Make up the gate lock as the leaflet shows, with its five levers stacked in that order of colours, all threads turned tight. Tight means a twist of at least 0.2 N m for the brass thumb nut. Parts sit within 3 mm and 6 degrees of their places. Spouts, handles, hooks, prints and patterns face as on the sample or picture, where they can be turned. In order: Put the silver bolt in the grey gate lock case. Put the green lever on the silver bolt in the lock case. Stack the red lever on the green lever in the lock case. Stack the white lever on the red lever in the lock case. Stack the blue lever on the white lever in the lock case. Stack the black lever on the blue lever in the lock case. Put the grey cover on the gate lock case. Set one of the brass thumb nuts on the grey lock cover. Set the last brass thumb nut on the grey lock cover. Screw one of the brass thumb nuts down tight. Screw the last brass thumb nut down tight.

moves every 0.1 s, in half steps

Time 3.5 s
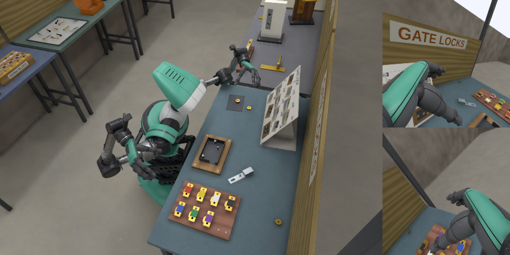C548 R450718405585552488488497401096t515488623i521606624m504606625r487607622l472604602e377772442 L553732532465551421426537557096t515512623i521394624m504394625r487393622l472396602e533789625

hold
Lm500502500
Li498500500m500519499r500511501l500502501
Li496500500m500544485r500542494l502524507
Li495500500m502555462r502563467l506554496
Lm502540457r503550448l507560468
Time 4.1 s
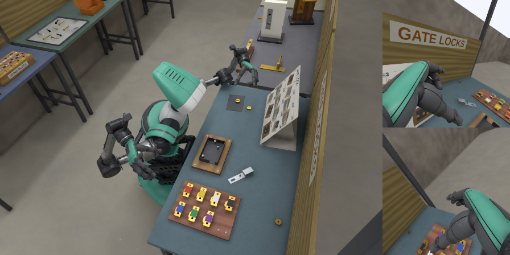C548 R450718405585552488488497401096t515488623i521606624m504606625r487607622l472604602e377772442 L553731532465551421426537557076t515512623i517395624m505448599r488451602l476439605e533789625

Li498500500m502517470l505537455
Ll501511465
Lm500501494l500500486
Lm500500495r500499495l500499494
R497496501 L497496501
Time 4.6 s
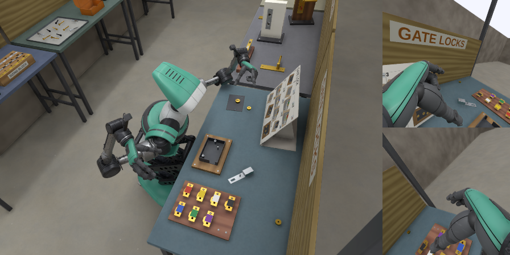C548 R450718405585552488488497401096t515488623i521606624m504606625r487607622l472604602e377772442 L553731532465551421426537557072t515512623i515395624m506457575r490460568l479461561e533789625

R496488502e499492495 L497486501e499492495
R495476501e496480491 L495474501e496480491
R493466500499500497500e492470490 L493462503499500497500e491468492
R495460501e489462491 L495458501e487462495
R496452502e488450493 L497450501e485452494
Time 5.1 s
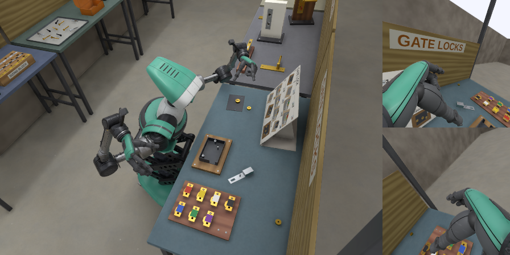C548 R449709406585551488488497401096t515488623i521606624m504606625r487607622l472604602e376766440 L551722532466551421427538556072t515512623i515394624m506457574r490460566l479461560e532782623

R499446502e491442492 L500446500e487446490
R500448500e491444492 L500450500e488450493
R500454500e490452494 L500456500e487454495
R500458500e489454496 L500458500e486456496
R500458500e488454497 L500458500e486454496
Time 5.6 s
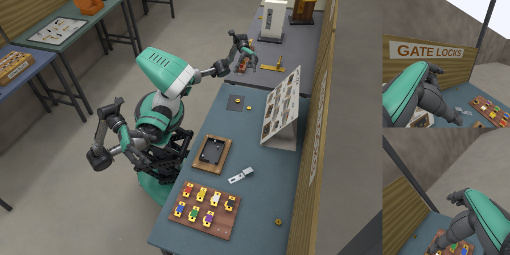C548 R448696406585551488488497401096t515488623i521606624m504606625r487607622l472604602e373752438 L551709533466551421427538556072t515512623i515394624m506457574r490460566l479461560e528769621

R500458500e489454496 L500458500e486454496
R500456500e490452497 L500456500e486454496
R501458498e490454497 L500458500e486456496
R503460499e489456498 L503462499e485458498
R502458501e490454497 L503460499e488456497
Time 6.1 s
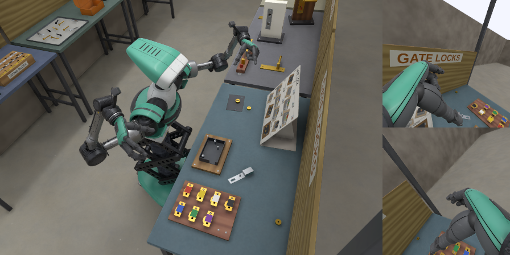C548 R449685406585551488488497401096t515488623i521606624m504606625r487607622l472604602e371739437 L551698532466551421427538556072t515512623i515394624m506457574r490460566l479461560e525757620

R502460501e490456497 L500460500e489458496
R500458500e492454498 L500460500e489458496
R500460500e492456498 L501462498e489458496
R501460498e492454498 L501462498e489458496
R503460499e492454498 L500460500e489456496
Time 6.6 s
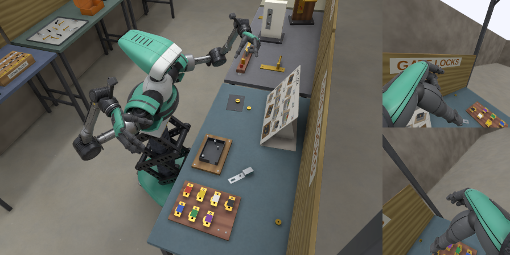C548 R449674406585551488488497401096t515488623i521606624m504606625r487607622l472604602e368727437 L551687532466551421427538556072t515512623i515394624m506457574r490460566l479461560e522746619

R503456499e492450498 L502458501e490456494
R502456501e494450499 L503458499e490456494
R502458501e494452499 L503460499e491456495
R503460499e495454497 L503462499e492458493
R503458499499500502500e495452497 L503460499e493458491
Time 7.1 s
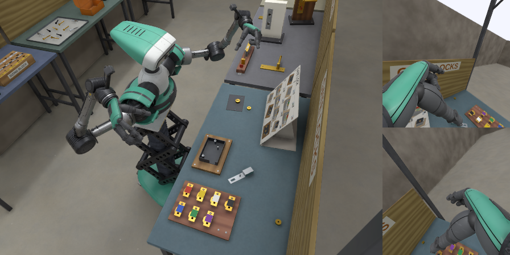C548 R450663406585551488488497401096t515488623i521606624m504606625r487607622l472604602e367714436 L552676532466551421427538556072t515512623i515394624m506457574r490460566l479461560e519734618

R503458499e495452497 L503460499e493458491
R503466499e492458502 L503468499501500503500e491464495
R503476499e489468503 L500478500e491474495
R501488498e493482503 L502488501
L503496499
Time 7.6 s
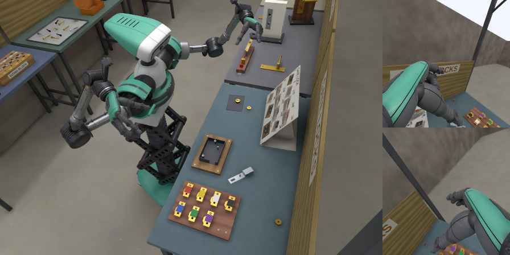C548 R450657405585552488488497401096t515488623i521606624m504606625r487607622l472604602e364705436 L552670532465551421426537557072t515512623i515394624m506457574r490460566l479461560e517726616

R502500501502500501500
hold
R500496500500500500500
hold
R497498501 B500499499
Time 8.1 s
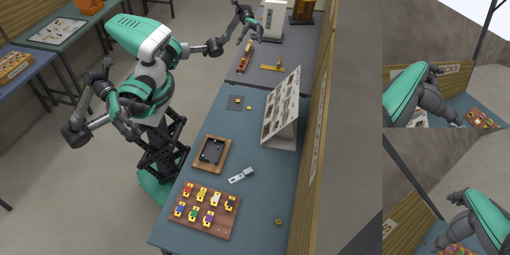C548 R450657405585552488488497401096t515488623i521606624m504606625r487607622l472604602e365705436 L553671532465551421426537557072t515512623i515394624m506457574r490460566l479461560e518726616

B499494497
B497486492
B495478487
B493471483
B492465480
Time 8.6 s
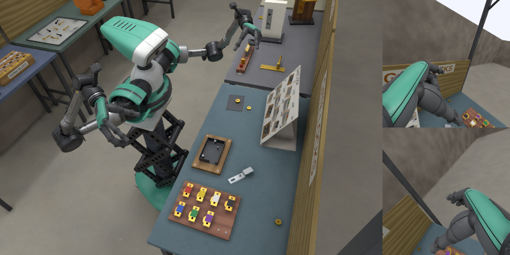C548 R440657396584552484484497401096t515488623i521606624m504606625r487607622l472604602e357705431 L547671518462551423429537560072t515512623i515394624m506457574r490460566l479461560e516726605

B491460477
B490456474
B489454473
B489453472
B489454473
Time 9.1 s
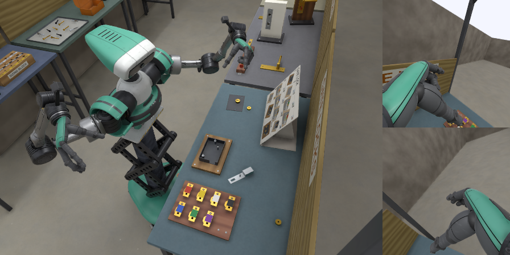C548 R412657374582552476474497403096t515488623i521606624m504606625r487607622l472604602e334705417 L531671485455551427435537566072t515512623i515394624m506457574r490460566l479461560e509726576

B490455474
B491459476
B492464478
B493470482
B495477487
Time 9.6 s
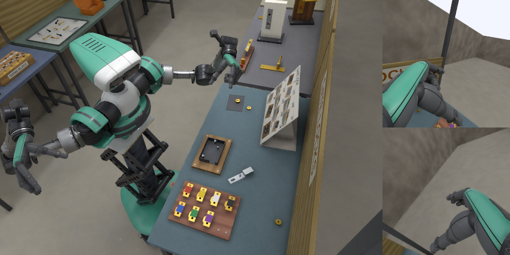C548 R388657358580552470467497406096t515488623i521606624m504606625r487607622l472604602e313705408 L515670459449551431441537571072t515512623i515394624m506457574r490460566l479461560e501726551

B497485491
hold
hold
hold
hold
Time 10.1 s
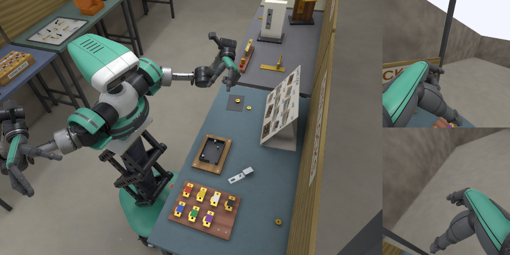C548 R386656357580552469466497406096t515488623i521606624m504606625r487607622l472604602e309705406 L514671457448551431441537572072t515512623i515394624m506457574r490460566l479461560e499726546

hold
hold
L502516497505494499500t500496501i500504501
L511538497510486499500t500495501
L516558496513478498500t500496501i500504501
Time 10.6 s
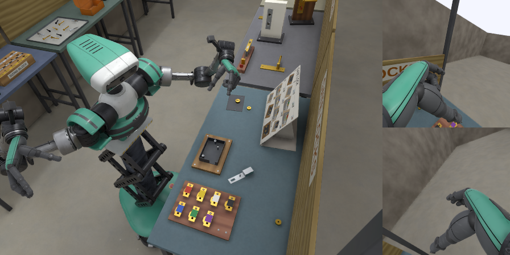C548 R385657356580552469466497406096t515488623i521606624m504606625r487607622l472604602e309705406 L515676456453555430437534569066t515508624i515398625m506457574r490460566l479461560e498727548

L517568494516472496500t500498501
L518576490521468496500
L518578490521468496500
L519580488521468496500
L521582489523468497500
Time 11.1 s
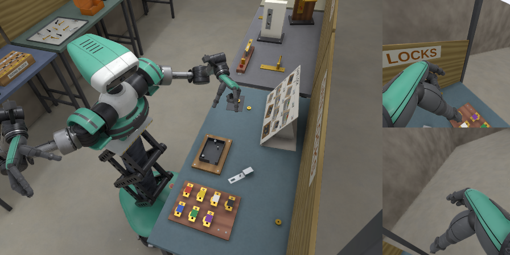C548 R385657357580552469466497406096t515488623i521606624m504606625r487607622l472604602e309705406 L521697453475568431420526554064t515507625i515400625m506457574r490460566l479461560e496731557

L521580489523468497500
L521580489521466496500
L519582488522466494500
L519582488524468495500
L520582486523468497500
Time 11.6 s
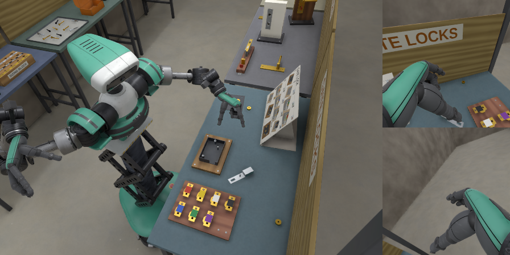C548 R385657357580552469466497406096t515488623i521606624m504606625r487607622l472604602e309705406 L527719451497582442408520533064t515507625i515400625m506457574r490460566l479461560e495733557

L522584487522468499500
L522590487522468502500
L524594487523468504500
L524596484522468506500
L523596486524468507500e501512452
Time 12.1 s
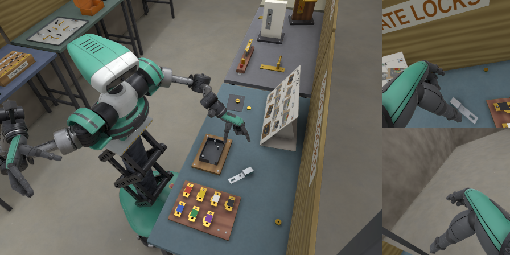C548 R385657357580552469466497406096t515488623i521606624m504606625r487607622l472604602e309705406 L534744447508592461401513508064t515507625i515400625m506457574r490460566l479461560e495738548

L524596487523468509500e500510449
L524594487523468509500
L524596487522470511500
L525594485520470510500
L525596485521470508500
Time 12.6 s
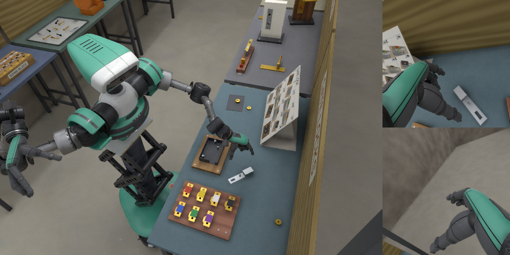C548 R385657357580552469466497406096t515488623i521606624m504606625r487607622l472604602e309705406 L540770445508598482402505481064t515507625i515400625m506457574r490460566l479461560e494742532

L524592487521468508500
L524580487519470511500
L522564487516474512500
L518544490513480510500
L511528493510486506500
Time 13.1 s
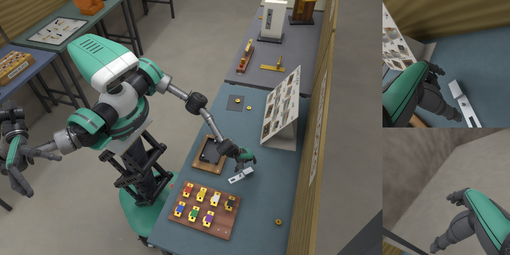C548 R385657357580552469466497406096t515488623i521606624m504606625r487607622l472604602e309705406 L546788442501600499409500460064t515507625i515400625m506457574r490460566l479461560e488742512

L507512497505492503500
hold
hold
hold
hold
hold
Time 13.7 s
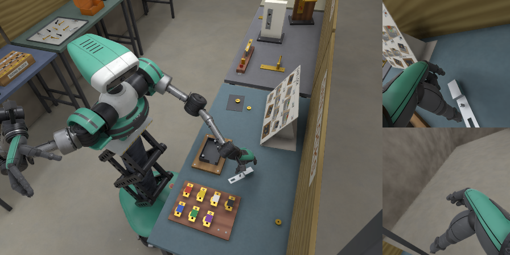C548 R385657357580552469466497406096t515488623i521606624m504606625r487607622l472604602e309705406 L546789442500600500409500457064t515507625i515400625m506457574r490460566l479461560e487741509

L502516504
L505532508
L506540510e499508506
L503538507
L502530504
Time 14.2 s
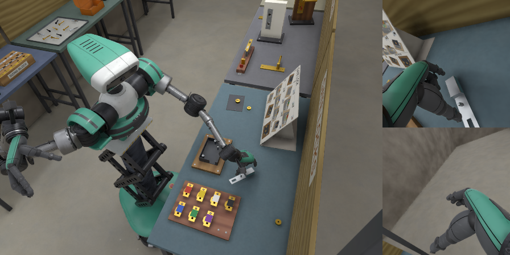C548 R385657357580552469466497406096t515488623i521606624m504606625r487607622l472604602e309705406 L547797443500600501409500458064t515507625i515400625m506457574r490460566l479461560e487743509

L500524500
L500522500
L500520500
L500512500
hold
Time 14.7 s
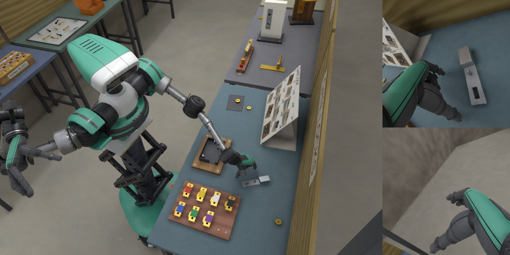C548 R385657357580552469466497406096t515488623i521606624m504606625r487607622l472604602e309705406 L547802443500600500409500458064t515507625i515400625m506457574r490460566l479461560e485744508

hold
hold
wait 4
L505476499495502497500
L513456494489508496500
L529460487482514494500
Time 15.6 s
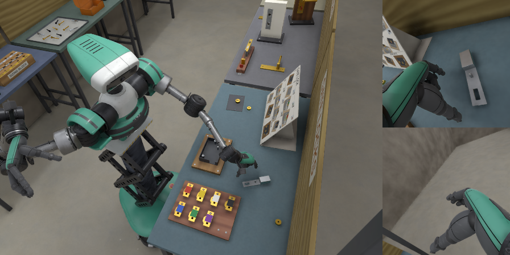C548 R385657357580552469466497406096t515488623i521606624m504606625r487607622l472604602e309705406 L549798442502600497408500460064t515507625i515400625m506457574r490460566l479461560e487744511

L542478481478520494500
L552492475475522492500
L556500473473522491500
L552502475475520492500
L545502480476518493500
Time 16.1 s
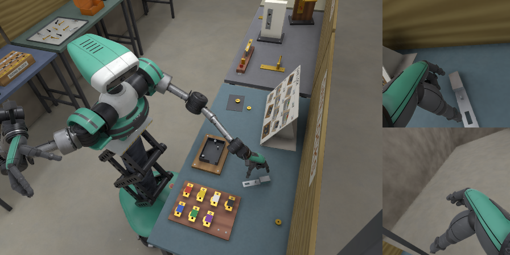C548 R385657357580552469466497406096t515488623i521606624m504606625r487607622l472604602e309705406 L561795435505597475403499478064t515507625i515400625m506457574r490460566l479461560e489743515

L533502485482514494500
L522504490489510496500
L513500494492506498500
hold
hold
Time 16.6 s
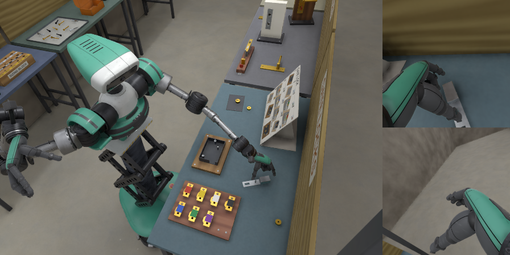C548 R385657357580552469466497406096t515488623i521606624m504606625r487607622l472604602e309705406 L567795432505593465401500486064t515507625i515400625m506457574r490460566l479461560e489743515

hold
hold
hold
L498502499
hold
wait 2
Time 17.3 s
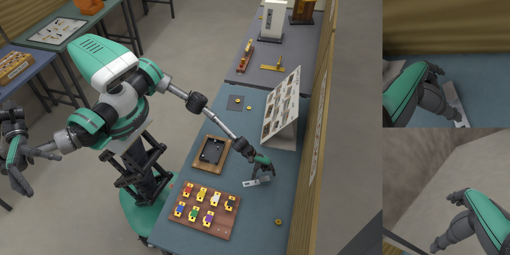C548 R385657357580552469466497406096t515488623i521606624m504606625r487607622l472604602e309705406 L567795432505593465401500486064t515507625i515400625m506457574r490460566l479461560e489743515

L498516499
L495530497
L495534497
L498526499
L499516502
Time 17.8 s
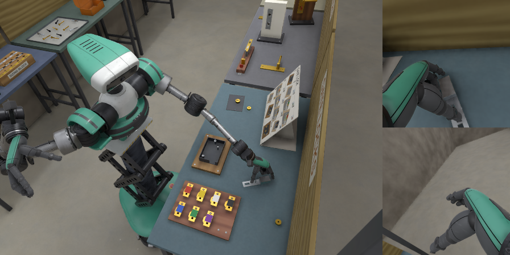C548 R385657357580552469466497406096t515488623i521606624m504606625r487607622l472604602e309705406 L566802432505593465401500486064t515507625i515400625m506457574r490460566l479461560e487745513

hold
hold
hold
Lt500496500i500506500
hold
Li500505500
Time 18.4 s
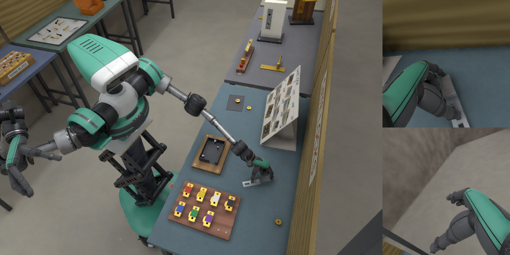C548 R385657357580552469466497406096t515488623i521606624m504606625r487607622l472604602e309705406 L566802432505593465401500486057t515503625i516406625m506457574r490460566l479461560e487745513

Lt500497499i500505500
Lt500497500i500506500
Lt500496500
Lt499495500i499500500
hold
Lt499500500i500503500
Lt501493501i501511501m500500499r500500499l500500499
Lt501485501i501519500m500500497r500500497l501500497
Lt501479500i501522499
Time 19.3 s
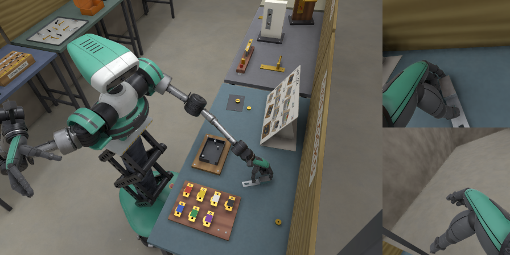C548 R385657357580552469466497406096t515488623i521606624m504606625r487607622l472604602e309705406 L566802432505593465401500486048t515498625i515412626m506457573r490460565l479461559e487745513

L500486500500504500500t501479499m500500497r500500497l501499497
L500462500500510500500m500500497r500500497l501500497e515488521
L495436501500518500500m500500497r500500497l500500498
L486420508500528500500m500500497r500500497l500500498
L477424514500536500500
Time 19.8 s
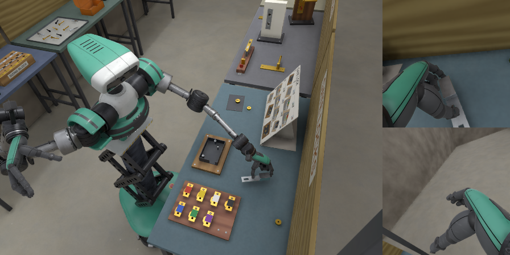C548 R386657356580552469466497406096t515488623i521606624m504606625r487607622l472604602e309705406 L564792432501594465400500498047t515497625i515413626m506457568r490460560l479461554e491743520

L471440518500540500500m500500497r500499497l500499498
L466460517499540502500
L464472518499540502500m500500497l500499498
L463480520499540502500m500499498r499499498e506498552
L460486520500540500500e504498549
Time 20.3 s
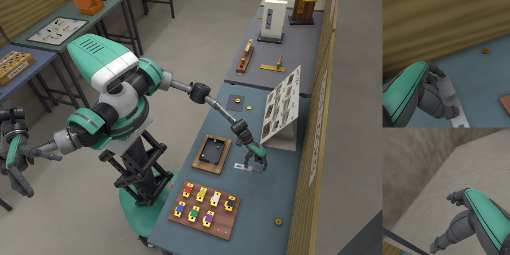C548 R385657357580552469466497406096t515488623i521606624m504606625r487607622l472604602e309705406 L555782437488594467406500534048t515497625i515413626m506456564r490459557l479459552e493743535

L459492522500538500500e501500545
L457494521499538502500m500499499r500498499l500499499e499500541
L457496521499540502500
L457496521499540502500
L459498522499538502500
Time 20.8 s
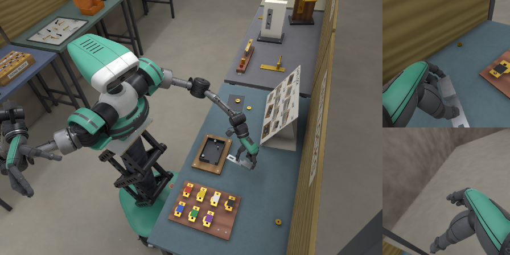C548 R385657357580552469466497406096t515488623i521606624m504606625r487607622l472604602e309705406 L543781443477594473424500564048t515497625i515413626m506455563r490457556l478458551e493743545

L460498520499538502500
L460496520500540500500
L458496519500540500500
L461498519499538502500
L462496517499538502500
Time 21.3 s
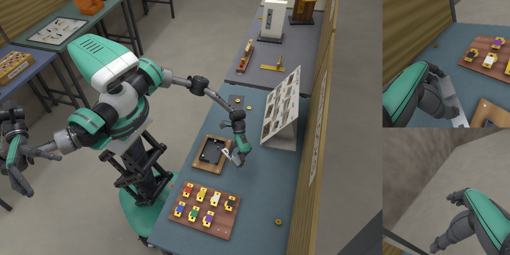C548 R385657357580552469466497406096t515488623i521606624m504606625r487607622l472604602e309705406 L532781449469594482451500587048t515497625i515413626m506455563r490457556l478458551e492744550

L462496517500540500500
L462498517502540501500
L464498518502538501500
L465496516499538502500
L463496515499538502500
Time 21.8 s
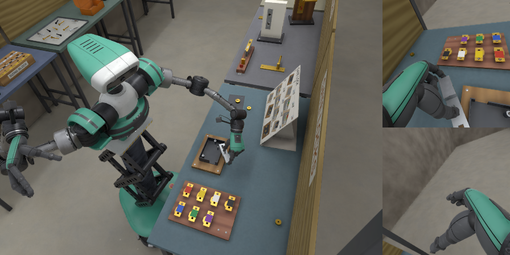C548 R385657357580552469466497406096t515488623i521606624m504606625r487607622l472604602e309705406 L523781454465594494484500599048t515497625i515413626m506455563r490457556l478458551e492745550

L463498515502538501500
L465498516502538501500e505494491
L464498518500540500500e504494493
L464502518500538500500e502498492
L463508515500536500500
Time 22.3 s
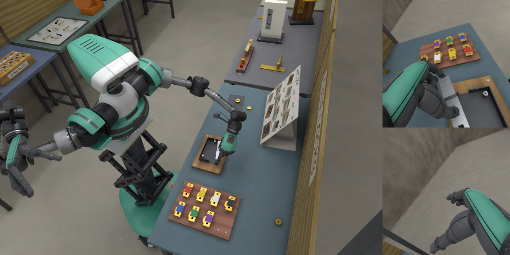C548 R385657357580552469466497406096t515488623i521606624m504606625r487607622l472604602e309705406 L513782459465594507520500598048t515497625i515413626m506455563r490457556l478458551e493744549

L467516513501530503500
L472522511501522503500
L483520509500514500500
Lt500479500
hold
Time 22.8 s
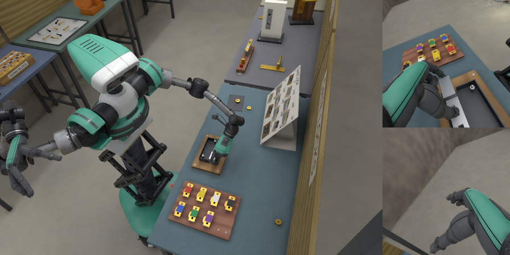C548 R385657357580552469466497406096t515488623i521606624m504606625r487607622l472604602e309705406 L507787462467593513537500593048t514497625i515413626m506455563r490457556l478458551e492746548

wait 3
L500496500
hold
Lt503479499
hold
hold
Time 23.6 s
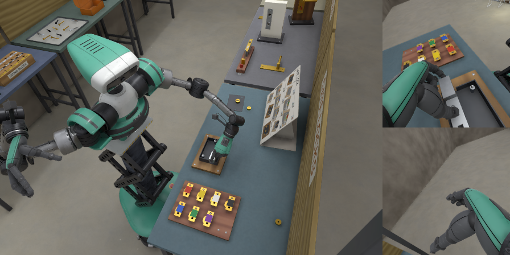C548 R385657357580552469466497406096t515488623i521606624m504606625r487607622l472604602e309705406 L507786462467593513537500593048t514497625i515413626m506455563r490457556l478458551e492746548

L498498499
L494502499503498499500
L492506498504496498500
L494508499
L497508501501498498500
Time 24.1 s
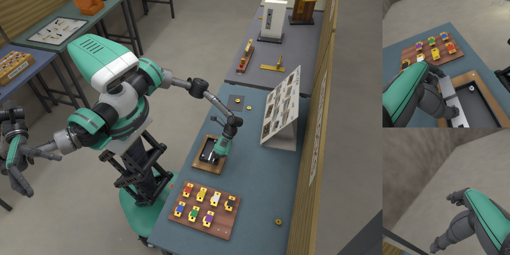C548 R385657357580552469466497406096t515488623i521606624m504606625r487607622l472604602e309705406 L506788462468593514535498594048t514497625i515413626m506455563r490457556l478458551e491747548

L500508500
L500508500
L498508499
L500510500
L500510500
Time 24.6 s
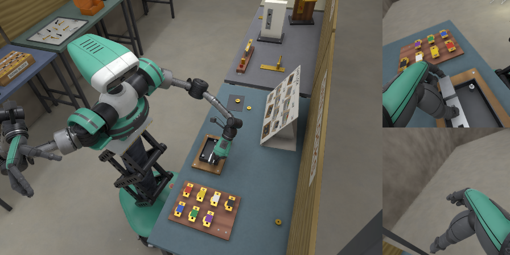C548 R385657357580552469466497406096t515488623i521606624m504606625r487607622l472604602e309705406 L506791462468594514535498594048t514497625i515413626m506455563r490457556l478458551e491748548

L500510500
L500508500
L500508500
L500508500
L499510502
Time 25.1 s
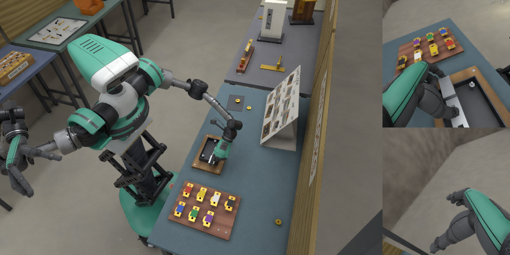C548 R385657357580552469466497406096t515488623i521606624m504606625r487607622l472604602e309705406 L506794461468594514534498594048t514497625i515413626m506455563r490457556l478458551e490749548

L499510502
L500508500
L500508500
L500506500
L500502500
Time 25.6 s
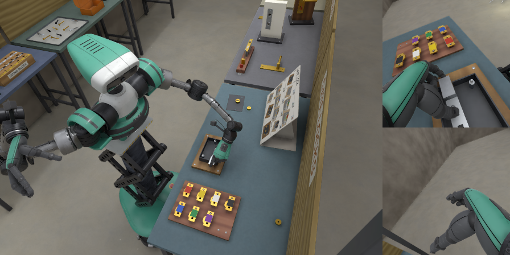C548 R385657357580552469466497406096t515488623i521606624m504606625r487607622l472604602e309705406 L506797462468594514535498594048t514497625i515413626m506455563r490457556l478458551e490749547

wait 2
Rm500499500
Ri498500500m500485500r500492501l500499501
Ri496500500m500453485r500462496l502480507
Ri495500500m501445465r502438471l505448498
Rm502460454r502448450l507438471
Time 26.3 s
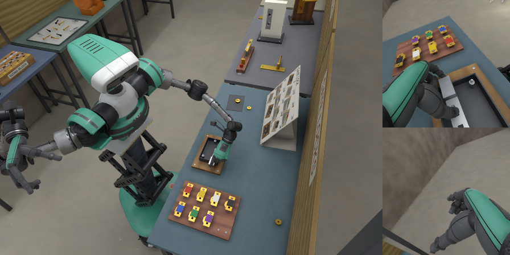C548 R385657357580552469466497406080t515488623i517606624m504560610r487565615l474579609e309705406 L506797462468594514535498594048t514497625i515413626m506455563r490457556l478458551e490750547

Ri498500500m502483465r503475452l505460452
hold
Rl500501483
Rl500501497
Rr500500499l501500498 L500500500t501490500i501510500
Lt500499500i500501500
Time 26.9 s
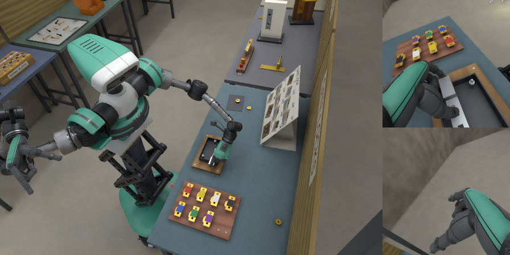C548 R385657357580552469466497406072t515488623i515606624m506543575r490540567l479539561e309705406 L506797462468594514534498594049t514497625i515413626m506455563r490457556l478458551e490750547

Rl500500499 Lt500501500i500499500
Lt500501500i500498500
L498498499t500501500i500498500
L498496499t500502500i500497500
L501482503502496501500t501506500i500493500m500501504r500502504l500501503
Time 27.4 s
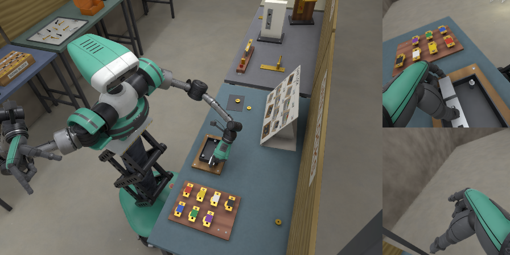C548 R385657357580552469466497406072t515488623i515606624m506543575r490540566l478539560e309705406 L506797461468594514535498594053t514500624i515409626m506455563r490457556l478458551e490750547

L501462505501490503500t501506500i500493500m500502507r500501504
L508442514500482504500t501503500m500502508r500502507l501502506
L514432527500474507500m500500506r500500504l500501503
L519436539499468509500t500499500m500500504r500500503e500474558
L524452549499466509500t500499500r500500502l500500502
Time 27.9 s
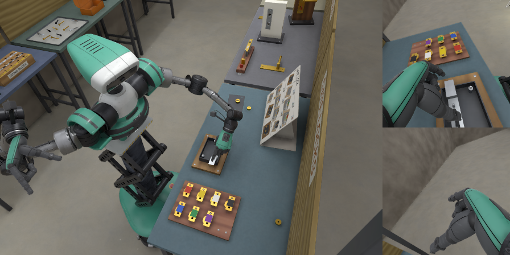C548 R385657357580552469466497406072t515488623i515606624m506543575r490540566l478539560e309705406 L508783466461592508516499599061t515505624i515402626m506457572r490459563l478460556e490745557

L527464556499464509500m500500502r500500502
L526474558499464509500r500500502
L528476559499464509500l501500501
L528476559498464511500r500501501l501500501
L526474558497464510500r500501501
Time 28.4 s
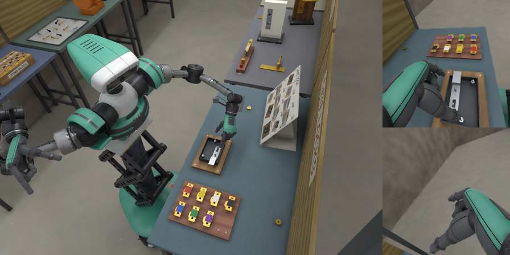C548 R385657357580552469466497406072t515488623i515606624m506543575r490540566l478539560e309705406 L515775481454588493483499599060t515504624i515402626m506457574r490459565l479460558e485739575

L526474558498464508500l500501501
L526470558498464508500
L524464557496464507500
L524462554495464509500
L524460554495464509500
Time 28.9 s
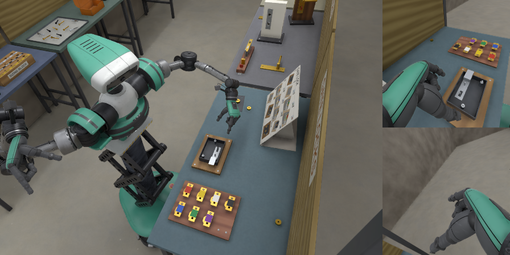C548 R385657357580552469466497406072t515488623i515606624m506543575r490540566l478539560e309705406 L522766495453584474452500587060t515504624i515402626m506457574r490460566l478461559e477728591

L522456553494464506500
L522456553494464506500
L522456553493466508500
L523456551493466508500
L521458547494466506500e458426519
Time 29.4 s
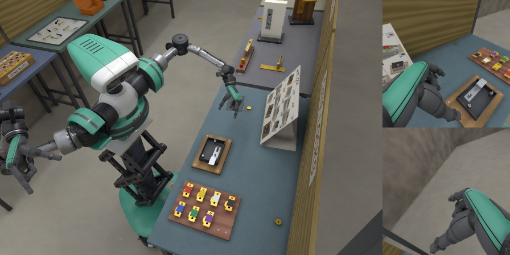C548 R385657357580552469466497406072t515488623i515606624m506543575r490540566l478539560e309705406 L529755508460580455426500567060t515504624i515402626m506457574r490460566l478461559e467706601

L517464542495470504500e461442514
L513470536495476504500
L510478527496482502500
L507486516496490502500
L503494507499496502500
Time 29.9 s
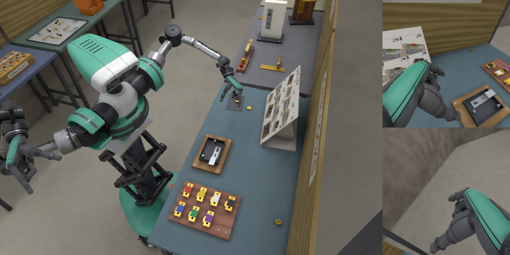C548 R385657357580552469466497406072t515488623i515606624m506543575r490540566l478539560e309705406 L532748516468576444414500551060t515504624i515402626m506457574r490460566l478461559e460695603

hold
hold
L500500500
R503500499
R511502497498496503500
R528504496497490510500
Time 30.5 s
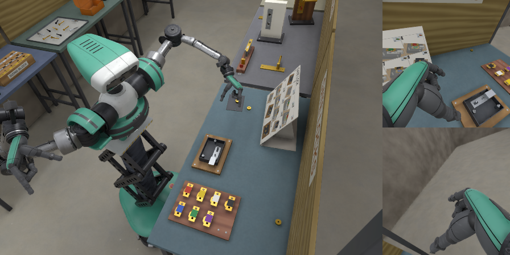C548 R386657357580552470467496406072t515488623i515606624m506543575r490540566l478539560e309704405 L532747516468576444414500550060t515504624i515402626m506457574r490460566l478461559e460695603

R549508492496486514500
R570514488493480519500
R589522488493472524500
R605534488491466527500
R619546487490460529500
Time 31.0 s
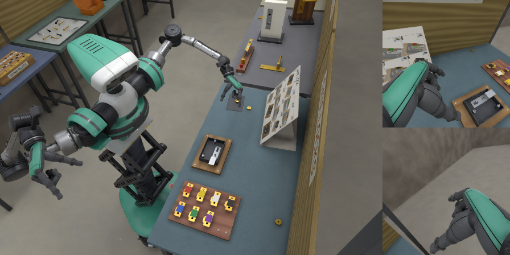C548 R405663354573566483489487401072t515488623i515606624m506543575r490540566l478539560e318701395 L532748516468576444414500550060t515504624i515402626m506457574r490460566l478461559e460695603

R631562492490454532500
R637578498491450530500
R641596502493448528500
R640610511494446526500
R633626519496446523500e591562457 Le500500500
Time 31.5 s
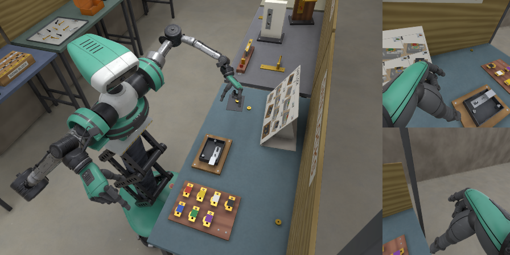C548 R440686355554583508539484409072t515488623i515606624m506543575r490540566l478539560e340707378 L533748516468577444414500550060t515504624i515402626m506457574r490460566l478461559e460695603

R624638527499446518500e588580469
R611650533501448514500e577592483
R598654542504452509500e571600498
R582656549506456506500e562608514
R566652553507460504500e551610528
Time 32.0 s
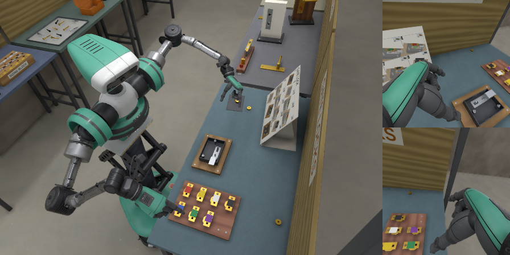C548 R468727365534588532577493436072t515488623i515606624m506543575r490540566l478539560e361732374 L533748516468577444414500550060t515504624i515402626m506457574r490460566l478461559e460695603

R552646557508466502500e538604537
R541638557510472499500e529598545
R528626554510476499500e519588551
R519610551508480498500e510576553
R512596547508486498500e505562550
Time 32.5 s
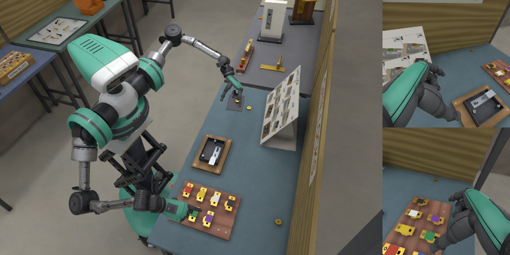C548 R477762380525585547591497458072t515488623i515606624m506543575r490540566l478539560e369757386 L533747516468577444414500550060t515504624i515402626m506457574r490460566l478461559e460695603

R506578541508490498500e502550543
R502556532505492499500e501536533
R501536522e500524523
R501518510500498500500
R501506503
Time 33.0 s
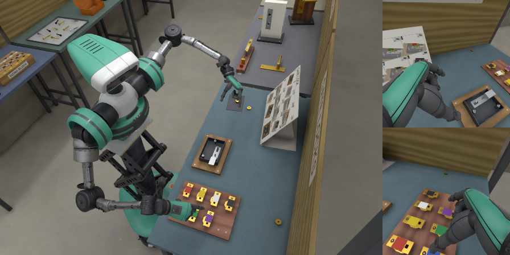C548 R478776388522583552593498463072t515488623i515606624m506543575r490540566l478539560e369766394 L533748516467576444414500550060t515504624i515402626m506457574r490460566l478461559e460695603

hold
hold
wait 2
R500520500t500504501i500496501
R500544500t500510501i500491501
R500560500t500511501i500489501
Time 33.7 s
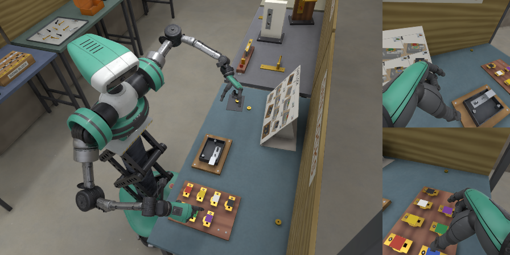C548 R478780388522583552593498463064t515492624i515600625m506543575r490540566l478539560e368767395 L533748516468576444414500550060t515504624i515402626m506457574r490460566l478461559e460695603

R500564500501500498500t500513500i500487500
R500556500t500512500i500487500
R499544502t500512500i500487500
R500522500t500507500i500494500
R500508500t501519498i501482498m500500497r500501498l501501498
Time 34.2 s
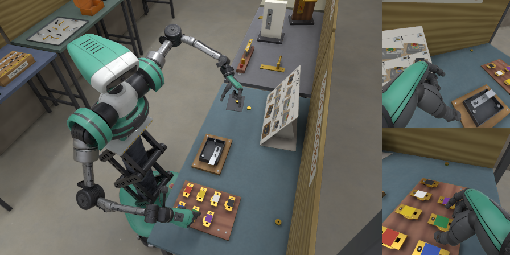C548 R478793388523582552593498463037t515511624i515581625m506543575r490540566l478539560e367770399 L533748516468576444414500550060t515504624i515402626m506457574r490460566l478461559e460695603

Rt500503500i500498500m500501500r500501500l501500500
Rt500510499i500490499m500500499r500500499l500500499
R500502500t499494501i499507501m500500501r500500501l500500501
R502514504
R506528506
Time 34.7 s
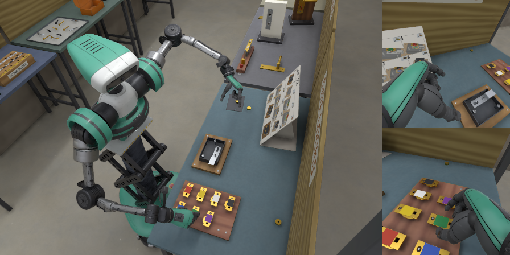C548 R478794389523582552593498463029t515516624i515577625m506543574r490540566l479539560e367770399 L533748516468576444414500550060t515504624i515402626m506457574r490460566l478461559e460695603

R505530503t500498500
R502526501
R500522500
R500520500
R500512500
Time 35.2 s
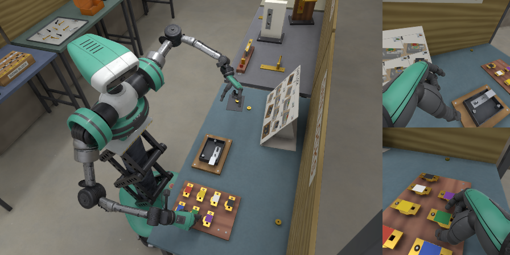C548 R479801389523582552593498463032t515515624i515579625m506543574r490540566l479539560e367771401 L533748516468576444414500550060t515504624i515402626m506457574r490460566l478461559e460695603

hold
hold
Rt500504500i500497500
Rt500506500i500495500
Ri500495500
Rt500505500i500495500
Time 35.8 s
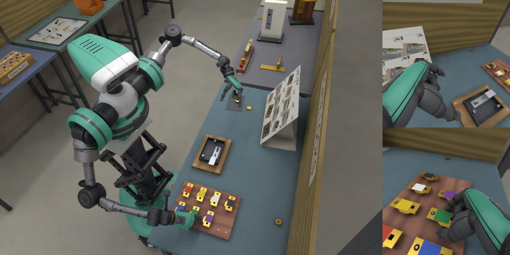C548 R479802389523582552593498463024t515520625i515574625m506543574r490540566l479539560e367772401 L533748516468576444414500550060t515504624i515402626m506457574r490460566l478461559e460695603

Rt500504500i500495500
Rt500504500i500495500
Rt500504500i500495500
Rt500502499i500497499
Rt501507498i501493498m500500499r500500498l500500498
Rt501512497i502488497m500500497r500500497
R500496500t501513497i502487497l501500497
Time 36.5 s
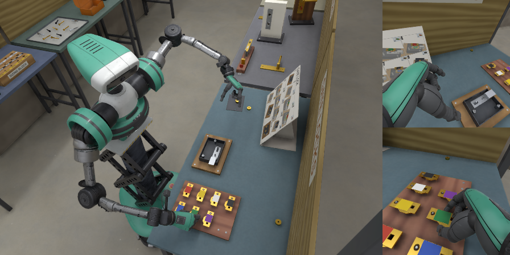C548 R479802389523582552593498463018t515523624i516570625m506543572r490540564l479539558e367772401 L533748516467576444414500550060t515504624i515402626m506457574r490460566l478461559e460695603

R499476502m500500497r500500497
R501452505m500500497r500500497l501501497
R507432520499500497500m500500497r500500497
R513426540499500495500m500500497r500500497l500500498
R521442566497500493500m500500497r500500497l500500498
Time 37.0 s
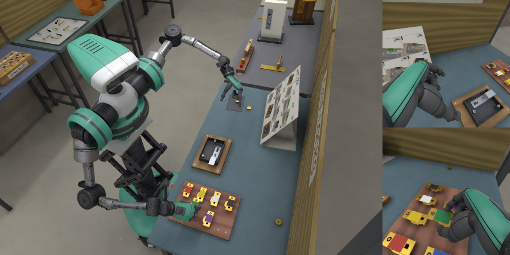C548 R481788395525582551593495463018t515524624i516570625m506543567r491540560l479540554e367770400 L533748516468577444414500550060t515504624i515402626m506457574r490460566l478461559e460695603

R529466585497500493500
R531486596498500492500m500500497r499501498l500501498
R533494597498498492500
R532498598498498492500
R532498598498500492500m500501499r500501499l500501499
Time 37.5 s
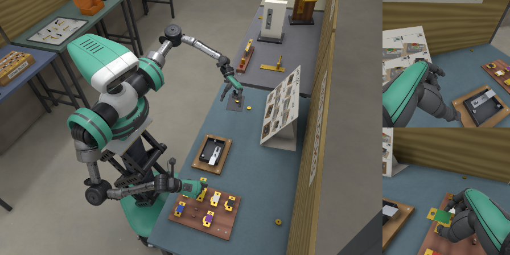C548 R490785420530582549592488464018t515524624i516570625m507543564r490541557l479541552e372775407 L533748516467576444414500550060t515504624i515402626m506457574r490460566l478461559e460695603

R532500598498500492500
R533500597498500492500
R533500597498500492500m500501499r500501499l500500499
R532500598498500492500
R532500598496500491500e532512547
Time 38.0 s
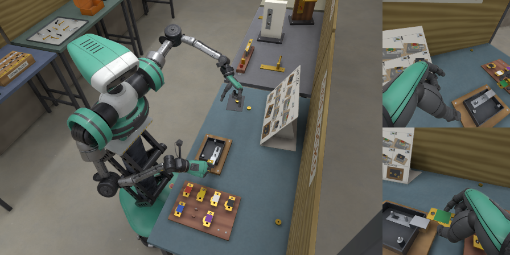C548 R499785446536581547591480464019t515524624i516570625m506545563r490542556l478542551e380781420 L533748516468577444414500550060t515504624i515402626m506457574r490460566l478461559e460695603

R533498597495498492500e535500519
R533500597497498493500e543490498
R532504594498500492500e545488494
R527520584498500492500e539490498
R522534569499500495500e530492501
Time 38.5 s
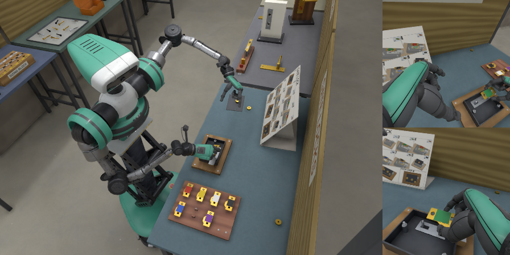C548 R508788470541580545590473465019t515524624i516570625m506545562r490542556l478542551e391779422 L533748516467576444414500550060t515504624i515402626m506457574r490460566l478461559e460695603

R514540546500500496500e515498509
R509536524
R502524508
hold
hold
R500498500t502512498r500501500
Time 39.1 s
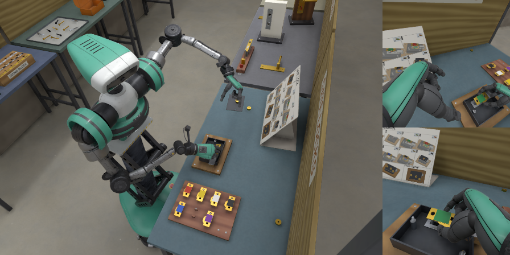C548 R510794475542579545589472465019t515524624i516570625m506545562r490542556l478542551e393780425 L533748516468576444414500550060t515504624i515402626m506457574r490460566l478461559e460695603

hold
R497502501500502500500
R497506501500504500500
R497508501500504500500
R497508501502504501500
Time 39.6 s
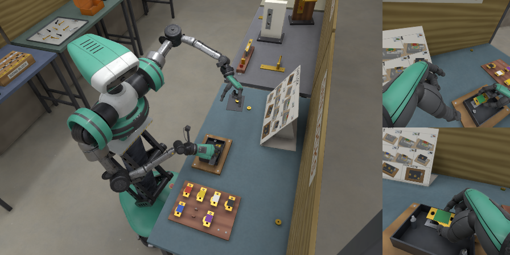C548 R510795475543579544589472464019t516523624i516570625m506545562r490543556l478542551e392780426 L533748516468576444414500550060t515504624i515402626m506457574r490460566l478461559e460695603

R500510500
R500510500
R500510500
R500508500
hold
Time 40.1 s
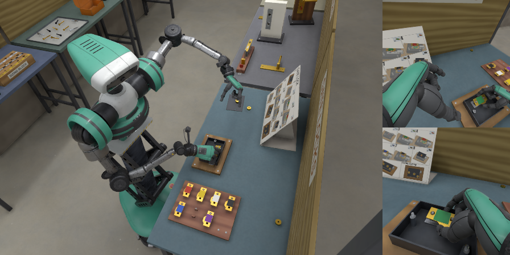C548 R510798475543579544588473462019t516523624i516570625m506545562r490543556l478542551e391781427 L533748516468576444414500550060t515504624i515402626m506457574r490460566l478461559e460695603

hold
hold
Rt501507499i500494499
Rt500501500i500500501
Rt500499500i500501500
Rt500499500i500502500
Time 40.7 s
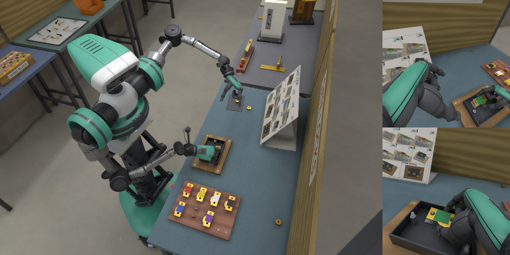C548 R510798475543579544588473462021t515522625i515570626m506545562r490543556l478542551e391781427 L532748516468576444414500550060t515504624i515402626m506457574r490460566l478461559e460695603

R500498500t500498500i500503500
R498492499t500497500i500504500
R498470496t500494500i500509500m500499504r500498503l500499503
R494448490501500503500t500496500i500510500m500498507r500497504
R479438469501498505500i500505500m500499508r500498506l501498506
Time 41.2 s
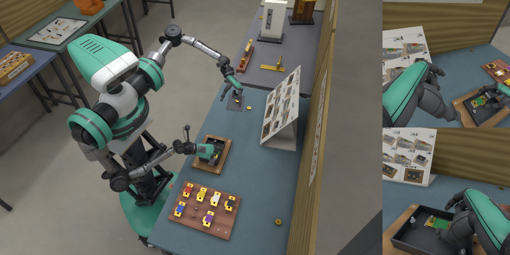C548 R509792474543579544589473462030t515516625i516578625m506544566r490541559l478541553e392780426 L533748516467576444414500550060t515504624i515402626m506457574r490460566l478461559e460695603

R463440445502498508500i499500500m500500506l501499504e487484443
R449460425504500509500m500500505l500500503e467482431
R440482413503498511500r500500502l500500502
R437498406504498512500i500499500r500500502
R438500405504498512500r500500502
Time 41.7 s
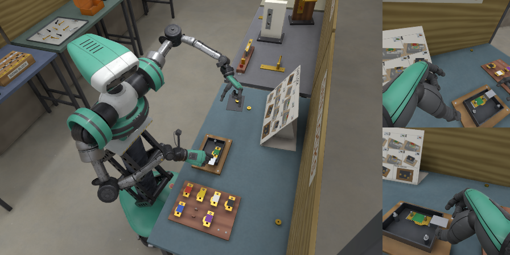C548 R495783455536581547591482462030t515516625i515578625m506543574r490540564l478540558e381776409 L533748516467576444414500550060t515504624i515402626m506457574r490460566l478461559e460695603

R438500405504498512500r500500502l501500501
R438500405504498512500
R437504406504500512500l500500501
R439510410503500511500
R448530420503498511500
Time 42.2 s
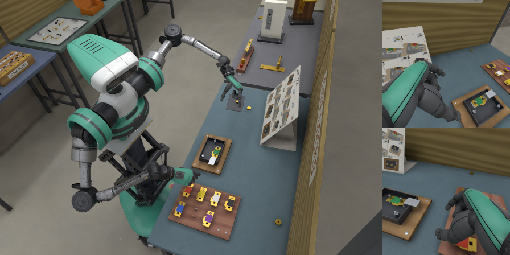C548 R478784431527582550592492462030t515516625i515578625m506543574r490540566l478539559e362764393 L533748516467576444414500550060t515504624i515402626m506457574r490460566l478461559e460695603

R458548433504498509500
R473554456503500507500
R485548475
R494530490
hold
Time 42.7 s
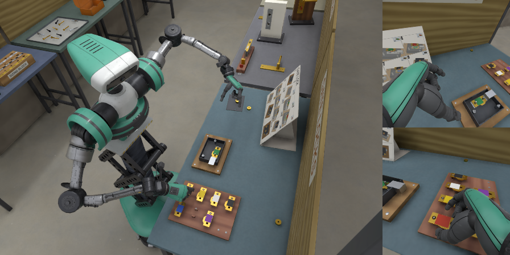C548 R471796420523582552593497463030t515516625i515578625m506543574r490540566l478540559e354758390 L533748516468576444414500550060t515504624i515402626m506457574r490460566l478461559e460695603

hold
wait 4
R502498501
hold
hold
hold
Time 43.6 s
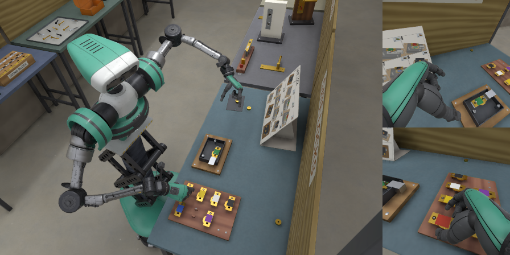C548 R472796420523582552593497463030t515516625i515578625m506543574r490540566l478540559e354758390 L533748516468576444414500550060t515504624i515402626m506457574r490460566l478461559e460695603

R501512498
R502524497
R502526497
R501522498
R500512500
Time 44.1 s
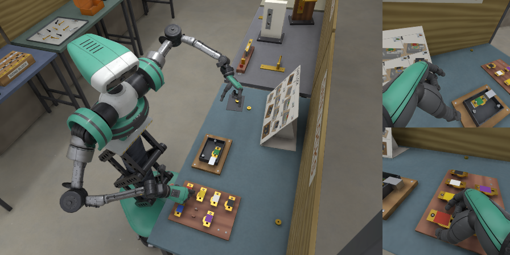C548 R472801420523582552593497463030t515516625i515578625m506543574r490540566l478540559e354760391 L533748516468576444414500550060t515504624i515402626m506457574r490460566l478461559e460695603

R500504500499500502500
hold
hold
Rt500503500i500497500
Rt500505500i500495500
Rt500505500i500495500
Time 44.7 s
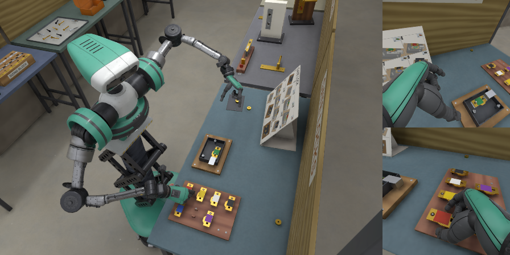C548 R472801420522583551593498463026t515518625i515575625m506543574r490540566l478540559e355760391 L533748516468576444414500550060t515504624i515402626m506457574r490460566l478461559e460695603

Rt500505500i500495500
Rt500505500i500495500
Rt500505500i500495500
Rt500505500i500495500
Rt500502499i501498499
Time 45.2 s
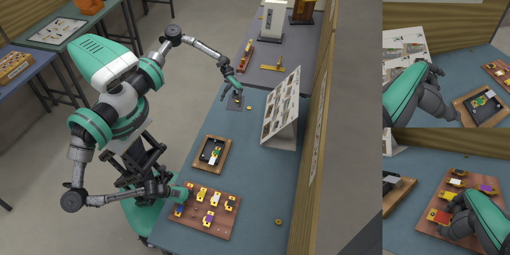C548 R472801420522583551593498463017t515524625i515569626m507543574r490540566l478540559e355760391 L533748516468576444414500550060t515504624i515402626m506457574r490460566l478461559e460695603

Rt500507498i501493498m500500499r500500499l501500499
Rt501512497i502489497m500500497r500500497l501500497
R500496500t501513497i501488497
R500476500m500500497r500500497l501500497
R502454504499500497500i501488497m500500497r500500497l500500498
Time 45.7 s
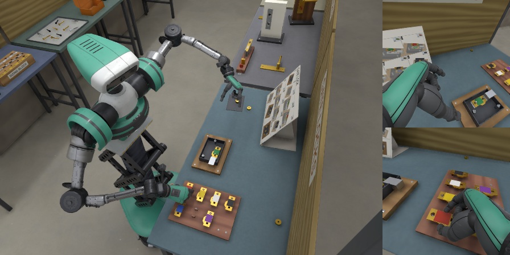C548 R472798420523583551593498463016t515525624i515568625m507543570r490540562l479540556e355759391 L533748516467576444414500550060t515504624i515402626m506457574r490460566l478461559e460695603

R510434518500500496500m500500497l500500498
R519428535499500495500m500500497r500500497l500500498
R534440555497500493500
R546464572496500491500m500500497r500501497l500501498
R552484580497500489500e563548540
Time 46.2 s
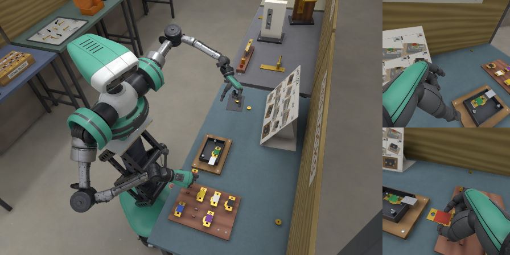C548 R481784433528582550592491463016t515525624i515568625m507543566r491541558l479540553e363764393 L533748516468577444414500550060t515504624i515402626m506457574r490460566l478461559e460695603

R553494583497500489500m500500497l500501498e563546547
R554498586494500490500m500501498r499501499e563544554
R554498586494502490500e563538559
R553500583496502491500
R553500583497500489500m500501499r500501499l500501499
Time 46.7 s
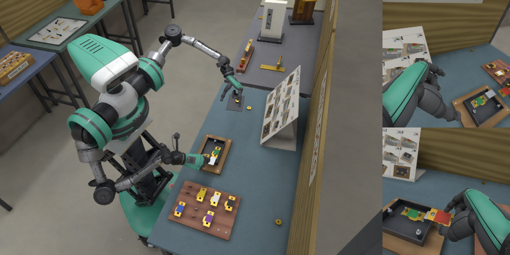C548 R496784455535581546591482463016t515525624i515568625m507544563r490542557l478541551e380775407 L533748516468577444414500550060t515504624i515402626m506457574r490460566l478461559e460695603

R554500586496500488500
R552502585496500488500
R545516573496500491500
R537534559498500492500
R524540538
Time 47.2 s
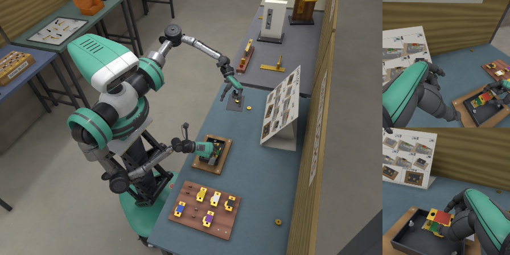C548 R508789474542580544589473464017t515525624i515568625m507545563r490542556l478542551e392779424 L533748516468576444414500550060t515504624i515402626m506457574r490460566l478461559e460695603

R514536520499502497500
R505524508e499502506
hold
hold
hold
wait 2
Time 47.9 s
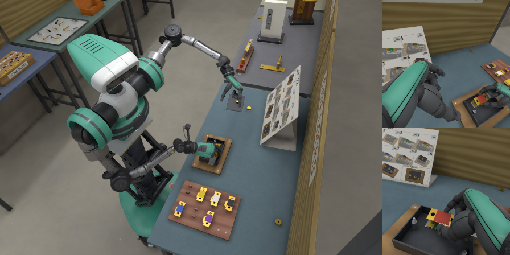C548 R510793475543580543589472463017t515525624i515568625m507545563r490542556l478542551e392780426 L533748516468576444414500550060t515504624i515402626m506457574r490460566l478461559e460695603

hold
R499500497
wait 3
R500500500
R501504498
R501508498
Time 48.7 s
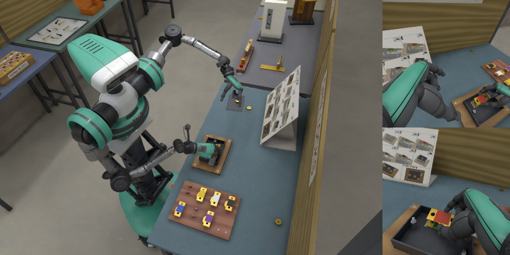C548 R510794475543580543589472463017t515525624i515568625m507545563r490542556l478542551e392780426 L533748516467576444414500550060t515504624i515402626m506457574r490460566l478461559e460695603

R500510500503500499500
R500510500
R500512500
R500510500
R500510500
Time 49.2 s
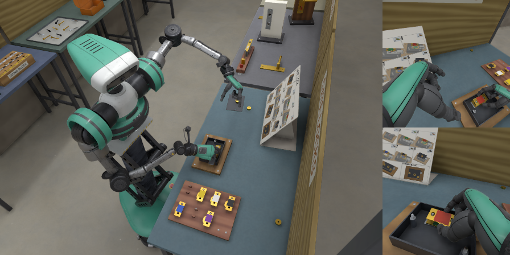C548 R510796475543579544589472463017t515525624i515568625m507545563r490542556l478542551e391780427 L533748516468576444414500550060t515504624i515402626m506457574r490460566l478461559e460695603

R498508499
hold
R500502500
hold
hold
Rt500510498i502489498r500501500
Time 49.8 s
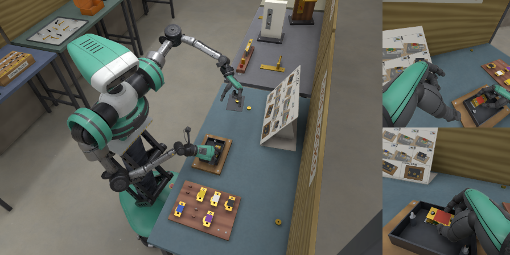C548 R510797475543579544589472463016t516526624i515569625m507545563r490542556l478542551e391780427 L533748516468576444414500550060t515504624i515402626m506457574r490460566l478461559e460695603

Rt500504499i501496499
Rt500499500i500501500r500499500
Rt500499500r500499500
R500498500t500498500i500502500
R501492498t500498500i500503500
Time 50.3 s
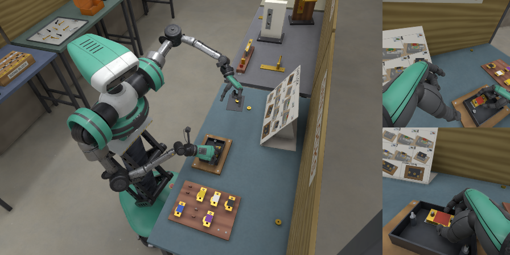C548 R510797475543579544589472463019t516523624i515570625m507545563r490542556l478542550e391780427 L533748516468576444414500550060t515504624i515402626m506457574r490460566l478461559e460695603

R499474497t500495500i500506500m500500501
R501454491501500503500t500491500i500512500m500499505r500499502l500500503
R499440471501498505500t499492500i500509500m500499506r500499506l500499503e519484465
R496438449501498505500i500504500m500500506r500499505l501498506e519474441
R494458424502500508500m500500506l500499503e506472431
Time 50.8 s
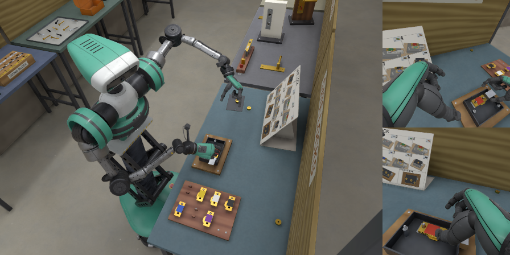C548 R509785467540580545590476463033t515514624i515580625m507544569r490541561l478540555e394777420 L533748516467576444414500550060t515504624i515402626m506457574r490460566l478461559e460695603

R495480406504500509500m500499505r500500502l501498503
R495494399504498509500r500500502l501499503
R495496399504498509500r500500502
R493498398503500511500m500500501r500500502l500500502
R493498398504500509500r500500502
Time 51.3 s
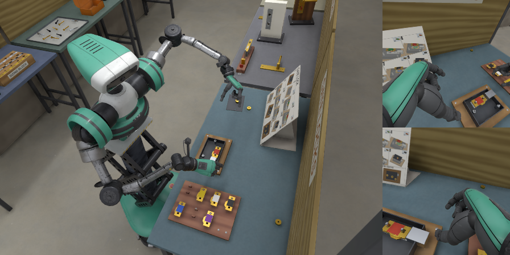C548 R507783441532582548592485463033t515514624i515580625m507543574r490541564l479539559e390770403 L533748516468576444414500550060t515504624i515402626m506457574r490460566l478461559e460695603

R495498399504500509500l500500501
R495500399504500509500r500500501
R495506399503500511500
R496514402503500511500
R495532418502500508500
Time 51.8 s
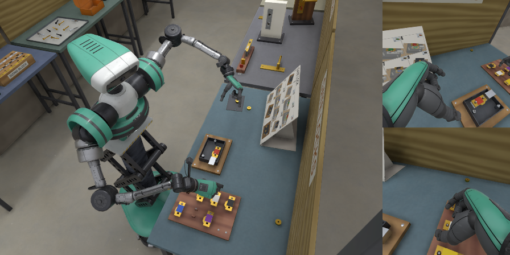C548 R505786415525582551593494463033t515514624i515580625m507543574r490541566l479539560e387762393 L533748516468576444414500550060t515504624i515402626m506457574r490460566l478461559e460695603

R496548437503500507500
R497552459
R500542477501500503500
R500524493
R500508500
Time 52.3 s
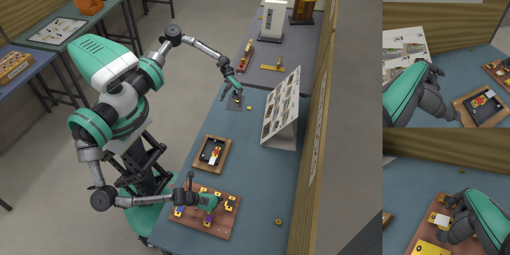C548 R505796407522582552593498464033t515514624i515580625m507543574r490541566l479539560e387762392 L533748516468576444414500550060t515504624i515402626m506457574r490460566l478461559e460695603

hold
hold
R500506500
R502514501
R502520501
R503520499
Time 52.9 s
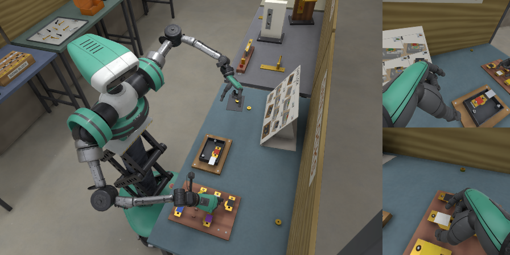C548 R505798407522583552593498463033t515514624i515580625m507543574r490541566l479539560e387763393 L533748516468576444414500550060t515504624i515402626m506457574r490460566l478461559e460695603

R503518499
R502516501
hold
R500502500
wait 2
Rt500503500i500497500
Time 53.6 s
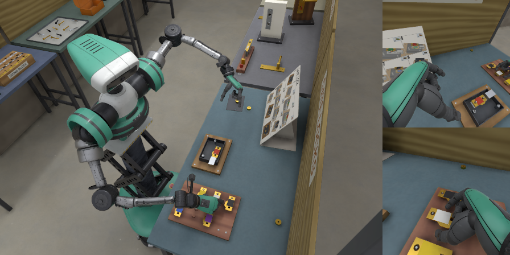C548 R505802407522583552593498463033t515514624i515580625m507543574r490541566l479539560e387763394 L533748516468576444414500550060t515504624i515402626m506457574r490460566l478461559e460695603

Rt500505500i500495500
hold
Rt500504500i500496500
Rt500504500i500496500
Ri500496500
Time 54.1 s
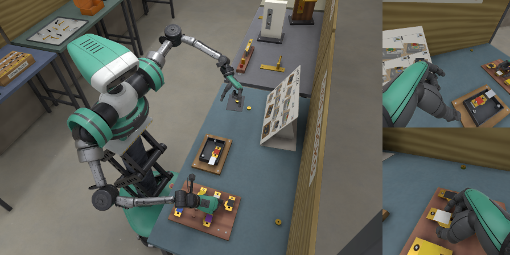C548 R505802407523583552593498463023t515520624i515573625m507543574r490541566l479539560e387763394 L533748516468576444414500550060t515504624i515402626m506457574r490460566l478461559e460695603

Rt500504500i500496500
Rt500504500i500496500
Rt500501500i500499500
Rt500505499i501495499m500500499r500500499l500500499
Rt500510498i501490498m500500497r500500497l501500497
Rt500512497i501488497
R500496500t501513497i502488497m500500497r500500497l501500497
R499478502i502488498m500500497r500500497l501500497
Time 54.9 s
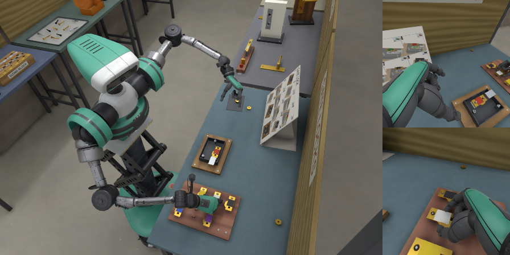C548 R505802407522583552593498463019t515523624i515570625m507543571r490541562l479539557e387763394 L533748516467576444414500550060t515504624i515402626m506457574r490460566l478461559e460695603

R499454506m500500497
R499432521498500496500m500500497r500500497l500500498e498486485
R501424538497500493500
R500438566498500492500t501512498i501487497m500500497r499501497l500501498
R503460588498500492500
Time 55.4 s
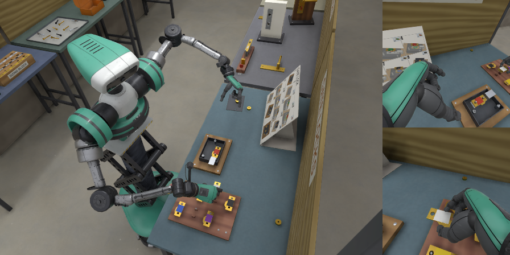C548 R506786415526583550593493463019t515523624i516570625m507544567r490541558l479539553e387762392 L533748516467576444414500550060t515504624i515402626m506457574r490460566l478461559e460695603

R505484601496500491500m500500497
R504496603496500491500m500501498r500501499l500501499
R503500604497500489500
R503500604497500489500
R504500603497500489500m500501499r500501499l500501499
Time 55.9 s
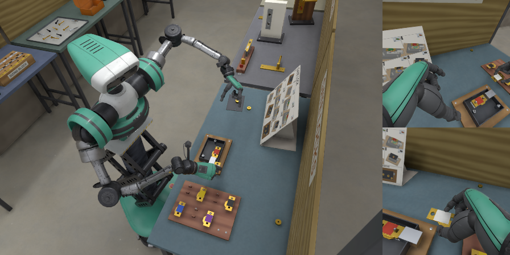C548 R507784442533582547592484463020t515523624i515570625m507544564r490542557l479541552e390770403 L533748516467576444414500550060t515504624i515402626m506457574r490460566l478461559e460695603

R504500603496500491500
R503502604496500491500
R502504602494500490500e515524560
R502520590496500491500e508520556
R503534574498500492500
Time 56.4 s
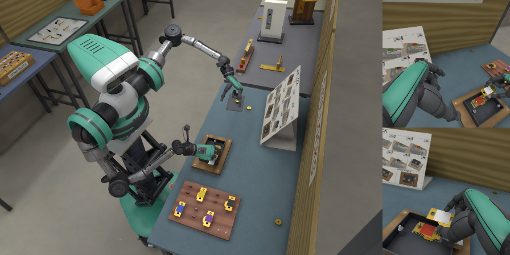C548 R509786468540580544590475464020t515523624i515570625m507545563r490543556l478542551e394777418 L533748516468576444414500550060t515504624i515402626m506457574r490460566l478461559e460695603

R502540548499500495500
R501536526
R501522510499500497500
hold
hold
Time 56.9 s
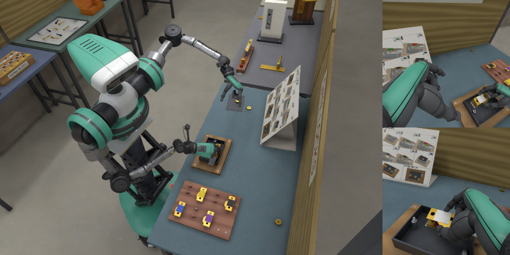C548 R509793475543579543589471464020t515523624i515570625m507545563r490543556l478542551e393779425 L533748516467576444414500550060t515504624i515402626m506457574r490460566l478461559e460695603

hold
R498500499
R498506499502502501500
R498510499
R500510500
R500508500
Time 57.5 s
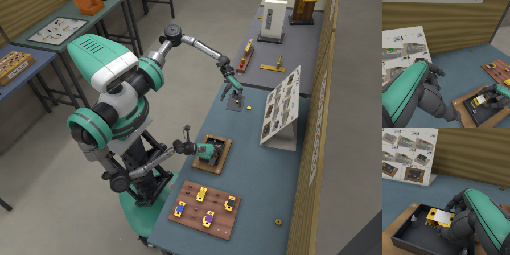C548 R509795475543579543589472463020t515523624i515570625m507545563r490543556l478542551e392780425 L533748516468576444414500550060t515504624i515402626m506457574r490460566l478461559e460695603

R500508500
R498510499
R498510499t502513497
R500508500
hold
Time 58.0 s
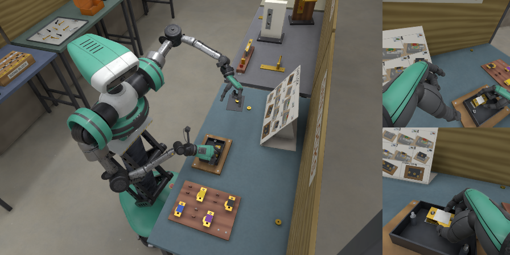C548 R509797475543579543589472463020t516523624i515570625m507545563r490543556l478542551e391780426 L533748516467576444414500550060t515504624i515402626m506457574r490460566l478461559e460695603

hold
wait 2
Rt501509498i501491498
Rt500503500i500497500
Rt500499500i500501500
Rt500499500i500501500
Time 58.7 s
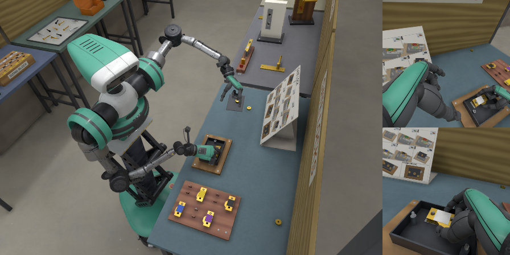C548 R509798475543579543589472463022t516521624i515571625m507545563r490543556l478542551e391780426 L533748516468576444414500550060t515504624i515402626m506457574r490460566l478461559e460695603

R500496500t500499500i500502500
R498492499t500498500i500503500
R498472496t500495500i500507500m500499502r500499501l500499501
R496454491501500503500t500495500i500507500m500499505r500497503
R485442475i500504500m500500506r500498506l501498505e505488468
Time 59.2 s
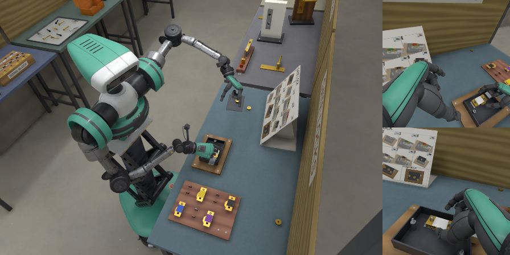C548 R509791474542579544589473463030t515516624i515578625m507544566r490540558l478541552e392780425 L533748516467576444414500550060t515504624i515402626m506457574r490460566l478461559e460695603

R470440452501500505500m500500506l501499504
R459458429503500507500m499500506r500500503
R451482417505500508500m499499505r500500502l501499503
R448496411504498509500m500499503r500500502
R448498411502498508500r500500502l500499502
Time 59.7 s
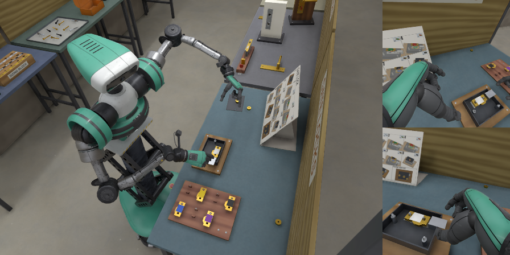C548 R496783454537581546590479463031t515515624i515578625m506543574r490540564l479539558e383776410 L533748516467576444414500550060t515504624i515402626m506457574r490460566l478461559e460695603

R448500411502498508500r500500502l500500502
R448500411502500508500r500500502e438458433
R448500411503500507500
R448500411505498508500
R448500411504498509500
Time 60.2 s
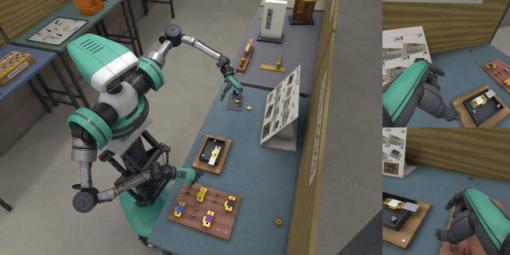C548 R482783431532582548592486463031t515515624i515578625m506543574r490540566l479539559e366764393 L533748516467576444414500550060t515504624i515402626m506457574r490460566l478461559e460695603

R448500411502500508500
R450500412502500508500
R448502411502498508500
R449504409505498508500
R452512413505500508500
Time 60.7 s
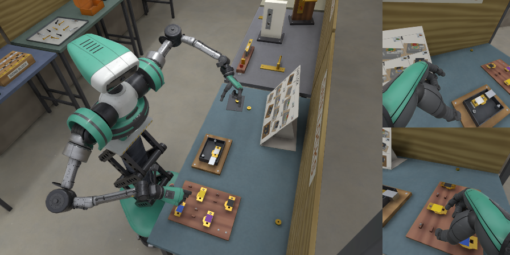C548 R468784407526582551593493463031t515515624i515578625m506543574r490540566l479539559e350745382 L533748516467576444414500550060t515504624i515402626m506457574r490460566l478461559e460695603

R458532426503500507500
R467550443501500505500
R479552464501500505500
R489544479
R495526492
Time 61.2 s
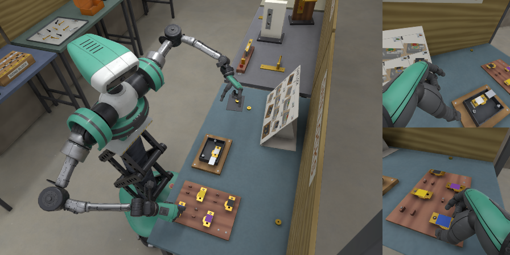C548 R462795396523582552593498463031t515515624i515578625m506543574r490540566l479539559e345739381 L533748516468576444414500550060t515504624i515402626m506457574r490460566l478461559e460695603

R498510499
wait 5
R502498501
hold
hold
hold
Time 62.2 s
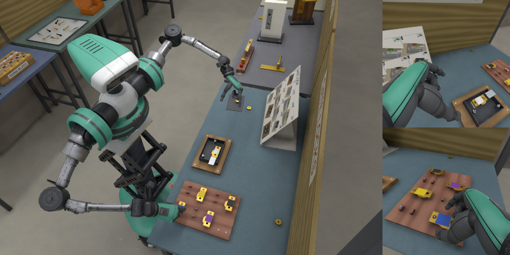C548 R462796396523583552593498463031t515515624i515578625m506543574r490540566l479539559e345739381 L533748516468576444414500550060t515504624i515402626m506457574r490460566l478461559e460695603

R504512498
R506524494
R505528496
R501522498
R500512500
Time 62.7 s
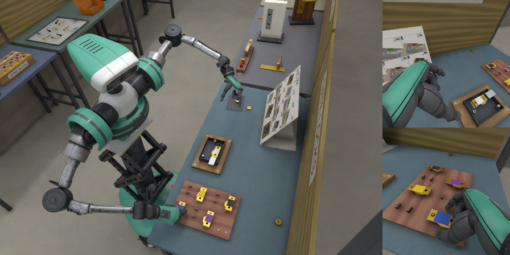C548 R463801395523582552593498463031t515515624i515578625m506543574r490540566l479539559e347743382 L533748516467576444414500550060t515504624i515402626m506457574r490460566l478461559e460695603

hold
R500500500
hold
Rt499503500i500497500
Rt499505500i500495500
Rt500505500i500495500
Rt500505500i500495500
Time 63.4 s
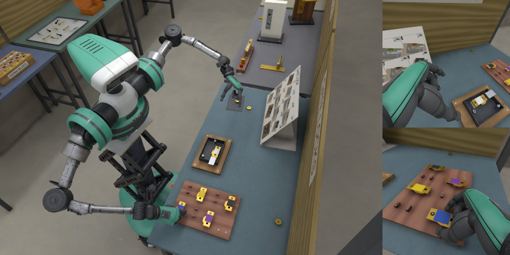C548 R463801395523583552593498463024t515519624i515574625m506543574r490540566l479539559e347743382 L533748516468576444414500550060t515504624i515402626m506457574r490460566l478461559e460695603

Rt500504500i500495500
Rt500504500i500495500
Rt500504500i500494500
Rt500501500i500498500
Rt501505499i501494499r500500499
Rt501511497i502490497m500500497r500500497l500500498
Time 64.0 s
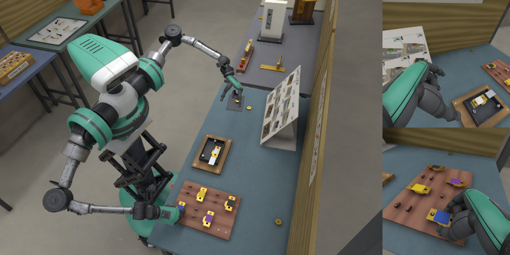C548 R463801395523583552593498463018t515523625i515569626m507543574r490540565l479539559e347743382 L533748516468576444414500550060t515504624i515402626m506457574r490460566l478461559e460695603

R500496500t501514497i502487497l501500497
R501476503i501488497m500500497r500500497
R503452507i501487497m500500497r500500497l501501497
R509432520t501513497m500500497r500500497
R520424537499500497500m500500497r500500497l500500498
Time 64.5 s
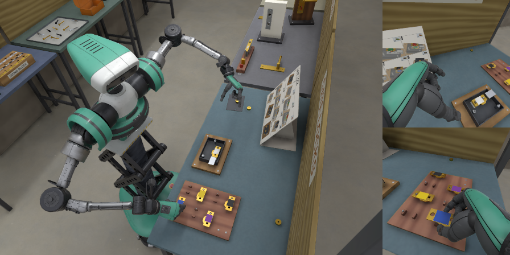C548 R464791398523583552593497463017t515524624i515568625m507543568r491540560l479540555e346740381 L532748516468576444414500550060t515504624i515402626m506457574r490460566l478461559e460695603

R532442559m500500497r500500497l500500498
R544466578499500497500
R552484589499500495500m500500497r500501498l500501498
R553494590
R551498591499500495500
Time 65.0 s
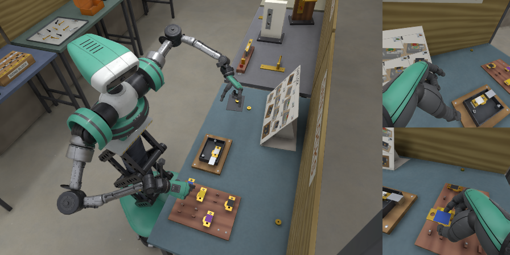C548 R477784419526582551593494463017t515524624i515568625m507543564r491541557l479540552e357752384 L533748516468577444414500550060t515504624i515402626m506457574r490460566l478461559e460695603

R551498591m500501498r499501499l500501499
R551498591498500496500
R552498589499502495500
R551500591499502495500m500501500r500502499l500501499
R551500591498500496500e571536552
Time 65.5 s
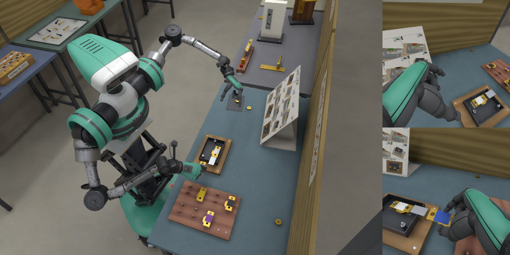C548 R491784443529582549592490463017t515524624i515568625m507545563r490542556l478542551e375768397 L533748516468577444414500550060t515504624i515402626m506457574r490460566l478461559e460695603

R551498591498500496500e571528552
R552498589499500495500
R551500591
R550502588499500495500
R544516578
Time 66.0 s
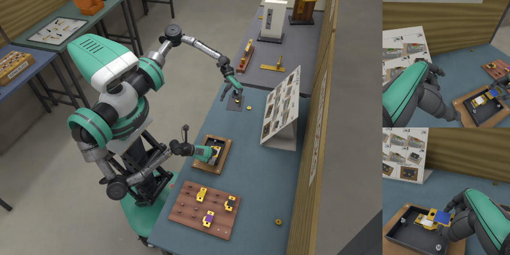C548 R505785467532582548592486463018t515524624i515568625m507545563r490543556l478542550e394774412 L533748516468577444414500550060t515504624i515402626m506457574r490460566l478461559e460695603

R537532566499500497500
R524540545499500497500
R512538523e506506517
R503524507
hold
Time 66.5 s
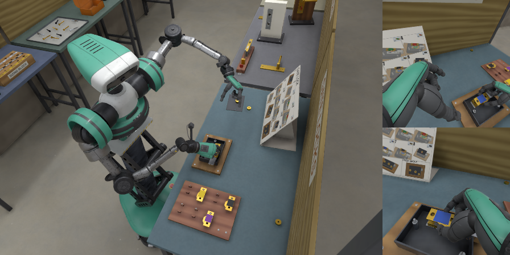C548 R510793475533582548592485463018t515524624i515568625m507545563r490543556l478542550e398776421 L533748516467576444414500550060t515504624i515402626m506457574r490460566l478461559e460695603

hold
hold
hold
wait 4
R500502500500502500500
R501506498502502501500
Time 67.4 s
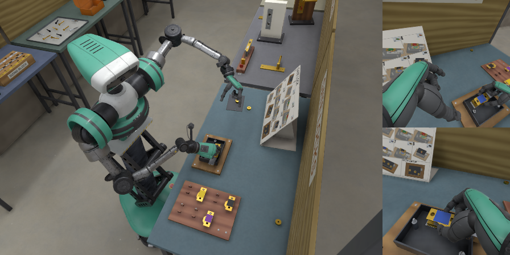C548 R510793475533582548592485463018t515524624i515568625m507545563r490543556l478542550e398776421 L533748516468576444414500550060t515504624i515402626m506457574r490460566l478461559e460695603

R501510498502502501500
R501510498
R500510500
R500510500
R500508500
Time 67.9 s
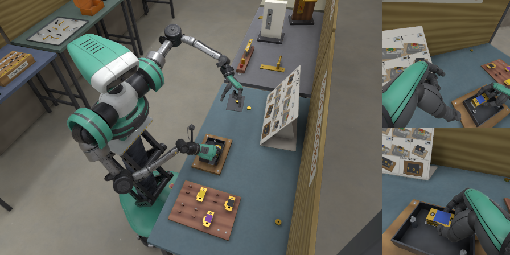C548 R510796475533581548591486462018t515524624i515568625m507545563r490543556l478542550e397777421 L533748516467576444414500550060t515504624i515402626m506457574r490460566l478461559e460695603

hold
hold
Rt500507499i501493499
Rt499500500i500499500
Rt500499500i500501500
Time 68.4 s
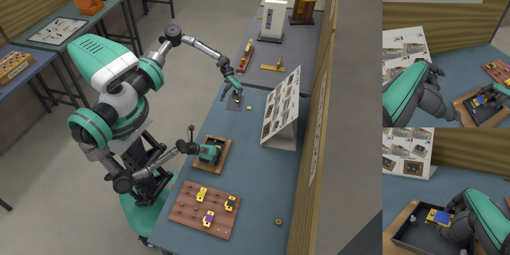C548 R510796475533581548591485462019t515523625i515569626m507545563r490543556l478542550e397777421 L532748516468576444414500550060t515504624i515402626m506457574r490460566l478461559e460695603

R500500500t500499500i500502500
R500498500t500498500i500503500
R500494500t500498500i500504500
R500472496502500501500t500492500i500511500m500499504r500498504l500498503
R503450488t500491500i500516500m500499506r500499504l500499503
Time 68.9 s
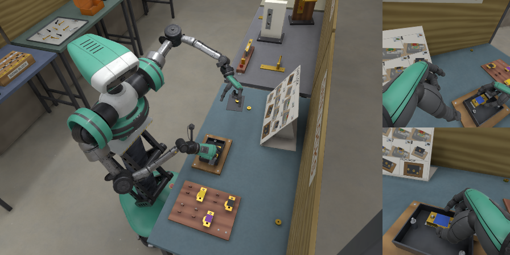C548 R510792474533581548591486462028t515517625i515576626m507544565r490542558l478541552e398777421 L533748516467576444414500550060t515504624i515402626m506457574r490460566l478461559e460695603

R506442462i500510500m500500506r500498507l501498506
R508446435501500503500i500503500m500500506l501499503
R513464412501500505500i500498500m500499505r500500503l500500502
R516486400501498505500r500500502l500500502e500470442
R517498394501498505500m500500502r500500502e494468443
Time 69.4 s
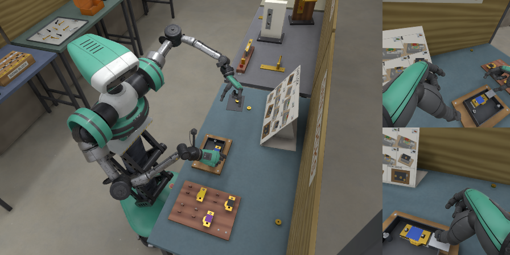C548 R513784454530582549592489462036t515512625i515581626m507543573r490541564l478540557e400771411 L533748516468576444414500550060t515504624i515402626m506457574r490460566l478461559e460695603

R518498392502500504500e495470450
R518498392502500504500r500500502l500500502
R517500394501500505500
R517498394
R515498393500500504500
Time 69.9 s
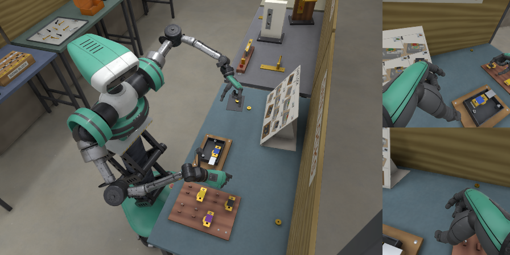C548 R517784426526582551592493463036t515512625i515581626m507544574r490541566l478540559e399763399 L533748516468576444414500550060t515504624i515402626m506457574r490460566l478461559e460695603

R517502394501500505500l501499500
R516510395
R514530410501500503500
R511548427500500504500
R508552456
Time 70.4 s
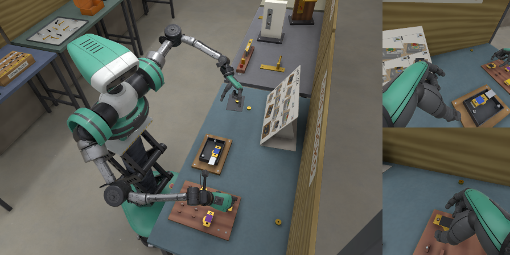C548 R520791403523582552593498463036t515512625i515581626m507544574r490541566l479539559e402757395 L533748516468577444414500550060t515504624i515402626m506457574r490460566l478461559e460695603

R504546477
R501528491500500500500
hold
hold
hold
hold
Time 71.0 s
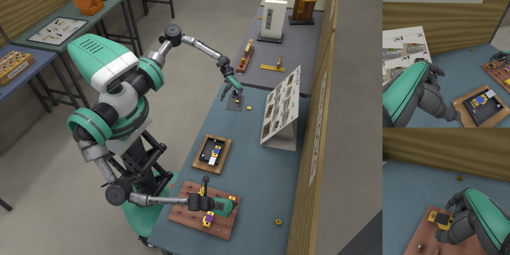C548 R521796401523582552593498463036t515512625i515581626m507544574r490541566l479539559e404758397 L533748516468576444414500550060t515504624i515402626m506457574r490460566l478461559e460695603

R504514500
R506526501
R503530502
R500524500
R500512500
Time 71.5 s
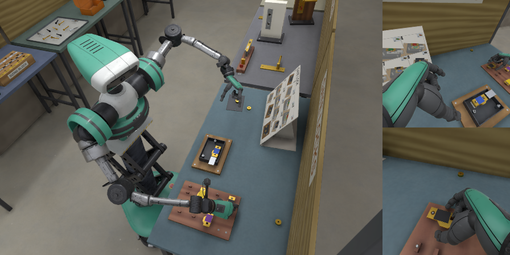C548 R521802401522582552593498463036t515512625i515581626m507544574r490541566l479539559e405759399 L533748516467576444414500550060t515504624i515402626m506457574r490460566l478461559e460695603

R500504500
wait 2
Rt500505500i500495500
hold
Ri500495500
Rt500504500i500495500
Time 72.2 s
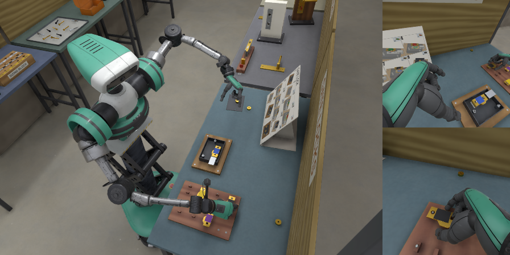C548 R521802401523582552593498463029t515516625i515576626m507544574r490541566l479539559e405759399 L533748516468576444414500550060t515504624i515402626m506457574r490460566l478461559e460695603

Rt500504500i500494500
Rt500504500i500495500
Rt500504500i500494500
Rt500501500i500498500
Rt500506499i501493499m500500499r500500499
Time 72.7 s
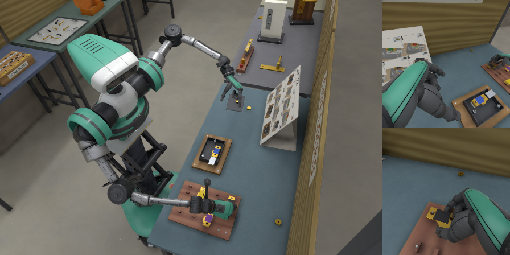C548 R521802401523582552593498463023t515519625i515571626m507544574r490541566l479539559e405759399 L533748516468576444414500550060t515504624i515402626m506457574r490460566l478461559e460695603

Rt500511498i501489497m500500497r500500497l500500498
Rt501513497i502486496l501500497
Rm500500497r500500497
R499484502t501515497i502486497m500500497r500500497l501501497
R498460503m500500497r500500497
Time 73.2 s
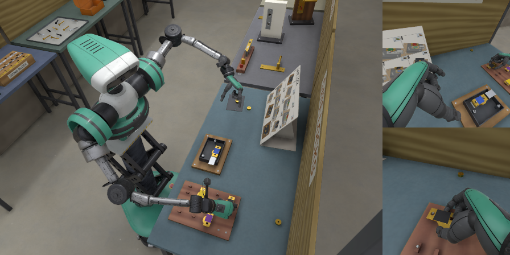C548 R521800401523582552593498463022t515521624i515570625m507544569r490540562l480539555e405759399 L533748516467576444414500550060t515504624i515402626m506457574r490460566l478461559e460695603

R496436514498500499500m500500497r500500497l500500498
R493422535499500497500t501514497m500500497r500500497l500500498
R488430563499500497500
R483454587499500497500m500500497r499501497l500501498e480510498
R481478603498500496500e481520508
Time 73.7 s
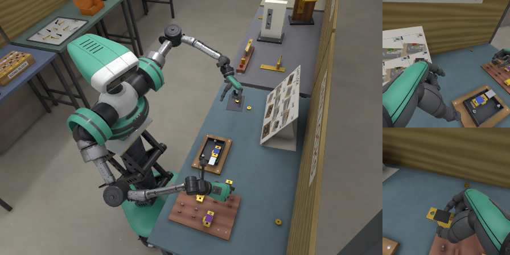C548 R519785416525583550593495463021t515521624i515570625m507544565r490541558l479540552e401759396 L533748516467576444414500550060t515504624i515402626m506457574r490460566l478461559e460695603

R479494609499500495500e484526519
R480500612500500496500m500501498r500501499l500501499
R481500610500500496500
R479500609499500495500
R479500609r500501499
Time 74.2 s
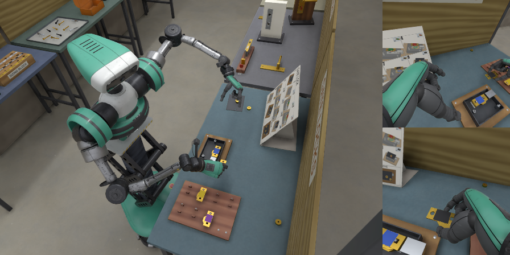C548 R514784445529582549592490462022t515521624i515570625m507545562r490542557l478541551e398767404 L533748516467576444414500550060t515504624i515402626m506457574r490460566l478461559e460695603

R481500610499498497500
R481500610499498495500
R481510603499500495500
R482526592498500496500
R487538569499500497500e496520537
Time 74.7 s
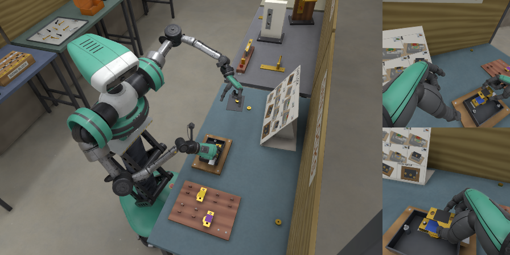C548 R510788472532582548592486463022t515521624i515570625m507545562r490542556l478541551e399774417 L533748516467576444414500550060t515504624i515402626m506457574r490460566l478461559e460695603

R493542543e491514523
R495534520e493508512
hold
hold
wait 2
R501502498
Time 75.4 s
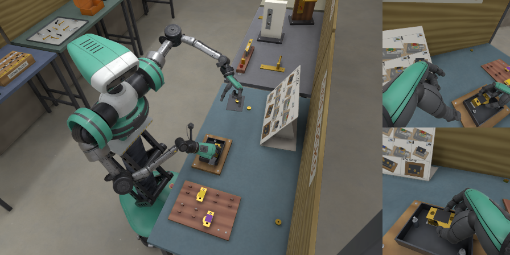C548 R509793475532582548592486462022t515521624i515570625m507545562r490542556l478541551e398776420 L533748516468576444414500550060t515504624i515402626m506457574r490460566l478461559e460695603

R504506498
R504510498503502499500
R503510499
R501512498502500501500
R500510500
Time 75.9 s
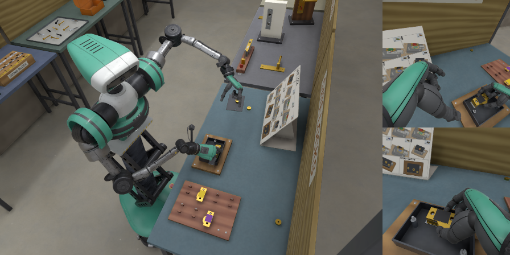C548 R510796475532581549591487462022t515521624i515570625m507545562r490542556l478541551e397776421 L533748516468576444414500550060t515504624i515402626m506457574r490460566l478461559e460695603

R498508499
hold
hold
hold
Rt501507499i501493499
Rt499500500i500499500
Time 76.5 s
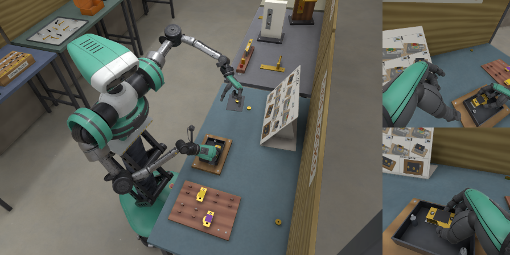C548 R509797475532581549591487462022t516520624i516570626m507545562r490542556l478541551e397777421 L533748516468576444414500550060t515504624i515402626m506457574r490460566l478461559e460695603

Rt500499500i500501500
Rt500498500i500502500
R501500498t500498500i500503500
R501494498t500497500i500504500
R499474497t500495500i500509500m500499504r500500503l500500502
R497450493502502501500t500497500i499511500m500498507r500499504l500499503
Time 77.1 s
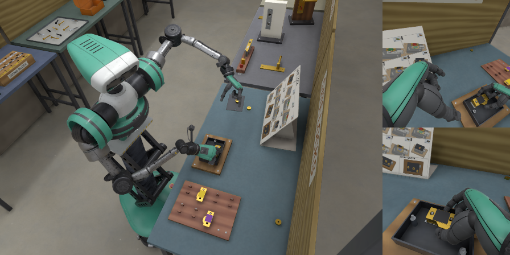C548 R509795475532581549591487462028t515516624i516574625m507545563r490542557l478541552e397776420 L533748516467576444414500550060t515504624i515402626m506457574r490460566l478461559e460695603

R487430478t500499500i499507500m500498508r500497504l500498506
R476422462503502502500i499501500m499500506r500499505
R465430442503504502500i500498500m499501505r500499505l500500503
R456444425505504503500r500500504l501500502e468486444
R451452417505504503500m500500502e458482438
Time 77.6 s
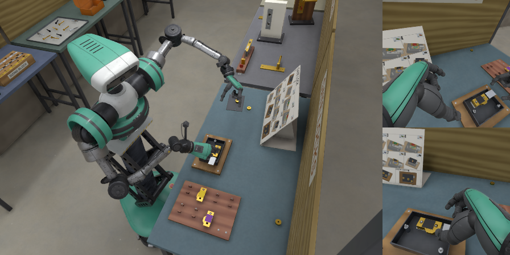C548 R502777463532580550590490458032t515515624i515579625m506544573r490540565l478540558e394774412 L533748516467576444414500550060t515504624i515402626m506457574r490460566l478461559e460695603

R450454416505504503500r500500501
R451456417505504503500r500500501l500500501
R451458417
R450456416505502503500
R451456415505504503500
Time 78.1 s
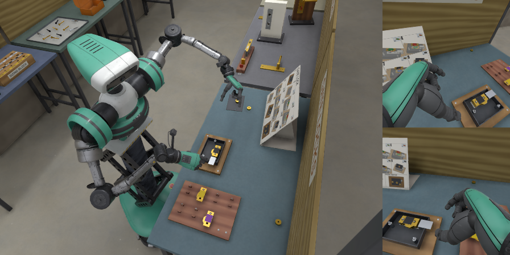C548 R489765441533579553589493455031t515515624i515579625m506543574r490540566l479539559e381768398 L533748516467576444414500550060t515504624i515402626m506457574r490460566l478461559e460695603

R451458415504504505500
R451458417504504505500
R451456417505504503500
R453458418505504503500
R459462429503504502500
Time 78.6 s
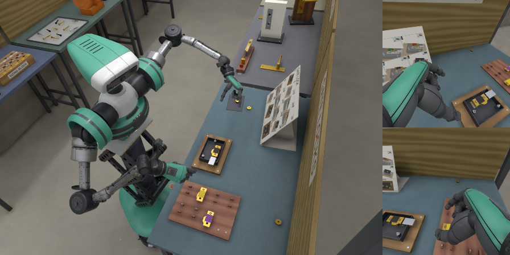C548 R476754419533577555587498451031t515515624i515579625m506543574r490540566l478539559e365758387 L533748516467576444414500550060t515504624i515402626m506457574r490460566l478461559e460695603

R466468440503502502500
R472476453503502502500
R481482465
R490490482
hold
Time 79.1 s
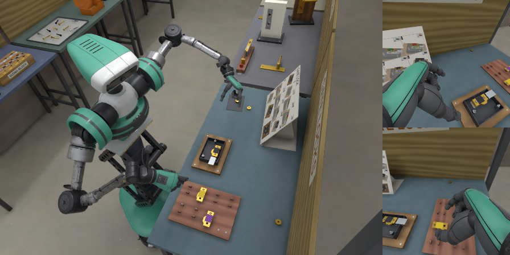C548 R469748408533576556586500450031t515515624i515579625m506543574r490540566l478539559e358753385 L532748516468576444414500550060t515504624i515402626m506457574r490460566l478461559e460695603

hold
hold
hold
L498502499503502499500
L495508497507506500500
L491514495510510499500
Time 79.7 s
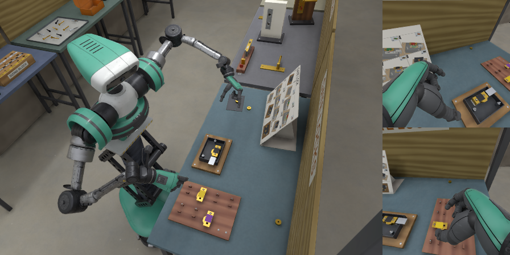C548 R469748408533576556586500450031t515515624i515579625m506543574r490540566l478539559e358753385 L532749516466578448415498553060t515504624i515402626m506457574r490460566l478461559e460695603

L490520494515514498500
L490526497521518496500e515524498
L493530500525518494500e518532497
L497534505529518494500e523532493
L502536513533516492500e525530489
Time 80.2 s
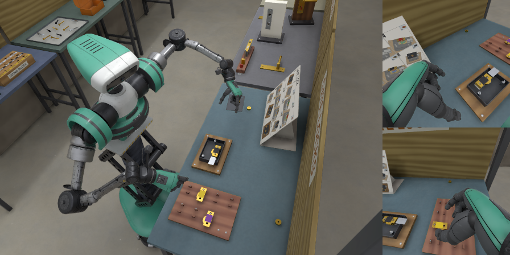C548 R469748408533576556586500449031t515515624i515579625m506543574r490540566l478539559e358753385 L530757517464589472424489564060t515504624i515402626m506457574r490460566l478461559e465701601

L510538522537512489500
L522536529540508487500
L533532538544502484500
L541526548544494482500
Re500498500 L548520559542484481500e513546489
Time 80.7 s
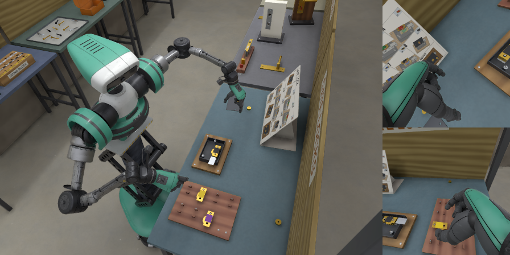C548 R469748408533576556586500450031t515515624i515579625m506543574r490540566l478539559e358753385 L539766528476597507423477559060t515504624i515402626m506457574r490460566l478461559e471713599

L552512568543478479500e513554487
L552506577541470478500e507556488
L549498583539464477500e504552489
L541494587536458479500e499552490
L533488589531456479500e497550489
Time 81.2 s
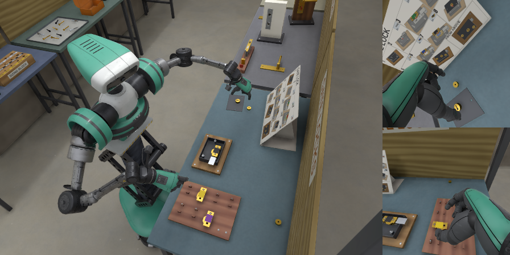C548 R469748408533576556586500450031t515515624i515579625m506543574r490540566l478539559e358753385 L552766550488593534405479523060t515504624i515402626m506457574r490460566l478461559e472726596

L523486591528454480500e494546490
L510488588526454480500e494542490
L503488581524456484500e493536491
L495488571520458486500e492530493
L492490560516464489500e492526493
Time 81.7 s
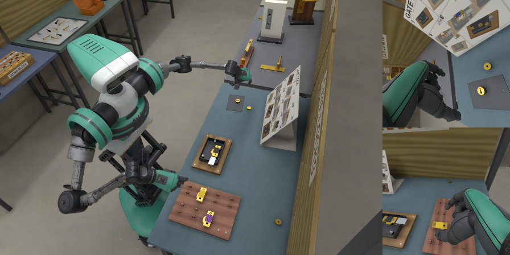C548 R469748408533576556586500450031t515515624i515579625m506543574r490540566l478539559e358753385 L554762572485587546402494481060t515504624i515402626m506457574r490460566l478461559e470737593

L489492549512472491500e490522497
L492494537509478493500e495514497
L493498524507486497500e497508498
L497498510504494498500e498504499
L499498502503498499500
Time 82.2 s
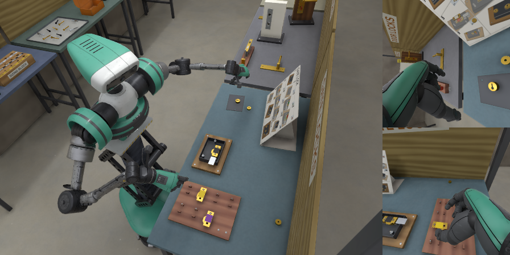C548 R469748408533576556586500450031t515515624i515579625m506543574r490540566l478539559e358753385 L552761580483586549406500467060t515504624i515402626m506457574r490460566l478461559e469741593

hold
L500498500
hold
L500516500t500494500i500505500
L500538500t500488500i500511500
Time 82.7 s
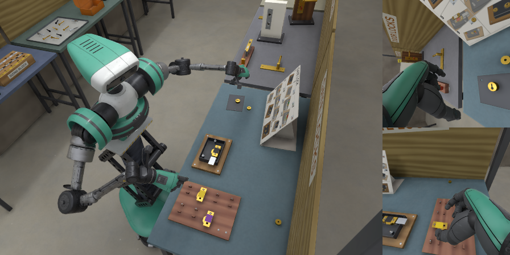C548 R469748408533576556586500450031t515515624i515579625m506543574r490540566l478539559e358753385 L552763580483585549406500467055t515501625i515406626m506457574r490460566l478461559e469741593

L498566499t500489500i500510500
L498588499t500489500i500510500
L500598500t500489500i500510500
L500598500t500501500i500501500
L500586500t501495500i501505500m500500499r500500499
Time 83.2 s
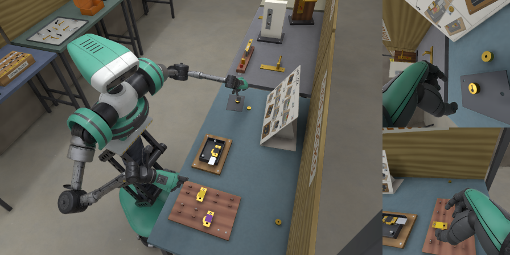C548 R469748408533576556586500450031t515515624i515579625m506543574r490540566l478539559e358753385 L552787580482585549406500467036t515488625i515418626m506457574r490460566l478461559e465749591

L498568499t500500499i500503500m500499500r499500500
L500540500t500497500i500504500m500499500r500500501
Li500502500m500500501r500500501
L500502500t500491499i501510498m500501499r500500499l501499499
Lt500498500i500502500m500501500r500500499l501500500
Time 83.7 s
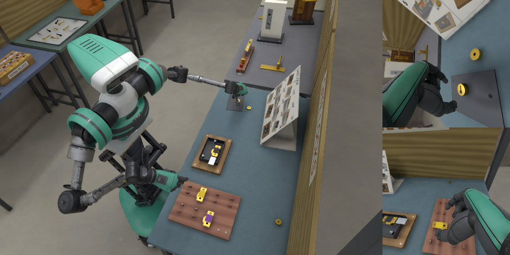C548 R469748408533576556586500450031t515515624i515579625m506543574r490540566l478539559e358753385 L552794579483585549406500467024t515481624i516427625m506457574r490460566l479461559e463752589

Lt500499500
L499508497r500500501l500500501
L500524496
L501532494500502500500
L500530496
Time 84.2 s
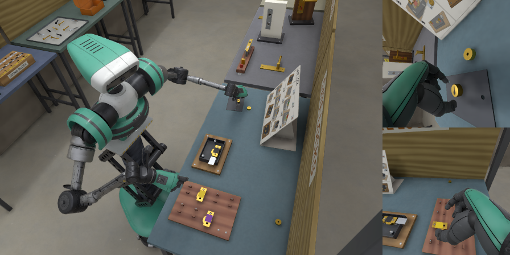C548 R469748408533576556586500450031t515515624i515579625m506543574r490540566l478539559e358753385 L552799578483585549405500468027t515483624i515424626m506457574r490460567l479461560e463754588

L498524499
L499522502e501502498
L500516500e503500499
hold
hold
L500500500t500499500i500502500
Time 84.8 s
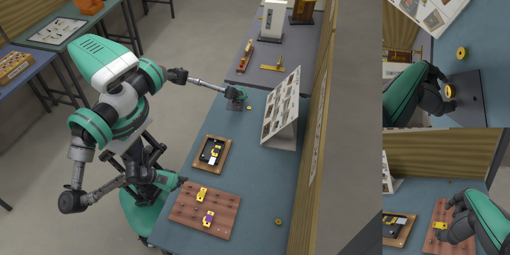C548 R469748408533576556586500450031t515515624i515579625m506543574r490540566l478539559e358753385 L552803578483585549405500468027t515483624i515424626m506457574r490460567l479461560e463755588

Lt500494500i500507500
hold
Lt500495500i500507500
Lt500496500i500507500
Lt500496500i500507500
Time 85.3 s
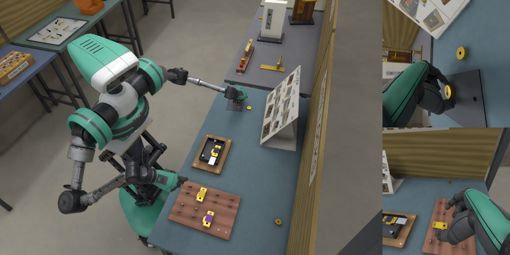C548 R469748408533576556586500450031t515515624i515579625m506543574r490540566l478539559e358753385 L552803579483585549405500468016t515476624i515433626m506457574r490460567l479461560e463755588

Lt500496500i500502499
Lt500499500i500505499
Lt501486496i503518494m500499499r500500498l500500498
Lt502474491i505530489m500500497r500500497
Lt504465486i507536483m500500497r500500497l501500497
L498482499500504500500m500500497r500500497
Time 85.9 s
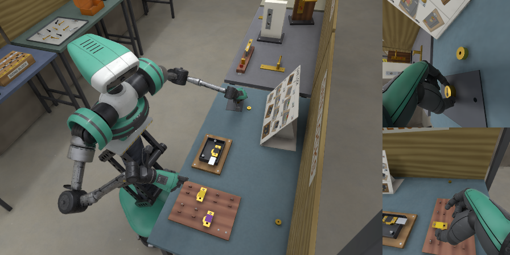C548 R469748408533576556586500450031t515515624i515579625m506543574r490540566l478539559e358753385 L552803578483585549405500468012t516474624i515436625m506457571r490460564l479461557e463755588

L497456498500510500500m500500497r500500497l501499497
L495432492500520500500m500500497r500500497
L490420482500530500500t501465485m500500497r500500497l500500498
L484424472500536500500m500500497r500500497l500500498
L481440465500538500500
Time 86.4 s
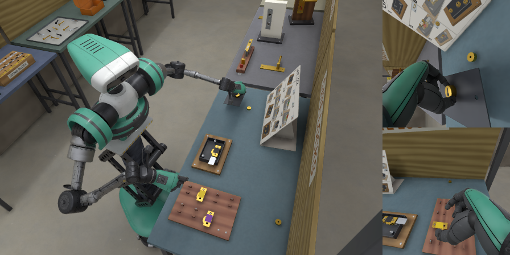C548 R469748408533576556586500450031t515515624i515579625m506543574r490540566l478539559e358753385 L550787574496585552400500492012t517474624i515437625m506456567r490460559l479460554e459748595

L479460462500540500500m500500497r500499497l500499498
L478472459500540500500
L476480458499538502500
R498500499 L475488457499538502500t500465486m500499498r500499499l500499499e471496513
L475492457500538500500
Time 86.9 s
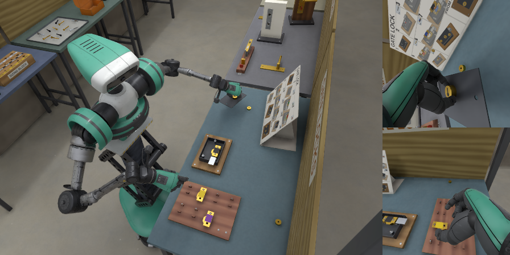C548 R469748408533576556586500450031t515515624i515579625m506543574r490540566l478539559e358753385 L544781563514585550404500528013t517474624i515437625m506456563r490459557l478459551e450747600

L476496455500538500500
L474498454500538500500r499498499
L475498457500540500500
L475498457499540502500
L475498457499538502500
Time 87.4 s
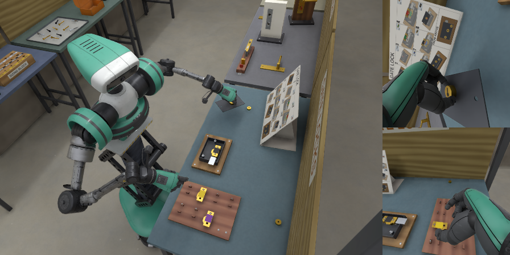C548 R469748408533576556586500450031t515515624i515579625m506543574r490540566l478539559e358753385 L538781551531585542420500560013t516474624i515437625m506455563r490457556l478458551e443747602

L476498455500538500500
L476498455500538500500
L476496455500540500500
L475496457500540500500e494480510
L475498457499538502500
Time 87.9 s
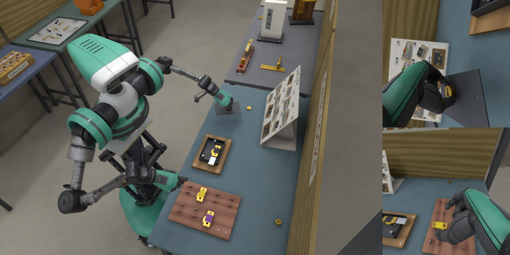C548 R469748408533576556586500450031t515515624i515579625m506543574r490540566l478539559e358753385 L532781539544585528446500584013t516474624i515437625m506455563r490457556l478458551e439744604

L476498455499538502500
L476496455500540500500
L477496456500540500500
L476498458500538500500
L476498458500538500500
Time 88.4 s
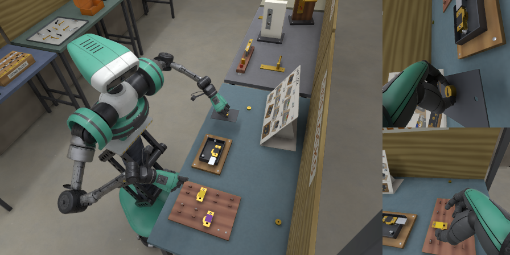C548 R469748408533576556586500450031t515515624i515579625m506543574r490540566l478539559e358753385 L526781527551585511479500598013t516474624i515437625m506455563r490457556l478458551e441739606

L476498458500540500500t500465485
L479496457500540500500
L479496457500538500500
L478498459502538501500
L479498462502540501500
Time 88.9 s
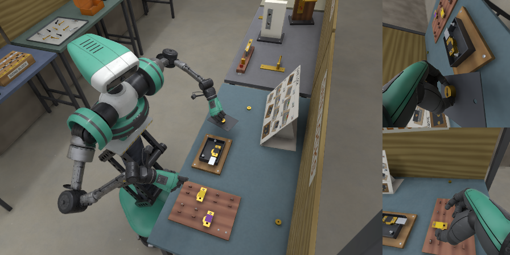C548 R469748408533576556586500449031t515515624i515579625m506543574r490540566l478539559e358753385 L520781515552585493515499599013t514474624i515437625m506455563r490457556l478458551e448734606

L480496463500540500500
L480496463499538502500e542470492
L481496461500538500500
L482496464500540500500
L482496464500540500500
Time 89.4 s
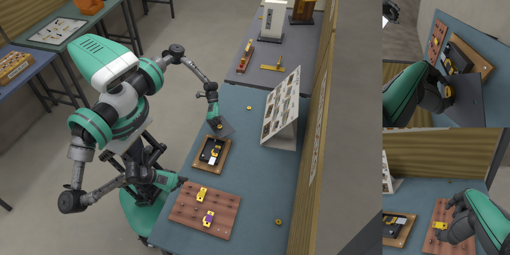C548 R469748408533576556586500449031t515515624i515579625m506543574r490540566l478539559e358753385 L515781505545586475549499587013t514474624i515437625m506455563r490457556l478458551e459726604

L483496462500540500500
L483496462498540499500
L483496462498538499500
L483496462500538500500e564422452
L481496461500540500500e555438447
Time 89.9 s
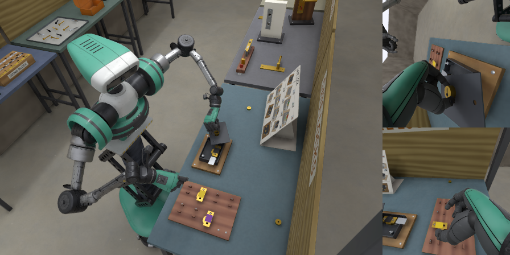C548 R469748408533576556586500449031t515515624i515579625m506543574r490540566l478539559e358753385 L510781494534586461576499565013t514474624i515437625m506455563r490457556l478458551e475707595

L480496460500540500500e550456444
Re498496499 L482496459500538500500e546472443
L482494456500538500500
L481500458498538499500t504465485
L481510461500536500500
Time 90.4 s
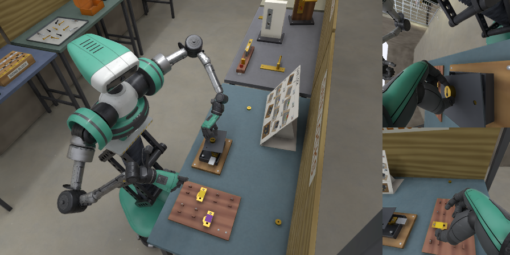C548 R469748408533576556586500449031t515515624i515579625m506543574r490540566l478539559e358753385 L504782483518586452594499534013t514474624i515437625m506455563r490457556l478458551e488699579

L486514466500530500500
L489520472498522499500
L491518483498512499500
hold
hold
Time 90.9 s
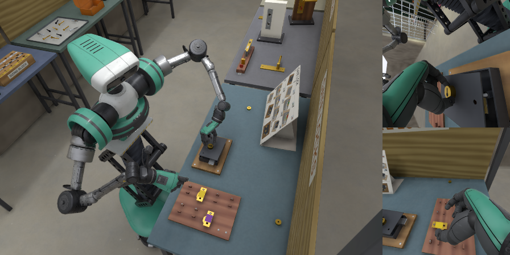C548 R469748408533576556586500450031t515515624i515579625m506543574r490540566l478539559e358753385 L502786478511585449598499520013t514474624i515437625m506455563r490457556l478458551e493700569

L498496503500500500500
L499498502
hold
L498500503500496500500
L494502506500494500500
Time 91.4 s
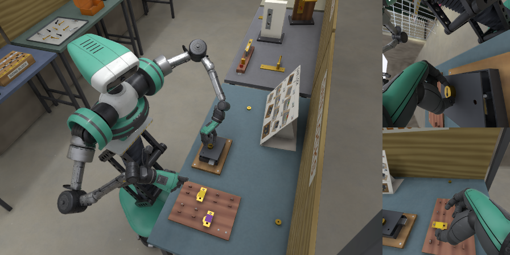C548 R469748407533576556586500450031t515515624i515579625m506543574r490540566l478539559e358753385 L502787478512586450598500522013t514474624i515437625m506455563r490457556l478458551e493700569

L491506507500494500500t505465485i507533484
L495506504500494500500
L498508503
L499508502
L498508499
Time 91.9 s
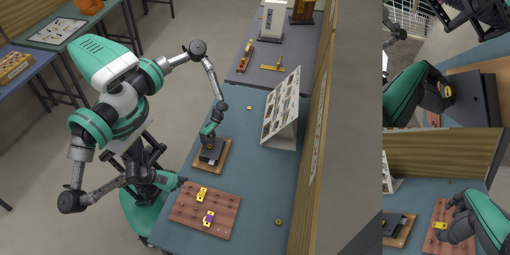C548 R469748408533576556586500450031t515515624i515579625m506543574r490540566l478539559e358753385 L501789479513586450597500525013t516474624i515437625m506455563r490457556l478458551e493701571

L498508499
L500508500
L500508500
L500510500
L500510500
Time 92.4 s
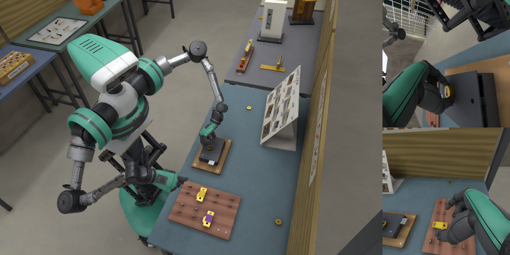C548 R469748408533576556586500450031t515515624i515579625m506543574r490540566l478539559e358753385 L501791479513585450597500525012t514473624i515436626m506455563r490457556l478458551e493702570

L499498502
L501496503
hold
hold
hold
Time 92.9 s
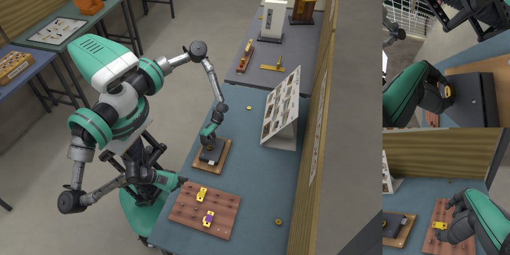C548 R469748407533576556586500450031t515515624i515579625m506543574r490540566l478539559e358753385 L501791479513586450597500525013t514473624i515436625m506455563r490457556l478458551e493702570

hold
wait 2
L498496499
hold
L498498499
L499500502
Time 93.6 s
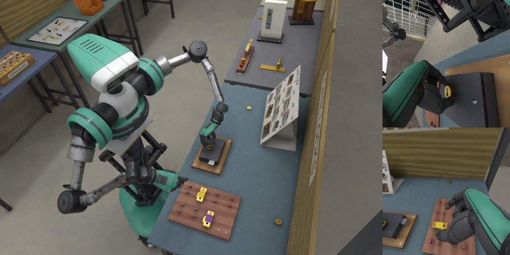C548 R469748408533576556586500450031t515515624i515579625m506543574r490540566l478539559e358753385 L501791479513586450597500525013t515473624i515437625m506455563r490457556l478458551e493702570

L499502502
L499502502
hold
L500500500
hold
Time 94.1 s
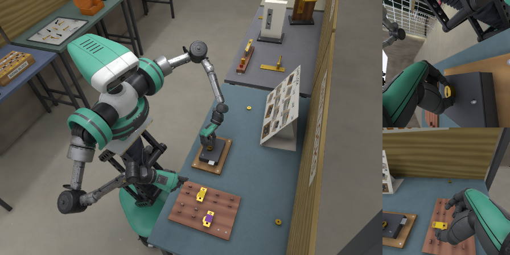C548 R469748408533576556586500450031t515515624i515579625m506543574r490540566l478539559e358753385 L501792479513586450597500525013t515473624i515437625m506455563r490457556l478458551e493703570

L497500501
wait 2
L499500502t503478493i504521492
Lt500496499i500504499
Lt500501500i500499500
Lt500501500i499499500
L500498500t500501500i500498500
L500492500t500502500i500498500
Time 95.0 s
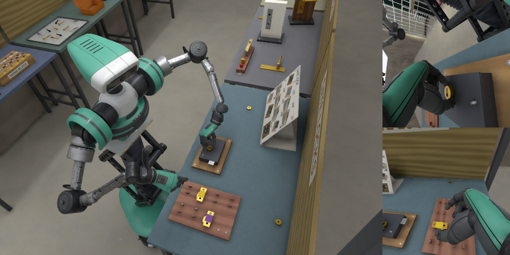C548 R469748408533576556586500450031t515515624i515579625m506543574r490540566l478539559e358753385 L501792479513586450597500525017t514477624i515434626m506455563r490457556l478458551e493703570

L500478500t500506500i500492500m500501503r500502502l500501502e495486504
L500464500t501507500i500491500m500501505r500501504l501502503e493480508
L500446500t501504500m500502507r501503504l501502505e488478516
L498434499t500501500m500501507r500501505e485476521
L499436502t500499500m500500506r500500504e485474517
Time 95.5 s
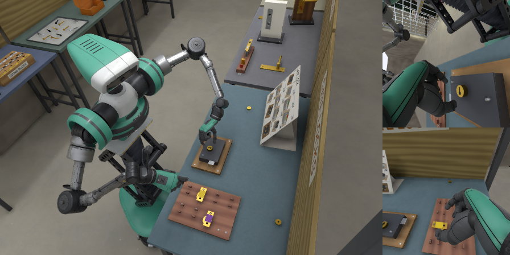C548 R469748408533576556586500450031t515515624i515579625m506543574r490540566l478539559e358753385 L501781479513586450597500525027t515483624i515425626m506458570r490460561l479461556e491698573

L500440500m500499504r500500504l500500502
L500456500r500500502
L500466500r500500502l500500502
L500484500r500500502
L500494500
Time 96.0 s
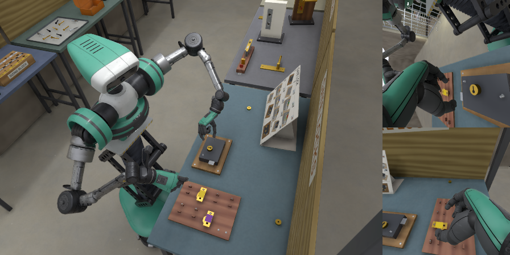C548 R469748408533576556586500450031t515515624i515579625m506543574r490540566l478539559e358753385 L501771479513586450597500525026t515482624i515424626m506457574r490460565l478461559e489695575

Ll501500501
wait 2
B502498493
B504496481
L499500497 B507492467
B510489455
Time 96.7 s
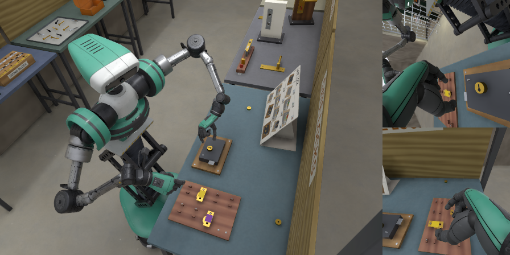C548 R465748402536577554584500445031t515515624i515579625m506543574r490540566l479539559e353753384 L501770472510585449598500520026t515482624i515424626m506457574r490460566l479461559e493695568

B513486444
B515485435
B516483429
B516482425
B516481423
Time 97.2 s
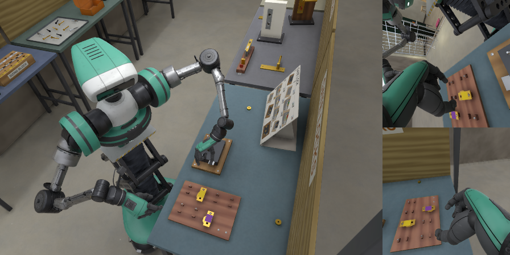C548 R443748376547576544568500427031t515515624i515579625m506543574r490540566l479539559e329753386 L494771435498586448600500496026t515482624i515424626m506457574r490460566l479461559e510694531

B516481424
B515482428
B514484435
B513487443
B510490454
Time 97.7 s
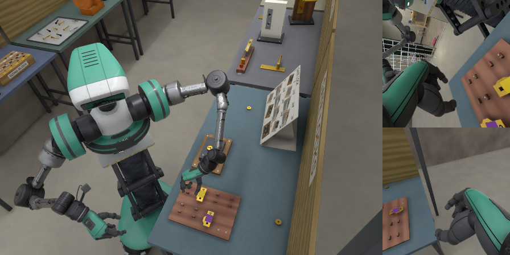C548 R412748355557576531548500412031t515515624i515579625m506543574r490540566l479539559e305753394 L476771400485586451596500471026t515482624i515424626m506457574r490460566l479461559e516694489

B507492466
B505495479
hold
hold
hold
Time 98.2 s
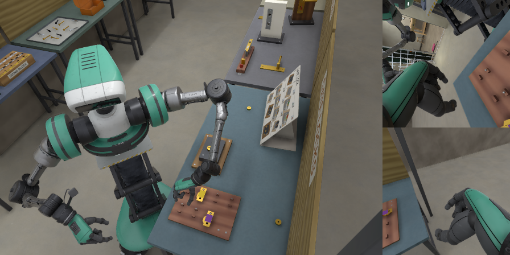C548 R403748351559576527541500409031t515515624i515579625m506543574r490540566l479539559e299753397 L470771391482586452594500465026t515482624i515424626m506457574r490460566l479461559e516694477

hold
hold
hold
hold
L503500502
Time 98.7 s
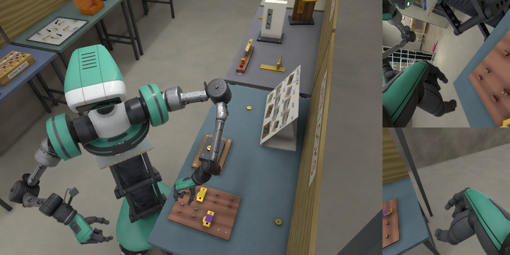C548 R403748351559576526541500409031t515515624i515579625m506543574r490540566l479539559e299753397 L470771391482586452594500465026t515482624i515424626m506457574r490460566l479461559e516694477

L510500503503496499500
L515498506507492497500
L521498508510490494500
L529498510511486493500
L537498513514482492500e502504520
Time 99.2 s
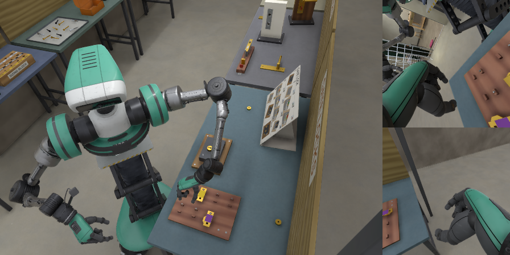C548 R403748351559576526541500409031t515515624i515579625m506543574r490540566l479539559e299753397 L475771393488589456596499472026t515482624i515424626m506457574r490460566l479461559e516693479

L543498518517478491500
L549498523520474491500
L556496524521468489500e499500525
L560496524523464488500e500502528
L562494528524460487500e499502530
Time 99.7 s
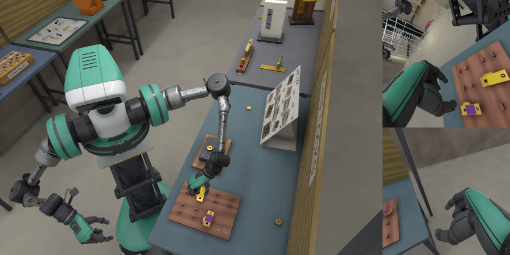C548 R404748352559576527541500409031t515515624i515579625m506543574r490540566l479539559e299753397 L490770399506596472600493497026t515482624i515424626m506457574r490460566l479461559e516694486

L565492532524456487500e498504534
L567494536524450487500e498508534
L571494538524444487500e497508536
L571492538524438487500e497512536
L568492538523434488500e497518536
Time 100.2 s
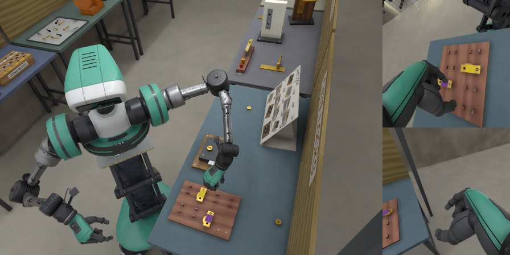C548 R404748352559576526541500409031t515515624i515579625m506543574r490540566l479539559e299753397 L509769409524597501589477539026t515482624i515424626m506457574r490460566l479461559e516697496

L566494537522430487500e498520531
L565494536519426488500
L564494533516424489500
L560496531512420488500
L558498528510418487500
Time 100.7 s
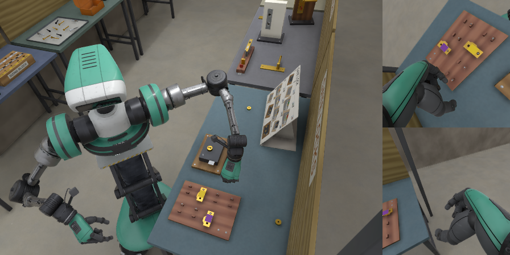C548 R404748352559576526541500409031t515515624i515579625m506543574r490540566l479539559e299753397 L526767419522592533543461582026t515482624i515424626m506457574r490460566l479461559e515704504

L554498523506416490500
L550498518502414489500
L547500512498414487500
L546500504494414487500e497532505
Re502504497 L545498499489414487500e500540500
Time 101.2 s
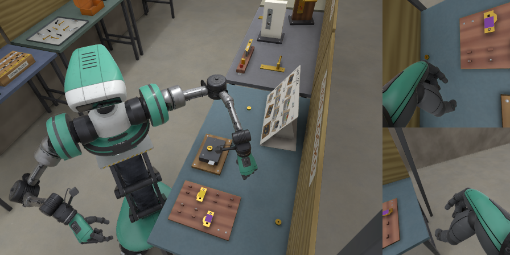C548 R404748352559576526541500409031t515515624i515579625m506543574r490540566l479539559e299753397 L539767424500591541469461587026t515482624i515424626m506457574r490460566l479461559e515713507

L544498493487416487500e500546493
L541492485482418487500e500538488
L538492483479420488500e500534488
L536492482476424486500
L537486478474426485500
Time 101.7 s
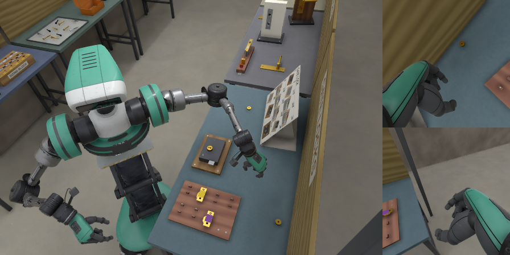C548 R404748352559576526541500409031t515515624i515579625m506543574r490540566l479539559e299753397 L549765419487597518414479546026t515482624i515424626m506457574r490460566l479461559e515723505

L534482474472430485500
L533478473470434484500e500528477
L530476474470440484500e501520475
L527474474470444484500e501518475
L523472474469448486500e501518470
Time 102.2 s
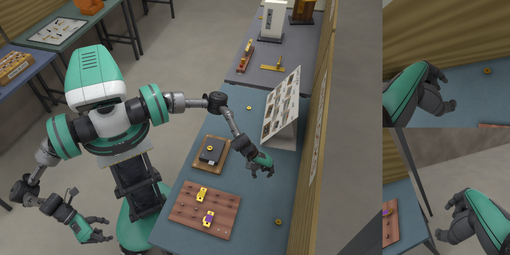C548 R404748352559576526541500409031t515515624i515579625m506543574r490540566l479539559e299753397 L558760411499599485400498493026t515482624i515424626m506457574r490460566l479461559e515731498

L522470476469452486500e501516475
L518470478469458486500e500512477
L516470481472464485500e501508479
L512470484475468487500e501508479
L509474485478472489500e501508479
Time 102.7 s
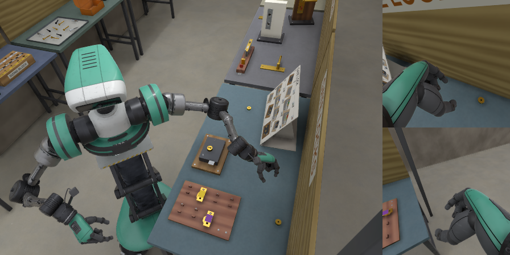C548 R404748352559576526541500409031t515515624i515579625m506543574r490540566l479539559e299753397 L563751404520590462410502457026t515482624i515424626m506457574r490460566l479461559e515734492

L508476486480476490500e500506481
L506480490484482492500e500502488
L504486493487486495500
L502490497490490497500
L501494498
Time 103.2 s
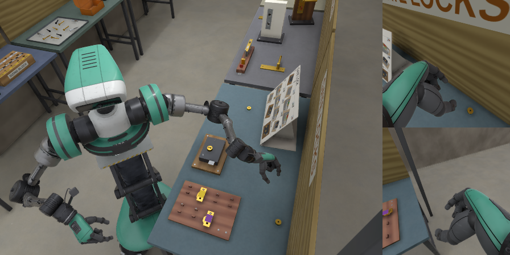C548 R404748352559576526541500409031t515515624i515579625m506543574r490540566l479539559e299753397 L565746401532583454418500443026t515482624i515424626m506457574r490460566l479461559e515735488

hold
hold
L503518490t500499500i500502499
L505536480
L508556467t501490499i501510498m500500499r500500499l500500499
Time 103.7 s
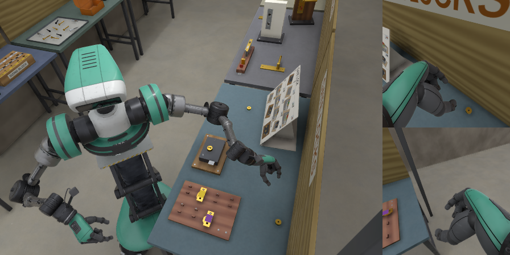C548 R403748352559576526541500409031t515515624i515579625m506543574r490540566l479539559e299753397 L566750399532583454418500443025t515481624i515426625m506457574r490460566l479461559e514737486

L512568461t500498500i500501500m500500501r499500500l500501500
L513578454t500493499i500505500m499500500r500500499l500501500
L512582453t501483496i502516496m500500498r500500497l500500498
L512586453t500497500i500503500m500499500r501500500l500499500
L512586456t499507501i499494501m500500501r500500501e483524458
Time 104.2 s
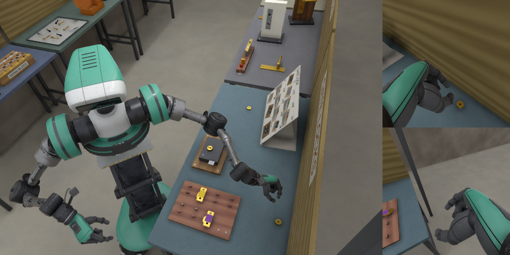C548 R404748352559576526541500409031t515515624i515579625m506543574r490540566l479539559e299753397 L569770387532583454418500443003t516466622i517440623m506457573r490460564l479461558e510746476

L510588460l500500502
L510590464
L507588472
L506580478
L504566486
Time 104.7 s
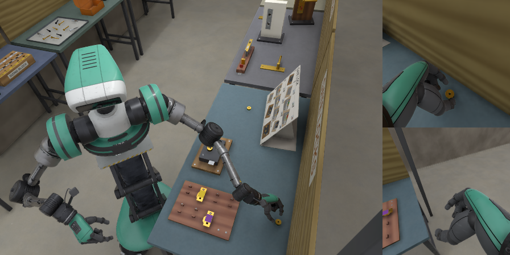C548 R404748351559576526541500409031t515515624i515579625m506543574r490540566l479539559e299753397 L571793378532583454418500443020t514478624i515429625m506457574r490460566l478461560e504752466

L502550492
L500528496501500498500
hold
L500498500
hold
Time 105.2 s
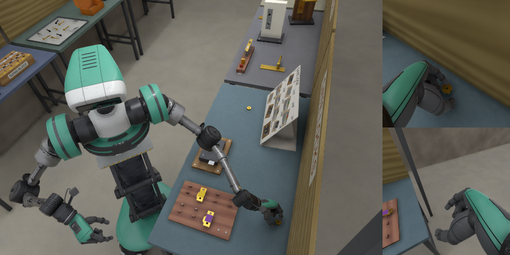C548 R404748352559576526541500409031t515515624i515579625m506543574r490540566l479539559e299753397 L572800377532583454418500443020t514478624i515429625m506457574r490460566l478461560e502753463

hold
L503500502
L508502507
L509502508
L509502508
L510502506
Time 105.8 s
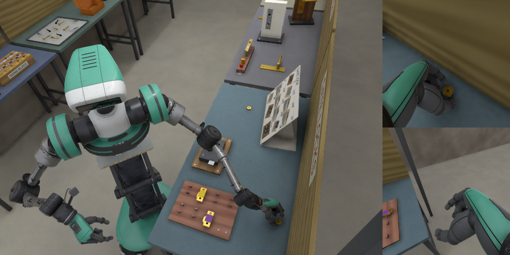C548 R404748352559576526541500409031t515515624i515579625m506543574r490540566l479539559e299753397 L573801378532583454418500443020t514478624i515429625m506457574r490460566l478461560e503753463

L508504507
L505506503
L503510502
L502510501
L499510502
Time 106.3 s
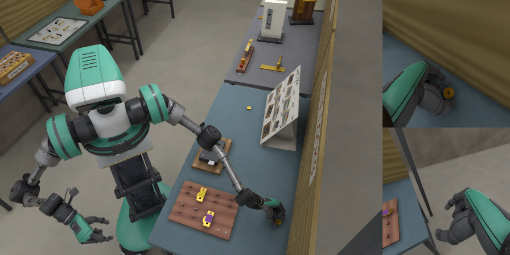C548 R404748352559576526541500409031t515515624i515579625m506543574r490540566l479539559e299753397 L575803379532583454418500443020t514478624i515429625m506457574r490460566l478461560e503753463

L498510499
L500508500
L500506500
L500506500
L500500500t500500501
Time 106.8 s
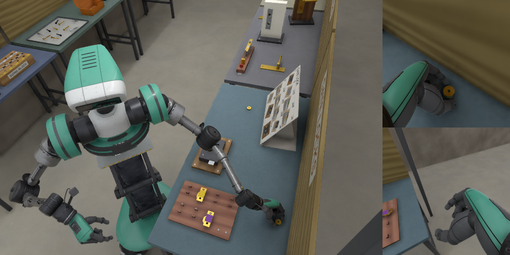C548 R403748352559576526541500409031t515515624i515579625m506543574r490540566l479539559e299753397 L575804379532583454418500443020t515478624i515429625m506457574r490460566l478461560e502754463

hold
hold
hold
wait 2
Lt500496500i500502501
Lt500494500i500503501
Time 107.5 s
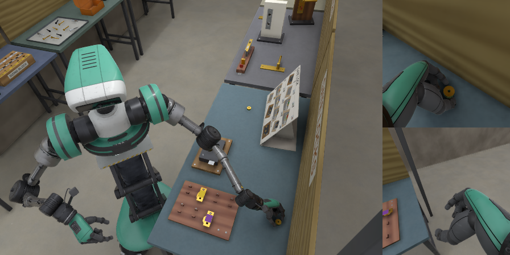C548 R403748352559576526541500409031t515515624i515579625m506543574r490540566l479539559e299753397 L575804379532583454418500443019t516477625i515429625m506457574r490460566l478461560e502754463

Li500504500
Lt499494500i500507500
Lt499494500i500507500
Lt499497500i500501500
Lt500494498i501506498l501500499
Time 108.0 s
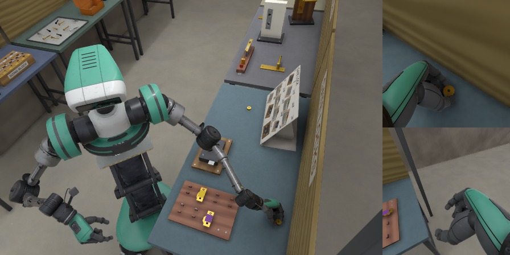C548 R403748352559576526541500409031t515515624i515579625m506543574r490540566l479539559e299753397 L575804379532583454418500443012t516472626i515433626m506457574r490460566l478461560e502754463

Lt500489496i501511496m500500497r500500497l501500497
L500496500t501486495i502514495
L499476502t500490497i501509498m500500497r500500497l501500497
L498450503t500494499i501505499m500500497r500500497l501500497
L491428511m500500497
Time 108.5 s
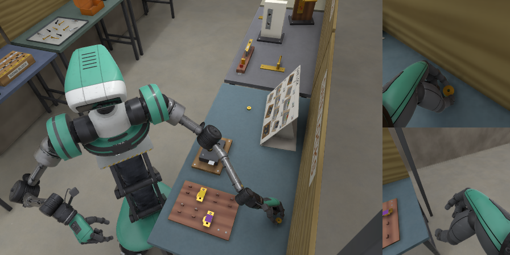C548 R404748351559576526541500409031t515515624i515579625m506543574r490540566l479539559e299753397 L574800379532583454418500443011t515471624i515434626m506457570r490460562l479461556e503753465

L479418523m500500497r500499497l500499498
L460428539t501492498i501508498m500500497
L447444554t501491498i501509498m500500497r500499498l500499498e519486577
L436468564t501490497i501510497m500500497r500499498e517484585
L432486567t501489497i501511497l500499498
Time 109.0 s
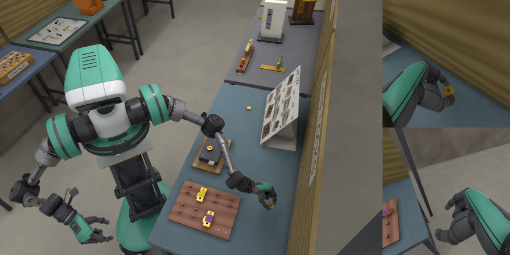C548 R404748352559576526541500409031t515515624i515579625m506543574r490540566l479539559e299753397 L564783391533582454418501443011t515471624i515434625m506456565r490459558l479460553e508750481

L437498563t502487497i502513497m500499498r499499498
L447500554t502487496
L459502541i502513496m500499498r499499499l500499499
L472502527r500499499
L486500512
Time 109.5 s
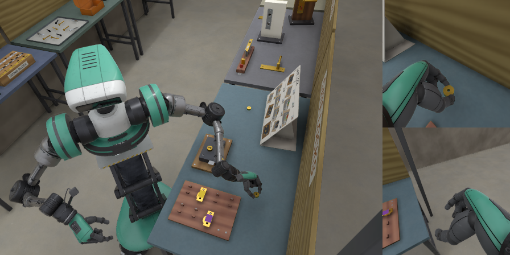C548 R404748352559576526541500409031t515515624i515579625m506543574r490540566l479539559e299753397 L551783403532583454418500443011t516471624i515435625m506455563r490458556l478458551e509746496

L495500504500500500500t501491498i501509498
Lt500494499i500505499m500500501
Lt501494499m500500502r500500501l500501501
R500498500 L500498500m500500503r500500502l501501502
R499488502e500488500 L500488500e491506499
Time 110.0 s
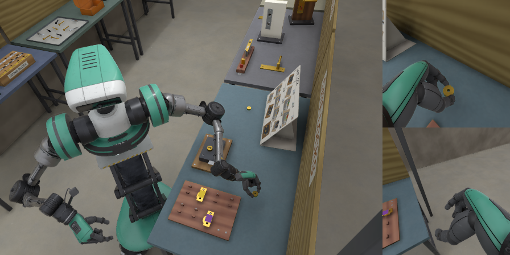C548 R404748352559576526541500409031t515515624i515579625m506543574r490540566l479539559e299753397 L550783404532582454418500443012t516471624i515434626m506455564r490457557l478459552e509746496

R499472502e497470501 L500472500e478512498
R499456502e496454502 L499456502e467512497
R499448502e500450500 L499448502e461510491
R500446500e500450500 L499448502500500500500e462504489
R500452500e499452502 L498456499i501507498r500501500e465498488
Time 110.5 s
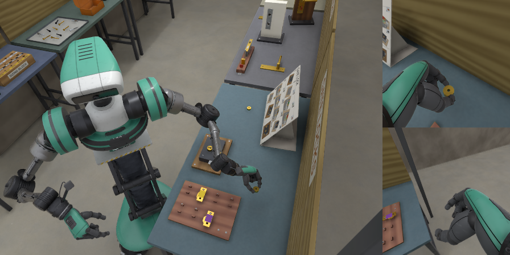C548 R403737352559576526541499409031t515515624i515579625m506543574r490540566l479539559e299742397 L550772404532582453418500443012t516471624i515434626m506455565r490457558l479459553e502748494

R500458500e498454503 L499460497t500493498i501508498e466494487
R500462500e500456504 L498462499t500492498i501509498r500500499e464494486
R501462498e500456504 L499462502500500500500t500491498i501510498m500500499l500500499e463494485
R500462500e498456503 L500462500t501492498i502509498m500500498r500499498e456496481
R500468500e496458507 L500470500t501494499i501506499m500500499r500500499e450498475
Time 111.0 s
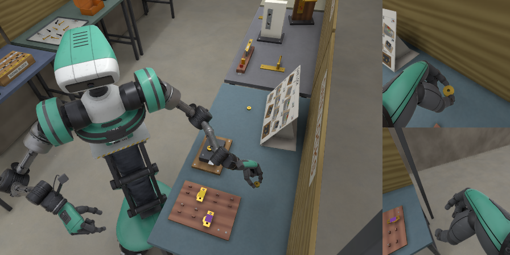C548 R404726352559576526541500409031t515515624i515579625m506543574r490540566l479539559e299730397 L550761404532582453418500443011t516471624i515434626m506455564r490458557l479459552e492746490

R500484500e496470507 L498484499500500500500m500500501e446508473
L498498499r500500501l500500501e461514479
Li501507498e483512490
Lm500500501
Lr500500501
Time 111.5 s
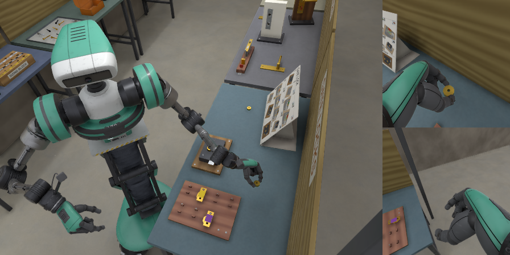C548 R404724352559576527541500409031t515515624i515579625m506543574r490540566l479539559e298726398 L550759404532583454418500443011t516471625i515434625m506456565r490458558l478459553e484748486

hold
B496501500
B487502500
B475504501
B462506501
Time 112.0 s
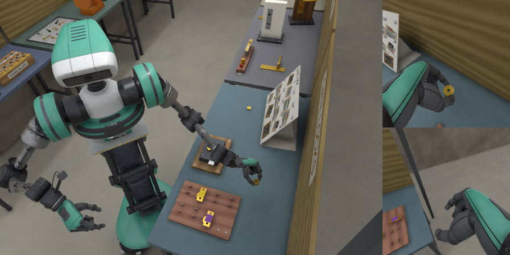C548 R403725355559576527541500409031t515515624i515579625m506543574r490540566l479539559e297726403 L549760407532583454418500443011t516471625i515434625m506456565r490458559l478459553e482748491

B451508501
B443509501
B438510501
B436510501
B437510501
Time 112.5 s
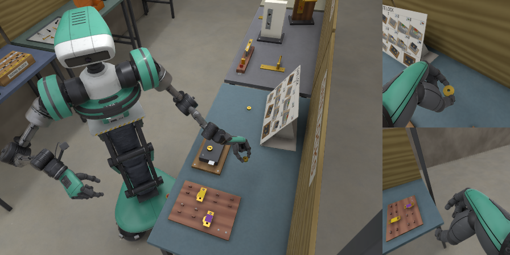C548 R395724386559576527542500409031t515515624i515579625m506543574r490540566l479539559e289726432 L541759439532582454418500443011t516471625i515434625m506456565r490458559l478459553e474748521

B441510501
B447509501
B456507501
B466505501
B478503501
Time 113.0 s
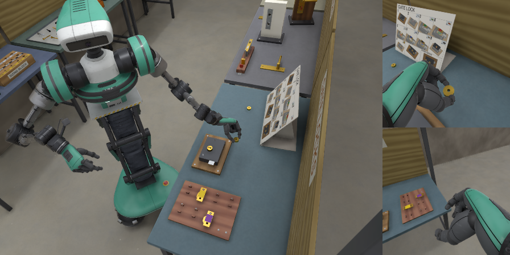C548 R388723413559576526542499409031t515515624i515579625m506543574r490540566l479539559e283726457 L534758466533582453418500442011t516471625i515434625m506456565r490458559l478459553e467748547

B491501500
hold
hold
hold
hold
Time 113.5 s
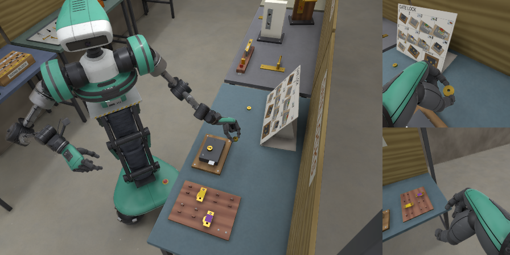C548 R388724413559576527542500409031t515515624i515579625m506543574r490540566l479539559e282726459 L534759466533583454418500442011t516471625i515434625m506456565r490458559l478459553e466748549

hold
hold
hold
hold
L490512508
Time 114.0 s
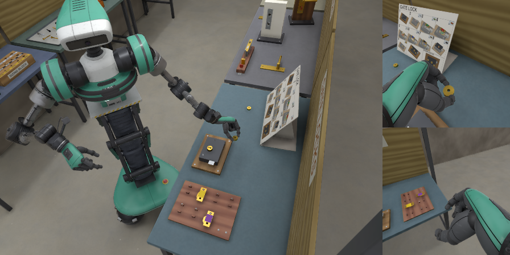C548 R387724414559576527542500409031t515515624i515579625m506543574r490540566l479539559e282726460 L534759467533582454418500442011t516471625i515434625m506456565r490458559l478459553e466748549

L477524523
L464536537
L455544543
L451552547
L450556549e460506567
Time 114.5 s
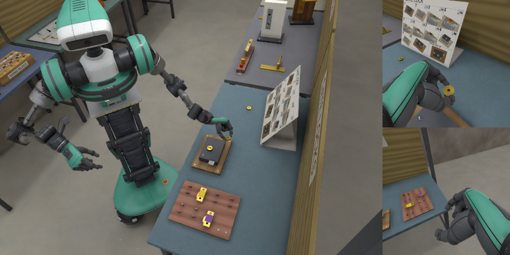C548 R387724414559576527542500409031t515515624i515579625m506543574r490540566l479539559e282726460 L524769476533582453418500443011t516471625i515434625m506456565r490458559l478459553e458752561

L448560553e459502569
L449558551e457498565
L453556547502500501500
L461550537
L472542527
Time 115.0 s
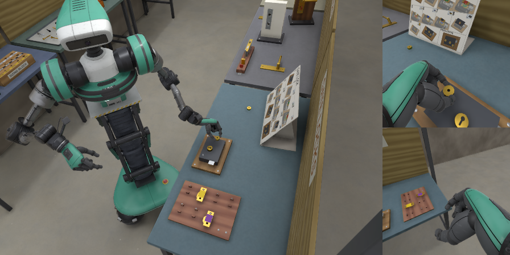C548 R387724414559576527542500409031t515515624i515579625m506543574r490540566l479539559e282726460 L512784489532583454418500443011t516471625i515434625m506456565r490458559l478459553e447751577

L483532518
L491518507
L497506501
hold
hold
L501500503501500498500
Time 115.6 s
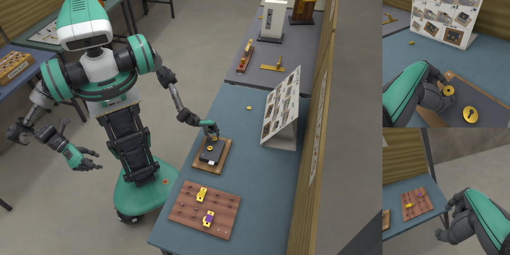C548 R387724414559576527542500409031t515515624i515579625m506543574r490540566l479539559e282726460 L509788491532583454418500443011t516471625i515434625m506456565r490458559l478459553e445751579

L501502505501498498500
L500504507501496498500
L501506505
L501510503
L500510500
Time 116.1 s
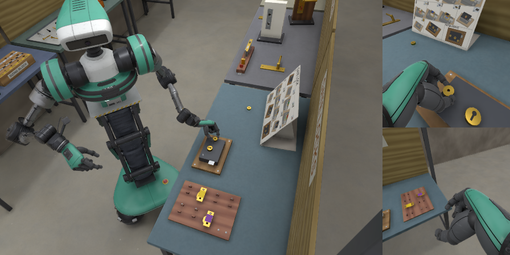C548 R387724414559576527542500409031t515515624i515579625m506543574r490540566l479539559e282726460 L510790492534583455419501441011t516471625i515434625m506456565r490458559l478459553e444751579

L500508500
Lt501493498
L500504500500498500500t501492498i500508498r500500499
Lt501491498i501509498m500500499l500500499
L500504500500500500500t501490497i501511497m500500498r499499498
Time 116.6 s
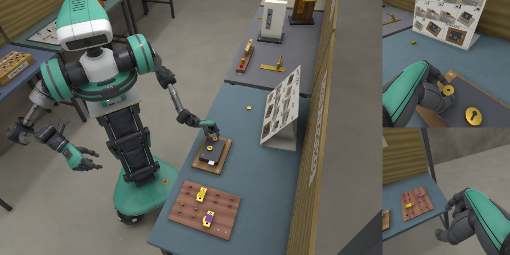C548 R387724414559576527542500409031t515515624i515579625m506543574r490540566l479539559e282726460 L510790492535582455420501440011t517471624i515434625m506456565r490458558l478459553e444752579

Lt501488497i502512497
Lt501487496i502513496l500499499
L500500500m500499499r500500499
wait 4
L500500500
hold
hold
L500502500t500491498i501509498
Lt500497500i500503500
Lt500501500i500499500
Lt500501500i500499500
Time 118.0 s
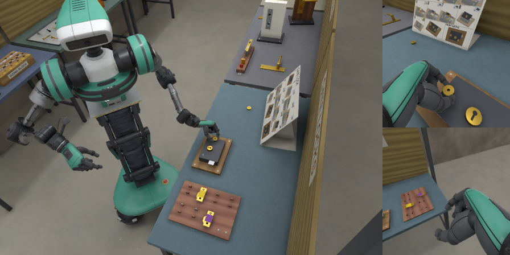C548 R387724414559576527542500409031t515515624i515579625m506543574r490540566l479539559e282726460 L510790493535582455419501441013t517472625i515434625m507455563r490457556l478458551e444751579

Lt500502500i500498500
L502494501t500502500i500498500
L506472506500502500500t500504500i500497500
L513454517500504500500t500503500i500498500
L535460542500508500500t500503500m500501502r500501501l500501501
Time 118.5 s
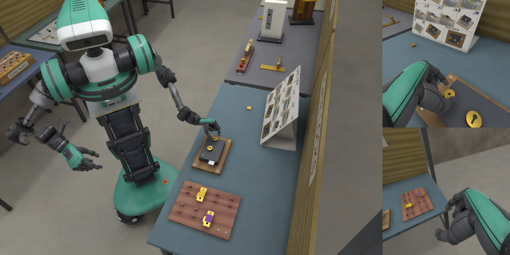C548 R387724414559576527542500409031t515515624i515579625m506543574r490540566l479539559e282726460 L511786494534582455419501442019t517476625i515430625m507455563r490457556l478458551e444750581

L556474566499512502500t499502500m500501505r500502504l500500503e516458563
L567488582499512502500i500499500m500500506r500501503l500501504e515448572
L572494587500512500500t499501500m500500506r500501506l501502506e508446568
L573498588500514500500m500500502r500501505l501502504e505448561
L572498587500514500500m500500502r500501505l501500502e506446552
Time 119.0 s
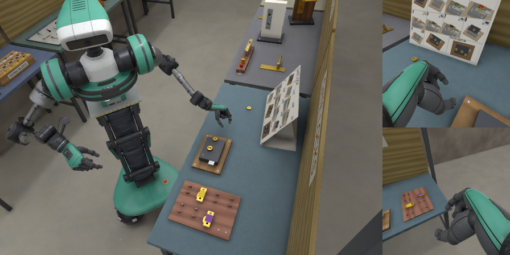C548 R387724414559576527542500409031t515515624i515579625m506543574r490540566l479539559e282726460 L528782514527583451412500452021t516478625i515429625m507456570r490459563l478460557e448738598

L572500587500514500500t499500500m500500502r500500502l501500501e510446546
L572498587498512499500r500500502l500500501e516444540
L572500587500512500500m500500502e513456529
L573498585500514500500m500500502l500501501e507476516
L573498585500514500500e508486507
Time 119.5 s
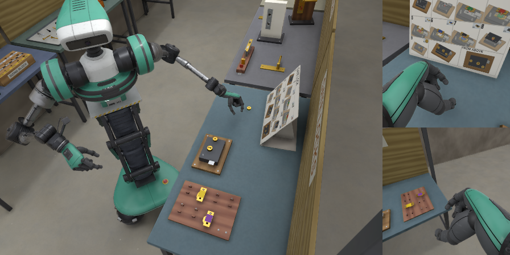C548 R387723414559576527542500409031t515515624i515579625m506543574r490540566l479539559e282726460 L547782536520583448407500464021t515478625i515429625m507456573r490460566l478461559e451725607

L570502586500512500500e517486503
L569510583500514500500m500501501e529480499
L565524578500514500500e538482490
L555546568498512499500e538500479
L542566551498510499500e537520466
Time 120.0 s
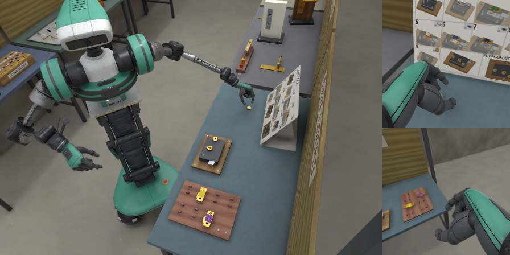C548 R387723414559576527542500409031t515515624i515579625m506543574r490540566l479539559e282726460 L565788557514582445403500476020t515478625i515429625m507457574r490460566l478461559e459721605

L527566533500508500500
L514552515
L503532507
hold
hold
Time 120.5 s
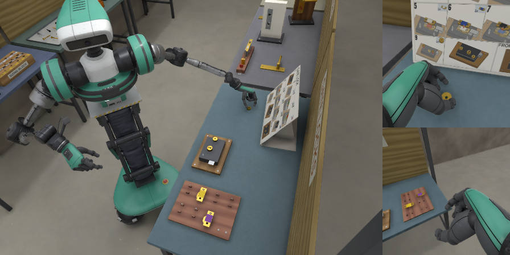C548 R387724414559576527542500409031t515515624i515579625m506543574r490540566l479539559e282726460 L569799562512582445402500479020t515478625i515429625m507457574r490460566l478461559e463727598

L498500499
hold
L497504501
L495506504
L494508506
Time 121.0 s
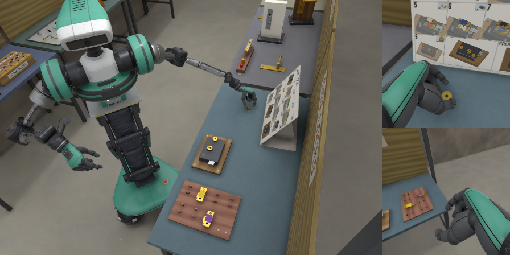C548 R387724414559576527542500409031t515515624i515579625m506543574r490540566l479539559e282726460 L569800563512583445402500479020t515478625i515429625m507457574r490460566l478461559e463727598

L494506506
L495508504
L496508502
L497510501500502500500
L499510502
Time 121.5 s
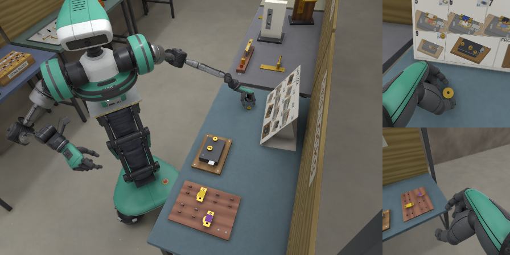C548 R387724414559576527542500409031t515515624i515579625m506543574r490540566l479539559e282726460 L567802564511583445402500479020t515478625i515429625m507457574r490460566l478461559e462729598

L500510500
L500510500
L499510502
L500508500
L500506500
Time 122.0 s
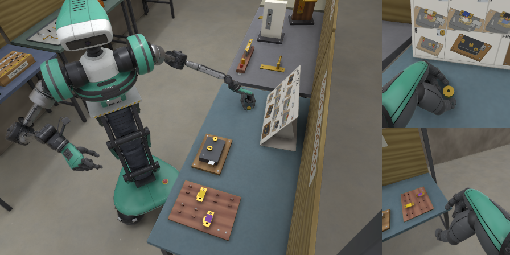C548 R387724414559576527542500409031t515515624i515579625m506543574r490540566l479539559e282726460 L568804564511582445402500480020t515478625i515429625m507457574r490460566l478461559e462731596

L500500500
hold
L500500500
hold
hold
Li500499500
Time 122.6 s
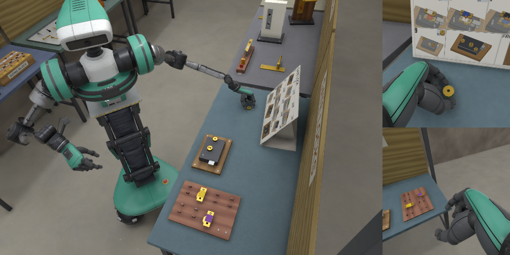C548 R387724414559576527542500409031t515515624i515579625m506543574r490540566l479539559e282726460 L567804564511583445402500480020t515478625i515429625m507457574r490460566l478461559e462731596

Lt500495500i500505500
hold
Lt500495500
Lt500495500i500505500
Lt500495500i500505500
Lt500499499i500502499
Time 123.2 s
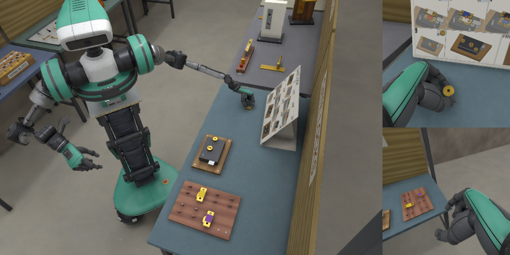C548 R387724414559576527542500409031t515515624i515579625m506543574r490540566l479539559e282726460 L567804564511583445402500480012t515472625i515434626m507457574r490460566l478461559e462731596

Lt500494498i501506498m500500499r500500499l501500499
Lt500489497i501511497m500500497r500500497l501499497
L500486500t500493498i501507498
L499460497t500495499i500505499m500500497r500500497l501500497
L495434492501500498500m500500497r500500497l500500498
L486414480m500500497l500500498e479460543
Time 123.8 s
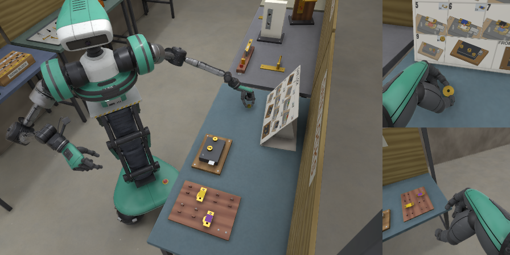C548 R387724414559576527542500409031t515515624i515579625m506543574r490540566l479539559e282726460 L567797563512583445402500479011t515472624i515435625m507457570r490460562l479461555e461726601

L470414461t501493498i501506498m500500497r500499497l500499498e458496528
L454432440499500502500t501492498i501508498m500500497l500499498e444528511
L444456427t501490498i502509498m500500497r500499497l500499498e447538499
L438478416t501489497i502510497m500500497l500499498e454538491
L434494412500500500500t501488497i502512497r500499498e456540483
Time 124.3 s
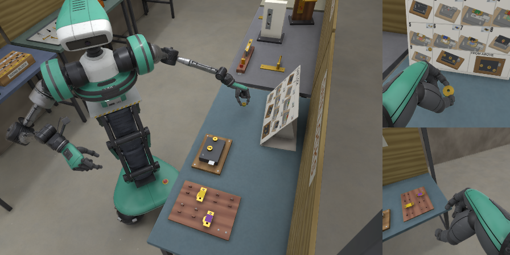C548 R387724414559576527542500409031t515515624i515579625m506543574r490540566l479539559e282726460 L555781547512583445402500479011t515471624i516435625m507457565r490459558l478459552e448730604

L432502411m500499498l500499499
L434500412r500499499
L434502412r500499499
L434502412m500499499
L432500411
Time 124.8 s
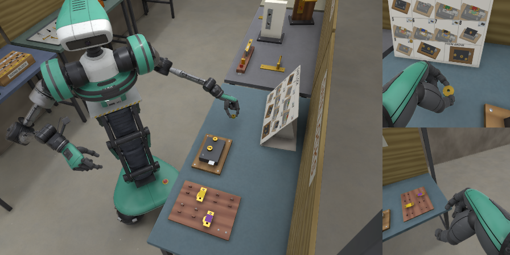C548 R387724414559576527542500409031t515515624i515579625m506543574r490540566l479539559e282726460 L537782524512583445402500479011t515471624i516435625m507455563r490458556l478458551e438742596

L432500411t501492498i501508498r499499499e471534462
L434500412t501493498i501507498
L433502413t500495499i500506499m500501501r500500501e482526464
L433500413i500505499m500501502l501501501e488522465
L434500412e503514472
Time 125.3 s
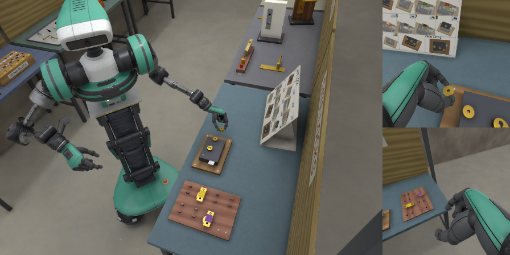C548 R387724414559576527542500409031t515515624i515579625m506543574r490540566l479539559e282726460 L518782501512583445402500479012t515472624i515434626m507456563r490457557l478458552e431750586

L434500412t501495499m500500502r500500501l501501501e507514469
L433502413t501494499i501506498e506518462
L433500413t501495499l500500501e512518461
L435502414500502500500r500501501e517516459
L441508420t500493499i501506499e511516455
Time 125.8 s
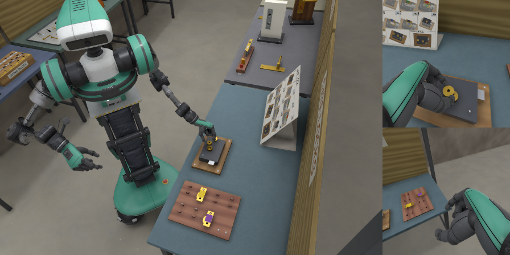C548 R387724414559576527542500409031t515515624i515579625m506543574r490540566l479539559e282726460 L501782478512582445402500479012t516472624i515435625m507456565r490458558l478459553e433755576

L452518436t500494499i501505499r500500499e507512460
L468526460r500500499e512506477
L483524481e514500492
L494512494r500500501e510500499
Le504498500
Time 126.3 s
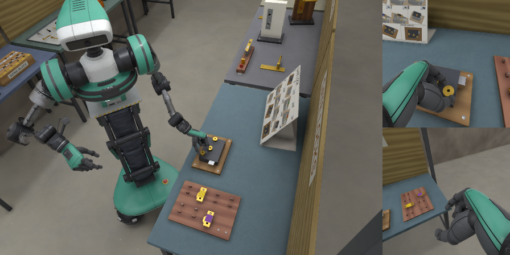C548 R387724414559576527542500409031t515515624i515579625m506543574r490540566l479539559e282726460 L493787468512582445402500479012t515472625i515434625m507456565r490458558l478459553e436756570

hold
hold
L500502500
L500506500
L500508500501500498500
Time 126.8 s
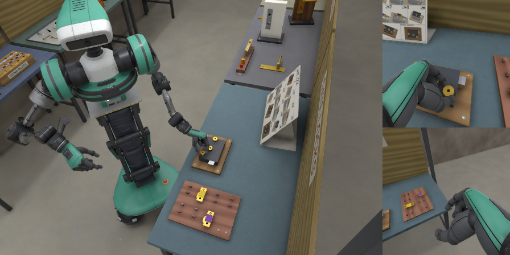C548 R387724414559576527542500409031t515515624i515579625m506543574r490540566l479539559e282726460 L493788468512582445402500480012t515472625i515434625m507456565r490458559l478459553e436756571

L499508502
L499508502
L500510500498498499500
L500508500
L500508500500500500500
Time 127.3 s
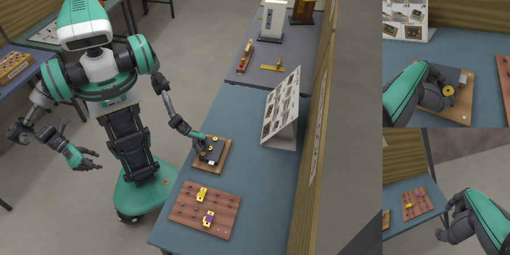C548 R387724414559576527542500409031t515515624i515579625m506543574r490540566l479539559e282726460 L493790468513582444402501479012t515471625i515434625m507456565r490458559l478459553e435756571

L500506500
Li501506499
Lt501493498i501507498r500500499
Lt501492498i501509498m500500499r500499498l500500499
Lt501490497i501510497l500499498
L500504500t500495499i500505499r500500499l500500499
Lt499500500i500499500m500500501r500501501l500500501
Lt500501500m500500501
Lt500502500i500498500
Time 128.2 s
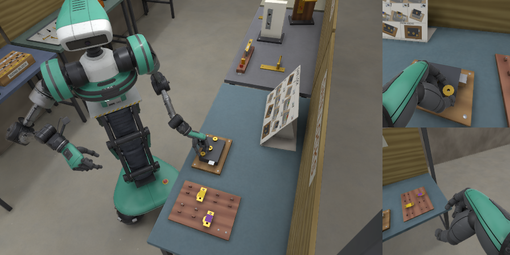C548 R387724414559576527542500409031t515515624i515579625m506543574r490540566l479539559e282726460 L493791468513582445402501479013t516472624i515433625m507456565r490458558l478459553e435756571

L500500500t500502500i500498500
L500496500t500503500i500497500
L500496500503504499500t500509500i500492500m500501503r500500502l501501502
L501496498505510499500t500510500i500492500m499501506r500501504l501501503
L503494499509516496500i500494500m499500506l500500503
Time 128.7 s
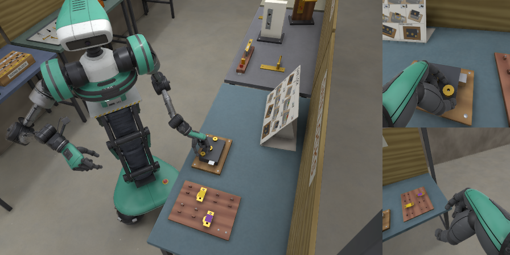C548 R387724414559576527542500409031t515515624i515579625m506543574r490540566l479539559e282726460 L493790468511583446402502482025t516481624i515425625m507457568r490459560l478460555e436756571

L503492499512522496500i500497500m500500505r500500503l500500503
L503492499515526495500m500500503r500500503
L502492497516528496500m500500502e547484514
L502492497516530496500r500500502l500500501e553480513
L504492498516530496500r500500502l500501501
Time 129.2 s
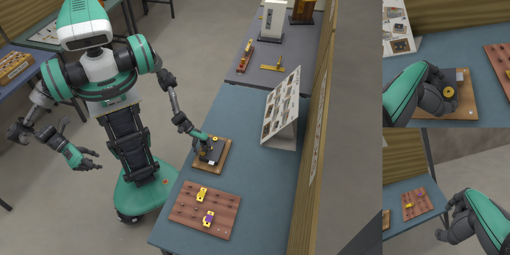C548 R387724414559576527542500409031t515515624i515579625m506543574r490540566l479539559e282726460 L493789468504590456400507506030t516484624i515423625m506457574r490459565l478460558e447752574

L504492498517530494500
L502492497517532494500r500501501
L502492497517532494500l501500501
L502492497516530496500
L502492497516530496500
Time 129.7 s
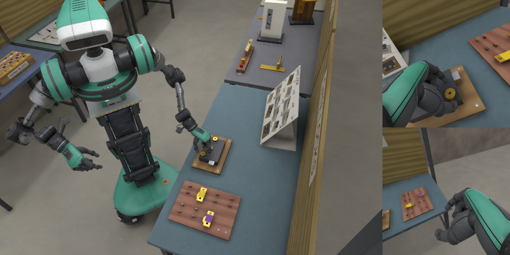C548 R387724414559576527542500409031t515515624i515579625m506543574r490540566l479539559e282726460 L493787468498596471407509535030t516484624i515423625m506456574r490460566l479461559e459747576

L501492498517530494500
L499492497517530494500
L500492496516530496500e547470495
L502492497516530496500
L502492497517530494500
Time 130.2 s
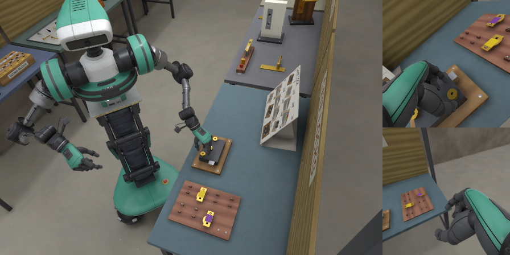C548 R387724414559576527542500409031t515515624i515579625m506543574r490540566l479539559e282726460 L493786468497599487421506561030t516484624i515423625m506456574r490460566l479460560e470740575

L499492497516528496500
L499494497514524497500
L499496497511520497500
L501496498508516498500
L500498500505510499500
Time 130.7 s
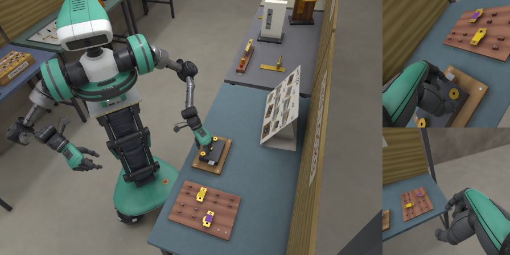C548 R387724414559576527542500409031t515515624i515579625m506543574r490540566l479539559e282726460 L493785467500600499436501576030t516484624i515423625m506456574r490460566l479460560e477735572

hold
L500498500
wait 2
Lt499501500i500498500m500500501
Lt499507501i501491502m499499512
Lt499516501i504485502m499486535
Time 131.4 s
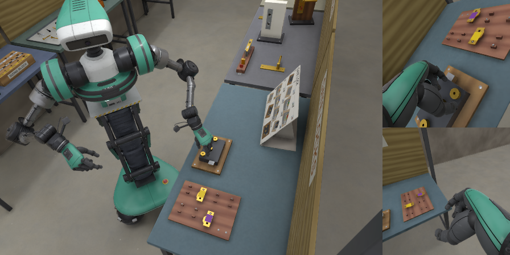C548 R387724414559576527542500409031t515515624i515579625m506543574r490540566l479539559e282726460 L493784468500600500437500578037t515488625i516416627m506457582r490460566l479460560e477734572

Lt500523499i506478499m499463546
Lt500521498i505482498m500443536
Li505488497m501457515
Lm501473502
Lm501489499
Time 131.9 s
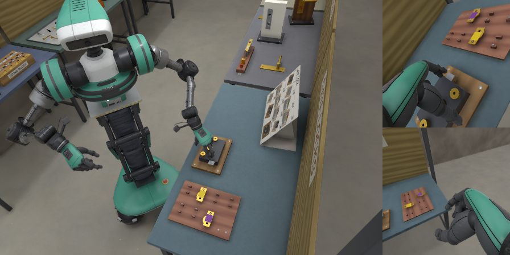C548 R387724414559576527542500409031t515515624i515579625m506543574r490540566l479539559e282726460 L493784468500600500437500577096t515512623i523397625m506397626r490460566l479460560e477734572

hold
Lt500494502i501500500m500501500
L500500500500488500500t500488502i500506500m500508500
L500500500500472500500t500484501i500510500m500512500
L498500499500462500500i500509499m500512500
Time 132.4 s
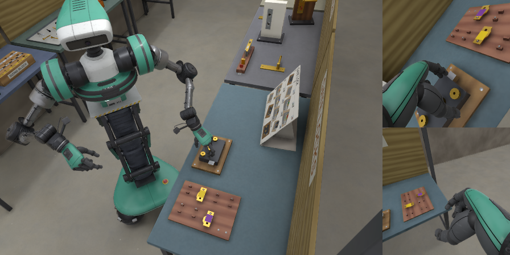C548 R387724414559576527542500409031t515515624i515579625m506543574r490540566l479539559e282726460 L493784468500600500427500569078t515498625i524406626m506404625r490460566l479460560e475737571

L497500501500460500500t500492499i500509499m500512500
L498500499500460500500t500490500i500511500m500512500
L500500500503460499500t500486500i500513500m500512500
L500498500503460499500t500487500i500512500m500512500
L497500501500462500500t500490500i500512500m500512500
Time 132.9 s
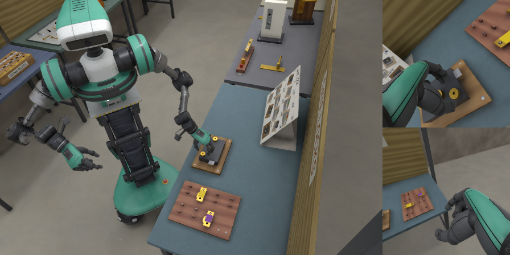C548 R387724414559576527542500409031t515515624i515579625m506543574r490540566l479539559e282726460 L493784468500600500407500537043t515481624i524424625m506423625r490460566l479460560e469745563

L497500501500474500500t500501500i500501500m500501500
L500500500t501496499i500503499m500502499r500500499l500500499
Lt500498500i500504500m500504500r499500500l500501500
Lt500496500i500504500m500505500
Lt500500501i500500501m500501500
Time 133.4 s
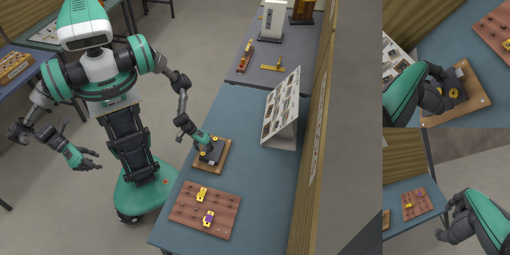C548 R387724414559576527542500409031t515515624i515579625m506543574r490540566l479539559e282726460 L493784468500600500405500530033t515477624i524430625m506430625r490460566l479461560e467747560

Lt500495499i500501499m500502499r500499499l500500499
L500502500t500499500i500502500m500502500r500499500l500499500
L500508500t500497499m500501500
L497510501t501494499i500503500m500502500r500500498l500500499
L497510501t500499500i499500500m501500500r500501500l501500500
L500510500t500496500i500502500m500503500r500500499l501500499
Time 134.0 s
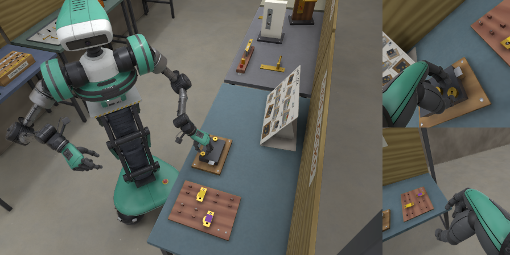C548 R387724414559576527542500409031t515515624i515579625m506543574r490540566l479539559e282726460 L493786468500600500405500530025t516472623i524433625m506432625r490460565l478461559e466747560

L500512500t499503501i500499500m500500501r500500501l500500501
L499512502
L499510502m500499500
L500510500e503496502
L500510500t500501500
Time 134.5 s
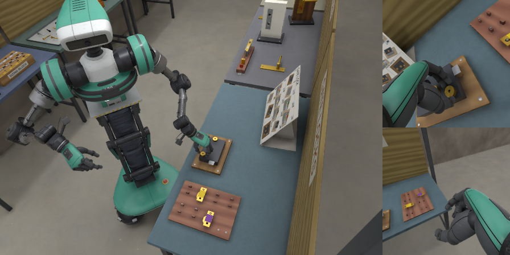C548 R387724414559576527542500409031t515515624i515579625m506543574r490540566l479539559e282726460 L493789468500600500405500530028t515474624i524432625m506432625r490460566l478461560e466747561

L500508500
L500510500
L500508500
L500506500
L500506500
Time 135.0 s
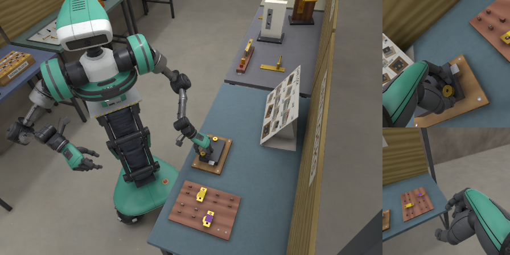C548 R387724414559576527542500409031t515515624i515579625m506543574r490540566l479539559e282726460 L493791468500600500405500530028t515475624i523432625m506432625r490460566l478461560e466747561

L500500500
hold
Li500500501
hold
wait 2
L500500500t500497500i500504500m500502500
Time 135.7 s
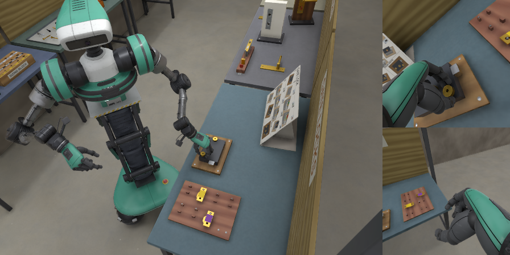C548 R387724414559576527542500409031t515515624i515579625m506543574r490540566l479539559e282726460 L493791468500600500405500530028t515475624i523432626m506432625r490460566l478461560e466747561

Lt500495500i500506500m500505500
L498498499t500495500i500507499
Lt501500500m500505500
L500496500t501495499i500504499m500502499
L500496500500508500500t502486496i499507498m500505497r500500498l501500498
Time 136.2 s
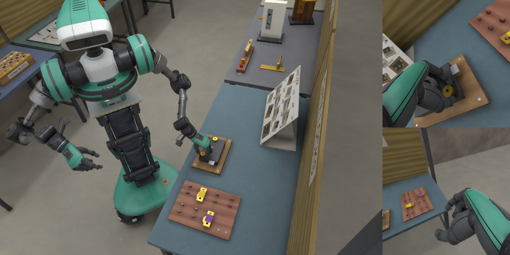C548 R387724414559576527542500409031t515515624i515579625m506543574r490540566l479539559e282726460 L493791468500600500405500530021t515473625i524437626m506436626r490460566l478461560e466747561

L500498500500546500500t502477493i498511497m500509496r500500497
L500498500498586499500t502477492i498512496m500510496l501499497
L499496502498606499500t502476492i498512496r500500497e571414568
L500498500499610502500t502477492m499510496r500500497l501500498
L498498499499602502500r500500497l500500498
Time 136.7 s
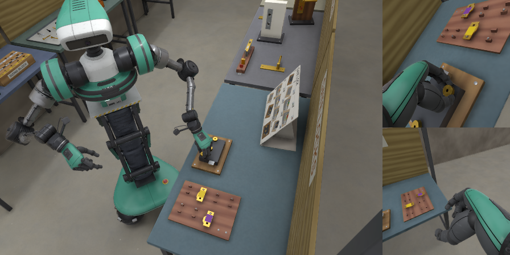C548 R387723414559576527542500409031t515515624i515579625m506543574r490540566l479539559e282726460 L492791468500600501448499585018t515471624i524438626m506437625r490460562l479460556e479731573

L498496499499594502500r500500497l500500498
L498496499499588502500
L501496498499580502500r500499497l500499498
L501496498499576502500
L500496500499580502500
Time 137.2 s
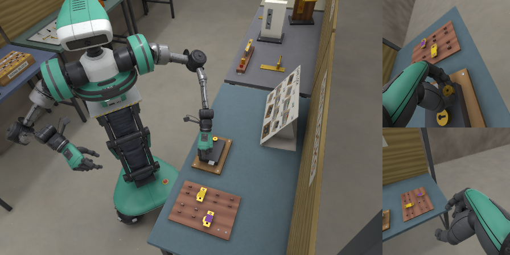C548 R387724414559576527542500409031t515515624i515579625m506543574r490540566l479539559e282726460 L492792468501600501523499597018t516471624i524438626m506437625r490459558l478459553e490717569

L498496499499590502500t501477492r500499499l500499498
L497496498499598502500
L497496498499604502500
L497494498499594502500r500499499
L498494496501554503500
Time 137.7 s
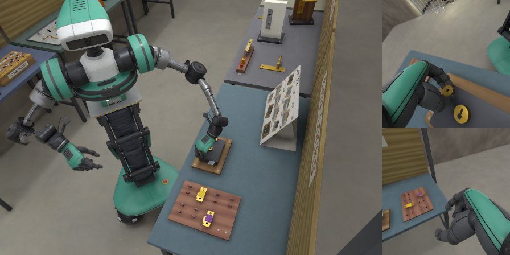C548 R388724414559576527542500409031t515515624i515579625m506543574r490540566l479539559e282726460 L493792468501600499588500547018t516471624i524438626m506437625r490458557l478458551e488725553

L495494497502518501500
hold
L497494498
L497494498t499486496i499507498m500505498
L497494501t500498500i500501500m500501500
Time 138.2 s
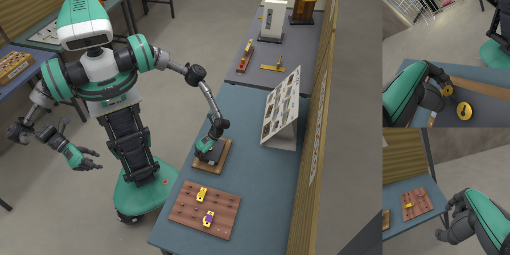C548 R388724414559576527542500409031t515515624i515579625m506543574r490540566l479539559e282726460 L493792468500600500591500540019t516471624i524438626m506437625r490458556l478458551e488726550

L498496503500484500500t500501500i500499500m500499500
L499498502501444498500t500501500i500499500m500499500
L499498502501412498500t500501499i500498499m500498499e508470580
L501500503500398500500t500502500i500497500m500497500
L502500501500400500500t501503500i499496500m500496500
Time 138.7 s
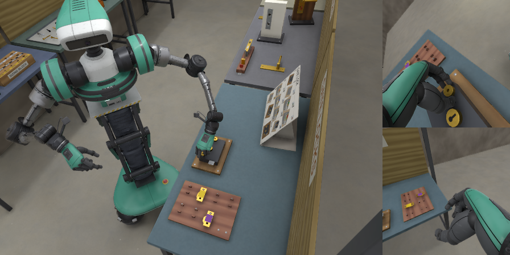C548 R387724414559576527542500409031t515515624i515579625m506543574r490540566l479539559e282726460 L493791468501600501550499587026t516475625i524434626m506434625r490458556l478458551e490720564

L500500500500408500500t500502500e504466549
L497500498500414500500i500499500m500499500e487502541
L493502496498416499500t500499500i500499500r500501502l500501501e458554535
L497502498498412499500t499499500r500503503l501503503e437584528
L503500502501404498500r500501506l500501504
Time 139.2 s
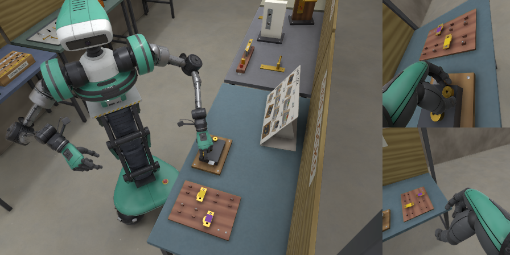C548 R387724414559576527542500409031t515515624i515579625m506543574r490540566l479539559e282726460 L492791468499600500473500596029t516476625i524432626m506432625r490460559l478460553e483726574

L503500502501398498500r500501504l500501503
L502500501501394498500m501500500r500500503l500499504
L503500499501392498500r500500502l501501504
L500500500504392498500r500500502l501501504
L498500499504392498500r500500502
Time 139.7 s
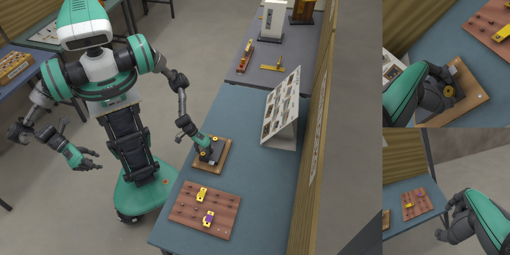C548 R387724414559576527542500409031t515515624i515579625m506543574r490540566l479539559e282726460 L493790468500600499406500533029t515475625i524431626m507432625r490460564l479461559e463748564

L496500500503408499500r500500502
L496500500503448499500r500500502
hold
hold
hold
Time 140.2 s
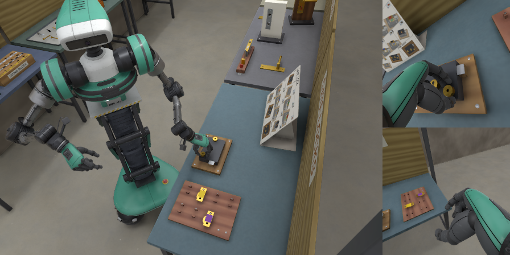C548 R387724414559576527542500409031t515515624i515579625m506543574r490540566l479539559e282726460 L493791468500600500400500501029t515475625i524431626m507432625r490460566l479461560e456754552

hold
hold
L498500499
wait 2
L500500500t500498500i500503500m500501500
Lt500494500i500506500m500505500
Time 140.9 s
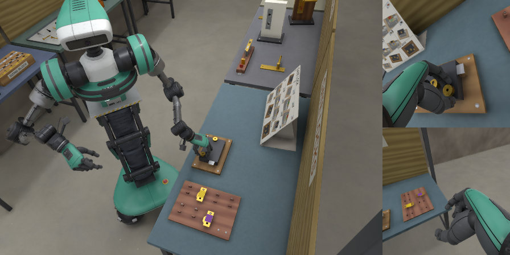C548 R387724414559576527542500409031t515515624i515579625m506543574r490540566l479539559e282726460 L493791468500600500400500501028t515475625i524432626m507432625r490460566l479461560e455754552

Li500506500
L500500500t500495500i500505500m500499500
Lt500497499i500504499m500502499
L500500500500508500500t501488496i499507497m499507497r500499498l500500498
L500502500500544500500t501484495i498509497m499509497r500500497
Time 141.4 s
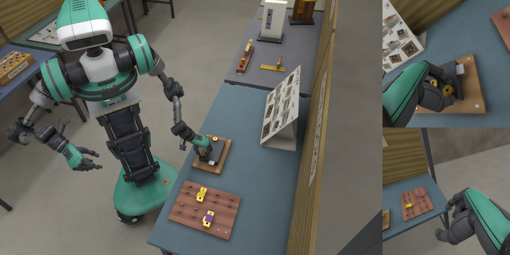C548 R387724414559576527542500409031t515515624i515579625m506543574r490540566l479539559e282726460 L493791467500600500400500503020t515471624i524437626m506434625r490460565l479461559e456753552

L500500500499582502500l501500497e549466578
L501500503499602502500r500500497
L501500503499606502500t501482494i499509497m500508497r500500497l501499497
L500500500499606502500t501480493i499510496m500509497r500500497e578418565
L500500500499606502500t501478492i498512496m500510496r500500497l500500498
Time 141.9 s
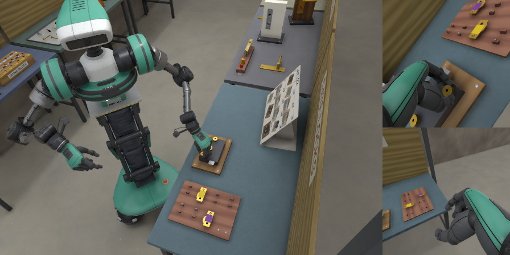C548 R387724414559576527542500409031t515515624i515579625m506543574r490540566l479539559e282726460 L492791468500600501438499578018t516470624i524438625m506436625r491460561l479460555e472739571

L500500500499600502500r500500497l500500498
L500498500499596502500i498511497l500500498
L500498500499590502500r499499498l500499498
L502498501499584502500
L502498501499582502500
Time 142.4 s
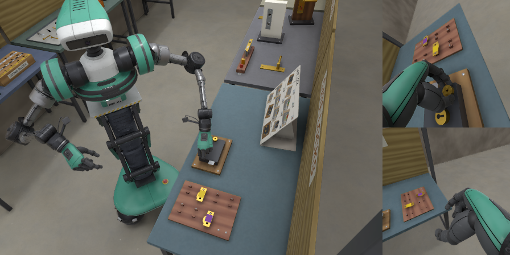C548 R387724414559576527542500409031t515515624i515579625m506543574r490540566l479539559e282726460 L492791468501600501518499598018t515470624i524438625m506436624r490459557l479460552e488720571

L502498501499592502500m500509497r500499499l500499499
L500498500498602503500
L500498500498608503500
L498498499499598502500r500498499
L497498498500560500500
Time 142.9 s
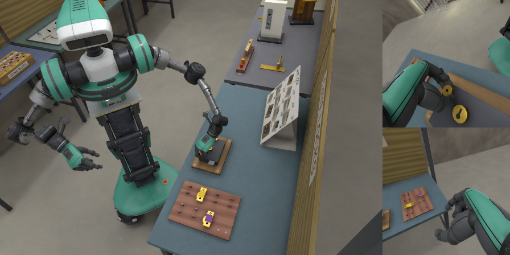C548 R387724414559576527542500409031t515515624i515579625m506543574r490540566l479539559e282726460 L493792469500600499587500549018t516470624i524438626m506436625r490458556l478459551e487727553

L497498498502524501500
hold
hold
Lt500484495i499508497m500507497
L498498499501492498500t500495499i500502499m500502499
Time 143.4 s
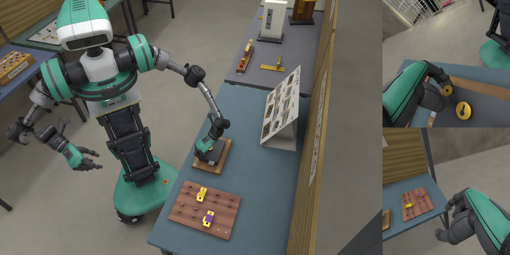C548 R387724414559576527542500409031t515515624i515579625m506543574r490540566l479539559e282726460 L493792468500600500592500540018t516470624i524438626m506436625r490457556l478459551e487727550

L498498499501456498500t500501500i500499500m500499500
L498498499501418498500t500501500i500498500m500498500
L498498499500398500500t500501500i499498500m500498500
L500500500500396500500t501501500i499498500m500497500e508458577
L498500499500400500500t501502499i500497500e498474562
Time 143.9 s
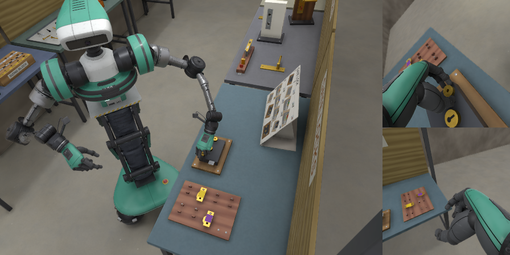C548 R387724414559576527542500409031t515515624i515579625m506543574r490540566l479539559e282726460 L493791468500600501545499589024t516473624i524435626m506433625r490457556l478459551e488722566

L495500497500406500500t500501500i500498500m500499500e470522550
L495500497498408499500i500498500r500501501l500500501e440570539
L502502501501404498500i500498500r500502504l500500503e424586522
L503500502501400498500
L504500500501396498500r500501504l500500503
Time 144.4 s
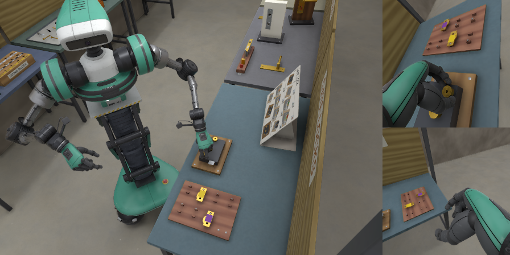C548 R387723414559576527542500409031t515515624i515579625m506543574r490540566l479539559e282726460 L492791468499600500462500592028t516474624i524431626m506432625r490459559l478459553e474736574

L503502499502392497500t499500500r500501504l501502503
L503502499502392497500i500501500m501499500r500501504l501502503
L501500498504392498500r500500504l500501502
L500500500503394499500r500500502l500500502
L496500500503416499500r500500502
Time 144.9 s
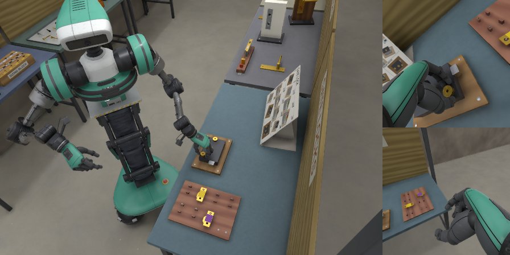C548 R387724414559576527542500409031t515515624i515579625m506543574r490540566l479539559e282726460 L493791467499600499402500521028t515474624i524432626m507431625r490460565l478460557e453754557

L497500501504458498500l500500502
L497500501503488499500
L499500502
hold
hold
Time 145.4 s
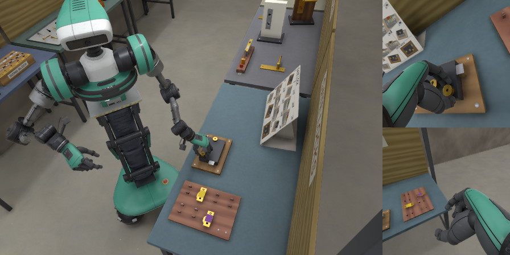C548 R387724414559576527542500409031t515515624i515579625m506543574r490540566l479539559e282726460 L493791467500600499400500502028t515474624i524432626m507431625r490460566l478460559e450756551

L500500500t500497500i500504500m500502500
Lt500495500i500506500m500504500
L502500501t500495500i500506500m500504500
Lt500496500i500501500m500499500
Lt500496499i499503499m500502499
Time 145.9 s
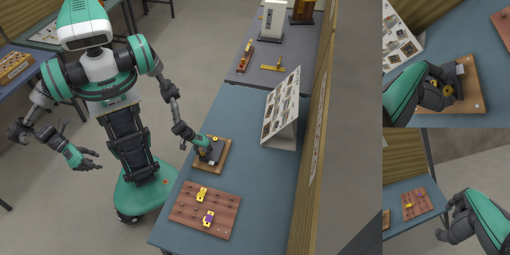C548 R387724414559576527542500409031t515515624i515579625m506543574r490540566l479539559e282726460 L493791467500600500400500502022t515471625i524436626m507433625r490460566l478460559e450756551

L500500500500508500500t501487496i499507498m499506498r500500498l501500498
L500502500500544500500t502481493i498511496m499510496r500500497
L502502501500582500500t501485495i499509497m499507498l501499497e549472578
L501500503500600500500t501483495i499510497m500507498r500500497
L499500502499606502500t501481494m500508498r500500497l500500498
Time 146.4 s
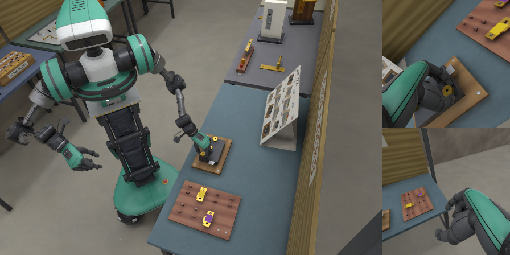C548 R387724414559576527542500409031t515515624i515579625m506543574r490540566l479539559e282726460 L492791468500600501418500557019t516470624i524437625m506435625r490460562l479460556e459751564

L499500502499606502500t501478493i498511497m500509497r500500497l500500498e582428570
L500500500499606502500t501477492i498512496r500500497l500500498
L500500500499604502500t501478492l500499498
L500500500499602502500r500499497l500499498
L500498500498598503500
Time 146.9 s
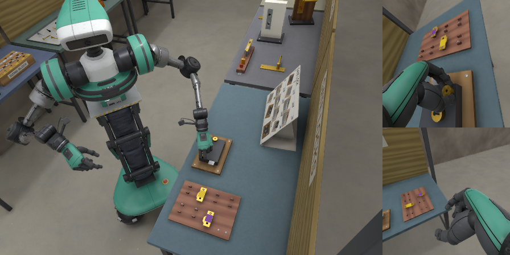C548 R387724414559576527542500409031t515515624i515579625m506543574r490540566l479539559e282726460 L492791468501600502499498600017t515470624i525439625m506435625r491459558l479459553e481730574

L503498499498594503500i497509497l500499498
L503498499499596502500m500510496r499499499
L503498499499600502500
L501498498498588503500
L501498498498562503500r500498499
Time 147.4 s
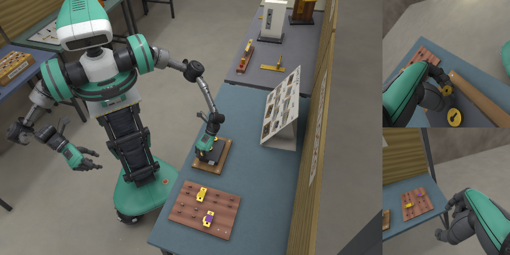C548 R387724414559576527542500409031t515515624i515579625m506543574r490540566l479539559e282726460 L492792469500600501572499570018t517469624i524438625m505435625r490458556l478458551e486727561

L499498497499542502500
L499498497500536500500
L500500500500492500500t498478492
hold
hold
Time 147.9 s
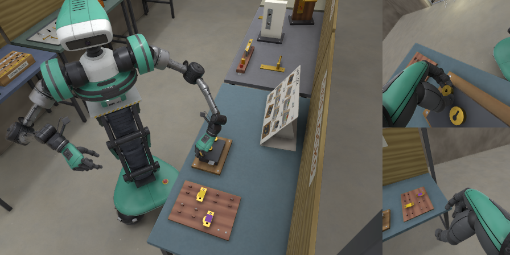C548 R387724414559576527542500409031t515515624i515579625m506543574r490540566l479539559e282726460 L493792469500600500577500564018t515469624i524439625m505435625r490457556l478458551e486728558

hold
hold
L500496496t500485496i499507498m501507498
L500492493500494500500t500496499i500502499m500502499
L501492494500458500500t500501500i500499500m500499500
L501492494500418500500i499498500
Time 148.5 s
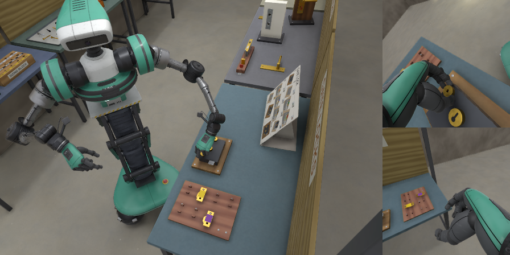C548 R387724414559576527542500409031t515515624i515579625m506543574r490540566l479539559e282726460 L493791468500600501562499579022t516472624i524436625m506434625r490457556l478458551e486727561

L499494497501400498500t499500499i499498500m500497500e493482570
L497496498498400499500t500501500i500499500m500497500e467518559
L497498498498402499500i500499500e450544545
L498500499500402500500t501500500m500501500e441560525
L501500498501400498500t501499499
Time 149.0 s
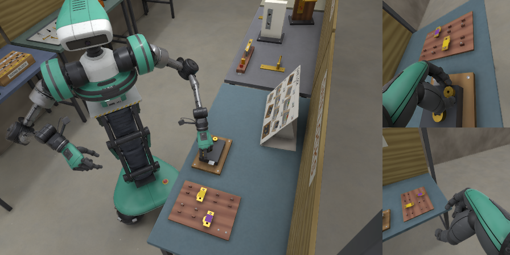C548 R387724414559576527542500409031t515515624i515579625m506543574r490540566l479539559e282726460 L492790467499600500477500597026t515474624i524434626m506432625r490457556l478458551e478733574

L501500498501396498500
L503500499501394498500
L500502500503392499500
L500504500504392498500
L498504499504394498500t500499500
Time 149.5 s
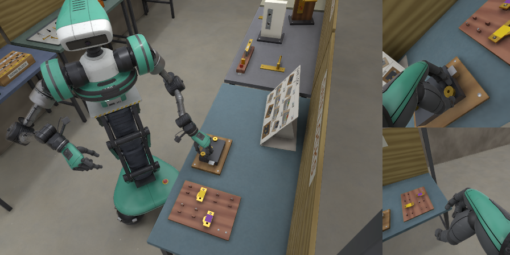C548 R387724414559576527542500409031t515515624i515579625m506543574r490540566l479539559e282726460 L493790467500600499407500537026t515474624i523434626m506433625r490457556l478458551e457752563

L497502498503424499500
L496502500503466499500
L499502502t500500501i500499500r500501501l500500501
Lt500501500
Li500499500r500500501
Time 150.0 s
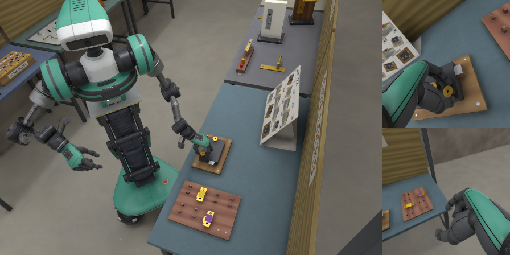C548 R387724414559576527542500409031t515515624i515579625m506543574r490540566l479539559e282726460 L493790467500600500401500513026t515474624i524434626m506433625r490458557l478458552e451756553

Li500498500r500500501l500501501
Lt500497501i500505500m501503501r500502509l501503508
Lm501504501
L500502500t500496500i500506499m500502500
Lt500498499i500502499m500502499
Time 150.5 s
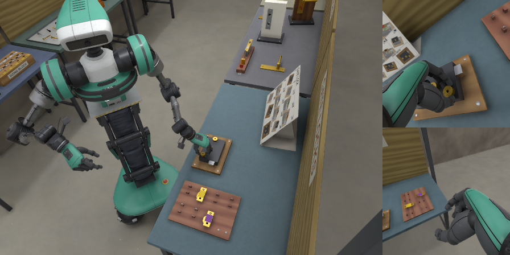C548 R387724414559576527542500409031t515515624i515579625m506543574r490540566l479539559e282726460 L493790467500600500401500513021t515472625i524437625m506435626r490460565l479461559e451756553

L499502502t501489497i499505499m500506498r500500499l500500499
Lt501483495i499507498m500509497r500500497l501500497
L500502500500514500500i499508498
L502502501502550501500r500500497l501499497
L500502500499584502500t501483495i499508497m499509496r500500497
L499502502499598502500t502480494i498509497m499510496l500500498e565450583
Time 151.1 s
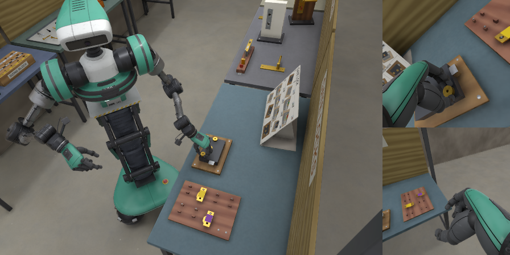C548 R387724414559576527542500409031t515515624i515579625m506543574r490540566l479539559e282726460 L493791467500600501410500544019t515471624i524439625m506436625r490460561l479460556e456753562

L499502502499602502500t502477493i498510497m499511496r500500497l500500498
L500502500499602502500t502477492l500500498
L500502500499602502500m500510496r500499497l500499498
L500502500499602502500t501478492l500499498
L500500500499602502500
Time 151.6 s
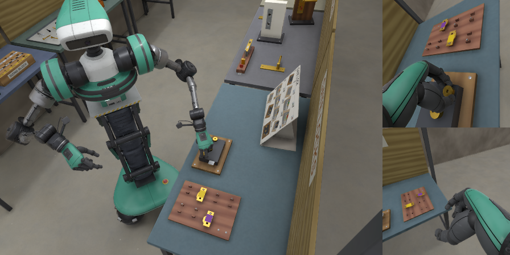C548 R387724414559576527542500409031t515515624i515579625m506543574r490540566l479539559e282726460 L492791468500600502481499598018t516471624i524439625m505437625r490459557l479459552e477734574

L502500501498600503500r499499499l500499499
L502500501498598503500
L502500501496600502500
L500500500496596502500t500478492r500499499
L501500498499572502500
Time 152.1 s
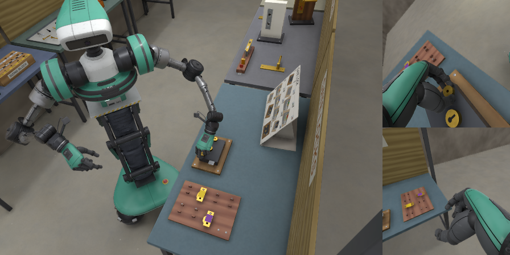C548 R387724414559576527542500409031t515515624i515579625m506543574r490540566l479539559e282726460 L492791468500600500564500576018t516471624i524439625m506437625r490458556l478458551e485728562

L501500498499548502500
L501498498500538500500
L501498498500536500500
L501500498500534500500t499478493i498511496l500500499
L501500498500530500500
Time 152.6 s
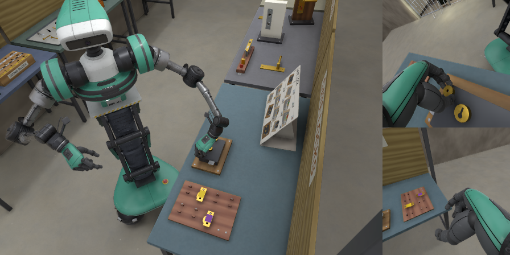C548 R387724414559576527542500409031t515515624i515579625m506543574r490540566l479539559e282726460 L493791468500600500588500548018t516470624i524438625m506437625r490457556l478458551e486730552

L499498497500520500500
hold
hold
Lt499484495i499507497m500507497
L499496497500492500500t500495499i500502499m500502499
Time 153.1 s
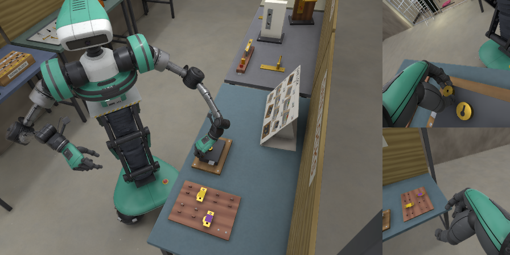C548 R387724414559576527542500409031t515515624i515579625m506543574r490540566l479539559e282726460 L493791468500600500592500540018t516471624i524439625m506437625r490457556l478458551e486730549

L499496497500456500500t500501500i500499500m500499500
L499496497501418498500t500501500i500499500m500499500
L500496500501398498500t500501500i499498500m500498500
L500496500500394500500t500501500i499498500m500497500
L497498498500396500500t500502500i500497500m500497500e473510568
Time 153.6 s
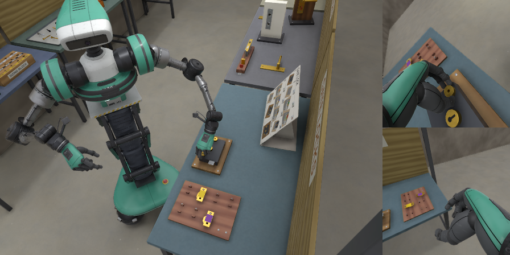C548 R387724414559576527542500409031t515515624i515579625m506543574r490540566l479539559e282726460 L493791468500600501545499589024t516474625i524435625m506434625r490457556l478458551e485727567

L496500495498396499500i500498500m500498500e440552550
L499500497499394497500e423572531
L503498499501392498500i500499500r500500501l500500501
L502502501501392498500
L502502501501392498500i500499500r500502503
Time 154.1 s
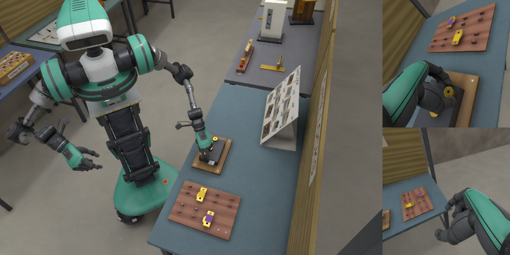C548 R387724414559576527542500409031t515515624i515579625m506543574r490540566l479539559e282726460 L492790467499600500453500588028t516475624i524433625m506432625r490457557l478458551e467743573

L501502498503392499500t500499500i500499500r500503504l501502503
L501502498503392499500r500501506l501503504
L499504497504394498500r500500505l501502505
L497504498504400498500r500501503
L496502500503436499500r500500502l500499503
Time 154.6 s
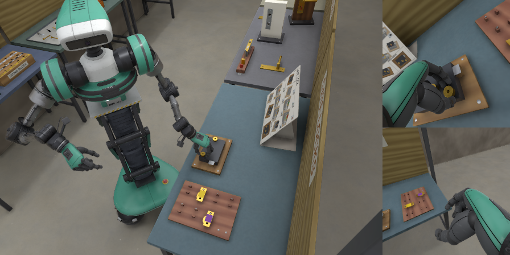C548 R387724414559576527542500409031t515515624i515579625m506543574r490540566l479539559e282726460 L493790467500600499401500513028t516475625i524432625m506432625r490460563l478461557e447757553

Lt499500500r500500502l501500502
hold
Ll500500501
Lr500500501l500500501
hold
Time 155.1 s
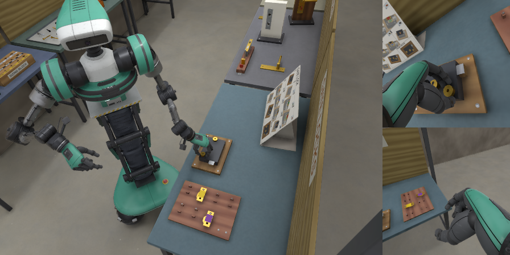C548 R387724414559576527542500409031t515515624i515579625m506543574r490540566l479539559e282726460 L493790468500600500400500502028t515475625i524432625m506432625r490460566l479461559e445757550

Lt500494500i500505500m501504500
hold
Lt500495500i500505500m500505500
L502500501t500496499i500502499m500502499
Lt501488496i499505498m499506497r500500498l500499498
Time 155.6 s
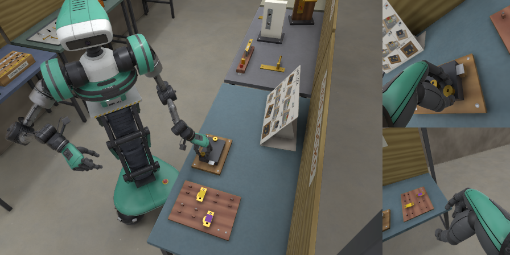C548 R387724414559576527542500409031t515515624i515579625m506543574r490540566l479539559e282726460 L493790468500600500400500502021t515471625i524436626m506434626r490460566l479461560e445757549

L500502500t502480493i498508497m499509496r500500497l501500497
L500502500500522500500t501484495i499506499m500507498r500500497l501500497
L500500500500564500500i499507498m500507498r500500497l501499497
L502502501500594500500t502484495r500500497l501500498e557472588
L500502500499604502500t502481494i499508498m500509497r500500497l500500498
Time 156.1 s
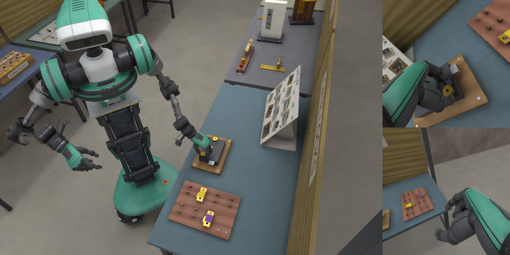C548 R387724414559576527542500409031t515515624i515579625m506543574r490540566l479539559e282726460 L493791467500600501408500540019t515470624i523437625m506435625r490460562l479460555e452754560

L500500500499606502500t502478493i499509498r500500497l500500498
L500502500499608502500t502477492i499509497m500509496l500500498
L498502499499608502500r500499497l500499498
L498500499498606503500
L500500500498604503500
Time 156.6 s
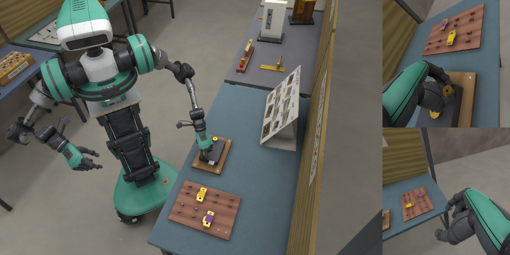C548 R387724414559576527542500409031t515515624i515579625m506543574r490540566l479539559e282726460 L492791468500600501482499598018t515470624i524438625m506436624r490459558l479460552e474737574

L500500500498602503500t502477492r499499499l500499499
L500500500499602502500
L500498500499604502500
L499498497498594503500r500498499
L499498497498568503500
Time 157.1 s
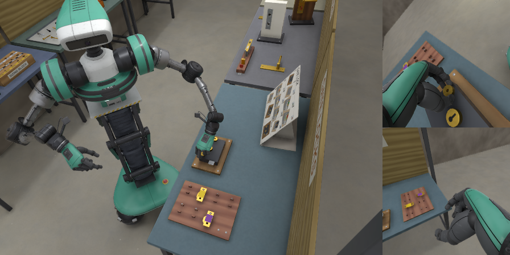C548 R387724414559576527542500409031t515515624i515579625m506543574r490540566l479539559e282726460 L493792468500600501566499575018t515470624i524437625m506436624r490458556l478459551e484730561

L498498499499546502500
L497498498500536500500
L497498498500536500500
L498498499500536500500
L498498499502528501500
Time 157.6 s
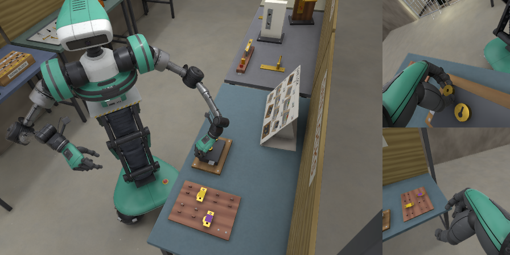C548 R387724414559576527542500409031t515515624i515579625m506543574r490540566l479539559e282726460 L493792468500600500589500546018t516470624i524437625m506436624r490457556l478459551e485731551

L497498498502514501500
hold
L497498498500502500500
hold
hold
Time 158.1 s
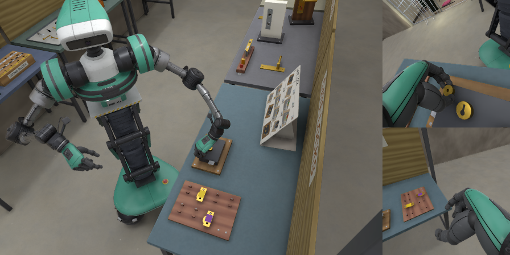C548 R387724414559576527542500409031t515515624i515579625m506543574r490540566l479539559e282726460 L493792468500600500592500540018t516470624i524437625m506436624r490457556l478459551e485731549

L497496498t500487496i499505498m500505498
L497496498500492500500t500499500i500501500m500501500
L497496498500456500500t500501500i500499500m500499500
L497494498500418500500t500501500i500498500m500498500
L497496501501398498500t500500499i500497500m500497500
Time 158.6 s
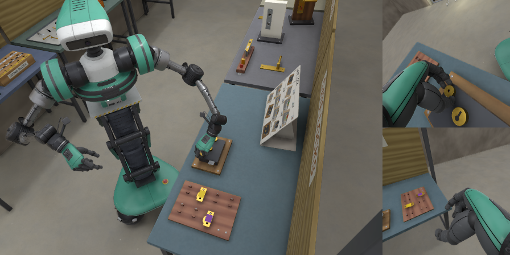C548 R387724414559576527542500409031t515515624i515579625m506543574r490540566l479539559e282726460 L493791468500600501569499572024t515474625i524435625m506434625r490457556l478459551e485730557

L497496501501394498500t501500499e488488586
L497498498500394500500m500499500e474506571
L497500498500396500500e455532552
L498500499500396500500m500501500e438554530
L501500498499394497500
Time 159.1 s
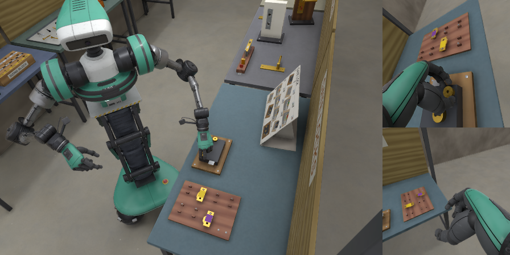C548 R387724414559576527542500409031t515515624i515579625m506543574r490540566l479539559e282726460 L492790468499600501482499598026t516474624i524433625m506433625r490457556l478459551e476735573

L503500499500390496500
L503500499502390497500t500501500m500499500r500501502l500501502
L503500499501390498500
L501500498501392498500i500499500
L500502500504392498500r500500502l500500503
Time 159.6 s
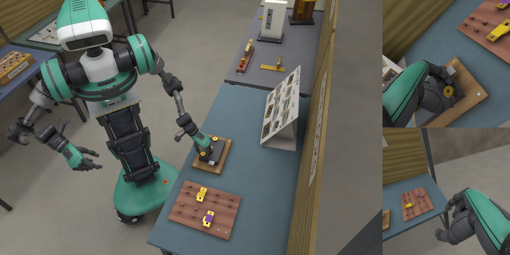C548 R387724414559576527542500409031t515515624i515579625m506543574r490540566l479539559e282726460 L493790467499600499408499540027t515475624i524433625m506432625r490458558l478460553e454753563

L500502500504396498500i499499500r500503504l500500503
L498500499502430497500r500502506l500500503
hold
L499500502503494499500r500499503l501500502
Lr500500502
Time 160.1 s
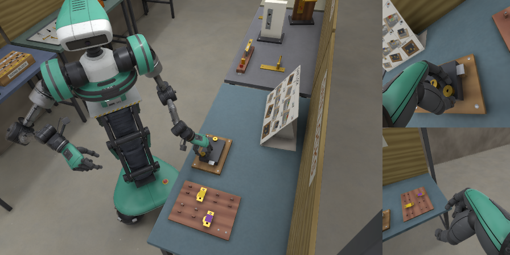C548 R387724414559576527542500409031t515515624i515579625m506543574r490540566l479539559e282726460 L493790467500600500400500500027t516474624i523432625m506432625r490460565l478460557e446757549

Lm500499501
Li500501501m500501501r500500501l500501502
L500500500t499497500i500504500m500504500
Lt499497501i500505500m500506500
L502502501i500506500m500503500
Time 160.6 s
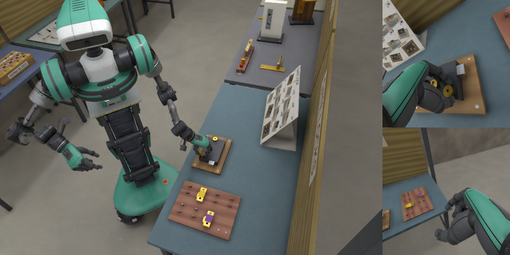C548 R387724414559576527542500409031t515515624i515579625m506543574r490540566l479539559e282726460 L493791467500600501400500500022t515473624i524436625m506435626r490460566l478461559e446757548

Lt500496500m500500499
Lt501493498i500503499m500504498
L500502500500504500500t502486496i499505498m500508497r500500497l501500497
L500502500499540502500
L500500500499580502500t501485496i499507498r500500497
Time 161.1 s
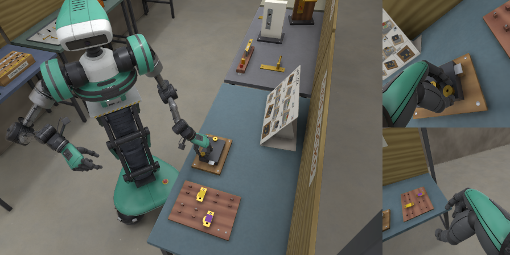C548 R387724414559576527542500409031t515515624i515579625m506543574r490540566l479539559e282726460 L493791467500600501402499519019t515471624i524437625m506436625r490460563l479461557e447757552

L499500502499602502500t501483494i499508497m499508497r500500497l501499498e560466594
L497502501497606501500t501481494m499509497l501499498
L498502499497606501500t501479493i498510497m500510496r500500497l500500498
L498500499499606502500i498510497r500500497l500500498
L498500499499608502500l500500498
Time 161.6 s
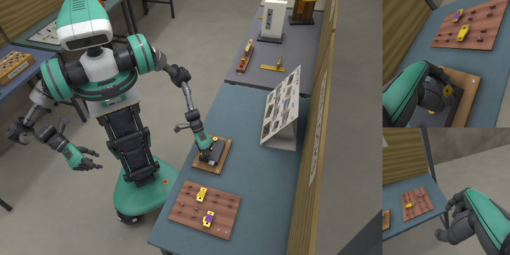C548 R387724414559576527542500409031t515515624i515579625m506543574r490540566l479539559e282726460 L492791468500600501460499592019t515471624i523438625m506436625r490460559l479460554e466744572

L498500499499606502500r500499497l500499498
L500500500498604503500
L500498500498602503500
L500498500498602503500i499509497r500499499l500499499
L500498500499606502500
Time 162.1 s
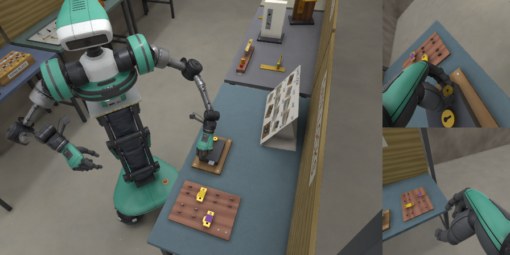C548 R387724414559576527542500409031t515515624i515579625m506543574r490540566l479539559e282726460 L493792468501600501551499586019t515471624i524438625m507436625r490459557l478458552e483729567

L500498500499608502500
L500498500498606503500r499499499
L498496499501574503500
L498496499502532501500
hold
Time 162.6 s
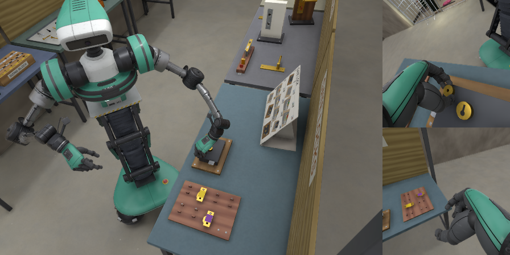C548 R387724414559576527542500409031t515515624i515579625m506543574r490540566l479539559e282726460 L493792468500600500591500540018t516470624i524438625m507436625r490458556l478458551e485730550

hold
Lt500487496i499506498m499506498
L498496499500494500500t500498500i500501500m500501500
L498494499500458500500t500501500i500499500m500499500
L498494499500418500500t500501500i500498500m500499500
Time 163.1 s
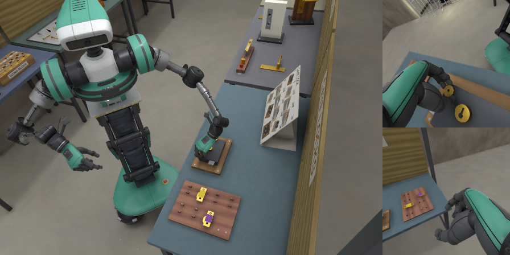C548 R387724414559576527542500409031t515515624i515579625m506543574r490540566l479539559e282726460 L493791468500600501581500558022t515473625i525436626m506435625r490458556l478458551e485730553

L497496501500400500500t500501500i500498500m500498500
L497498501501396498500t501501500i500498500m500497500e489488584
L498498499501398498500i500498500e482496569
L498500496500400500500e460526551
L499500497498398499500i500498500r500502502l500501501e440552534
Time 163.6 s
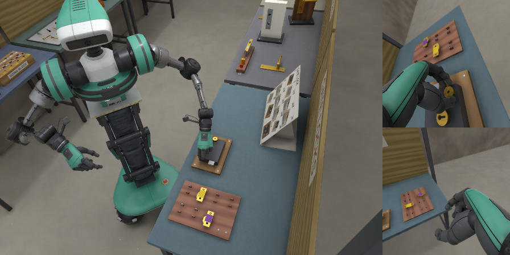C548 R387724414559576527542500409031t515515624i515579625m506543574r490540566l479539559e282726460 L492790468499600501502499600027t516475625i525433625m506432625r490458556l478458551e481731572

L500502500501396498500t499500500i499498500r501503503l500500503
L502500501501394498500e414580488
L502500501501394498500r500499504l500500503
L502502501502394497500r500499504l501502504
L501504498504394498500r500500503l501502503
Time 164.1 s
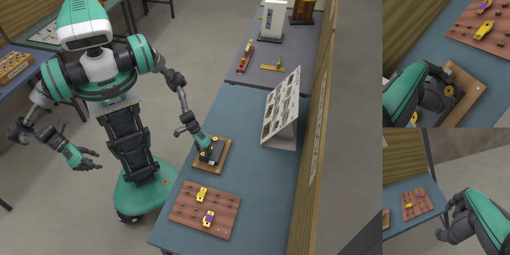C548 R387724414559576527542500409031t515515624i515579625m506543574r490540566l479539559e282726460 L493790468499600499420500560028t515474625i524432625m506432625r490460562l478460556e459749568

L499504497504394498500r500500502l500500502
L497504498503398499500r500500502l500500502
L497502498503432499500r500500502l500501502
Lr500500502
L499500502503496499500r500500502
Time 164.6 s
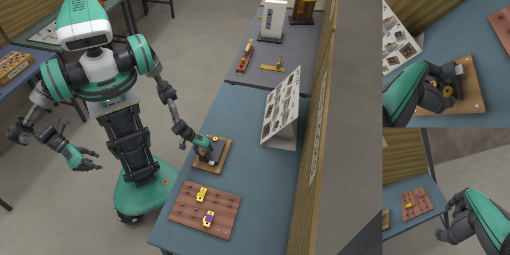C548 R387724414559576527542500409031t515515624i515579625m506543574r490540566l479539559e282726460 L493790467500600500400500505028t515474625i524432625m506432625r490460565l478461559e446757550

hold
hold
hold
Lt500494500i500505500m500505500
hold
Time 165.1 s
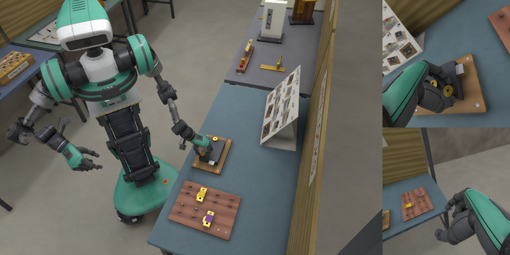C548 R387724414559576527542500409031t515515624i515579625m506543574r490540566l479539559e282726460 L493791468500600500400500505023t515472625i524434626m506434626r490460566l478461559e446757550

L500502500t500495500i500505500m500505500
Lt500496499i500502500m500502499
Lt501487496i499505498m500506497r500499498l501500498
L500502500500508500500t502479493i499509497m499510496r500500497
L500502500500542500500t501484495i499507498m499508497l501499497e527490544
L500502500500580500500t501484495i499507498r500500497
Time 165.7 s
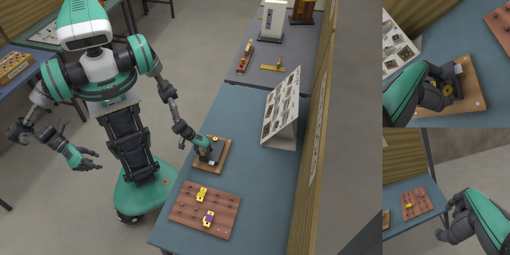C548 R387724414559576527542500409031t515515624i515579625m506543574r490540566l479539559e282726460 L493791468500600500401500517019t515470624i524437625m506436625r491460564l479461557e448756554

L500502500499600502500t501481494i499508498m500509497r500500497l500500498
L500502500499606502500t502479493i498509497m500510496r500500497l500500498
L500502500499606502500t502478492r500500497l500500498e585434572
L498500499499606502500l500499498
L498500499499606502500r499499497l500499498
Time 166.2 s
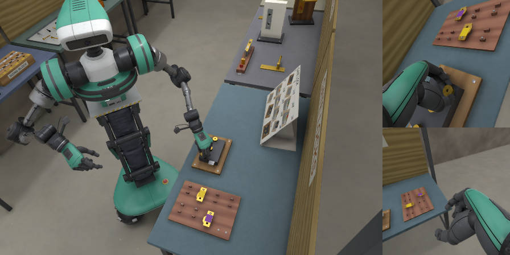C548 R387724414559576527542500409031t515515624i515579625m506543574r490540566l479539559e282726460 L492791468500600502455499589018t516470624i523437625m505436625r491460559l479460554e468742572

L498500499498606503500
L500500500498602503500
L500500500498600503500t501478492i499509497r500499499l500499498e539470463
L500498500496602502500
L498498499498604503500
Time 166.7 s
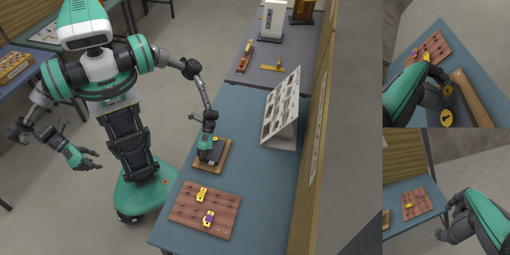C548 R387723414559576527542500409031t515515624i515579625m506543574r490540566l479539559e282726460 L493792468501600501546499589018t516470624i523437625m505436625r490458557l478458551e483729567

L498498499499606502500r500499499
L498498499499602502500
L498496499499568502500
hold
Lt499479493r500499500
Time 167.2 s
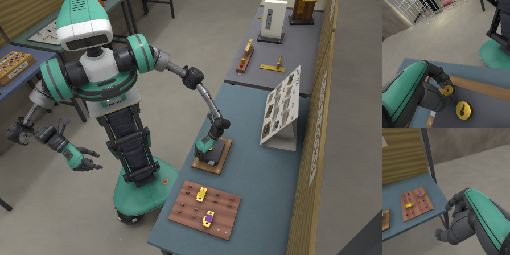C548 R387724414559576527542500409031t515515624i515579625m506543574r490540566l479539559e282726460 L493792468500600500591500541018t516469624i523437625m505436625r490458556l478458551e485730550

hold
Lt499483495i499508498m500508497
L497496498500502500500t500493498i500503499m500503499
L497496498500498500500t501500500i500499500m500499500r500501500
L498496499500462500500t501501500i500498500
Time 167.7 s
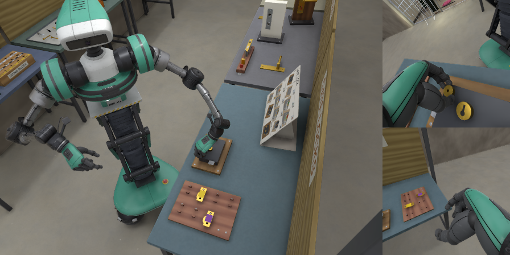C548 R387724414559576527542500409031t515515624i515579625m506543574r490540566l479539559e282726460 L493791468500600500591500541021t516472624i524437625m505436625r490457556l478458551e485730550

L498496499501420498500t500501500i500497500m500498500
L497496501501398498500t500500499i500497500m500497500
L497496501500392500500t500500499
L498498499500394500500e482496573
L499500497500398500500e461526554
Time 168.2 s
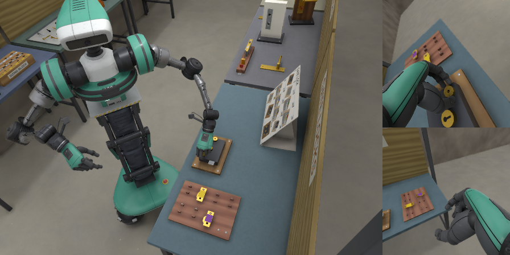C548 R387724414559576527542500409031t515515624i515579625m506543574r490540566l479539559e282726460 L492791468500600501529499596026t516473624i524433625m505433625r490458556l478458551e483728570

L499500497501396498500t500501500r500501502l500501501e443552533
L501500498499394497500
L503500499499392497500l500501501e413580490
L502500501501392498500i500499500m501499500r500501506l501501504
L503500499502390497500
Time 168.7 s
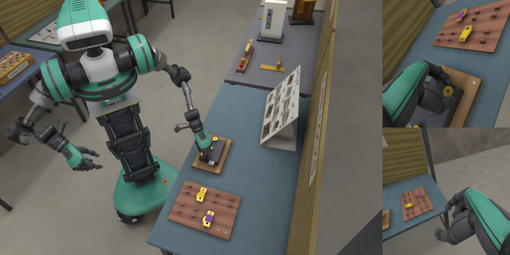C548 R387724414559576527542500409031t515515624i515579625m506543574r490540566l479539559e282726460 L492790468498600500439499579027t516474624i524433625m506432625r490459559l478460553e464746571

L503502499502392497500t499501500l501502504
L503502499502392497500r500500502l500501505
L500502500504394498500r500500502
L497500501504428498500r500500502
L497500501503470499500
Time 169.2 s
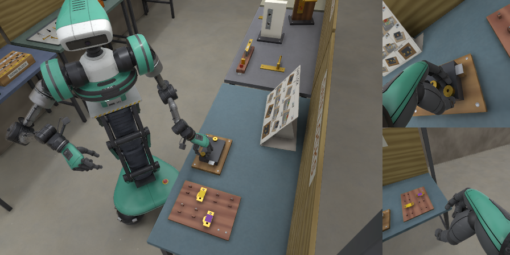C548 R387724414559576527542500409031t515515624i515579625m506543574r490540566l479539559e282726460 L493790467500600499400500503028t515475624i524432625m506431625r490460565l478461559e446757550

hold
hold
hold
hold
L499500497t500497500i500504500m500504500
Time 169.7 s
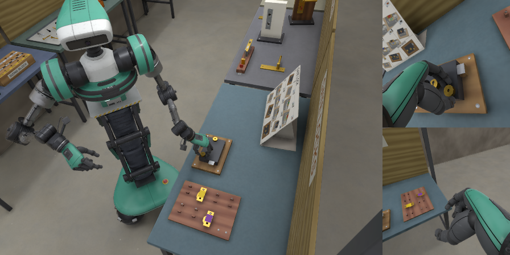C548 R387724414559576527542500409031t515515624i515579625m506543574r490540566l479539559e282726460 L493791468500600500400500500028t515475624i524432625m506431625r490460566l478461559e446757549

hold
L500500500t500497500i500504500m500505500
Lt500497501i500504500m500499500
Lt500502500i500502500m500501500
L500502500500506500500t501493498i499503499m500504498r500500499l500500499
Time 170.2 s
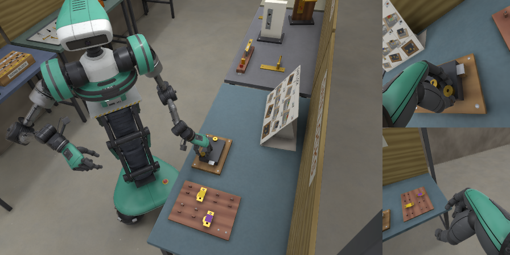C548 R387724414559576527542500409031t515515624i515579625m506543574r490540566l479539559e282726460 L493791468500600500400500501023t515473624i524436626m506434625r490460566l478461559e446757549

L500502500500542500500t501486496i499506498m499508497r500500497l501500497e526490546
L500502500500582500500t501488497
L499500502500604500500t501487496i499506498r500500497l501499497
L499500502499608502500t501485496i499507498m500507498r500500497l501499497
L500500500499608502500t500483495i499508497m500508497e585434576
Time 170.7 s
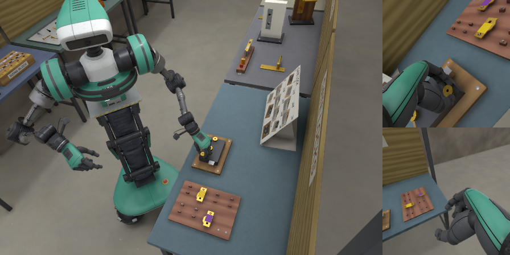C548 R387724414559576527542500409031t515515624i515579625m506543574r490540566l479539559e282726460 L493791468500600501430499571019t516470624i524437625m506436625r491460561l479460555e458750566

L500500500499606502500t500481494i498510497m500509497r500500497l500500498
L498500499498606503500l500500498
L498500499498606503500t500480493i498510497m500510496r499499497l500500498
L500498500498604503500i499510497l500499498
L502498501498602503500e544466466
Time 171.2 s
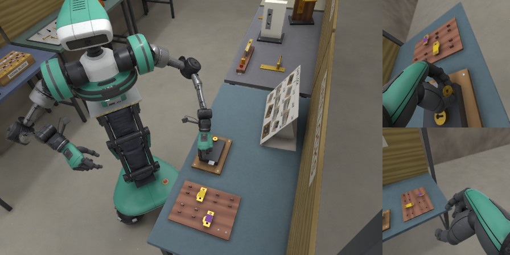C548 R387724414559576527542500409031t515515624i515579625m506543574r490540566l479539559e282726460 L492792468500600502518498598018t515471624i523438625m505436625r490459557l479460552e481730572

L502498501498604503500
L500498500498606503500r500499499l500499499
L500498500499608502500
L500496500499604502500
L500496500499568502500r500498499
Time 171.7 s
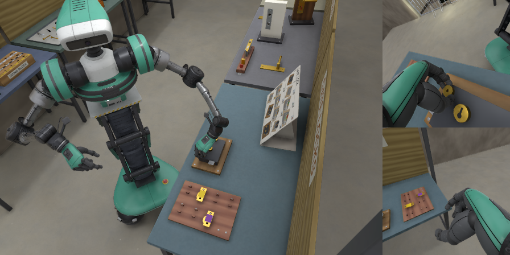C548 R387724414559576527542500409031t515515624i515579625m506543574r490540566l479539559e282726460 L493792468500600500589500545018t515470624i524438625m506436625r490458556l478458551e485730553

L498496499499528502500
L498496499
hold
Lt500484495i499508497m500508497
Lt500494498i499503499m500503499
L498494499500496500500t500501500i500499500m500499500
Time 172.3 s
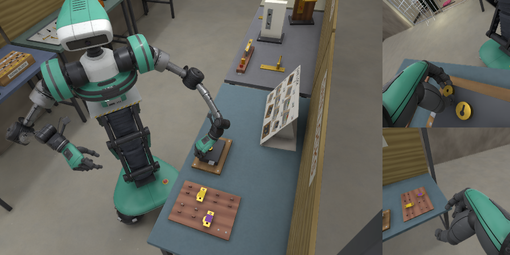C548 R387724414559576527542500409031t515515624i515579625m506543574r490540566l479539559e282726460 L493792468500600500591500540019t516471624i524437625m506436625r490457555l478458551e485731550

L498494499501462498500t500501500i500499500
L498496499503422499500t500501500i500498500m500498500
L499496502500400500500t500501500i500498500m500497500
L499496502500394500500i500498500m500498500
L498498499500396500500e483494571
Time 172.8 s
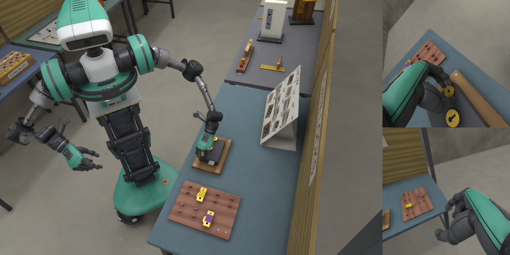C548 R387724414559576527542500409031t515515624i515579625m506543574r490540566l479539559e282726460 L493791468500600501547499588025t515474624i524434625m506433625r490457555l478458551e484728566

L498500496499398497500i500498500m500499500r500502504l500501504e462524552
L499502497501398498500i500498500l500501503e445548534
L500502500501396498500m501499500r500502507l501502505
L502502501499394497500l501501504e416580492
L503500499500394496500r500501504l501501504
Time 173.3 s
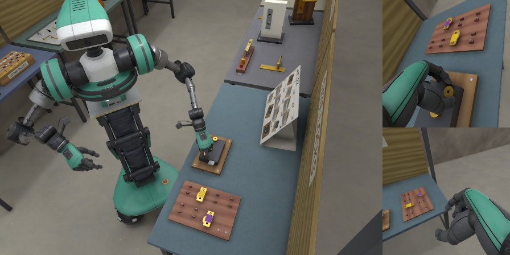C548 R387724414559576527542500409031t515515624i515579625m506543574r490540566l479539559e282726460 L492790468499600500457500590027t515474624i524432625m506432625r490459562l479461556e470741573

L503500499502394497500r500500502l500500502
L501500498503394499500r500500502l500500502
L500504500503394499500r500500502
L500504500504396498500
L497502501504428498500
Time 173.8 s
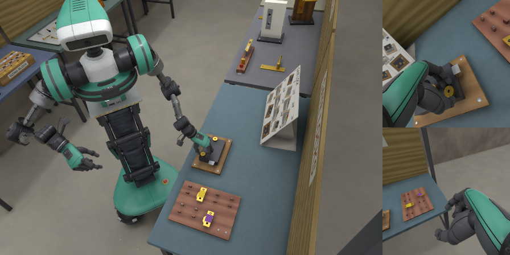C548 R387724414559576527542500409031t515515624i515579625m506543574r490540566l479539559e282726460 L493790468499600499401500517027t515474624i524432625m507432625r490460566l479461559e449756554

L496500500503470499500
L499502502503494499500
L500502500
L500500500
Li500501500m500501500
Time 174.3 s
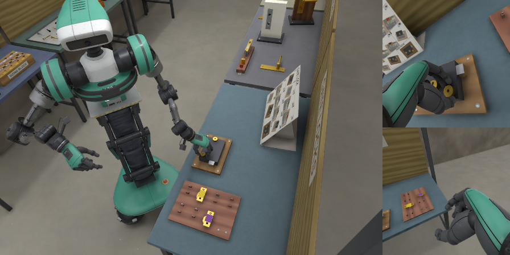C548 R387724414559576527542500409031t515515624i515579625m506543574r490540566l479539559e282726460 L493791468500600500400500504027t515474624i524432625m507432625r490460566l479461559e447757550

Lt500496500i500505500m500504500
L500500500
Li500505500m500504500
L502502501t500499500i499501500m500501500
Lt500490497i499504498m499505498r500500498l500500499
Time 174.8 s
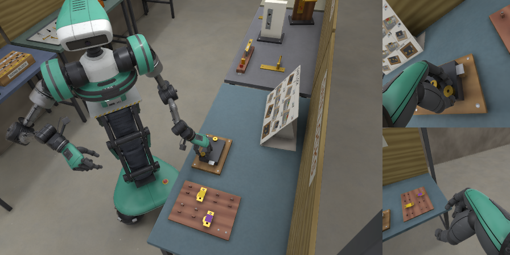C548 R387724414559576527542500409031t515515624i515579625m506543574r490540566l479539559e282726460 L493791468500600500400500504022t516473624i524437625m507435625r490460566l479461559e447757550

L500502500500504500500t501481494i498508497m499508496r500500497l501500497
L500502500500534500500t501483495i499507498m500507497
L500500500500574500500t501486496i499505499m500506498r500500497l501499497e542478574
L499500502499598502500t501485496i499506498r500500497
L499500502499606502500t501483495i499507498m500507498r500500497l500500498
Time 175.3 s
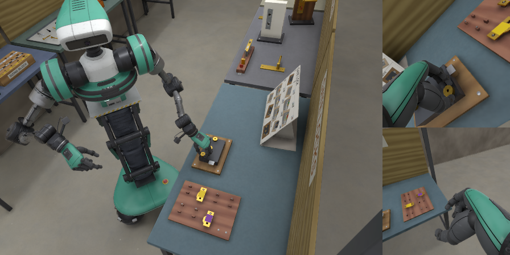C548 R387723414559576527542500409031t515515624i515579625m506543574r490540566l479539559e282726460 L493791468500600501416500555019t516470624i523437625m506436625r490460561l479460555e455753562

L500502500499606502500t501481494i499509497m500508497r500500497l500500498e583436575
L500500500499606502500t501480493m500509496l500500498
L498500499498606503500r500499497l500499498
L498500499498606503500l500499498
L500500500498604503500e568432487
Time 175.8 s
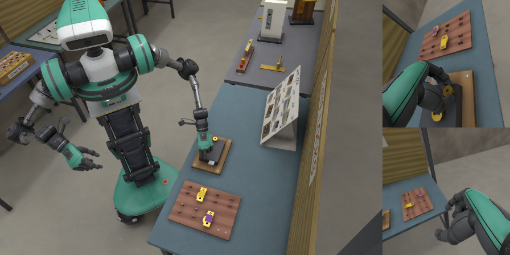C548 R387724414559576527542500409031t515515624i515579625m506543574r490540566l479539559e282726460 L492791468500600501498499600018t515470624i524438625m506436624r491459557l479459552e478733574

L500498500499600502500m500508497r499499499l500499499
L500498500499602502500
L500498500498604503500
L500498500498606503500r500498499
L500498500499604502500
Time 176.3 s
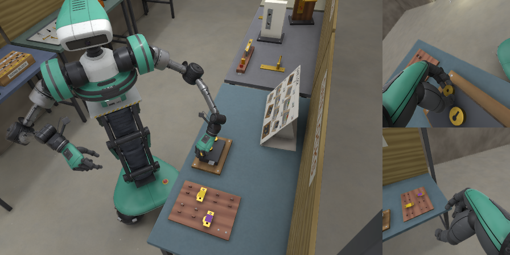C548 R387724414559576527542500409031t515515624i515579625m506543574r490540566l479539559e282726460 L493792468501600500579499562018t516470624i524437625m506436624r490457556l478458551e485730559

L498498499499576502500
L498496499501536503500
hold
Lt500482494
Lt499488496i499506498m500506498
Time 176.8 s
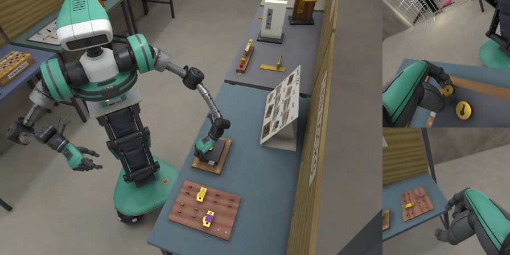C548 R387724414559576527542500409031t515515624i515579625m506543574r490540566l479539559e282726460 L493792468500600500592500540019t516470624i524437625m506436625r490457556l478458551e485730549

hold
hold
L497496501
hold
Lt499486496
Lt500485495i498507498m500507497
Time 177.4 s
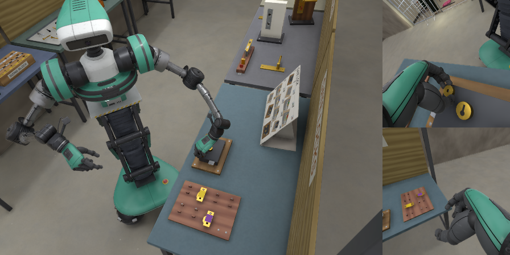C548 R388724414559576527542500409031t515515624i515579625m506543574r490540566l479539559e282726460 L493792468500600500591500540019t515471623i524437625m506436625r490457556l478458551e485730549

hold
Lt500489497i499505499m500505498
L498494499t500497500i500501500m500501500
L498492499500488500500t500501500i501499500m500499500
L498494499501450498500t500501500i500498500m500498500
L497496501501414498500t500501500i500498500m500498500
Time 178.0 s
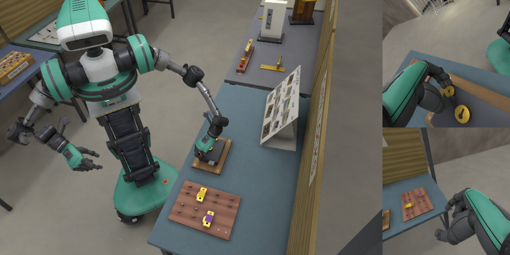C548 R387724414559576527542500409031t515515624i515579625m506543574r490540566l479539559e282726460 L493791468500600501579499561024t515473624i524436625m506434625r490457556l478458551e485730554

L497498501501398498500m500498500
L500498500499396497500
L498498499498398499500i500498500m500499500r500502502l500501502e476504567
L498500499498400499500m500499500r500501503l501502503e457532549
L498502499500398500500t500501500i500498500r500502506l501502506
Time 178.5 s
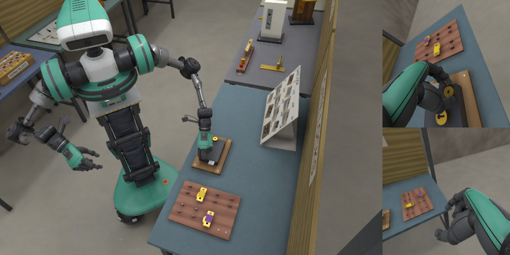C548 R387724414559576527542500409031t515515624i515579625m506543574r490540566l479539559e282726460 L492790468499600501499499600026t515474624i524433625m506432625r490458558l479460553e480730573

L501500498501396498500r500500504e429568509
L503500499499394497500i500499500r500500502l500500503
L503500499500394496500r500500502l500500502
L502502501502394497500l500500502
L501502498503394499500r500500502
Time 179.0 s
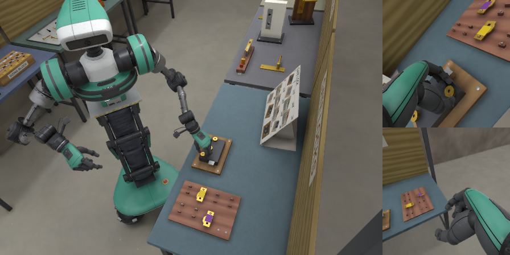C548 R387724414559576527542500409031t515515624i515579625m506543574r490540566l479539559e282726460 L493790468499600500418500557028t515475624i524432625m506432625r490459563l478461559e460749568

L501504498503396499500r500500502
L500504500504406498500
L497502501504442498500r500501501
Lr500501501
L499500502501496498500
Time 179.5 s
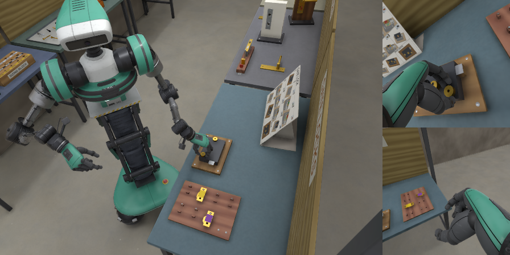C548 R387724414559576527542500409031t515515624i515579625m506543574r490540566l479539559e282726460 L493790467500600500400500507028t515475624i524432625m506432625r490460565l478460559e448756551

hold
hold
hold
hold
L501502498
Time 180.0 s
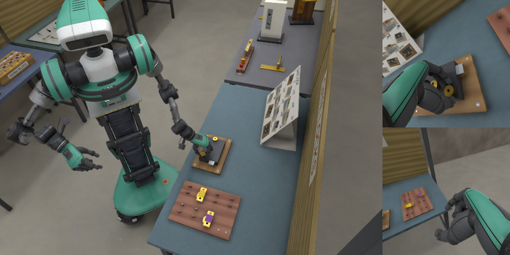C548 R387724414559576527542500409031t515515624i515579625m506543574r490540566l479539559e282726460 L493790468500600500400500507028t515475624i524432625m506432625r490460566l478460559e448757551

L503504499
hold
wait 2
Lt500496500i500504500m500504500
hold
Lt500496500i500504500m500504500
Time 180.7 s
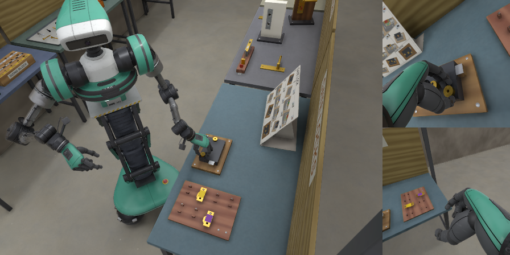C548 R387724414559576527542500409031t515515624i515579625m506543574r490540566l479539559e282726460 L493791467500600500400500507023t515473624i524435625m506435625r490460566l478460559e448756551

Lt500501500i500504500m500499500
L500502500t500494498i499502499m500503499
L500502500500508500500t501486496i499505498m499506497r500500497l500500498
L499502502502542501500i499504499m499506498l501500497
L499500502499580502500t501486496i499505499m500506498r500500497e549474578
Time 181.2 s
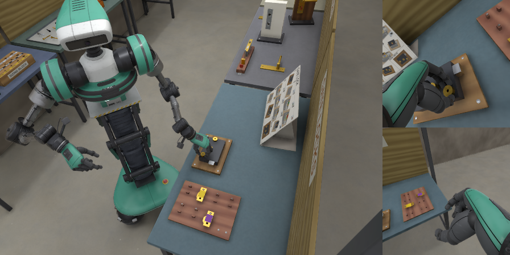C548 R387724414559576527542500409031t515515624i515579625m506543574r490540566l479539559e282726460 L493791467500600501404500527019t516471624i524437625m506436625r490460563l479460557e450756555

L499500502499600502500t501485496i499506498m500507498r500500497l501499498
L501500503499604502500t501483495i499508497m500508497r500500497l500500498
L500500500499604502500t501481494i499509497m500509497r500500497l500500498
L500500500497604501500t500480493m500510496r500500497l500500498e591418550
L498500499499604502500i498509497l500499498
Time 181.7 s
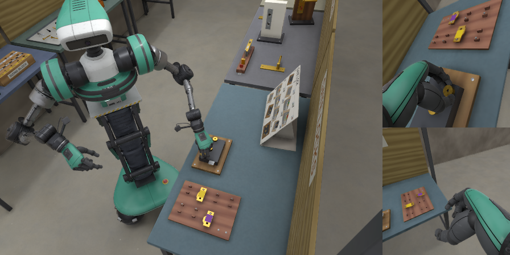C548 R387724414559576527542500409031t515515624i515579625m506543574r490540566l479539559e282726460 L492791468501600501465499594018t516470624i524437625m506436625r490460559l479460554e470741573

L500500500498604503500r500499498l500499498
L500498500498600503500e561440483
L502498501498598503500
L500498500499600502500r499499499l500499499
L500498500499602502500
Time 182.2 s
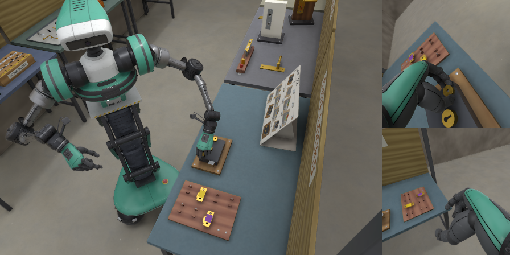C548 R387724414559576527542500409031t515515624i515579625m506543574r490540566l479539559e282726460 L493792468501600501553498585018t516470624i523437625m506436624r490459557l478458552e484728567

L500498500498604503500
L500498500498600503500t500481493r500499499
L498496499499566502500
L498496499500528500500
hold
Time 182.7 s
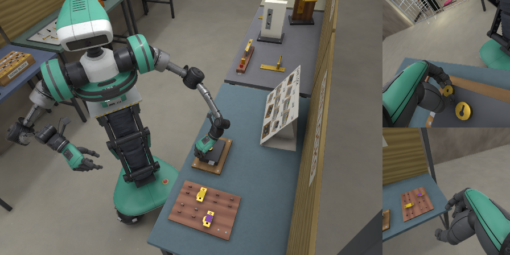C548 R388724414559576527542500409031t515515624i515579625m506543574r490540566l479539559e282726460 L493792468500600500591500542019t516470623i523437625m506436624r490458556l478458551e485730550

hold
Lt499487496i499506498m500506498
L498494499500492500500t500495499i500502499m500502499
L498494499500456500500t500501500i500499500m500499500
L498494499501418498500m500499500
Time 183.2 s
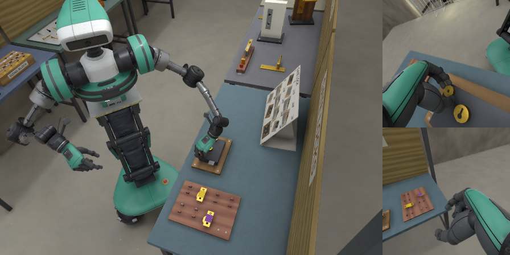C548 R387724414559576527542500409031t515515624i515579625m506543574r490540566l479539559e282726460 L493791468500600501580500560022t515473624i524436625m506435625r490458556l478458551e485730554

L498494499501400498500t500501499i500498500m500498500
L497496501500396500500
L497500498500394500500t501500500e471510569
L497500498500394500500t500501500i500499500m500499500r500501502l500501501e436554548
L500502500501394498500t500501501i500498501r500503503l500500503e420574529
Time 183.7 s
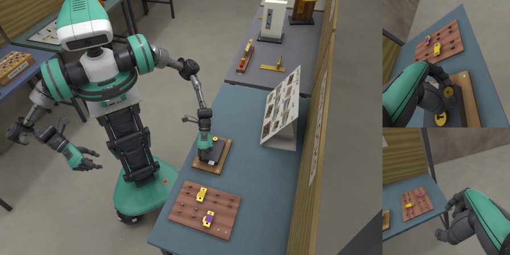C548 R387724414559576527542500409031t515515624i515579625m506543574r490540566l479539559e282726460 L492790468499600501498499600025t515474623i524434625m506433625r490458557l478459552e479732572

L502502501502392497500
L503502499502392497500m500499501r500500505l500500503
L503500499501394498500i500499500l501502504e406578455
L503502499501394498500m500499500
L500504500504392498500t500501500r500500502l500500502
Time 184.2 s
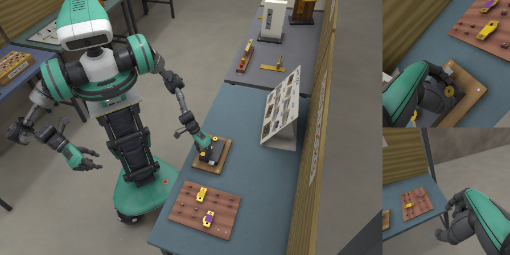C548 R387724414559576527542500409031t515515624i515579625m506543574r490540566l479539559e282726460 L493790468499600499416500555027t515474624i524432625m506432625r490459563l479460557e456751566

L498504499504392498500r500500502l500500502
L498502499504400498500r500500502l501501502
L497502498503438499500r500500502
L497502498503476499500
L499502502
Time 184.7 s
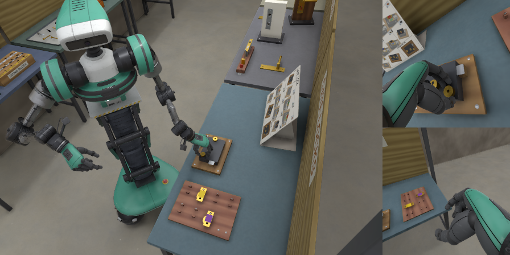C548 R387724414559576527542500409031t515515624i515579625m506543574r490540566l479539559e282726460 L493791467500600500400500500028t515475624i524432625m506432625r490460566l479461559e444758549

hold
hold
hold
L498500499t500496500i500505500m500504500
L500502500501500498500
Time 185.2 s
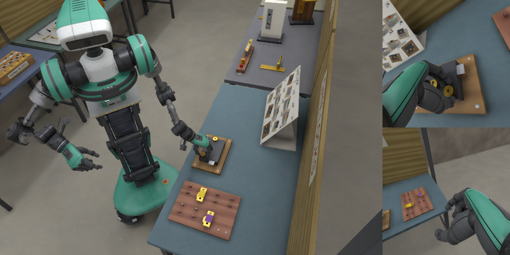C548 R387724414559576527542500409031t515515624i515579625m506543574r490540566l479539559e282726460 L493791468500600500400500500024t515473624i524434625m506434625r490460566l479461559e444758548

L499502502502500497500t500496500i500505500m500504500
Lt500501500i500505500m500499500
Lt500493498i499504499m500503499
Lt502478493i498511496m500510496r500500498l500500498
Lt503471489i498514494m500514494r500500497
Li498514495l501500497
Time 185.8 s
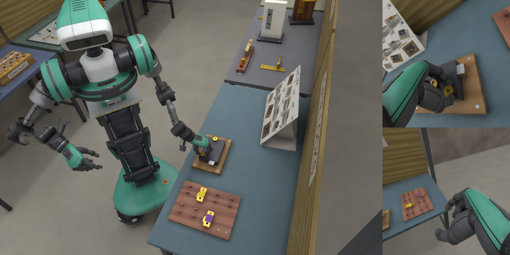C548 R387724414559576527542500409031t515515624i515579625m506543574r490540566l479539559e282726460 L493791468502600501400502500018t515470624i524438625m507437624r490460563l479461558e444758549

Lt503472489m499513495r500500497
Lt503472489i497514495r500500497l501500497
Lt503471488i497515494
Lt503470488m500514494r500500497l500500498
Li497516494l500500498
L500498500500508500500t503468486m500515493r500499497l500500498
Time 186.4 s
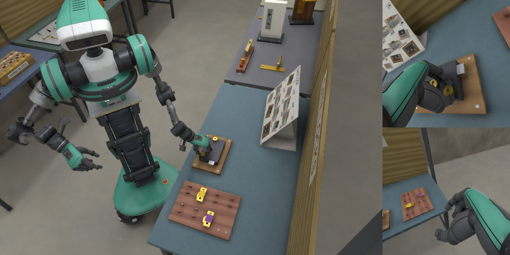C548 R387724414559576527542500409031t515515624i515579625m506543574r490540566l479539559e282726460 L493791468502600501400502500018t515470624i524437625m506437625r490460559l479461554e444758549

L500500500500522500500t504468486i497517494l500499498
L502500501500532500500t504467486
L502500501500536500500t504466485m499516493r499499499l500499499
L502500501500530500500t504464483i497519493m499517492l500499499
Lt504462481i497520492m499518491r499499499
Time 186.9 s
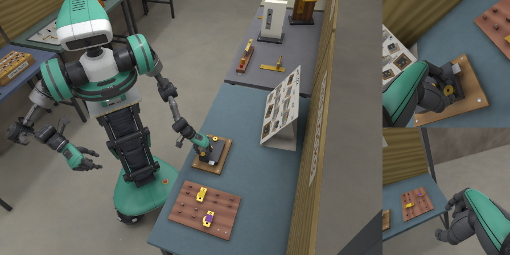C548 R387724414559576527542500409031t515515624i515579625m506543574r490540566l479539559e282726460 L493791468502600501403502525018t516470624i524437625m506437625r490459557l479459551e447757556

Lr500498499l500499499
L501500498
hold
L500498500
hold
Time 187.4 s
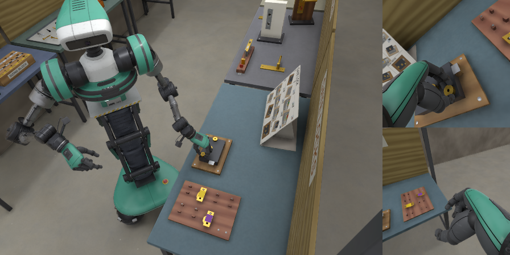C548 R387724414559576527542500409031t515515624i515579625m506543574r490540566l479539559e282726460 L493791468502600501404502527017t516469624i525438625m507437625r490457556l478458551e447756556

hold
hold
L500500500500504500500
L500500500499516502500
L500500500499528502500
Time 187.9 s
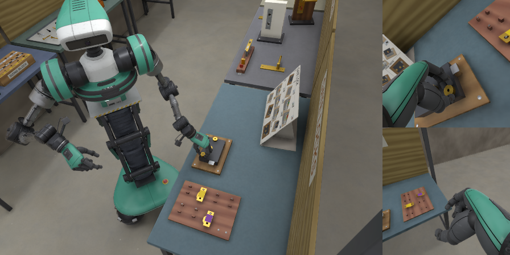C548 R387724414559576527542500409031t515515624i515579625m506543574r490540566l479539559e282726460 L493791468502600500406502534017t516469624i525438625m507437625r490457556l478458551e448756558

L501500498500536500500
L501498498500534500500
L500498500500522500500
hold
hold
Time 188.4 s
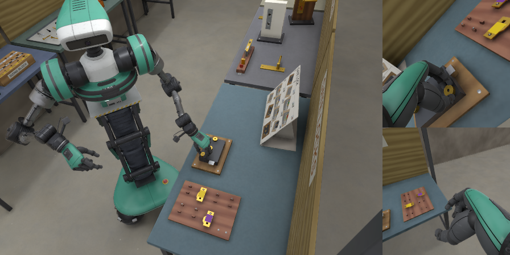C548 R387724414559576527542500409031t515515624i515579625m506543574r490540566l479539559e282726460 L493791468502600500415502552017t516470624i525438625m507437625r490457556l478458551e452754563

hold
hold
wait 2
L500500500500508500500
L501500498500522500500
L503498499502534501500
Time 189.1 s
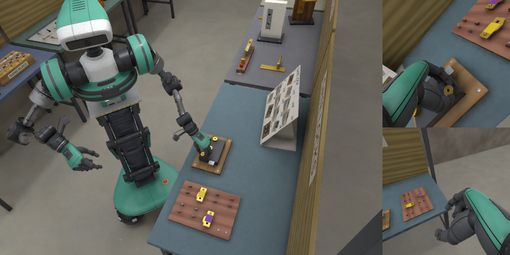C548 R387724414559576527542500409031t515515624i515579625m506543574r490540566l479539559e282726460 L493791468502600500420502560017t516470624i525438625m507437625r490457556l478458551e453753565

L502498501501536503500
L502498501499528502500
L500498500500514500500
hold
hold
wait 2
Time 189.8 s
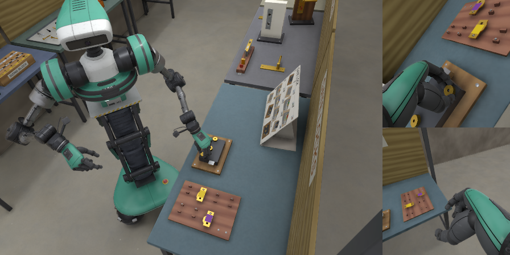C548 R387724414559576527542500409031t515515624i515579625m506543574r490540566l479539559e282726460 L493791468502600500431501572017t516470624i525438625m507437625r490457556l478458551e458750569

hold
hold
L500498500500510500500
L500498500500524500500
L500498500500524500500
L502498501500514500500
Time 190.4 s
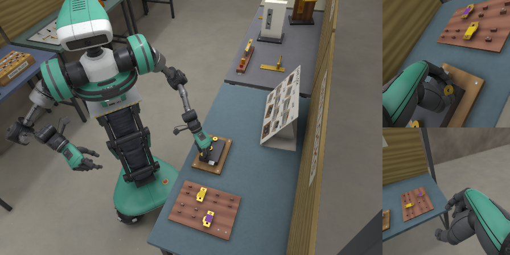C548 R387724414559576527542500409031t515515624i515579625m506543574r490540566l479539559e282726460 L493791468502600500441501581017t516470624i525438625m507437625r490457556l478458551e460748571

hold
hold
L501498498
hold
hold
hold
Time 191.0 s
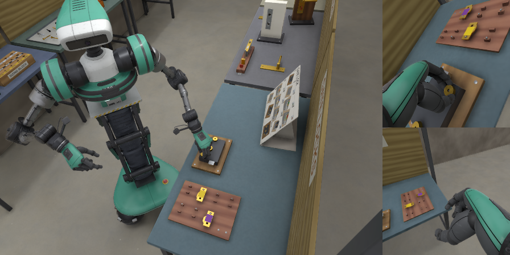C548 R387724414559576527542500409031t515515624i515579625m506543574r490540566l479539559e282726460 L493791468502600500442501581017t516470624i525438625m507437625r490457556l478458551e461747571

hold
L500498500500508500500
L500498500500522500500
L501498498502524501500
L502498501502514501500
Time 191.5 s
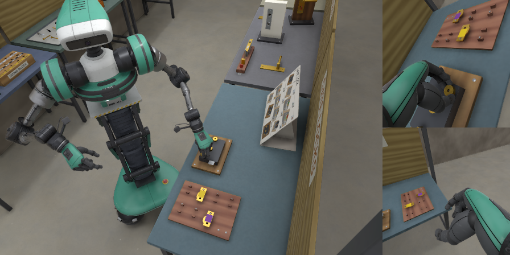C548 R387724414559576527542500409031t515515624i515579625m506543574r490540566l479539559e282726460 L493791468502600501453500588017t516470624i525438625m507437625r490457556l478458551e464745572

hold
L500498500
hold
hold
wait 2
L500498500500508500500
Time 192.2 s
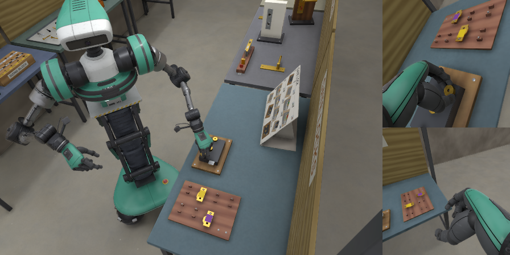C548 R387724414559576527542500409031t515515624i515579625m506543574r490540566l479539559e282726460 L493791468502600501453501588017t516470624i525438625m507437625r490457556l478458551e465745573

L500498500500522500500
L500498500500524500500
L500498500500514500500
hold
hold
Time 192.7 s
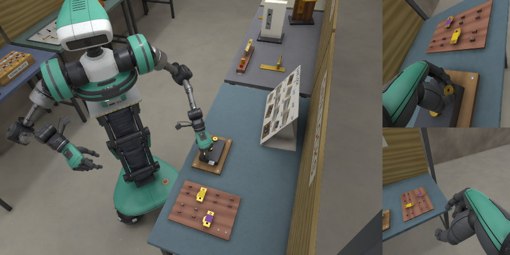C548 R387724414559576527542500409031t515515624i515579625m506543574r490540566l479539559e282726460 L493791468502600500465501594017t516470624i525438625m507437625r490457556l478458551e468742574

hold
hold
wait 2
L500498500500508500500
L500498500502524501500
L500498500502526501500
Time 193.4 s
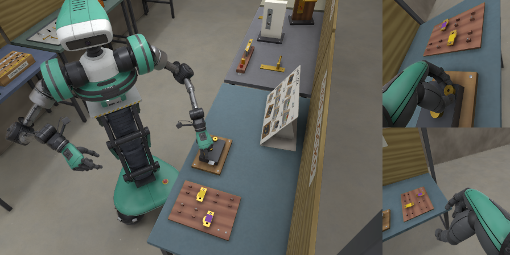C548 R387724414559576527542500409031t515515624i515579625m506543574r490540566l479539559e282726460 L493791468502600500475500597017t517470624i525438625m507437625r490457556l478458551e470740574

hold
hold
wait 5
L500496500t501479493i498510497m499510496
Lt500501500i500501500m500501500
Li500499500m500499500
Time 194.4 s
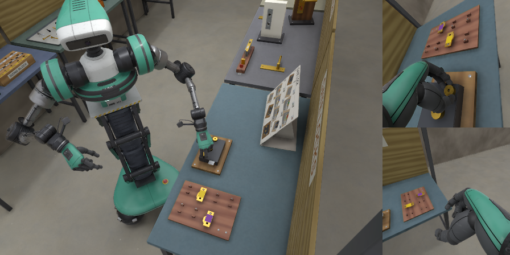C548 R387724414559576527542500409031t515515624i515579625m506543574r490540566l479539559e282726460 L493791468502600500478500598020t517472624i525437626m507436625r490457556l478458551e472738574

L500496500t500501500i500499500m500498500
Lt500501500i500498500m500498500
Lt500502500i500498500m500497500
Lt500503499i500496499m500497499
Lm500498500r500501501l500501501
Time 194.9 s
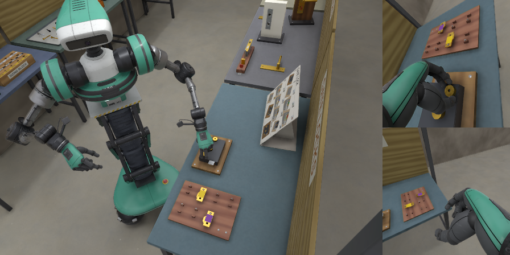C548 R387724414559576527542500409031t515515624i515579625m506543574r490540566l479539559e282726460 L493791468502600500478500598027t516475624i525433625m507432625r490457556l478458551e472738574

L500498500t499502500i499497500m500498500r500501502l501503503
L502486504500492500500r500502506l500501504
L503472507500482500500r500501504l500501503
L507470511500474500500r500501506l501500505
L510476515500468500500r500501505
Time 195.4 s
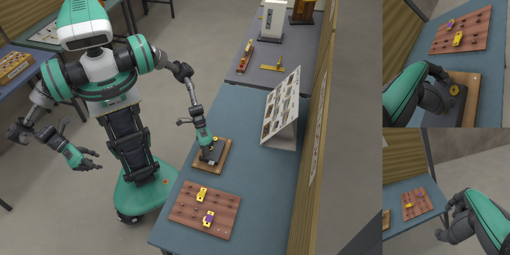C548 R387724414559576527542500409031t515515624i515579625m506543574r490540566l479539559e282726460 L494786470502600501464500593031t516476624i524430625m507431625r490459563l479461557e471739575

L512484519500464500500l501500504
L514492520500464500500r500500502l500500502
L515496521500464500500
L515498521500464500500
L515500521500462500500
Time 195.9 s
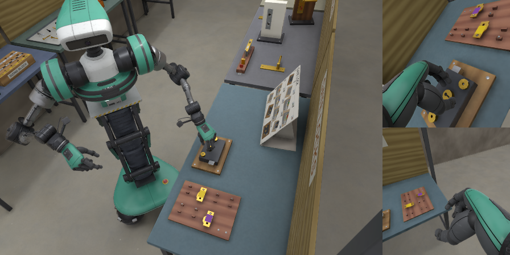C548 R387724414559576527542500409031t515515624i515579625m506543574r490540566l479539559e282726460 L498784475501600500435501576031t516476624i524430625m507431625r490460566l479461559e464743576

L514502520502462501500
L514500520502464501500
L514500520500464500500
L514500520500464500500
L514500520500464500500
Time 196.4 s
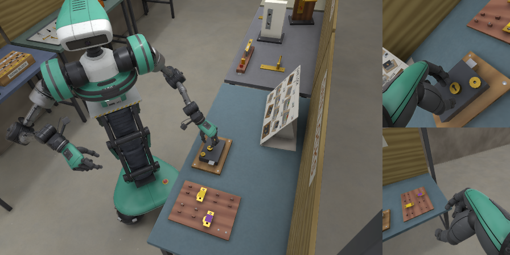C548 R387724414559576527542500409031t515515624i515579625m506543574r490540566l479539559e282726460 L502784480500600500414500550031t516476624i524430625m507431625r490460566l479461559e458748574

L515502521500464500500
L514502520500464500500
L514502520501464498500
L512502519503462499500
L512502519502462501500
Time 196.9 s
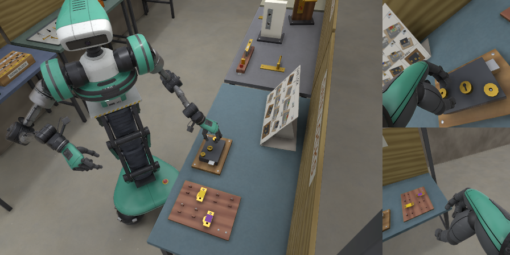C548 R387724414559576527542500409031t515515624i515579625m506543574r490540566l479539559e282726460 L506784486500600500402500518031t516476624i524431625m507431625r490460566l479461559e453752570

L512502519500464500500
L514504520500464500500
L512502519500464500500
L513502517500468500500
L511502513500472500500
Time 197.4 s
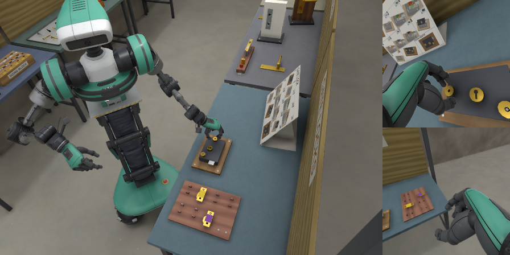C548 R387724414559576527542500409031t515515624i515579625m506543574r490540566l479539559e282726460 L509785490500600499401500487031t516476624i524431625m507431625r490460566l479461559e449755564

L507502511502478501500
L505500508500486500500
L502500504500494500500
L501500503
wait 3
Lt499499500i500501500m499501500
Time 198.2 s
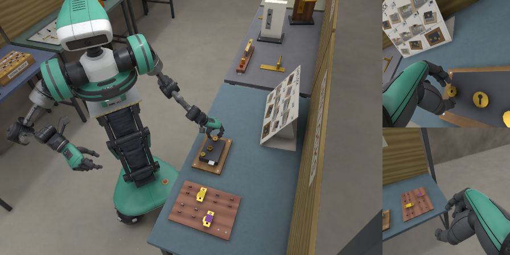C548 R387724414559576527542500409031t515515624i515579625m506543574r490540566l479539559e282726460 L510785492500600500402499478031t516476624i524431625m507431625r490460566l479461559e449755561

L502504501500498500500t500495499i499503499m499502499
L503508499t500499500i500501500m500501500
L503510499t500494499i499503499m500502499r500500499
L503510499t501487497i499506499m500506499r500500497l500500497
L502510501t500502501i500499501m500499501r500500501l500500501e504498505
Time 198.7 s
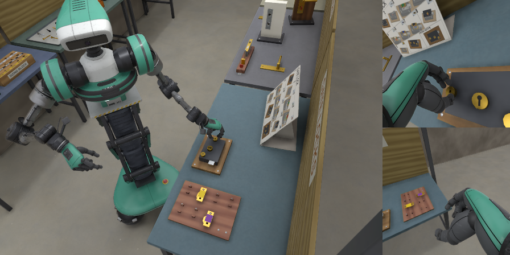C548 R387724414559576527542500409031t515515624i515579625m506543574r490540566l479539559e282726460 L511788492499600500403499477016t516466622i523436624m506435624r490460564l479461558e448755561

L502508501i501497501r500500501l500500501
L502510501
L500510500500498500500m500499500
L500510500
L500508500
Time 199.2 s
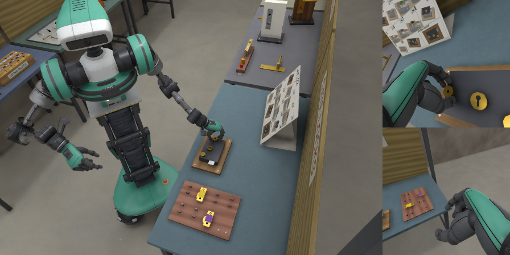C548 R387724414559576527542500409031t515515624i515579625m506543574r490540566l479539559e282726460 L511790492500600500403499476028t515475625i524432625m506432625r490460566l478461560e449755561

L500508500
L500506500
L500506500
L500500500
hold
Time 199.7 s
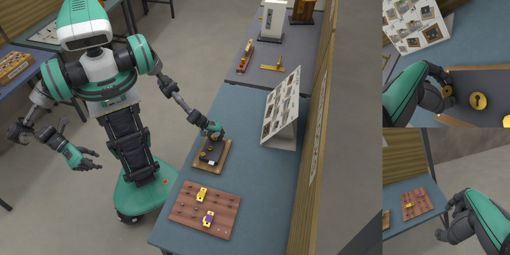C548 R387724414559576527542500409031t515515624i515579625m506543574r490540566l479539559e282726460 L511791492500600500403500476028t515475625i524432625m506432625r490460566l478461560e448755561

hold
hold
Li499499500
hold
L499500502t500495500i500504500m500504500
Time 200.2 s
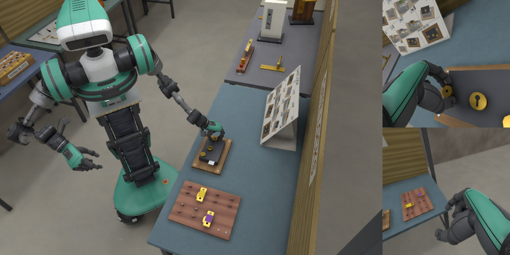C548 R387724414559576527542500409031t515515624i515579625m506543574r490540566l479539559e282726460 L511791492500600500403500476028t515475625i523432625m506432625r490460566l478461560e448755561

L499498502t500494500m500505500
Lt500494500i500505500
L500498500501502498500t500500499i500505500m500505500
L500496500t500492498i500502499m500503499
Lt501483495i499505498m500506497r500500497l501500497
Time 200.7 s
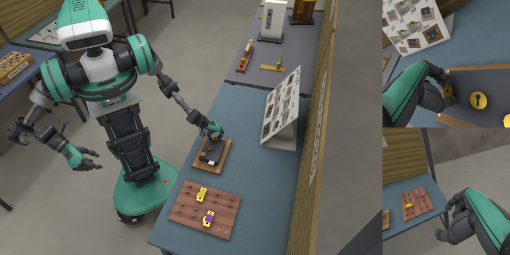C548 R387724414559576527542500409031t515515624i515579625m506543574r490540566l479539559e282726460 L511791492500600500403500477021t515472625i524437625m506436626r490460566l478461559e448755562

L499496502500512500500t502475492i498509497m499509495
L499496502500552500500r500500497
L499496502500588500500i499510497m500511496r500500497l501500498
L499494502497606501500l501500498e541444606
L499494502497608501500t500478492i498511496r500500497l500500498
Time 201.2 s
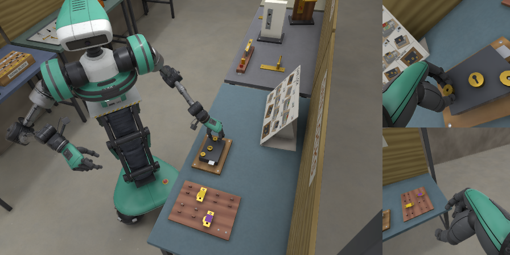C548 R387724414559576527542500409031t515515624i515579625m506543574r490540566l479539559e282726460 L510791492500600501408500539018t517470624i524437625m507436625r490460561l479461555e453749578

L498494499497610501500m499511495r500500497l500500498
L498494499497608501500
L497494501497604501500r500499497l500499498
L497494501499600502500
L498494499499596502500
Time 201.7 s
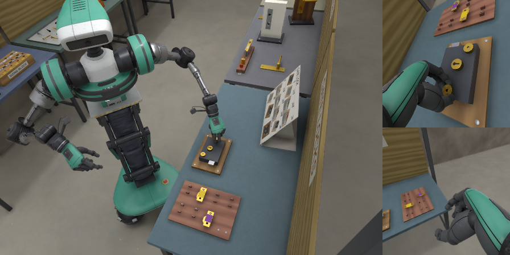C548 R388724414559576527542500409031t515515624i515579625m506543574r490540566l479539559e282726460 L510791492500600502478498598018t515469624i523436625m506436625r491459557l479460552e473724591

L498494499497592501500t501479493r499499499l500499499
L498492499497594501500
L498492499497602501500
L498494499499608502500r500498499l500499499
L498494499499608502500
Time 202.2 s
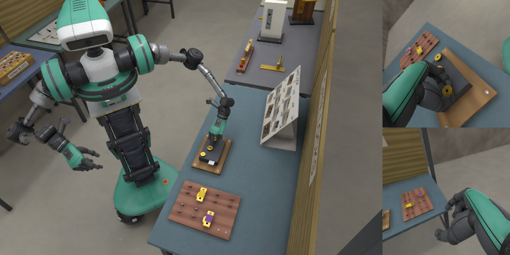C548 R388724414559576527542500409031t515515624i515579625m506543574r490540566l479539559e282726460 L510792493500600501564499577018t515470624i523437625m505436625r490457556l478458551e485719579

L498492499499580502500
L497492501499538502500
L497494501500510500500
hold
Lt500478493i499509498m500510496
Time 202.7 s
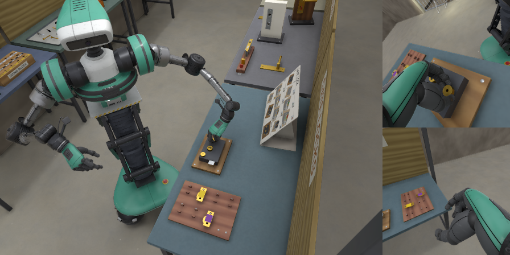C548 R388724414559576527542500409031t515515624i515579625m506543574r490540566l479539559e282726460 L510792493500600500582500557018t516470624i523437625m505437625r490457556l478458551e488722569

Lt500489497i500504499m500505498
Lt501500500i500500499m500500499
L497496501500474500500t500501500i500499500m500499500
L497498501501432498500t500501500i500498500m500498500
L497500501501404498500t500501499i500497500m500497500e477472582
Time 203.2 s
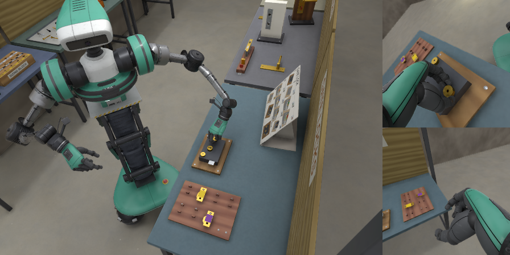C548 R387724414559576527542500409031t515515624i515579625m506543574r490540566l479539559e282726460 L510791493500600501560499580024t515473625i523435625m505434625r490457556l478458551e487719575

L499500502499396497500t501502500i499497500m500497500
L500500500498398499500t501502500i500499500e467484567
L498500499500404500500t500502500r500501501l500501501e448528553
L498500499500406500500t499501500i500499500r500501502e434562537
L503500499501404498500t499500500i500499500m501500500r500502506l501502505e425576520
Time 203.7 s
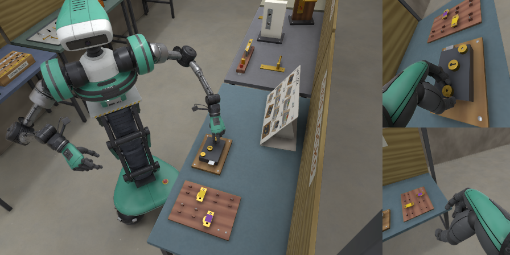C548 R387724414559576527542500409031t515515624i515579625m506543574r490540566l479539559e282726460 L509791492499600501476499597028t515476625i523433625m506432625r490458557l478459552e476722591

L503500499499404497500r500500504l501501503
L503498499499400497500r500501502
L501502498501396498500i500499500r500500502l500500502
L501500498501394498500
L501500498504394498500r500500502
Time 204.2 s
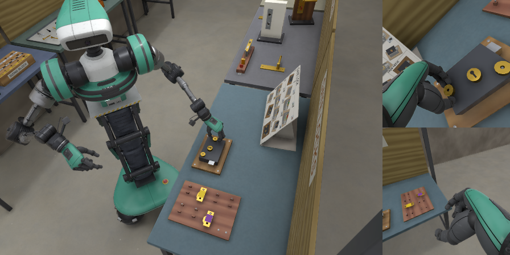C548 R387724414559576527542500409031t515515624i515579625m506543574r490540566l479539559e282726460 L510790492499600499408500539029t515475625i523432625m506432625r490459562l478460556e455745583

L501502498504394498500r500500502l500500502
L499500497503404499500r500500502
L498500496503440499500r500500502l500500502
L498500499
Lr500501501
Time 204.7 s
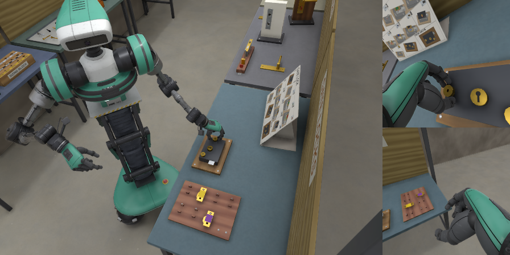C548 R387724414559576527542500409031t515515624i515579625m506543574r490540566l479539559e282726460 L511790492500600500401500484029t515475625i523432625m506432625r490459565l478460559e448755564

Lr500501501l501501501
Lt500495499i501502500m500503500r500501501
Lt500494499i501503500m500505500
Lt500495500i500503500m500505500
Lt500501500i500504500m500505500
Lm500500499
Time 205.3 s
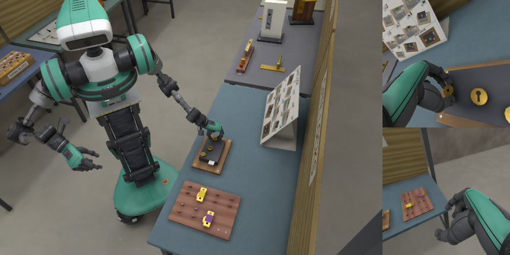C548 R387724414559576527542500409031t515515624i515579625m506543574r490540566l479539559e282726460 L511790492500600501401500485022t515472625i524435625m507436626r490460566l479461560e448755564

Lt500499499i500499500m500501499
L500500500499510502500t501489498i499502499m500505498r500500499l500500499
L498500499499548502500t502482495i499506498m499509497r500500497l500500497
L500500500500584500500i499507498l501500497e530462590
L499500502498600499500t501485496m500509497r500500497
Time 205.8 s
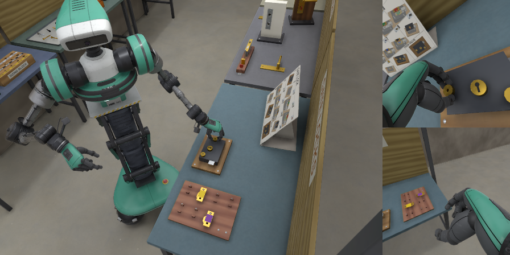C548 R387724414559576527542500409031t515515624i515579625m506543574r490540566l479539559e282726460 L510791492500600501401500517019t516470624i524436625m506437625r490460563l479461557e451751573

L499500502497604501500t500484495i499507498r500500497l501499497
L499498502499606502500t500482495i499508498m500510496
L497498501499604502500t500480493i498509497m499512495r500500497l500500498e582402561
L497500501497600501500i498510497r500500497l500500498
L497500501497596501500t501480493l500500498
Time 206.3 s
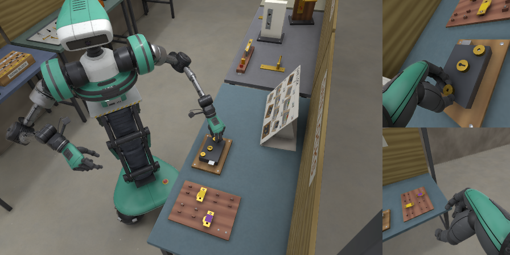C548 R388724414559576527542500409031t515515624i515579625m506543574r490540566l479539559e282726460 L510791492500600501456499590018t515469624i523436625m505436625r491460559l479460554e469729591

L497498501499594502500r500499498l500499498e574420489
L498498499499592502500
L498498499499594502500
L497498501499600502500t501480493r499499499l500499499
L497498501499604502500
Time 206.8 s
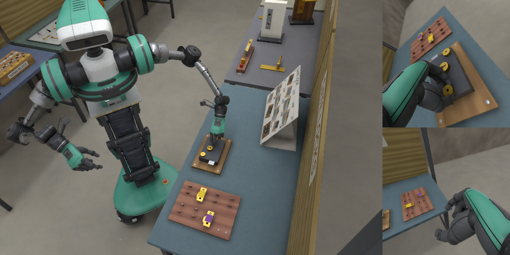C548 R387724414559576527542500409031t515515624i515579625m506543574r490540566l479539559e282726460 L510791493501600501540499592018t515470624i523436625m505437625r490459557l479459552e484718582

L497498501499604502500
L497498501499578502500r500498499
L497496501499538502500
hold
hold
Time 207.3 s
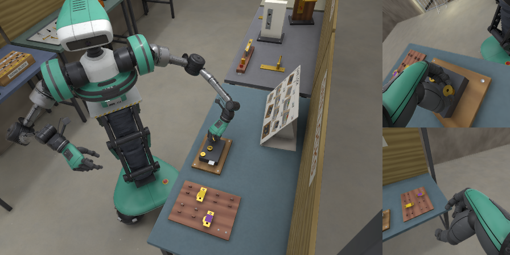C548 R388724414559576527542500409031t515515624i515579625m506543574r490540566l479539559e282726460 L510791493500600500582500557018t514470624i523437625m505437625r490457556l478459551e487722569

Lt501485496i499506499m500508497
L497498501501494498500t500496499i500502500m500503499
L497498501501458498500t500501500i500499500m500499500
L497498501501418498500t500501500i500498500
L497498501500398500500t501501500i500497500m500498500e474472582
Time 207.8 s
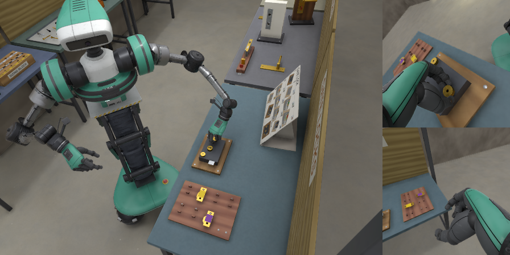C548 R387724414559576527542500409031t515515624i515579625m506543574r490540566l479539559e282726460 L510791493500600501562499579023t513473624i523436625m505435626r490457556l478459551e486719577

L500498500498394499500t501501500i500497500m500498500
L501498498499398497500i500499500e459502561
L499498497499404497500m500500499e437546546
L501498498498406499500m500501499e428570531
L503496499498404499500
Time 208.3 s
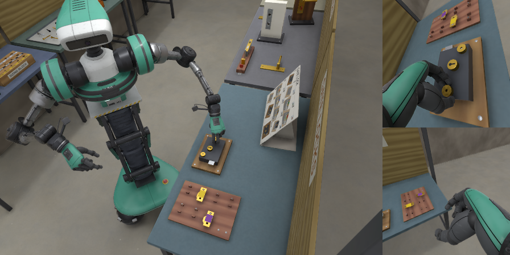C548 R387724414559576527542500409031t515515624i515579625m506543574r490540566l479539559e282726460 L509791492499600501478499597026t514474624i523434625m505432625r490457556l478459551e474724591

L503496499499400497500e418590488
L504496498500396496500
L503498499501394498500i500501499m500502499
L503498499501394498500
L503498499502394497500
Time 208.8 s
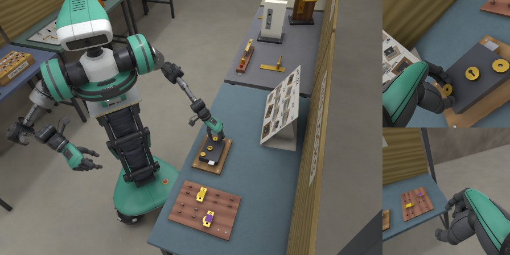C548 R387724414559576527542500409031t515515624i515579625m506543574r490540566l479539559e282726460 L510791492499600500409499541025t514474624i524433625m505433625r490457556l478459551e454747580

L503496499502392497500i500502500m500501500
L503496499501416498500
L500496500501458498500m500500501
Li499501500
L501498503501498498500i499500500
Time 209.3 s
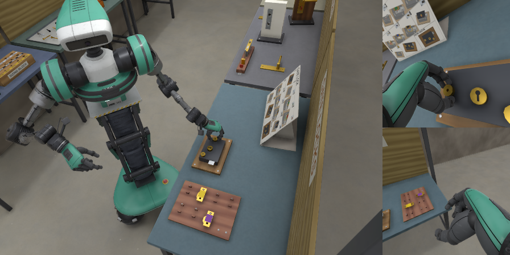C548 R387724414559576527542500409031t515515624i515579625m506543574r490540566l479539559e282726460 L510791492500600500401500485025t514474624i524435625m505433625r490457556l478459551e447756564

hold
hold
Lt501495500i501498501m501505500r500503510l501502509
L501500498
Lt501495500m501505500
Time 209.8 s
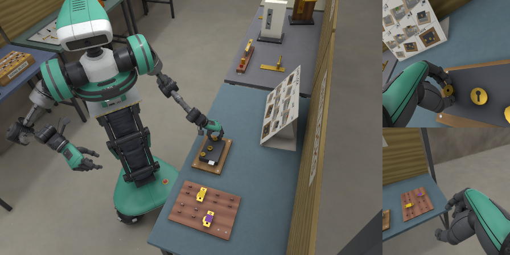C548 R387724414559576527542500409031t515515624i515579625m506543574r490540566l479539559e282726460 L511790492500600500401500485023t514472625i524433626m506436626r490460564l479461558e447756564

Lt501495498i500503499m500502498
Lt502487496i499507498m500506497r500499498l500500498
L500500500500508500500t502479493i499511497m500510495r500500497
L502500501500542500500t502478493m500511496r500500497l501500497
L502500501499580502500t502482494i499507498m499510496r500500497l501500497e529462587
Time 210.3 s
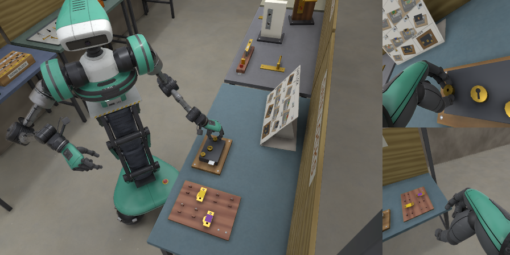C548 R387724414559576527542500409031t515515624i515579625m506543574r490540566l479539559e282726460 L510791492500600501400500497019t515470624i524436625m506437625r490460563l479461557e448754567

L500500500499600502500t502484495i499505499m499508497r500500497
L500500500497606501500t502482494i499506498m500509496r500500497l500500498
L500500500497606501500t501480494i499508498m500510496r500500497l500500498
L498498499498604499500t501479493i498509497m500511496l500500498
L498498499499604502500r500499498l500499498
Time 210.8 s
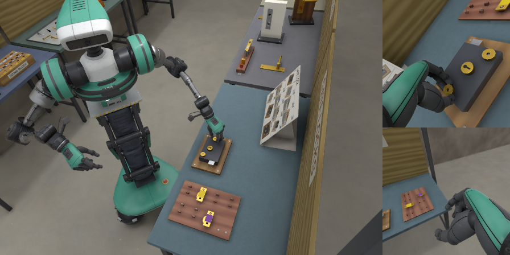C548 R387724414559576527542500409031t515515624i515579625m506543574r490540566l479539559e282726460 L510791492500600501439500579018t515469624i524436625m506436625r490460559l479461554e463736589

L497500501499602502500r500499498l500499498
L497498501499596502500
L498498499499592502500
L498498499498594503500r499499499l500499499
L496498500496600502500
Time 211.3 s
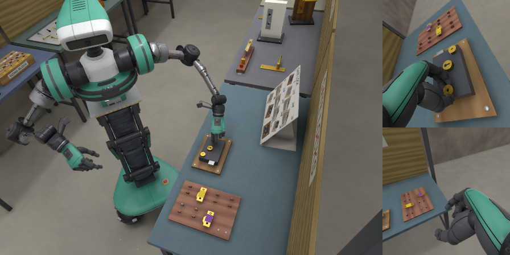C548 R387724414559576527542500409031t515515624i515579625m506543574r490540566l479539559e282726460 L510791493500600501522499598018t515470624i523436625m506437625r490459557l479459552e482718586

L496498500497604501500
L497498501499604502500m500511495r500498499
L497498501499580502500
L496498500499538502500
L495496501500510500500
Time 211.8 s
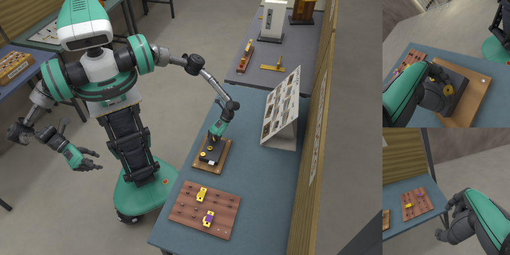C548 R388724413559576527542500409031t515515624i515579625m506543574r490540566l479539559e282726460 L511792493500600500582500558019t515470624i523436625m506437625r490457556l478459551e487722569

hold
L499498502
hold
hold
hold
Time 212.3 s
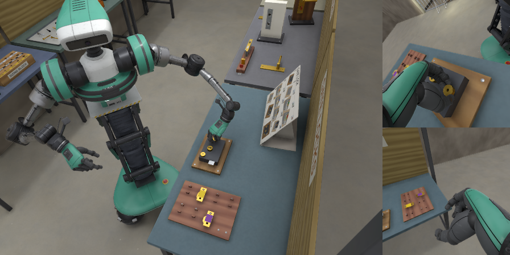C548 R387724414559576527542500409031t515515624i515579625m506543574r490540566l479539559e282726460 L511792493500600500582500557019t515470624i523436625m506436625r490457556l478459551e487722569

hold
L499498502500500500500
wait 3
L497498501t500486496i500505499m500508497
L496498500501492498500t500497499i500501499m500502499
L495498501501454498500t500501500i500499500m500499500
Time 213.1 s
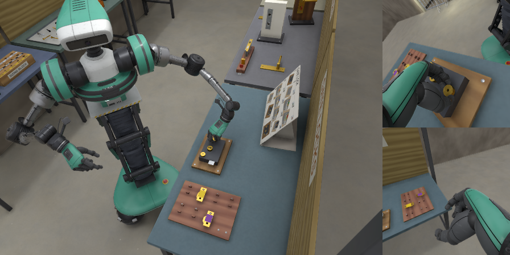C548 R388724414559576527542500409031t515515624i515579625m506543574r490540566l479539559e282726460 L510791493500600500579500561021t514471624i524436624m506436625r490457556l478459551e487722569

L496498500500416500500t500501500i499498500m500498500
L497498501500396500500t501501500i500497500m500498500
L498498499501392498500t501501500m500498500e471474576
L499498497498398499500i500499500e453510563
L499498497498406499500i500501500e437546546
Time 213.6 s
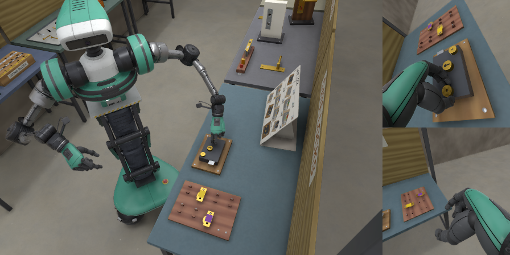C548 R387724414559576527542500409031t515515624i515579625m506543574r490540566l479539559e282726460 L509792493499600501502499600026t514473624i523433625m506432626r490457556l478459551e480718587

L501498498499406497500t500501500e430562531
L503496499499404497500
L503496499499400497500e417588490
L503498499499394497500
L503498499499392497500
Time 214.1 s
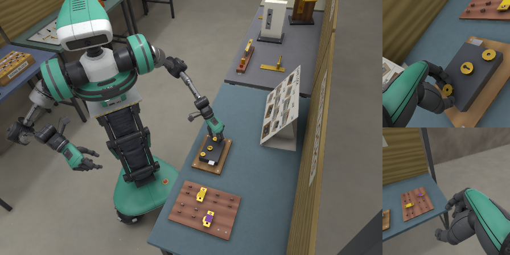C548 R387724414559576527542500409031t515515624i515579625m506543574r490540566l479539559e282726460 L510791492499600500423499564026t514474624i523433625m506432625r490457556l478459551e461739588

L503496499499392497500
L503496499501392498500
L503498499501392498500
L501498498501410498500
L501496498502452497500r500502502l500501501
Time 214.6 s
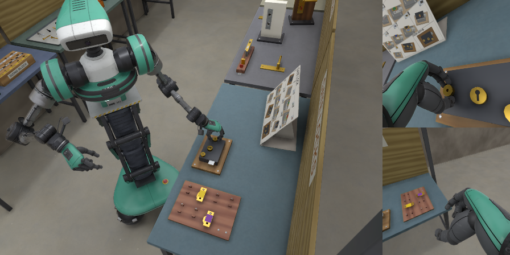C548 R387724414559576527542500409031t515515624i515579625m506543574r490540566l479539559e282726460 L510791492499600499402499482026t514474624i523434625m506432625r490457556l478459551e447755564

Lt501501500i500499501r500501504l500501503
Lm500499500r500502507l501503504
L501500503500500500500i500499501l501501505
Li500499500r500501503
Lt500498500i500503500m500503500r500501504l500500504
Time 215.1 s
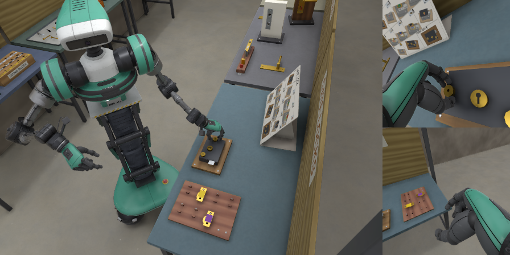C548 R387724414559576527542500409031t515515624i515579625m506543574r490540566l479539559e282726460 L511791492500600500402500480028t515475624i523432626m506431625r490459563l479461557e446756562

Lt500495500i500506500m500505500
Lm500505500
Lt500501500i500504500m500505500
Lt501493498i500504498m500503498r500499500
Lt501484495i499508497m500506496r500500497l501499498
L500502500499504502500t502476492i498511496m500509495
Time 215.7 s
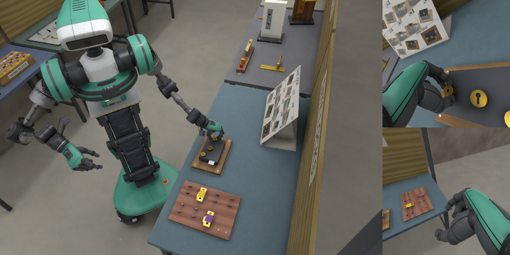C548 R387724414559576527542500409031t515515624i515579625m506543574r490540566l479539559e282726460 L511791492500600500402500481019t515471624i524437625m506437624r490460564l479461558e446756562

L500500500499540502500t502478493r500500497l501500497e514484546
L499500502500580500500r500500497l500500498
L499500502498600499500r500500497l500500498
L499500502497606501500r500500497l500500498e550436600
L499500502499608502500
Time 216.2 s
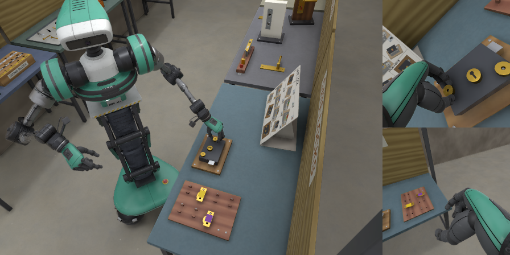C548 R387724414559576527542500409031t515515624i515579625m506543574r490540566l479539559e282726460 L510791492500600501416500554019t516470624i524437625m506437624r490460560l479460555e454746581

L497500501500606500500r500499497l500499498
L497500501497602501500
L497500501497600501500i498512496l500499498
L497500501499596502500r499499498l500499498
L499500502499594502500
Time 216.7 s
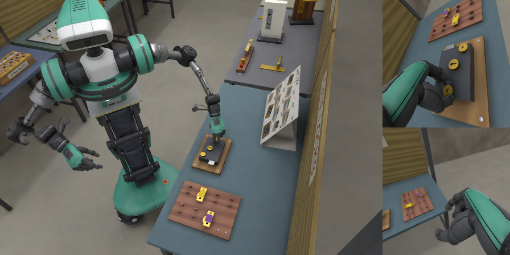C548 R387724414559576527542500409031t515515624i515579625m506543574r490540566l479539559e282726460 L510791492500600501492499600019t515470624i523437625m506436624r490459557l478459552e476721591

L499498502499594502500
L497498501499600502500r500498499
L497498501497606501500
L497498501497608501500
L497498501499588502500
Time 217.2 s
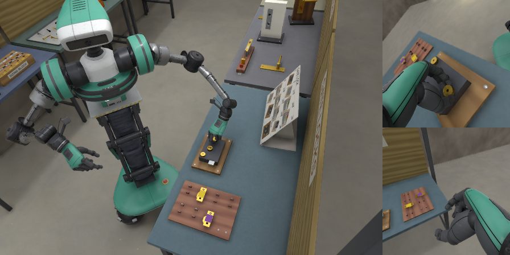C548 R388724414559576527542500409031t515515624i515579625m506543574r490540566l479539559e282726460 L510792493500600500574500567019t515470624i523437625m506436624r490457556l478459551e486721575

L497498501499546502500
L497498501500514500500
hold
hold
Lt502488497i499506499m500505499
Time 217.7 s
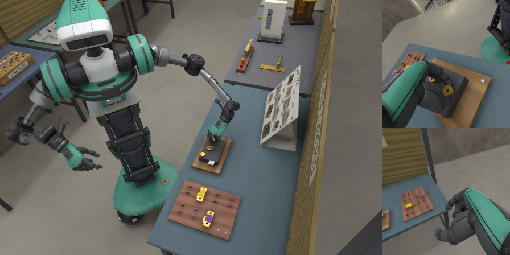C548 R387724414559576527542500409031t515515624i515579625m506543574r490540566l479539559e282726460 L510792493500600500582500557019t515470624i523437625m506436624r490457556l478459551e487722569

L497498501500492500500t500499500i500501500m500501500
L497498501500458500500t500501500i500499500m500499500
L497500501501420498500t500501500i500498500m500498500
L497498501501400498500t501501500i500497500m500498500e474476582
L500498500500396500500t501501500m500498500
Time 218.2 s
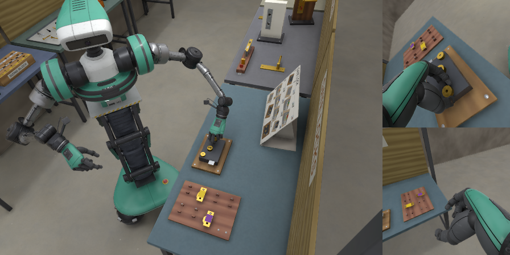C548 R387724414559576527542500409031t515515624i515579625m506543574r490540566l479539559e282726460 L509792493500600501538499592025t515473624i523435626m506433625r490457556l478459551e484719581

L501498498498398499500m500499499e456506562
L500498496498402499500e435546547
L501498498499404497500e426566530
L503498499501404498500i500499500
L503498499501402498500e418586488
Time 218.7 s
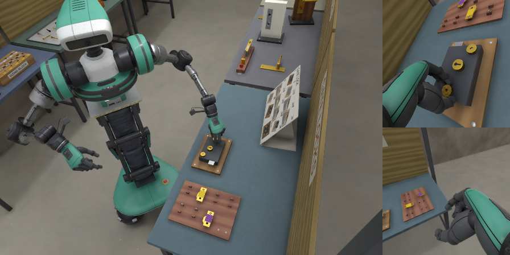C548 R387724414559576527542500409031t515515624i515579625m506543574r490540566l479539559e282726460 L509791492499600501453499588026t515474624i524434625m506432624r490457556l478459551e469729591

L504498498499398497500
L503498499502396497500
L503498499502396497500
L503498499501396498500
L503498499501396498500m500501500
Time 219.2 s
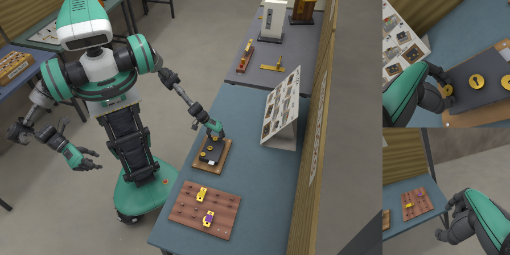C548 R387724414559576527542500409031t515515624i515579625m506543574r490540566l479539559e282726460 L510791492499600499401499515026t515474624i524433625m506432624r490457556l478459551e450751575

L501498498503422499500i500499500r500501502l500501501
L501498498503462499500r500502504l500500502
L502498501m500500501l500500503
Ll500500502
Lr500500502
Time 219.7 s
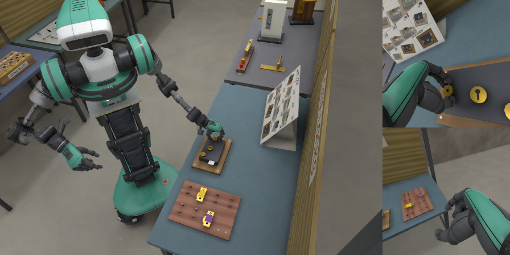C548 R387724414559576527542500409031t515515624i515579625m506543574r490540566l479539559e282726460 L511791492499600500401499489027t515474624i524432625m506433625r490459560l478459554e446755564

Lt500501500m500499500r500501504l500500502
Lr500501505l501502503
Ll501502504
L502498501r500500502
Lr500500502
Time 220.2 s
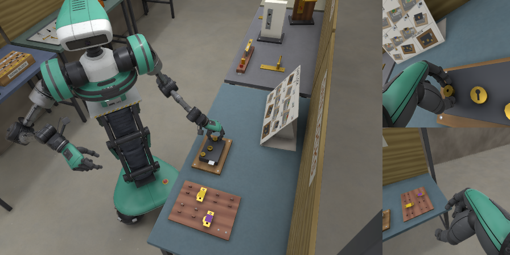C548 R387724414559576527542500409031t515515624i515579625m506543574r490540566l479539559e282726460 L511791492499600500401499489028t515475624i524432625m506432625r490460565l479461558e446755564

Ll500500501
hold
Lt500497500i500504500m500503500
Lt500495500i500505500m500505500
L500500500i500505500m500505500
Lt500501500i500504500m500505500l501500501
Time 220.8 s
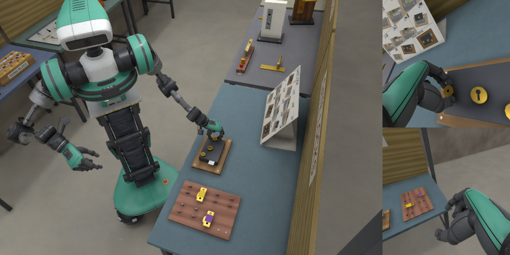C548 R387724414559576527542500409031t515515624i515579625m506543574r490540566l479539559e282726460 L511790492500600500401500489022t515473625i524437626m506436626r490460566l479461559e446755564

Lt501494499i500503499m500502499r500500499l501500500
Lt502485496i499507498m500505497r500500497l500499498
L498502499500510500500t502476492i498510496m499509495l501500497
L500502500498546499500r500500497l501500497e517482554
L500500500498582499500t502477492i498511496m499510496r500500497l501499498
L499500502500600500500r500500497l500500498
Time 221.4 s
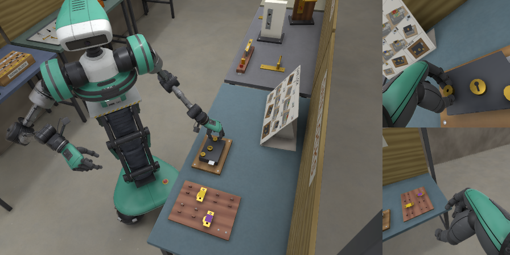C548 R387724414559576527542500409031t515515624i515579625m506543574r490540566l479539559e282726460 L510791492500600500402500520018t515470624i523437625m506437624r490460562l479460556e450752574

L499500502500604500500t502478493r500500497l500500498e557430592
L500500500498604499500r500500497l500500498
L500500500497604501500
L499500502499602502500r500499498l500499498
L499500502499598502500
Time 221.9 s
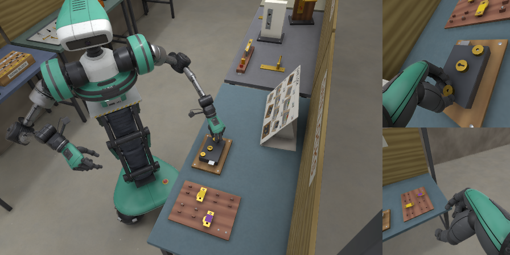C548 R387724414559576527542500409031t515515624i515579625m506543574r490540566l479539559e282726460 L510791492500600501458499591018t515470624i523437625m505437625r490460559l479460553e469730591

L500500500499594502500e571428486
L500500500497592501500i499512496r500499499l500499499
L500500500497594501500
L500500500499598502500
L500500500499602502500r499499499
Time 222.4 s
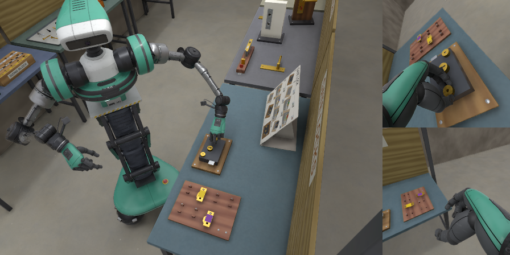C548 R387724414559576527542500409031t515515624i515579625m506543574r490540566l479539559e282726460 L510792493500600501542499591018t515470624i524438625m505437625r490459557l478458551e483720582

L500500500499602502500
L500498500499574502500
L500498500500534500500
hold
hold
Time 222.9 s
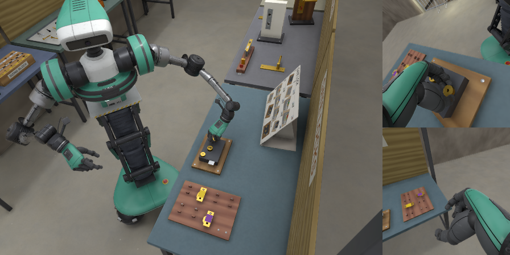C548 R387724414559576527542500409031t515515624i515579625m506543574r490540566l479539559e282726460 L510792493500600500582500557018t515470624i525438625m505437625r490458556l478458551e487723569

Lt501480493i498510497m500509497r500499499
L498498499500494500500t500491498i499505499m500504499
L498498499500458500500t500501500i500499500m500500499r500501500
L498500499500418500500m500499500r500501500
L500500500500398500500t500501500i500498500m500498500
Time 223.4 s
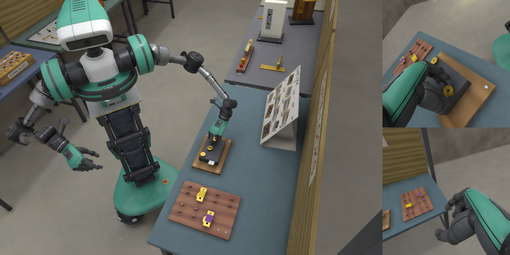C548 R387724414559576527542500409031t515515624i515579625m506543574r490540566l479539559e282726460 L510792492500600501561499579022t514473624i525437625m505436625r490458556l478458551e485721577

L500498500500396500500t501501500i500498500m500498500e469480575
L498498499498398499500t501502500i500497500m500497500e453510563
L498500499499402497500e430552547
L500500500501402498500m500499500e420574525
L503500499501400498500i500499500r500501502l500501503
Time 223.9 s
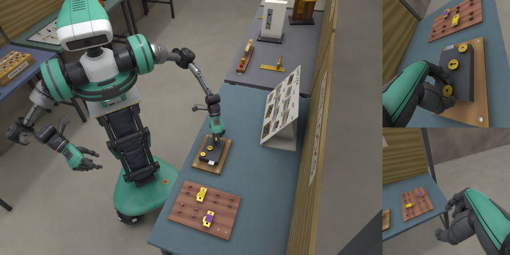C548 R387724414559576527542500409031t515515624i515579625m506543574r490540566l479539559e282726460 L510791492499600501475499597027t515475624i525433625m505432625r490458556l478458551e472727591

L504500498501396498500i499499500m501500500r500501506e413592478
L502500497501394498500r500500505l501503504
L501498498501394498500r500500503l501501505
L501500498503394499500r500500502
L501500498503394499500r500500502
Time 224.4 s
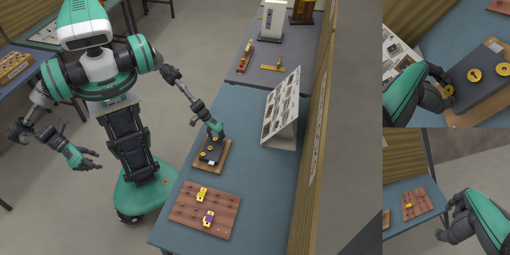C548 R387724414559576527542500409031t515515624i515579625m506543574r490540566l479539559e282726460 L511791492499600499407500536028t515475624i524432625m506432625r490459562l479461558e451749578

L500500496503394499500r500500502l500500502
L498498496503424499500r500500502
L498498496503466499500r500500502
hold
hold
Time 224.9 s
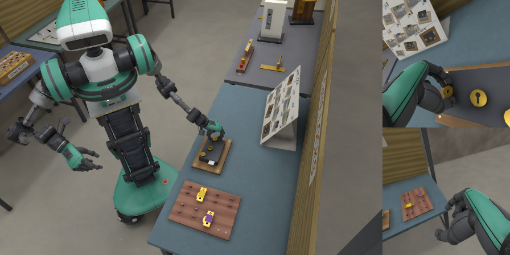C548 R387724414559576527542500409031t515515624i515579625m506543574r490540566l479539559e282726460 L511791492500600499401500483028t515475624i524432625m506432625r490459565l478461560e445756562

hold
hold
Lt500496500i500504500m500503500
L500500500t500495500i500505500m500504500
Lt500495500i500505500m500504500
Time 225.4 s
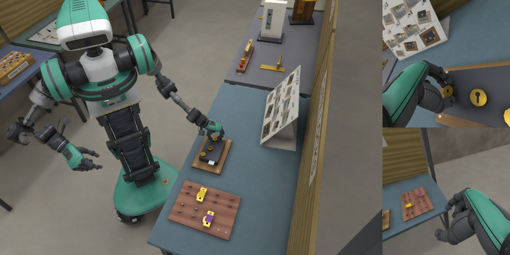C548 R387724414559576527542500409031t515515624i515579625m506543574r490540566l479539559e282726460 L511791492500600500401500483023t515473625i524435625m506434625r490459565l478461560e445756562

Lt500499500i500501500m500499500
L500502500t501491498i499503499m500503499r500500499l500500499
L500502500502508501500t501482494i499507497m500507497r500500497l501500497
L500502500500544500500t502477492i498510497m499510496e515486549
L502500501500582500500r500500497l501499497
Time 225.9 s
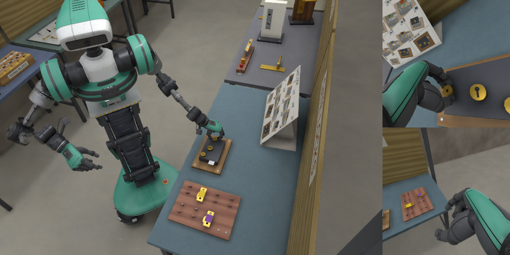C548 R387724414559576527542500409031t515515624i515579625m506543574r490540566l479539559e282726460 L511791492500600500400500504019t515470624i523437625m506436624r490459563l479461557e446755566

L501500503500600500500t502478493i499510497m500510497r500500497l501500498
L501500503497604501500l500500498e553434599
L501500503497606501500t501478493r500500497l500500498
L500500500497606501500
L500500500499604502500m499510496r500499497l500499498
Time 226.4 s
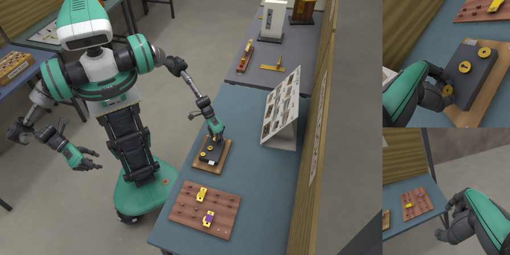C548 R387724414559576527542500409031t515515624i515579625m506543574r490540566l479539559e282726460 L510791492500600501445499584019t516470624i524437625m507436625r490459559l479460554e462738588

L499500502499602502500
L502500501497600501500e579422493
L502500501497598501500t501479493r500499499l500499498
L500500500497598501500
L500500500499602502500
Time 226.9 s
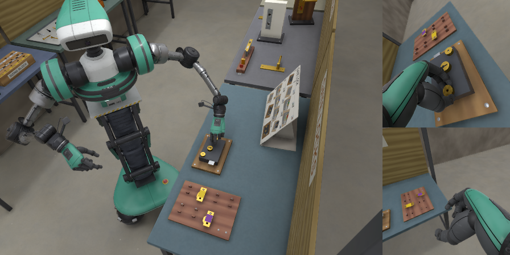C548 R387724414559576527542500409031t515515624i515579625m506543574r490540566l479539559e282726460 L510792493501600501532499595018t516470624i524438625m506436625r490458557l478458551e480721586

L501498498499586502500t500479492r499499499
L501498498499558502500
L501498498499540502500
L500498500500496500500
hold
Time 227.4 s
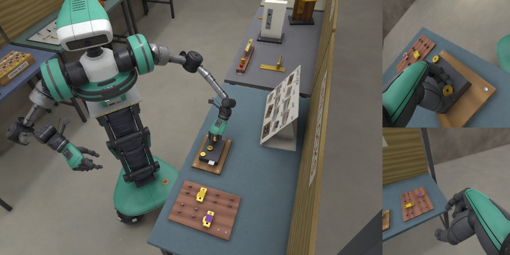C548 R387724414559576527542500409031t515515624i515579625m506543574r490540566l479539559e282726460 L510792493500600500560500580018t515470624i525438625m506435625r490457556l478458551e485722576

hold
L499498497500500500500
hold
Lt501482494i498508497m500509496
Lt500492498i499503499m500504499
L499498497500498500500t500501500i500499500m500499500
L499498497500466500500i500499500
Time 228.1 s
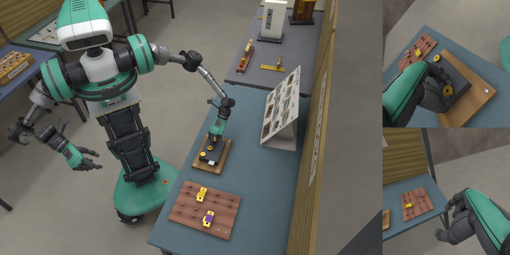C548 R387724414559576527542500409031t515515624i515579625m506543574r490540566l479539559e282726460 L510792493500600500559500581020t515471624i525437625m506435625r490457556l478458551e484722577

L499498497500426500500t500501500i500498500m500498500
L500500500500406500500t500500499i500498500m500497500
L498500499500404500500t501501499i500498500m500498500e455514552
L498500499500404500500e441544537
L500500500501404498500i500499500
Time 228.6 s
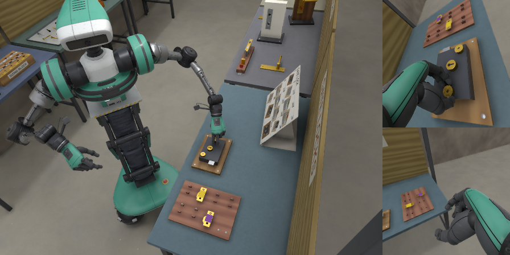C548 R387724414559576527542500409031t515515624i515579625m506543574r490540566l479539559e282726460 L510791492499600500486499599026t515474623i525434625m506432625r490457556l478458551e475724590

L501500498501404498500e425578502
L501500498501400498500t500500501i500499500r500501502l500501502
L501498498501396498500i499498500r500501504l500501503
L501498498501394498500
L501498498501396498500m501499500r500501506l501501505
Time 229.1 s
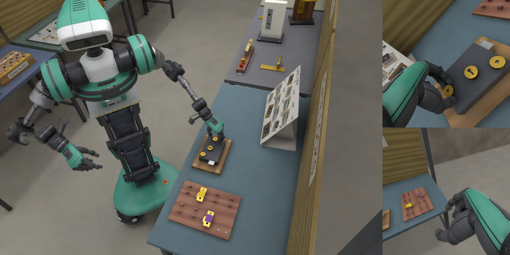C548 R387724414559576527542500409031t515515624i515579625m506543574r490540566l479539559e282726460 L510791492499600499413500550027t515474624i524432625m506432625r490458559l478459553e455745583

L501500498503396499500t500501500
L501500498503414499500r500501505l500500503
L499500497503454499500r500500502l500500502
L498500499503486499500r500500502
hold
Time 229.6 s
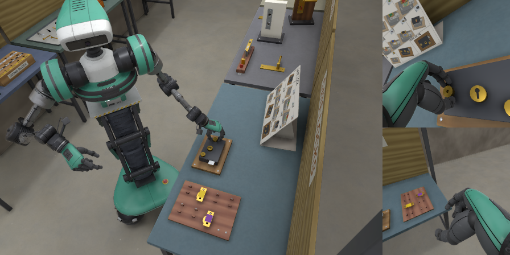C548 R387724414559576527542500409031t515515624i515579625m506543574r490540566l479539559e282726460 L511791492500600499400500494028t515475624i524432625m507431625r490459565l478460558e447755566

L499500502l501500501
hold
Ll501501501
L499502502
hold
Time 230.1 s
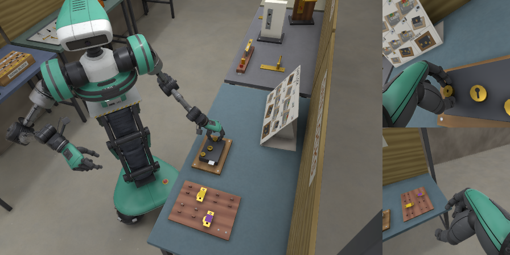C548 R387724414559576527542500409031t515515624i515579625m506543574r490540566l479539559e282726460 L511791492500600500400500494028t515475624i524432625m507431625r490459566l479461560e447755566

hold
hold
Lt500495500i500503500m500504500
hold
Li500504500m500504500
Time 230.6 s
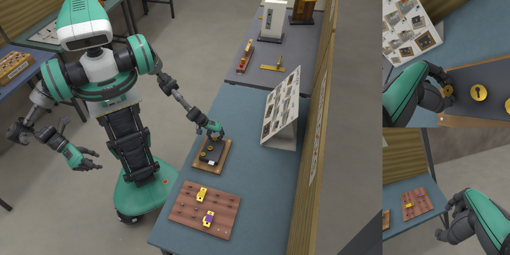C548 R387724414559576527542500409031t515515624i515579625m506543574r490540566l479539559e282726460 L511791492500600500400500494022t515472624i524435625m507435625r490459566l479461560e447755566

Lt500501500i500504500m500505500
Lm499500500
L500500500500508500500t501494499i500501500m500502499
L498500499500542500500t501484496i499504499m500505498r500500497l500500498
L497500501500578500500t501483495i499506498m500507497
L499500502500596500500t501484495i499507498m500508497r500500497l501500497e544442594
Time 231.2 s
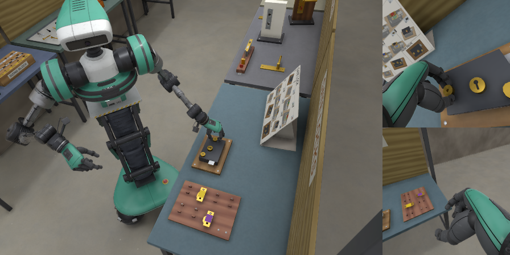C548 R387724414559576527542500409031t515515624i515579625m506543574r490540566l479539559e282726460 L510791492500600501403500523019t515470624i524436625m506436625r490460564l479461558e450751575

L500500500499600502500t501483494i499508497m499509496r500500497l501499497
L500500500499602502500t501481494i498510497m499510496
L500500500497602501500t501480494m500511496r500500497l500500498
L499500502497600501500t501480493m500510496r500500497l500500498
L497500501499598502500l500500498
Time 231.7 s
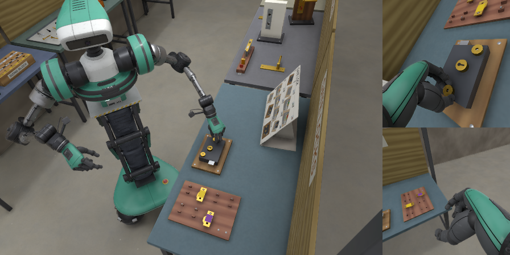C548 R387724414559576527542500409031t515515624i515579625m506543574r490540566l479539559e282726460 L510791492500600500459500591019t516470624i523437625m506436625r490460560l479461554e469729591

L500500500499594502500r500499497l500499498e575426484
L500498500499592502500
L498498499499594502500
L498498499499598502500t500480493r500499499l500499499
L498498499499602502500
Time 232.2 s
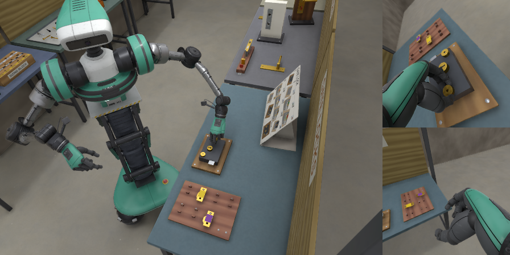C548 R387724414559576527542500409031t515515624i515579625m506543574r490540566l479539559e282726460 L510792493500600501543499590018t516470624i523437625m505436625r490459557l478459552e483720581

L498498499497600501500
L498496499497572501500i499509497r500499499l500499499
L498496499500534500500
hold
hold
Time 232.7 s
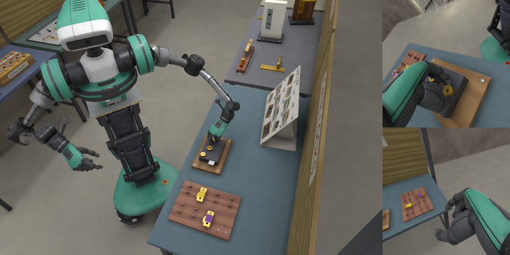C548 R387724414559576527542500409031t515515624i515579625m506543574r490540566l479539559e282726460 L510792493500600500582500557018t515470624i524437625m505436625r490457556l478458551e487723569

Lt500481494i499508497m500508497
L498496499500492500500t500491498i499504499m500504499
L497496498500456500500t500501500i500499500m500499500
L497496498501418498500
L497496501501398498500t500501500i500498500m500498500
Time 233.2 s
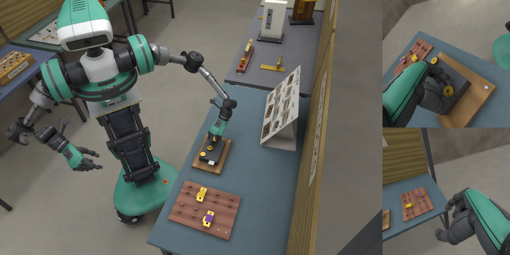C548 R387724414559576527542500409031t515515624i515579625m506543574r490540566l479539559e282726460 L510792492500600501561499579022t514473624i524436625m505435625r490457556l478458551e486720577

L497498501500396500500t501501500i500497500m500498500e467484576
L498500499498400499500m500498500e445524560
L501502498498404499500e432554543
L503500499501404498500r500500501l500501501e428564527
L503500499501400498500i500499500r500500503l500502503
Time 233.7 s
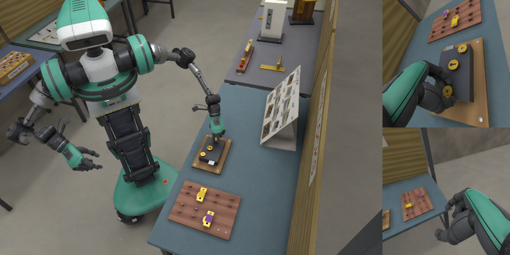C548 R387724414559576527542500409031t515515624i515579625m506543574r490540566l479539559e282726460 L509791492499600501476499597026t515474624i524433625m506433625r490457556l478458551e472726591

L503498499501396498500t500501500r500501503l500501503e414592481
L503500499501394498500m501499500r500503504l501501503
L501500498501392498500r500503504l501502503
L501500498504392498500r500502504l501502503
L501500498504394498500l501501503
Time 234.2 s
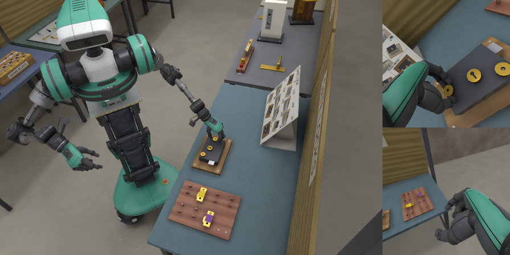C548 R387724414559576527542500409031t515515624i515579625m506543574r490540566l479539559e282726460 L510791492499600499407500536028t515475624i524432625m506432625r490461562l479461556e451749579

L501502498503394499500r500500502
L499502497503420499500l500500502
L498500496503462499500r500499501
L498500499503490499500r500499501
Lr500499501l500499501
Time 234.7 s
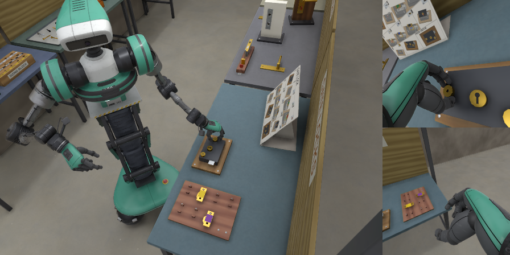C548 R387724414559576527542500409031t515515624i515579625m506543574r490540566l479539559e282726460 L511791492500600500402500482028t515475624i524432625m506432625r491460565l479462559e445756562

Lt500499500r500500501
Lt500495500i500504500m500505500
hold
L500500500t500495500i500504500m500505500
Lt500501500i500504500m500500499
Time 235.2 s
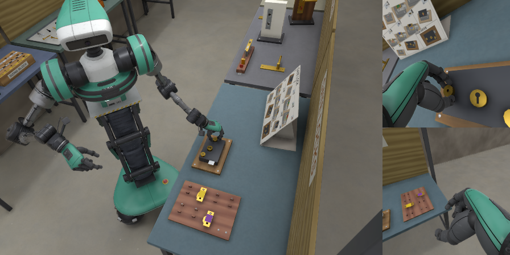C548 R387724414559576527542500409031t515515624i515579625m506543574r490540566l479539559e282726460 L511791492500600500402500482022t515472625i524436626m507435625r491460566l479461560e445756561

Lt501494499i500502500m500503499
Lt501485495i499505498m499507497r500499498l500500498
L500502500500528500500t501482495i499506498m499508497r500500497l501500497
L500502500500570500500t501484495e523474579
L501500503499596502500t502483495i499507498m500509497r500500497l501499497
L501500503499606502500t502480494i498508498r499500497
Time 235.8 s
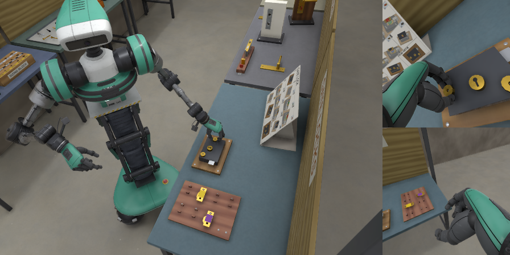C548 R387724414559576527542500409031t515515624i515579625m506543574r490540566l479539559e282726460 L510791492500600501405499532019t516470624i524437625m506436625r491460562l479460556e450752574

L501500503497606501500t501479493i498510497m500510497l500500498e561426592
L499500502497606501500t500477492m500510496r500500497l500500498
L500500500497606501500t500478492l500500498
L500500500499604502500m500511496r500499497l500499498
L499500502499600502500
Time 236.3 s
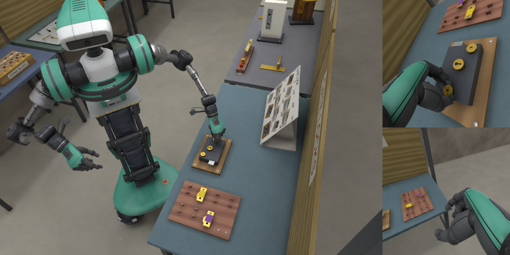C548 R387724414559576527542500409031t515515624i515579625m506543574r490540566l479539559e282726460 L510791492500600501472499596018t515470624i523437625m506436625r490459558l479459553e470729591

L500500500497596501500e565438481
L500500500497594501500r500499499l500499498
L500500500499600502500
L500498500499596502500
L500498500499572502500r499498499
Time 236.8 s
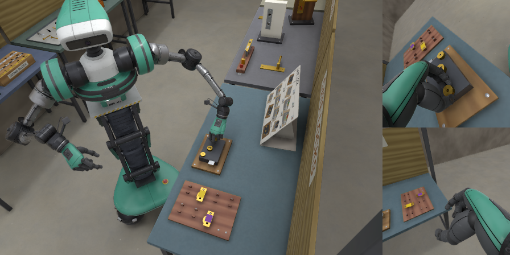C548 R387724414559576527542500409031t515515624i515579625m506543574r490540566l479539559e282726460 L510792493500600500553500585018t515470624i523437625m506436625r490458556l478458551e483721580

L498498499499548502500
L497498501500538500500
L497498501500500500500
hold
hold
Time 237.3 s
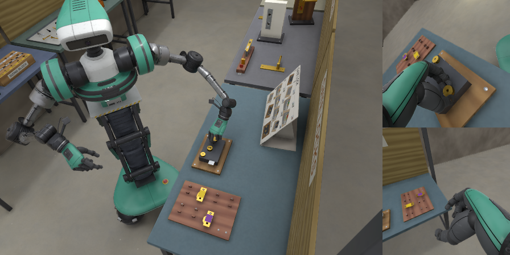C548 R387724414559576527542500409031t515515624i515579625m506543574r490540566l479539559e282726460 L510792493500600500563500577018t514470624i523437625m506436625r490457556l478458550e485722576

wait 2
Lt502479493m500510496
Lt501490497i499504499m500505498
L498496499499494497500t500501500i500499500m500500501
L498496499501460498500m500499500
L499496497501424498500t500501500i500498500m500498500
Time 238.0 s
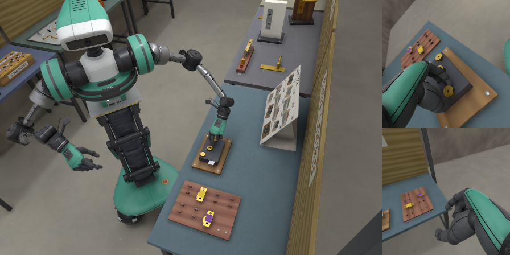C548 R387724414559576527542500409031t515515624i515579625m506543574r490540566l479539559e282726460 L510792492500600501547499588023t513473624i524436625m506435626r490457556l478458550e484721579

L500498500500406500500t501501500i500498500m500498499
L500498500498406499500t501502500i500497500m500497500e463502555
L498498499498408499500i500498500m500498500e448532541
L501498498500408500500r500501501l500501501e436558525
L503498499501406498500i500499500r500501502l501503503
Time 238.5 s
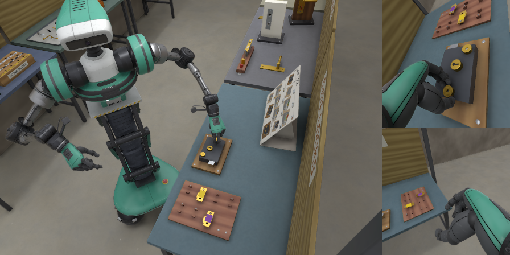C548 R387724414559576527542500409031t515515624i515579625m506543574r490540566l479539559e282726460 L510791492499600500465499594028t514475624i524433625m506432626r490458556l478459551e473725591

L503500499501404498500t501500500r500502506l500501504e417592483
L501500498501402498500i500499500r500501504l500501503
L502500497501400498500r500501507l501501505
L502500497501400498500l501501504
L499500497503402499500r500501503l501500504
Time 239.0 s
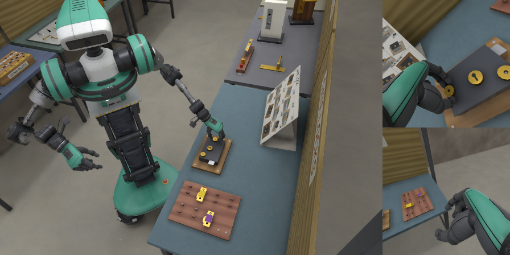C548 R387724414559576527542500409031t515515624i515579625m506543574r490540566l479539559e282726460 L511790492500600499405500532028t515475624i524432625m506432626r490460565l479461558e453747580

L499500497503430499500r500500502
L499500497503468499500
hold
hold
Lt500496500i500503500m500505500
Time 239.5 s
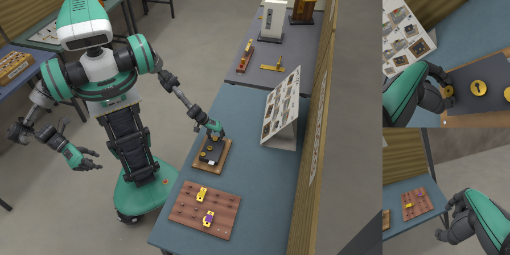C548 R387724414559576527542500409031t515515624i515579625m506543574r490540566l479539559e282726460 L511790492500600500400500509028t515475624i524432625m506432626r490460566l479461559e449753571

L500502500t500495500i500504500m500506500
Lt500495500i500504500m500506500
Lt500501500i500504500m500501499
Lt501496499i500501500m500503499
L500502500500508500500t501486496i499504498m500507497r500500498l500500498
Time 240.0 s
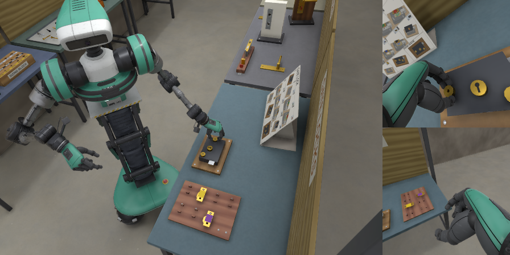C548 R387724414559576527542500409031t515515624i515579625m506543574r490540566l479539559e282726460 L511791492500600500401500510021t515472624i524436625m506436626r490460566l479461559e449753571

L500502500500546500500t502479493i499508497m500511496r500500497
L499500502500586500500t501483495i499506498m500509497r500500497l501500497e543446584
L499500502500606500500t501483495r500500497
L499500502499610502500t501482494i499507498m500510496r500500497l501499498
L499500502499608502500t501480493i499509497m500511495r500500497l500500498
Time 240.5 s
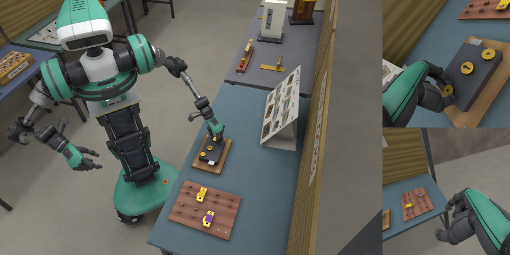C548 R387724414559576527542500409031t515515624i515579625m506543574r490540566l479539559e282726460 L510791492500600501439499579019t516470624i524436625m506436626r490460561l479460556e461738588

L498500499499604502500t501479493m499512495r500500497l500500498
L498500499499598502500i498510497l500500498
L497500501499590502500i498509497r500499497l500499498
L499500502499590502500
L500498500498598503500
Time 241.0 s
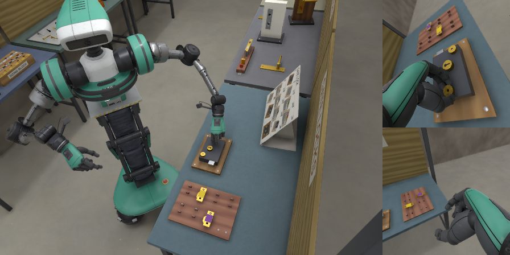C548 R387724414559576527542500409031t515515624i515579625m506543574r490540566l479539559e282726460 L510792493501600502521498598018t516470624i523437625m505437625r490459558l478459553e481718587

L498498499496596502500t500479493r500499498l500499498
L498498499497572501500
L498498499499550502500
L497498501500540500500m501511496r500498499
L497498501500536500500t499485496i499505499m501508497
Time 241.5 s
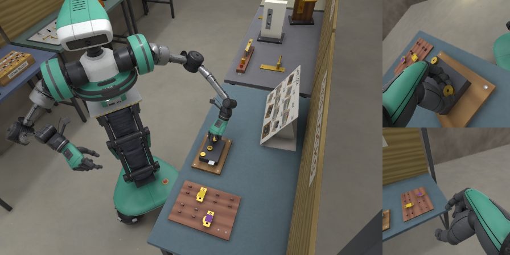C548 R387724414559576527542500409031t515515624i515579625m506543574r490540566l479539559e282726460 L510792493500600500570500572019t515470624i523437625m506437626r490457556l478459551e486721575

L497498501500536500500t499483495i499506498m500509496
L500498500500490500500
hold
hold
hold
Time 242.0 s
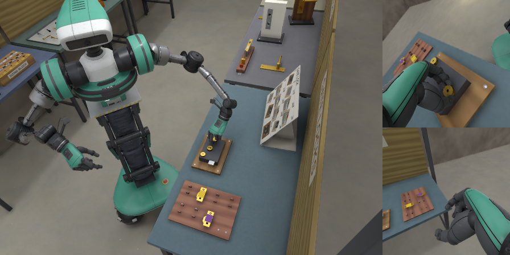C548 R387724414559576527542500409031t515515624i515579625m506543574r490540566l479539559e282726460 L510792493500600500569500572019t514471624i523437624m506436625r490457555l478459551e486721574

hold
Lt501489497i500504499m500506498
L498496499500494500500t500498500i500501500m500501500
L498496499500458500500t500501500i500499500m500499500
L499498497500420500500t500501500i500498500m500498500
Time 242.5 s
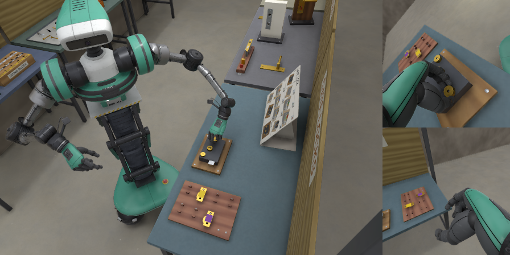C548 R387724414559576527542500409031t515515624i515579625m506543574r490540566l479539559e282726460 L510791492500600501553499585022t513473625i524436625m506435626r490457555l478459551e485720577

L500498500500404500500t500501500i500497500m500498500
L498498499500404500500t501501500m500497500e461502558
L498500499500406500500e437546546
L500502500500404500500t501501500r500501502l500501501e426568530
L500502500501402498500e421580511
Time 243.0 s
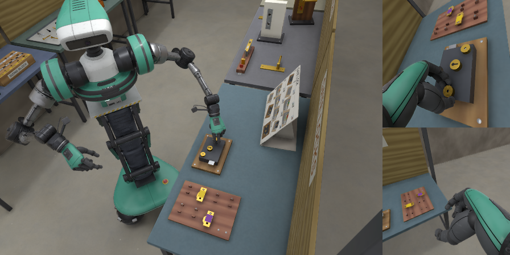C548 R387724414559576527542500409031t515515624i515579625m506543574r490540566l479539559e282726460 L510791492499600500469500595027t514474625i524434625m506432626r490457557l478459551e473725591

L501500498501400498500r500500504l500501503
L503500499501398498500i500499501r500501504l501501506
L501500498501396498500t501500500
L499500497503396499500m501500500r500503504
L500500496503398499500i500499500r500501504l500500502
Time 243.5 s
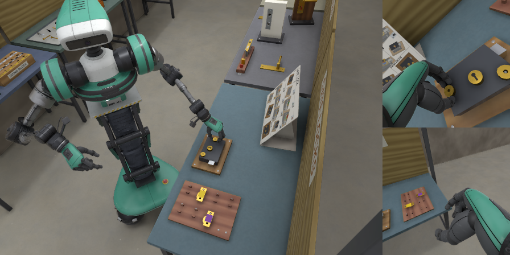C548 R387724414559576527542500409031t515515624i515579625m506543574r490540566l479539559e282726460 L511790492500600499405500532027t515474625i524432626m506432626r490460562l479460557e453747580

L501502498503398499500r500501504l500500502
L499502497503398499500
L498500496504426500500
L496500495504468500500
hold
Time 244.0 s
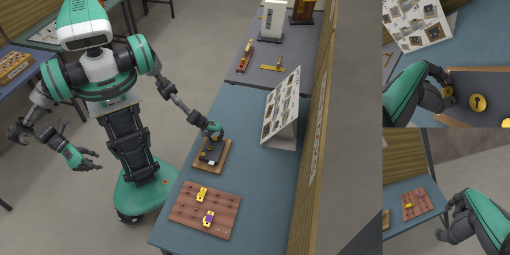C548 R387724414559576527542500409031t515515624i515579625m506543574r490540566l479539559e282726460 L511791492501600500404501472028t515475625i524432626m507432626r490460566l478460559e445756559

L498500499500500500500
hold
Lt500498500i500502500m500502500
L500500500t500494500i500506500m500506500
hold
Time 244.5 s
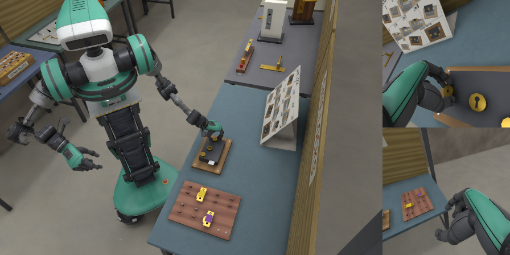C548 R387724414559576527542500409031t515515624i515579625m506543574r490540566l479539559e282726460 L511791492501600500404501472022t515472625i524435626m507435626r490460566l478460559e445757559

Lt500497500i500506500m500501500
Lt501493498i499502499m499504498
Lt501484495i499506498m499508496r500500498l501500498
L500500500502502501500t501483494i499506497m499509496r500500497
L500500500500532500500t501483495i499508498m500509497l501500497
L502500501499574502500m500509497r500500497e521476585
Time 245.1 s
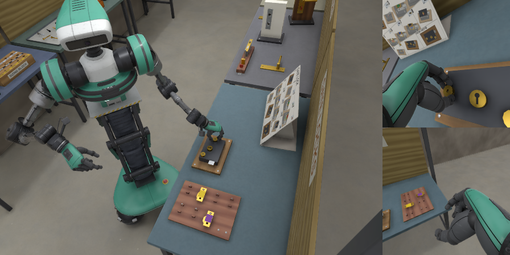C548 R387724414559576527542500409031t515515624i515579625m506543574r490540566l479539559e282726460 L511791492500600500401500488019t515470624i524438625m506436625r491460563l479460556e446756561

L501500503499602502500t501483495r500500497l500500498
L499500502500610500500t501480494i499508497m500510496l500500498
L499500502498610499500t501478493i498510497m500511496r500500497l500500498e557426599
L499500502497610501500t501477492i498510496l500499498
L499500502499606502500r499499497l500499498
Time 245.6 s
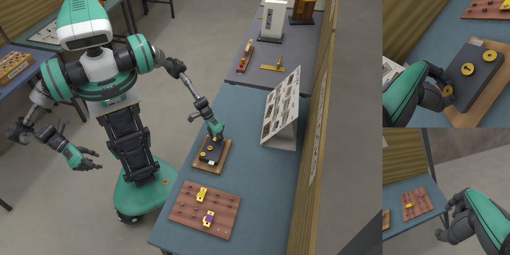C548 R387724414559576527542500409031t515515624i515579625m506543574r490540566l479539559e282726460 L510791492500600501436500577018t516470624i524438625m506436626r491460559l479460553e460740587

L499500502499602502500m500512495l500499498
L500500500499600502500
L500500500499594502500r500499499l500499499e572428485
L500500500499592502500
L500498500496600502500
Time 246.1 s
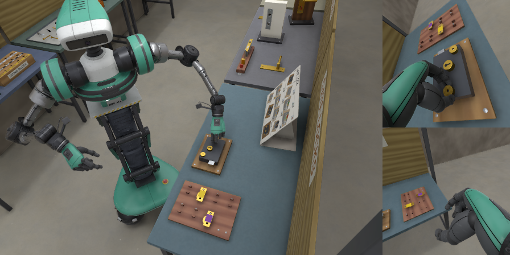C548 R387724414559576527542500409031t515515624i515579625m506543574r490540566l479539559e282726460 L510792492501600501518499598018t515470624i524438625m507436625r490459556l478458551e480719587

L500498500496608502500t501477492r500498499
L500498500497610501500
L500498500499600502500
L500496500499562502500
L498496499
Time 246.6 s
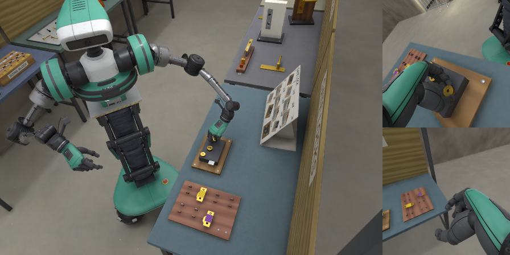C548 R388724414559576527542500409031t515515624i515579625m506543574r490540566l479539559e282726460 L510792493499600500581501558018t516470624i524438625m507436625r490457556l478458551e487723570

hold
Lt500479493i498509498m499510496
Lt499483495i499507498m499509497
Lm500508497
Lt500491498i499504499m500505499
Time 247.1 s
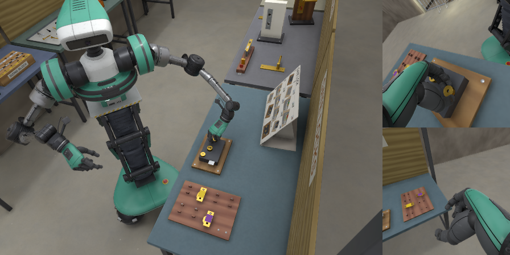C548 R387724414559576527542500409031t515515624i515579625m506543574r490540566l479539559e282726460 L510792493500600500581501558019t515471624i524438625m506436626r490457556l478458551e487723569

Lt500499500i499500500m500501500
L498498499501482498500t501500500i500499500m500499500
L500498500501442498500t500501500i500498500m500498500
L500498500500408500500t500501499i500497499m500497499
L500498500500394500500i500497500m500497500
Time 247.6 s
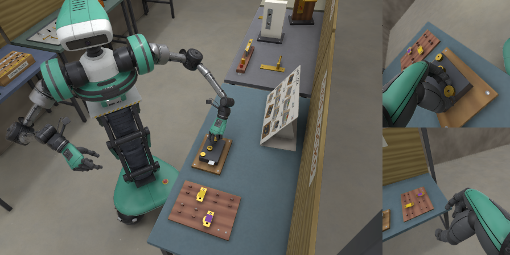C548 R387724414559576527542500409031t515515624i515579625m506543574r490540566l479539559e282726460 L510791492500600501546500589025t515474624i524435625m506434626r490457556l478458551e485720579

L498498499500396500500t500502500i500497500m500497500e461496570
L497500498500400500500m500498500r500501502l500501501e436542553
L500502500500400500500t500501500l500500503e426562538
L503500499501400498500r500502506l500500503e424570518
L503500499501398498500r500501504l500501503
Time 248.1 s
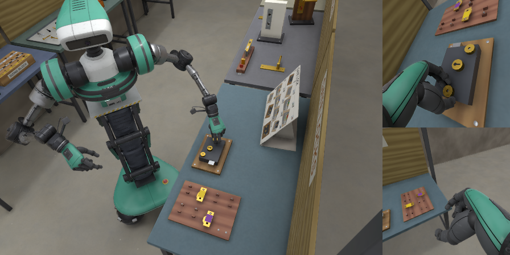C548 R387724414559576527542500409031t515515624i515579625m506543574r490540566l479539559e282726460 L510791492499600500458499591029t515475624i524432625m506431626r490459560l478459554e470728591

L504498498501396498500l501503504
L501500498501394498500r500500502e414596442
L501500498502392497500l501501503
L501500498504392498500r500500502
L499500497503394499500r500500502
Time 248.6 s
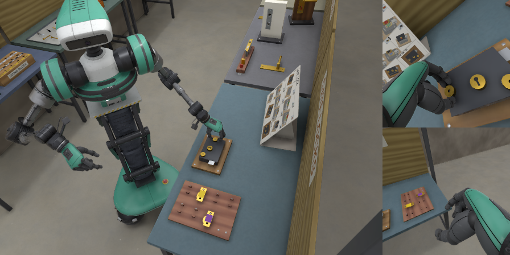C548 R387724414559576527542500409031t515515624i515579625m506543574r490540566l479539559e282726460 L511791492500600499401500517029t515475624i524432625m506431626r490459563l479461558e450751576

L499502497503404499500r500500502l500500501
L498500496503440499500r500500502
hold
hold
hold
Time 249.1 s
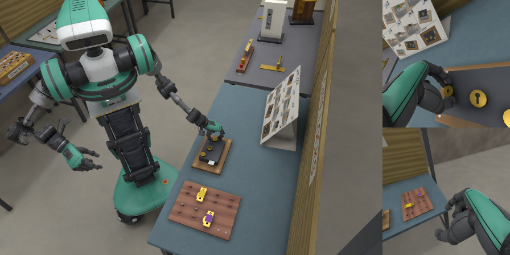C548 R387724414559576527542500409031t515515624i515579625m506543574r490540566l479539559e282726460 L511791492500600500402500481029t515475624i524432625m506431626r490459566l479461559e445756561

Lt500497500i500503500m500504500
L500502500501500498500t500495500i500504500m500506500
L500502500502500497500i500504500
Lt500499500i500505500
Lt500501500i500505500m500500499
Lt500498500i500501500m500502499
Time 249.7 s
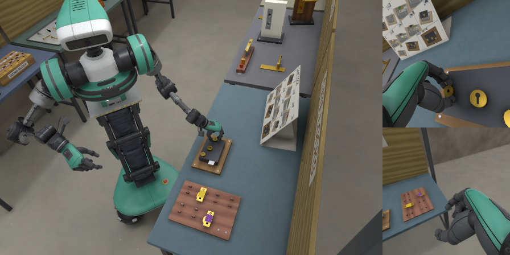C548 R387724414559576527542500409031t515515624i515579625m506543574r490540566l479539559e282726460 L511791492502600501402502481022t515473625i524437626m506435626r490459566l479461559e445756561

Lt501481495i498507497m500510496r500500499l500499499
Lt503470489i498513495m499515494r500500497l501500497
Lt503470488i498513495m499515494l501500497
Lt503470488i498514495m499516494r500500497l501499497
Lt503470488m500516493r500500497l501500498
Lt504469487i497515495l500500498
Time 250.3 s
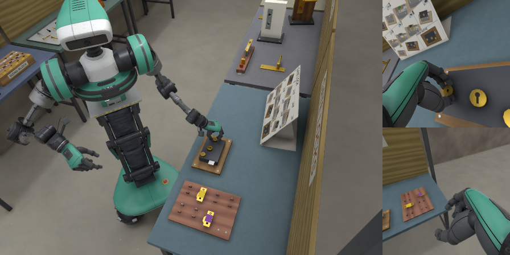C548 R387724414559576527542500409031t515515624i515579625m506543574r490540566l479539559e282726460 L511791492502600501402502482018t515470624i524438625m506437625r490459561l479460555e445756561

Lt504468486i497515494m500517492r500500497l500500498
L500500500500502500500t504467486i497516494m499517492l500500498
L500500500500516500500t504466485r499499497l500499498
L500500500500530500500m498518492
L502500501500536500500t504465484i497517493m499518491l500499499
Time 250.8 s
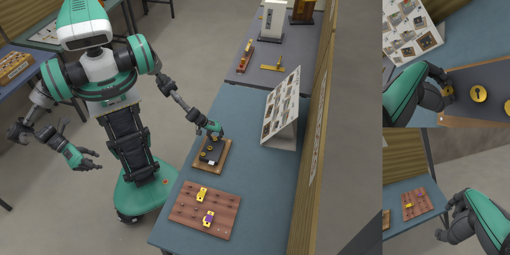C548 R387724414559576527542500409031t515515624i515579625m506543574r490540566l479539559e282726460 L511791492502600501400502496017t516470624i524438625m505437625r490459557l479460552e445755565

L502500501500532500500r500499499l500499499
L502500501500520500500t503462482i497519493m500519491r500499499
Lt503460480i497519492m499519490r500499499l500499499
Lr500499499
hold
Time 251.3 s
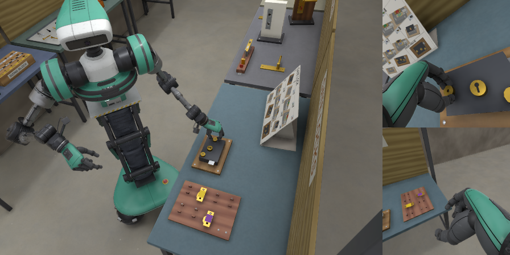C548 R387724414559576527542500409031t515515624i515579625m506543574r490540566l479539559e282726460 L511791492502600501400502508017t516470624i524438625m505438625r490457556l478458551e447754570

hold
hold
hold
hold
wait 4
L502500501500508500500
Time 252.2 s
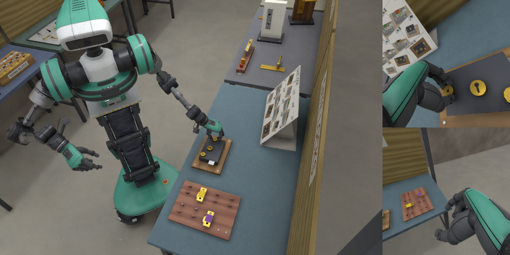C548 R387724414559576527542500409031t515515624i515579625m506543574r490540566l479539559e282726460 L511791492502600500400502508017t516470624i524438625m505438625r490457556l478458551e447754570

L502500501500522500500
L502500501500532500500t502461480m500519491
L502498501500536500500
L502498501500530500500
hold
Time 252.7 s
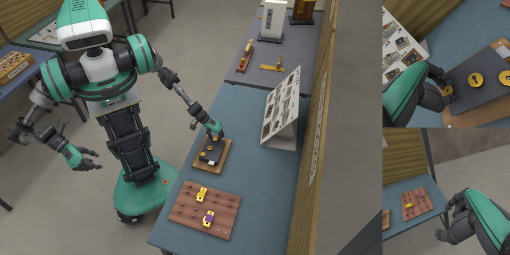C548 R387724414559576527542500409031t515515624i515579625m506543574r490540566l479539559e282726460 L510791492502600500406502533017t516470624i524438625m503438625r490457556l478458551e449750577

hold
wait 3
L502498501
Lt501461481i497520492
hold
hold
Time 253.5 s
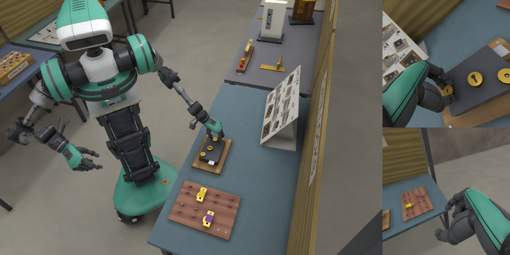C548 R387724414559576527542500409031t515515624i515579625m506543574r490540566l479539559e282726460 L510791492502600500406502534016t515469624i524438625m503438625r490457556l478458551e449750577

L502500501500508500500
L502500501500522500500
L503498502502534501500
L503498502502538501500
L502498501500528500500t501462481m502520490
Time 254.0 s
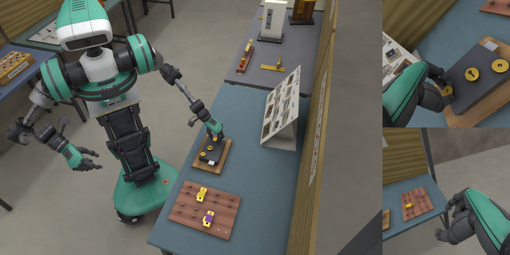C548 R387724414559576527542500409031t515515624i515579625m506543574r490540566l479539559e282726460 L510791492502600501415501553016t515469624i525439625m503438625r490457556l478458551e453746582

L502498501500514500500
hold
hold
hold
hold
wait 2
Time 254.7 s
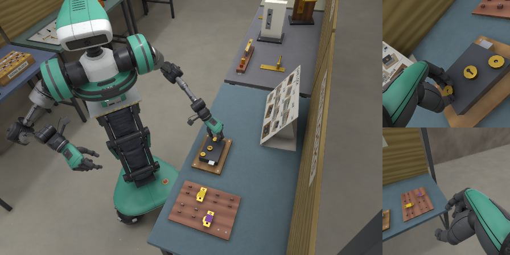C548 R387724414559576527542500409031t515515624i515579625m506543574r490540566l479539559e282726460 L510791492502600501419501558016t514470624i525439625m505437625r490457556l478458551e454745583

L502498501500508500500
L502498501500522500500
L502498501500534500500
L500498500500538500500
L500498500500530500500
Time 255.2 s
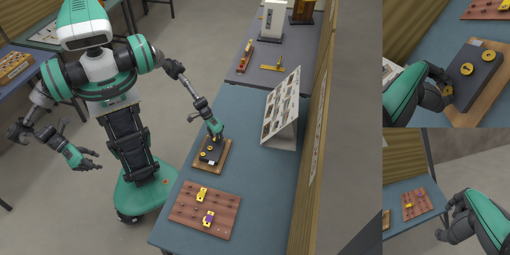C548 R387724414559576527542500409031t515515624i515579625m506543574r490540566l479539559e282726460 L510791492502600500432501573016t514470624i525439625m504437625r490457556l478458551e458740587

hold
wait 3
L500498500
hold
hold
L500498500500510500500
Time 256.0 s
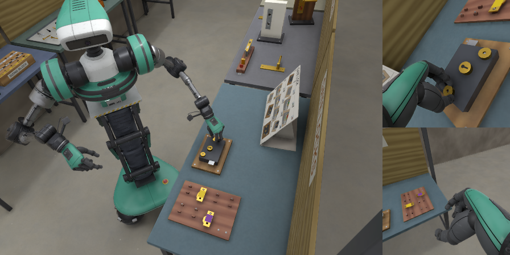C548 R387724414559576527542500409031t515515624i515579625m506543574r490540566l479539559e282726460 L510791492502600500436501577016t514469624i525440625m504437626r490457556l478458551e460739588

L500498500500524500500
L500498500500526500500
Lt502462481i495519491m501521489
hold
Lm499520490
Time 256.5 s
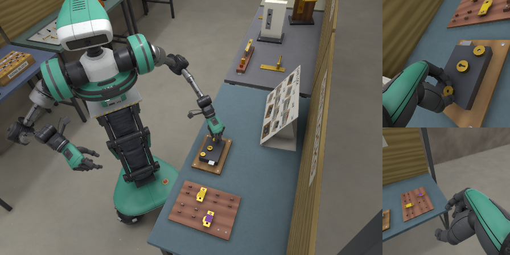C548 R387724414559576527542500409031t515515624i515579625m506543574r490540566l479539559e282726460 L510791492502600500447502585018t514470624i523440625m511436626r490457556l478458551e463735590

Li498518492m495518492
hold
Lt505461481i498517493m497521490
hold
hold
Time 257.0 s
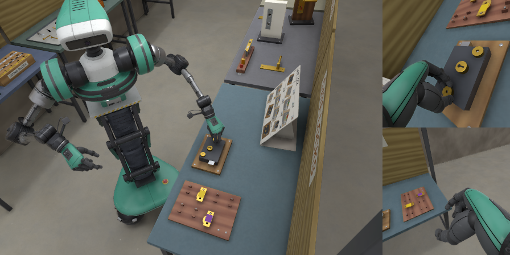C548 R387724414559576527542500409031t515515624i515579625m506543574r490540566l479539559e282726460 L509791492502600500448502585016t512470624i524442624m508435626r490457556l478458551e463735590

L503496502500502500500
L503496502502516501500
L503498502502526501500t506461481m497522489
L502498501500520500500
L502496501
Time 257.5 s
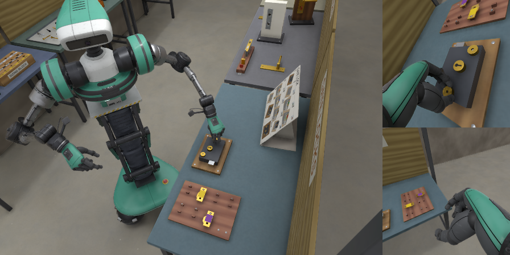C548 R387724414559576527542500409031t515515624i515579625m506543574r490540566l479539559e282726460 L509791492502600500459501591016t515470624i524441624m508436625r490457556l478458551e467731591

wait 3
L500498500
hold
hold
L500498500500510500500
L500496500501524498500
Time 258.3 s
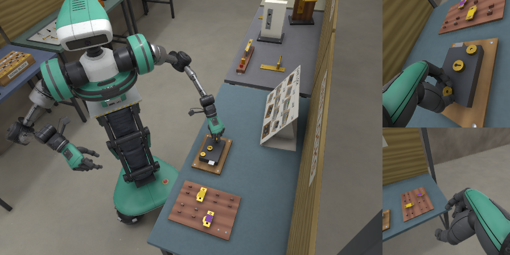C548 R387724414559576527542500409031t515515624i515579625m506543574r490540566l479539559e282726460 L509791492502600500464501593016t516470624i524441624m508436625r490457556l478458551e468731591

L500496500501526498500
hold
hold
hold
Li497515494
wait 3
L500496500500510500500
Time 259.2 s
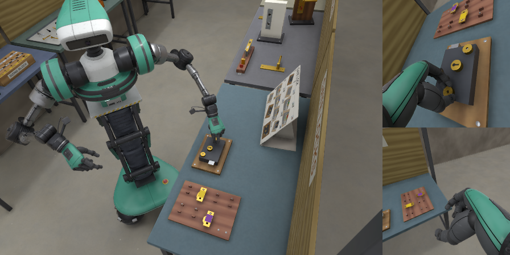C548 R387724414559576527542500409031t515515624i515579625m506543574r490540566l479539559e282726460 L509791492503600500472501596016t518470624i523441624m508437625r490457556l478458551e471727591

L500496500502524501500
L498496499502526501500
L498496499t498461480
hold
L498496499500502500500
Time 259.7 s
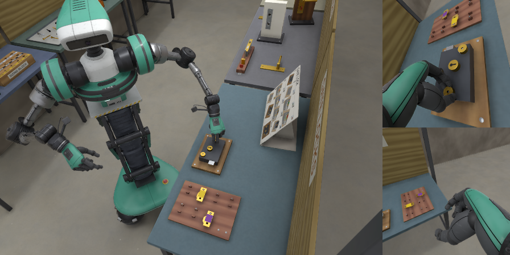C548 R388724414559576527542500409031t515515624i515579625m506543574r490540566l479539559e282726460 L510791492502600500485500599016t520470624i523440625m508438625r490457556l478458551e474724591

hold
Lt496461481i498515494
hold
hold
L498498499500510500500t495461480i497514494
L498498499500524500500
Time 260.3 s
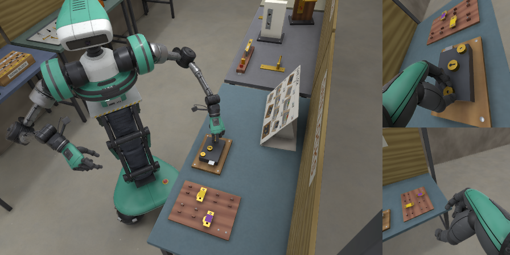C548 R387724414559576527542500409031t515515624i515579625m506543574r490540566l479539559e282726460 L509791492502600500490500599016t520470624i524441624m508438625r490457556l478458551e475724590

L498496499500526500500
Lt494461481
hold
hold
L504496500t495461480i499510496
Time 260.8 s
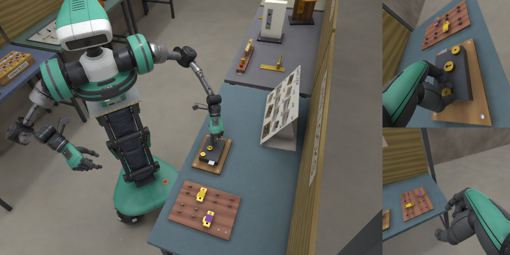C548 R387724414559576527542500409031t515515624i515579625m506543574r490540566l479539559e282726460 L508791492502600500499500600013t516469624i523445623m508437625r490457556l478458551e476722590

hold
L507496500i499505498m497522488
hold
hold
Lt498463481m498524487
hold
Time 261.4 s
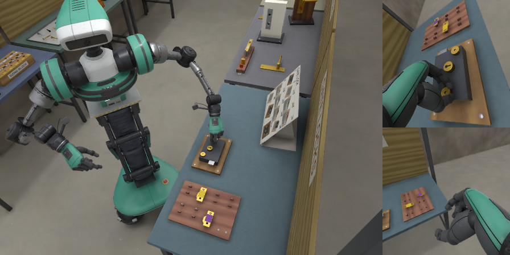C548 R387724414559576527542500409031t515515624i515579625m506543574r490540566l479539559e282726460 L508791492502600500499500600012t515468623i523446623m507436625r490457556l478458551e476722590

L508496498501508498500
L505496499501522498500i499504499m495523488
L508496498499524497500
L508496498t501466483i499508496m497522489
L512498500t504470484m504521490
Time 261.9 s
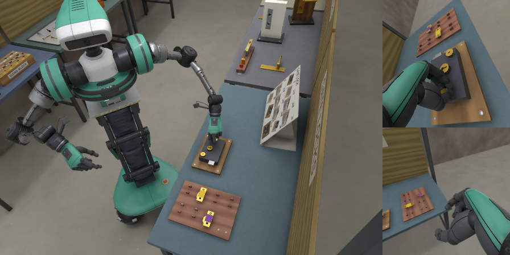C548 R387723414559576527542499409031t515515624i515579625m506543574r490540566l479539559e282726460 L507791493502600500512500599002t517460621i522449621m503436625r490457556l478458551e477721589

L507500500t502471485i498509496m502524489
L506500501t502471484i498509496m495522489
L506500501t502472485i498512496m498522490
Li498514494
L507502509t502475485i496516493m497519490
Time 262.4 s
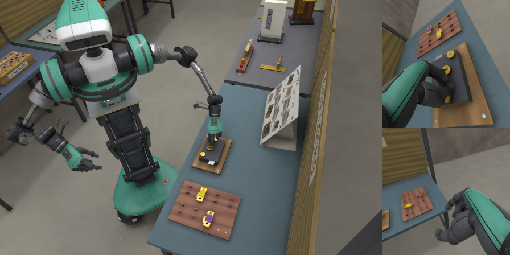C548 R387724413559576527542500409031t515515624i515579625m506543574r490540566l479539559e282726460 L507790491503600499512501599000t518450618i525446624m509445623r490457556l478458551e477721589

Lt502482490i495514494m496515493
Lt501487494i495511496m496514494l500500501
L502500504500500500500t502493497i496508497m501514494r500500501
L500502504t503500501i498504499m504512495r500500502l501501501
Lt503499499i498505497m501512494l501501501
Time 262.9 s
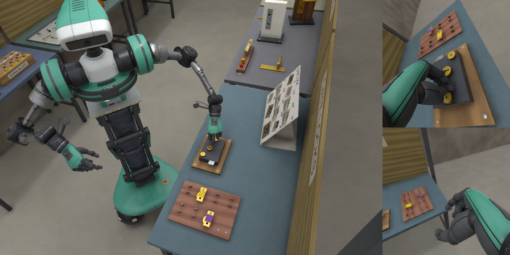C548 R387724413559576527542500409031t515515624i515579625m506543574r490540566l479539559e282726460 L507790491503600498513502599000t516443616i523450623m506446625r490457557l478458552e477721589

Lt502497499i498507497
Lt502496498m500512493
Lt501498498i499505498r500501500l500500501
Lt499508502i500499501m500504497r500501502
L500500507t497524506i501488503m500492500r500502504l500501503
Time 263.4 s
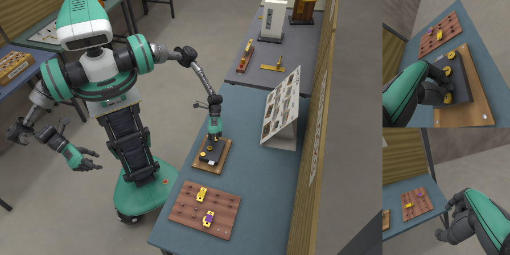C548 R387724414559576527542500409031t515515624i515579625m506543574r490540566l479539559e282726460 L506790491503600498513502599000t517444615i524450623m507446624r490458559l478459553e477721589

Lt496532507i502484504m500486501r500503504l501503504
Lt497532507i503483504m500487502r500502504l501501505
Li500489501m500492501r500501503
Lt500506501l500500503
Lt501501501r500499501
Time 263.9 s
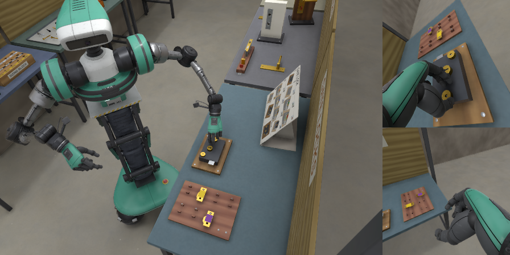C548 R387724414559576527542500409031t515515624i515579625m506543574r490540566l479539559e282726460 L507790492503600499512501599030t513476622i526431627m506432625r490461564l479461559e477721589

Lt501500501i499499499r500499501l500500501
Li499500499r500499501
hold
Lt501499501
L499500497
hold
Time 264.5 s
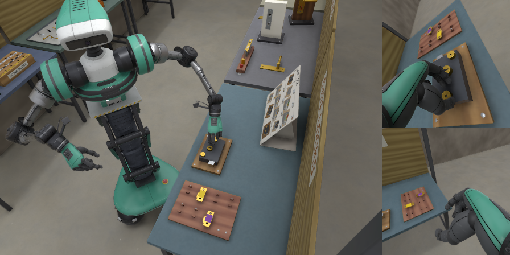C548 R387724414559576527542500409031t515515624i515579625m506543574r490540566l479539559e282726460 L506790491502600499512501599029t515475624i524431626m506431625r490460566l479461560e477721589

hold
Li499501500
L502498501
L510502503501500503500
L523508509501498505500
L522508506502474504500e490514501
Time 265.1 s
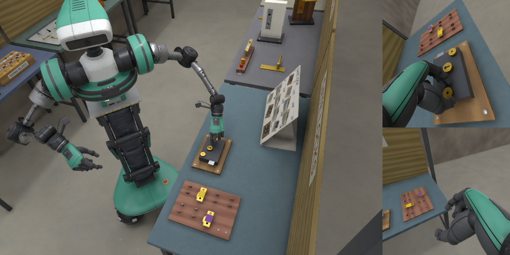C548 R387724414559576527542500409031t515515624i515579625m506543574r490540566l479539559e282726460 L510791492500600500510500600029t515475624i523432626m506431625r490460566l479461560e478722588

L510504503503436502500e460534516
L500500500502410501500e438554519
L498498499500400500500
L501498498501396498500e415588479
L501498498501394498500
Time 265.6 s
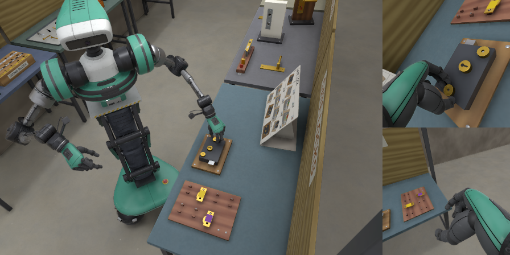C548 R387723414559576527542500409031t515515624i515579625m506543574r490540566l479539559e282726460 L510791492499600500433499574029t515475624i523432626m506431625r490460566l479461560e462737589

L502498497501390498500
L501498498502390497500
L501498498504390498500
L501500498503390499500
L499498497503408499500
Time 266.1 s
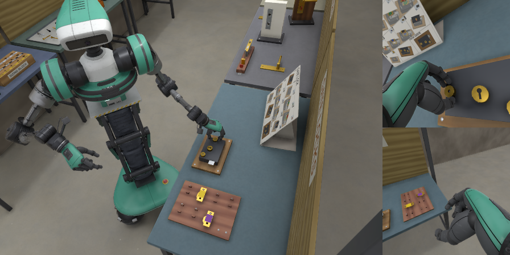C548 R387724414559576527542500409031t515515624i515579625m506543574r490540566l479539559e282726460 L511791492499600499401499485029t515475624i523432626m506431625r490460566l479461560e445755565

L498498496503448499500
hold
hold
hold
L499500502501500498500t500496500i500506499m500505500
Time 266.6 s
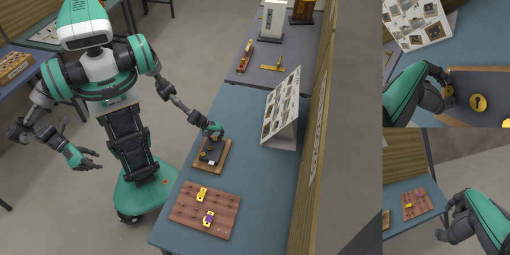C548 R387724414559576527542500409031t515515624i515579625m506543574r490540566l479539559e282726460 L511791492500600500404500471028t515475624i523432626m506432625r490460566l479461560e444757557

L500500500502500497500
L500500500500500496500t500496500i500506500m500505500
Lt500501500i500499500m500505500
Lt501495499i500502499m500503499
Lt502479494i499509497m499509496r500500498l500500498
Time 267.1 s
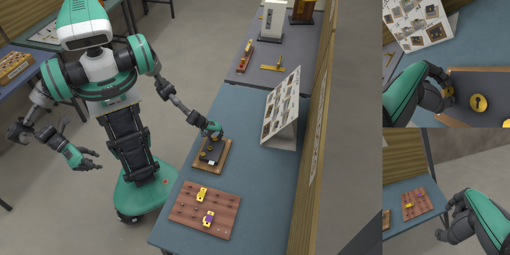C548 R387724414559576527542500409031t515515624i515579625m506543574r490540566l479539559e282726460 L511791492502600500404502471021t515473624i524437625m506437626r490460566l479461560e444757558

Lt503470489i498514495m499514493r500500497l501500497
hold
Lt504470488i498514495m500514493r500500497l501499497
Lm500515493r500500497
Lt504469488i497515495l500500498
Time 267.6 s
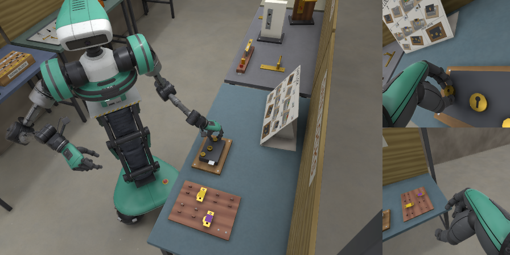C548 R387724414559576527542500409031t515515624i515579625m506543574r490540566l479539559e282726460 L511791492502600500404502471018t515471624i524438625m507437625r490460561l479460555e443757558

Lt504469487i497515495r500500497l500500498
Lt504468487m498516493l500500498
L500498500500506500500t504466485i497516494m498516492r500499497l500499498
L500498500502520501500l500499498
L502500501502530501500t505466485i497517494m500517492
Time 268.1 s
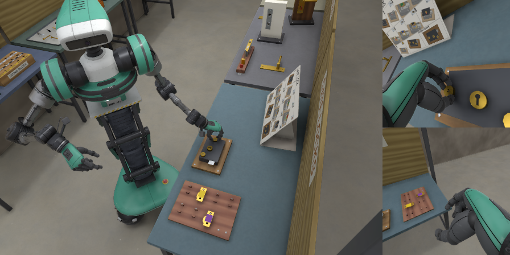C548 R387724414559576527542500409031t515515624i515579625m506543574r490540566l479539559e282726460 L511791492501600501402502480017t515470624i523438625m505438625r491459557l479459552e444757560

L501498503500536500500t505464483i498519492m501518491r499499499l500499499
L501498503500532500500t504461481i498520492l500499499
Lr499499499
Lr500498499
Lm497519490
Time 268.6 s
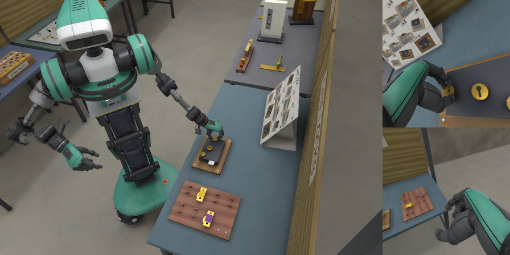C548 R387724414559576527542500409031t515515624i515579625m506543574r490540566l479539559e282726460 L511791492502600501400502497018t516471624i525438625m508438625r490457556l478458551e445755566

hold
hold
hold
hold
hold
hold
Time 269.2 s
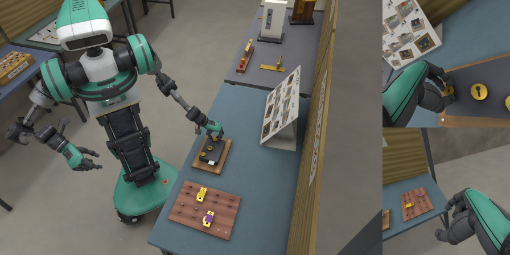C548 R387724414559576527542500409031t515515624i515579625m506543574r490540566l479539559e282726460 L511791492502600501400502497016t515470624i525438625m502440624r490457556l478458551e445755566

L502500501500506500500
L502500501500520500500
L502498501500526500500t503461481i496520491m503516492
L502498501500518500500
hold
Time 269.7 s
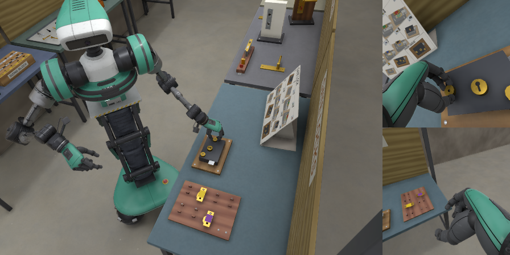C548 R387724414559576527542500409031t515515624i515579625m506543574r490540566l479539559e282726460 L511791492502600501401502511017t516470624i525438625m505439625r490457556l478458551e446754570

hold
Lt501461481
hold
hold
hold
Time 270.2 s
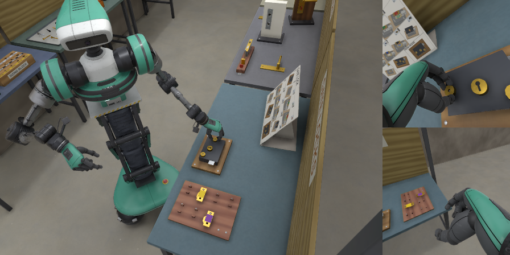C548 R387724414559576527542500409031t515515624i515579625m506543574r490540566l479539559e282726460 L511791492502600501401502511017t516470624i525438625m505439625r490457556l478458551e446754570

L498500499500506500500
L500500500500520500500
L500500500500526500500
L500498500500518500500
hold
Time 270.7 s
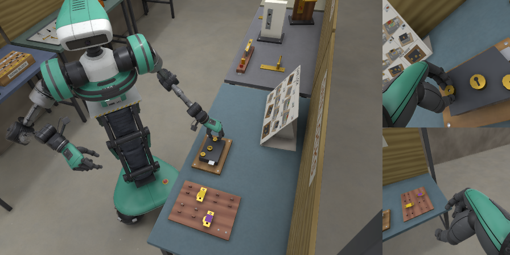C548 R387724414559576527542500409031t515515624i515579625m506543574r490540566l479539559e282726460 L511791492502600501403502524017t516470624i525438625m505439625r490457556l478458551e447752574

hold
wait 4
L501500498499506502500
L501500498499520502500
L500498500500526500500
L500498500500518500500t500461481i496521491m500517491
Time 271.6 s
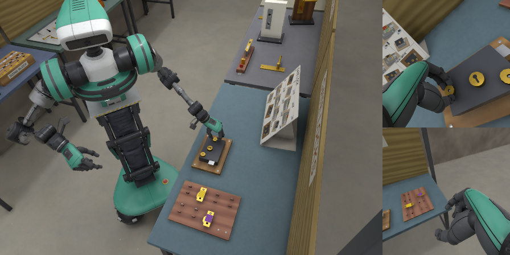C548 R387724414559576527542500409031t515515624i515579625m506543574r490540566l479539559e282726460 L511791492502600501406502535017t516470624i525438625m505439625r490457556l478458551e449750577

hold
hold
hold
hold
hold
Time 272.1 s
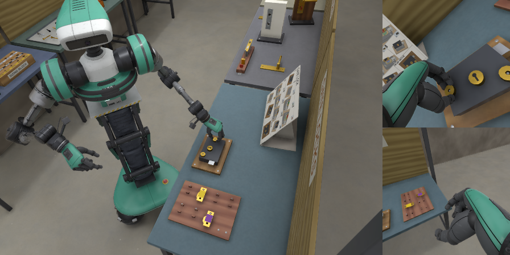C548 R387724414559576527542500409031t515515624i515579625m506543574r490540566l479539559e282726460 L511791492502600501407502537017t515470624i526438625m506439625r490457556l478458551e449750578

hold
L500498500500506500500
L500498500500520500500
L500498500500526500500
L500498500500518500500
Li494522490
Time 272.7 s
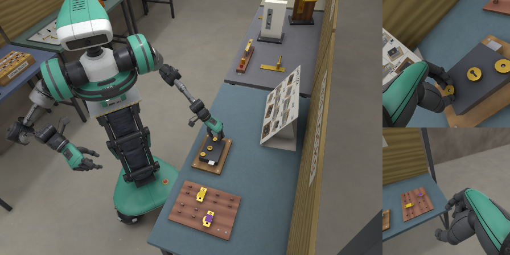C548 R387724414559576527542500409031t515515624i515579625m506543574r490540566l479539559e282726460 L511791492502600501413502549017t515470624i526438625m506439625r490457556l478458551e451748581

hold
hold
hold
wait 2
L500498500499506502500
L500498500499520502500
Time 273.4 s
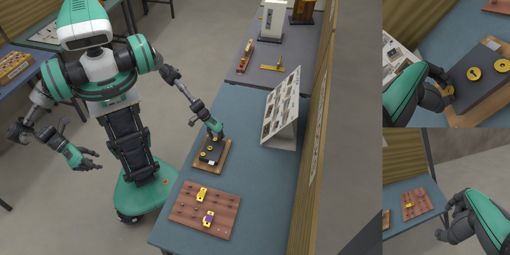C548 R387724414559576527542500409031t515515624i515579625m506543574r490540566l479539559e282726460 L511791492502600500413501550017t515470624i525438625m506439625r490457556l478458551e451747581

L500498500500528500500
hold
hold
hold
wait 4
Lt498475491i497514495m500510496
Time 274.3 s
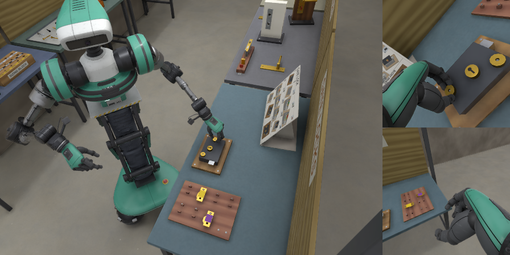C548 R387724414559576527542500409031t515515624i515579625m506543574r490540566l479539559e282726460 L511791492502600500420502560017t516470624i525438625m506439625r490457556l478458551e454745584

Lt499496499i499502499m500502499
L500496500t500501500i500499500m500499500
Lt500501500i500499500m500498500
L500498500502502501500t499501500i500499500m500498500
Lt500501500i500498500m500498500
Lt499504500i500495500m500495500r500502502l500501502
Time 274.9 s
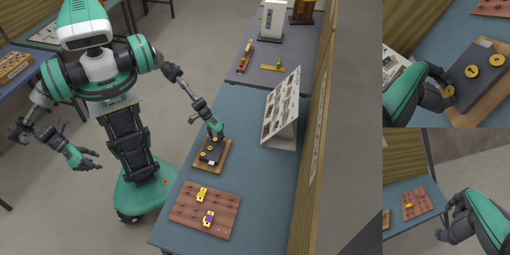C548 R387724414559576527542500409031t515515624i515579625m506543574r490540566l479539559e282726460 L511790492502600501420501560023t516473624i525435625m506436625r490457556l478458551e454745584

Lt499503500i499496500r500501504l501502503
Lt499501500i499498500r500503504l501502505
Lr500501506l500501504
Li500501500r500501503
Lr500500502l500500502
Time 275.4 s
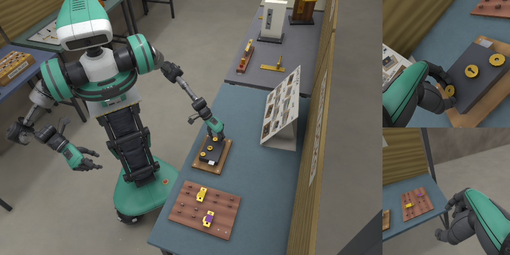C548 R387724414559576527542500409031t515515624i515579625m506543574r490540566l479539559e282726460 L511790492502600501420501561029t515475624i524432625m506432625r490460563l478460557e454745584

Lr500500502
Ll501500502
Lr500500502
Lr500500502
Lt500499500l500500501
L498500499498500499500t500495500i500504500m500504500
L498502496497500501500m500505500
L498502496497500501500t500495500i500505500m501505500
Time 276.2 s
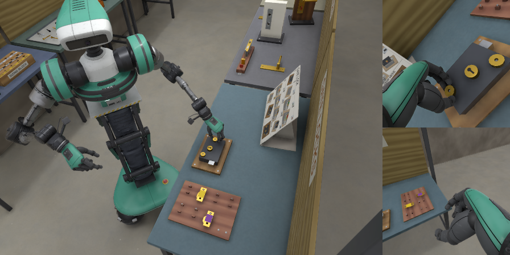C548 R387724414559576527542500409031t515515624i515579625m506543574r490540566l479539559e282726460 L510791492502600500420501560023t515473625i524435625m506435625r490460566l479461560e454745584

L498500499497500501500t500501500i500505500m501505500
L500500500i500505500m501500500
Lt501487496i499505498m499506497r500500499l500500499
Lt503471490i497512495m499513494r500500497l500500498
Lt504464485i497515493m499516492l501500497
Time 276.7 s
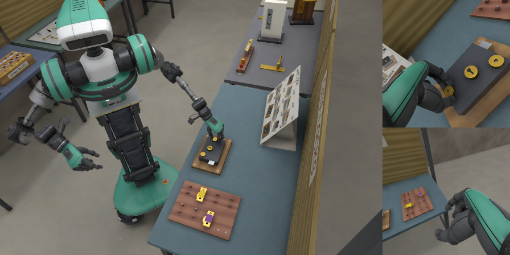C548 R387724414559576527542500409031t515515624i515579625m506543574r490540566l479539559e282726460 L510791492501600499420502560019t515471624i524438625m506437625r490460565l478461559e454745584

Lt503470488i498513495m499513494r500500497
Lr500500497l501499498
Lr500500497l501500498
Lt503471489r500500497l500500498
hold
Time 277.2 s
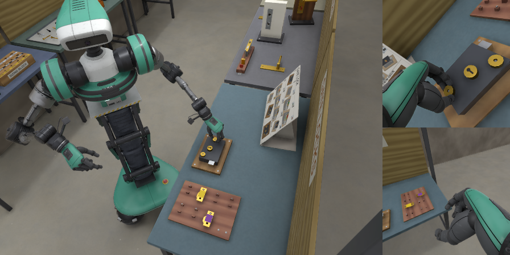C548 R387724414559576527542500409031t515515624i515579625m506543574r490540566l479539559e282726460 L510791492501600499420502560018t515470624i524438625m505437625r490460560l479460555e453745584

L500500500500506500500r500499497l500500498
L500500500500520500500
L501498498500526500500l500499498
L501498498500518500500t503467486i497515494m501515493r499499499
Lt503464483i497517493m500516492r499499499l500499499
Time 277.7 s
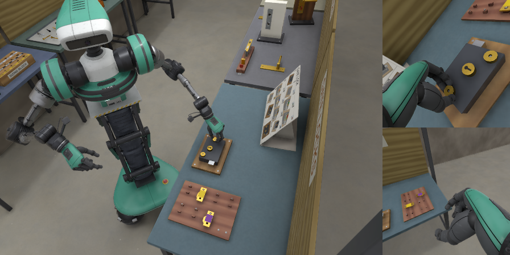C548 R387724414559576527542500409031t515515624i515579625m506543574r490540566l479539559e282726460 L510791492501600499429501571018t517470624i524438625m505438625r490459557l479459552e457742587

Lt502460480i497519492m500518491l500499499
L498498499r500499499
hold
Lr500499499
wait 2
L499498497500506500500
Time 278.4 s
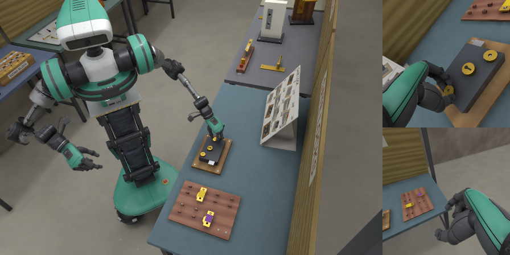C548 R387724414559576527542500409031t515515624i515579625m506543574r490540566l479539559e282726460 L510791492501600499429502571017t518470624i525438625m506438625r490457556l478458551e457742587

L499498497500520500500
L500498500500526500500t500461481i496519493
L500498500500518500500
hold
hold
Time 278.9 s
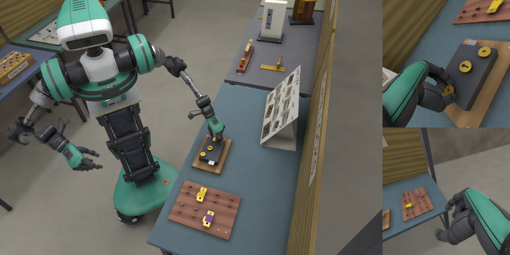C548 R387724414559576527542500409031t515515624i515579625m506543574r490540566l479539559e282726460 L510791492501600499439501579017t519469624i526438625m506438625r490457556l478458551e460738589

hold
Lt497462481
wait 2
L498498499500506500500
L498498499500514500500
L501498498500520500500t496462481
hold
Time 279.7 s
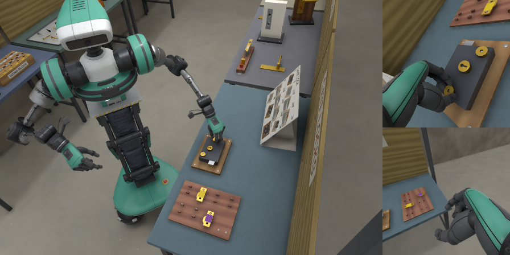C548 R387724414559576527542500409031t515515624i515579625m506543574r490540566l479539559e282726460 L510791492501600499446501584016t519469624i525439625m506438625r490457556l478458551e462736590

hold
L500498500
Lt494462481i496517493
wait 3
L502498501500506500500
L502498501500516500500
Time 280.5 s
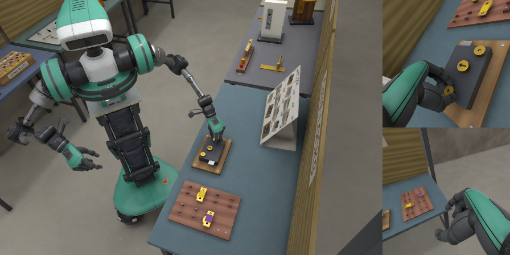C548 R387724414559576527542500409031t515515624i515579625m506543574r490540566l479539559e282726460 L510791492501600499449502586016t519469624i525439625m506438625r490457556l478458551e463735590

L502498501500520500500t493462481
L500498500500514500500
hold
hold
Lt492462480
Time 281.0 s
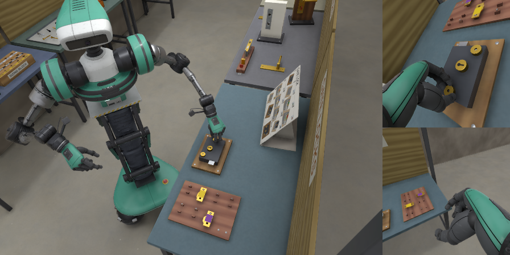C548 R387724414559576527542500409031t515515624i515579625m506543574r490540566l479539559e282726460 L510791492501600499455502589016t519469624i525439625m506438625r490457556l478458551e465733591

hold
hold
Lt491462481i496516493
hold
hold
L500496500t497477491i497510496m500512495
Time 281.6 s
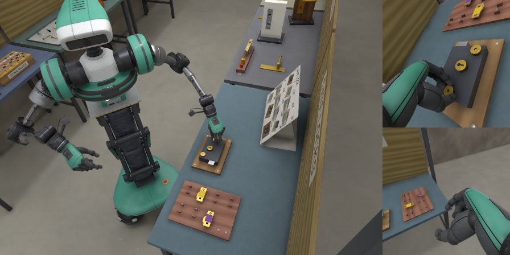C548 R387724414559576527542500409031t515515624i515579625m506543574r490540566l479539559e282726460 L510791492501600499455502589016t519469624i525439625m506437625r490457556l478458551e465733591

Lt499496499i500502500m500502499
Lt500501500i501500500m500499500
Lt499501500i501499500m500499500
Lt499501500i500498500m500498500
Lt499502500i500498500m500498500
Lt498504500i499496500m500495500r500501502l500501501
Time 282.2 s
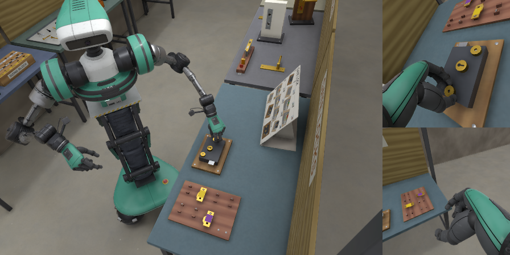C548 R387724414559576527542500409031t515515624i515579625m506543574r490540566l479539559e282726460 L510790492501600499456502590023t520473624i526436625m505434625r490457556l478458551e465733591

Lt497503500m501496500r500501504l501503503
Lt497502500i498497500m501499500r500503505l501502505
L498494499500496500500t497501500i499498500m501499500r500501506l500501503
L496476495500488500500i499498500l500500502
L491466488500480500500r500499503l500500502
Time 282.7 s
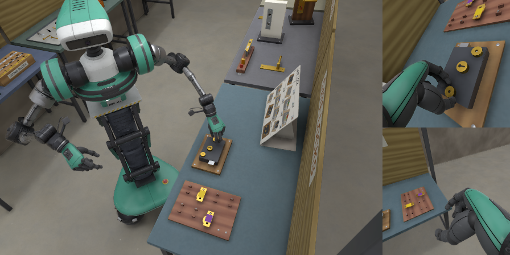C548 R387724414559576527542500409031t515515624i515579625m506543574r490540566l479539559e282726460 L510789492501600499452502588030t516476624i524431625m507431625r490460563l478461556e465733591

L485472479502472501500r500500502
L481484473502466501500r500500502l501500502
L479496469500464500500
L477500468500464500500r500500501l500500502
L477502468502462501500
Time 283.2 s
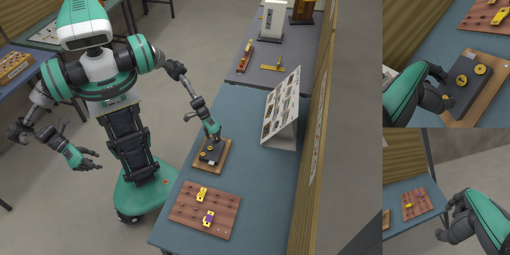C548 R387724414559576527542500409031t515515624i515579625m506543574r490540566l479539559e282726460 L505785485501600499429501570031t515476624i524431625m507430625r490459566l479461559e460742583

L477502468500462500500l500500501
L477502468500464500500
L476502470502464501500
L477502468502462501500
L477502468500462500500
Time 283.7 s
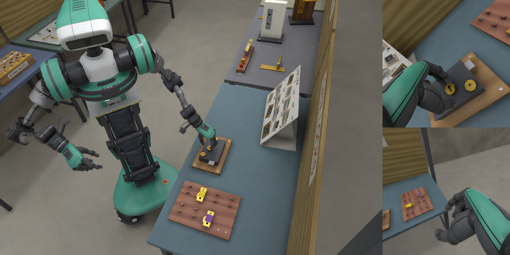C548 R387724414559576527542500409031t515515624i515579625m506543574r490540566l479539559e282726460 L499785477500600500409500541031t515476624i524431625m507430625r490460566l478461560e453752568

L477502468500464500500
L478500471502466501500
L479500473503470499500
L483500478501474498500
L488500481500480500500
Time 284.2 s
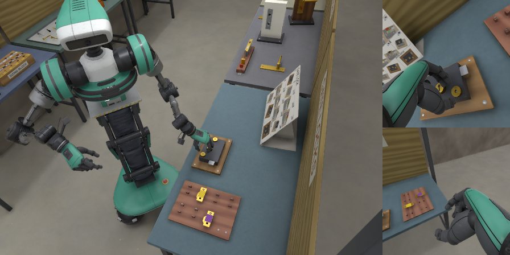C548 R387724414559576527542500409031t515515624i515579625m506543574r490540566l479539559e282726460 L493785469501600500401500512031t515476624i524431625m507430625r490460566l478461560e448756553

L493500489500488500500
L496500495500494500500
hold
L500500500
hold
L500502500t500499500m500501500
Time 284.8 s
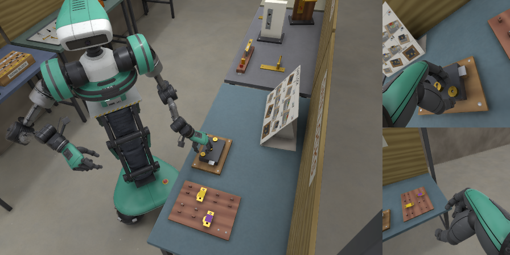C548 R387724414559576527542500409031t515515624i515579625m506543574r490540566l479539559e282726460 L492786468500600500400500506031t515476624i524431625m507430625r490460566l478461560e447757550

L502504501t500493499i500502500m500503499r500500499l501500499
L503508502t500499500i500499500m500501500r500500501l501500500
L504510500i500501500
L503510499r500500501
L500510500
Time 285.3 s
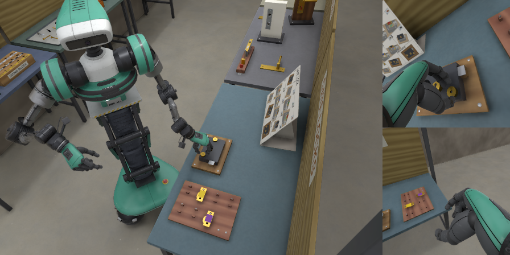C548 R387724414559576527542500409031t515515624i515579625m506543574r490540566l479539559e282726460 L493788468500600500400500506028t515474624i524431625m507432625r490460567l479461560e446757550

L500510500
L500510500
L500510500
L500508500
L500508500
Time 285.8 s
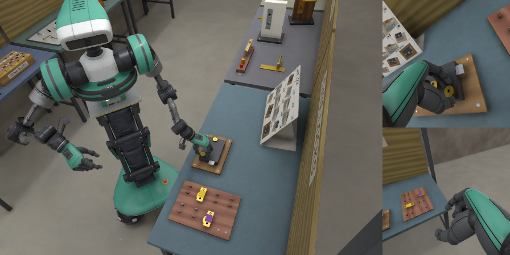C548 R387724414559576527542500409031t515515624i515579625m506543574r490540566l479539559e282726460 L493790468500600500400500506028t515475624i524432625m507432625r490460566l479461560e446757551

L500508500
L499506502
L500500500
hold
hold
hold
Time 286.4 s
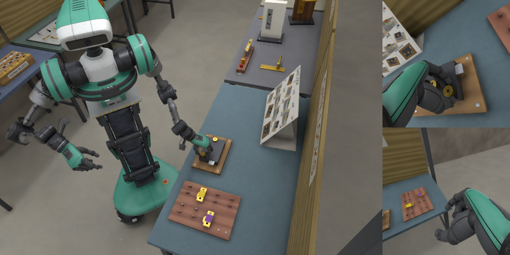C548 R387724414559576527542500409031t515515624i515579625m506543574r490540566l479539559e282726460 L493791468500600500400500506028t515475624i524432625m507432625r490460566l479461560e446757551

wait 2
Lt500499500m499501500
Lt500495500i500504500m500505500
L499498502499500497500
Lt500498500i500504500m500505500
Lt500501500i500504500m500501500
Lt501489497i499504499m500506498r500500499
L500500500t502473490i498511496m499513494r500500497l500500498
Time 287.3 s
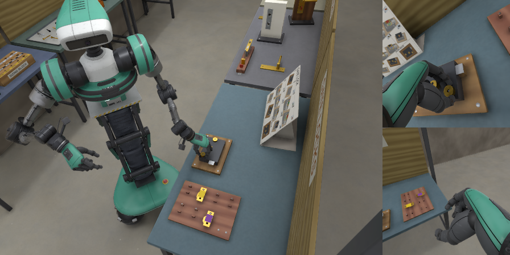C548 R387724414559576527542500409031t515515624i515579625m506543574r490540566l479539559e282726460 L493791468502600500400502506020t515471624i524437625m507436625r490460566l479461559e446757551

Lt504461482i497518493m499519491l500500497
Lt505460481i497518493m499519491r500500497
Li497519493m499519491r500500497l501500497
Lt505461481r500500497
Lr500500497l501499498
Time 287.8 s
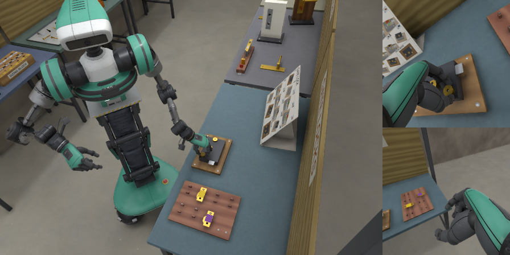C548 R387724414559576527542500409031t515515624i515579625m506543574r490540566l479539559e282726460 L493791468502600500400502506018t515469624i523437625m506436625r490460561l479461555e446757551

Lr500500497l500500498
hold
L502498501500510500500r500499497l500500498
L502498501500524500500
L502498501500524500500
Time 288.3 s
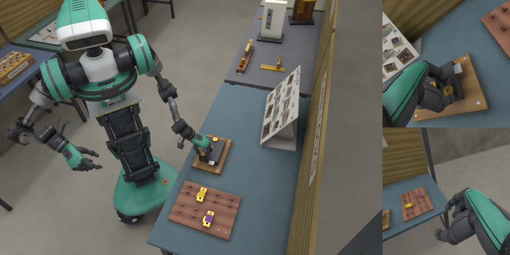C548 R387724414559576527542500409031t515515624i515579625m506543574r490540566l479539559e282726460 L493791468502600500401502517018t517469624i523437625m506437625r491459557l479460552e447757553

Li498519492r499499499l500499499
hold
hold
Lt501461480r500499499l500499499
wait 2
L500498500500504500500
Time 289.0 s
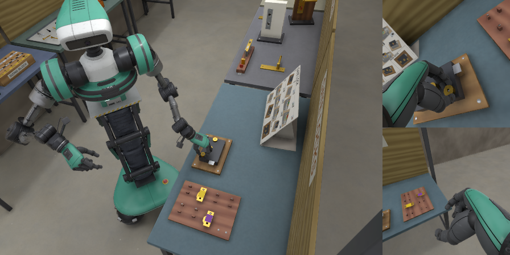C548 R387724414559576527542500409031t515515624i515579625m506543574r490540566l479539559e282726460 L493791468502600500402502519017t517469624i523437625m506437625r490458556l478459551e447756555

L501498498500518500500
L501498498500526500500
L500498500500520500500
Lt498461481r500499500
L499498497
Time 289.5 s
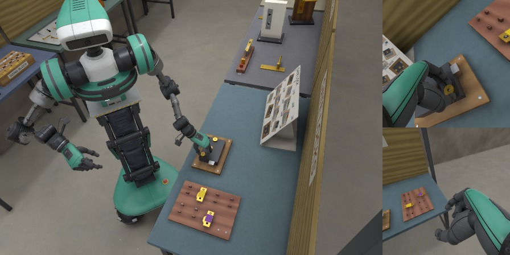C548 R387724414559576527542500409031t515515624i515579625m506543574r490540566l479539559e282726460 L493791468502600500405502532017t520469624i523436625m506438625r490457556l478459551e449755559

hold
hold
L498498499t496462481
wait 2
L498498499500504500500
L498498499500518500500t495462481
L499498497500528500500
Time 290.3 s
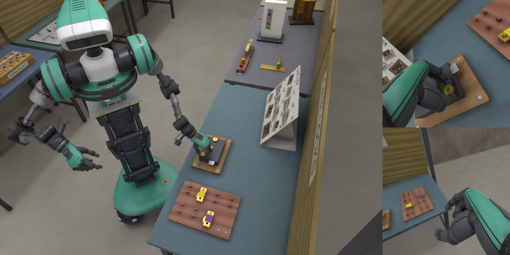C548 R387724414559576527542500409031t515515624i515579625m506543574r490540566l479539559e282726460 L493791468502600500407502536017t520469624i523436625m505438625r490457556l478459551e450755560

L500498500499520502500
L500498500499508502500t493462481
hold
hold
hold
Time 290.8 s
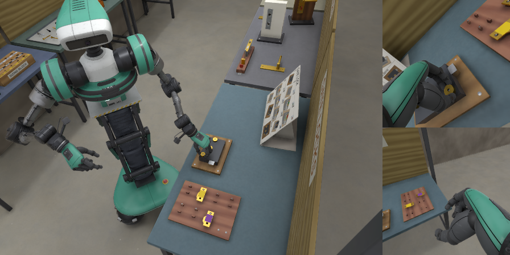C548 R387724414559576527542500409031t515515624i515579625m506543574r490540566l479539559e282726460 L493791468502600500410501544017t519469624i523436625m505438625r490457556l478459551e451754562

hold
Lt492462481
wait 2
Lt496474490i499514496m500512495
Lt498494498i500503499m500503499
Lt500501500i500499500m500499500
L500498500t500501500i499499500m500498500
Lt499501500i499498500m500498500
Lt499502500i500498500m500498500
Lt499503500i500496500m500496500
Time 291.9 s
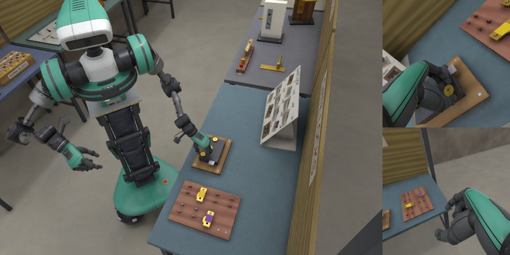C548 R387724414559576527542500409031t515515624i515579625m506543574r490540566l479539559e282726460 L493791468501600500410501544024t519472624i523432625m505434626r490457556l478459551e452754562

Li500498500
L500496500t499504500i500498500m500497500r500501502l500501501
L498478499493502503500t498508500i501494500m501493500r500503503l500501503
L497456498487502506500t497513500i501488500m501488500r500502506l501502507
L490446494479502511500t497515500i501485500m501485500r500501505
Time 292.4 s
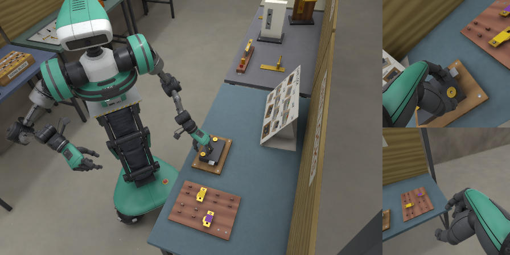C548 R387724414559576527542500409031t515515624i515579625m506543574r490540566l479539559e282726460 L492785467498600494411501545047t517484624i523422626m506423626r490459561l479461556e452754563

L486446489473504514500i500490500l500500503
L480452483469504517500r500500502l500500502
L478460482471504518500i500499500r500500502l500500502
L476464481471504518500r500500502
L476468481469504517500r500500502
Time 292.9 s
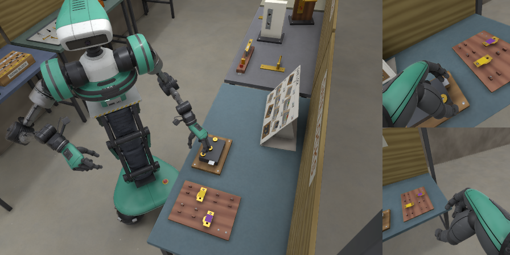C548 R387724414559576527542500409031t515515624i515579625m506543574r490540566l479539559e282726460 L486773462482593468412500548062t515492624i524415626m506415626r490459565l478461559e448754566

L475468480468504518500
L476468481469504517500
L480472483473502514500
L481476484477502514500
L487482487482502510500
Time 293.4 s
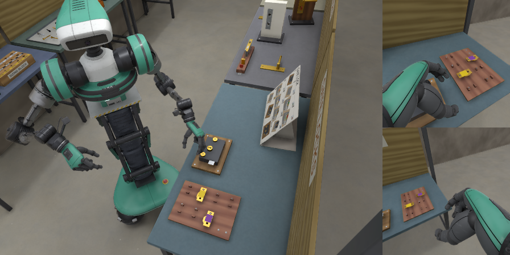C548 R387724414559576527542500409031t515515624i515579625m506543574r490540566l479539559e282726460 L480765457469579448414500551063t515492624i524415626m506415626r490459566l478461559e442755569

L491488492487502506500
hold
L498498499
hold
hold
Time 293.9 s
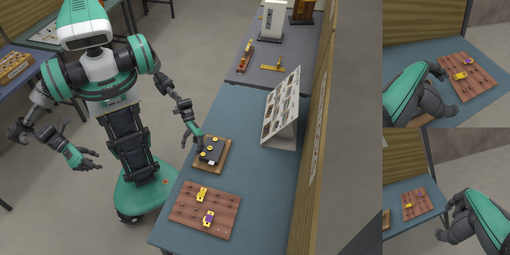C548 R387724414559576527542500409031t515515624i515579625m506543574r490540566l479539559e282726460 L479764456467577445414500551062t515492624i524415626m506415626r490459566l478461559e441755569

hold
hold
hold
hold
hold
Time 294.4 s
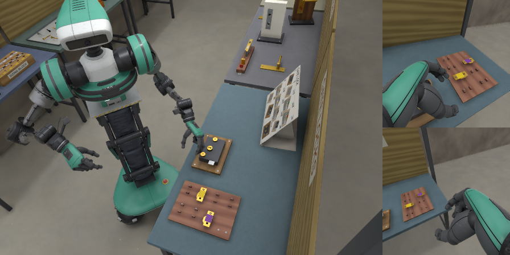C548 R387724414559576527542500409031t515515624i515579625m506543574r490540566l479539559e282726460 L479764456467577445414500551062t515492624i524415626m506415626r490459566l478461559e441755569

done
